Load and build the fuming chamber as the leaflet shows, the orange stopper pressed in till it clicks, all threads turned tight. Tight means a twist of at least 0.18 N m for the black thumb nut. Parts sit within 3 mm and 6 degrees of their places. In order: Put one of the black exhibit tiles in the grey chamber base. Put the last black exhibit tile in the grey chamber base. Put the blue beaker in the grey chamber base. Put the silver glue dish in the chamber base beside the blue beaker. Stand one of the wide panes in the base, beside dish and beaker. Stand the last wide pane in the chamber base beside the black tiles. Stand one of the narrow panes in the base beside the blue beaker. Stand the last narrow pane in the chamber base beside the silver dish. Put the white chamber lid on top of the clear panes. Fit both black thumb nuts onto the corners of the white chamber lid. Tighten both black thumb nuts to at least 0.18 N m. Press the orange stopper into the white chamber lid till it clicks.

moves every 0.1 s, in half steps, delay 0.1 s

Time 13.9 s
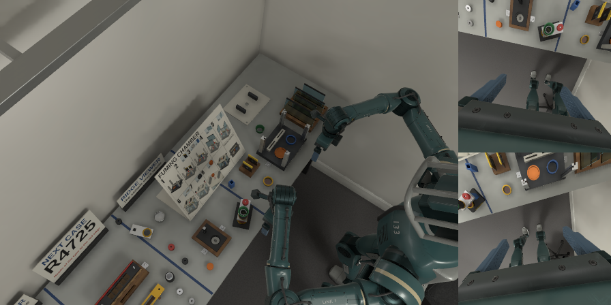C562 R597831433499600500561501579110e666791461 L547826360500600499561500579110e545788287

hold
B503500500
B512499501
B524497502
B537495503
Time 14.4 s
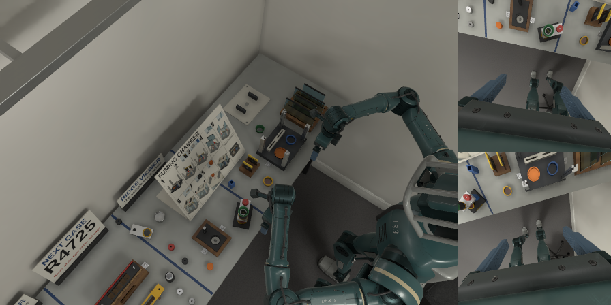C562 R594830436499600500561500580110e663791464 L545826362500600500560500580110e542788290

B547494504
B555493505
B562493506
B566492506
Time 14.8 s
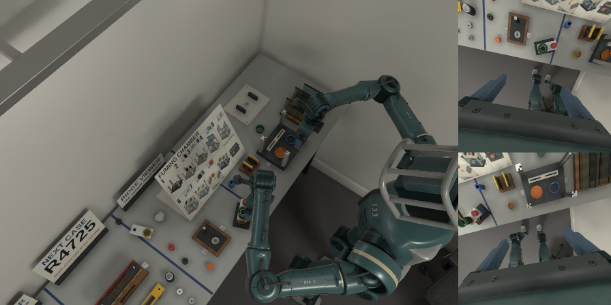C562 R577831450499600500560500580110e645791480 L528826376500600500559500580110e527788304

B568492506
B567492506
B565493506
B558493505
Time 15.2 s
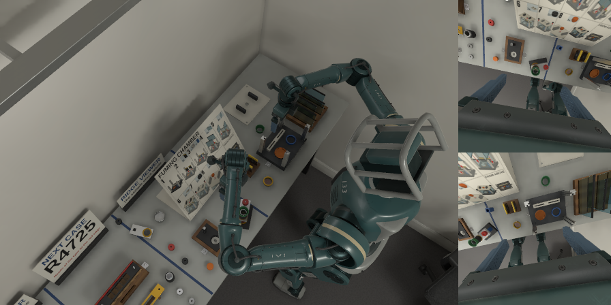C562 R554831469500600500558501581110e622791499 L507826394500600499558500581110e507788321

B551494505
B541495504
B531496503
B519498501
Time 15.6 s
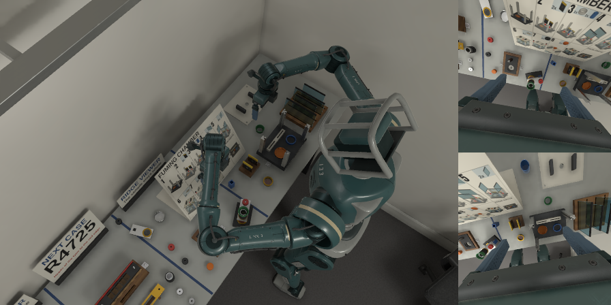C562 R540831481500600500557501582110e607791511 L493826405501600499557500582110e494788332

hold
hold
hold
hold
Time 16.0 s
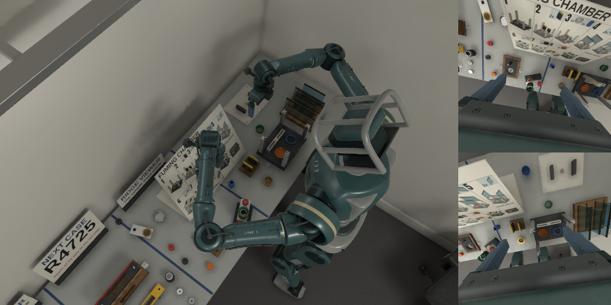C562 R538831481499600500557500582110e606791513 L492826406500600499557500582110e492788333

hold
hold
hold
hold
R500504500 L500504500
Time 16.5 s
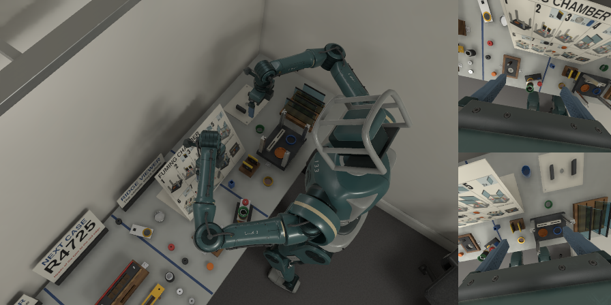C562 R538831481499600500557501582110e606791513 L492826406500600499557500582110e493788333

R500516500e500516500 L500516500e500516500
R500534500e500534500 L500534500e500534500
R500548500e500546500 L500548500e500546500
R500556500e500550500 L500556500e500550498
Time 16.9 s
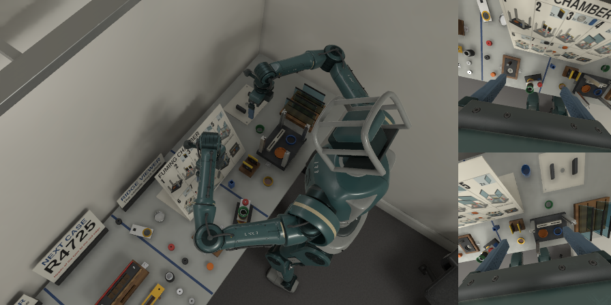C562 R538836481499600500557501582110e606797513 L492831406500600499557500582110e493794333

R500554500e500550500 L500554500e500550500
R500548500e500548500 L500548500e500548500
R500542500e500544500 L500542500e500544502
R500544500e500544500 L500544500e500544500
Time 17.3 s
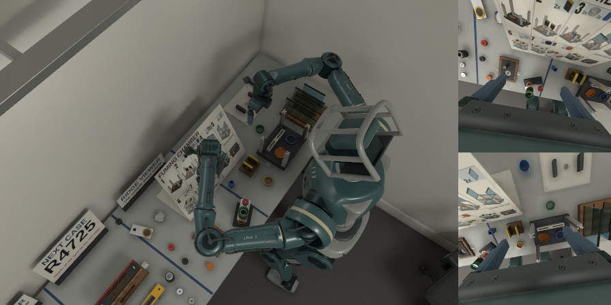C562 R538847481499600500557501582110e606807513 L492842406500600499557500582110e493804333

R500542500e500542500 L500542500e500542500
R500538500e500540500 L500538500e500540500
R500528500e498534500 L500528500e502534500
Re500518502 Le502516502
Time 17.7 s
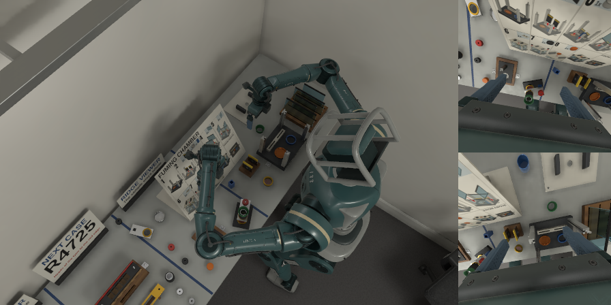C562 R538855481499600500557501582110e606815513 L492850406500600499557500582110e493812333

hold
hold
hold
hold
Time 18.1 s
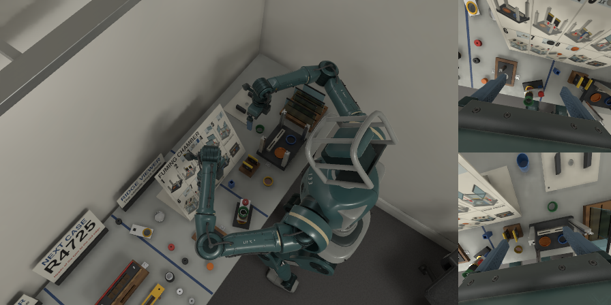C562 R538856481499600500557501582110e606816513 L492851406500600499557500582110e493812333

R499490488500500500460
R497482470500500500460
R492494443500500500460
R491516420500500500460
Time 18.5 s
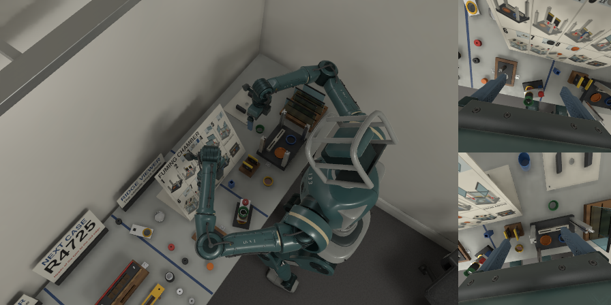C562 R538853477499600500557501582093e603814511 L492851406500600499557500582110e493812333

R490536408500502498460
R492546411500502498460
R492564425500500500460
R494582443500500500464
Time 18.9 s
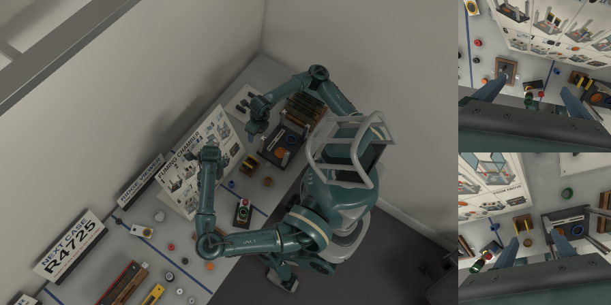C562 R536861459500600500558500582057e593818506 L492851406500600499557500582110e493812333

R499588470
R501584490
R500568500
R500546502
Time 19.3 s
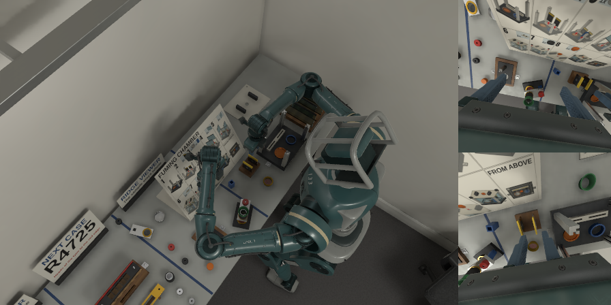C562 R536879454501600500558499582026e591827505 L492851406500600499557500582110e493812333

R500524500
R500512502
hold
R500502500
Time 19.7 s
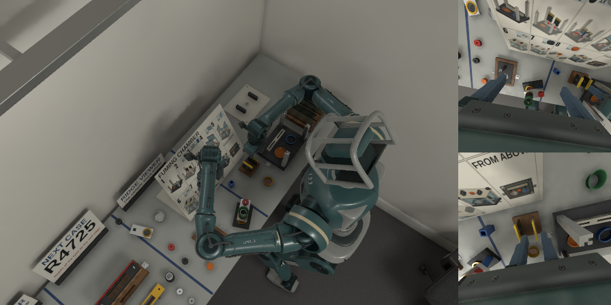C562 R536883454500600500558500581026e591829505 L492851406500600499557500582110e493812333

hold
hold
hold
R502520500
R502540498502502502500
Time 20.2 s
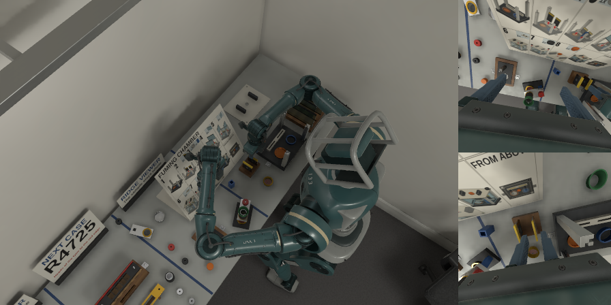C562 R536885454500600500558500582026e591829504 L492851406500600499557500582110e493812333

R502550498
R500544498
R500532500
R500516500
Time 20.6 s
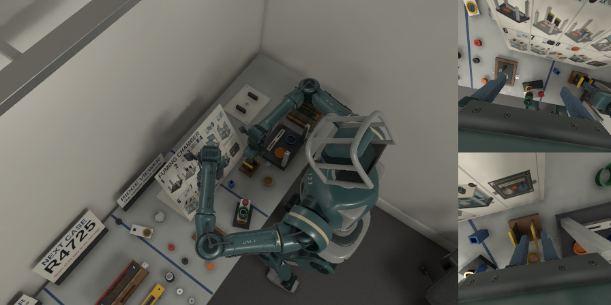C562 R536893453500600501559500581026e591833504 L492851406500600499557500582110e493812333

R500506500
hold
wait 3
R500500500500500500474
hold
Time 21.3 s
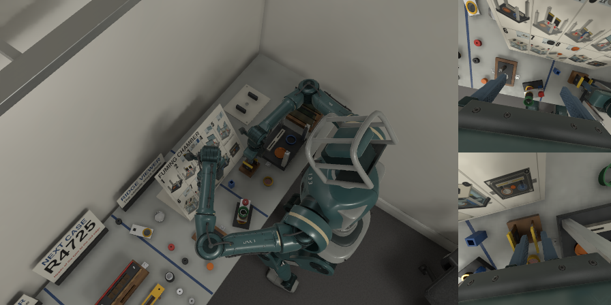C562 R536895453499600501559500581026e592834504 L492851406500600499557500582110e493812333

hold
hold
hold
hold
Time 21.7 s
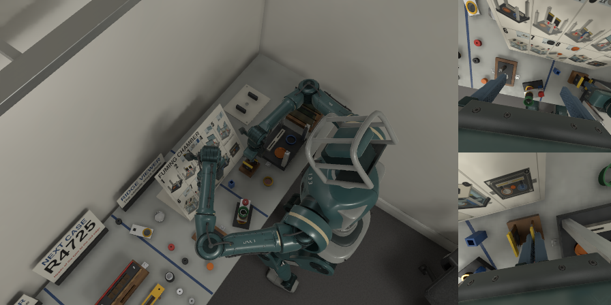C562 R536895453499600501559500581003e592834504 L492851406500600499557500582110e493812333

hold
hold
R500482500
R500462500
R500440500
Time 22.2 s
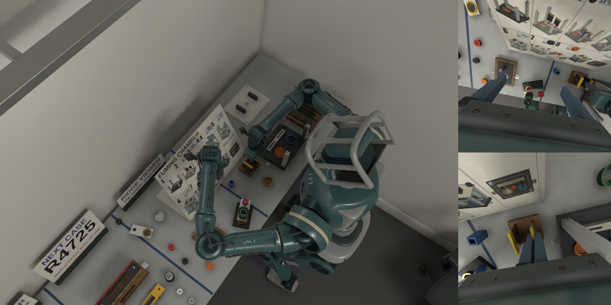C562 R536891453499600501559500581003e591832504 L492851406500600499557500582110e493812333

R500426500500504500500
R502412502500518500500
R506400505500536500500
R513394513500550500500e511442509 Le500500498
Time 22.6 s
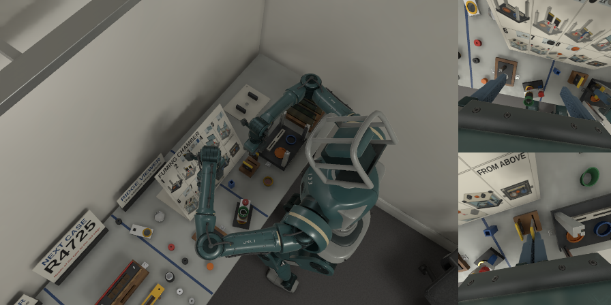C562 R536876454499600501565500576003e591827505 L492851406500600499557500582110e493812333

R524398523500558500500
R538414537500564500500
R551432548500566498500
R556458557500568498500
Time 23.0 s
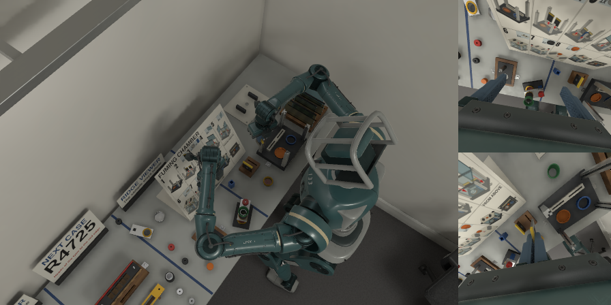C562 R544855461500600501593500536003e599814510 L492851406500600499557500582110e493812333

R556484557500568500500
R551514550500568500500
R546538541500568500500
R535566532500568500500
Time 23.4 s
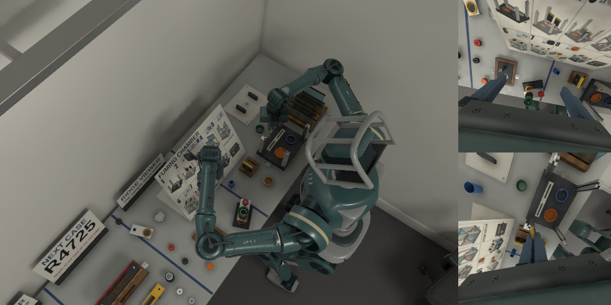C562 R555856471500600501599500488003e614815515 L492851406500600499557500582110e493812333

R525586525500566500500
R516596516500558500500e528536505
R509590509502546500500e514530502
R504574502502530500500
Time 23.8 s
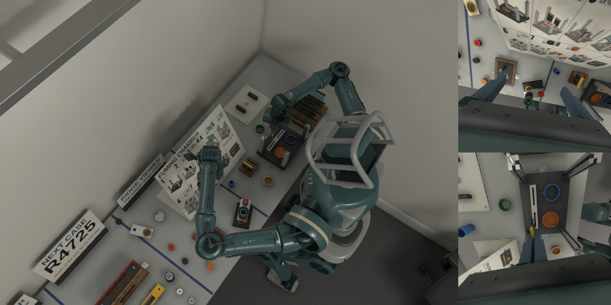C562 R558875475501600501586500449003e620823517 L492851406500600499557500582110e493812333

R502552500500518500500
R500530500
R500514500
hold
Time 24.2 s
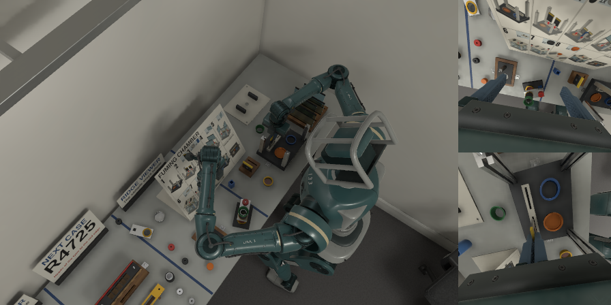C562 R559883475501600501581500442003e621826517 L492851406500600499557500582110e493812333

R500502500500500500500
hold
hold
hold
R500510500500500502500
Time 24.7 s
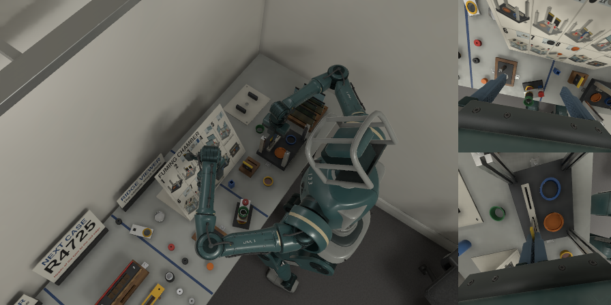C562 R559883475501600501581500442003e621826517 L492851406500600499557500582110e493812333

R502520500
R502522500498500502500
R500518500
R500516500
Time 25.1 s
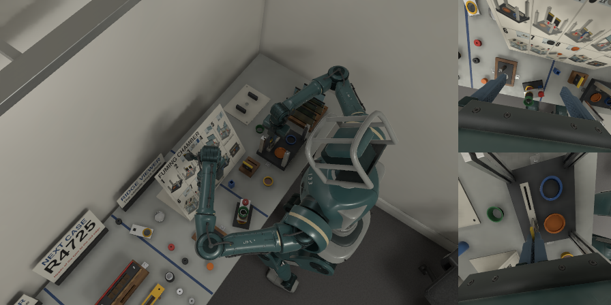C562 R559887475499600500581500442003e622828517 L492851406500600499557500582110e493812333

R500516500
R500514500
R500514500
hold
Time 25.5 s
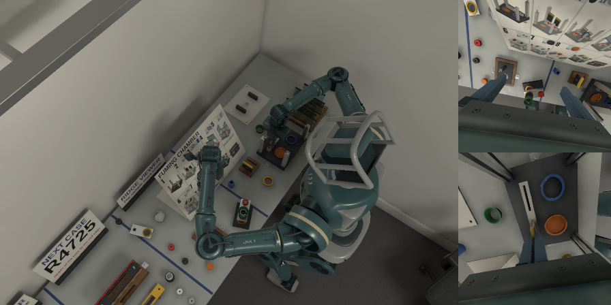C562 R559890475499600500581500442003e622830517 L492851406500600499557500582110e493812333

hold
hold
R500504500500500500516
hold
hold
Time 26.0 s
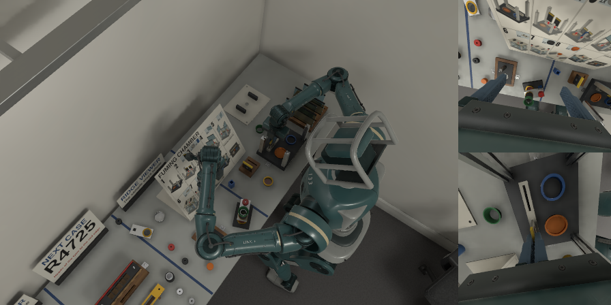C562 R559890475500600500581500442013e622830517 L492851406500600499557500582110e493812333

R500498500
hold
hold
hold
R500476500500500500507
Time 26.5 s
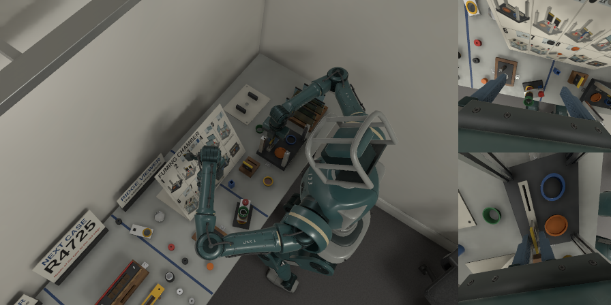C562 R559890475499600500581500442019e622830517 L492851406500600499557500582110e493812333

R500452500500506500500
R496432498500526500500
R493428493500550500500
R486432484500564500500
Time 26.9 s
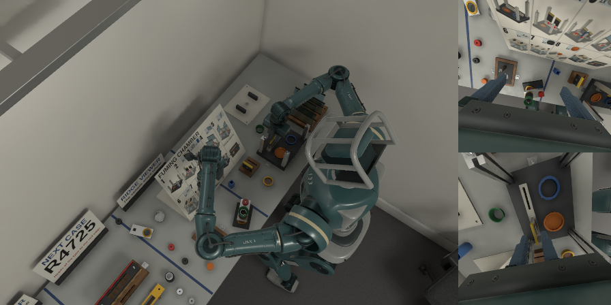C562 R558880475499600500574501432026e621825517 L492851406500600499557500582110e493812333

R477444475500568500500
R466460466500572498500e445474488
R457476457500572498500
R448492446502572500500
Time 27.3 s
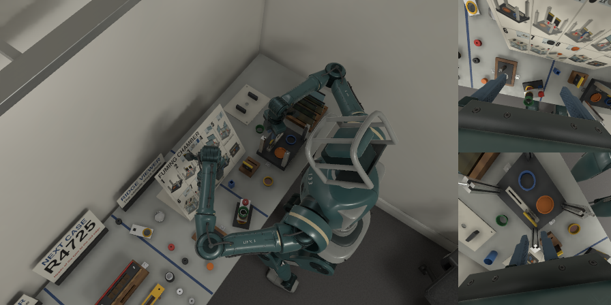C562 R553869469500600500532500405026e610820514 L492851406500600499557500582110e493812333

R441508437502572500500
R433524430500570500500
R428534427500570502500
R431542432500566502500
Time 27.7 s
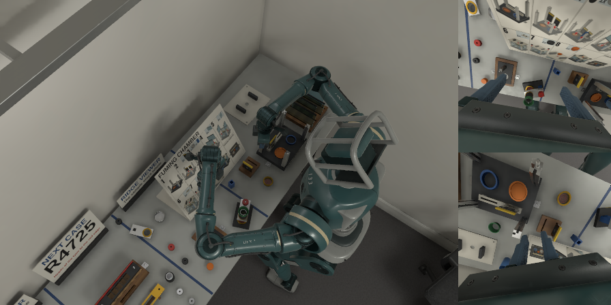C562 R540872456501600500483501402026e592822506 L492851406500600499557500582110e493812333

R442548439500562502500
R464548462500548502500
R484540484500532502500
R496528498500516500500
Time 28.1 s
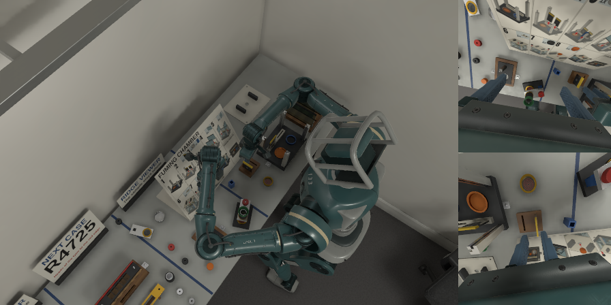C562 R530881445500600500446501416026e583827498 L492851406500600499557500582110e493812333

R498514500500506500500
R500506500
R500502500
hold
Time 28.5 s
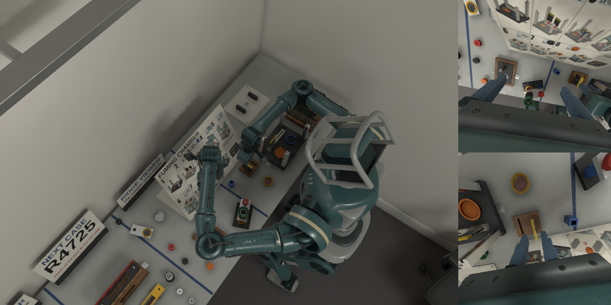C562 R530884445500600500442501419026e583828498 L492851406500600499557500582110e493812333

hold
hold
R502522498
R504542498500500502500
R504550498
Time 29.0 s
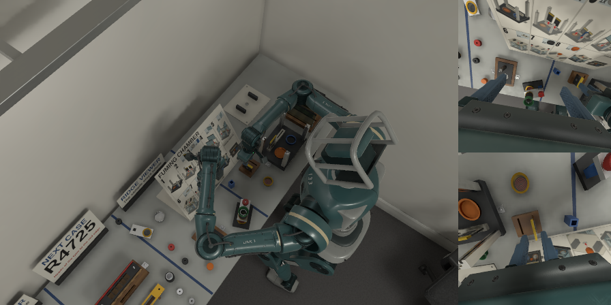C562 R530887445500600500442501419026e583830498 L492851406500600499557500582110e493812333

R502542500
R500530500
R500516500
R500506500
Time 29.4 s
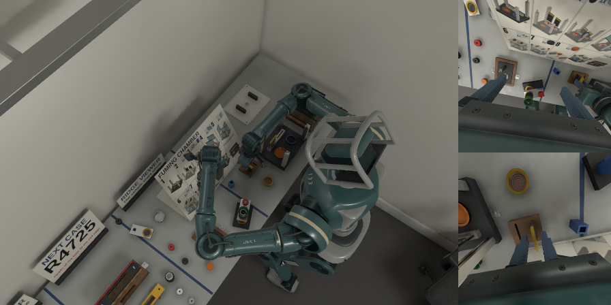C562 R530894445500600500442500419026e584834498 L492851406500600499557500582110e493812333

hold
hold
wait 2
R500500500500500500474
hold
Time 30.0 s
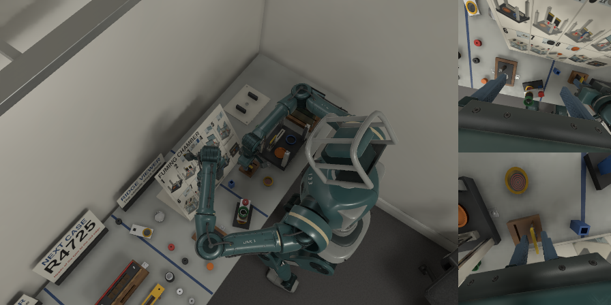C562 R530895445500600500442500419026e584834498 L492851406500600499557500582110e493812333

hold
hold
hold
hold
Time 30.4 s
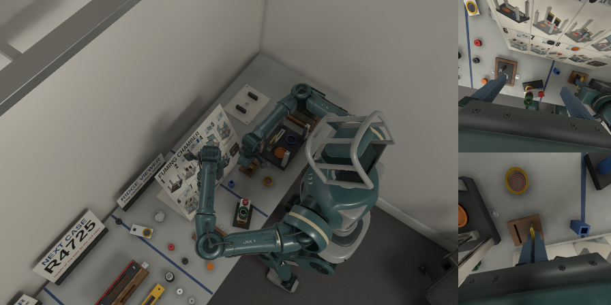C562 R530895445500600500442500419003e584834498 L492851406500600499557500582110e493812333

hold
hold
R500480500
R500460500
R500438500
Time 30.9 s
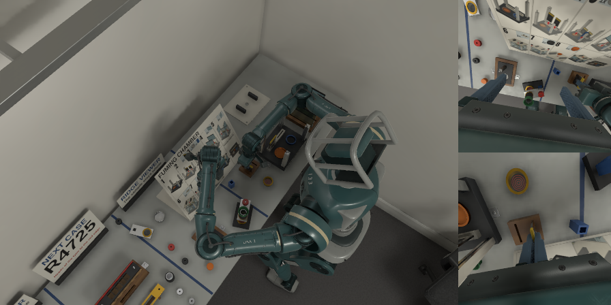C562 R530892445500600500442500419003e584833498 L492851406500600499557500582110e493812333

R502428500498496500500
R509416509500472500500
R524418519500448498500
R548434536500434498500
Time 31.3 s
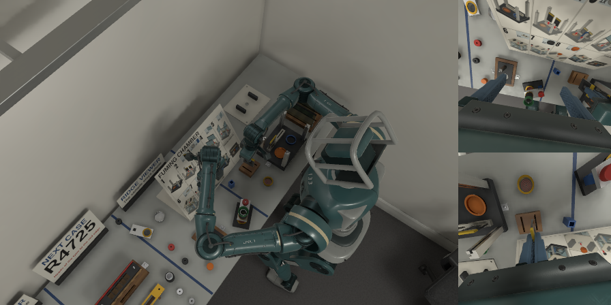C562 R532875447500600500458500409003e585824501 L492851406500600499557500582110e493812333

R569458550500434498500
R584480562500436500500
R589494564498438500500
R591500567500442498500
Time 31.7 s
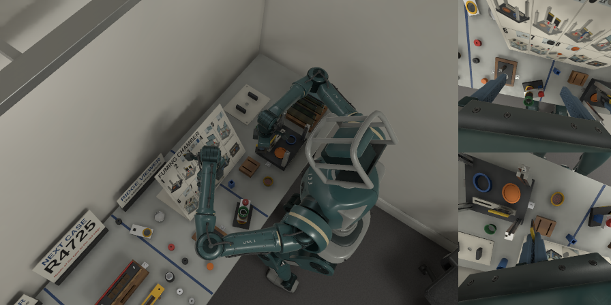C562 R549869458499600500503500400003e602821511 L492851406500600499557500582110e493812333

R589500568500444498500e610494539
R582500576500442498500
R573500583500438498500
R550500588500436500500
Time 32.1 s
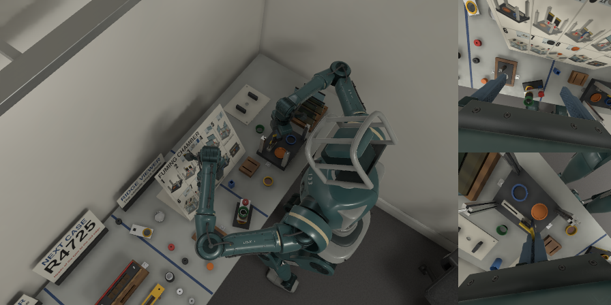C562 R564869472500600500538500408003e620821517 L492851406500600499557500582110e493813333

R530506592500432500500
R510532576500436498500
R500556550500446498500
R497562524500466500500
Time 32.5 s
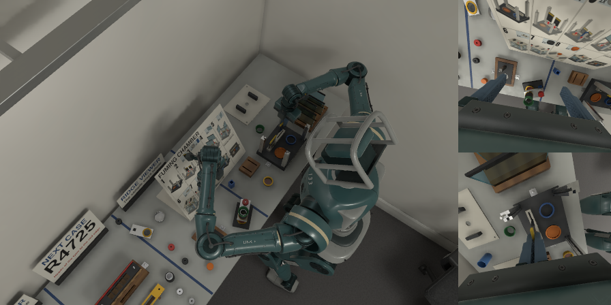C562 R569875489500600500578500437003e639824518 L492851406500600499557500582110e493813333

R499554510
R500534500
R500516498
R500506500
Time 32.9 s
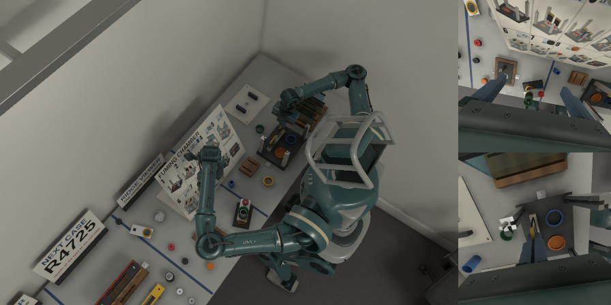C562 R569883490500600500581500442003e639826518 L492851406500600499557500582110e493813333

hold
hold
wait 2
R500510498
R500520498498500502500
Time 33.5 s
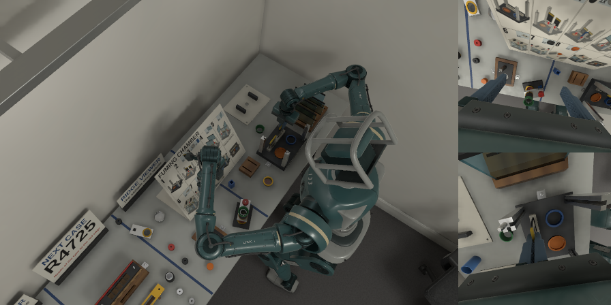C562 R569884490500600500581500442003e639827518 L492851406500600499557500582110e493813333

R500524498
R502518500
R500516500
R500514500
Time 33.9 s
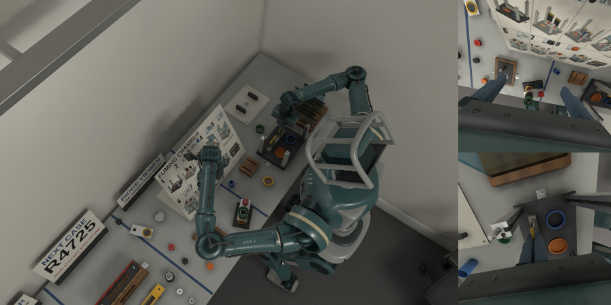C562 R569888490499600499581500442003e640828518 L492851406500600499557500582110e493813333

R500514500
R500514500
hold
hold
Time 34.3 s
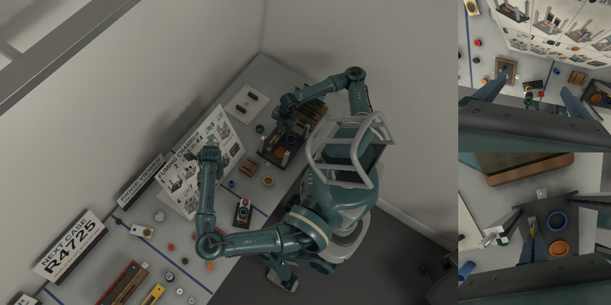C562 R569890490499600499581500442003e640829518 L492851406500600499557500582110e493812333

R500504500500500500500
hold
R500504500500500500516
hold
hold
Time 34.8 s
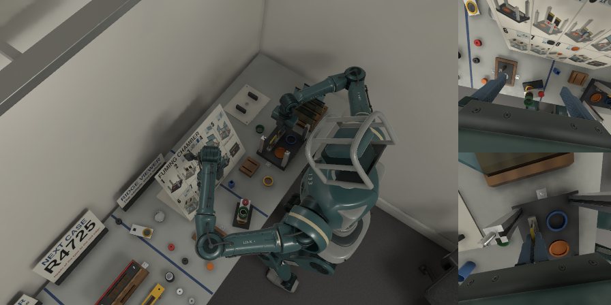C562 R569891490499600499581500442014e640829518 L492851406500600499557500582110e493813333

hold
hold
hold
hold
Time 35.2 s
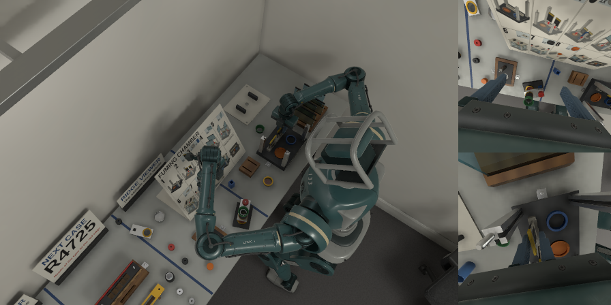C562 R569891490499600499581500442019e640829518 L492851406500600499557500582110e493813333

R500478500
R500456500e502478502
R500434500
R500420500
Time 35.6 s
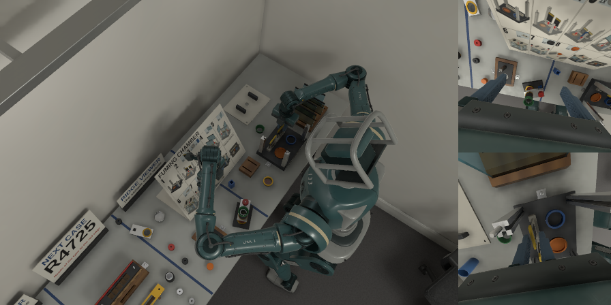C562 R569883490499600499581500442019e640826518 L492851406500600499557500582110e493812333

R500406500
R500402500
R498410498
R498424498
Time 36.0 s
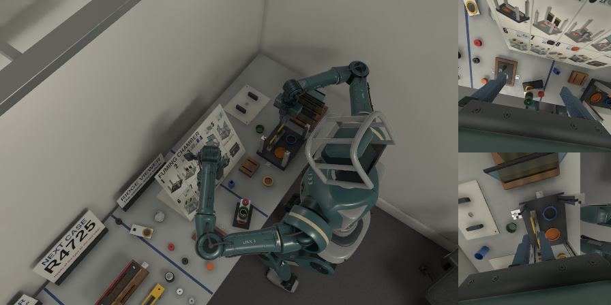C562 R569866490499600499581501442019e640821518 L492851406500600499557500582110e493812333

R498444500
R500460502
R500480500
R500494500
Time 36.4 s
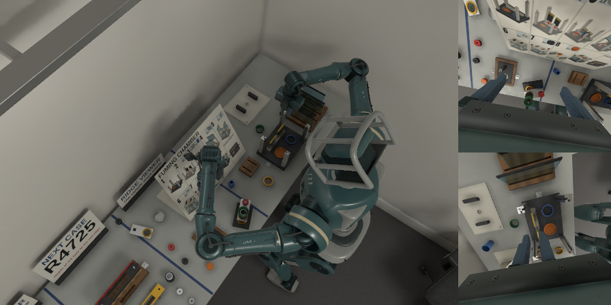C562 R569854490499600499581500442019e637817518 L492851406500600499557500582110e493812333

hold
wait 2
B500500499
B502498489
B506495471
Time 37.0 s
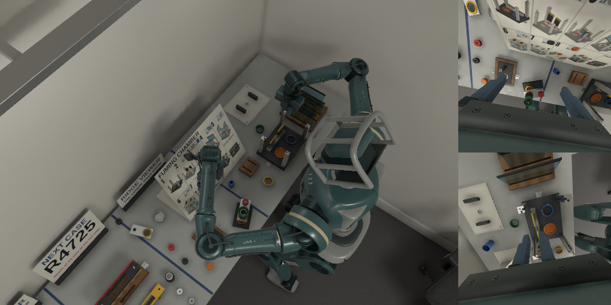C562 R569855490499600499581500442019e639817518 L492851406500600499557500582110e492812335

B511491454
B513490447
B511491454
B507494469
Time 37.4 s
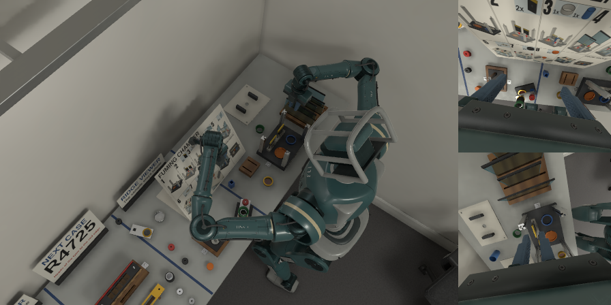C562 R582855500499600499573500432019e655817519 L494851427500600499567500574110e485812357

hold
hold
hold
hold
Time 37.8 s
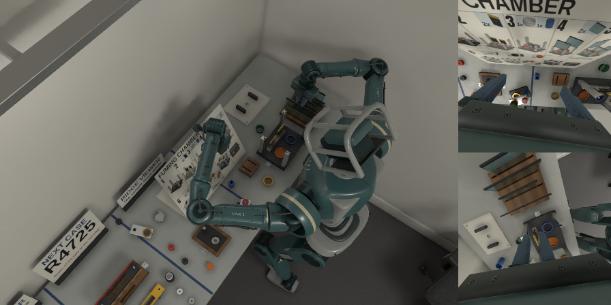C562 R585855503499600499570500429019e657817519 L495851432500600499570500572110e484812361

hold
L500476500500500500460
L496452498500504500460
L483434486500522500460e505462489
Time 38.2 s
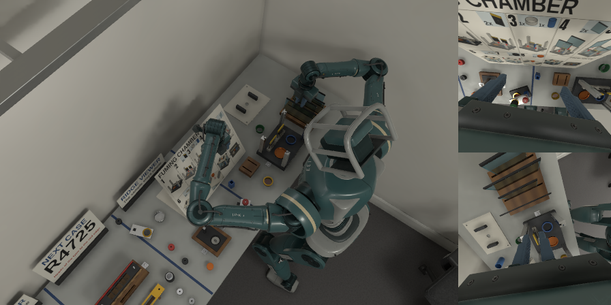C562 R585855502499600499571500429019e657817519 L495848432500600499570500572105e484811361

L463434472500542500460e509450471
L437454451500550502465e510466451
L418480438500550502500e507494440
L409498431500550500500e505514442
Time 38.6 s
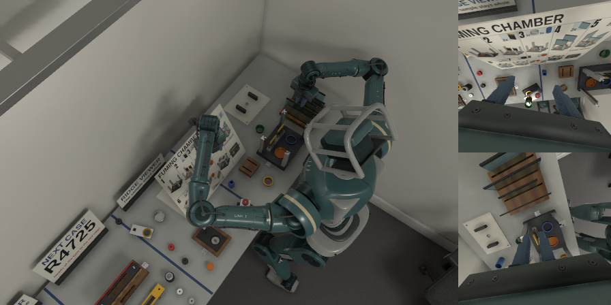C562 R586855502499600499571500429019e657817519 L486837425500600499587501549069e486805352

L407500431500550500500e506516446
L409502429500552500500e508516451
L409500431500552502500e506514462
L409500431500550502500e505512470
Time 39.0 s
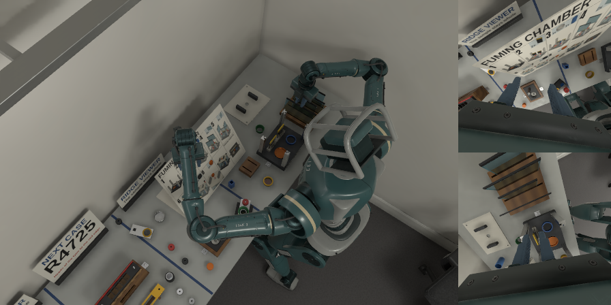C562 R585855503499600499571500429019e657817519 L467837410501600500599499515057e487808342

L409502431500550502500e504506478
L409504431500550502500e504500484
L409508431500552502500
L418528438500556502500
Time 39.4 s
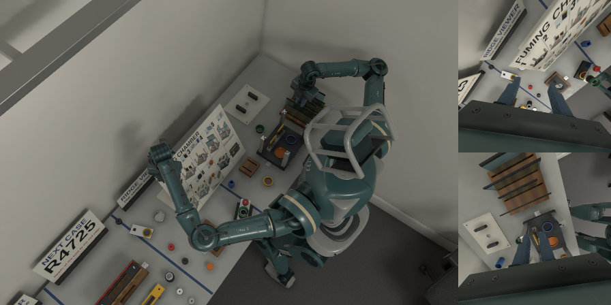C562 R585855502499600499571500429019e657817519 L448838396501600500598499480057e488809338

L431554450500560502500
L455584469500550502500
L479604488500534502500
L494614499500516502500
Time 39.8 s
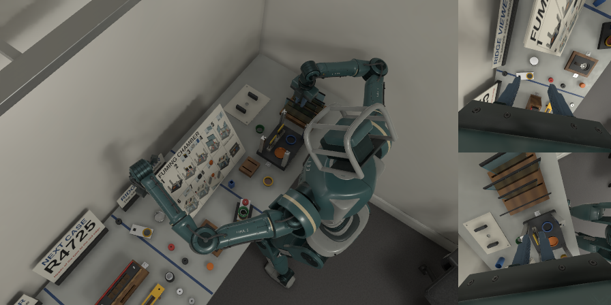C562 R585855503499600499571500429019e657817519 L436850387501600500584500446057e488814336

L500614502
L500614502
L500612502
L500612502
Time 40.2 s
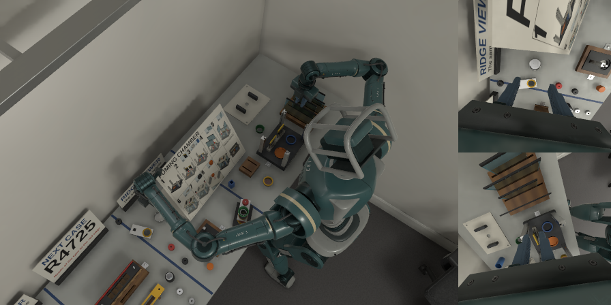C562 R585855502499600499571500429019e657817519 L436874387500600500581500442057e489821334

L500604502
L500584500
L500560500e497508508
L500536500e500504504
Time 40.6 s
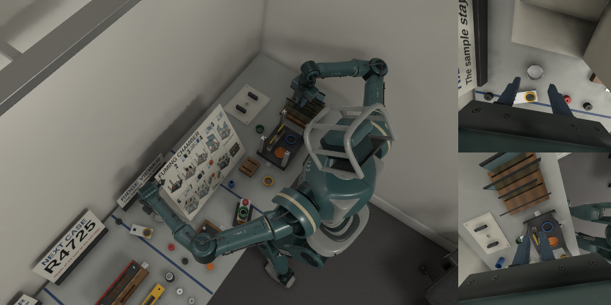C562 R585855503499600499571500429019e657817519 L436892387500600500582500442057e488826335

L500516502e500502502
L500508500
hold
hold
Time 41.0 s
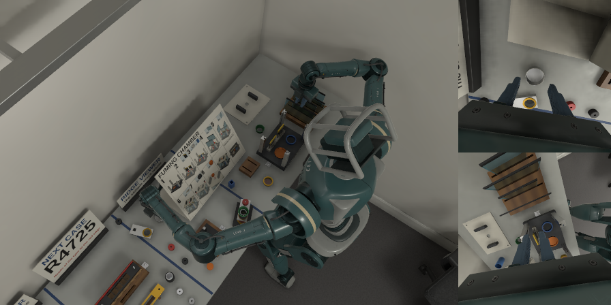C562 R585855503499600499571500429019e657817519 L436898387500600500582500442057e488826336

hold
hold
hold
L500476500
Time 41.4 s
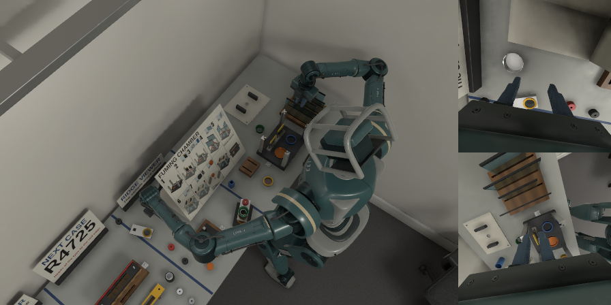C562 R585855503499600499571500429019e657817519 L436898387500600500581500442057e488826336

L500450500
L500420500
L500402498
L500388498
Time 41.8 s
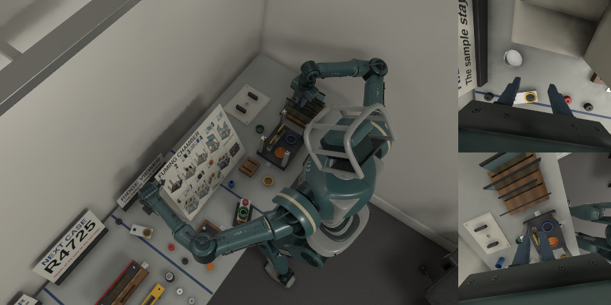C562 R585855503499600499571500429019e657817519 L436886387500600500581500442057e489823334

L500388500
L500396500
L500406500e499470508
L500430498
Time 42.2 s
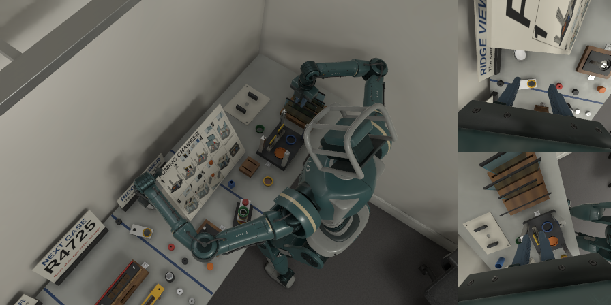C562 R585855503499600499571500429019e657817519 L436864387500600500582500442057e488817334

L500450500
L500476500
hold
hold
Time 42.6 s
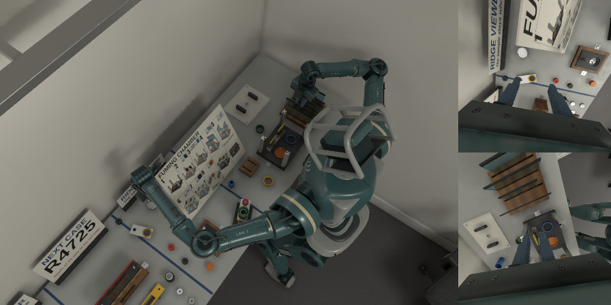C562 R585855503499600499571500429019e657817519 L436855387500600500582500442057e488815336

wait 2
B500500501
B501501510
B502502527
B503504546
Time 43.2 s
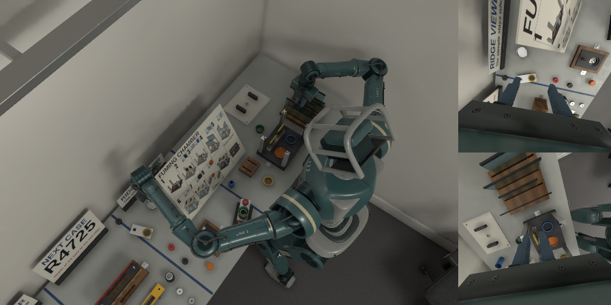C562 R583855502499600499572500430019e653817520 L436854384500600500583500444057e490815332

B503505559
B504506563
B504506561
B504505552
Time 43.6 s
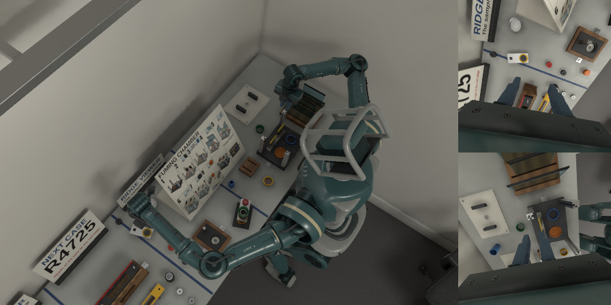C562 R563855495499600499582500443019e627817525 L437855354500600500591500458057e499815311

B502503536
B501501518
hold
hold
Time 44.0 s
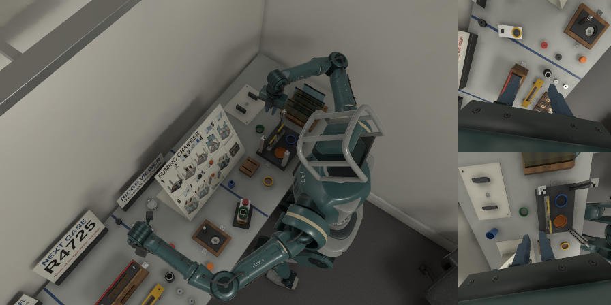C562 R553855490500600499587500451019e617817526 L440855338500600501594500467057e504815304

hold
hold
R488486503500502500530
R471478511
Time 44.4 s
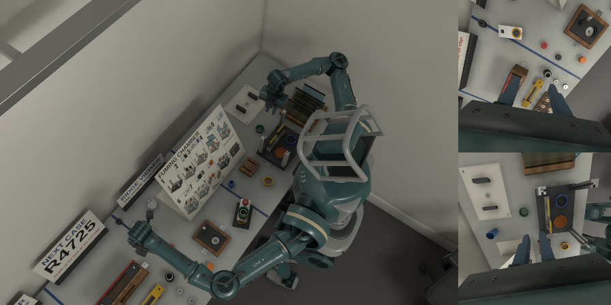C562 R553854491499600499587500451019e617817526 L440855339500600500594500466057e504815304

R441488522500504500500
R414508529
R397520535502504498500
R391524536502506500500
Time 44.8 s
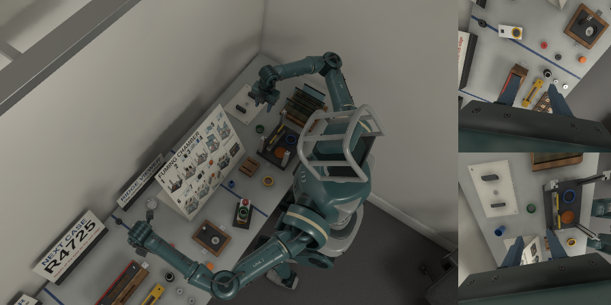C562 R539853496500600499586500449049e604817524 L440855339500600500594500466057e504815304

R391524538502506500500
R391524538502506500500
R391526538502506500500
R397532535
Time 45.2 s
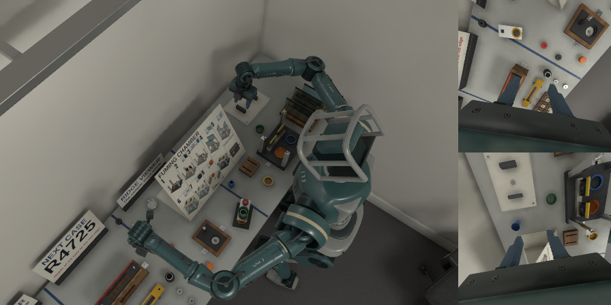C562 R519857502501600500584499445049e591818519 L440855339500600500594500466057e504815304

R418556527502504502500
R447584520502504502500
R475604511
R491606505
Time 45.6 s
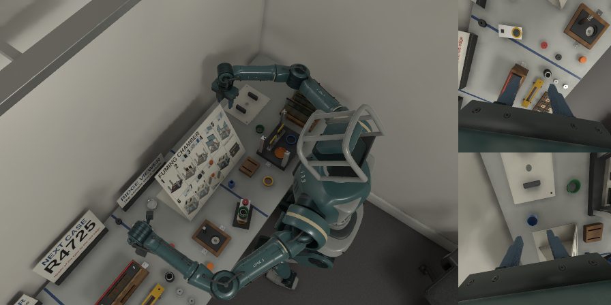C562 R502871508501600500582499442049e577824511 L440855339500600500594500466057e504815304

R500590502
R502568500
R500540500
R500520500
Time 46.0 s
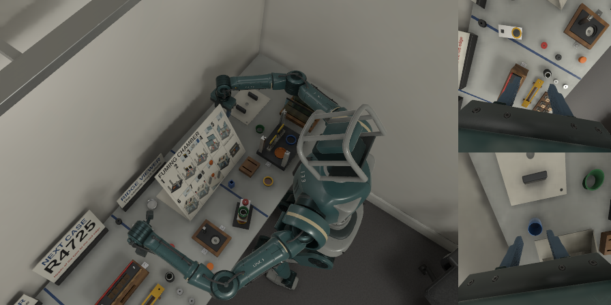C562 R502888509500600500582500442049e577830510 L440855339500600500594500466057e504815304

R500508500
hold
hold
R500500500
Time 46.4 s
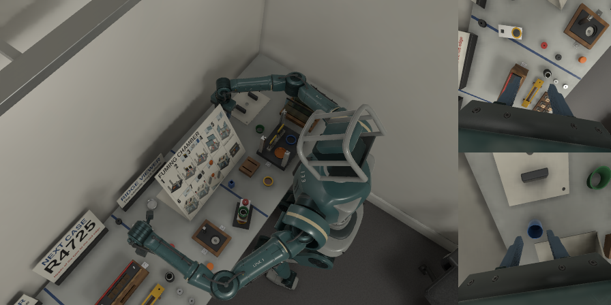C562 R502890509500600500582500442049e577831510 L440855339500600500594500466057e504815304

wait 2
R500518498
R500538498500502500500
R500550498
R500546500
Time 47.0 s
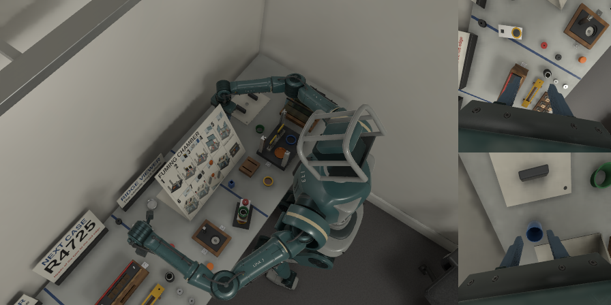C562 R502896508500600500581500442049e577834510 L440855339500600500594500466057e504815304

R500538500
R500528500
R500516500
R500508500
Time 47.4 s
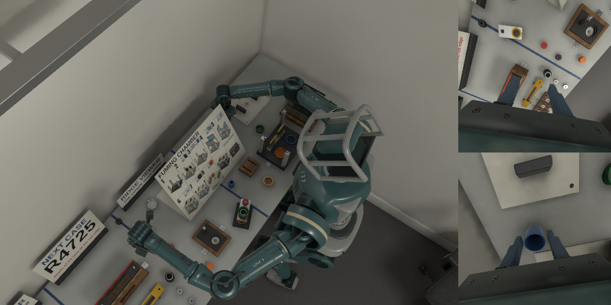C562 R502902508500600500581500442049e576836509 L440855339500600500594500466057e504815304

hold
hold
R500500500
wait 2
R500500500500500500497
hold
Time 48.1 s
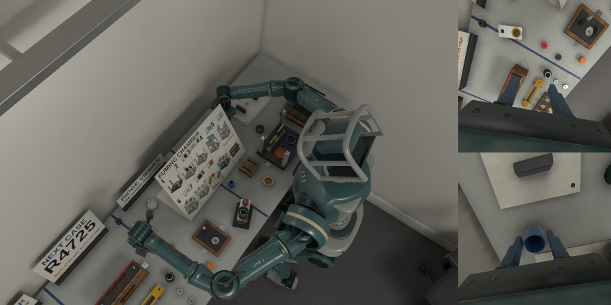C562 R502902508500600500581500442047e576837509 L440855339500600500594500466057e504815304

R500500500500500498497
hold
R500500500500500500497
hold
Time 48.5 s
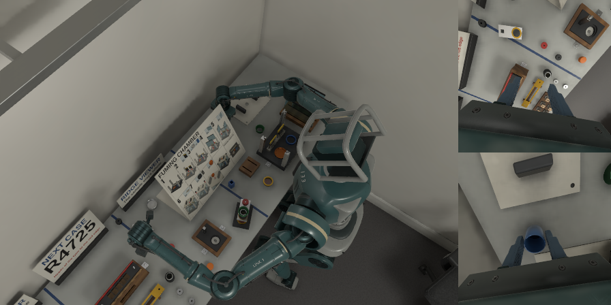C562 R502902508501600500581500442041e576837508 L440855339500600500594500466057e504815304

R500500500500500500497
hold
R500500500500500500497
hold
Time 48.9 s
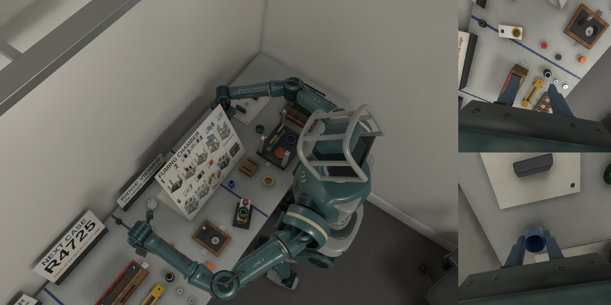C562 R502902508501600500581500442037e576837508 L440855339500600500594500466057e504815304

hold
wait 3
R500480500
R500456500
R498430500
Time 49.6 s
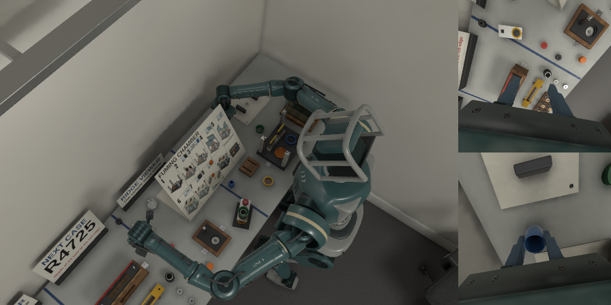C562 R502900508501600500581500442037e576836509 L440855339500600500594500466057e504815304

R498416498
R498404500
R500398500
R500396500
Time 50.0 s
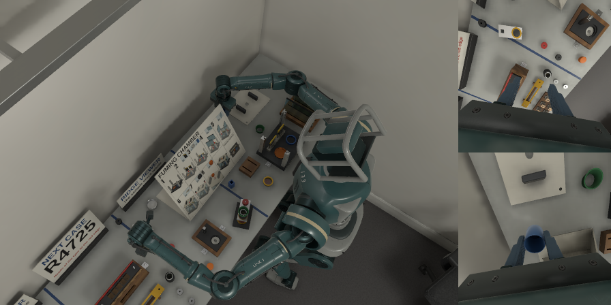C562 R502879508500600500581500442037e577826511 L440855339500600500594500466057e504815304

R500398500
R500408498
R500422500
R498442500
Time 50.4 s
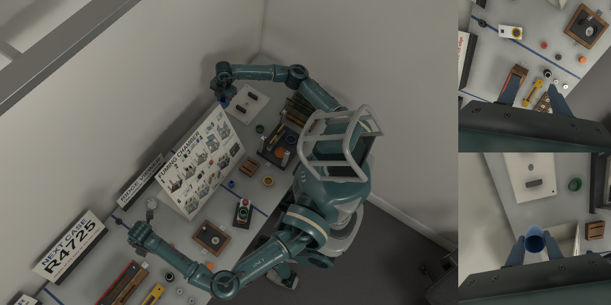C562 R502860508500600500581500442037e576817510 L440855339500600500594500466057e504815304

R498460500
R500480498
R500494500
hold
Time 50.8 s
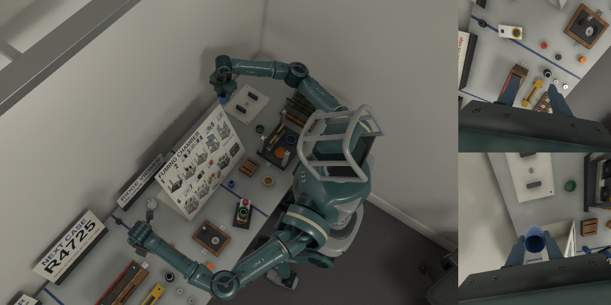C562 R502854508501600500581500442037e575815509 L440855339500600500594500466057e504815304

hold
B500500499
B499500490
B498499473
B498498455
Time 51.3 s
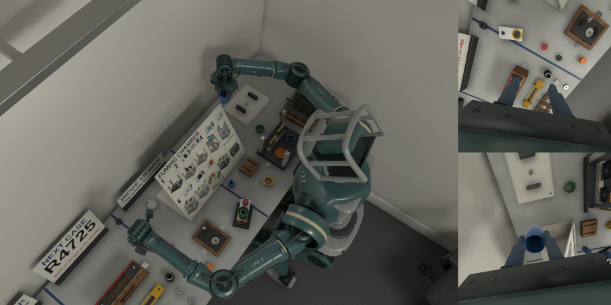C562 R505854511501600500579500439037e579815510 L438855344500600500593500463057e502815307

B497498442
B496498436
B496498438
B497498446
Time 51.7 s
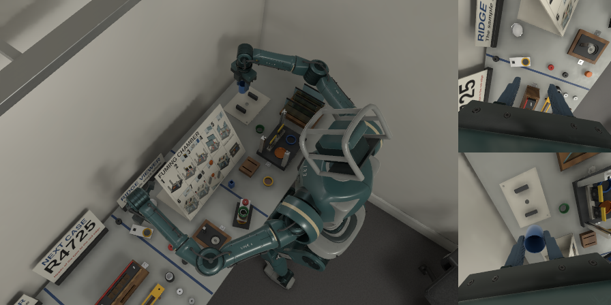C562 R530855527501600500568500426037e602815513 L434855374500600500585500448057e490815326

B498499460
B499500479
hold
hold
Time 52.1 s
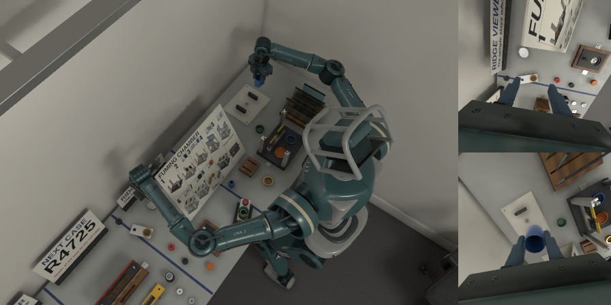C562 R541855533500600500562500421037e612815513 L434855388500600500581500441057e486815336

hold
hold
R502486496500490500500
R510474487500478500500
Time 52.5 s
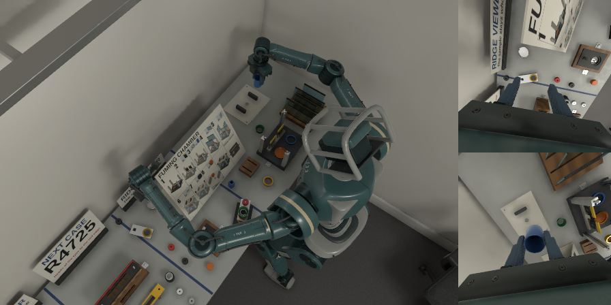C562 R540855532501600500562500422037e611815513 L434855387500600500581500442057e486815335

R530478463500462500500
R553494438500450500500
R569508421498442500500e580500523
R572516416498438500500e581494517
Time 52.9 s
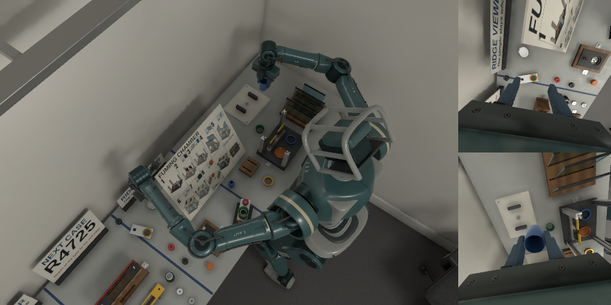C562 R550852521500600501585500448037e623814517 L434855387500600500581500441057e486815335

R574520412498436500500e573502512
R574522412498436498500
R572526414498436498500
R570536415498432498500
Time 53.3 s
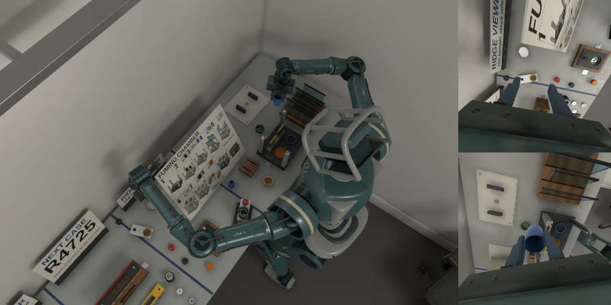C562 R565856503500600501600500491037e637816519 L434855387500600500581500442057e486816335

R565548423498430500500
R558556432498428500500
R549566443498426498500
R537574454498428498500
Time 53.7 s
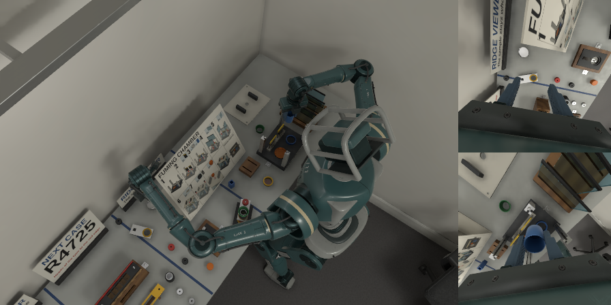C562 R576865490500600501594500535037e644820519 L434855387500600500581500441057e486816335

R528582467498430498500
R519584478498436500500
R509574489498450500500
R505558494498464500500
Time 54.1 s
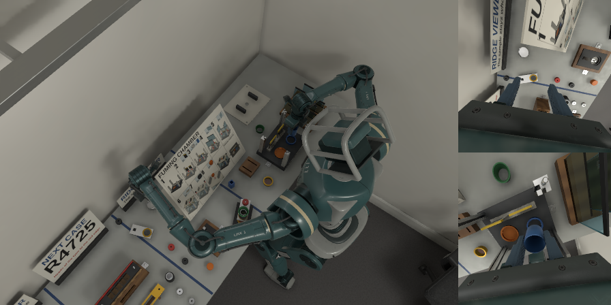C562 R581884484500600501564499577037e648829518 L434855387500600500581500441057e486816335

R502536500500480500500
R500518500
R500508500
hold
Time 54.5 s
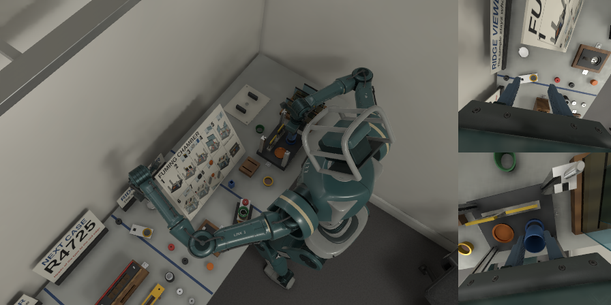C562 R581889483500600501557499582037e648831518 L434855387500600500581500441057e486816335

hold
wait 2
R500512500500502502500
R502522500498504502500
R502524500
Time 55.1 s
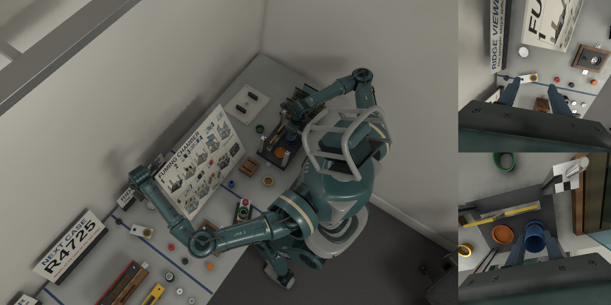C562 R582892484499600500558500581037e649832518 L434855387500600500581500441057e486816335

R500518500
R500516500
R500516500
R500516500
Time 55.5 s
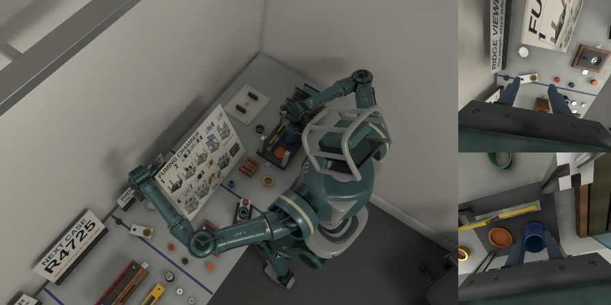C562 R582895484499600500559501581037e649834518 L434855387500600500581500441057e486816335

R500514500
hold
hold
hold
R500504500500500500515
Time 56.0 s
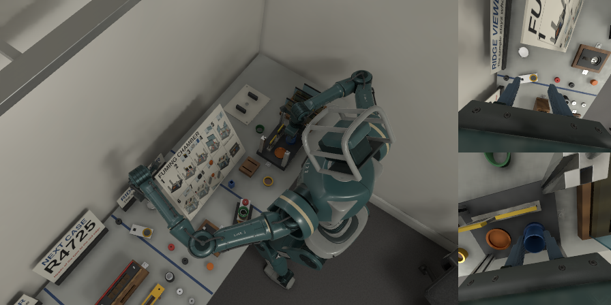C562 R582897484499600500559501581037e649835518 L434855387500600500581500441057e486816335

hold
hold
hold
R500498500
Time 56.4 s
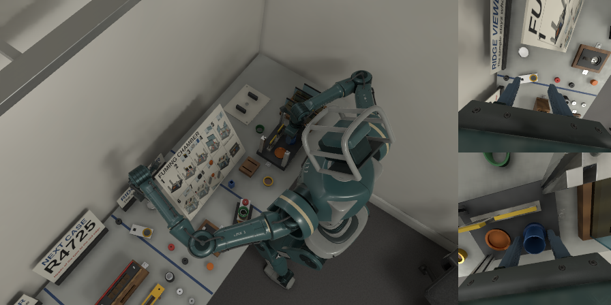C562 R582897484499600500559501581052e649835517 L434855387500600500581500441057e486816335

hold
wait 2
R500478500 L500478500500488500500
R500452502 L500456500498474500500
R501428506 L500434500498456502500
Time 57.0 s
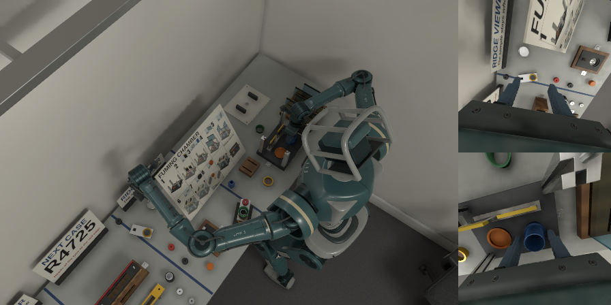C562 R582892484499600500559501581052e649833518 L434850387500600500586500449057e486814336

R506416515 L500426500498442502500e496468520
R518414538 L498424502498432500500e497464526
R529424562500498498500 L498430504496428500500
R537442581 L498442504496428500500
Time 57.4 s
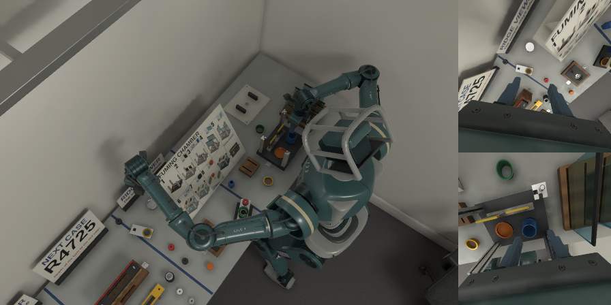C562 R585875491499600500558500581052e656825517 L434836387500600498600500492057e485808342

R540454589 L497452506496428500500e501464528
R542466589 L495466506496428498500e503460528
R539478579 L495474509496428498500e503462530
R526500557502498498500 L495488511496428498500e501476528
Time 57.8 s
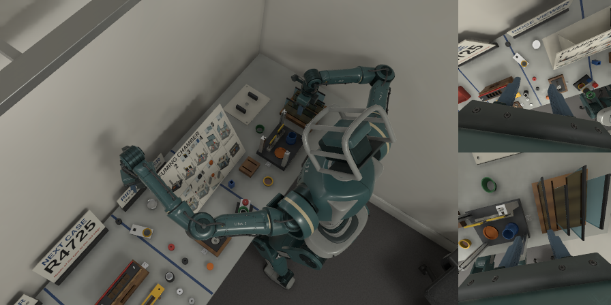C562 R593868509500600500558500582052e668822514 L433827389503600495590499543057e485800348

R515518532 L494498513496428498500e499488528
R505520513 L492510513498428498500e495496526
R502512504500500500500 L492520515498428496500e497502524
L490532517498428496500
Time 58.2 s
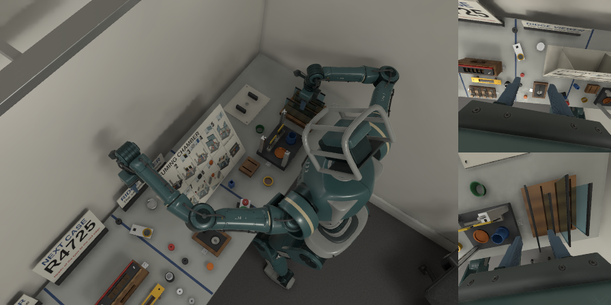C562 R595871513500600500557500582052e670823513 L431829391507600496557500582057e485799353

L490544519498428496500
L489554523498426496500
L489562523500428496500
L490570521500428496500
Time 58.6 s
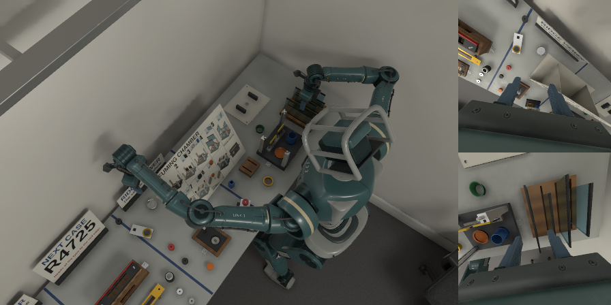C562 R595871513500600500557500582052e670823513 L429839396512599499509500600057e484804357

L490576519500426496500
L490578517503428494500e497532490
R500502500 L492582515503428494500e498530486
L495588511502428496500
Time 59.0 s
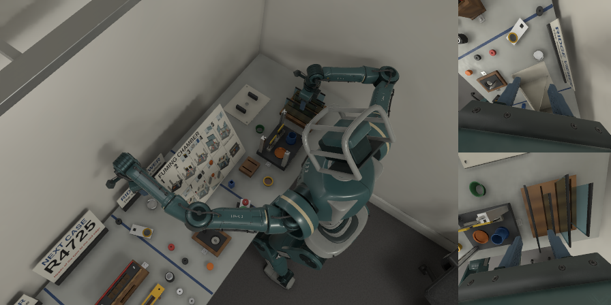C562 R595871513500600500557500582052e670822513 L427855399513599506458500591057e483810356

L495594509502428496500
L495596507504436496500
L497602506504444498500
L498606504502466498500
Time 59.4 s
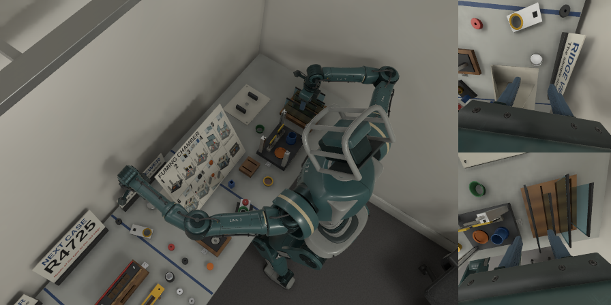C562 R595871513500600500557500582052e670823513 L427876401511599514422500562057e482819351

L500604502
R500500500 L500588502e501528512
L500568500
L498538500
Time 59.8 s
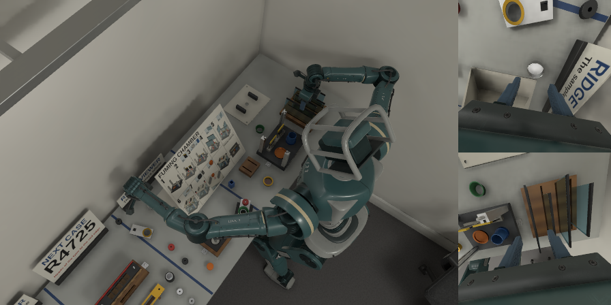C562 R595871513500600500557499582052e670822513 L427894401510598514419500558057e482826353

L500520500
L500506500
L500502500
hold
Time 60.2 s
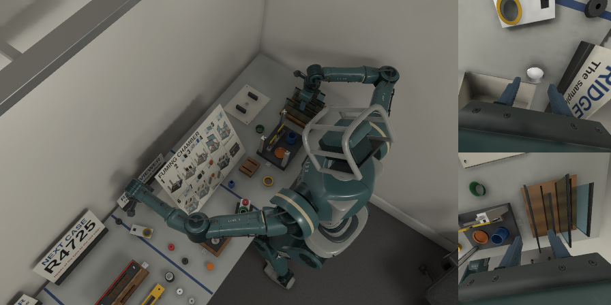C562 R595871513500600500557499582052e670822513 L427897401510598514419500558057e482827353

hold
L500500500
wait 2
L500522500
L502542500
L502552500
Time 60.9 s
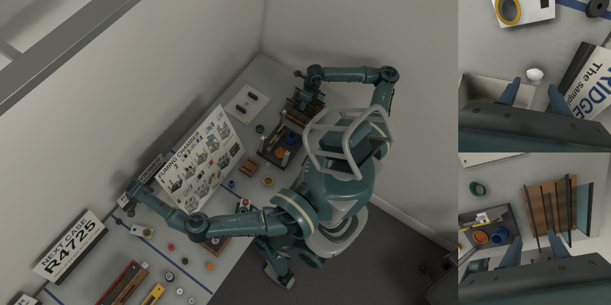C562 R595871513500600500557499582052e670822513 L427900401510598514419500558057e482828353

L500542500500500502500
L500528500
L500516502
hold
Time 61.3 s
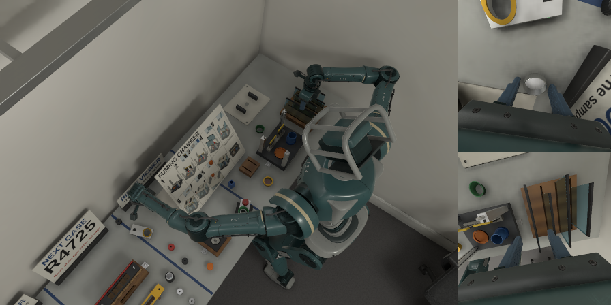C562 R595871513500600500557499582052e670822513 L427908401510599514419499558057e483832355

hold
L500500498
hold
hold
hold
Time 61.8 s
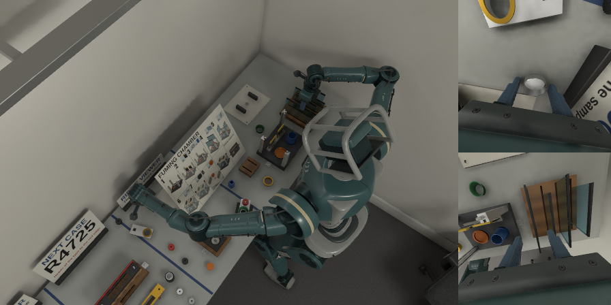C562 R595871513500600500557499582052e670822513 L427908401509599514419499558057e483833356

L500500500500500500497
hold
hold
L500500500500500500497
hold
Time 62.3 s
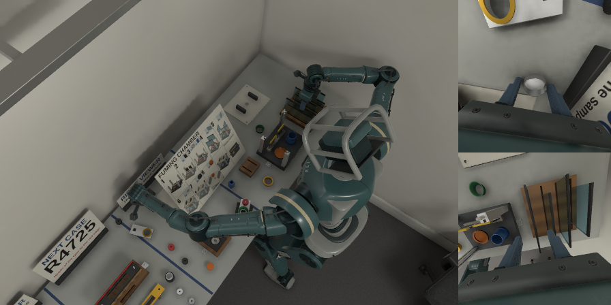C562 R595871513500600500557499582052e670822513 L427908401509599514419499558051e483833356

L500500500500500500497
hold
L500500500500500500497
hold
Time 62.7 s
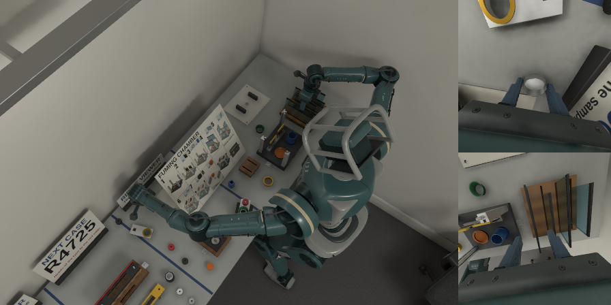C562 R595871513500600500557499582052e670822513 L427908401509599514419499558045e483833356

L500500500500500500497
hold
hold
L500500500500500500496
L500500500500500500509
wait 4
L495478493
L488456483
L472440461
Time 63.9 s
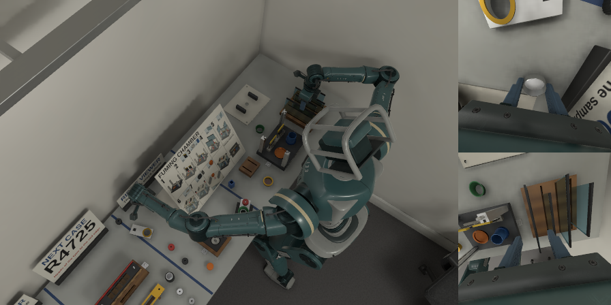C562 R595871513501600500557499582052e670822513 L426905400509599514419499558044e483831354

L459442439
L451446420
L458450413500502500500
L490446414498510500500
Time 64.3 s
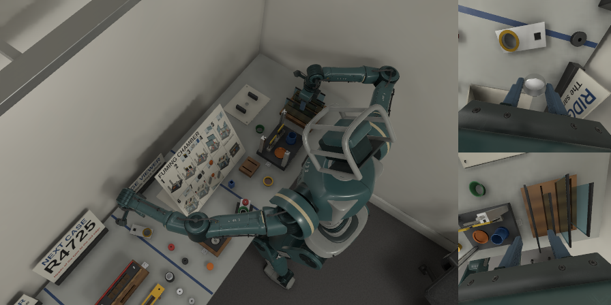C562 R595871513500600500557499582052e670822513 L418894387510598515419499558044e482827354

L527442421498518500500e515462399
L562444435500522500500
L586452447500524500500
L599454465500528500500
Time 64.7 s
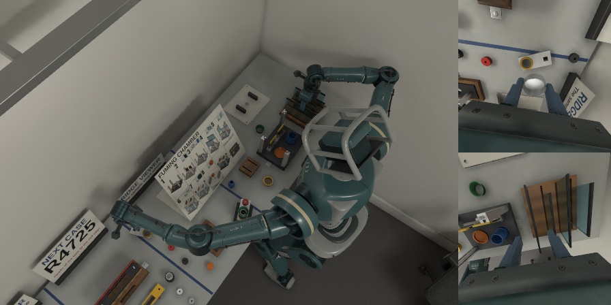C562 R595871513501600500557500582052e670823513 L422883373511599513425499566044e485822337

L607456478500530498500
L610460492500528498500
L612464507500530498500
L612472523498530498500
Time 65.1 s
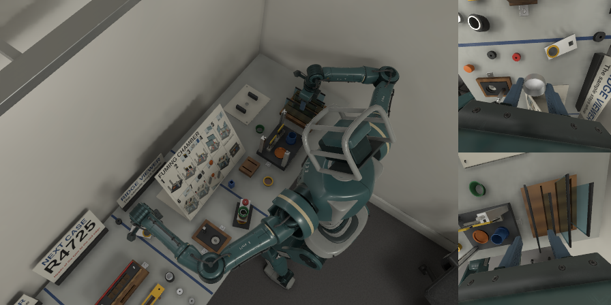C562 R595871513501600500557500582052e670823513 L446873368513599510442499581044e498820313

L609478536498530498500
L605484550500528498500
L600488560500526498500
L599494570500526498500
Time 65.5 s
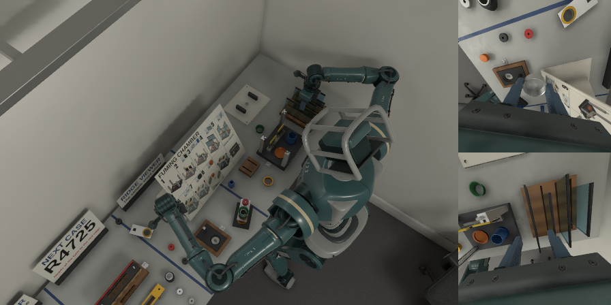C562 R595871513501600500557499582052e670823513 L468869376515599507460500592044e501820310

L596496573500526498500
L594498573500526500500
L593496571500526500500e469490547
L590496573500524498500e463486558
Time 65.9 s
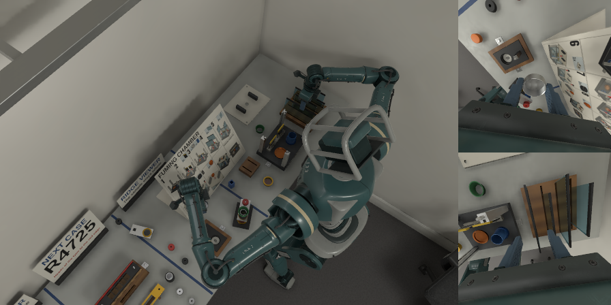C562 R595871513501600500557499582052e670822513 L488868390516599503478500597044e495819317

L590496575500524498500e460482570
L588498574500526498500
L586496574500526500500
L588498574500524500500
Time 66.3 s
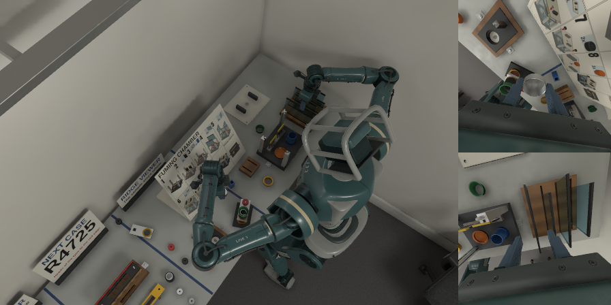C562 R595871513501600500557499582052e670823513 L506867406517599500496500600044e486816334

L586498576502524500500
L586498580502526498500
L581498582500526498500
L581498582500524500500
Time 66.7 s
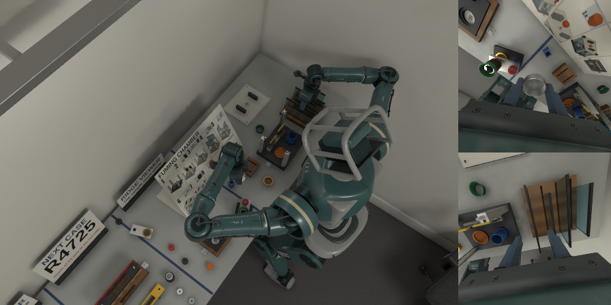C562 R595871513501600500557499582052e670823513 L524867422517599498514500599044e482814360

L581498582500524500500e513488632
L579498581502524500500e524488626
L579498583502526498500e535490621
L581498584502526498500
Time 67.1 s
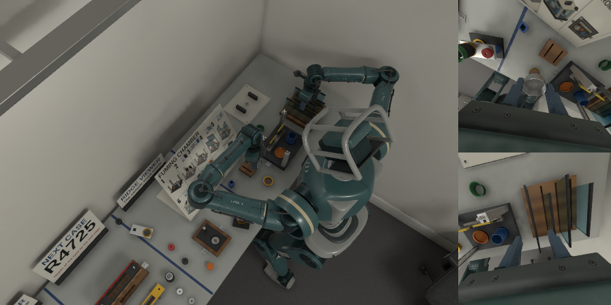C562 R595871513501600500557499582052e670822513 L541866439516599495531500595044e487812387

L581498584500526500500
L579498581500526500500
L577502581500526500500
L570528574502522500500
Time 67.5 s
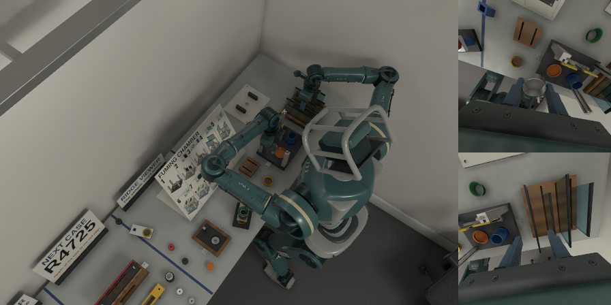C562 R595871513501600500557499582052e670823513 L558866456515598491549501587044e500812410

L558558561502518500500
L534586538e536538538
L512600517
L500594504
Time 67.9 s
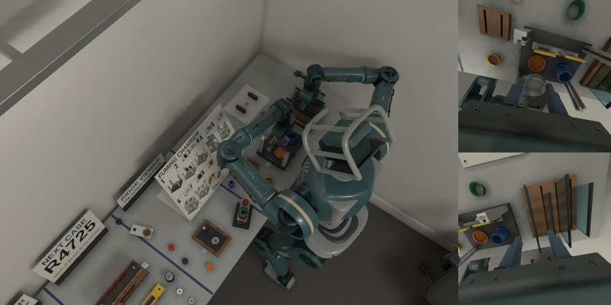C562 R595871513501600500557499582052e670823513 L568879467514599490558501582044e509819420

L496574500
L498546500
L500524500
L500510500
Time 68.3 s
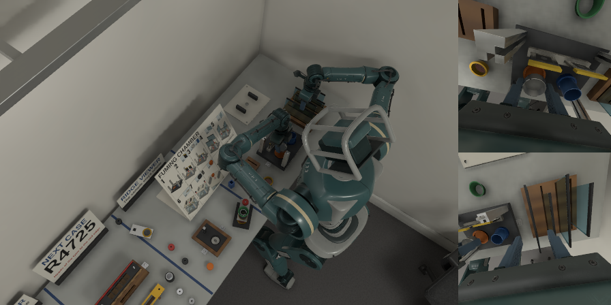C562 R595871513500600500557499582052e670823513 L568893467514599490558500582044e509826420

L498504500
hold
hold
L500500500
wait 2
L502510498500502498500
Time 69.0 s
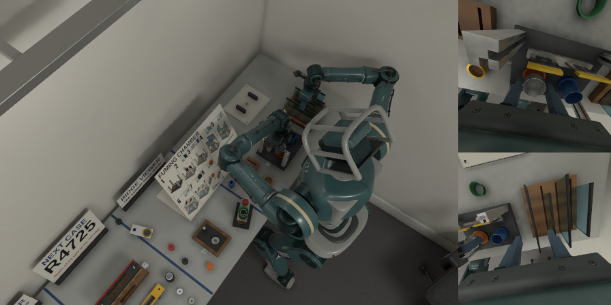C562 R595871513500600500557499582052e670823513 L568894467514599490558500582044e509826420

L502522496
L503528494
L502524496498500500500
L502520498
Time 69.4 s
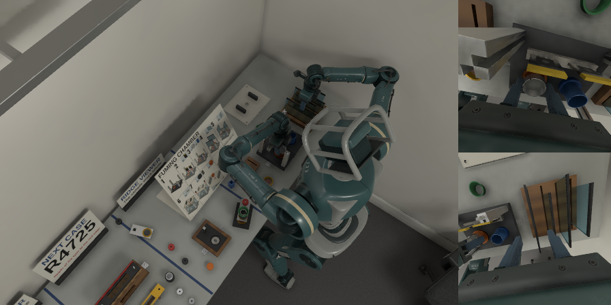C562 R595871513501600500557499582052e670823513 L568898466514598490558500581044e509829419

L500518500
L500514500
L500512498
hold
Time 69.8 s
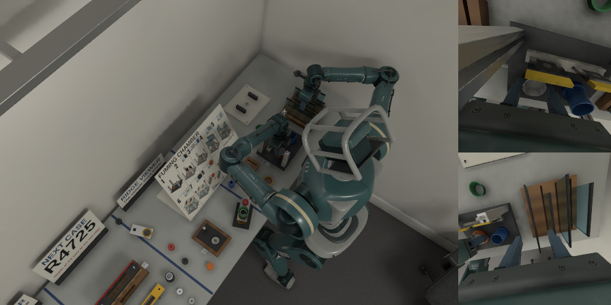C562 R595871513500600500557499582052e670823513 L569901466514598489558500581044e510831420

L500502500
hold
hold
L500500500500500500515
hold
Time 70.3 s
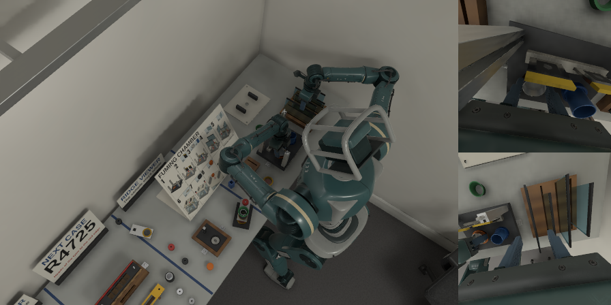C562 R595871513500600500557499582052e670823513 L569902466514598489558500581044e510831420

hold
hold
hold
hold
R500506498500502500474 L500480500
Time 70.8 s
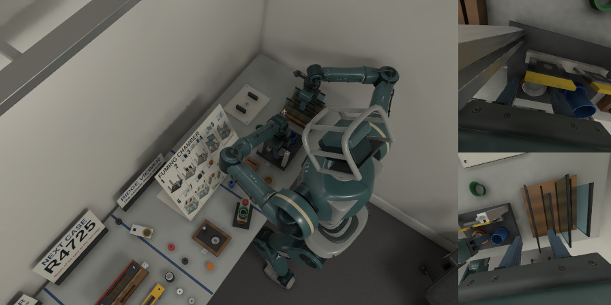C562 R595871513500600500557499582052e670823513 L568902466514598489558500581059e510831420

R503514494 L500456498
R503518494500502502500 L495430493502500502500e490454497
R503520494 L487414487504500504500e483440490
R500522496 L477410473505500507500
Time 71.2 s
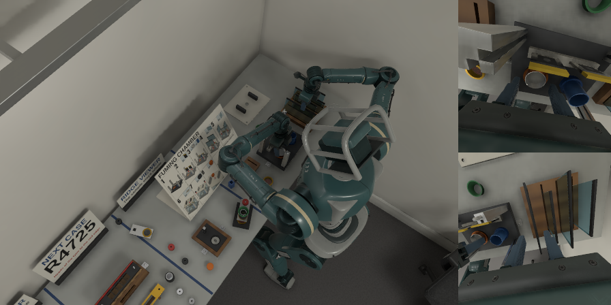C562 R596874512500600500558500581029e671823513 L568891466513599490558500581059e507823418

R500528498 L466416460505500507500
R500532500 L454424446503500506500
R500534500 L449434438503500506500
R500528500 L444444429
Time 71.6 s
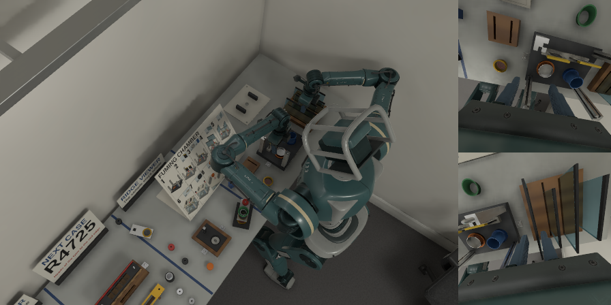C562 R596880512500600500558500581026e671825513 L560874457509599494558500581059e498813408

R500520498 L438454427502500504500
R500512500 L436460424504500504500e456470410
R500506500 L436462422503500506500
R500502500 L436462422501500506500
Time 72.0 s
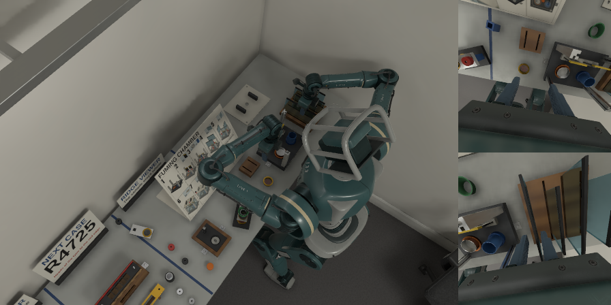C562 R596884512500600500558500581026e671826512 L547864441505600497558499581059e489807389

L438464427501500506500
L441468431502500504500
L450476440502502504500
L463490456502500504500
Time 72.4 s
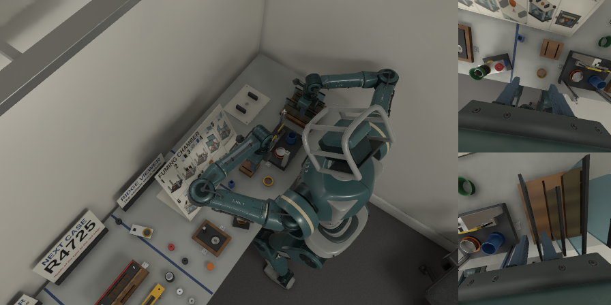C562 R596884512500600500558500581026e671826512 L535857426502600499558499581059e484805369

L475504473
L487508487500500502500
L496504496
hold
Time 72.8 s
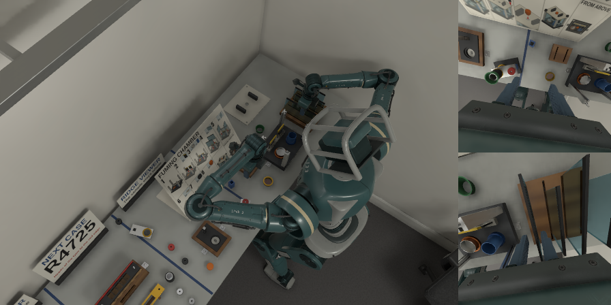C562 R596884512500600500558500581026e671826512 L531857421500600500558500581059e483806363

hold
R500500500500500500475
hold
hold
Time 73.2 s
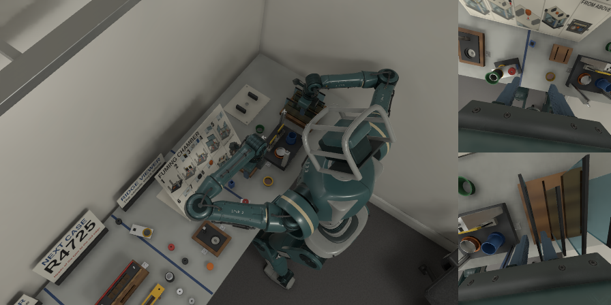C562 R596884512500600500558500581016e671826512 L531857421500600500558500581059e483806364

hold
hold
hold
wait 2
R500482500
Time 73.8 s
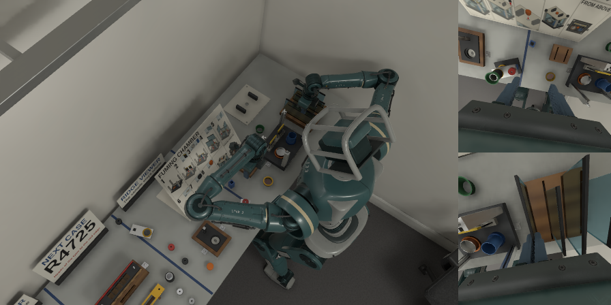C562 R596884512500600500558500581004e671826512 L531857421500600500558500581059e483806364

R500462500
R500440500
R500428500500504500500
R496410498500520500500
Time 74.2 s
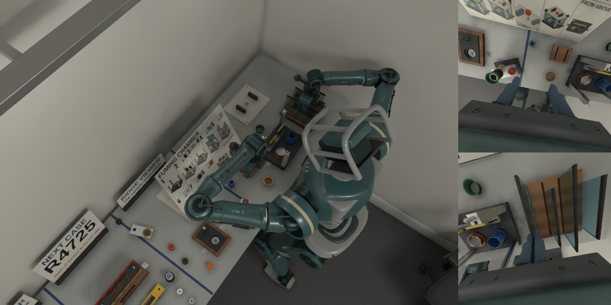C562 R596873512499600500559500581004e671823513 L531857421500600500558500581059e483806364

R494400495500540500500
R491394487500554500500
R487398476500562498500e471462511
R480414464500566498500e456464513
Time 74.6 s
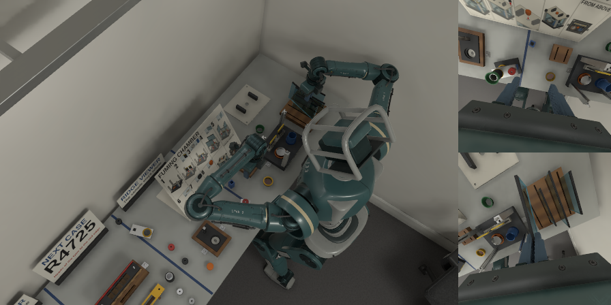C562 R595854510499600500580500561004e668820514 L531857421500600500558500581059e483806364

R473428455502568500500e450468512
R468450442500568500500e455460509
R464466429500568500500e451454507
R463480415500568500500e443460506
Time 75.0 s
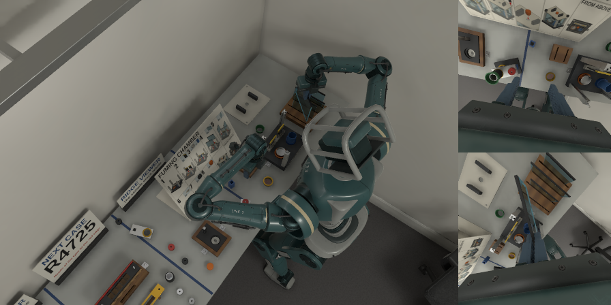C562 R588840497500600501599499510004e656809517 L531857421500600500558500581059e483806364

R466488408500566500500e439464503
R473490400500562502500e438464499
R480490395500558502500e436460495
R485496400500552500500e437458491
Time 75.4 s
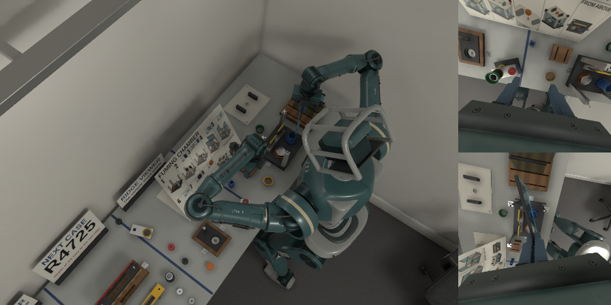C562 R583838480500600501596500472004e647803517 L531857421500600500558500581059e483806364

R490504412498548500500e445462488
R494516447498536500500
R499524478498524502500
R498520496500512502500
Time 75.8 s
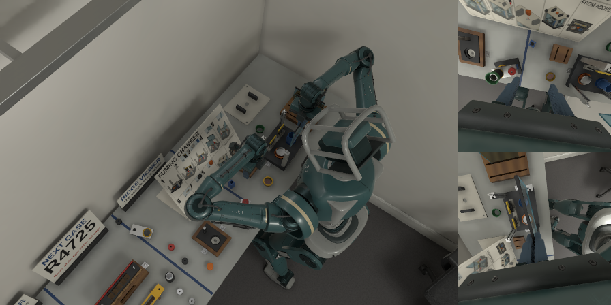C562 R581841465501600500583500444004e635797515 L531857421500600500558500581059e483806364

R500512500
hold
R500502500
hold
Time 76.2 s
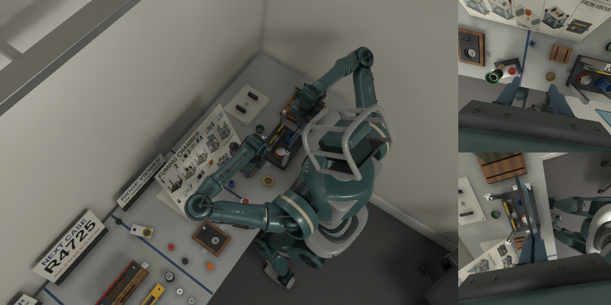C562 R581842465500600500582500442004e635797515 L531857421500600500558500581059e483806364

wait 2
R502512498500502500500
R502524498
R502530498
R502526500
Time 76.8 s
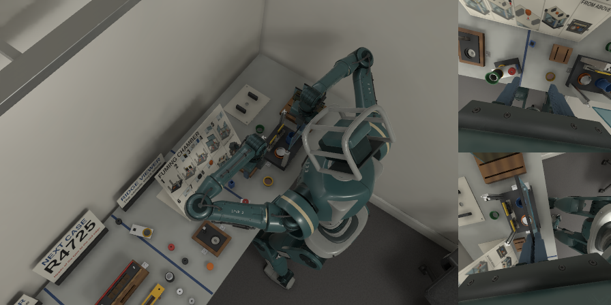C562 R581846464500600500581500441004e635799516 L531857421500600500558500581059e483806364

R500522500
R500516500
R500514500
R500512500
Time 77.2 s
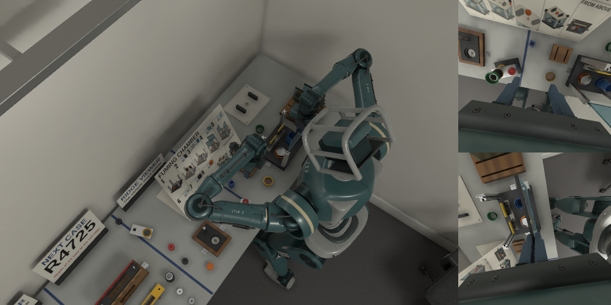C562 R581850464500600500581500442004e635801516 L531857421500600500558500581059e483806364

R500508500
hold
hold
hold
R500520500
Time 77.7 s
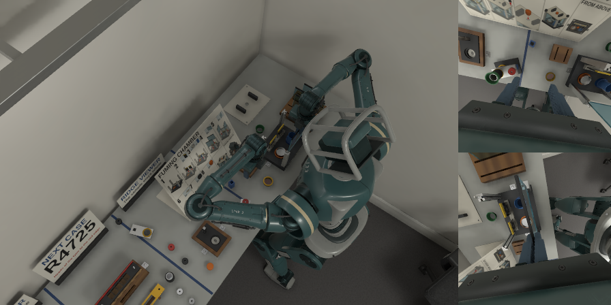C562 R581851464500600500581500442004e635802517 L531857421500600500558500581059e483806364

R500544500
R500564500
R502574500e495532506
R500578500
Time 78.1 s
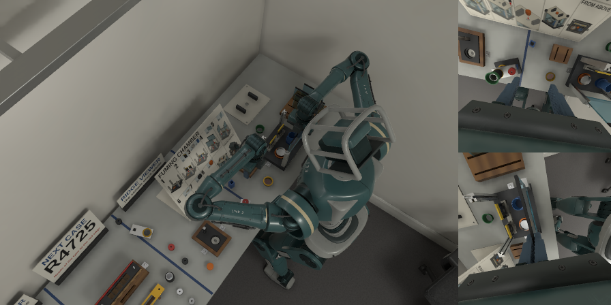C562 R581863464500600500581500441004e634808518 L531857421500600500558500581059e483806364

R502576500
R500562500
R500548500
R500532500
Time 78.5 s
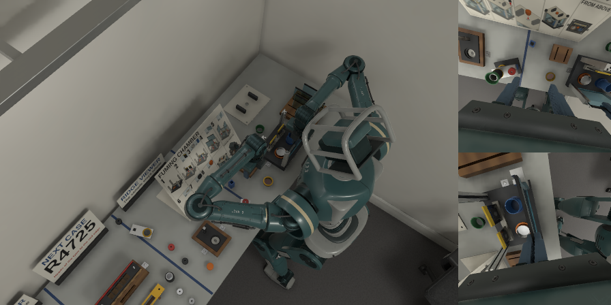C562 R581877464500600500581500441004e633815519 L531857421500600500558500581059e483806364

R500520500
R500510500
hold
hold
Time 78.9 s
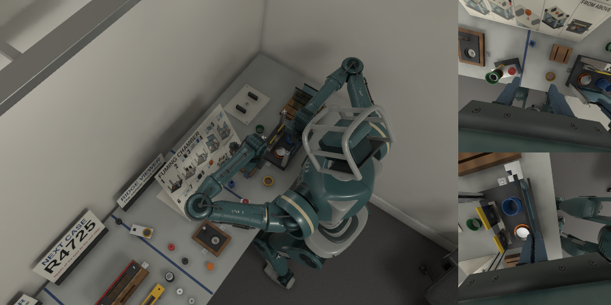C562 R581879464500600500581500441004e633816519 L531857421500600500558500581059e483806364

R500502500500500500515
hold
hold
hold
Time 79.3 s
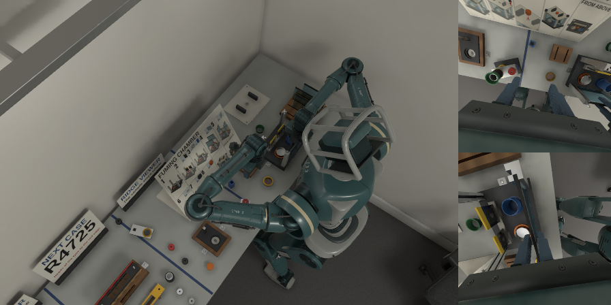C562 R581880464500600500581500441019e633817519 L531857421500600500558500581059e483806364

hold
hold
R500476500500500500508
R500452502500504500500
R503434512500520500500
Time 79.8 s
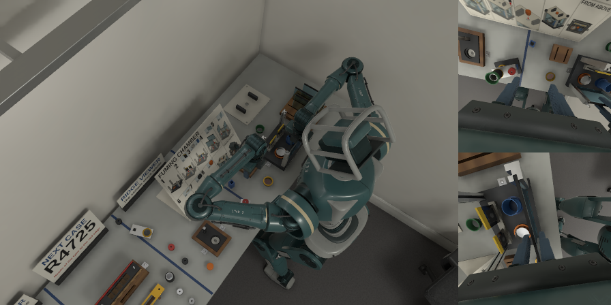C562 R581878464500600500581500441023e633816519 L531857421500600500558500581059e483806364

R505430529500540500500e538460498
R511448562500556500500e567472497
R518474591500562500500
R524494605500560498500
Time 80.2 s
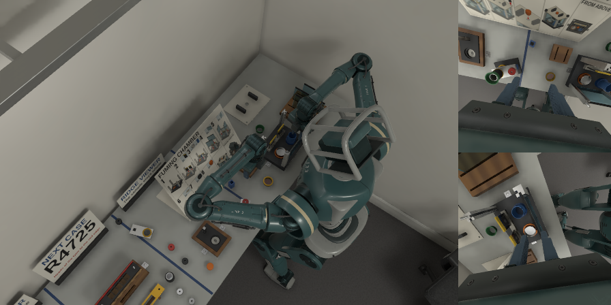C562 R583864473499600500560500420027e646809518 L531857421500600500558500581059e483806364

R526502610500560498500
R526504610502560498500
R526504610502560500500
R528504608502560500500
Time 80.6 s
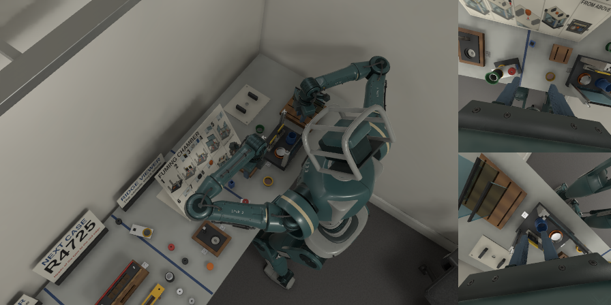C562 R588864496500600500520500402027e662813516 L531857421500600500558500581059e483806364

R530504610502560500500
R530504610502560500500
R528504608500558498500e525498491
R527508602500554498500e513500495
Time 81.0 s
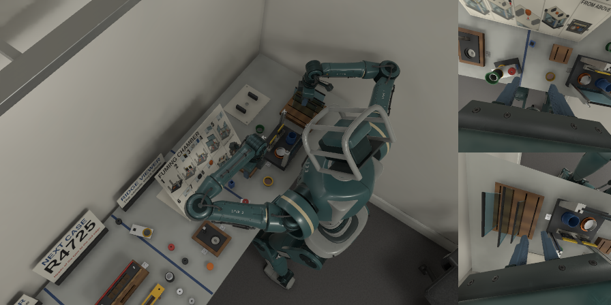C562 R594865518500600500477500403027e670815513 L531857421500600500558500581059e483806364

R524510593502550500500e508502497
R517520562502540500500
R509526529502528500500
R501522506502514500500
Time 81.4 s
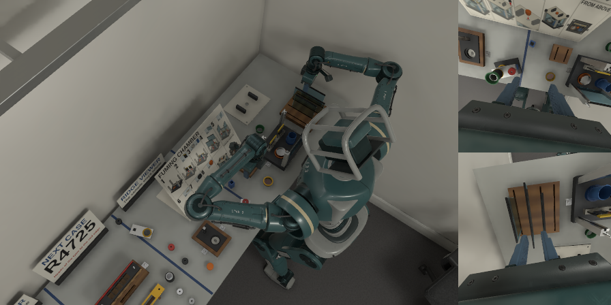C562 R599868535500600499447500415027e670816513 L531857421500600500558500581059e483806364

R500514500
hold
R500502500
hold
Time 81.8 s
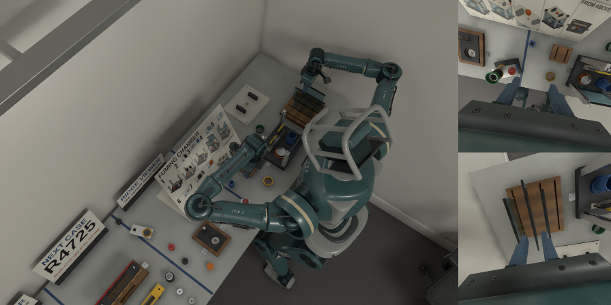C562 R599871535500600500443500418027e671816513 L531857421500600500558500581059e483806364

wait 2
R506518501500502500500
R512534503500504500500
R512548503
R506548503
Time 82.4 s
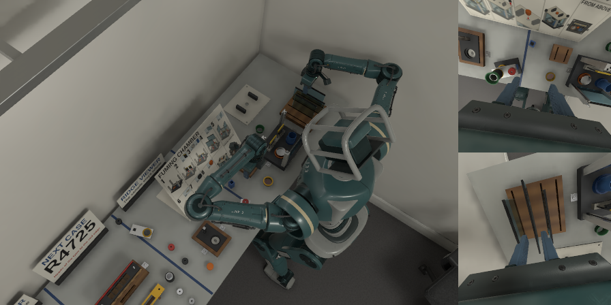C562 R600875535500600500442500418027e672818512 L531857421500600500558500581059e483806364

R502542500
R500532500
R500520498
R498510500
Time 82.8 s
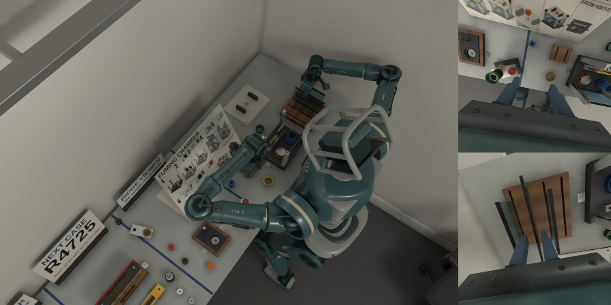C562 R601884535500600500442500418027e672820512 L531857421500600500558500581059e483806364

hold
hold
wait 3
R500500500500500500474
hold
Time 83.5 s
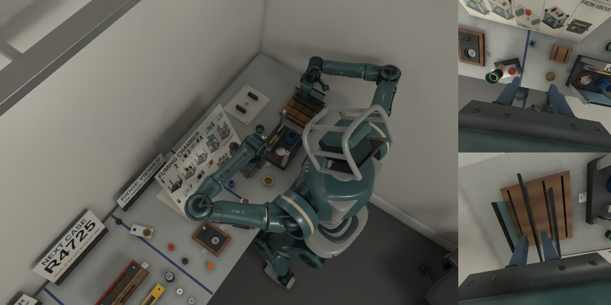C562 R600884535500600500442500418027e672820513 L531857421500600500558500581059e483806364

hold
hold
hold
hold
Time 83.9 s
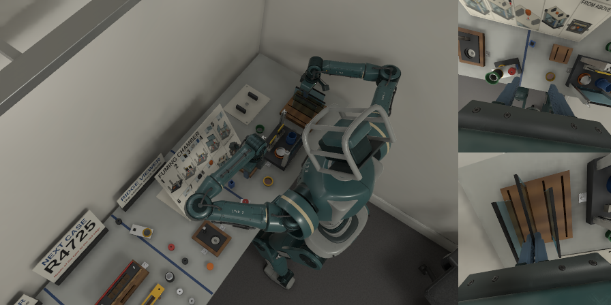C562 R600884535500600500442500418004e672820513 L531857421500600500558500581059e483806364

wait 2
R500482500
R500460500
R500438500
R500428500
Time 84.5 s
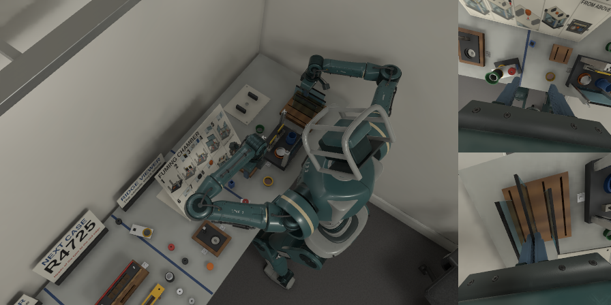C562 R600879535500600500442500418004e672818512 L531857421500600500558500581059e483806364

R500412500
R498400500500504500500
R494392495500520500500e488468503
R489400489500540500500e481466504
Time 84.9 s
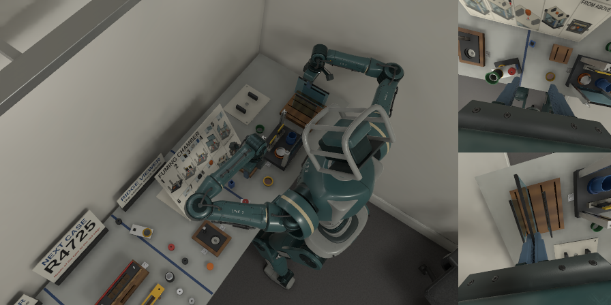C562 R600860535500600500440500420004e671814512 L531857421500600500558500581059e483806364

R477412475500556500500e471464507
R464426460500564500500
R448442442500566498500
R438456429500564498500
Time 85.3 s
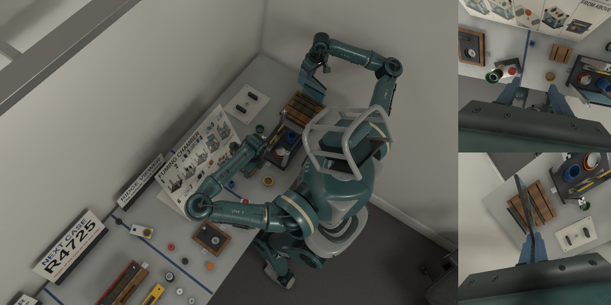C562 R595843529500600501413500450004e664807514 L531857421500600500558500581059e483806364

R432470422500562500500
R429478419500560502500
R429482417500560500500
R429484419500560500500e428460498
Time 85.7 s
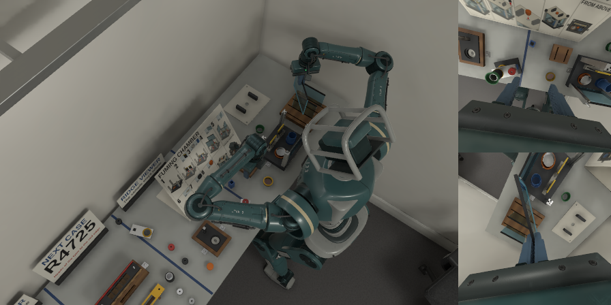C562 R581837513500600501400500491004e651801516 L531857421500600500558500581059e483806364

R429484417500560500500
R430488422500560502500
R441506433500560502500
R455526449500556500500
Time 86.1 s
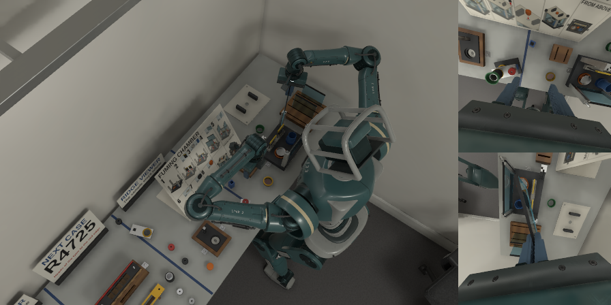C562 R568834498501600501404500528004e639794514 L531857421500600500558500581059e483806364

R475540471498542500500
R491540489498526502500
R500528500500514502500
R502514500
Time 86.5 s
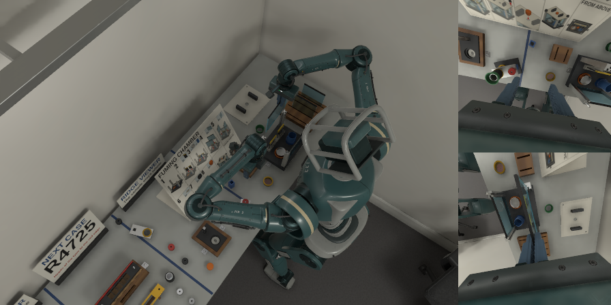C562 R562842491500600500418500557004e633795514 L531857421500600500558500581059e483806364

R500504500
hold
hold
R500500500
hold
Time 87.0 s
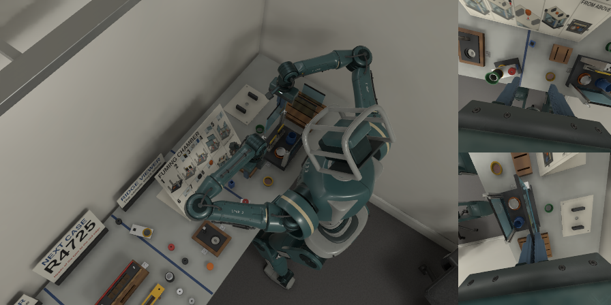C562 R562843491500600500419500558004e633795514 L531857421500600500558500581059e483806364

hold
R500512498
R502522496498500502500
R502528496
R500526498
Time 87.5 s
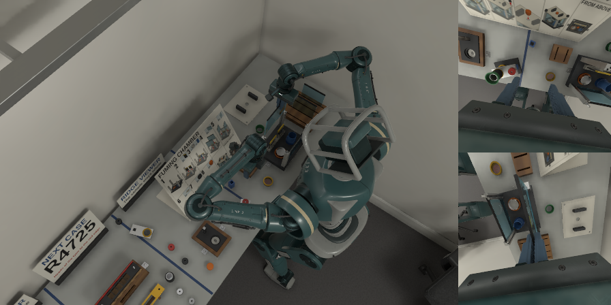C562 R562846490499600499419500558004e634797515 L531857421500600500558500581059e483806364

R500520500
R500516500
R500514500
R500512500
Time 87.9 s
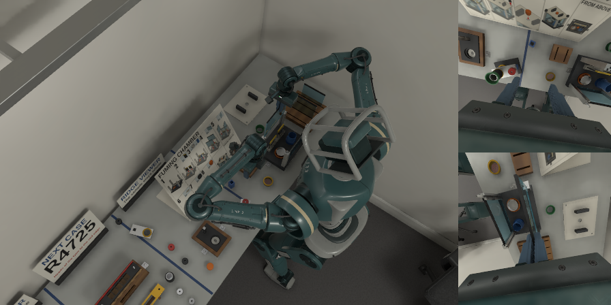C562 R562850490499600499419500558004e633798515 L531857421500600500558500581059e483806364

R500508500
hold
hold
hold
R500520500
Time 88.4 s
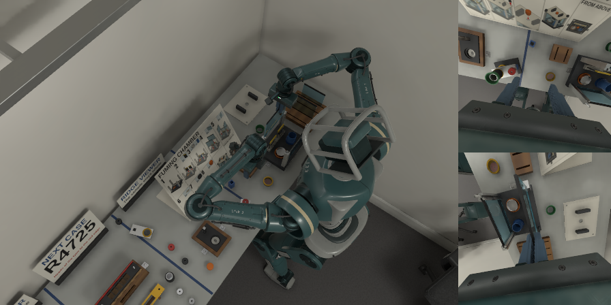C562 R562852490499600499419500558004e633799516 L531857421500600500558500581059e483806364

R500542500e498508502
R500564500e499520506
R500574500e497530508
R502580500e495534507
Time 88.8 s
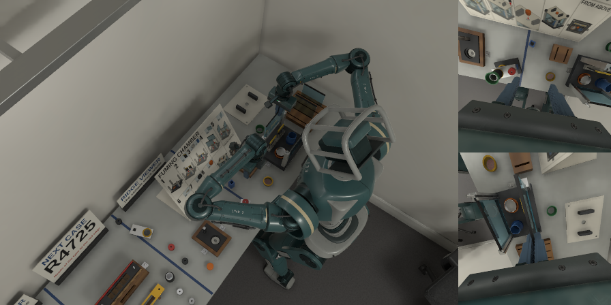C562 R562861490499600499419500558004e633803517 L531857421500600500558500581059e483806364

R500574500
R500562498
R500546500
R500532500
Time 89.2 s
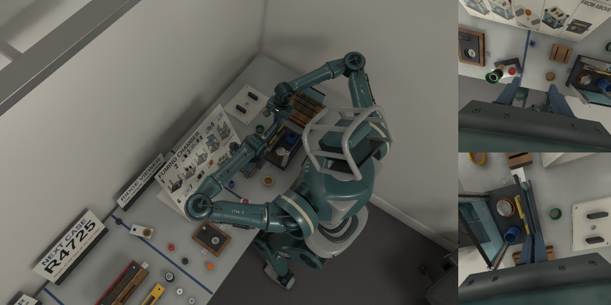C562 R562876490499600499419500558004e631809518 L531857421500600500558500581059e483806364

R500520500
R500510500
hold
hold
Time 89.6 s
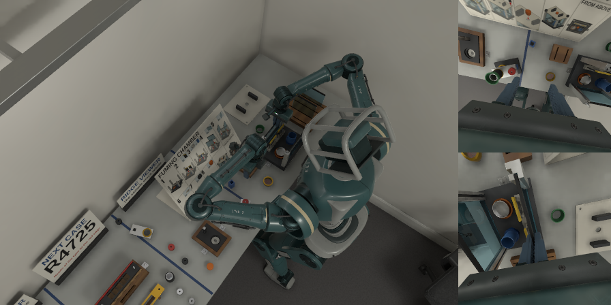C562 R562880490499600499419500558004e631810518 L531857421500600500558500581059e483806364

hold
R500500500500500500514
hold
hold
hold
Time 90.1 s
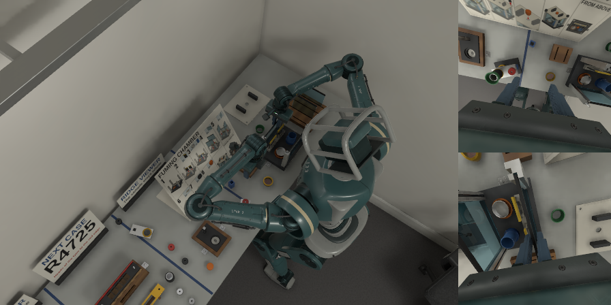C562 R562880490499600499419500558018e631810518 L531857421500600500558500581059e483806364

hold
hold
R500476500500500500508
R502452500500496500500
R507434507500480500500
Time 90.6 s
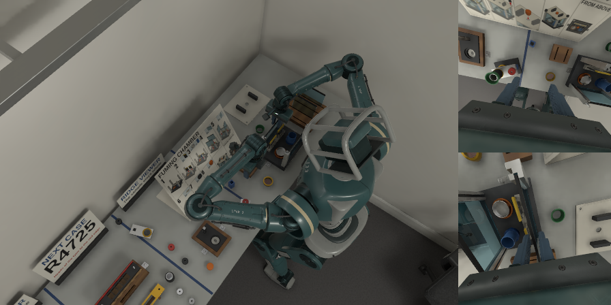C562 R562877490499600499418500558025e632808518 L531857421500600500558500581059e483806364

R516432518500460500500
R536448540500446500500
R558472561500438498500
R572490575500436498500
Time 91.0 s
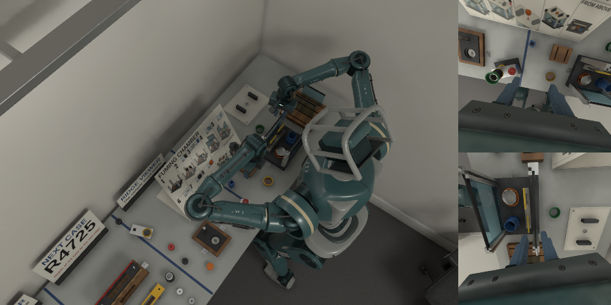C562 R567865496499600499405500531026e642806518 L531857421500600500558500581059e483806364

R576500579500436500500e589514494
R575504581500436500500
R575502581500436500500
R575504581500436498500
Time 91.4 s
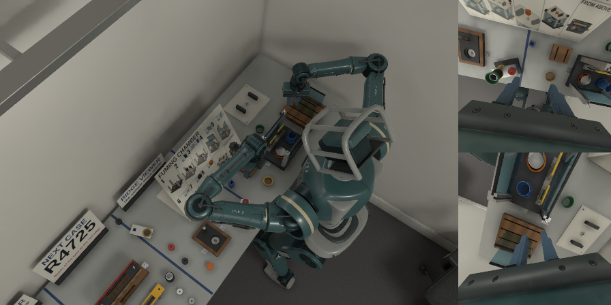C562 R581864511500600499400500492026e656809517 L531857421500600500558500581059e483806364

R575504581500436498500
R575504581500434500500
R576504579500436500500
R570508574502440500500
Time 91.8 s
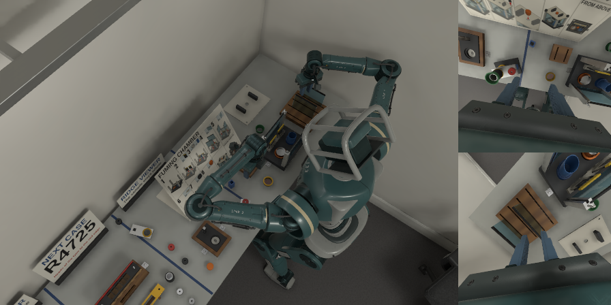C562 R599865529500600499417500444026e673814512 L531857421500600500558500581059e483806364

R561514565502446500500
R538522540500458500500
R516526518500472500500
R504520504
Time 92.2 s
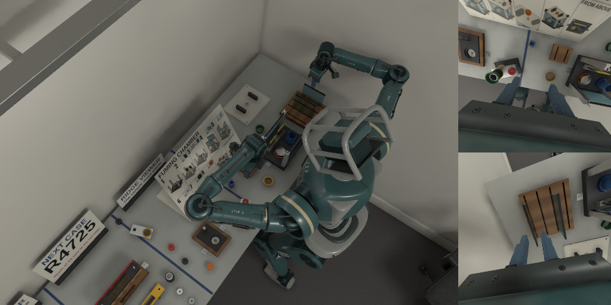C562 R609869541500600500441500419026e677817510 L531857421500600500558500581059e483806364

R500512500
R500506500
hold
hold
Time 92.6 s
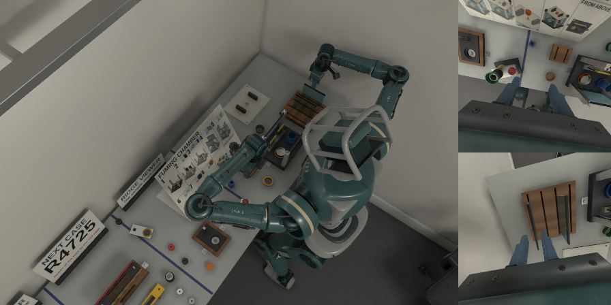C562 R609871541500600500443500418026e678817509 L531857421500600500558500581059e483806364

hold
hold
R506518501
R512534503500502500500
R512546503
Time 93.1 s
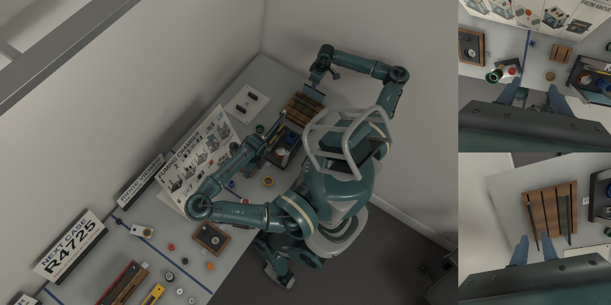C562 R610874541500600500443500418026e678818509 L531857421500600500558500581059e483806364

R504546502e502504498
R500542500e496500502
R500532500
R500518500
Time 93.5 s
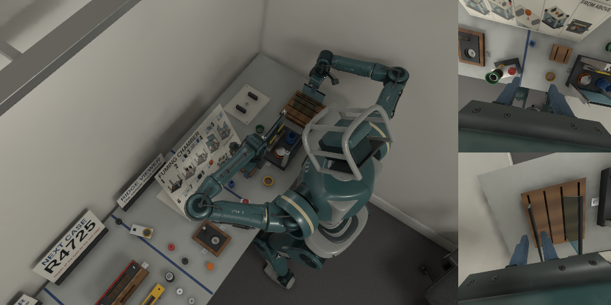C562 R611883542500600500443500418026e678818509 L531857421500600500558500581059e483806364

R500508500
hold
R500502500
hold
hold
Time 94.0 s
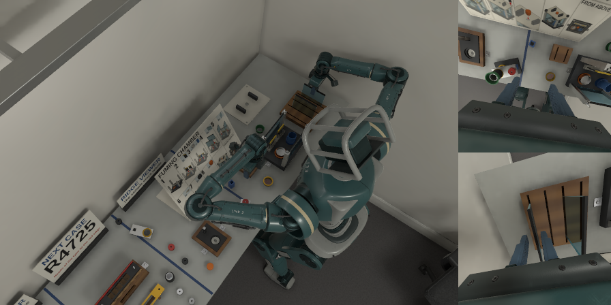C562 R611884542500600500443500418026e678819509 L531857421500600500558500581059e483806364

hold
R500500500500500500474
hold
hold
hold
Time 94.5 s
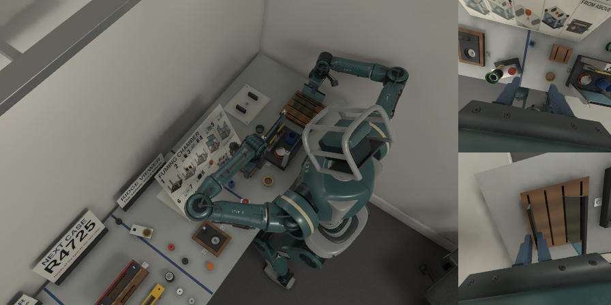C562 R611884542500600500443500418004e678819509 L531857421500600500558500581059e483806364

hold
hold
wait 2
R500482500
R500460500
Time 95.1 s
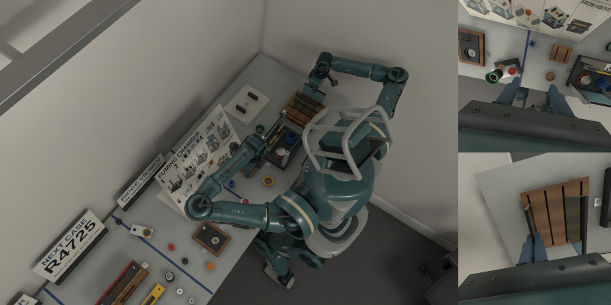C562 R611883542500600500443500418003e678819509 L531857421500600500558500581059e483806364

R500440500
R498428498
R493414489
R486406478
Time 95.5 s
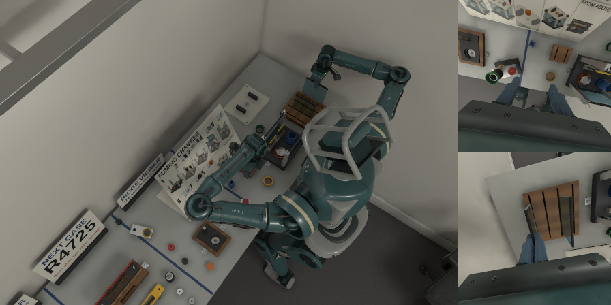C562 R611868541500600500443500418003e679816509 L531857421500600500558500581059e483806364

R474412459
R463426439
R454442422e475470509
R451452416
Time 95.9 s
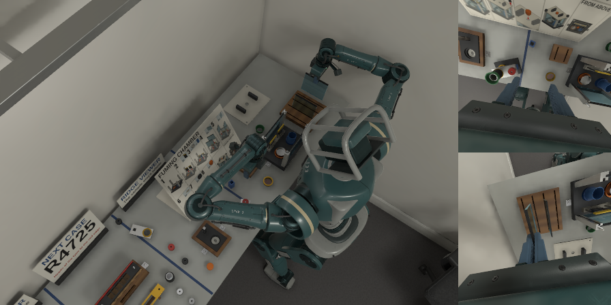C562 R605854531500600500443500418003e676814510 L531857421500600500558500581059e483806364

R449458414
R448462412
R448462412
R450462412
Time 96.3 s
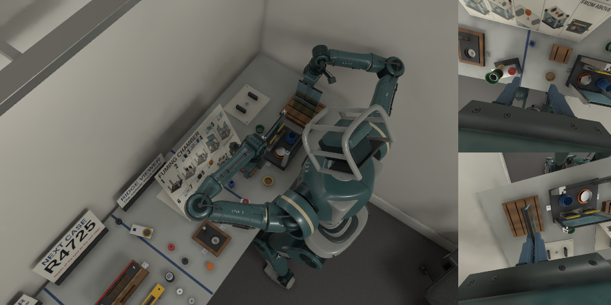C562 R593844511500600500443501418003e666806513 L531857421500600500558500581059e483806364

R451466416
R456474425e445462504
R469496450
R483516472
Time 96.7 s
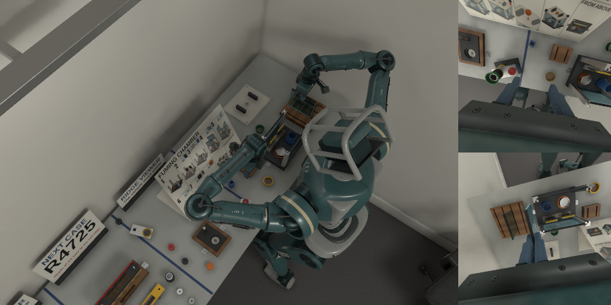C562 R584839496501600500443501418003e656799514 L531857421500600500558500581059e483806364

R495520489
R498512498500502500500
R500506502
hold
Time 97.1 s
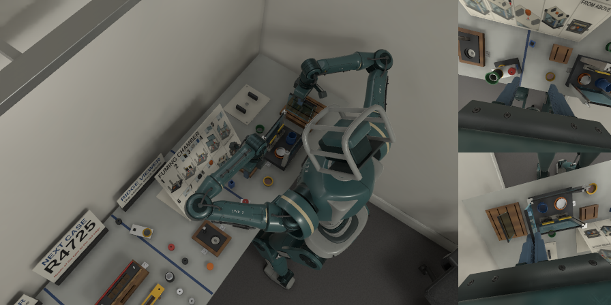C562 R584842495501600500442500419003e655800515 L531857421500600500558500581059e483806364

hold
hold
hold
R502512498
R504524498500500502500
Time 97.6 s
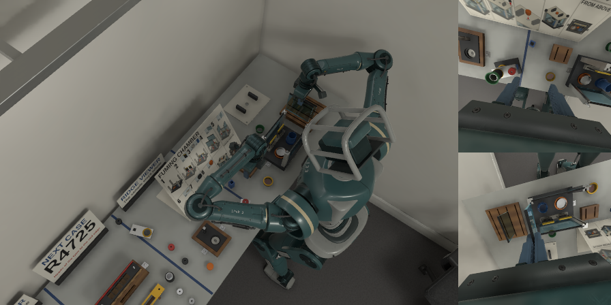C562 R584843495500600500442500419003e655800515 L531857421500600500558500581059e483806364

R504530498
R502526500
R500522500
R500518500
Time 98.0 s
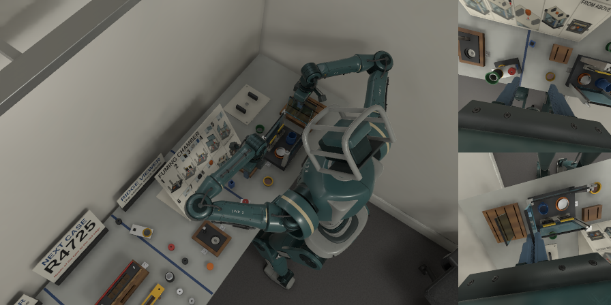C562 R584849495500600500442500419003e656803515 L531857421500600500558500581059e483806364

R500514500
R500512500
hold
hold
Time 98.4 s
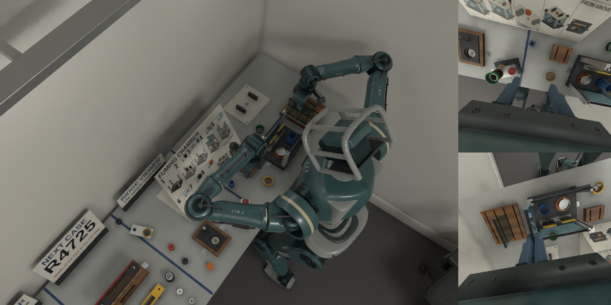C562 R584851495500600500442500419003e656804515 L531857421500600500558500581059e483806364

R500500500
hold
R500504500
R500520500
R500542500
R500562500
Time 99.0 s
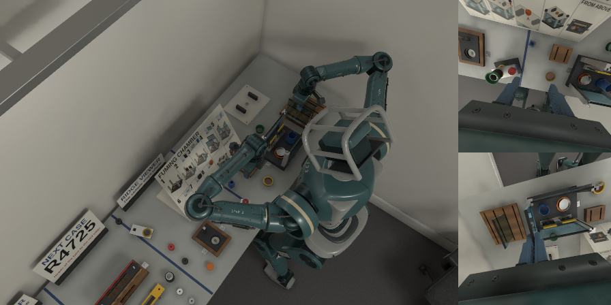C562 R584854495500600500442500419003e656806516 L531857421500600500558500581059e483806364

R500574500
R502578500e500524504
R502576500e498522504
R502562500
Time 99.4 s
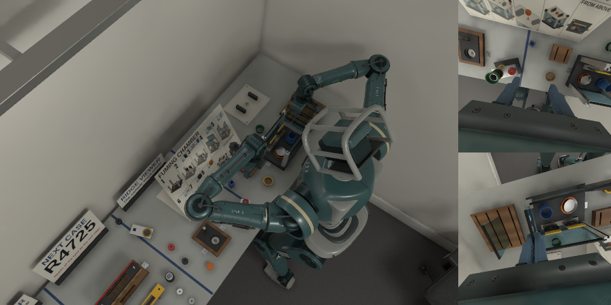C562 R584868495500600500442500419003e656810517 L531857421500600500558500581059e483806364

R502548500
R502532500
R502522500
R502512500
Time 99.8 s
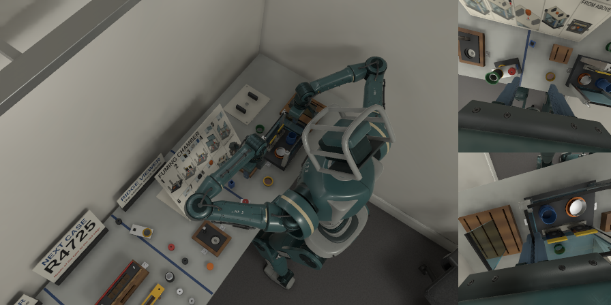C562 R584879495499600500442499419003e655814517 L531857421500600500558500581059e483806364

hold
hold
R502502500502500500515
hold
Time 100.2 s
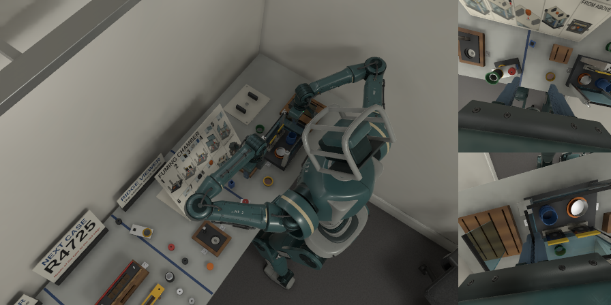C562 R584879495500600500442500419003e655814517 L531857421500600500558500581059e483806364

hold
hold
hold
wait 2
R500480500500500500508
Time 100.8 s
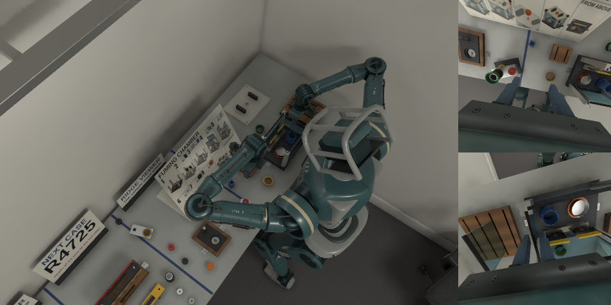C562 R584880495500600501442500419018e655814517 L531857421500600500558500581059e483806364

R500456502
R503436510500498500500
R509428523
R522448553
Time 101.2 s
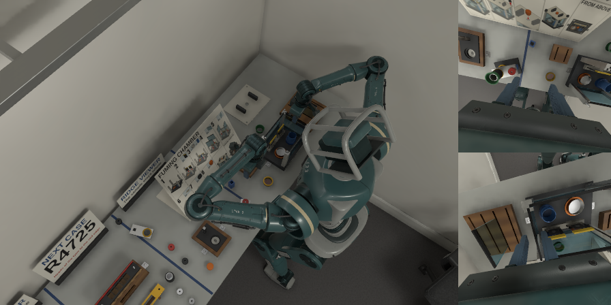C562 R585870496499600501443500418026e658811516 L531857421500600500558500581059e483806364

R535474578498498498500
R542496593e550508486
R542504593500498500500e544508485
R536512587502498500500
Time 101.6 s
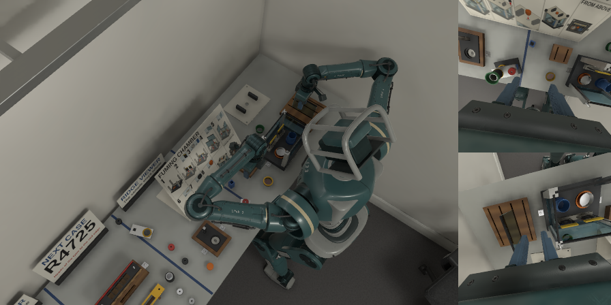C562 R591865510500600500443500418026e666811514 L531857421500600500558500581059e483806364

R532518572
R521526545
R510528521
R502520504
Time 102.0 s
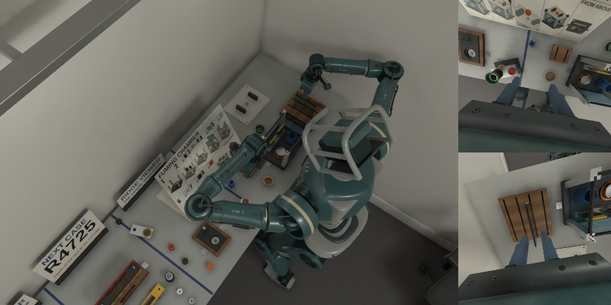C562 R597869525500600500444500417026e672814512 L531857421500600500558500581059e483806364

R500510500
hold
R500502500
hold
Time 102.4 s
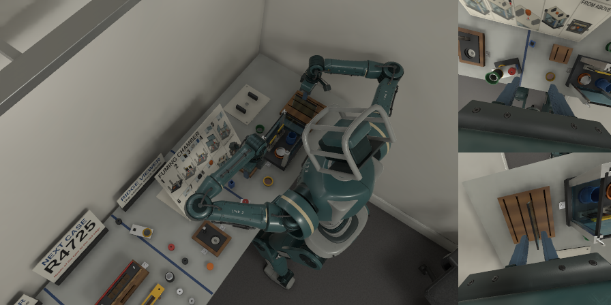C562 R598871525500600500444500417026e672815512 L531857421500600500558500581059e483806364

hold
hold
R501518494498502500500
R503536490498504500500
R505546491
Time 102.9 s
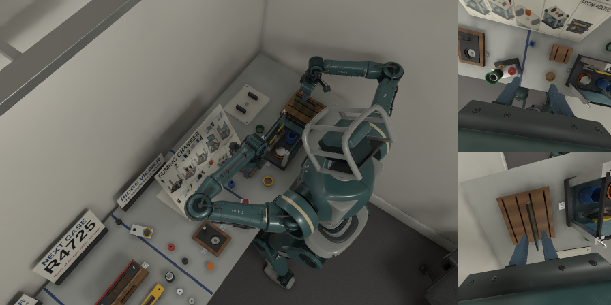C562 R598875524500600500443500418026e672816512 L531857421500600500558500581059e483806364

R502546496500502500500
R502540500
R500530500
R500518500
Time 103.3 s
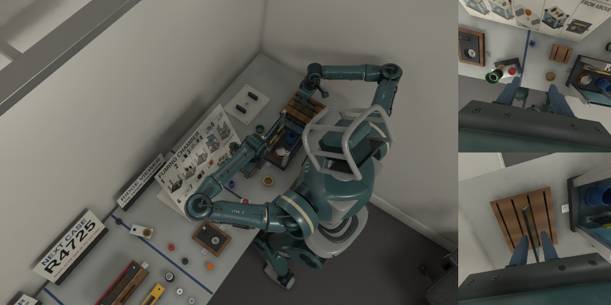C562 R598883524500600499442500419026e672818512 L531857421500600500558500581059e483806364

hold
R500502502
hold
R500502500
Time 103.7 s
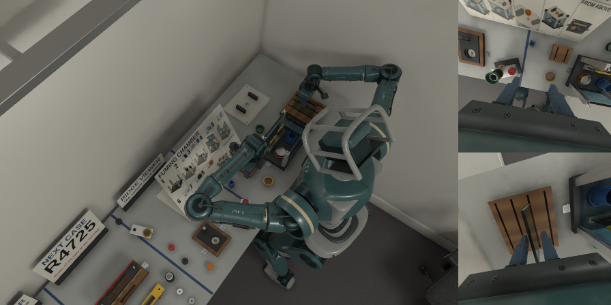C562 R598884524500600499442500419026e672818512 L531857421500600500558500581059e483806364

hold
hold
hold
R500500500500500500474
hold
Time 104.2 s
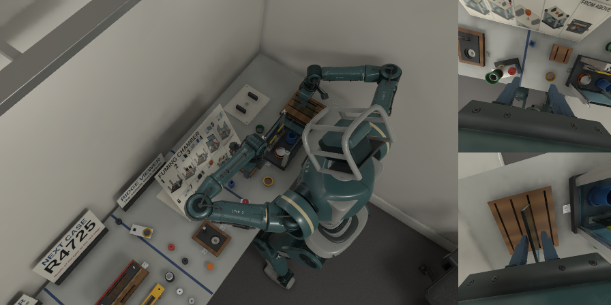C562 R598884524500600499442500418023e672818512 L531857421500600500558500581059e483806364

hold
hold
hold
hold
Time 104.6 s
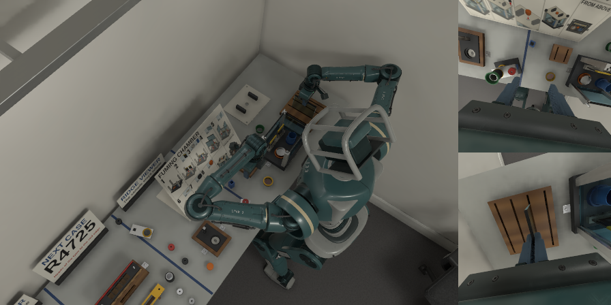C562 R598884524500600499442500418004e672818512 L531857421500600500558500581059e483806364

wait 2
R500480500
R500460500
R498438500
R498428498e500478498
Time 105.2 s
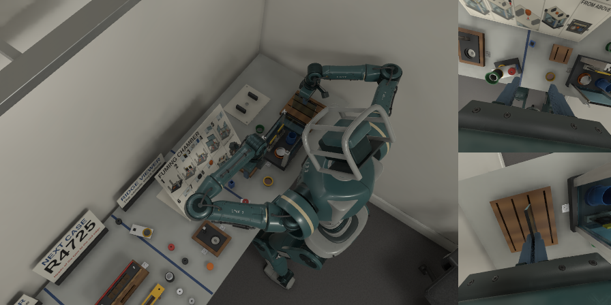C562 R598880524500600500442500418004e672817512 L531857421500600500558500581059e483806364

R496410496e500472498
R493398489
R483396474
R472406459
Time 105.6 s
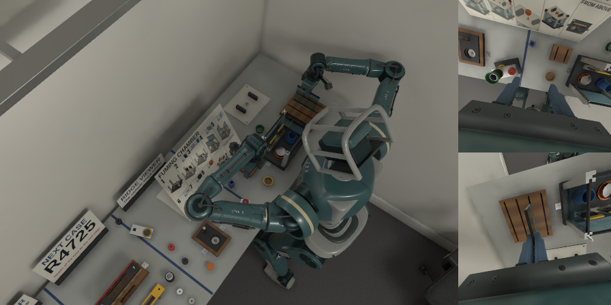C562 R597862522500600500442500419004e672812512 L531857421500600500558500581059e483806364

R462420441
R456434429
R449450418e443456508
R446464411
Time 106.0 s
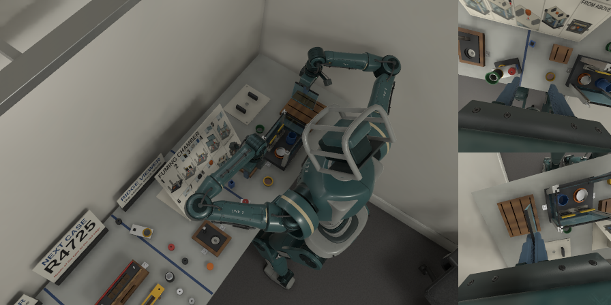C562 R589844509500600500442500418004e661803514 L531857421500600500558500581059e483806364

R444476409500500500500
R442484407
R442490407
R442494407e415462490
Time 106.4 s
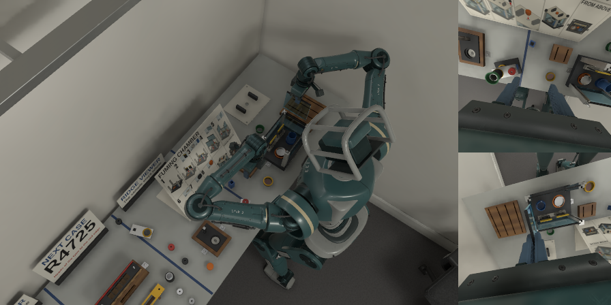C562 R579839492501600500442501418004e649797515 L531857421500600500558500581059e483806364

R442494407e411462484
R442494409e410464478
R446498411
R450502422
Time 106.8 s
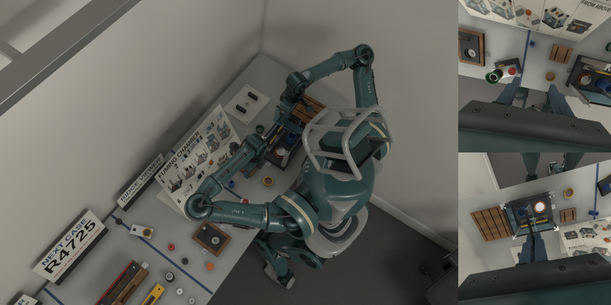C562 R565838471501600500442501418004e626788510 L531857421500600500558500581059e483806364

R466514444
R483526470500500500500
R493524489
R498514498
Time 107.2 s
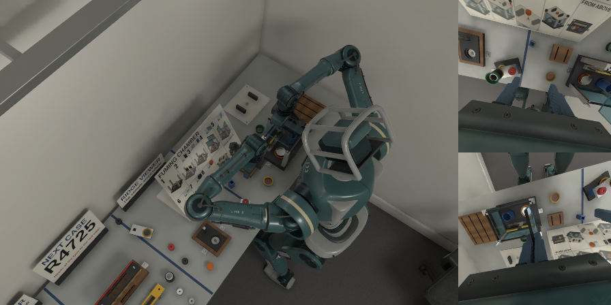C562 R559841461501600500442500418004e618787508 L531857421500600500558500581059e483806364

hold
R500502502
hold
hold
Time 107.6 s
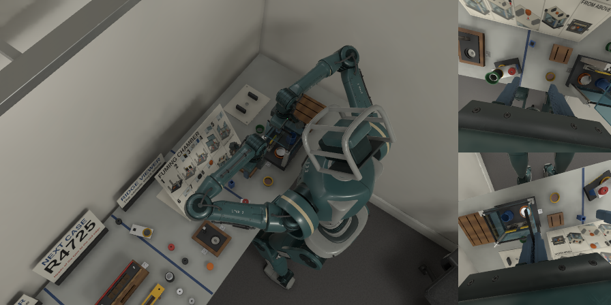C562 R559843460501600500442500418004e617788508 L531857421500600500558500581059e483806364

hold
R502512498
R502524496498500500500
R502530496
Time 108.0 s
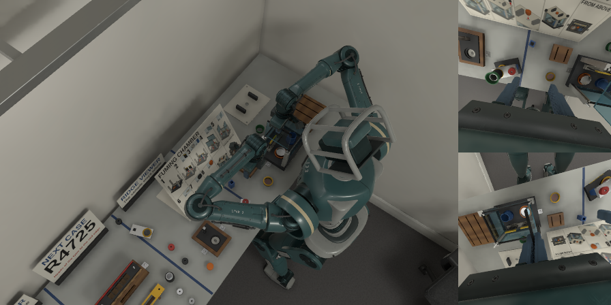C562 R559845460501600499442500418004e617789508 L531857421500600500558500581059e483806364

R500526500
R500520500
R500516500
R500514500
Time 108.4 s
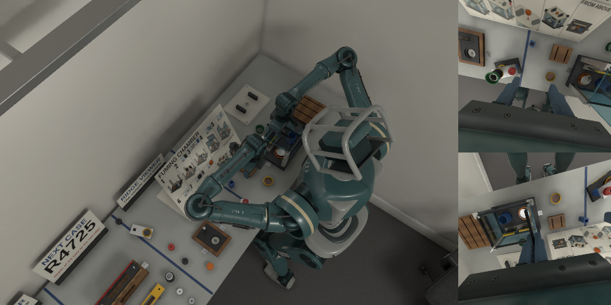C562 R559850460501600499442500418004e616791509 L531857421500600500558500581059e483806364

R500512500
hold
R500502500
hold
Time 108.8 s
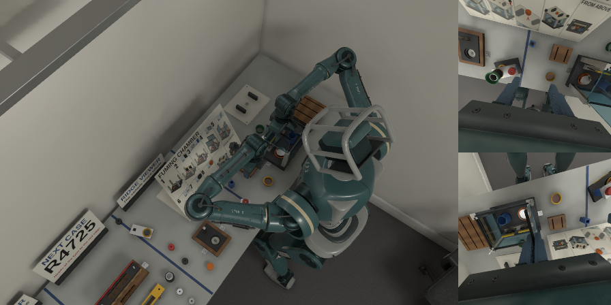C562 R559852460501600499442500418004e616792509 L531857421500600500558500581059e483806364

hold
R500520500
R500544500
R500564500
R500574500e487526505
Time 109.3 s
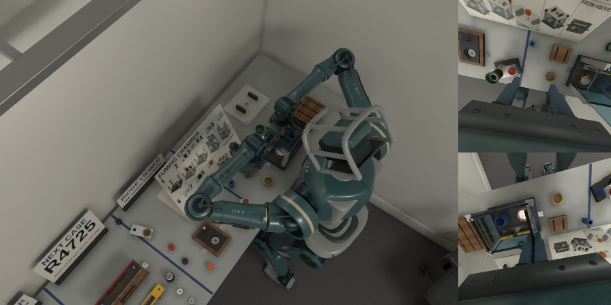C562 R559859460501600499442500418004e615796510 L531857421500600500558500581059e483806364

R502580500
R502576500
R502562500
R500548500
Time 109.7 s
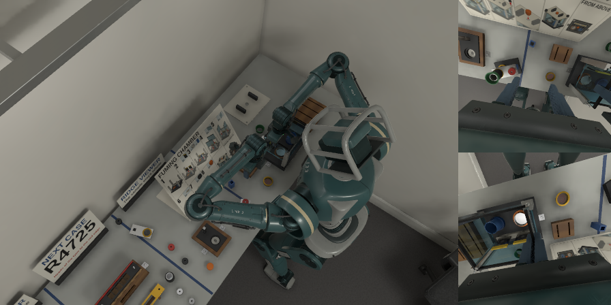C562 R559875460501600499442499418004e612802511 L531857421500600500558500581059e483806364

R500532500502500500500
R500520502
R502510500
hold
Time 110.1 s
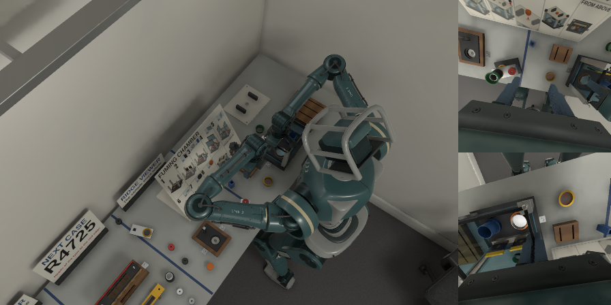C562 R559880460500600499442500418004e611805511 L531857421500600500558500581059e483806364

hold
R500502500500500500515
hold
hold
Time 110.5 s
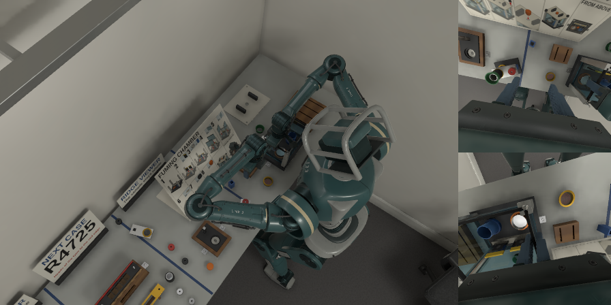C562 R559880460501600499442500418013e611805511 L531857421500600500558500581059e483806364

hold
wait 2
R500478500500500500516
R498456504
R487448523
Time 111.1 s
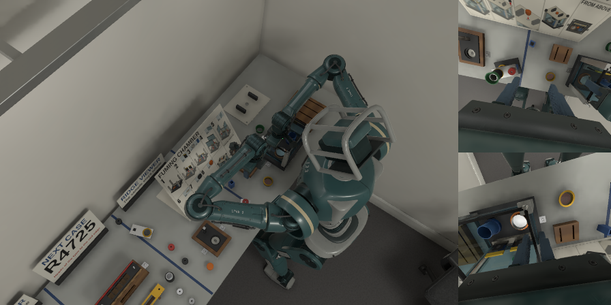C562 R559878460501600499442500418023e611804511 L531857421500600500558500581059e483806364

R477454544
R462474570
R452492585
R449506595500502500500
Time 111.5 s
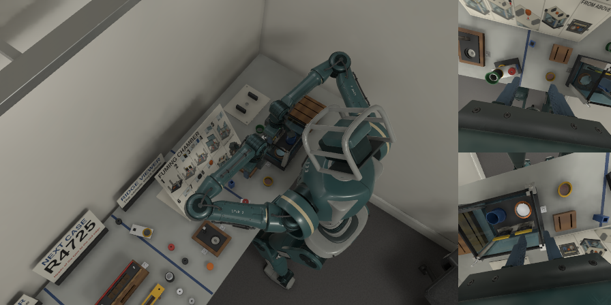C562 R555869468500600499442500418035e615801512 L531857421500600500558500581059e483806364

R447506597e498510502
R447506597
R447504595502500500500
R447506595
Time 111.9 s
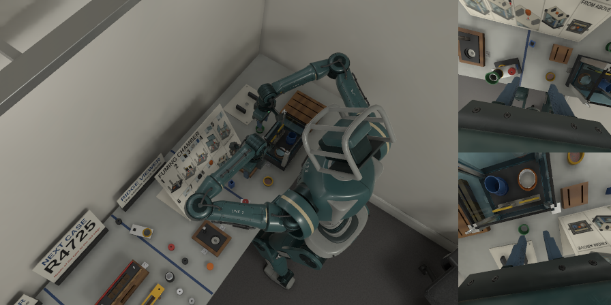C562 R544870488500600499441499419035e614804513 L531857421500600500558500581059e483806364

R447506595
R447510595
R447514593
R448530587
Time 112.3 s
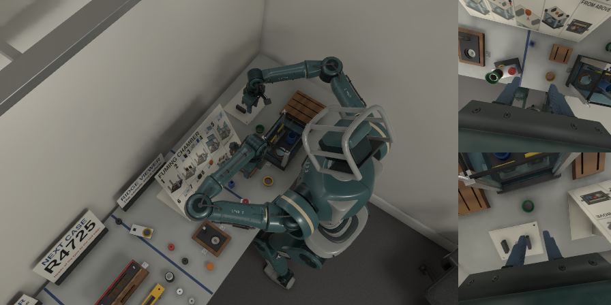C562 R532872510501600499441500419035e605810510 L531857421500600500558500581059e483806364

R453546579
R465566560504500500500
R477576540
R488568519
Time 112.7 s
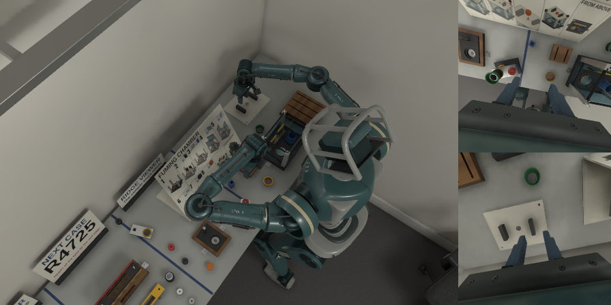C562 R523882525501600500441500419035e594819503 L531857421500600500558500581059e483806364

R495552507
R498530502
R498516500
hold
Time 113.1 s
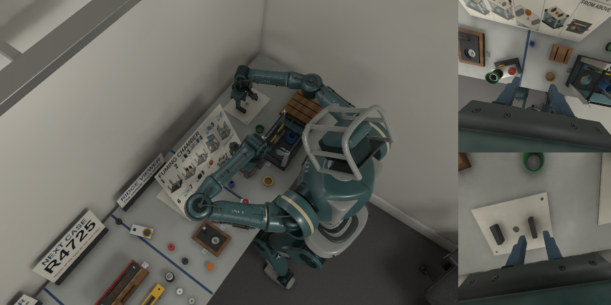C562 R522892527501600500441501419035e592824502 L531857421500600500558500581059e483806364

hold
hold
hold
hold
R504520502498502502500
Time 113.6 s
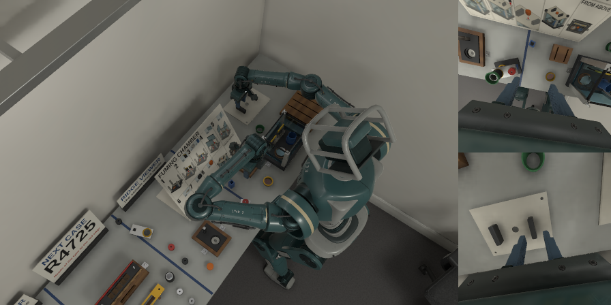C562 R522892527501600500441501419035e592824502 L531857421500600500558500581059e483806364

R507540505498504502500
R507554505
R504552502500502502500
R502546500
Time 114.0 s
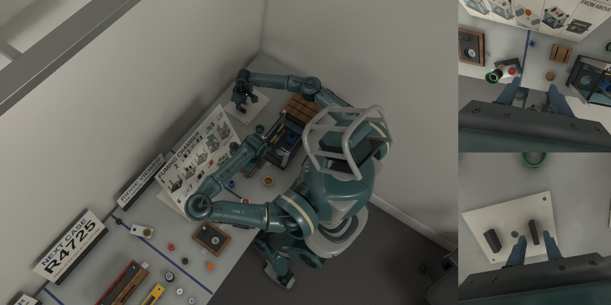C562 R523901527499600499439499420035e592829502 L531857421500600500558500581059e483806364

R502536502
R500522500
R498512498
R498504500
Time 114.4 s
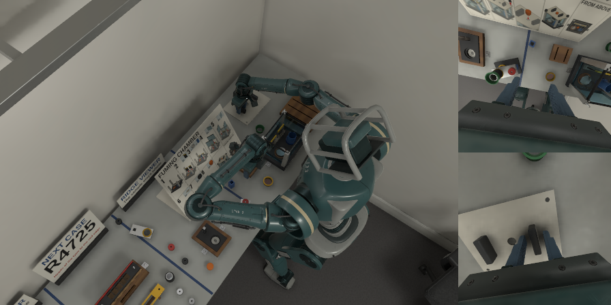C562 R524907527499600499439499421035e591832500 L531857421500600500558500581059e483806364

hold
hold
R500500500
hold
hold
R500500500500500500466
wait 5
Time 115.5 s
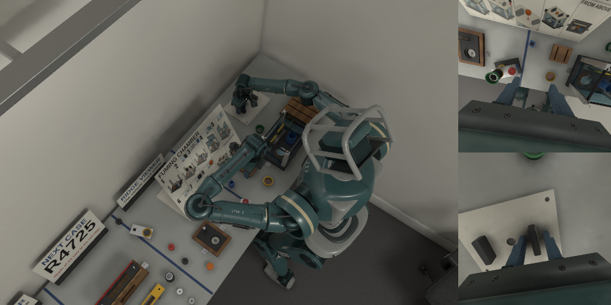C562 R523907528499600499439499421034e591833500 L531857421500600500558500581059e483806364

hold
hold
hold
hold
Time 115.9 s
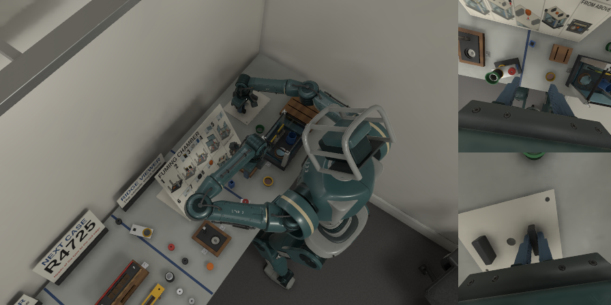C562 R523907528499600499439499420014e591833500 L531857421500600500558500581059e483806364

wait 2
R500478500
R502452498
R504424496
R509408489
R518400482500498498500
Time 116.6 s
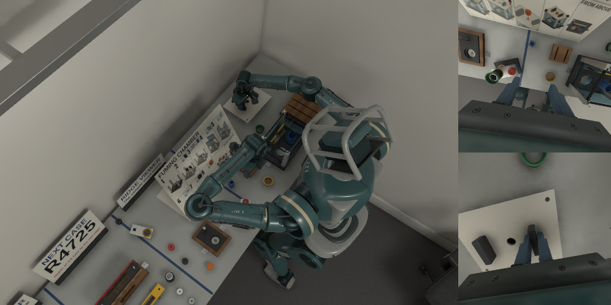C562 R524899527499600499439499421014e594827503 L531857421500600500558500581059e483806364

R529398471e545432529
R541408460500498498500e553432528
R548416449
R557430440
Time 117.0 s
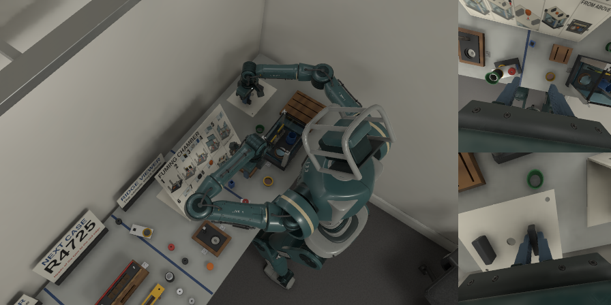C562 R531876520499600500440500420014e607811511 L531857421500600500558500581059e483806364

R564438435
R570450429500498498500
R571458426
R573468424
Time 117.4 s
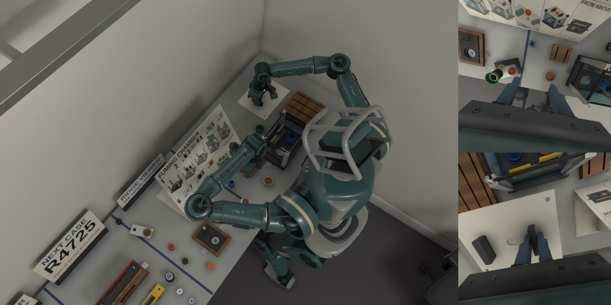C562 R542865508499600500441500419014e617804514 L531857421500600500558500581059e483806364

R575474422
R577482422498498498500e552480504
R575488422e546480501
R573494424
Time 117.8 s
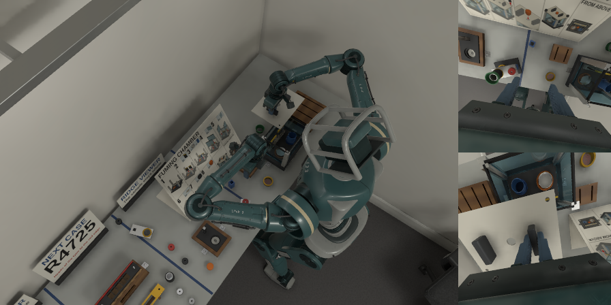C562 R560860491500600500442500419014e632799515 L531857421500600500558500581059e483806364

R566500431
R548514451
R525524473
R507524489500498498500
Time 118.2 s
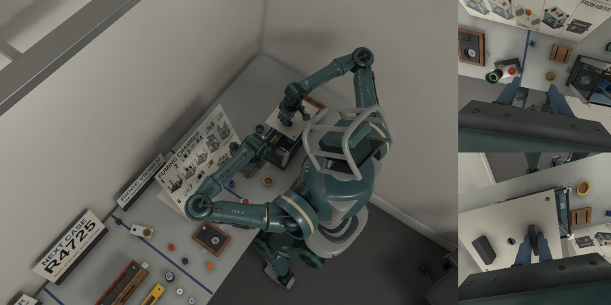C562 R571861479500600500442500419014e636799516 L531857421500600500558500581059e483806364

R500514496
R500504500
hold
R500500500
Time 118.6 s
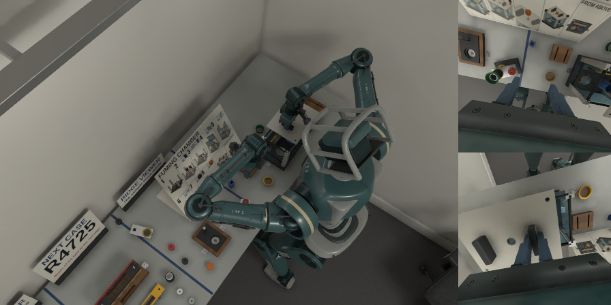C562 R572864478501600500442500418014e636800516 L531857421500600500558500581059e483806364

hold
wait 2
R490500485
R478500467
R469500456500502502500
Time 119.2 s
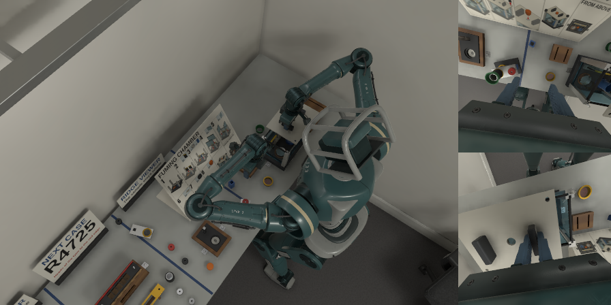C562 R571864476501600500442500418014e632799516 L531857421500600500558500581059e483806364

R471502456
R478502465
R485504476e471490491
R491506489
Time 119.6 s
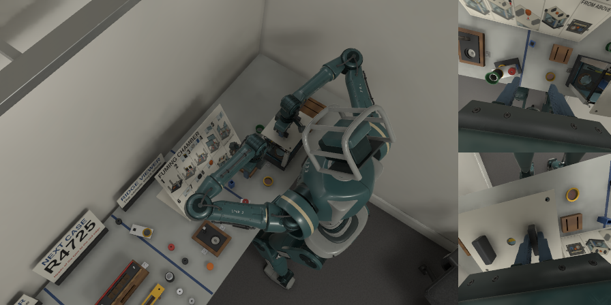C562 R565865468500600500442500419014e623798514 L531857421500600500558500581059e483806364

R496508496
R500510500
R500512500
R500512500
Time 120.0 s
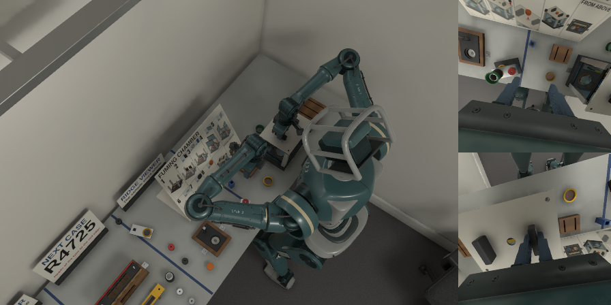C562 R564867467499600500442499419014e622799514 L531857421500600500558500581059e483806364

R502510500
R502506500
hold
hold
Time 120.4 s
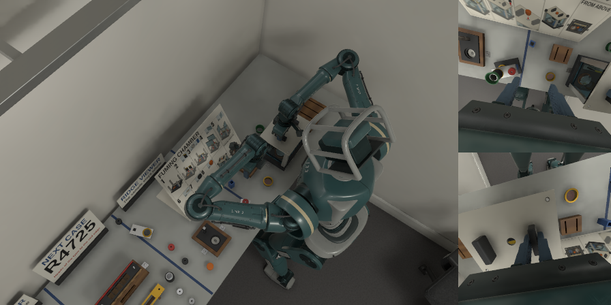C562 R564869467500600500442499419014e622800514 L531857421500600500558500581059e483806364

hold
R500504500
R500510500
R500514500
R500512500
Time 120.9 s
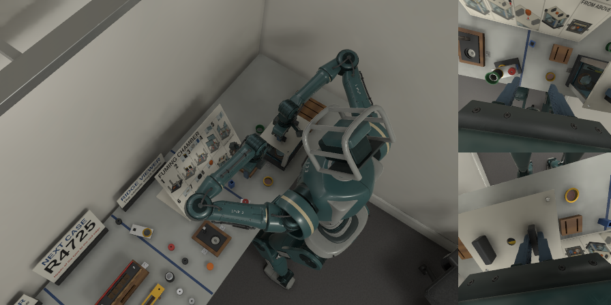C562 R564870467499600500442499419014e622800514 L531857421500600500558500581059e483806364

hold
hold
R500504500500500500515
hold
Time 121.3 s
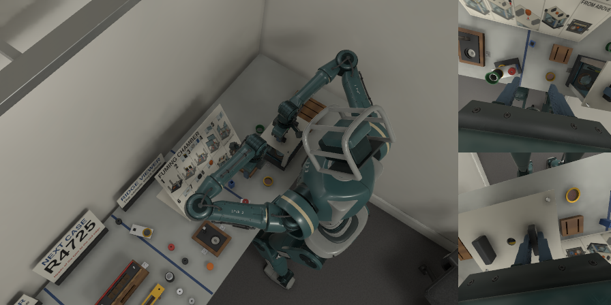C562 R564871467499600500442500419015e621801514 L531857421500600500558500581059e483806364

hold
hold
hold
hold
R500476500500500500512 L494500503502500502481
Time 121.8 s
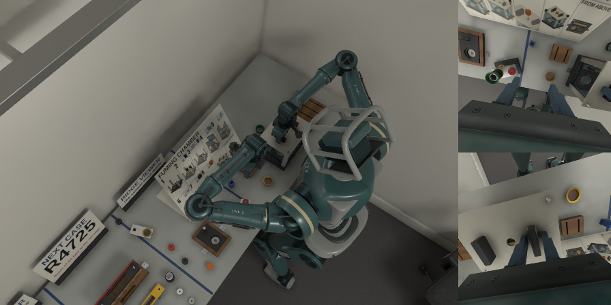C562 R564872467499600500442500419029e621801514 L531857421500600500558500581059e483806364

R500452500500496500500 L485500508504500504500
R500450500500478500500 L479500512505500507500
R498462500500456500500 L476500513507502509500
R498470498500438500500 L474500517509502511500
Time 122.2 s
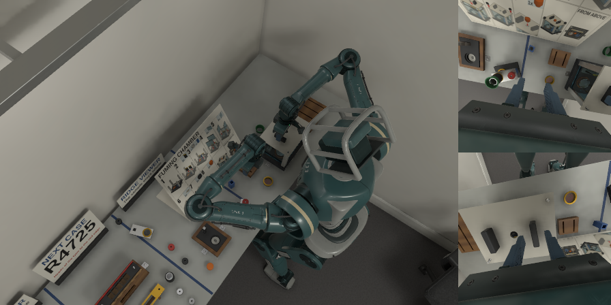C562 R564863467499600500455500411041e623798514 L527857423495600504559500581040e483807363

R496474496500432500500 L470500519509502511500
R495478493500430500500e494496497 L466498520509500513500
R495482491498428498500e490496497 L461500524511500513500
R493484491500428498500 L459500526510502515500
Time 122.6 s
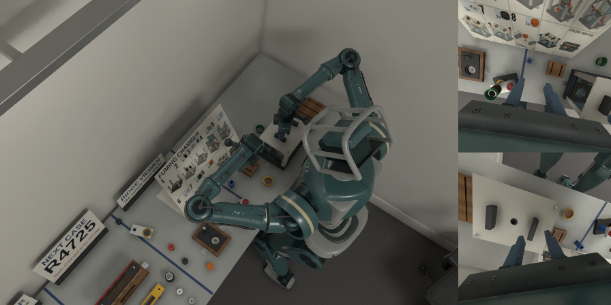C562 R563858466500600499504499400041e622797513 L520857428487599510559500580040e483807362

R491486489500428500500 L459500526510502515500
R489488487500428500500 L459498526512502515500e501496492
R490490485500428500500 L457498527512502515500
R488490483500430500500 L457496525512502515500
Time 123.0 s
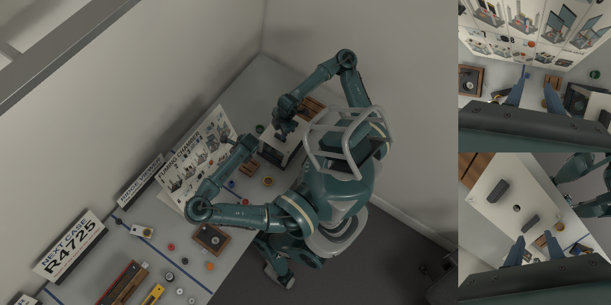C562 R561855463500600500553500415041e618799512 L511857433476595518561500579040e483806360

R484492480500430500500 L459498524512502515500
R484496478500430500500 L465498522511502513500
R484498478500428500500 L467500520509502511500
R486500482500428500500e477504491 L472498519509502511500
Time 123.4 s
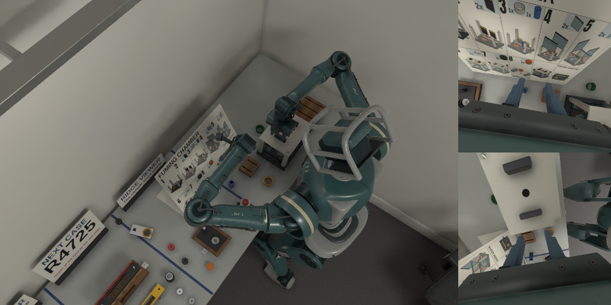C562 R558854459500600500588500452041e612800511 L503857438467591526562500579040e483808359

R489502487498430500500 L474498515507502509500
R493506489498434500500 L481498512507500507500
R495508493500442500500 L483498510505500507500
R496508496500456500500 L487500509503500506500
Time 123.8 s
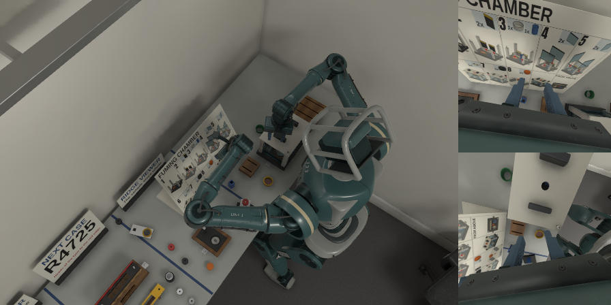C562 R557855456500600500600500497041e609803510 L499856440462588530562500578040e483809359

R500506498500470500500 L489500507504500504500
R500504500500484500500
hold
R500500500
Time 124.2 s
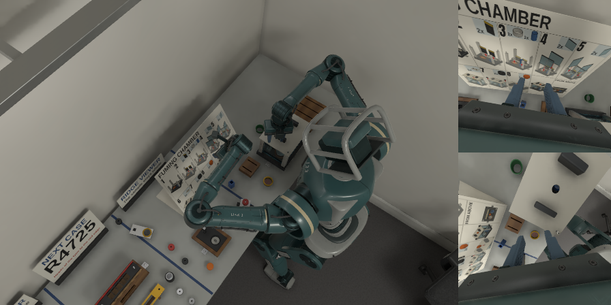C562 R556856456500600500599500511041e609804510 L497856441461586531562500578040e483809359

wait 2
B500502500
B499504501
B499508501
B499511501
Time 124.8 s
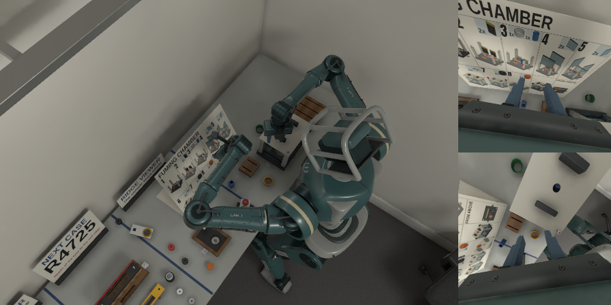C562 R555856455500600500599500511041e607804509 L496856440461586531562500578040e482809357

B498514501
B498517501
B497520501
B497522502
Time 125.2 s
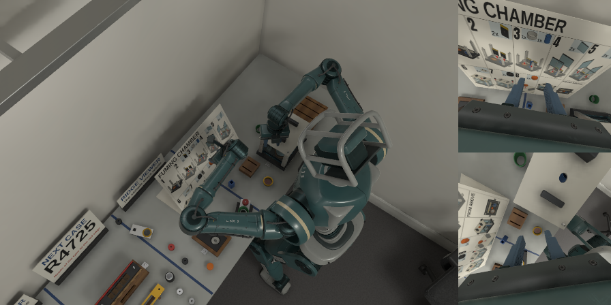C562 R551856449500600500599500511041e603804504 L492856434461586531562500578040e478809351

B497525502
B497528502
B496530502
B495532503
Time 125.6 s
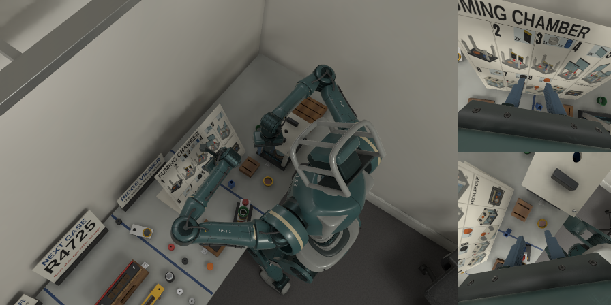C562 R544856440500600500599500512041e595804495 L485856425460586531561500579040e471809341

B495534503
B495536503
B495538503
B495538503
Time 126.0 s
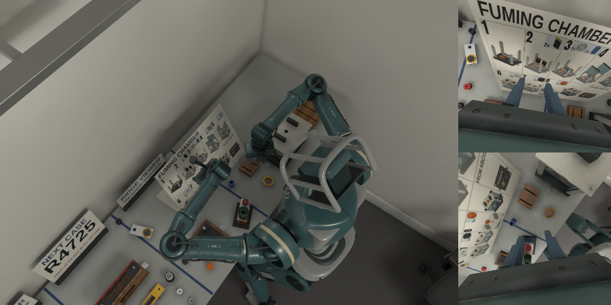C562 R536856429500600500599500513041e588804486 L477856413460586531561500579040e465809332

B495539503
B495540504
B495541504
B495541503
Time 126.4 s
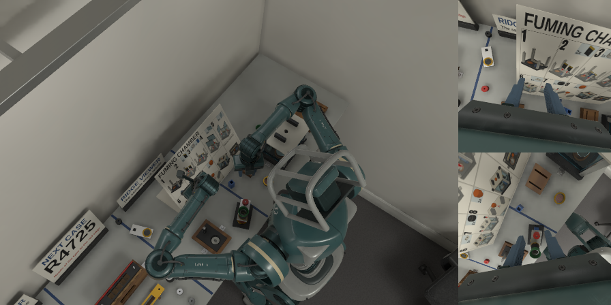C562 R524856413500600500599500514041e574804469 L465856397460586530560500580040e453809313

B494541503
B494542503
B495541504
B495540503
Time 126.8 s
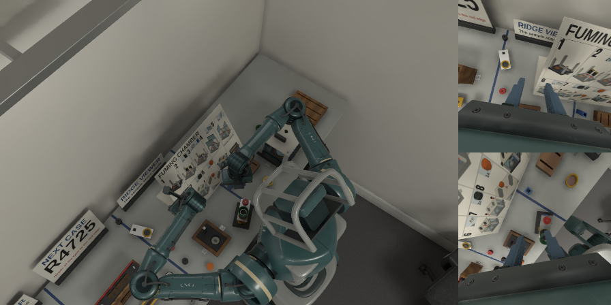C562 R513856399500600500599500515041e563804455 L454856381459586530559500581040e443809298

B495539503
B495538503
B495537503
B495535503
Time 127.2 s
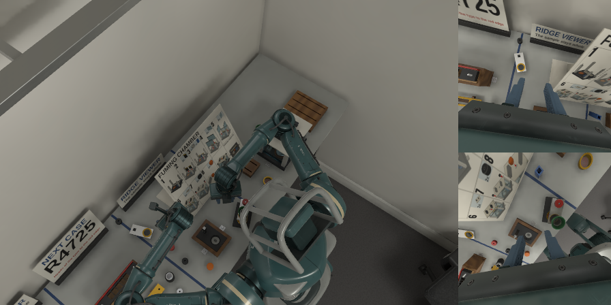C562 R504856387500600500599500515041e555804445 L446856369459586530559500581040e436809287

B496533503
B496531503
B496528502
B496526502
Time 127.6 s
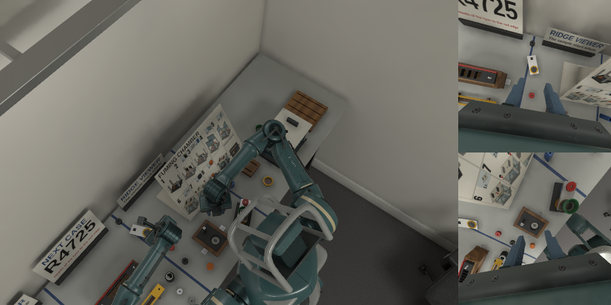C562 R495856374500600500599500516041e544804431 L437856356459586529558500582040e427809272

B497524502
B498521502
B498518501
B498515501
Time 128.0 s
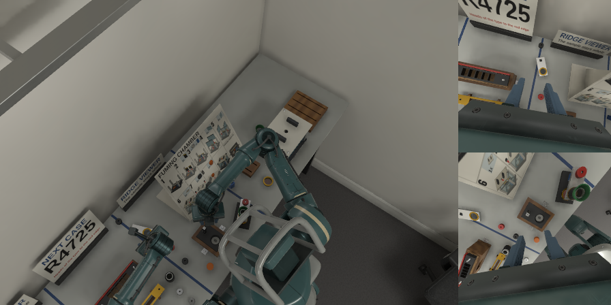C562 R489856366500600500599500517041e538804423 L431856348459586529557500582040e422809264

B498512501
B499509501
B499506501
hold
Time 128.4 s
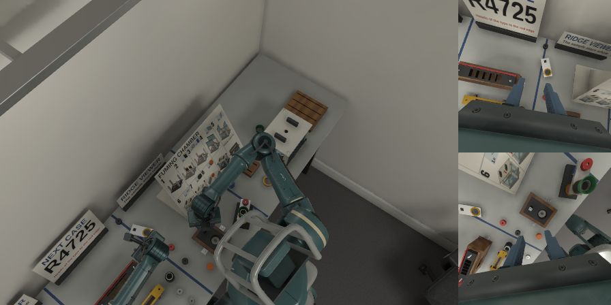C562 R487856362500600500599500517041e536804420 L429856344459586529557500582040e420809260

hold
hold
hold
hold
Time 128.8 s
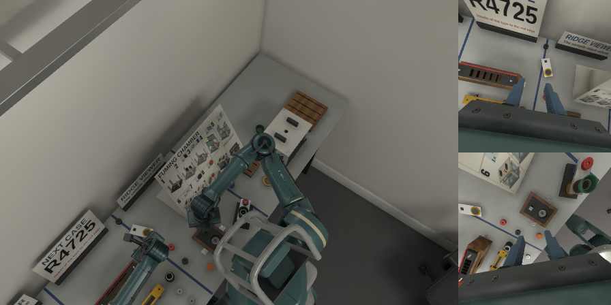C562 R487856362500600500599500517041e536804420 L429856344459586529557500582040e420809260

L486512515
R498502498 L472524533
R485514488 L454540551
R473526473 L445546560
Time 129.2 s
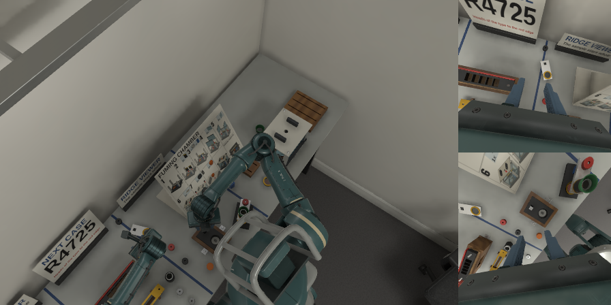C562 R486857361500600500599500517041e534804419 L424861350459587529557500582040e419811264

R457542457 L438552567
R448552448 L436554571e500522554
R442564445 L433558573e502524555
R444574445 L433558573502502500500e505528561
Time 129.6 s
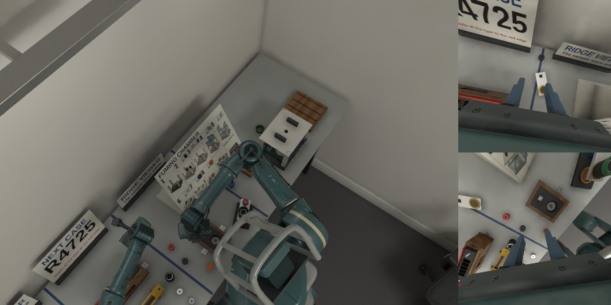C562 R476867351501600500599499517041e522809411 L411872364459587528557500582040e419817275

R451586452 L436564569e507532559
R460592459 L438568563
R471594471 L443572556
R480590482 L448572546
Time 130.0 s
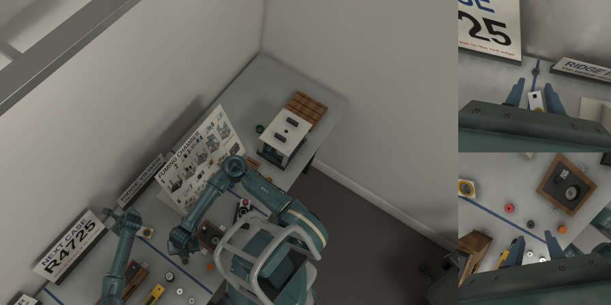C562 R467886343501600500599499517041e512819402 L398887377459587529558500582040e421824288

R489574491 L460562534
R496554498 L473548523
R500532498 L485528512
R500516500 L493514507
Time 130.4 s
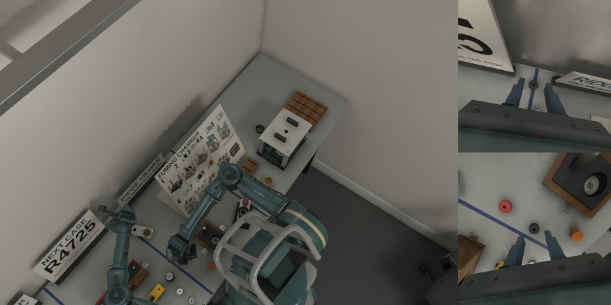C562 R466897342501600500599499517041e510826400 L392897382459587529558500582040e424830294

L498506502
hold
R500500500 L500500500
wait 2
R500520502502502500500 L504520498
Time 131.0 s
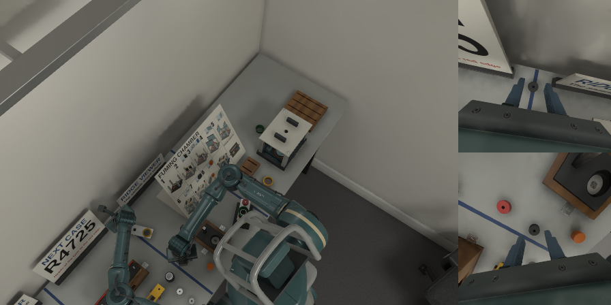C562 R466899341500600500599500517041e510827400 L391898382459586529558500582040e424831295

R500538504 L506540499500502500500
R500546504500502500500 L506550499e506516505
R500538502 L502542500
R500526500 L502526500
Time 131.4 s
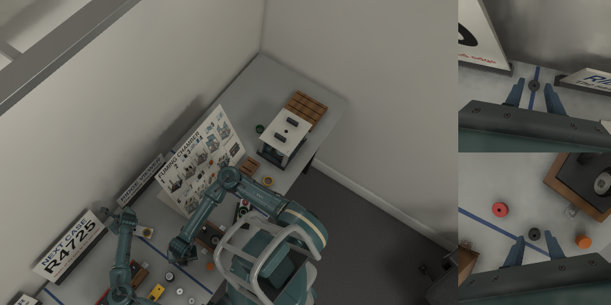C562 R466906342500600500599500516041e510831399 L392906382459587530559500581040e425835296

R500514500 L500516500
L500506500
hold
R500500500
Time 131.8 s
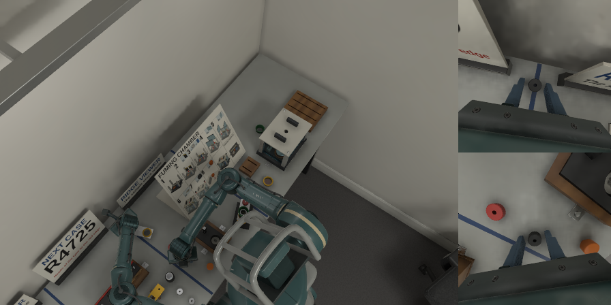C562 R466908342500600500599500516041e510832399 L393909382459586530559500581040e426836296

hold
hold
R500500500500500500460 L500500500500500500460
hold
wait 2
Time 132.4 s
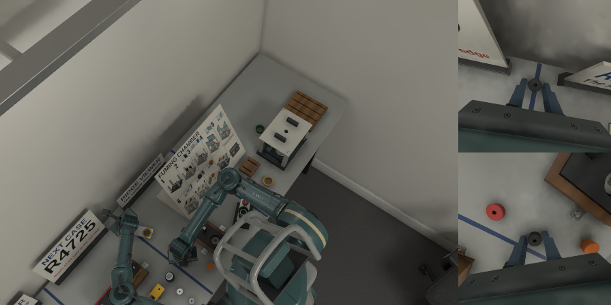C562 R466908342500600500599500516026e510832399 L392909382459586530559500581026e426836296

hold
hold
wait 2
R500476500
R500450502500498500500 L500496500
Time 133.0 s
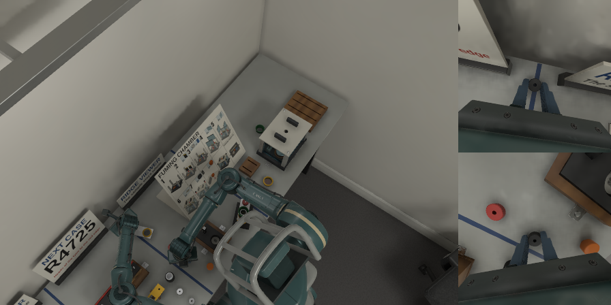C562 R466907342500600500599500516025e510831399 L392909382459586530559500581025e426836296

R501424508500494500500 L502478496
R504408517500492500500 L509452493
R509398529500490500500 L520426486500498500500
R513402544500490498500 L531412477500496500500
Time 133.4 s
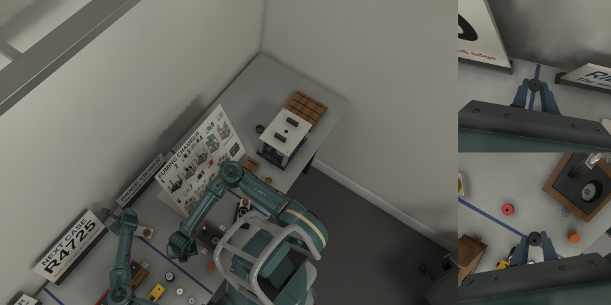C562 R467889345500600500598500521025e513821403 L394900381459586530558500581025e424832293

R517408560500490498500 L542408469500494500500e482446460
R520416571500490500500e529474525 L551408461500494500500e486444462
R525428581500490500500e559458547 L559412460498492500500
R526438590498492500500 L563412461498492500500
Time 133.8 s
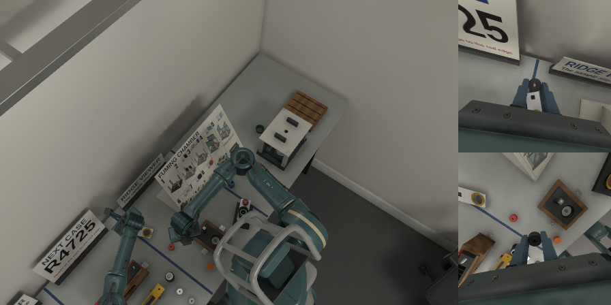C562 R471871359500600501596500528025e523812413 L404880374458586528555499584025e421821285

R527446596500492500500 L571420460498492500500
R529452598500492498500 L577426462500492500500
R529456600500492498500 L585434461500490500500e503460494
R529458602500492500500 L593440464498490498500
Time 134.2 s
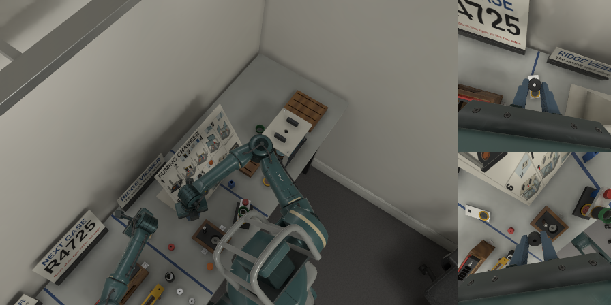C562 R477861380500600500594500534025e539808422 L420865366456586526550499587025e420813281

R529460602500492500500 L598450467498492498500
R529460600500492500500 L604458472498492500500
R528464594500492498500 L608468474498492500500
R523472581502494500500 L609474476498490500500e520470555
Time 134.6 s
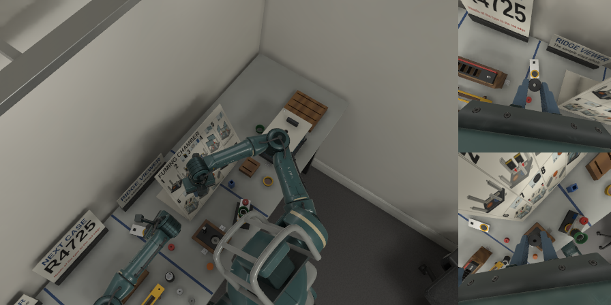C562 R483853400500600500592500539025e552807427 L441855360454586523545500590025e422807286

R517488560502494500500 L613482479500490498500e527466563
R512502538 L614484485500492498500e540442569
R506506521500496498500 L614488487498492500500e556422573
R501504506 L610492490498492500500e566430576
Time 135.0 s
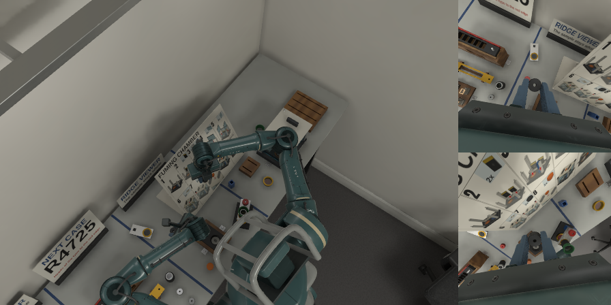C562 R485852409500600500591500542025e557807428 L464851356453586520539500592025e430796300

R500502500500500500500 L605498494498492500500e572438573
L593500496500494498500e567454562
L571500498500496498500
L548500499
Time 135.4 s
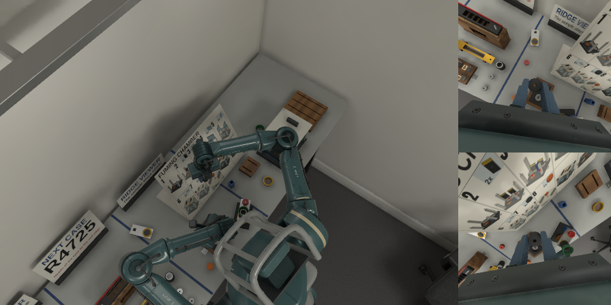C562 R485852410500600500591500542025e557807428 L483851355453586518535500594025e444786313

L524500501500498500500
hold
L500500500
hold
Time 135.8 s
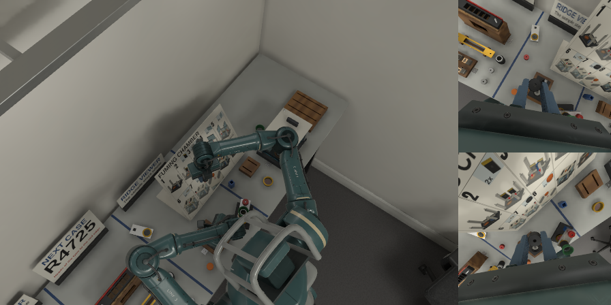C562 R485852409500600500591500542025e557807428 L486851355452586517534500594025e446786315

hold
B500498500
B500496500
B500493500
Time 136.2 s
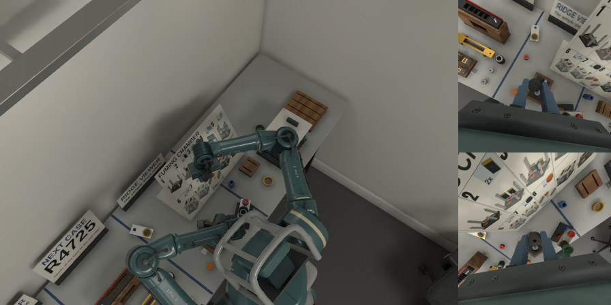C562 R486852410500600500591500542025e558807429 L487851356452586517534500594025e447786316

B500491500
B500488500
B500485500
R500500500 B500482500
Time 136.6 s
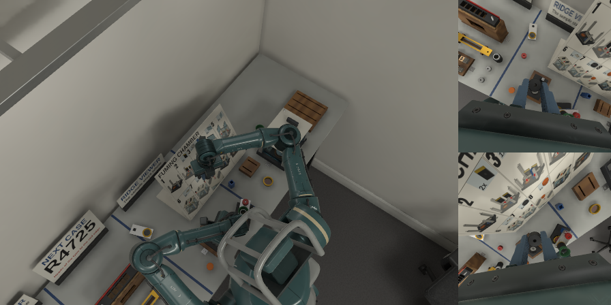C562 R489852413500600500591500542025e561807432 L490851359452586517534500594025e450786319

B500480499
B500477499
B500475500
B500472500
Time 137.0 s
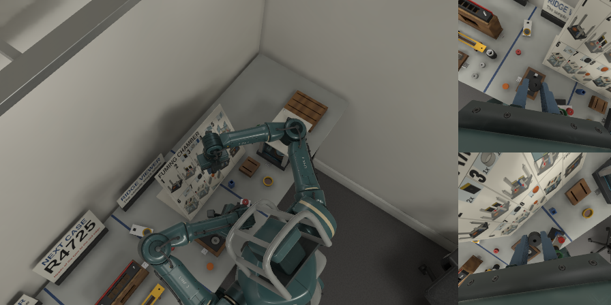C562 R495852420500600500591500542025e567807439 L496851366452586517534500594025e456786326

B500471500
B500469500
B500467500
B500465499
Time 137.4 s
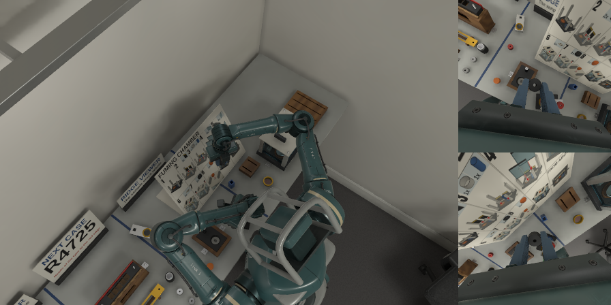C562 R503852430500600500591500542025e576807449 L504851376452586518534500594025e464786336

B501463499
B501462499
B500461500
B500460500
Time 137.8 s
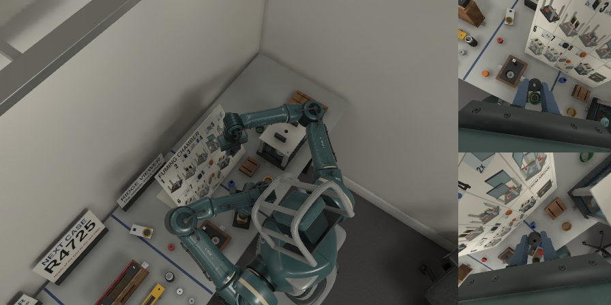C562 R514852442500600500591500542025e586807460 L515851388453586518534500594025e475786348

B500460500
B500459499
B500458499
B500458500
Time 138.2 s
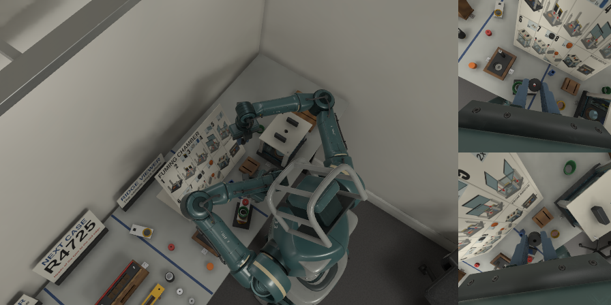C562 R525852455500600500591500542025e598807473 L526851401453586518534500594025e486786361

B500458500
B500458500
B500459499
B500460499
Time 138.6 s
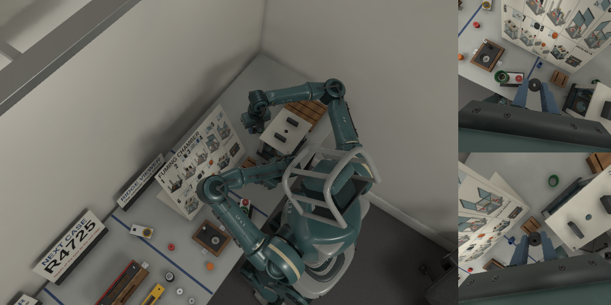C562 R537852468500600500591500542025e609807486 L538851414452586518535500594025e497786374

B500460499
B501460500
B501462500
B500464500
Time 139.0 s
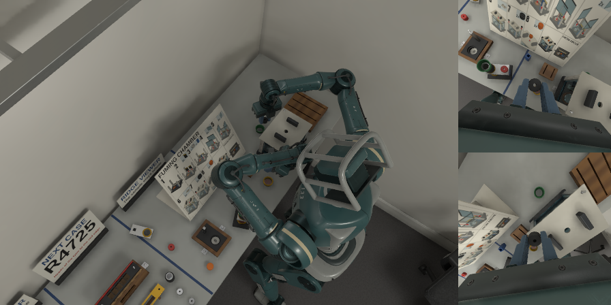C562 R547852479500600500591500542025e618807496 L547851425452586518535500594025e506786384

B500465499
B500467499
B500468500
B500470500
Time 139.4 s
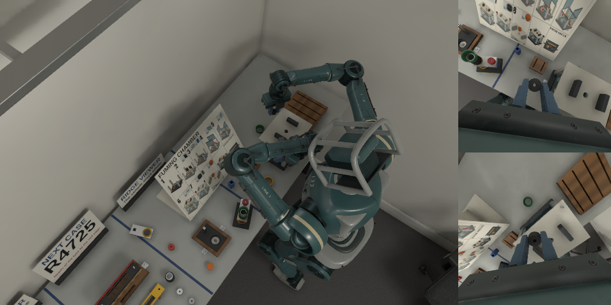C562 R558852491500600500591500541025e630807509 L558851437453586518535500594025e518786397

B500472500
B500475499
B500477500
B500480500
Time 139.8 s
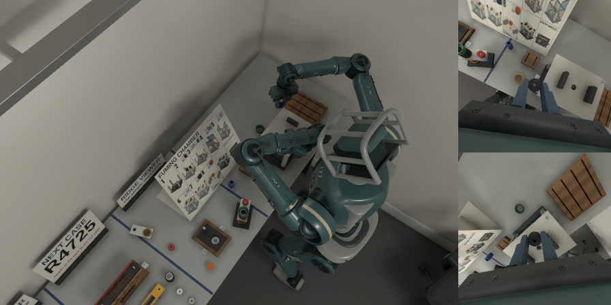C562 R565852499500600500591500541025e637807517 L565851445453586518535500594025e525786405

B500482500
B500484500
B500487500
B500490500
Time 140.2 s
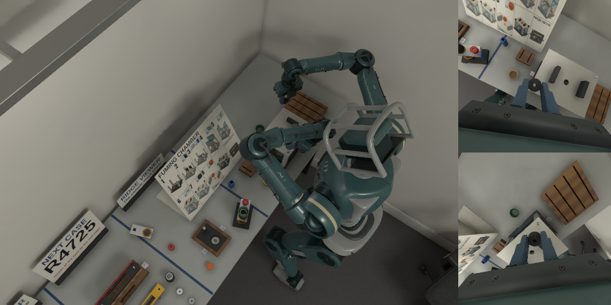C562 R569852504500600500591500541025e642807522 L570851450453586518535500594025e530786410

B500493499
B500495500
hold
hold
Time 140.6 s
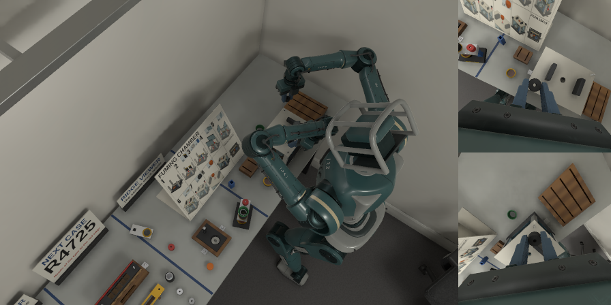C562 R571852506500600500591500541025e643807524 L571851452453586518535500594025e531786412

hold
R500522498 L500520498
R502542496 L502542498
R502554496 L500552498498500498500
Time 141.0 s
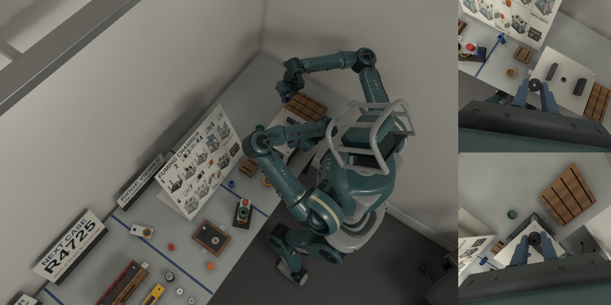C562 R571856505500600500591500541025e643809524 L571855451452586518535500594025e531788413

R500550498502500502500 L500548500
R500544498 L500540500
R502534498 L502534498
R502524500 L500524500
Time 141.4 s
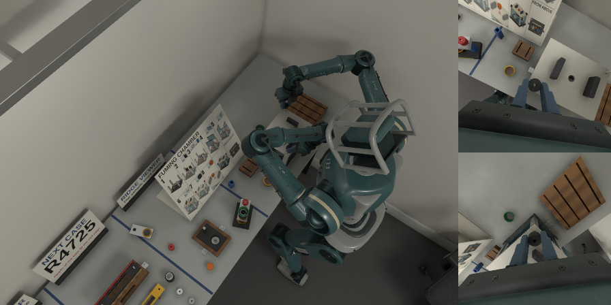C562 R571865505499600501591500541025e644813525 L571864451453587517535500594025e531792416

R500518500 L500518500
R500516500 L500514500
R500516500 L500514500
R500516500 L500516500
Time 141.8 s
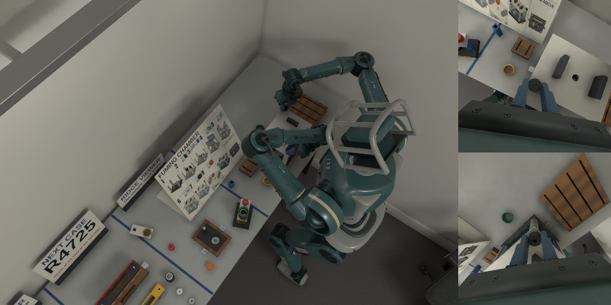C562 R571868505499600501591500541025e644814525 L572867451453587517535500594025e531794417

R500522500 L500516500
R500524500498500498500 L498516502
hold
hold
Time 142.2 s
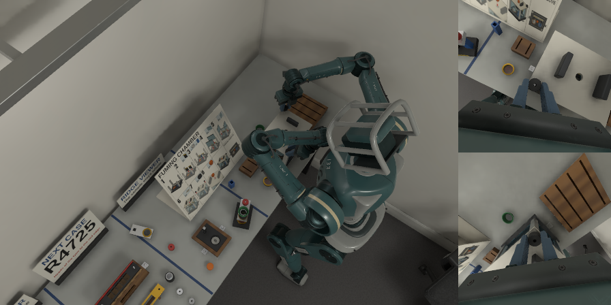C562 R571868505499600501591501541025e644815525 L572869451453587517535500594025e531796418

R500512500
R500500500
R498496498
R496494498
hold
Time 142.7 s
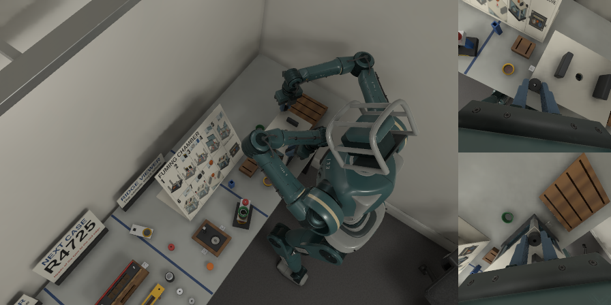C562 R571868504500600501591500541025e643814525 L572869451453587517535500594025e531796418

hold
R500502500
R500506500
R500510500
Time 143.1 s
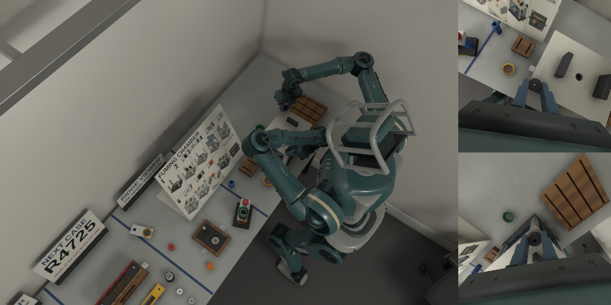C562 R571867504500600501591500541025e643814525 L572869451453587517535500594025e531796418

R500510502
R500512502
R500512500
R500510500
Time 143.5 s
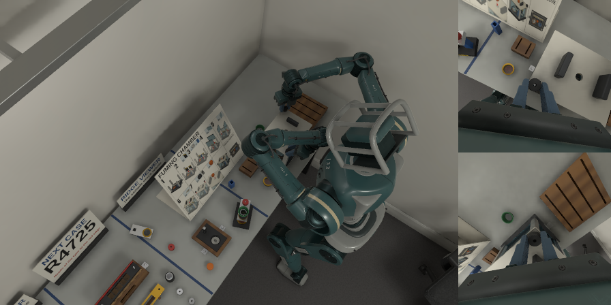C562 R571870505500600501591500541025e643816525 L572869451453587517535500594025e531795418

R500506500
hold
hold
L500502502500500500511
hold
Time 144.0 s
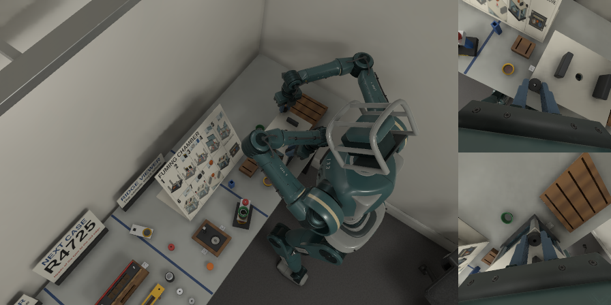C562 R571870504500600501591500541025e643816525 L572869451453587517535500594025e531796418

hold
hold
L498500502497500494500
L498500502494500483500
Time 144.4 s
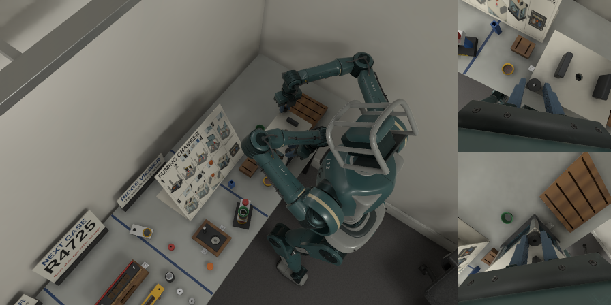C562 R571870504500600501591500541025e643816525 L572870451454587517535500594036e530796417

L498502502489500471500
L500504500486500462500
L500504500485500458500
L500502500485500458500
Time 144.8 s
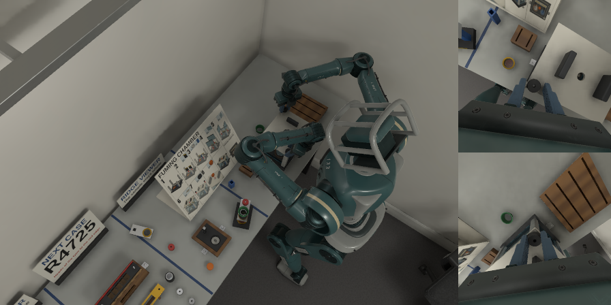C562 R571870504500600501591500541025e643816525 L571870451474596510535500594036e521802409

L500502502486500462500
L500500502489500471500
L500500500494500481500
L500500500497500492500
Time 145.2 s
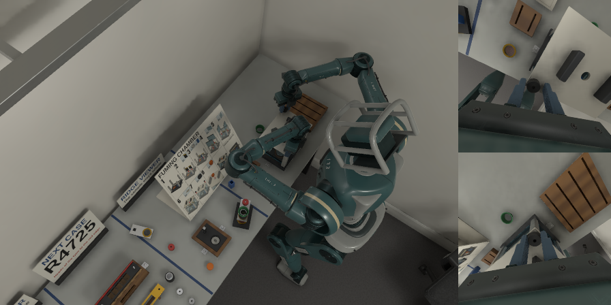C562 R571870504500600501591500541025e643816525 L571870451498600501535500594036e515808403

hold
hold
hold
R500506500500546500500 L502502500500504500465e500496500
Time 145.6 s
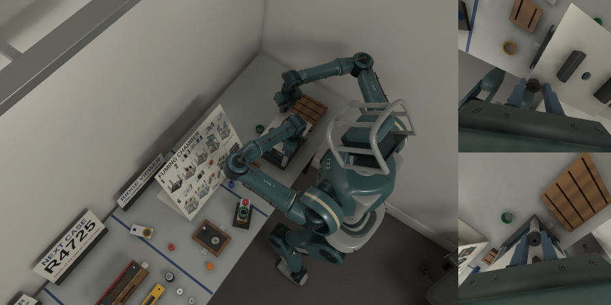C562 R571870504500600501591500541025e643816525 L571870451500600500535500594036e515809403

R500506500500592500500 L502502498500512500500e502492500
R498506500500616502500e502494500 L502502498500546500500
R498506500500618502500 L502502504500584500500
R498506500500616502500 L502502504500604500500
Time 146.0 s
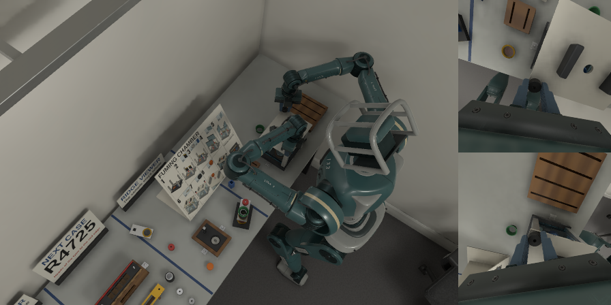C562 R571870504500600501596500471025e643815525 L572871451500600500562500579024e515808403

R498506500502618502500 L502500504500610500500
R498506500502618502500 L502500504500610500500
R498506502502618502500e502496500 L502500504500610500500
R498506502502618502500 L502500504500610500500
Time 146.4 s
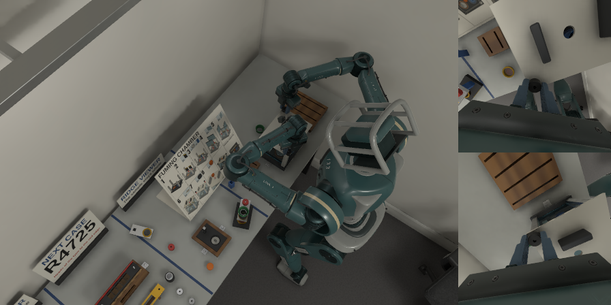C562 R571870504500600501543500410025e643814525 L572871451500600500599500513024e514811403

R498506502502618502500 L502500504500610500500e498506500
R498504502502618502500 L502500504500610500500
R498504502502618502500e502494500 L502500504500610500500
R498506502502618502500 L502500504500610500500
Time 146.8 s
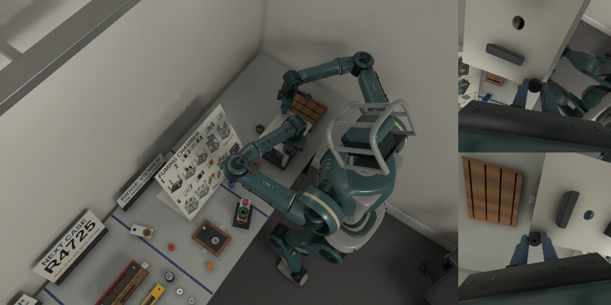C562 R571870504501600500472500404025e643814525 L571871451500600500585500448024e514812403

R498506502504618502500 L502500504500610500500
R498504504502618502500 L502500504500610500500
R498504504502618502500e498492498 L502500504500610500500e498504500
R498504504502618500500 L502500504500610498500
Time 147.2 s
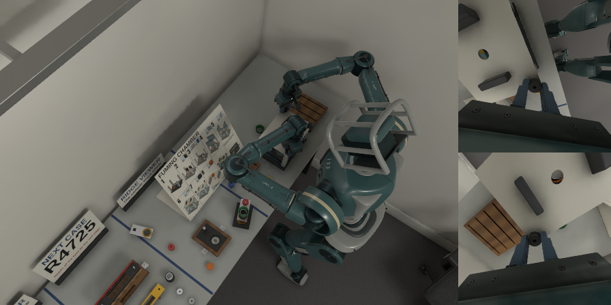C562 R571870504500600500406500465025e644813525 L571871451500600500515500401024e514814403

R498504504502618500500 L502500504500608500500
R498504504502618502500 L502500504500608500500e498506500
R498504504502616502500 L502500504500608500500
R500504504502616500500 L502500504500610500500
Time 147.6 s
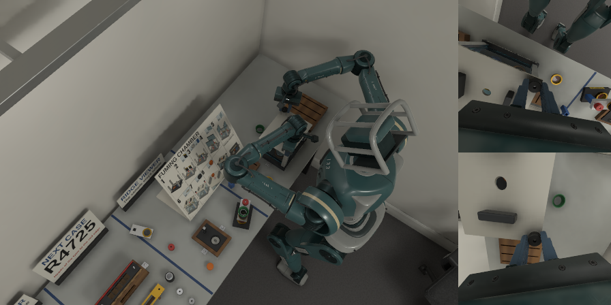C562 R571870504500600500407500536025e643812524 L571871451500600500450500413024e514815403

R500504504502612502500e500492498 L502500504500612500500e498502502
R500504504502572502500 L502500504500610500500
R500504502502530500500 L502500504500608500500
L502500504500608500500
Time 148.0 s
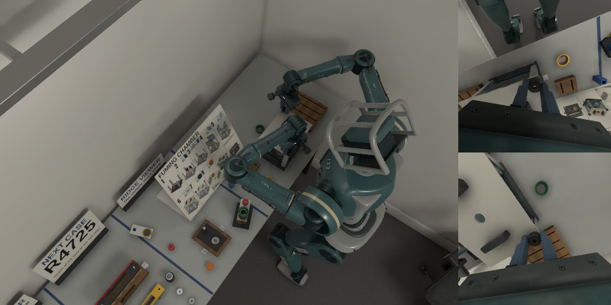C562 R571871504500600500445500584025e643811524 L571871451500600500402500482024e514817403

L502500504500610500500
L502500504500610500500e502500502
L502500504500602500500
L502500504500566500500
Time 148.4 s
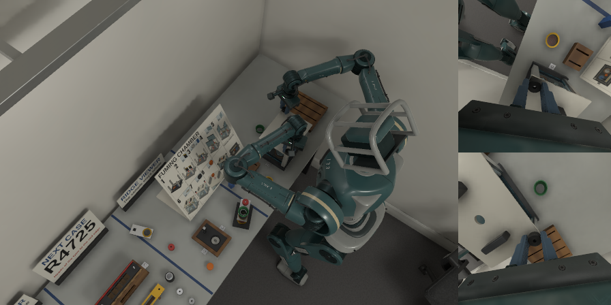C562 R571871504500600500446500584025e643811524 L571871451500600499416500555024e514817403

L502500504500528500500
hold
hold
R500504502500496500510 L502500504502496500511
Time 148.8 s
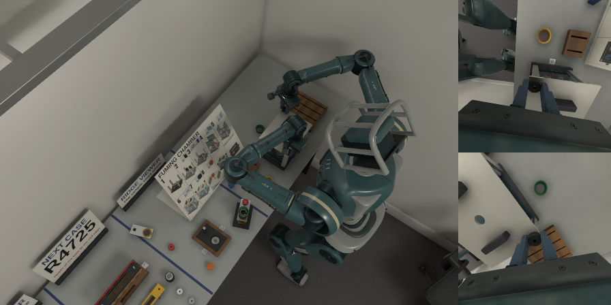C562 R571871504500600501446500584025e643811524 L571871451500600499424500565024e514818403

R500504502500488500500 L502500504502486500500
R500504502502450500500 L502500502500450500500
R500500500502410500500 L500500500500414498500
R500500500500390500500e500500500 L500500500500392498500e498492498
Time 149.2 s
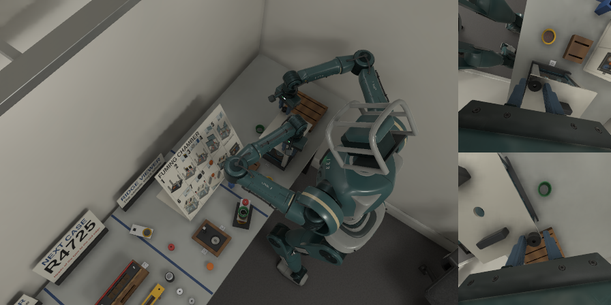C562 R571871504500600501421499561035e643812524 L572871451500600500407500536035e514818403

R500500500498386498500 L500500500500388500500
R500500500500386498500 L500500500500388500500
R500500500500384500500 L500502500500386500500
R500500500500386500500 L498500500500388500500
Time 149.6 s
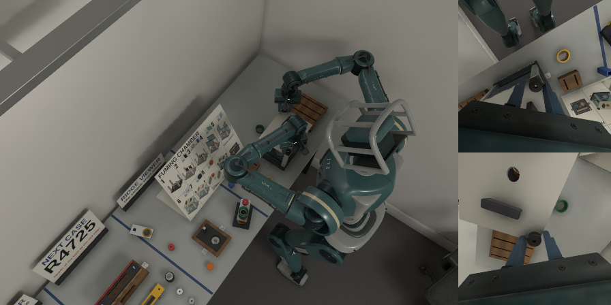C562 R571871504500600501401500485035e643813525 L572871451500600500409500459035e514816403

R500500500500384500500 L500500500500386500500e498490498
R500500500500384498500 L500500500500388500500
R500500500500386498500e500498500 L500500500500388500500
R500500500498386498500 L500500500498388500500
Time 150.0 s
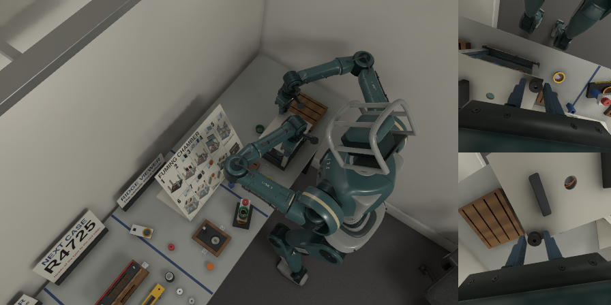C562 R571871504500600501444501417035e643813525 L572871451500600500467500406035e514815403

R500500500498384500500 L500500500500388498500
R500500500500386500500 L500500500500388500500
R500500500500386500500 L500500500500388500500e498492498
R500500500500384498500 L500500500500388500500
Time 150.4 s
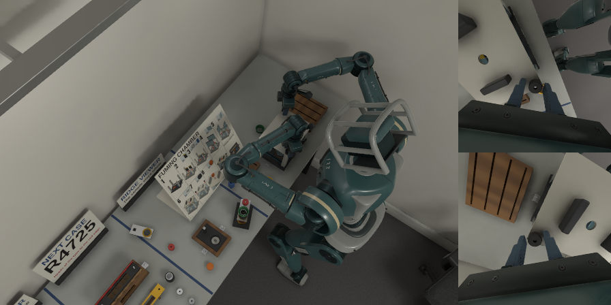C562 R571871504500600501523501403035e644814525 L572871451500600500545500411035e514814403

R500500500500384498500 L500500500500388500500
R500500500500386498500e500498500 L500500500500388500500e502488500
R500500500498386500500 L500500500500388498500
R500500500498386500500 L500500500500388498500
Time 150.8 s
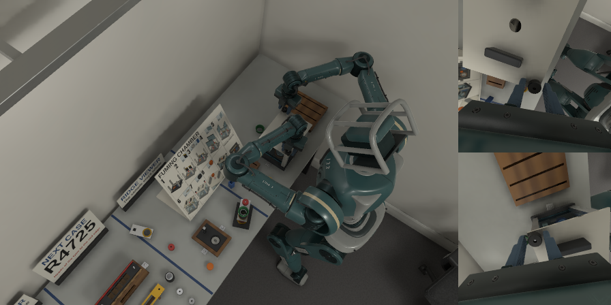C562 R571871504500600501587501451035e643815525 L572871451500600500596500471035e514812403

R500500500500386498500 L500500500500388500500
R500502500500384498500 L500500500500386500500e502488500
R500500500500384498500 L500500500500386500500
R500500500500384500500e502498500 L500500500500388500500
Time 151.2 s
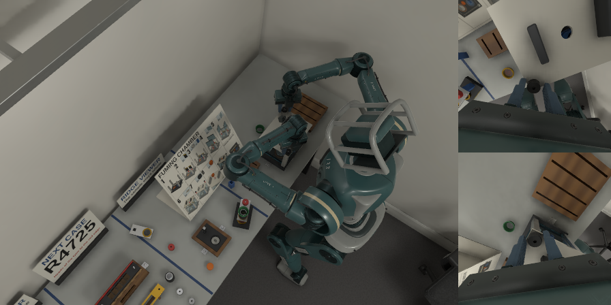C562 R571871504500600501598500520035e643816525 L572871451500600500592500540035e515811403

R500500500500384500500 L500500500500388500500
R500500500500386498500 L500500500500388498500
R500500500500394498500 L500500500500396498500e502486498
R498500500500430498500 L500500500500430500500
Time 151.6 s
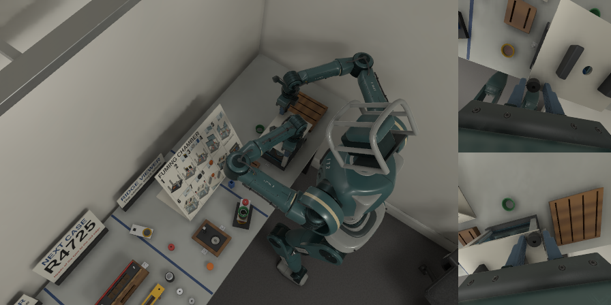C562 R571871504500600501544499590035e643816525 L572871451500600500527500596035e515808403

R500500502500472500500
hold
R500500500
R500500498500502500465 L500500500500500500465
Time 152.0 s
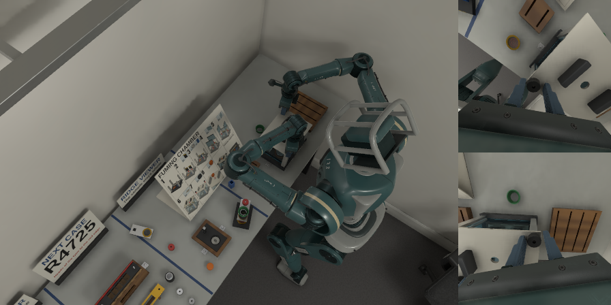C562 R571871505499600501533499595035e643816525 L572871451500600500516500599035e515807403

R500498498498504500500 L498500500500502500500
R500496498498512500500 L496500500500512500500
R500496498498550500500 L496500504502550500500
R500496498500590500500 L496500504502588500500
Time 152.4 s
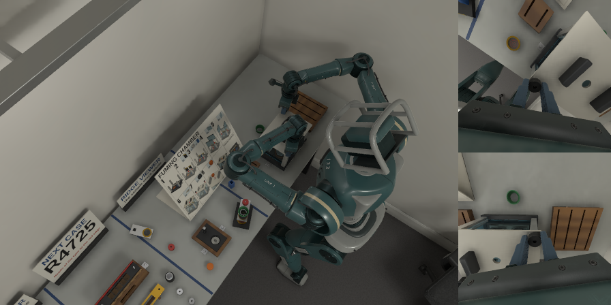C562 R571871504500600500547500588025e643816525 L572871451500600499530501595025e515808403

R500496498500610500500e500492500 L496500504502608500500
R498496498500616500500 L496500504502614500500
R498496498500616500500 L496500504502614500500
R498496498500616500500 L496500504502614500500
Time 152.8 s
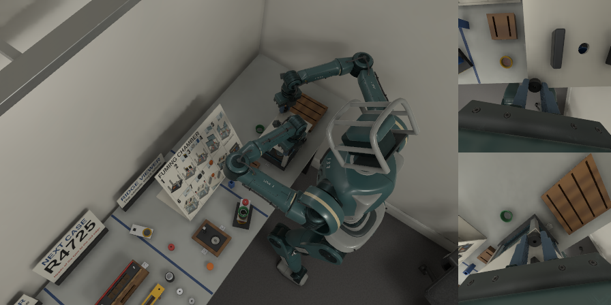C562 R571871504500600500596500528025e643816525 L572871450500600499588500547024e514810403

R498496498500616500500e498488498 L496500504502614500500
R498496498500616500500 L498500504502614500500e498506498
R498496498500616500500 L498500504502614500500
R498496498500616500500 L498500504502614500500
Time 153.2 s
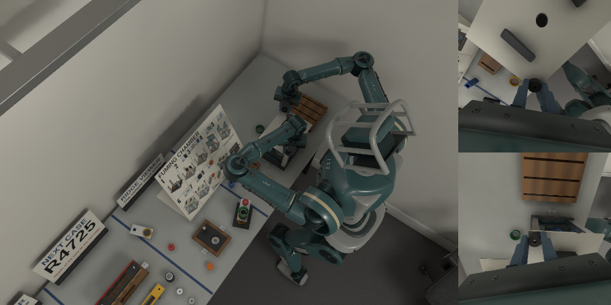C562 R571871504500600500586500449025e643814525 L571871450500600499595500469024e514812403

R496496498502616500500 L498500504500614500500
R496496498502616500500 L498500504500614500500
R496496498502616500500 L498500504502614500500e500506500
R496496498502614502500 L498500504502614498500
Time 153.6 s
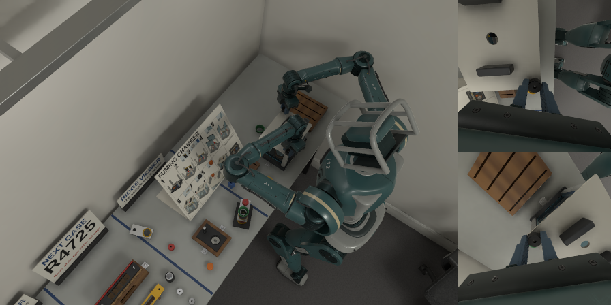C562 R571871504501600500521500402025e643814525 L571871450500600499544500410024e514814403

R496496500502616502500 L498500504500616498500
R496496500502616500500 L498500504500616500500e502504502
R496496500502616500500e496488498 L498500504502614500500
R496496500502616500500 L498500502502614500500
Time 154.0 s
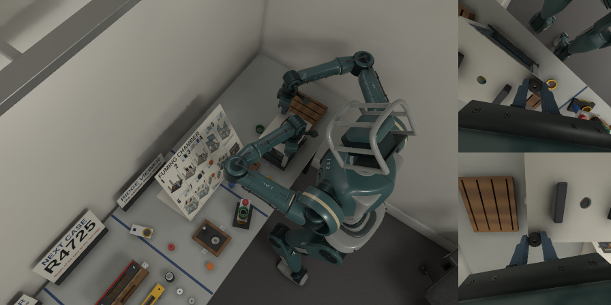C562 R571871504500600499442500418025e643813524 L571871451500600499465500406024e514815403

R496496500502616500500 L498500502502614500500
R496496500502616500500 L498500502502614500500
R498496500502618500500 L498500502502614500500e500502500
R498496500502616500500 L498500502502612500500
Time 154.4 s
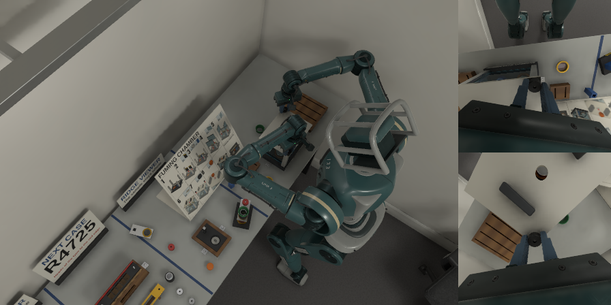C562 R571871504500600499401500487025e644812524 L571871451500600499408500460024e514817403

R498496500502616498500 L498500502502614500500
R498496500502614498500 L498500502502614500500
R498496500502616500500 L498500502502614500500
R498496500502608500500e498488498 L496500502502606500500e498500498
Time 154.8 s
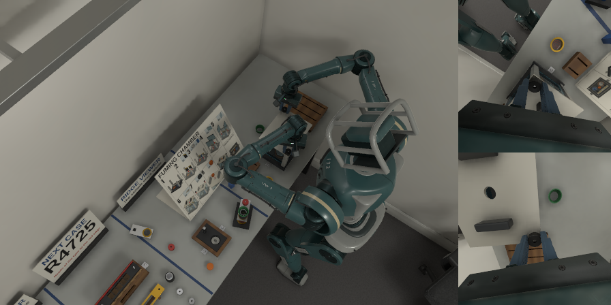C562 R571871504500600500423500564025e643811524 L572871451500600500408500539024e514818403

R498496500500570500500 L496500502500568500500
L496500502500528500500
hold
hold
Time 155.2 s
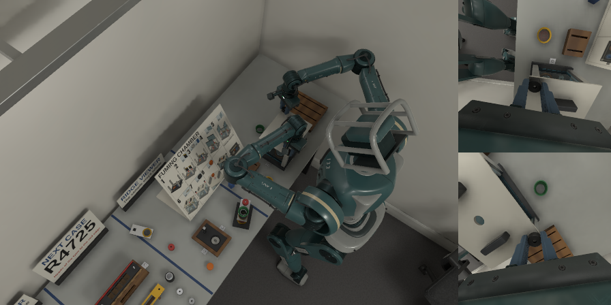C562 R571871504500600500446500584025e643810524 L572871451500600500424500565024e514818403

R500496500500498500510 L496500502500496500511
R500496500500488500500 L496500502500486500500
R500500500500450500500 L498500502500450500500
R500502500500410500500 L500500500500412500500
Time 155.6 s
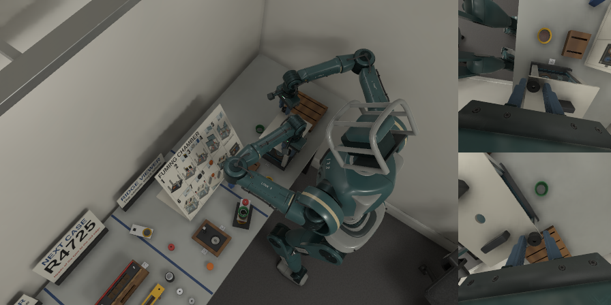C562 R571871504500600500435500576035e643810524 L571871451500600500415500553035e514818403

R502502500500388500500 L500500500500390500500
R502500500500384500500 L500500500500386500500e498494498
R500502500500384498500 L500500500500388500500
R500500500500384498500e498500500 L500500500500386500500
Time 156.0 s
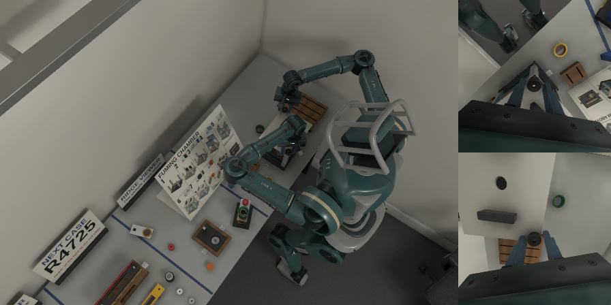C562 R571871504500600500400500505035e643812524 L571871451500600500403500478035e514817403

R500500500500384500500 L500500500500386500500
R500500500498384500500 L500500500500388500500
R500500500498384500500 L500500500500388500500e502488500
R500500500500384500500e500502500 L500500500500386500500
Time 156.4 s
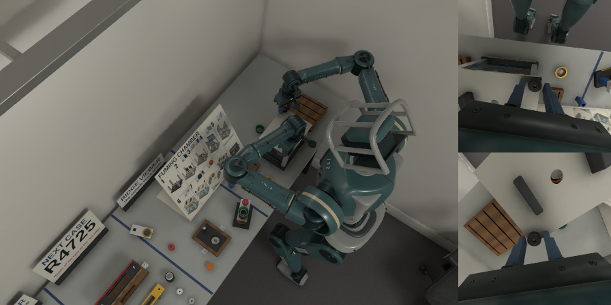C562 R571871504500600500429500430035e643813524 L571871451500600500449500414035e514816403

R500500500500384500500 L500498500500386500500
R500500500500384500500 L500498500500386500500
R500500500498384500500 L500500500500386500500
R500500500498386500500 L500500500500388500500
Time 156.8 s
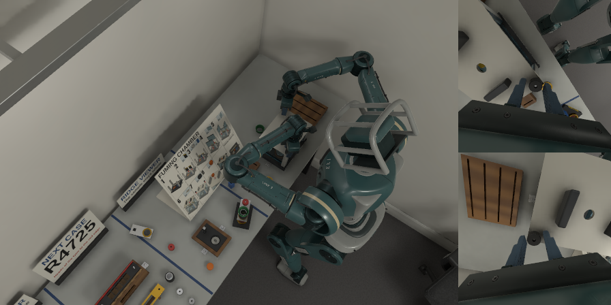C562 R571871504500600500504500400035e643814525 L571871451500600500528500404035e514814403

R500500500498386500500e500498500 L500500500500388500500
R500500500500384500500 L500500500500386498500
R500500500500384500500 L500500500500388498500
R500500500500384500500 L500502500500388500500e502488500
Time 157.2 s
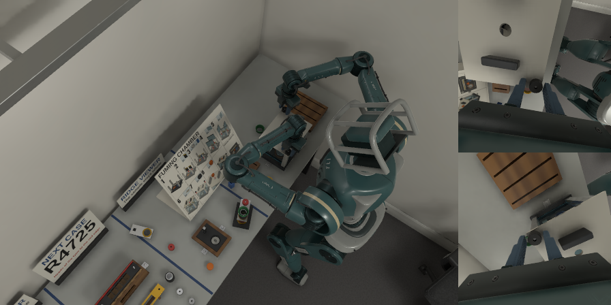C562 R571871504500600500576500435035e643814525 L571871451501600500588500453035e514813402

R500500500498384500500 L500500500500386500500
R500500500498386500500 L500500500500386500500
R500500500498384500500 L500500500500386500500
R500500500500386500500e500500500 L500500500500388500500
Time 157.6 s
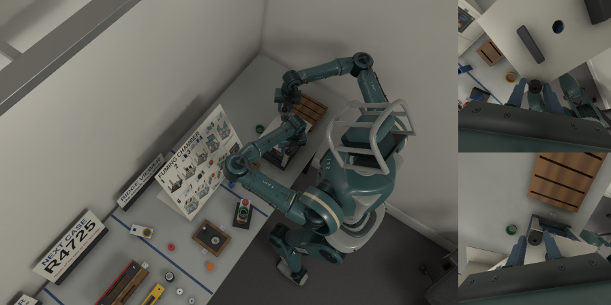C562 R571871504500600500599500511035e643816525 L571871451500600500595500532035e514811403

R500500500500384500500 L502500500500386498500
R500500500500384500500 L500500498500386498500
R500500500498384500500 L500500500500388500500e500486498
R500500500498390500500 L500500500500394500500
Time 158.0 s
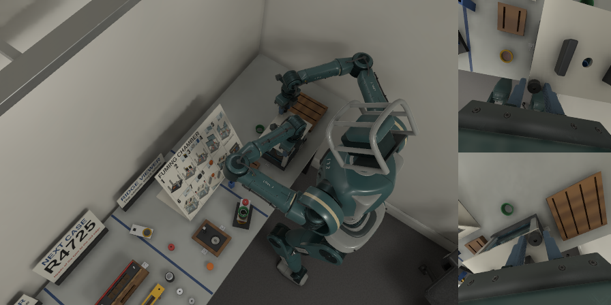C562 R571871504500600500560500580035e643816525 L571871451500600500543500590035e514809402

R500500500500428500500 L500500500500430500500
hold
R500500500500496500500 L500500500500496500500
R500500500
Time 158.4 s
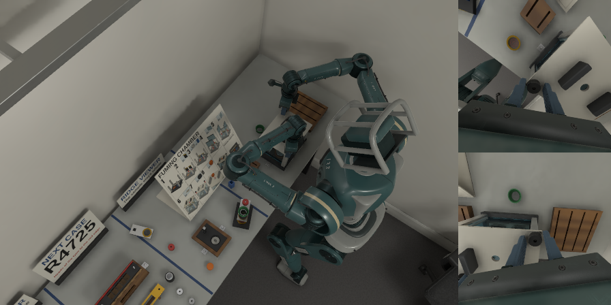C562 R571871504500600500531500595035e643817525 L571871451500600500513500599035e514808402

hold
R500500500500502500465 L500500500500500500465
R500500500500504500500 L500498502500502500500
R500500500502512500500 L500498502498512500500
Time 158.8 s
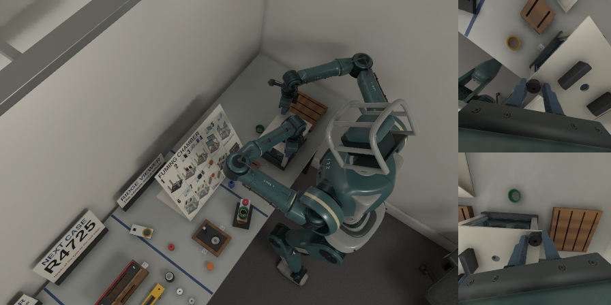C562 R571871504500600500532500595025e643817525 L571871451500600500514500599026e515808402

R498500498502550500500e502490500 L501498506500550500500
R498500498500590500500 L501498506500588500500
R498500498500610500500 L501498506502610498500
R498500498500616502500 L500498504502614498500e500506500
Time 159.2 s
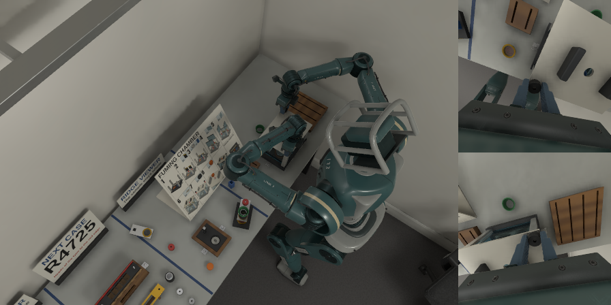C562 R571871504500600500576500566024e643816525 L571871451500600499561501579025e514810403

R498500498502616500500 L500498504500614500500
R498500498502616500500 L500498504502614500500
R498500498502616502500e502496500 L500498504502614498500
R498500498500618502500 L498498504500614500500
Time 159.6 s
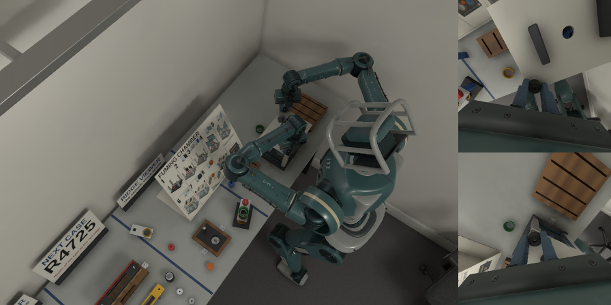C562 R571871504500600500599500490024e643815525 L571871451500600499599500511025e514812403

R498500498500618500500 L498498504500616500500
R496500498500616500500e498492500 L498498504502614500500e496504496
R496500498502616502500 L496498504502614498500
R496500498502618502500 L496498504500614498500
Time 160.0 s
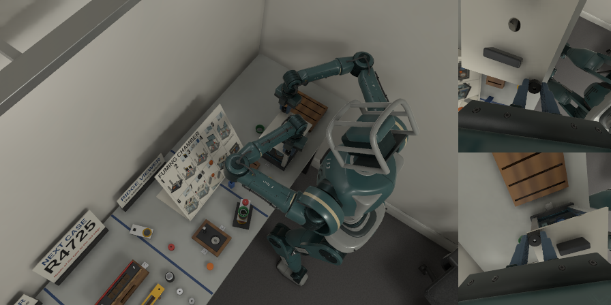C562 R571871504500600500567500426024e643815525 L572871451500600499582500443025e514813403

R496500498502616502500 L496498504500614500500
R496500498502616502500 L496498504502614500500e498502498
R496500500502616502500e500494500 L493498505502614500500
R496500500502618502500 L493498505502614500500
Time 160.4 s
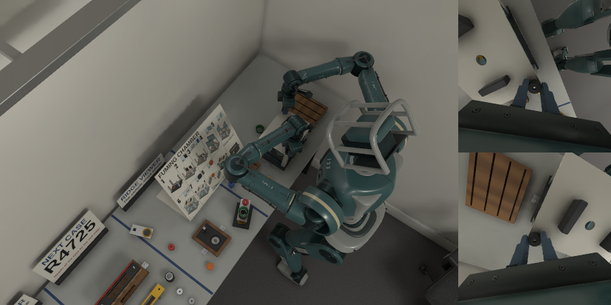C562 R571871504500600500481500402024e643814525 L572871451500600499506499400025e514815403

R496500500502618500500 L493498505502614500500
R496500500502616500500e496488498 L493498507502614500500
R496500500502618500500 L493498507502616500500
R496500500502616500500 L495498507502614500500
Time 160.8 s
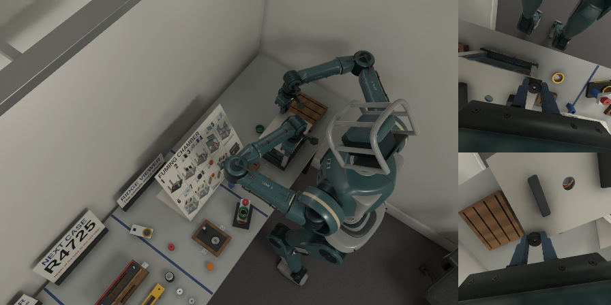C562 R571871504500600500415500448024e643812524 L572871450500600499431499427024e514817403

R496500500502616500500 L495498509502614500500e502500502
R496500502502616500500 L495498509504614500500e498498498
R498500502502618500500 L495498509504614498500e502500500
R498500502502618500500 L497498510504614498500
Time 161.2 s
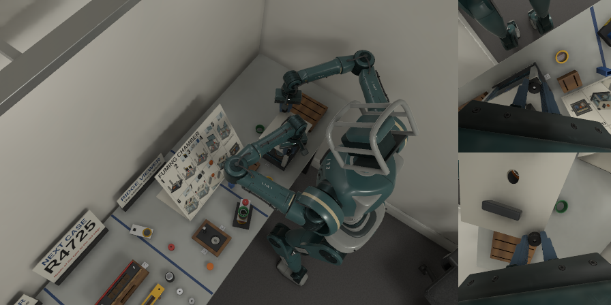C562 R571871504500600500404500527024e643812524 L571871450500600498400500499024e514817403

R498500502502618500500 L497498510504614498500
R498500500502608500500e500490500 L497498510504606498500
R498500500500570500500 L499498510502570498500
R498500500500526500500
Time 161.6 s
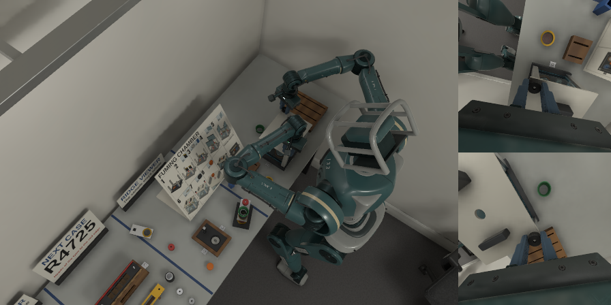C562 R571871504500600500445500583024e643810524 L571871450500600498422501563024e514818403

hold
hold
R498500500500496500511 L499498510504498498511
R498500500500486500500 L499498510504488498500
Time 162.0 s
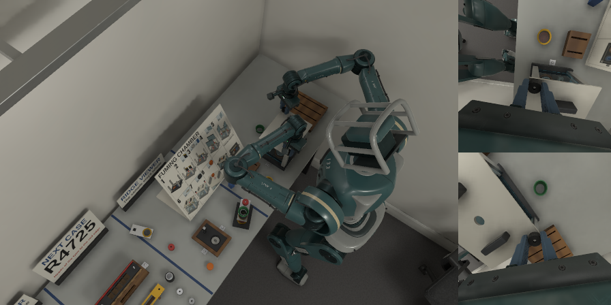C562 R571871504500600500446500584029e643811524 L571871450500600499423501564025e514818403

R500500502500452500500 L499498508502450498500
R502500502500416500500 L500500502500412500500
R502500500500396500500 L500500500500392500500
R500502498500392500500 L500500500500386500500e502488500
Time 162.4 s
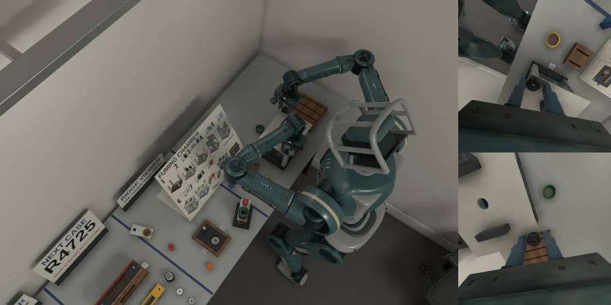C562 R571871504500600500412500548035e643812524 L571871451500600500402500518035e514818403

R500500500500392500500e502502500 L500500500500384500500
R500500500500392500500 L500498500500386500500
R500498500500392500500 L500498500500386500500
R500502500500394498500 L500502498500388500500
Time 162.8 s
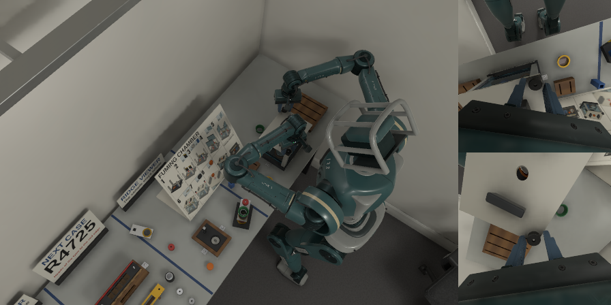C562 R571871504500600500404500473035e643813524 L571871451500600500420500440035e514816403

R500500500500392500500 L500500500500386500500
R500500500500390500500e502498500 L500500500500386500500
R500500500500392500500 L500500500500386500500
R500500500500392500500 L500500500500386500500
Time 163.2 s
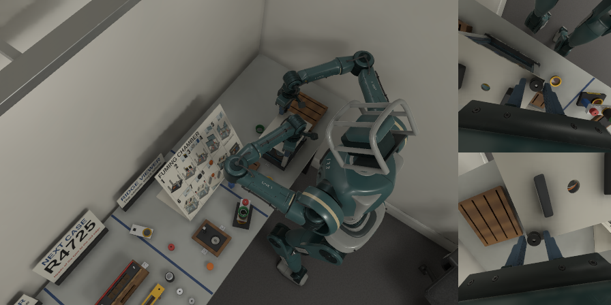C562 R571871504500600501450500414035e643813525 L571871451500600500488500401035e514815403

R500500500498392498500 L500500500500386500500
R500500500500392498500 L500500500498386500500e498490498
R500500500500392500500 L500500500500386500500
R500500500500392500500 L500500500500386500500
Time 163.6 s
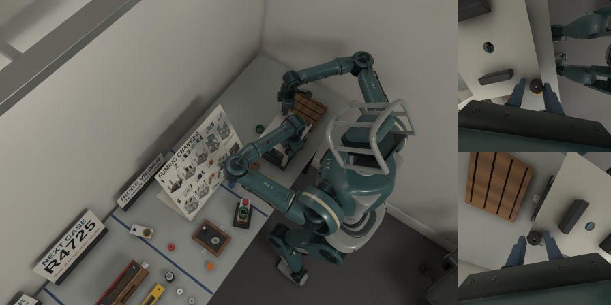C562 R571871504500600501524501403035e643814525 L571871451500600500564500423035e514814403

R500500500498390500500e500500500 L502500500500386500500
R498500500498390500500 L500500500500386500500
R500500500500392500500 L500500500500386500500
R500500500500394500500 L500500500500386500500e502488500
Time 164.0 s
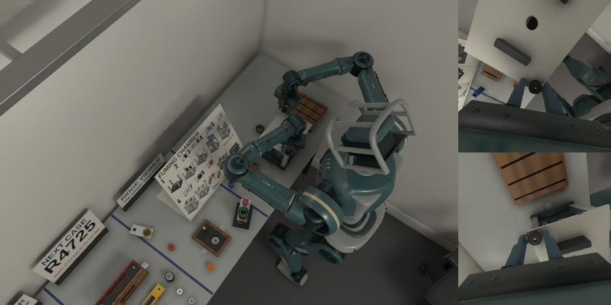C562 R571871504500600500585500448035e643815525 L571871451500600500600500494035e514813403

R500500500500394500500 L500500500500386500500
R500500500500392500500 L500500500500386500500
R500500500500392500500 L500500500500386498500
R500500500500392498500e500498500 L500500500500386500500e500488498
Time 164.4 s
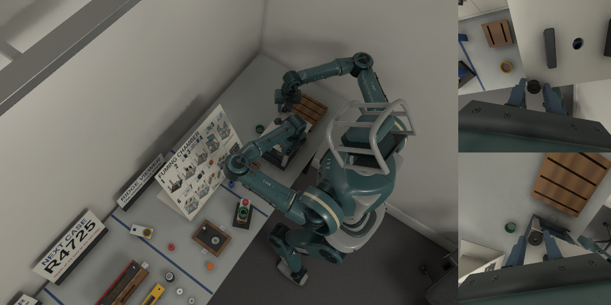C562 R571871504499600500598501522035e643816525 L571871451500600500573500568035e514811403

R500500500500392498500 L500500500500386500500
R500500500500392500500 L500500500500394500500
R500500500498390500500 L500500500500430500500
R500500500500400500500
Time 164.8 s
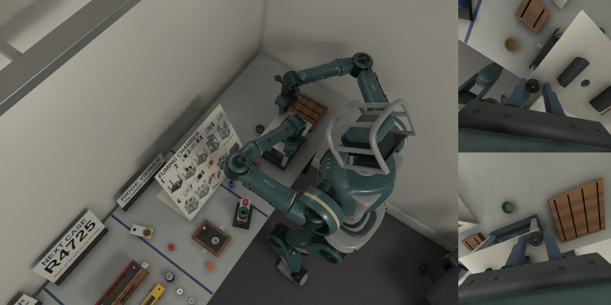C562 R571871504500600500555500584035e643816525 L571871451500600499512500599035e515809403

R500500500500434500500 L500500500500496500500
hold
hold
hold
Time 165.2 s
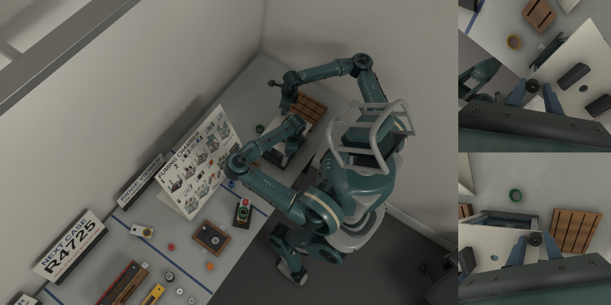C562 R571871504499600500528500596035e643817525 L571871451500600500511500599035e515809403

R500500500500504498465 L500500498500504500465
R500500500500512498500 L498500498500512500500
R500500500500550500500e502492500 L498500498500548500500
R500500500502590500500 L500500498500588500500
R500500500502612500500 L500500500502610500500
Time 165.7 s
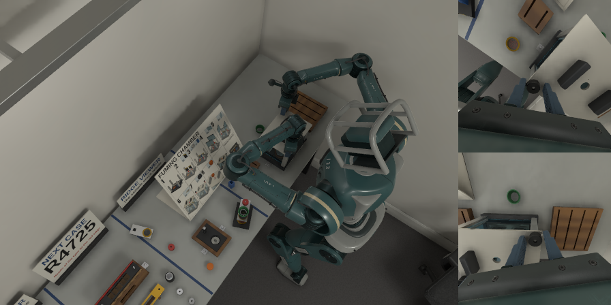C562 R571871504500600500542500591035e643816525 L571871451500600499524500597035e514809403

R500500498500614500500 L500502500500612500500e502506502
R500500498500616502500e504496500 L500500500500614500500
R498500498500616502500 L500500500500614500500
R498500496502618502500 L498500498500614500500
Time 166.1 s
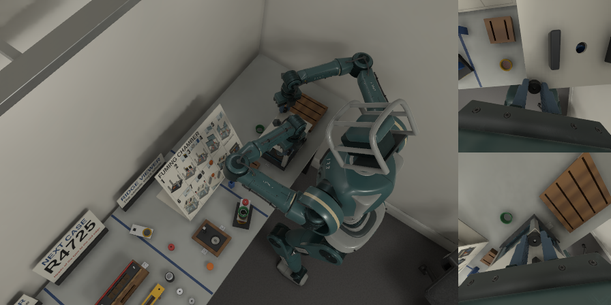C562 R571871505500600500597500522025e643815525 L571871451500600500591500541025e514811403

R498500496502618500500 L498500498500614502500
R498500498500616500500e502494500 L496500498500614502500
R498500498500614502500 L496500498500612502500
R496500498502616502500 L494500497500614502500e498502498
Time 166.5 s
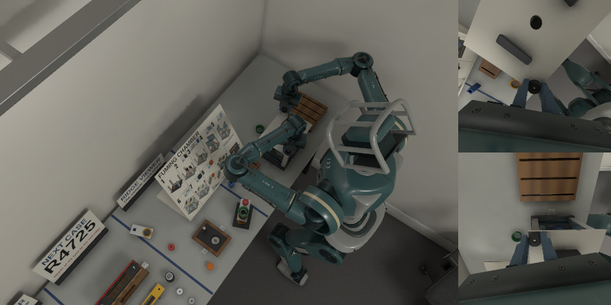C562 R571871504501600500582500442025e643814525 L572871451500600500592499462024e514814403

R496500498502616502500 L492500499500614502500
R496500498502616502500e502494500 L492500499502614502500
R496500498502616502500 L492500499502612502500
R496500498502618500500 L490500501502614502500
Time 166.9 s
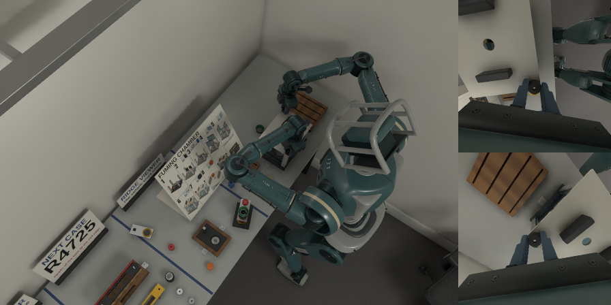C562 R571871504501600500513500401025e643814525 L572871451501600500536499407024e514815403

R496500500502616500500 L490500503502612502500
R496500500502616500500e496490498 L490500503502614502500
R496500500502616500500 L489500505502614502500e496500496
R496500500502616500500 L489500505502612502500e496498496
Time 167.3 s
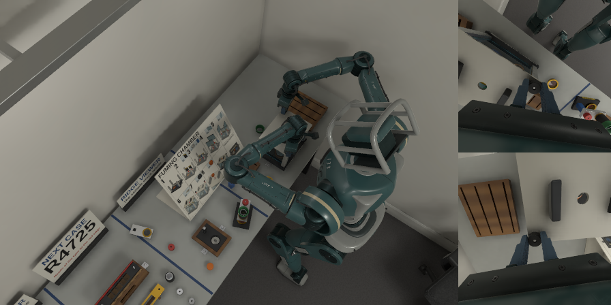C562 R571871504500600500435500424025e643813524 L572871450501600499457499410024e514816403

R496500500502616500500 L491500507502612502500e500498500
R496500500502616500500 L491500507502612500500e498502498
R498500502502616500500 L491500509504612500500
R498500502502616500500 L493500509504612500500
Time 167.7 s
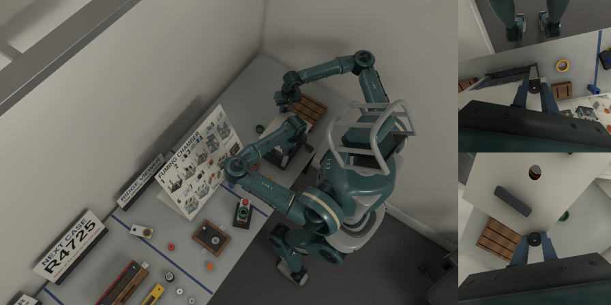C562 R571871504500600500400500496025e643811524 L572871450500600498405500469024e514817403

R498500502502616500500 L495500509504612500500
R498500502502616500500 L495500509504614500500
R498500500502608500500 L497500510502606500500
R498500500500570500500 L497500510502568498500e498500498
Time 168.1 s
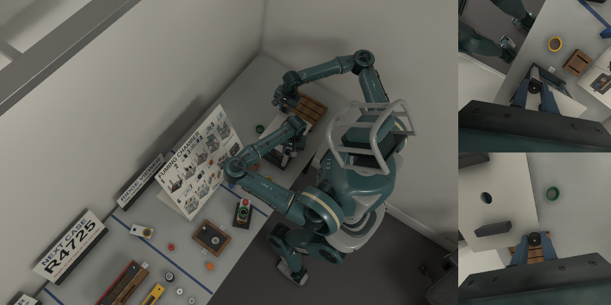C562 R571871504500600500429500571025e643811524 L571871450500600499412500548024e514818403

R500500500500528500500 L499500508502526498500e496494496
L499500508
hold
R500500500500498500510 L499500508504498500511
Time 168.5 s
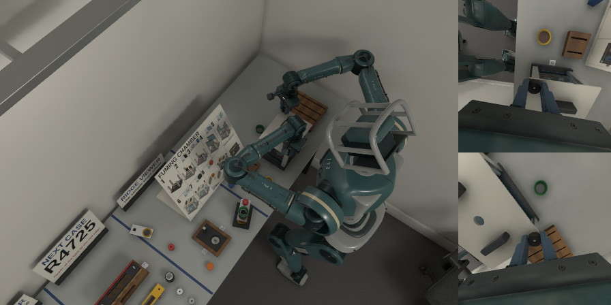C562 R571871504500600500446500584025e643811524 L571871450500600498424501565024e514817403

R500500500500496500500 L499500508504496500500
R500500502500488500500 L499500506502486498500
R500500500500452500500 L500500502500448498500
R500500500500416500500e502498500 L500500500500410500500
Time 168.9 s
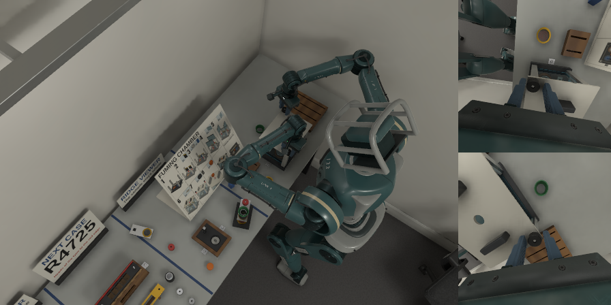C562 R571871504500600500440500580035e643811524 L571871451500600500419500559035e514818403

R500500500500396500500 L500500500500390500500
R500500500498392500500 L500500500500386500500
R500500500498392500500 L500500500500384500500
R500500500500392500500 L500500500500384500500e498492498
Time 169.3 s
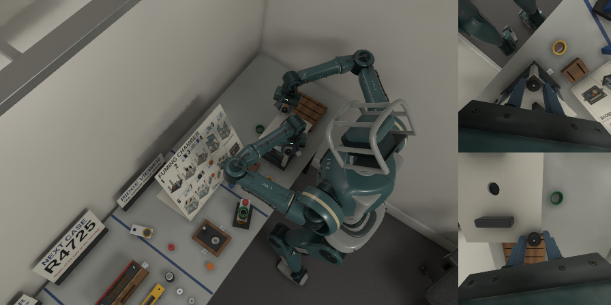C562 R571871504500600500402500520035e643812524 L571871451500600500401500486035e514817403

R500500500500390500500 L500500500500384500500
R500500500500390500500 L500500500500384500500
R500500500500390500500e500500500 L500500500500384500500
R500500500500390500500 L500500500500384500500
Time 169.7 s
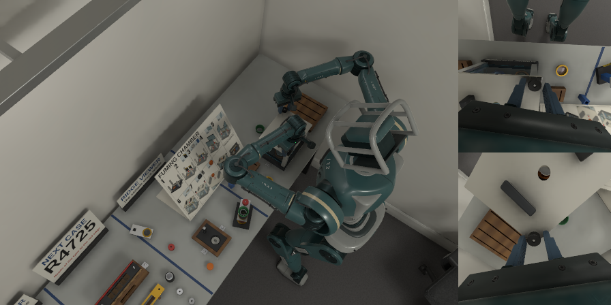C562 R571871504500600500416500445035e643813525 L571871451500600500444500417035e514816403

R500500500498390498500 L500500500500384500500
R500500500498392498500 L500500500500386500500e498490498
R500500500500392500500 L500500500500386500500
R500500500500392500500 L500500498500386500500
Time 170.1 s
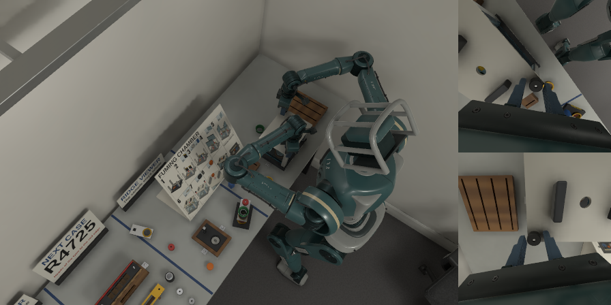C562 R571871504501600500479500402035e643814525 L571871451500600500523500403035e514814403

R500500500498392500500 L502500500500384498500
R500500500498390500500e500498500 L500500500500384498500e498490496
R500500500500392500500 L500500500500384500500
R500500500500390500500 L500500500500384500500
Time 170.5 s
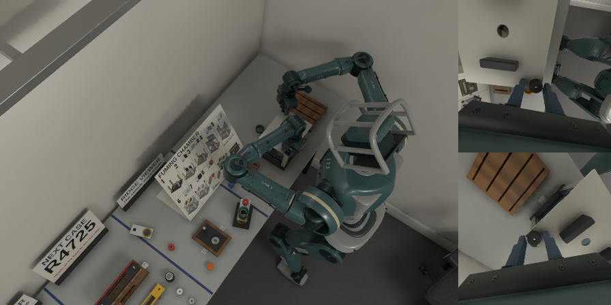C562 R571871504500600500554500416035e643814525 L571871451500600500587500451035e514813403

R500500500498390500500 L500500500500386500500
R500500500498392500500 L498500500500386500500
R500500500500390500500 L500500500500384500500e502488500
R500500500500390500500 L500500500500384500500
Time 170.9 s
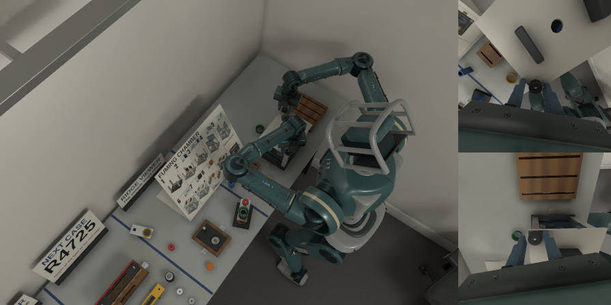C562 R571871504500600500598500478035e643816525 L571871451500600500595500530035e514812403

R500500500500392498500e500496500 L500500500500384498500
R500500500500392498500 L500500500500384498500
R500500500500392500500 L500500500500386500500
R500502500498392500500 L500500500500394500500e500486498
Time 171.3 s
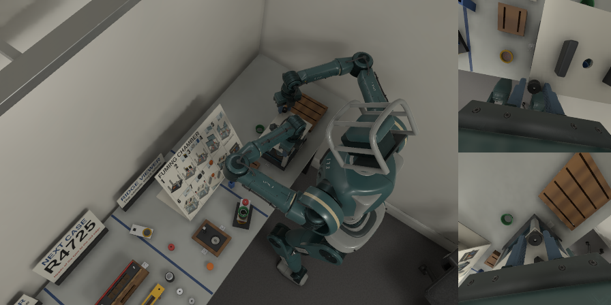C562 R571871504500600501589499545035e643815525 L571871451500600500551500586035e514810402

R500500500498392498500 L500500500500432500500
R500500500500398498500 L500500500500472500500
R500500500500434500500
hold
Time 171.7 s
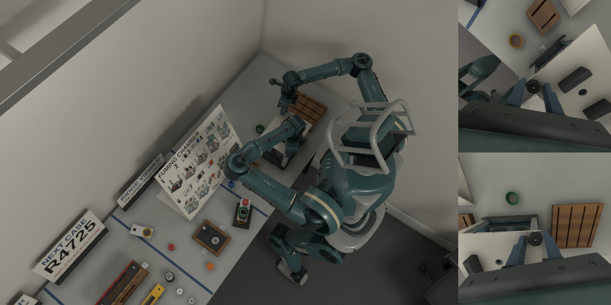C562 R571871504500600501528499596035e643816525 L571871451500600500502500600035e514808402

R500500500500496500500
hold
R500500500500500500466 L500500500500500500465
R500500500500504500500 L498500500500502500500
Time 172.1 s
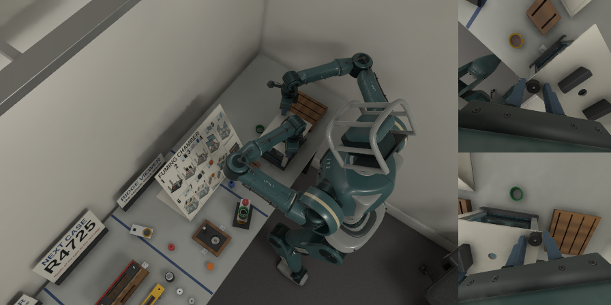C562 R571871504500600501523499597033e643816525 L571871451500600500502500600035e515808403

R498498500500514500500 L498502498500512500500
R498498498500550500500 L498502502502550500500
R498498498500588502500e502494500 L498502502502588500500
R498498498500612502500 L498502502502610500500
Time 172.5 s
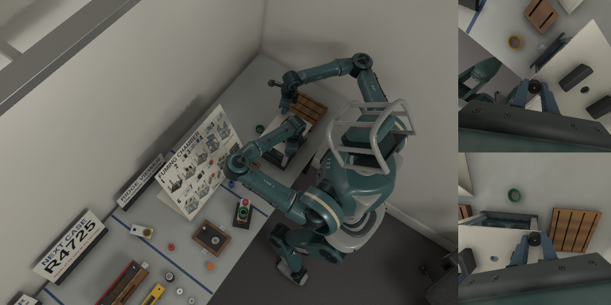C562 R571871504500600500545500589025e643816525 L571871451500600499525500597025e514810402

R498498498500616500500 L498502500500614500500
R498498498500616500500 L496502500500614500500
R498498498502614500500e502494500 L496502498500612500500
R498498496502616500500 L496502498500614500500
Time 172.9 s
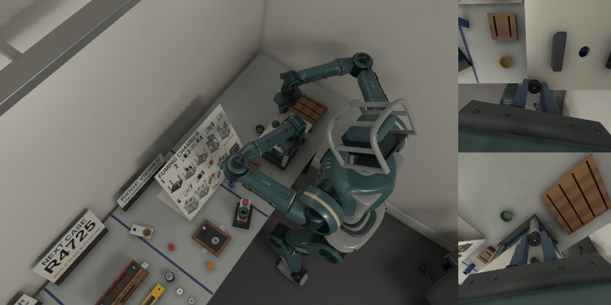C562 R571871504500600500596500529025e643816525 L571872451500600500587500550025e514812403

R496498496502618500500 L494502497500616500500e496504496
R496498496500616500500 L494502497500614500500
R496498496500614502500e502494500 L492502497500614500500
R496498498500616502500 L492502497500614502500
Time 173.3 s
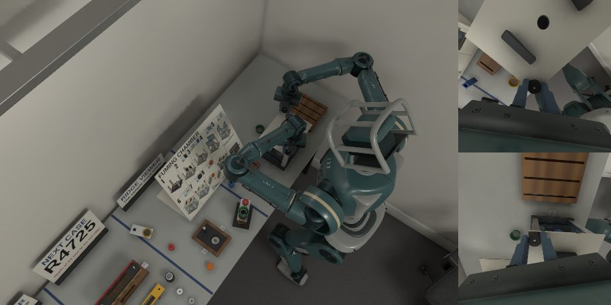C562 R571871504500600500586500449025e643815525 L572872451500600500596499472025e514813403

R496498498500616500500 L492502497500614502500
R496498498502616500500e496490498 L490502497500614502500
R494498497502614502500 L490502499502614502500e498500496
R494498497502616502500 L488502499502614502500
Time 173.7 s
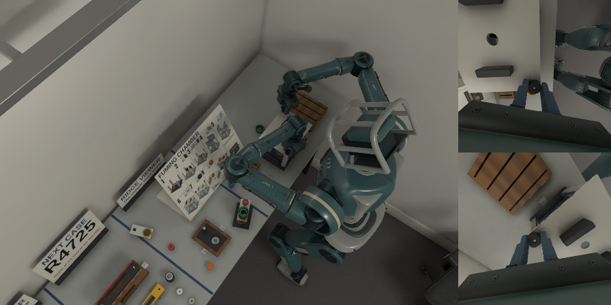C562 R571871504501600500521500402025e643813525 L572872451501600500546499411025e514815403

R494498497502616502500 L488502501502614502500
R494498497502614502500 L488502501502612502500
R494498499502614500500 L488502503502612502500
R494498499502616500500 L488502503502614504500e500500500
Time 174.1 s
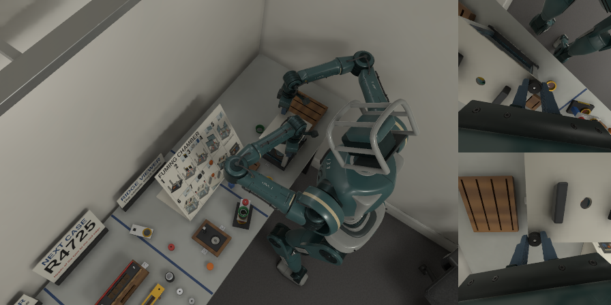C562 R571871504500600500452500412025e643813525 L572872450501600499477500403025e514816403

R496498500502616500500 L488502503504614502500e500498498
R496498500502614500500 L489502505504612502500
R496498500502612500500 L489502505502610502500
R496498500502602500500e496488498 L491502505502600502500
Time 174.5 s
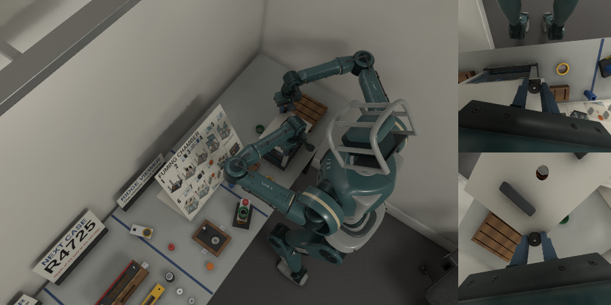C562 R571871504500600500401500486025e643813525 L572872450501600499409501458025e514817403

R496498500502588500500 L491502505502586502500
R496498500500564500500 L491502505504562502500
R498498502500544500500 L493502505504542502500
R498498502500524500500 L493502505502522502500
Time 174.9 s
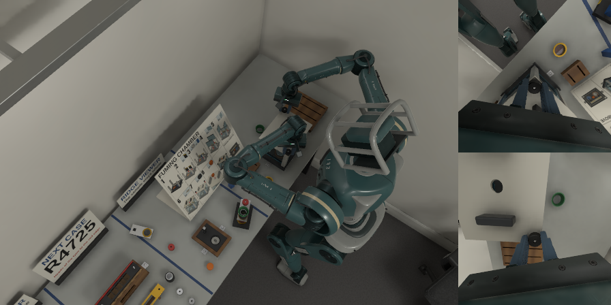C562 R571871504500600500408500539025e643811524 L571872450501600499401501512025e514818403

hold
hold
hold
hold
R498498502500530500500 L493502505502526500500e500492498
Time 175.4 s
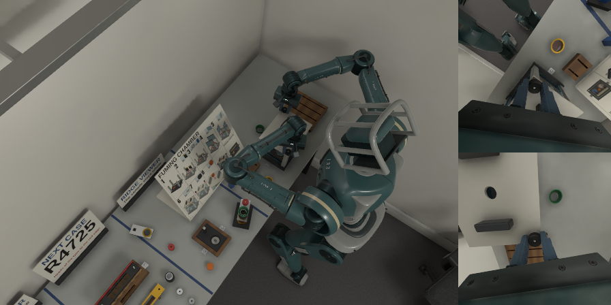C562 R571871504500600500411500545024e643811524 L571872450500600499402501519025e514818403

R498498502500552500500 L493502505502548500500
R498498502500542500500 L493502505502540500500
hold
hold
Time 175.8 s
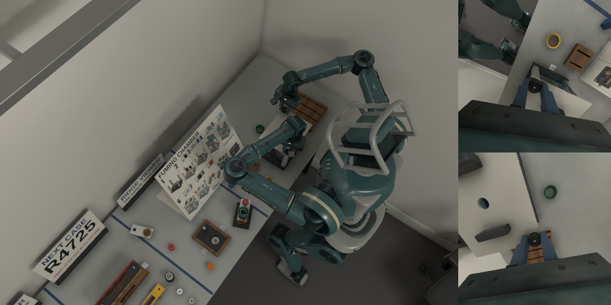C562 R571871504500600500424500565025e643811524 L571872450501600499409501541025e514817403

R498498500500504500500
hold
hold
L494502503502524502500
L494502503502544502500
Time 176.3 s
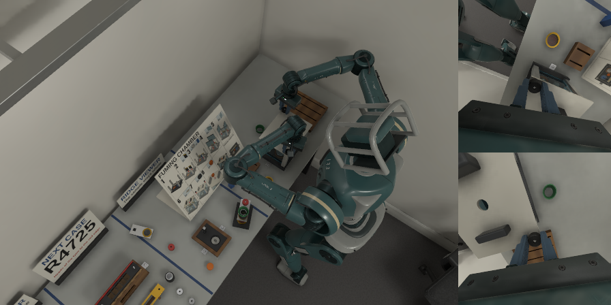C562 R571871504500600500424500565025e643811524 L571872450501600499411501546025e514817403

L494502503502536502500
hold
hold
R498498500500502500514 L494502501500504502514
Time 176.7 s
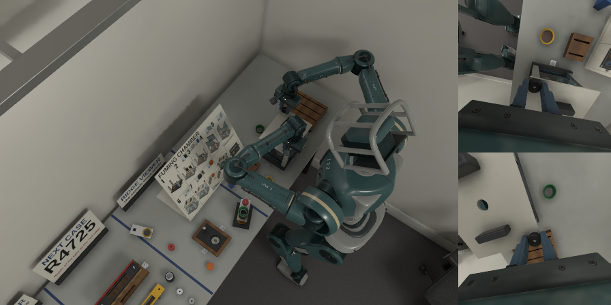C562 R571871504500600500424500565025e643811524 L571872450501600500419501558025e514818403

hold
hold
R502502500
hold
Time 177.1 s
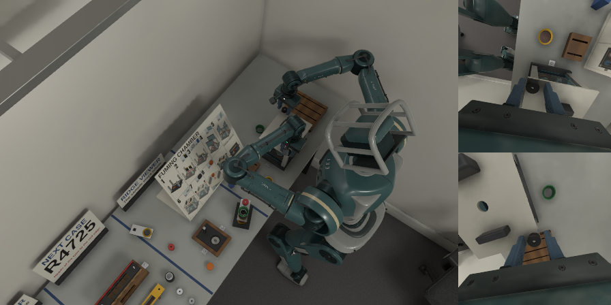C562 R570871504500600500425500566039e643811524 L571872451500600499420500559039e514818403

hold
hold
R500480500 L500476500502496500504
R502462504 L496452498502490500500
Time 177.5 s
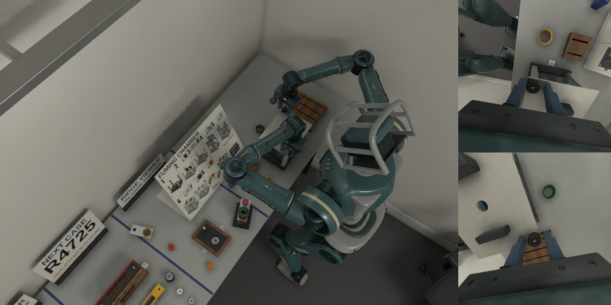C562 R571870504500600500425500566039e643811524 L571871451500600500419500559039e514817403

R509452527 L476442481500470500500
R518458554 L452452460500452498500
R526464575 L432476444500444498500
R531472584 L419500434500446500500e462500395
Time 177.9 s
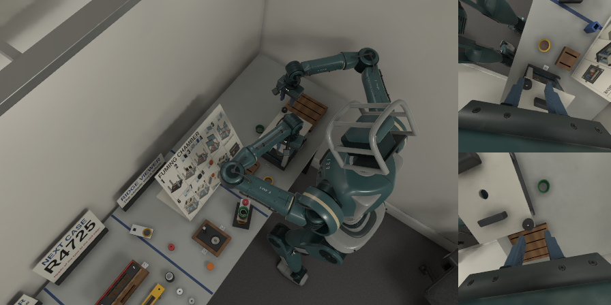C562 R574861514500600500425500566039e648808525 L562861444500600501406500533043e508813391

R532474588 L413512430500448500500e467502382
R532476588 L412514428500450500500
R527482578 L414514428500450500500
R523488567 L416514426498448500500
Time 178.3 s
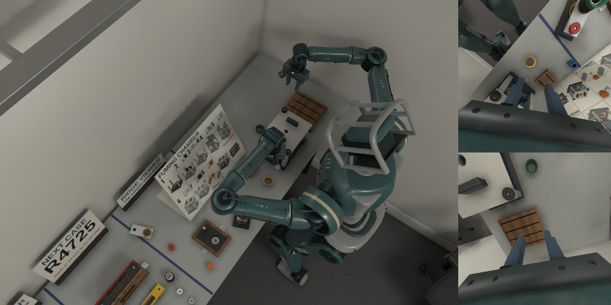C562 R580856531500600500425500566039e655808525 L544864429500600501400500496043e503815366

R517500548 L418514422498448500500
R511510529 L423516417500448500500
R505510513 L429516413500450500500
L434516410500448500500
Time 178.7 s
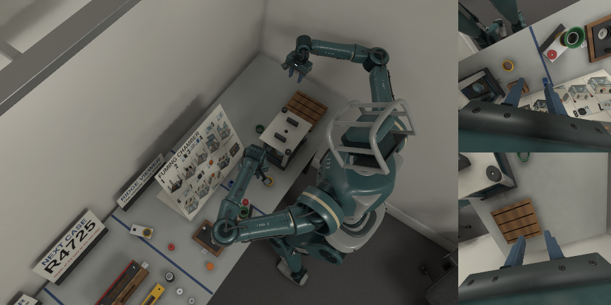C562 R583857538500600500425500566039e657809525 L528867412500600501409501460043e507818339

L436514408500448500500
L438516404500448500500
L441516403500450502500
L447516403498450500500
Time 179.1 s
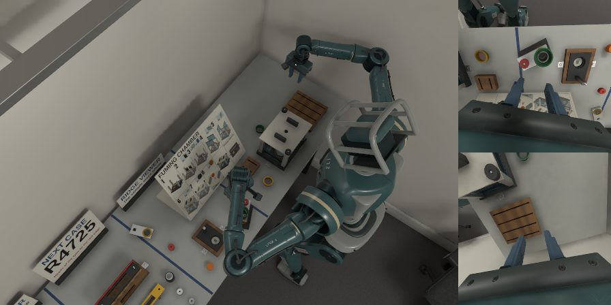C562 R583857538500600500425500566039e657809525 L515870392500600501429501429043e519820316

L449514400498448500500
L451514398500448500500
Re500500500 L455514396500448500500e578504436
L460514395500448500500e575506446
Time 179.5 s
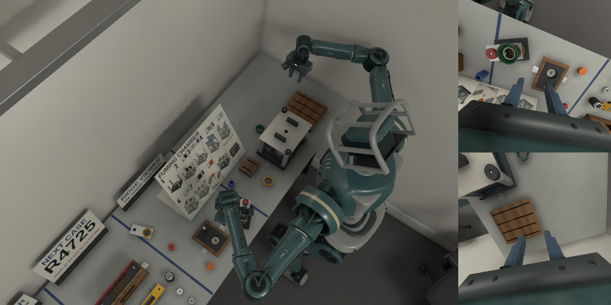C562 R583857538500600500425500566039e657809525 L505873370500600501460501408043e534820301

L460514395500450500500e572504454
L462518393498450500500e563500463
L463528397498446500500e554500472
L465542403500442500500e545498477
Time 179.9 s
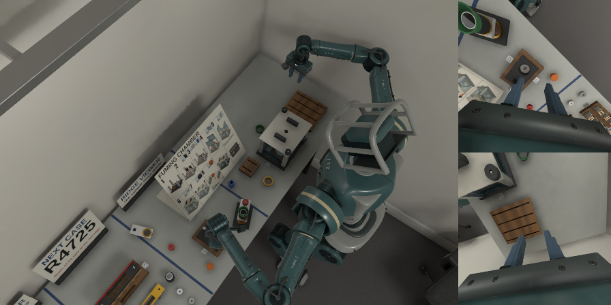C562 R583857538500600500425500566039e657809525 L498876351500600501492501400043e545821294

L470564424500440500500e526498487
L478578445500440500500e511498493
L489574471500452500500e498500500
L495558487500470500500e492502501
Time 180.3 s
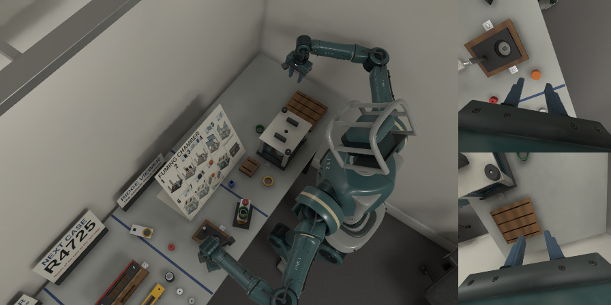C562 R583857538500600500425500566039e657809525 L493892336500600501537501407043e551820291

L498536498500486500500
L498518502
L500506502
L500502500
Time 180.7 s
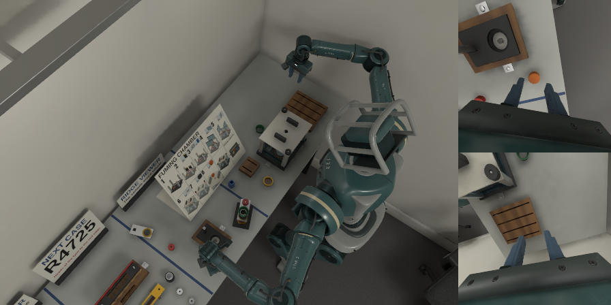C562 R583857539500600500425500566039e657809525 L492897336500600501543501410043e550821292

hold
hold
hold
L500520500
L498540502498502500500
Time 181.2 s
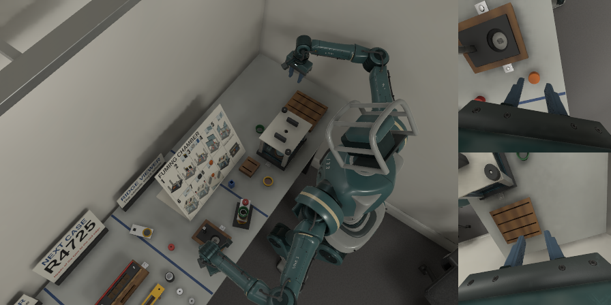C562 R583857539500600500425500566039e657809525 L492898336500600501542501409043e549821292

L498548502
L498538502
L500526500
L500512500
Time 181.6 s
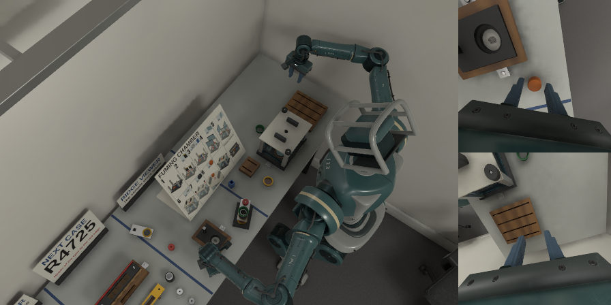C562 R583857538500600500425500566039e657809525 L492906336500600500542500409043e546820294

L500504500
hold
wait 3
L500500500500500500460
L500500500500500500460
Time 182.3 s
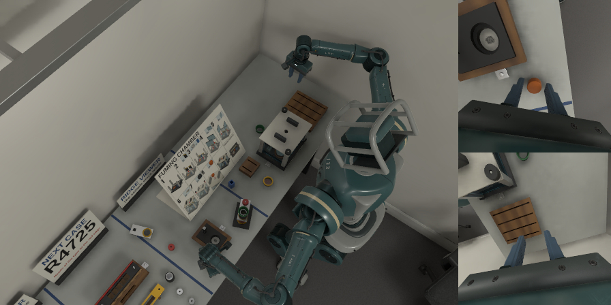C562 R583857539500600500425500566039e657809525 L492907336500600500542500409042e546820294

L500500500500500500462
hold
hold
hold
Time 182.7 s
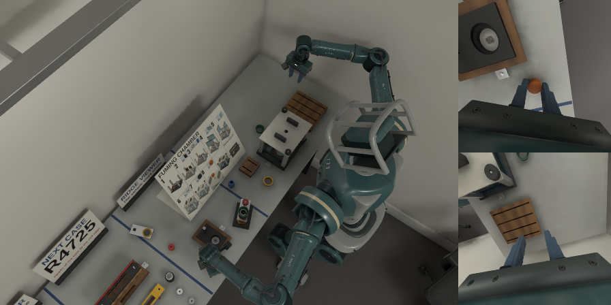C562 R583857539500600500425500566039e657809525 L492907336500600500542500409027e546820294

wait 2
L500476500
L502450502
L507426511e524502487
L511412525e517506490
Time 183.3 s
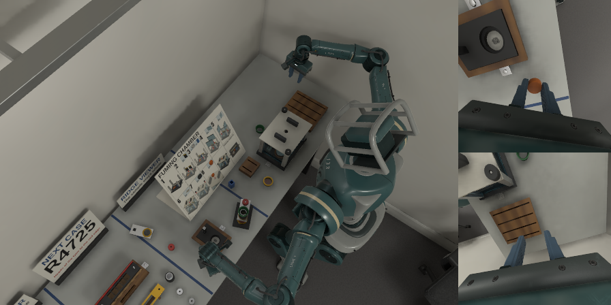C562 R583857538500600500425500566039e657809525 L493898337500600500542500409027e549820292

L517408544e504506496
L523416563
L529430580
L534446592
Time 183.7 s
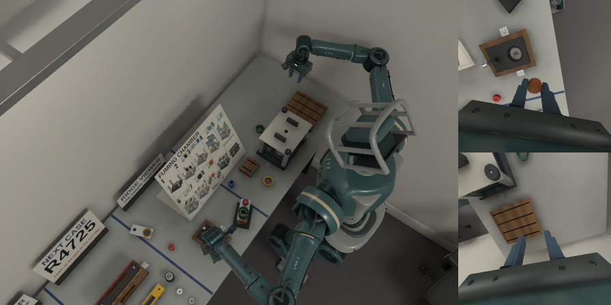C562 R583857538500600500425500566039e657809525 L496882347499600500542500409027e549821292

L535462597
L539472603
L540480605
L540482605
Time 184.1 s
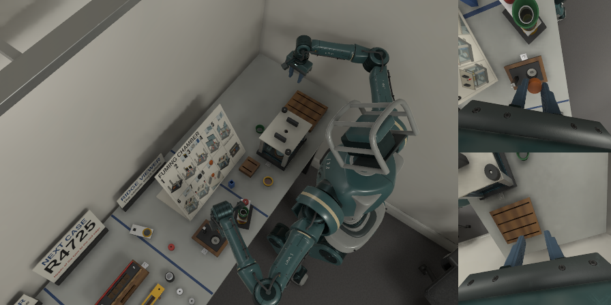C562 R583857538500600500425500566039e657808525 L505874370499600500542500409027e534820301

L543482601
L547482600
L553482597
Re500500500 L557482597e433488591
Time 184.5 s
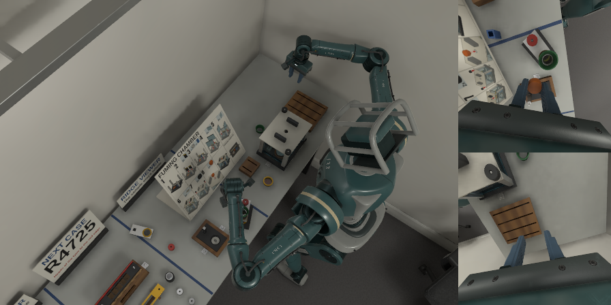C562 R583857538500600500425500566039e657808525 L514870391499600500542500409027e519820317

L558482595
L560480593
L562482592
L562482594
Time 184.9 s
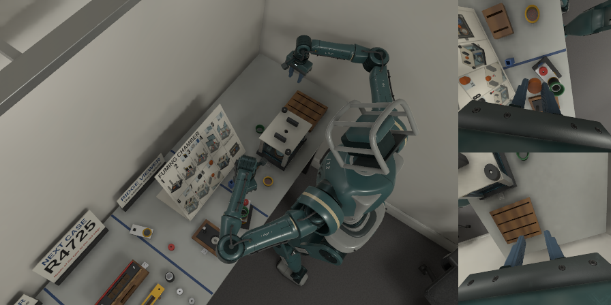C562 R583857538500600500425500566039e657808525 L527866411499600500542500409027e507817339

L562482594e474476624
L562482594
L562486592
L560488593
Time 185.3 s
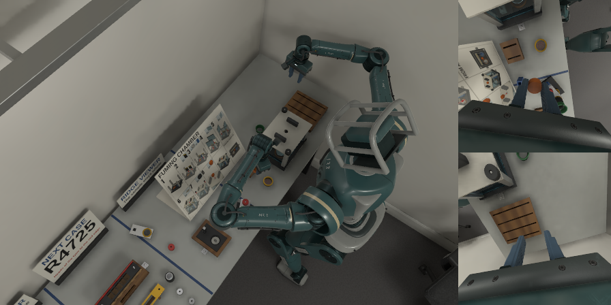C562 R583857539500600500425500566039e657808525 L538863428499600500542500409027e503813359

L560486593
L562486596
L560488593500498500500e534480609
L560488595
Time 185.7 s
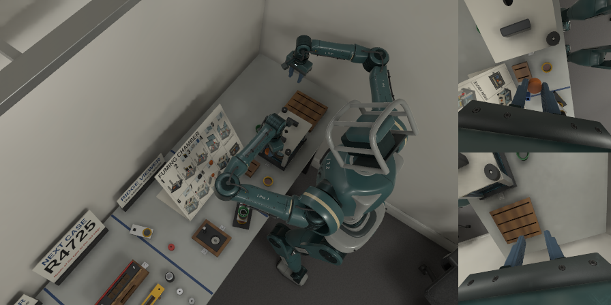C562 R583857539500600500425500566039e657808525 L551860447499600500542500409027e506811384

L560488595
L562488596
L558490589
L553494582
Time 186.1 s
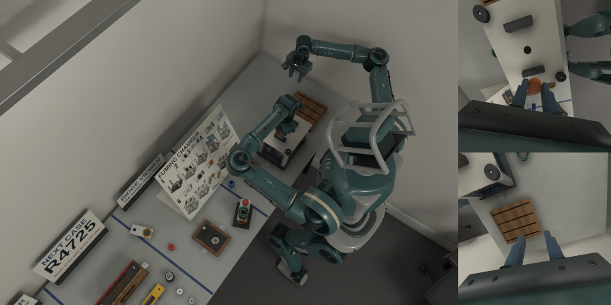C562 R583857539500600500425500566039e657809525 L565858469499600499543500410027e520808410

L537510563
L522524539
L506524515
L502514504
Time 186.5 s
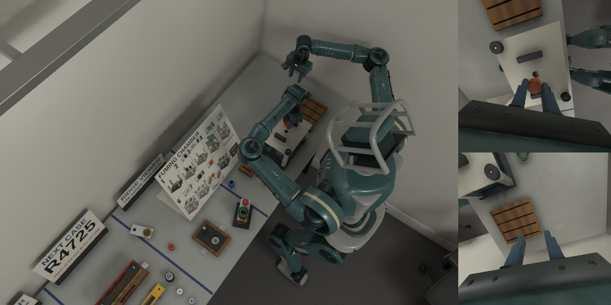C562 R583857539500600500425500566039e657809525 L571861478499600500543500410027e527810418

L500506500
hold
hold
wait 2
L500516496e498498498
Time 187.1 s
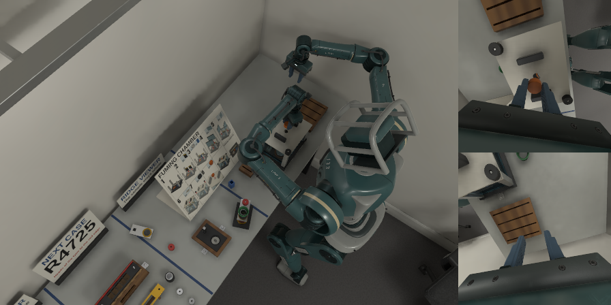C562 R583857538500600500425500566039e657809525 L571862478499600500543500410027e527810418

L503532494e496508498
L503536494
L500530498
L500522500
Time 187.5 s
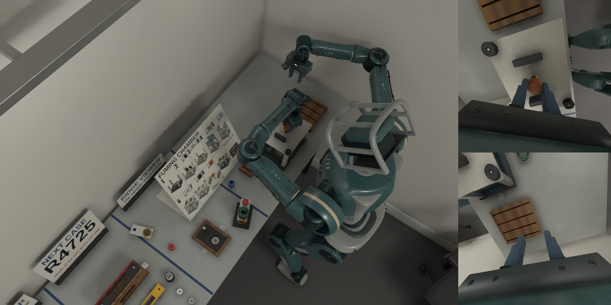C562 R583857539500600500425500566039e657809525 L571867477499600500543500410027e526813418

L500516500
L500512500
L500512500
hold
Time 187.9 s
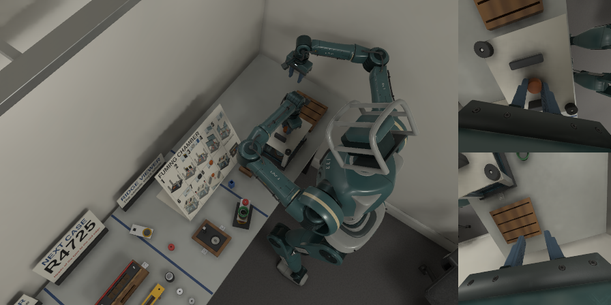C562 R583857538500600500425500566039e657809525 L571871477499600500543500410027e526814418

hold
hold
L500506500
L500512500
L500518500
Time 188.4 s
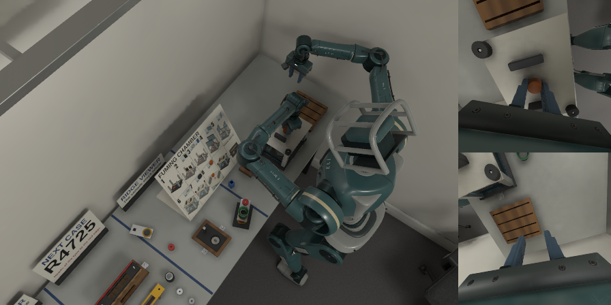C562 R583857538500600500425500566039e657809525 L571871478499600500543501410027e526815418

L500522500
L498528500
L498532500
L498534500
hold
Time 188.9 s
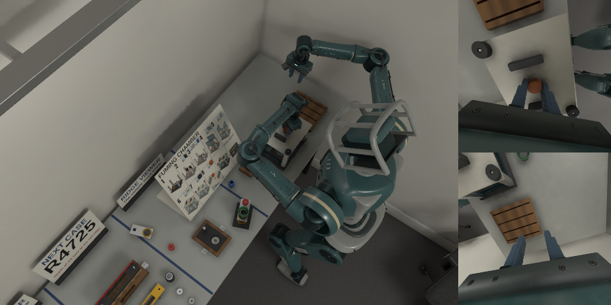C562 R583857538500600500425500566039e657809525 L571872477499600501543501410027e526815418

hold
L498522500
L498512500
L498504500
L498498500
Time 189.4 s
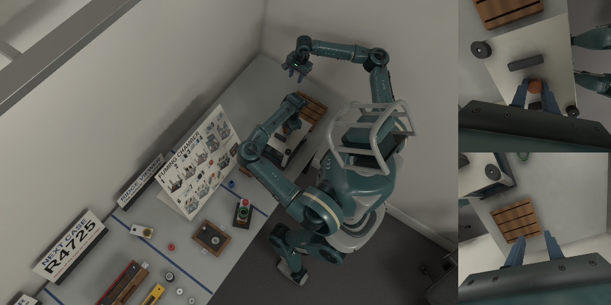C562 R583857538500600500425500566039e657809525 L571872477499600500543500410027e526815418

L498496500
hold
hold
L498496500500500500516
hold
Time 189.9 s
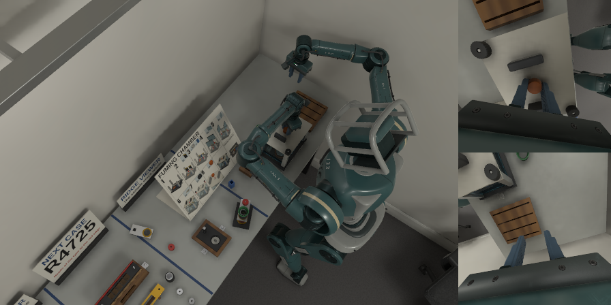C562 R583857539500600500425500566039e657809525 L571872478499600500543500410033e526815418

hold
hold
L502500500
hold
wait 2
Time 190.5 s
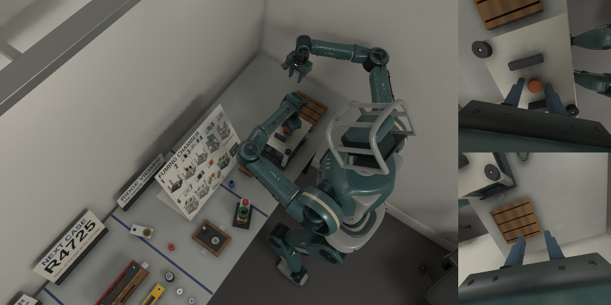C562 R583857538500600500425500566039e657809525 L571871477499600500543500410043e526815418

L500478500
L500452498
L501428490e501456494
L505418476
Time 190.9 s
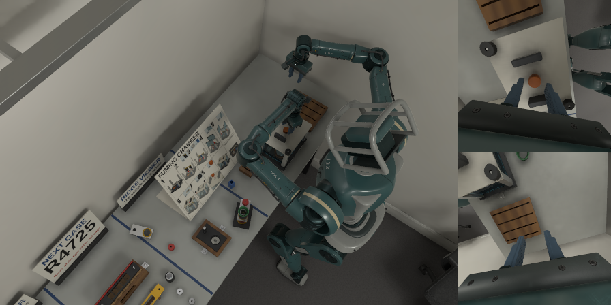C562 R583857539500600500425500566039e657809525 L571863477500600500543500410043e526810417

L509422453
L511436435
L509456439
L508470451
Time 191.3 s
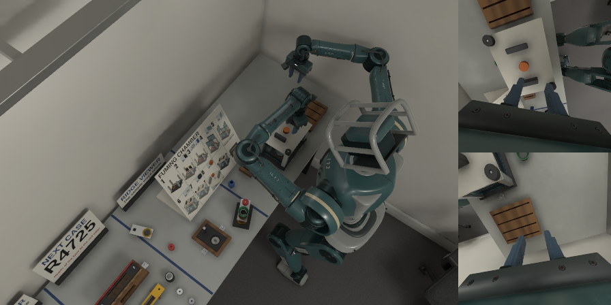C562 R583857538500600500425500566039e657808525 L573849466499600501543501410043e522803412

L505484470
L504492486
L502498496
hold
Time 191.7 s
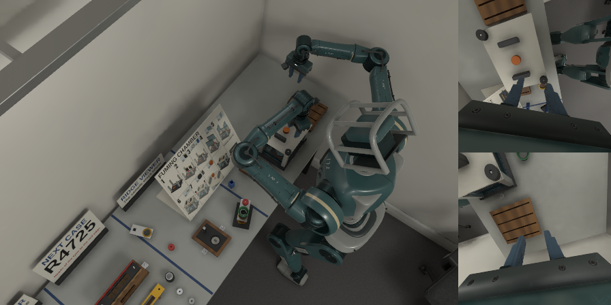C562 R583857539500600500425500566039e657808525 L574846462500600500543501410043e521802410

L500500500
hold
hold
hold
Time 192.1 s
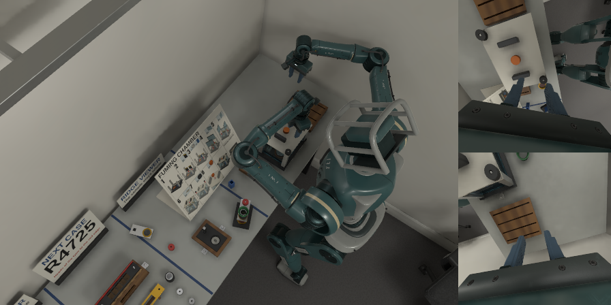C562 R583857539500600500425500566039e657808525 L574846462500600500543500410043e521802410

hold
hold
hold
hold
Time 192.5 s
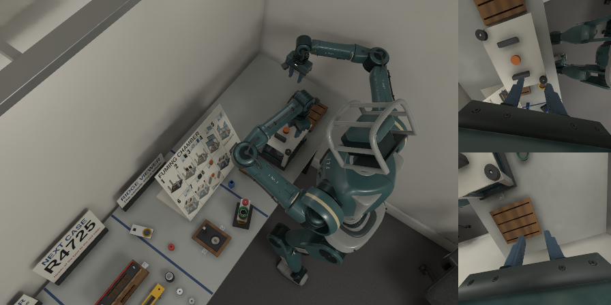C562 R583857539500600500425500566039e657808525 L574846462500600500543500410043e521802410

done
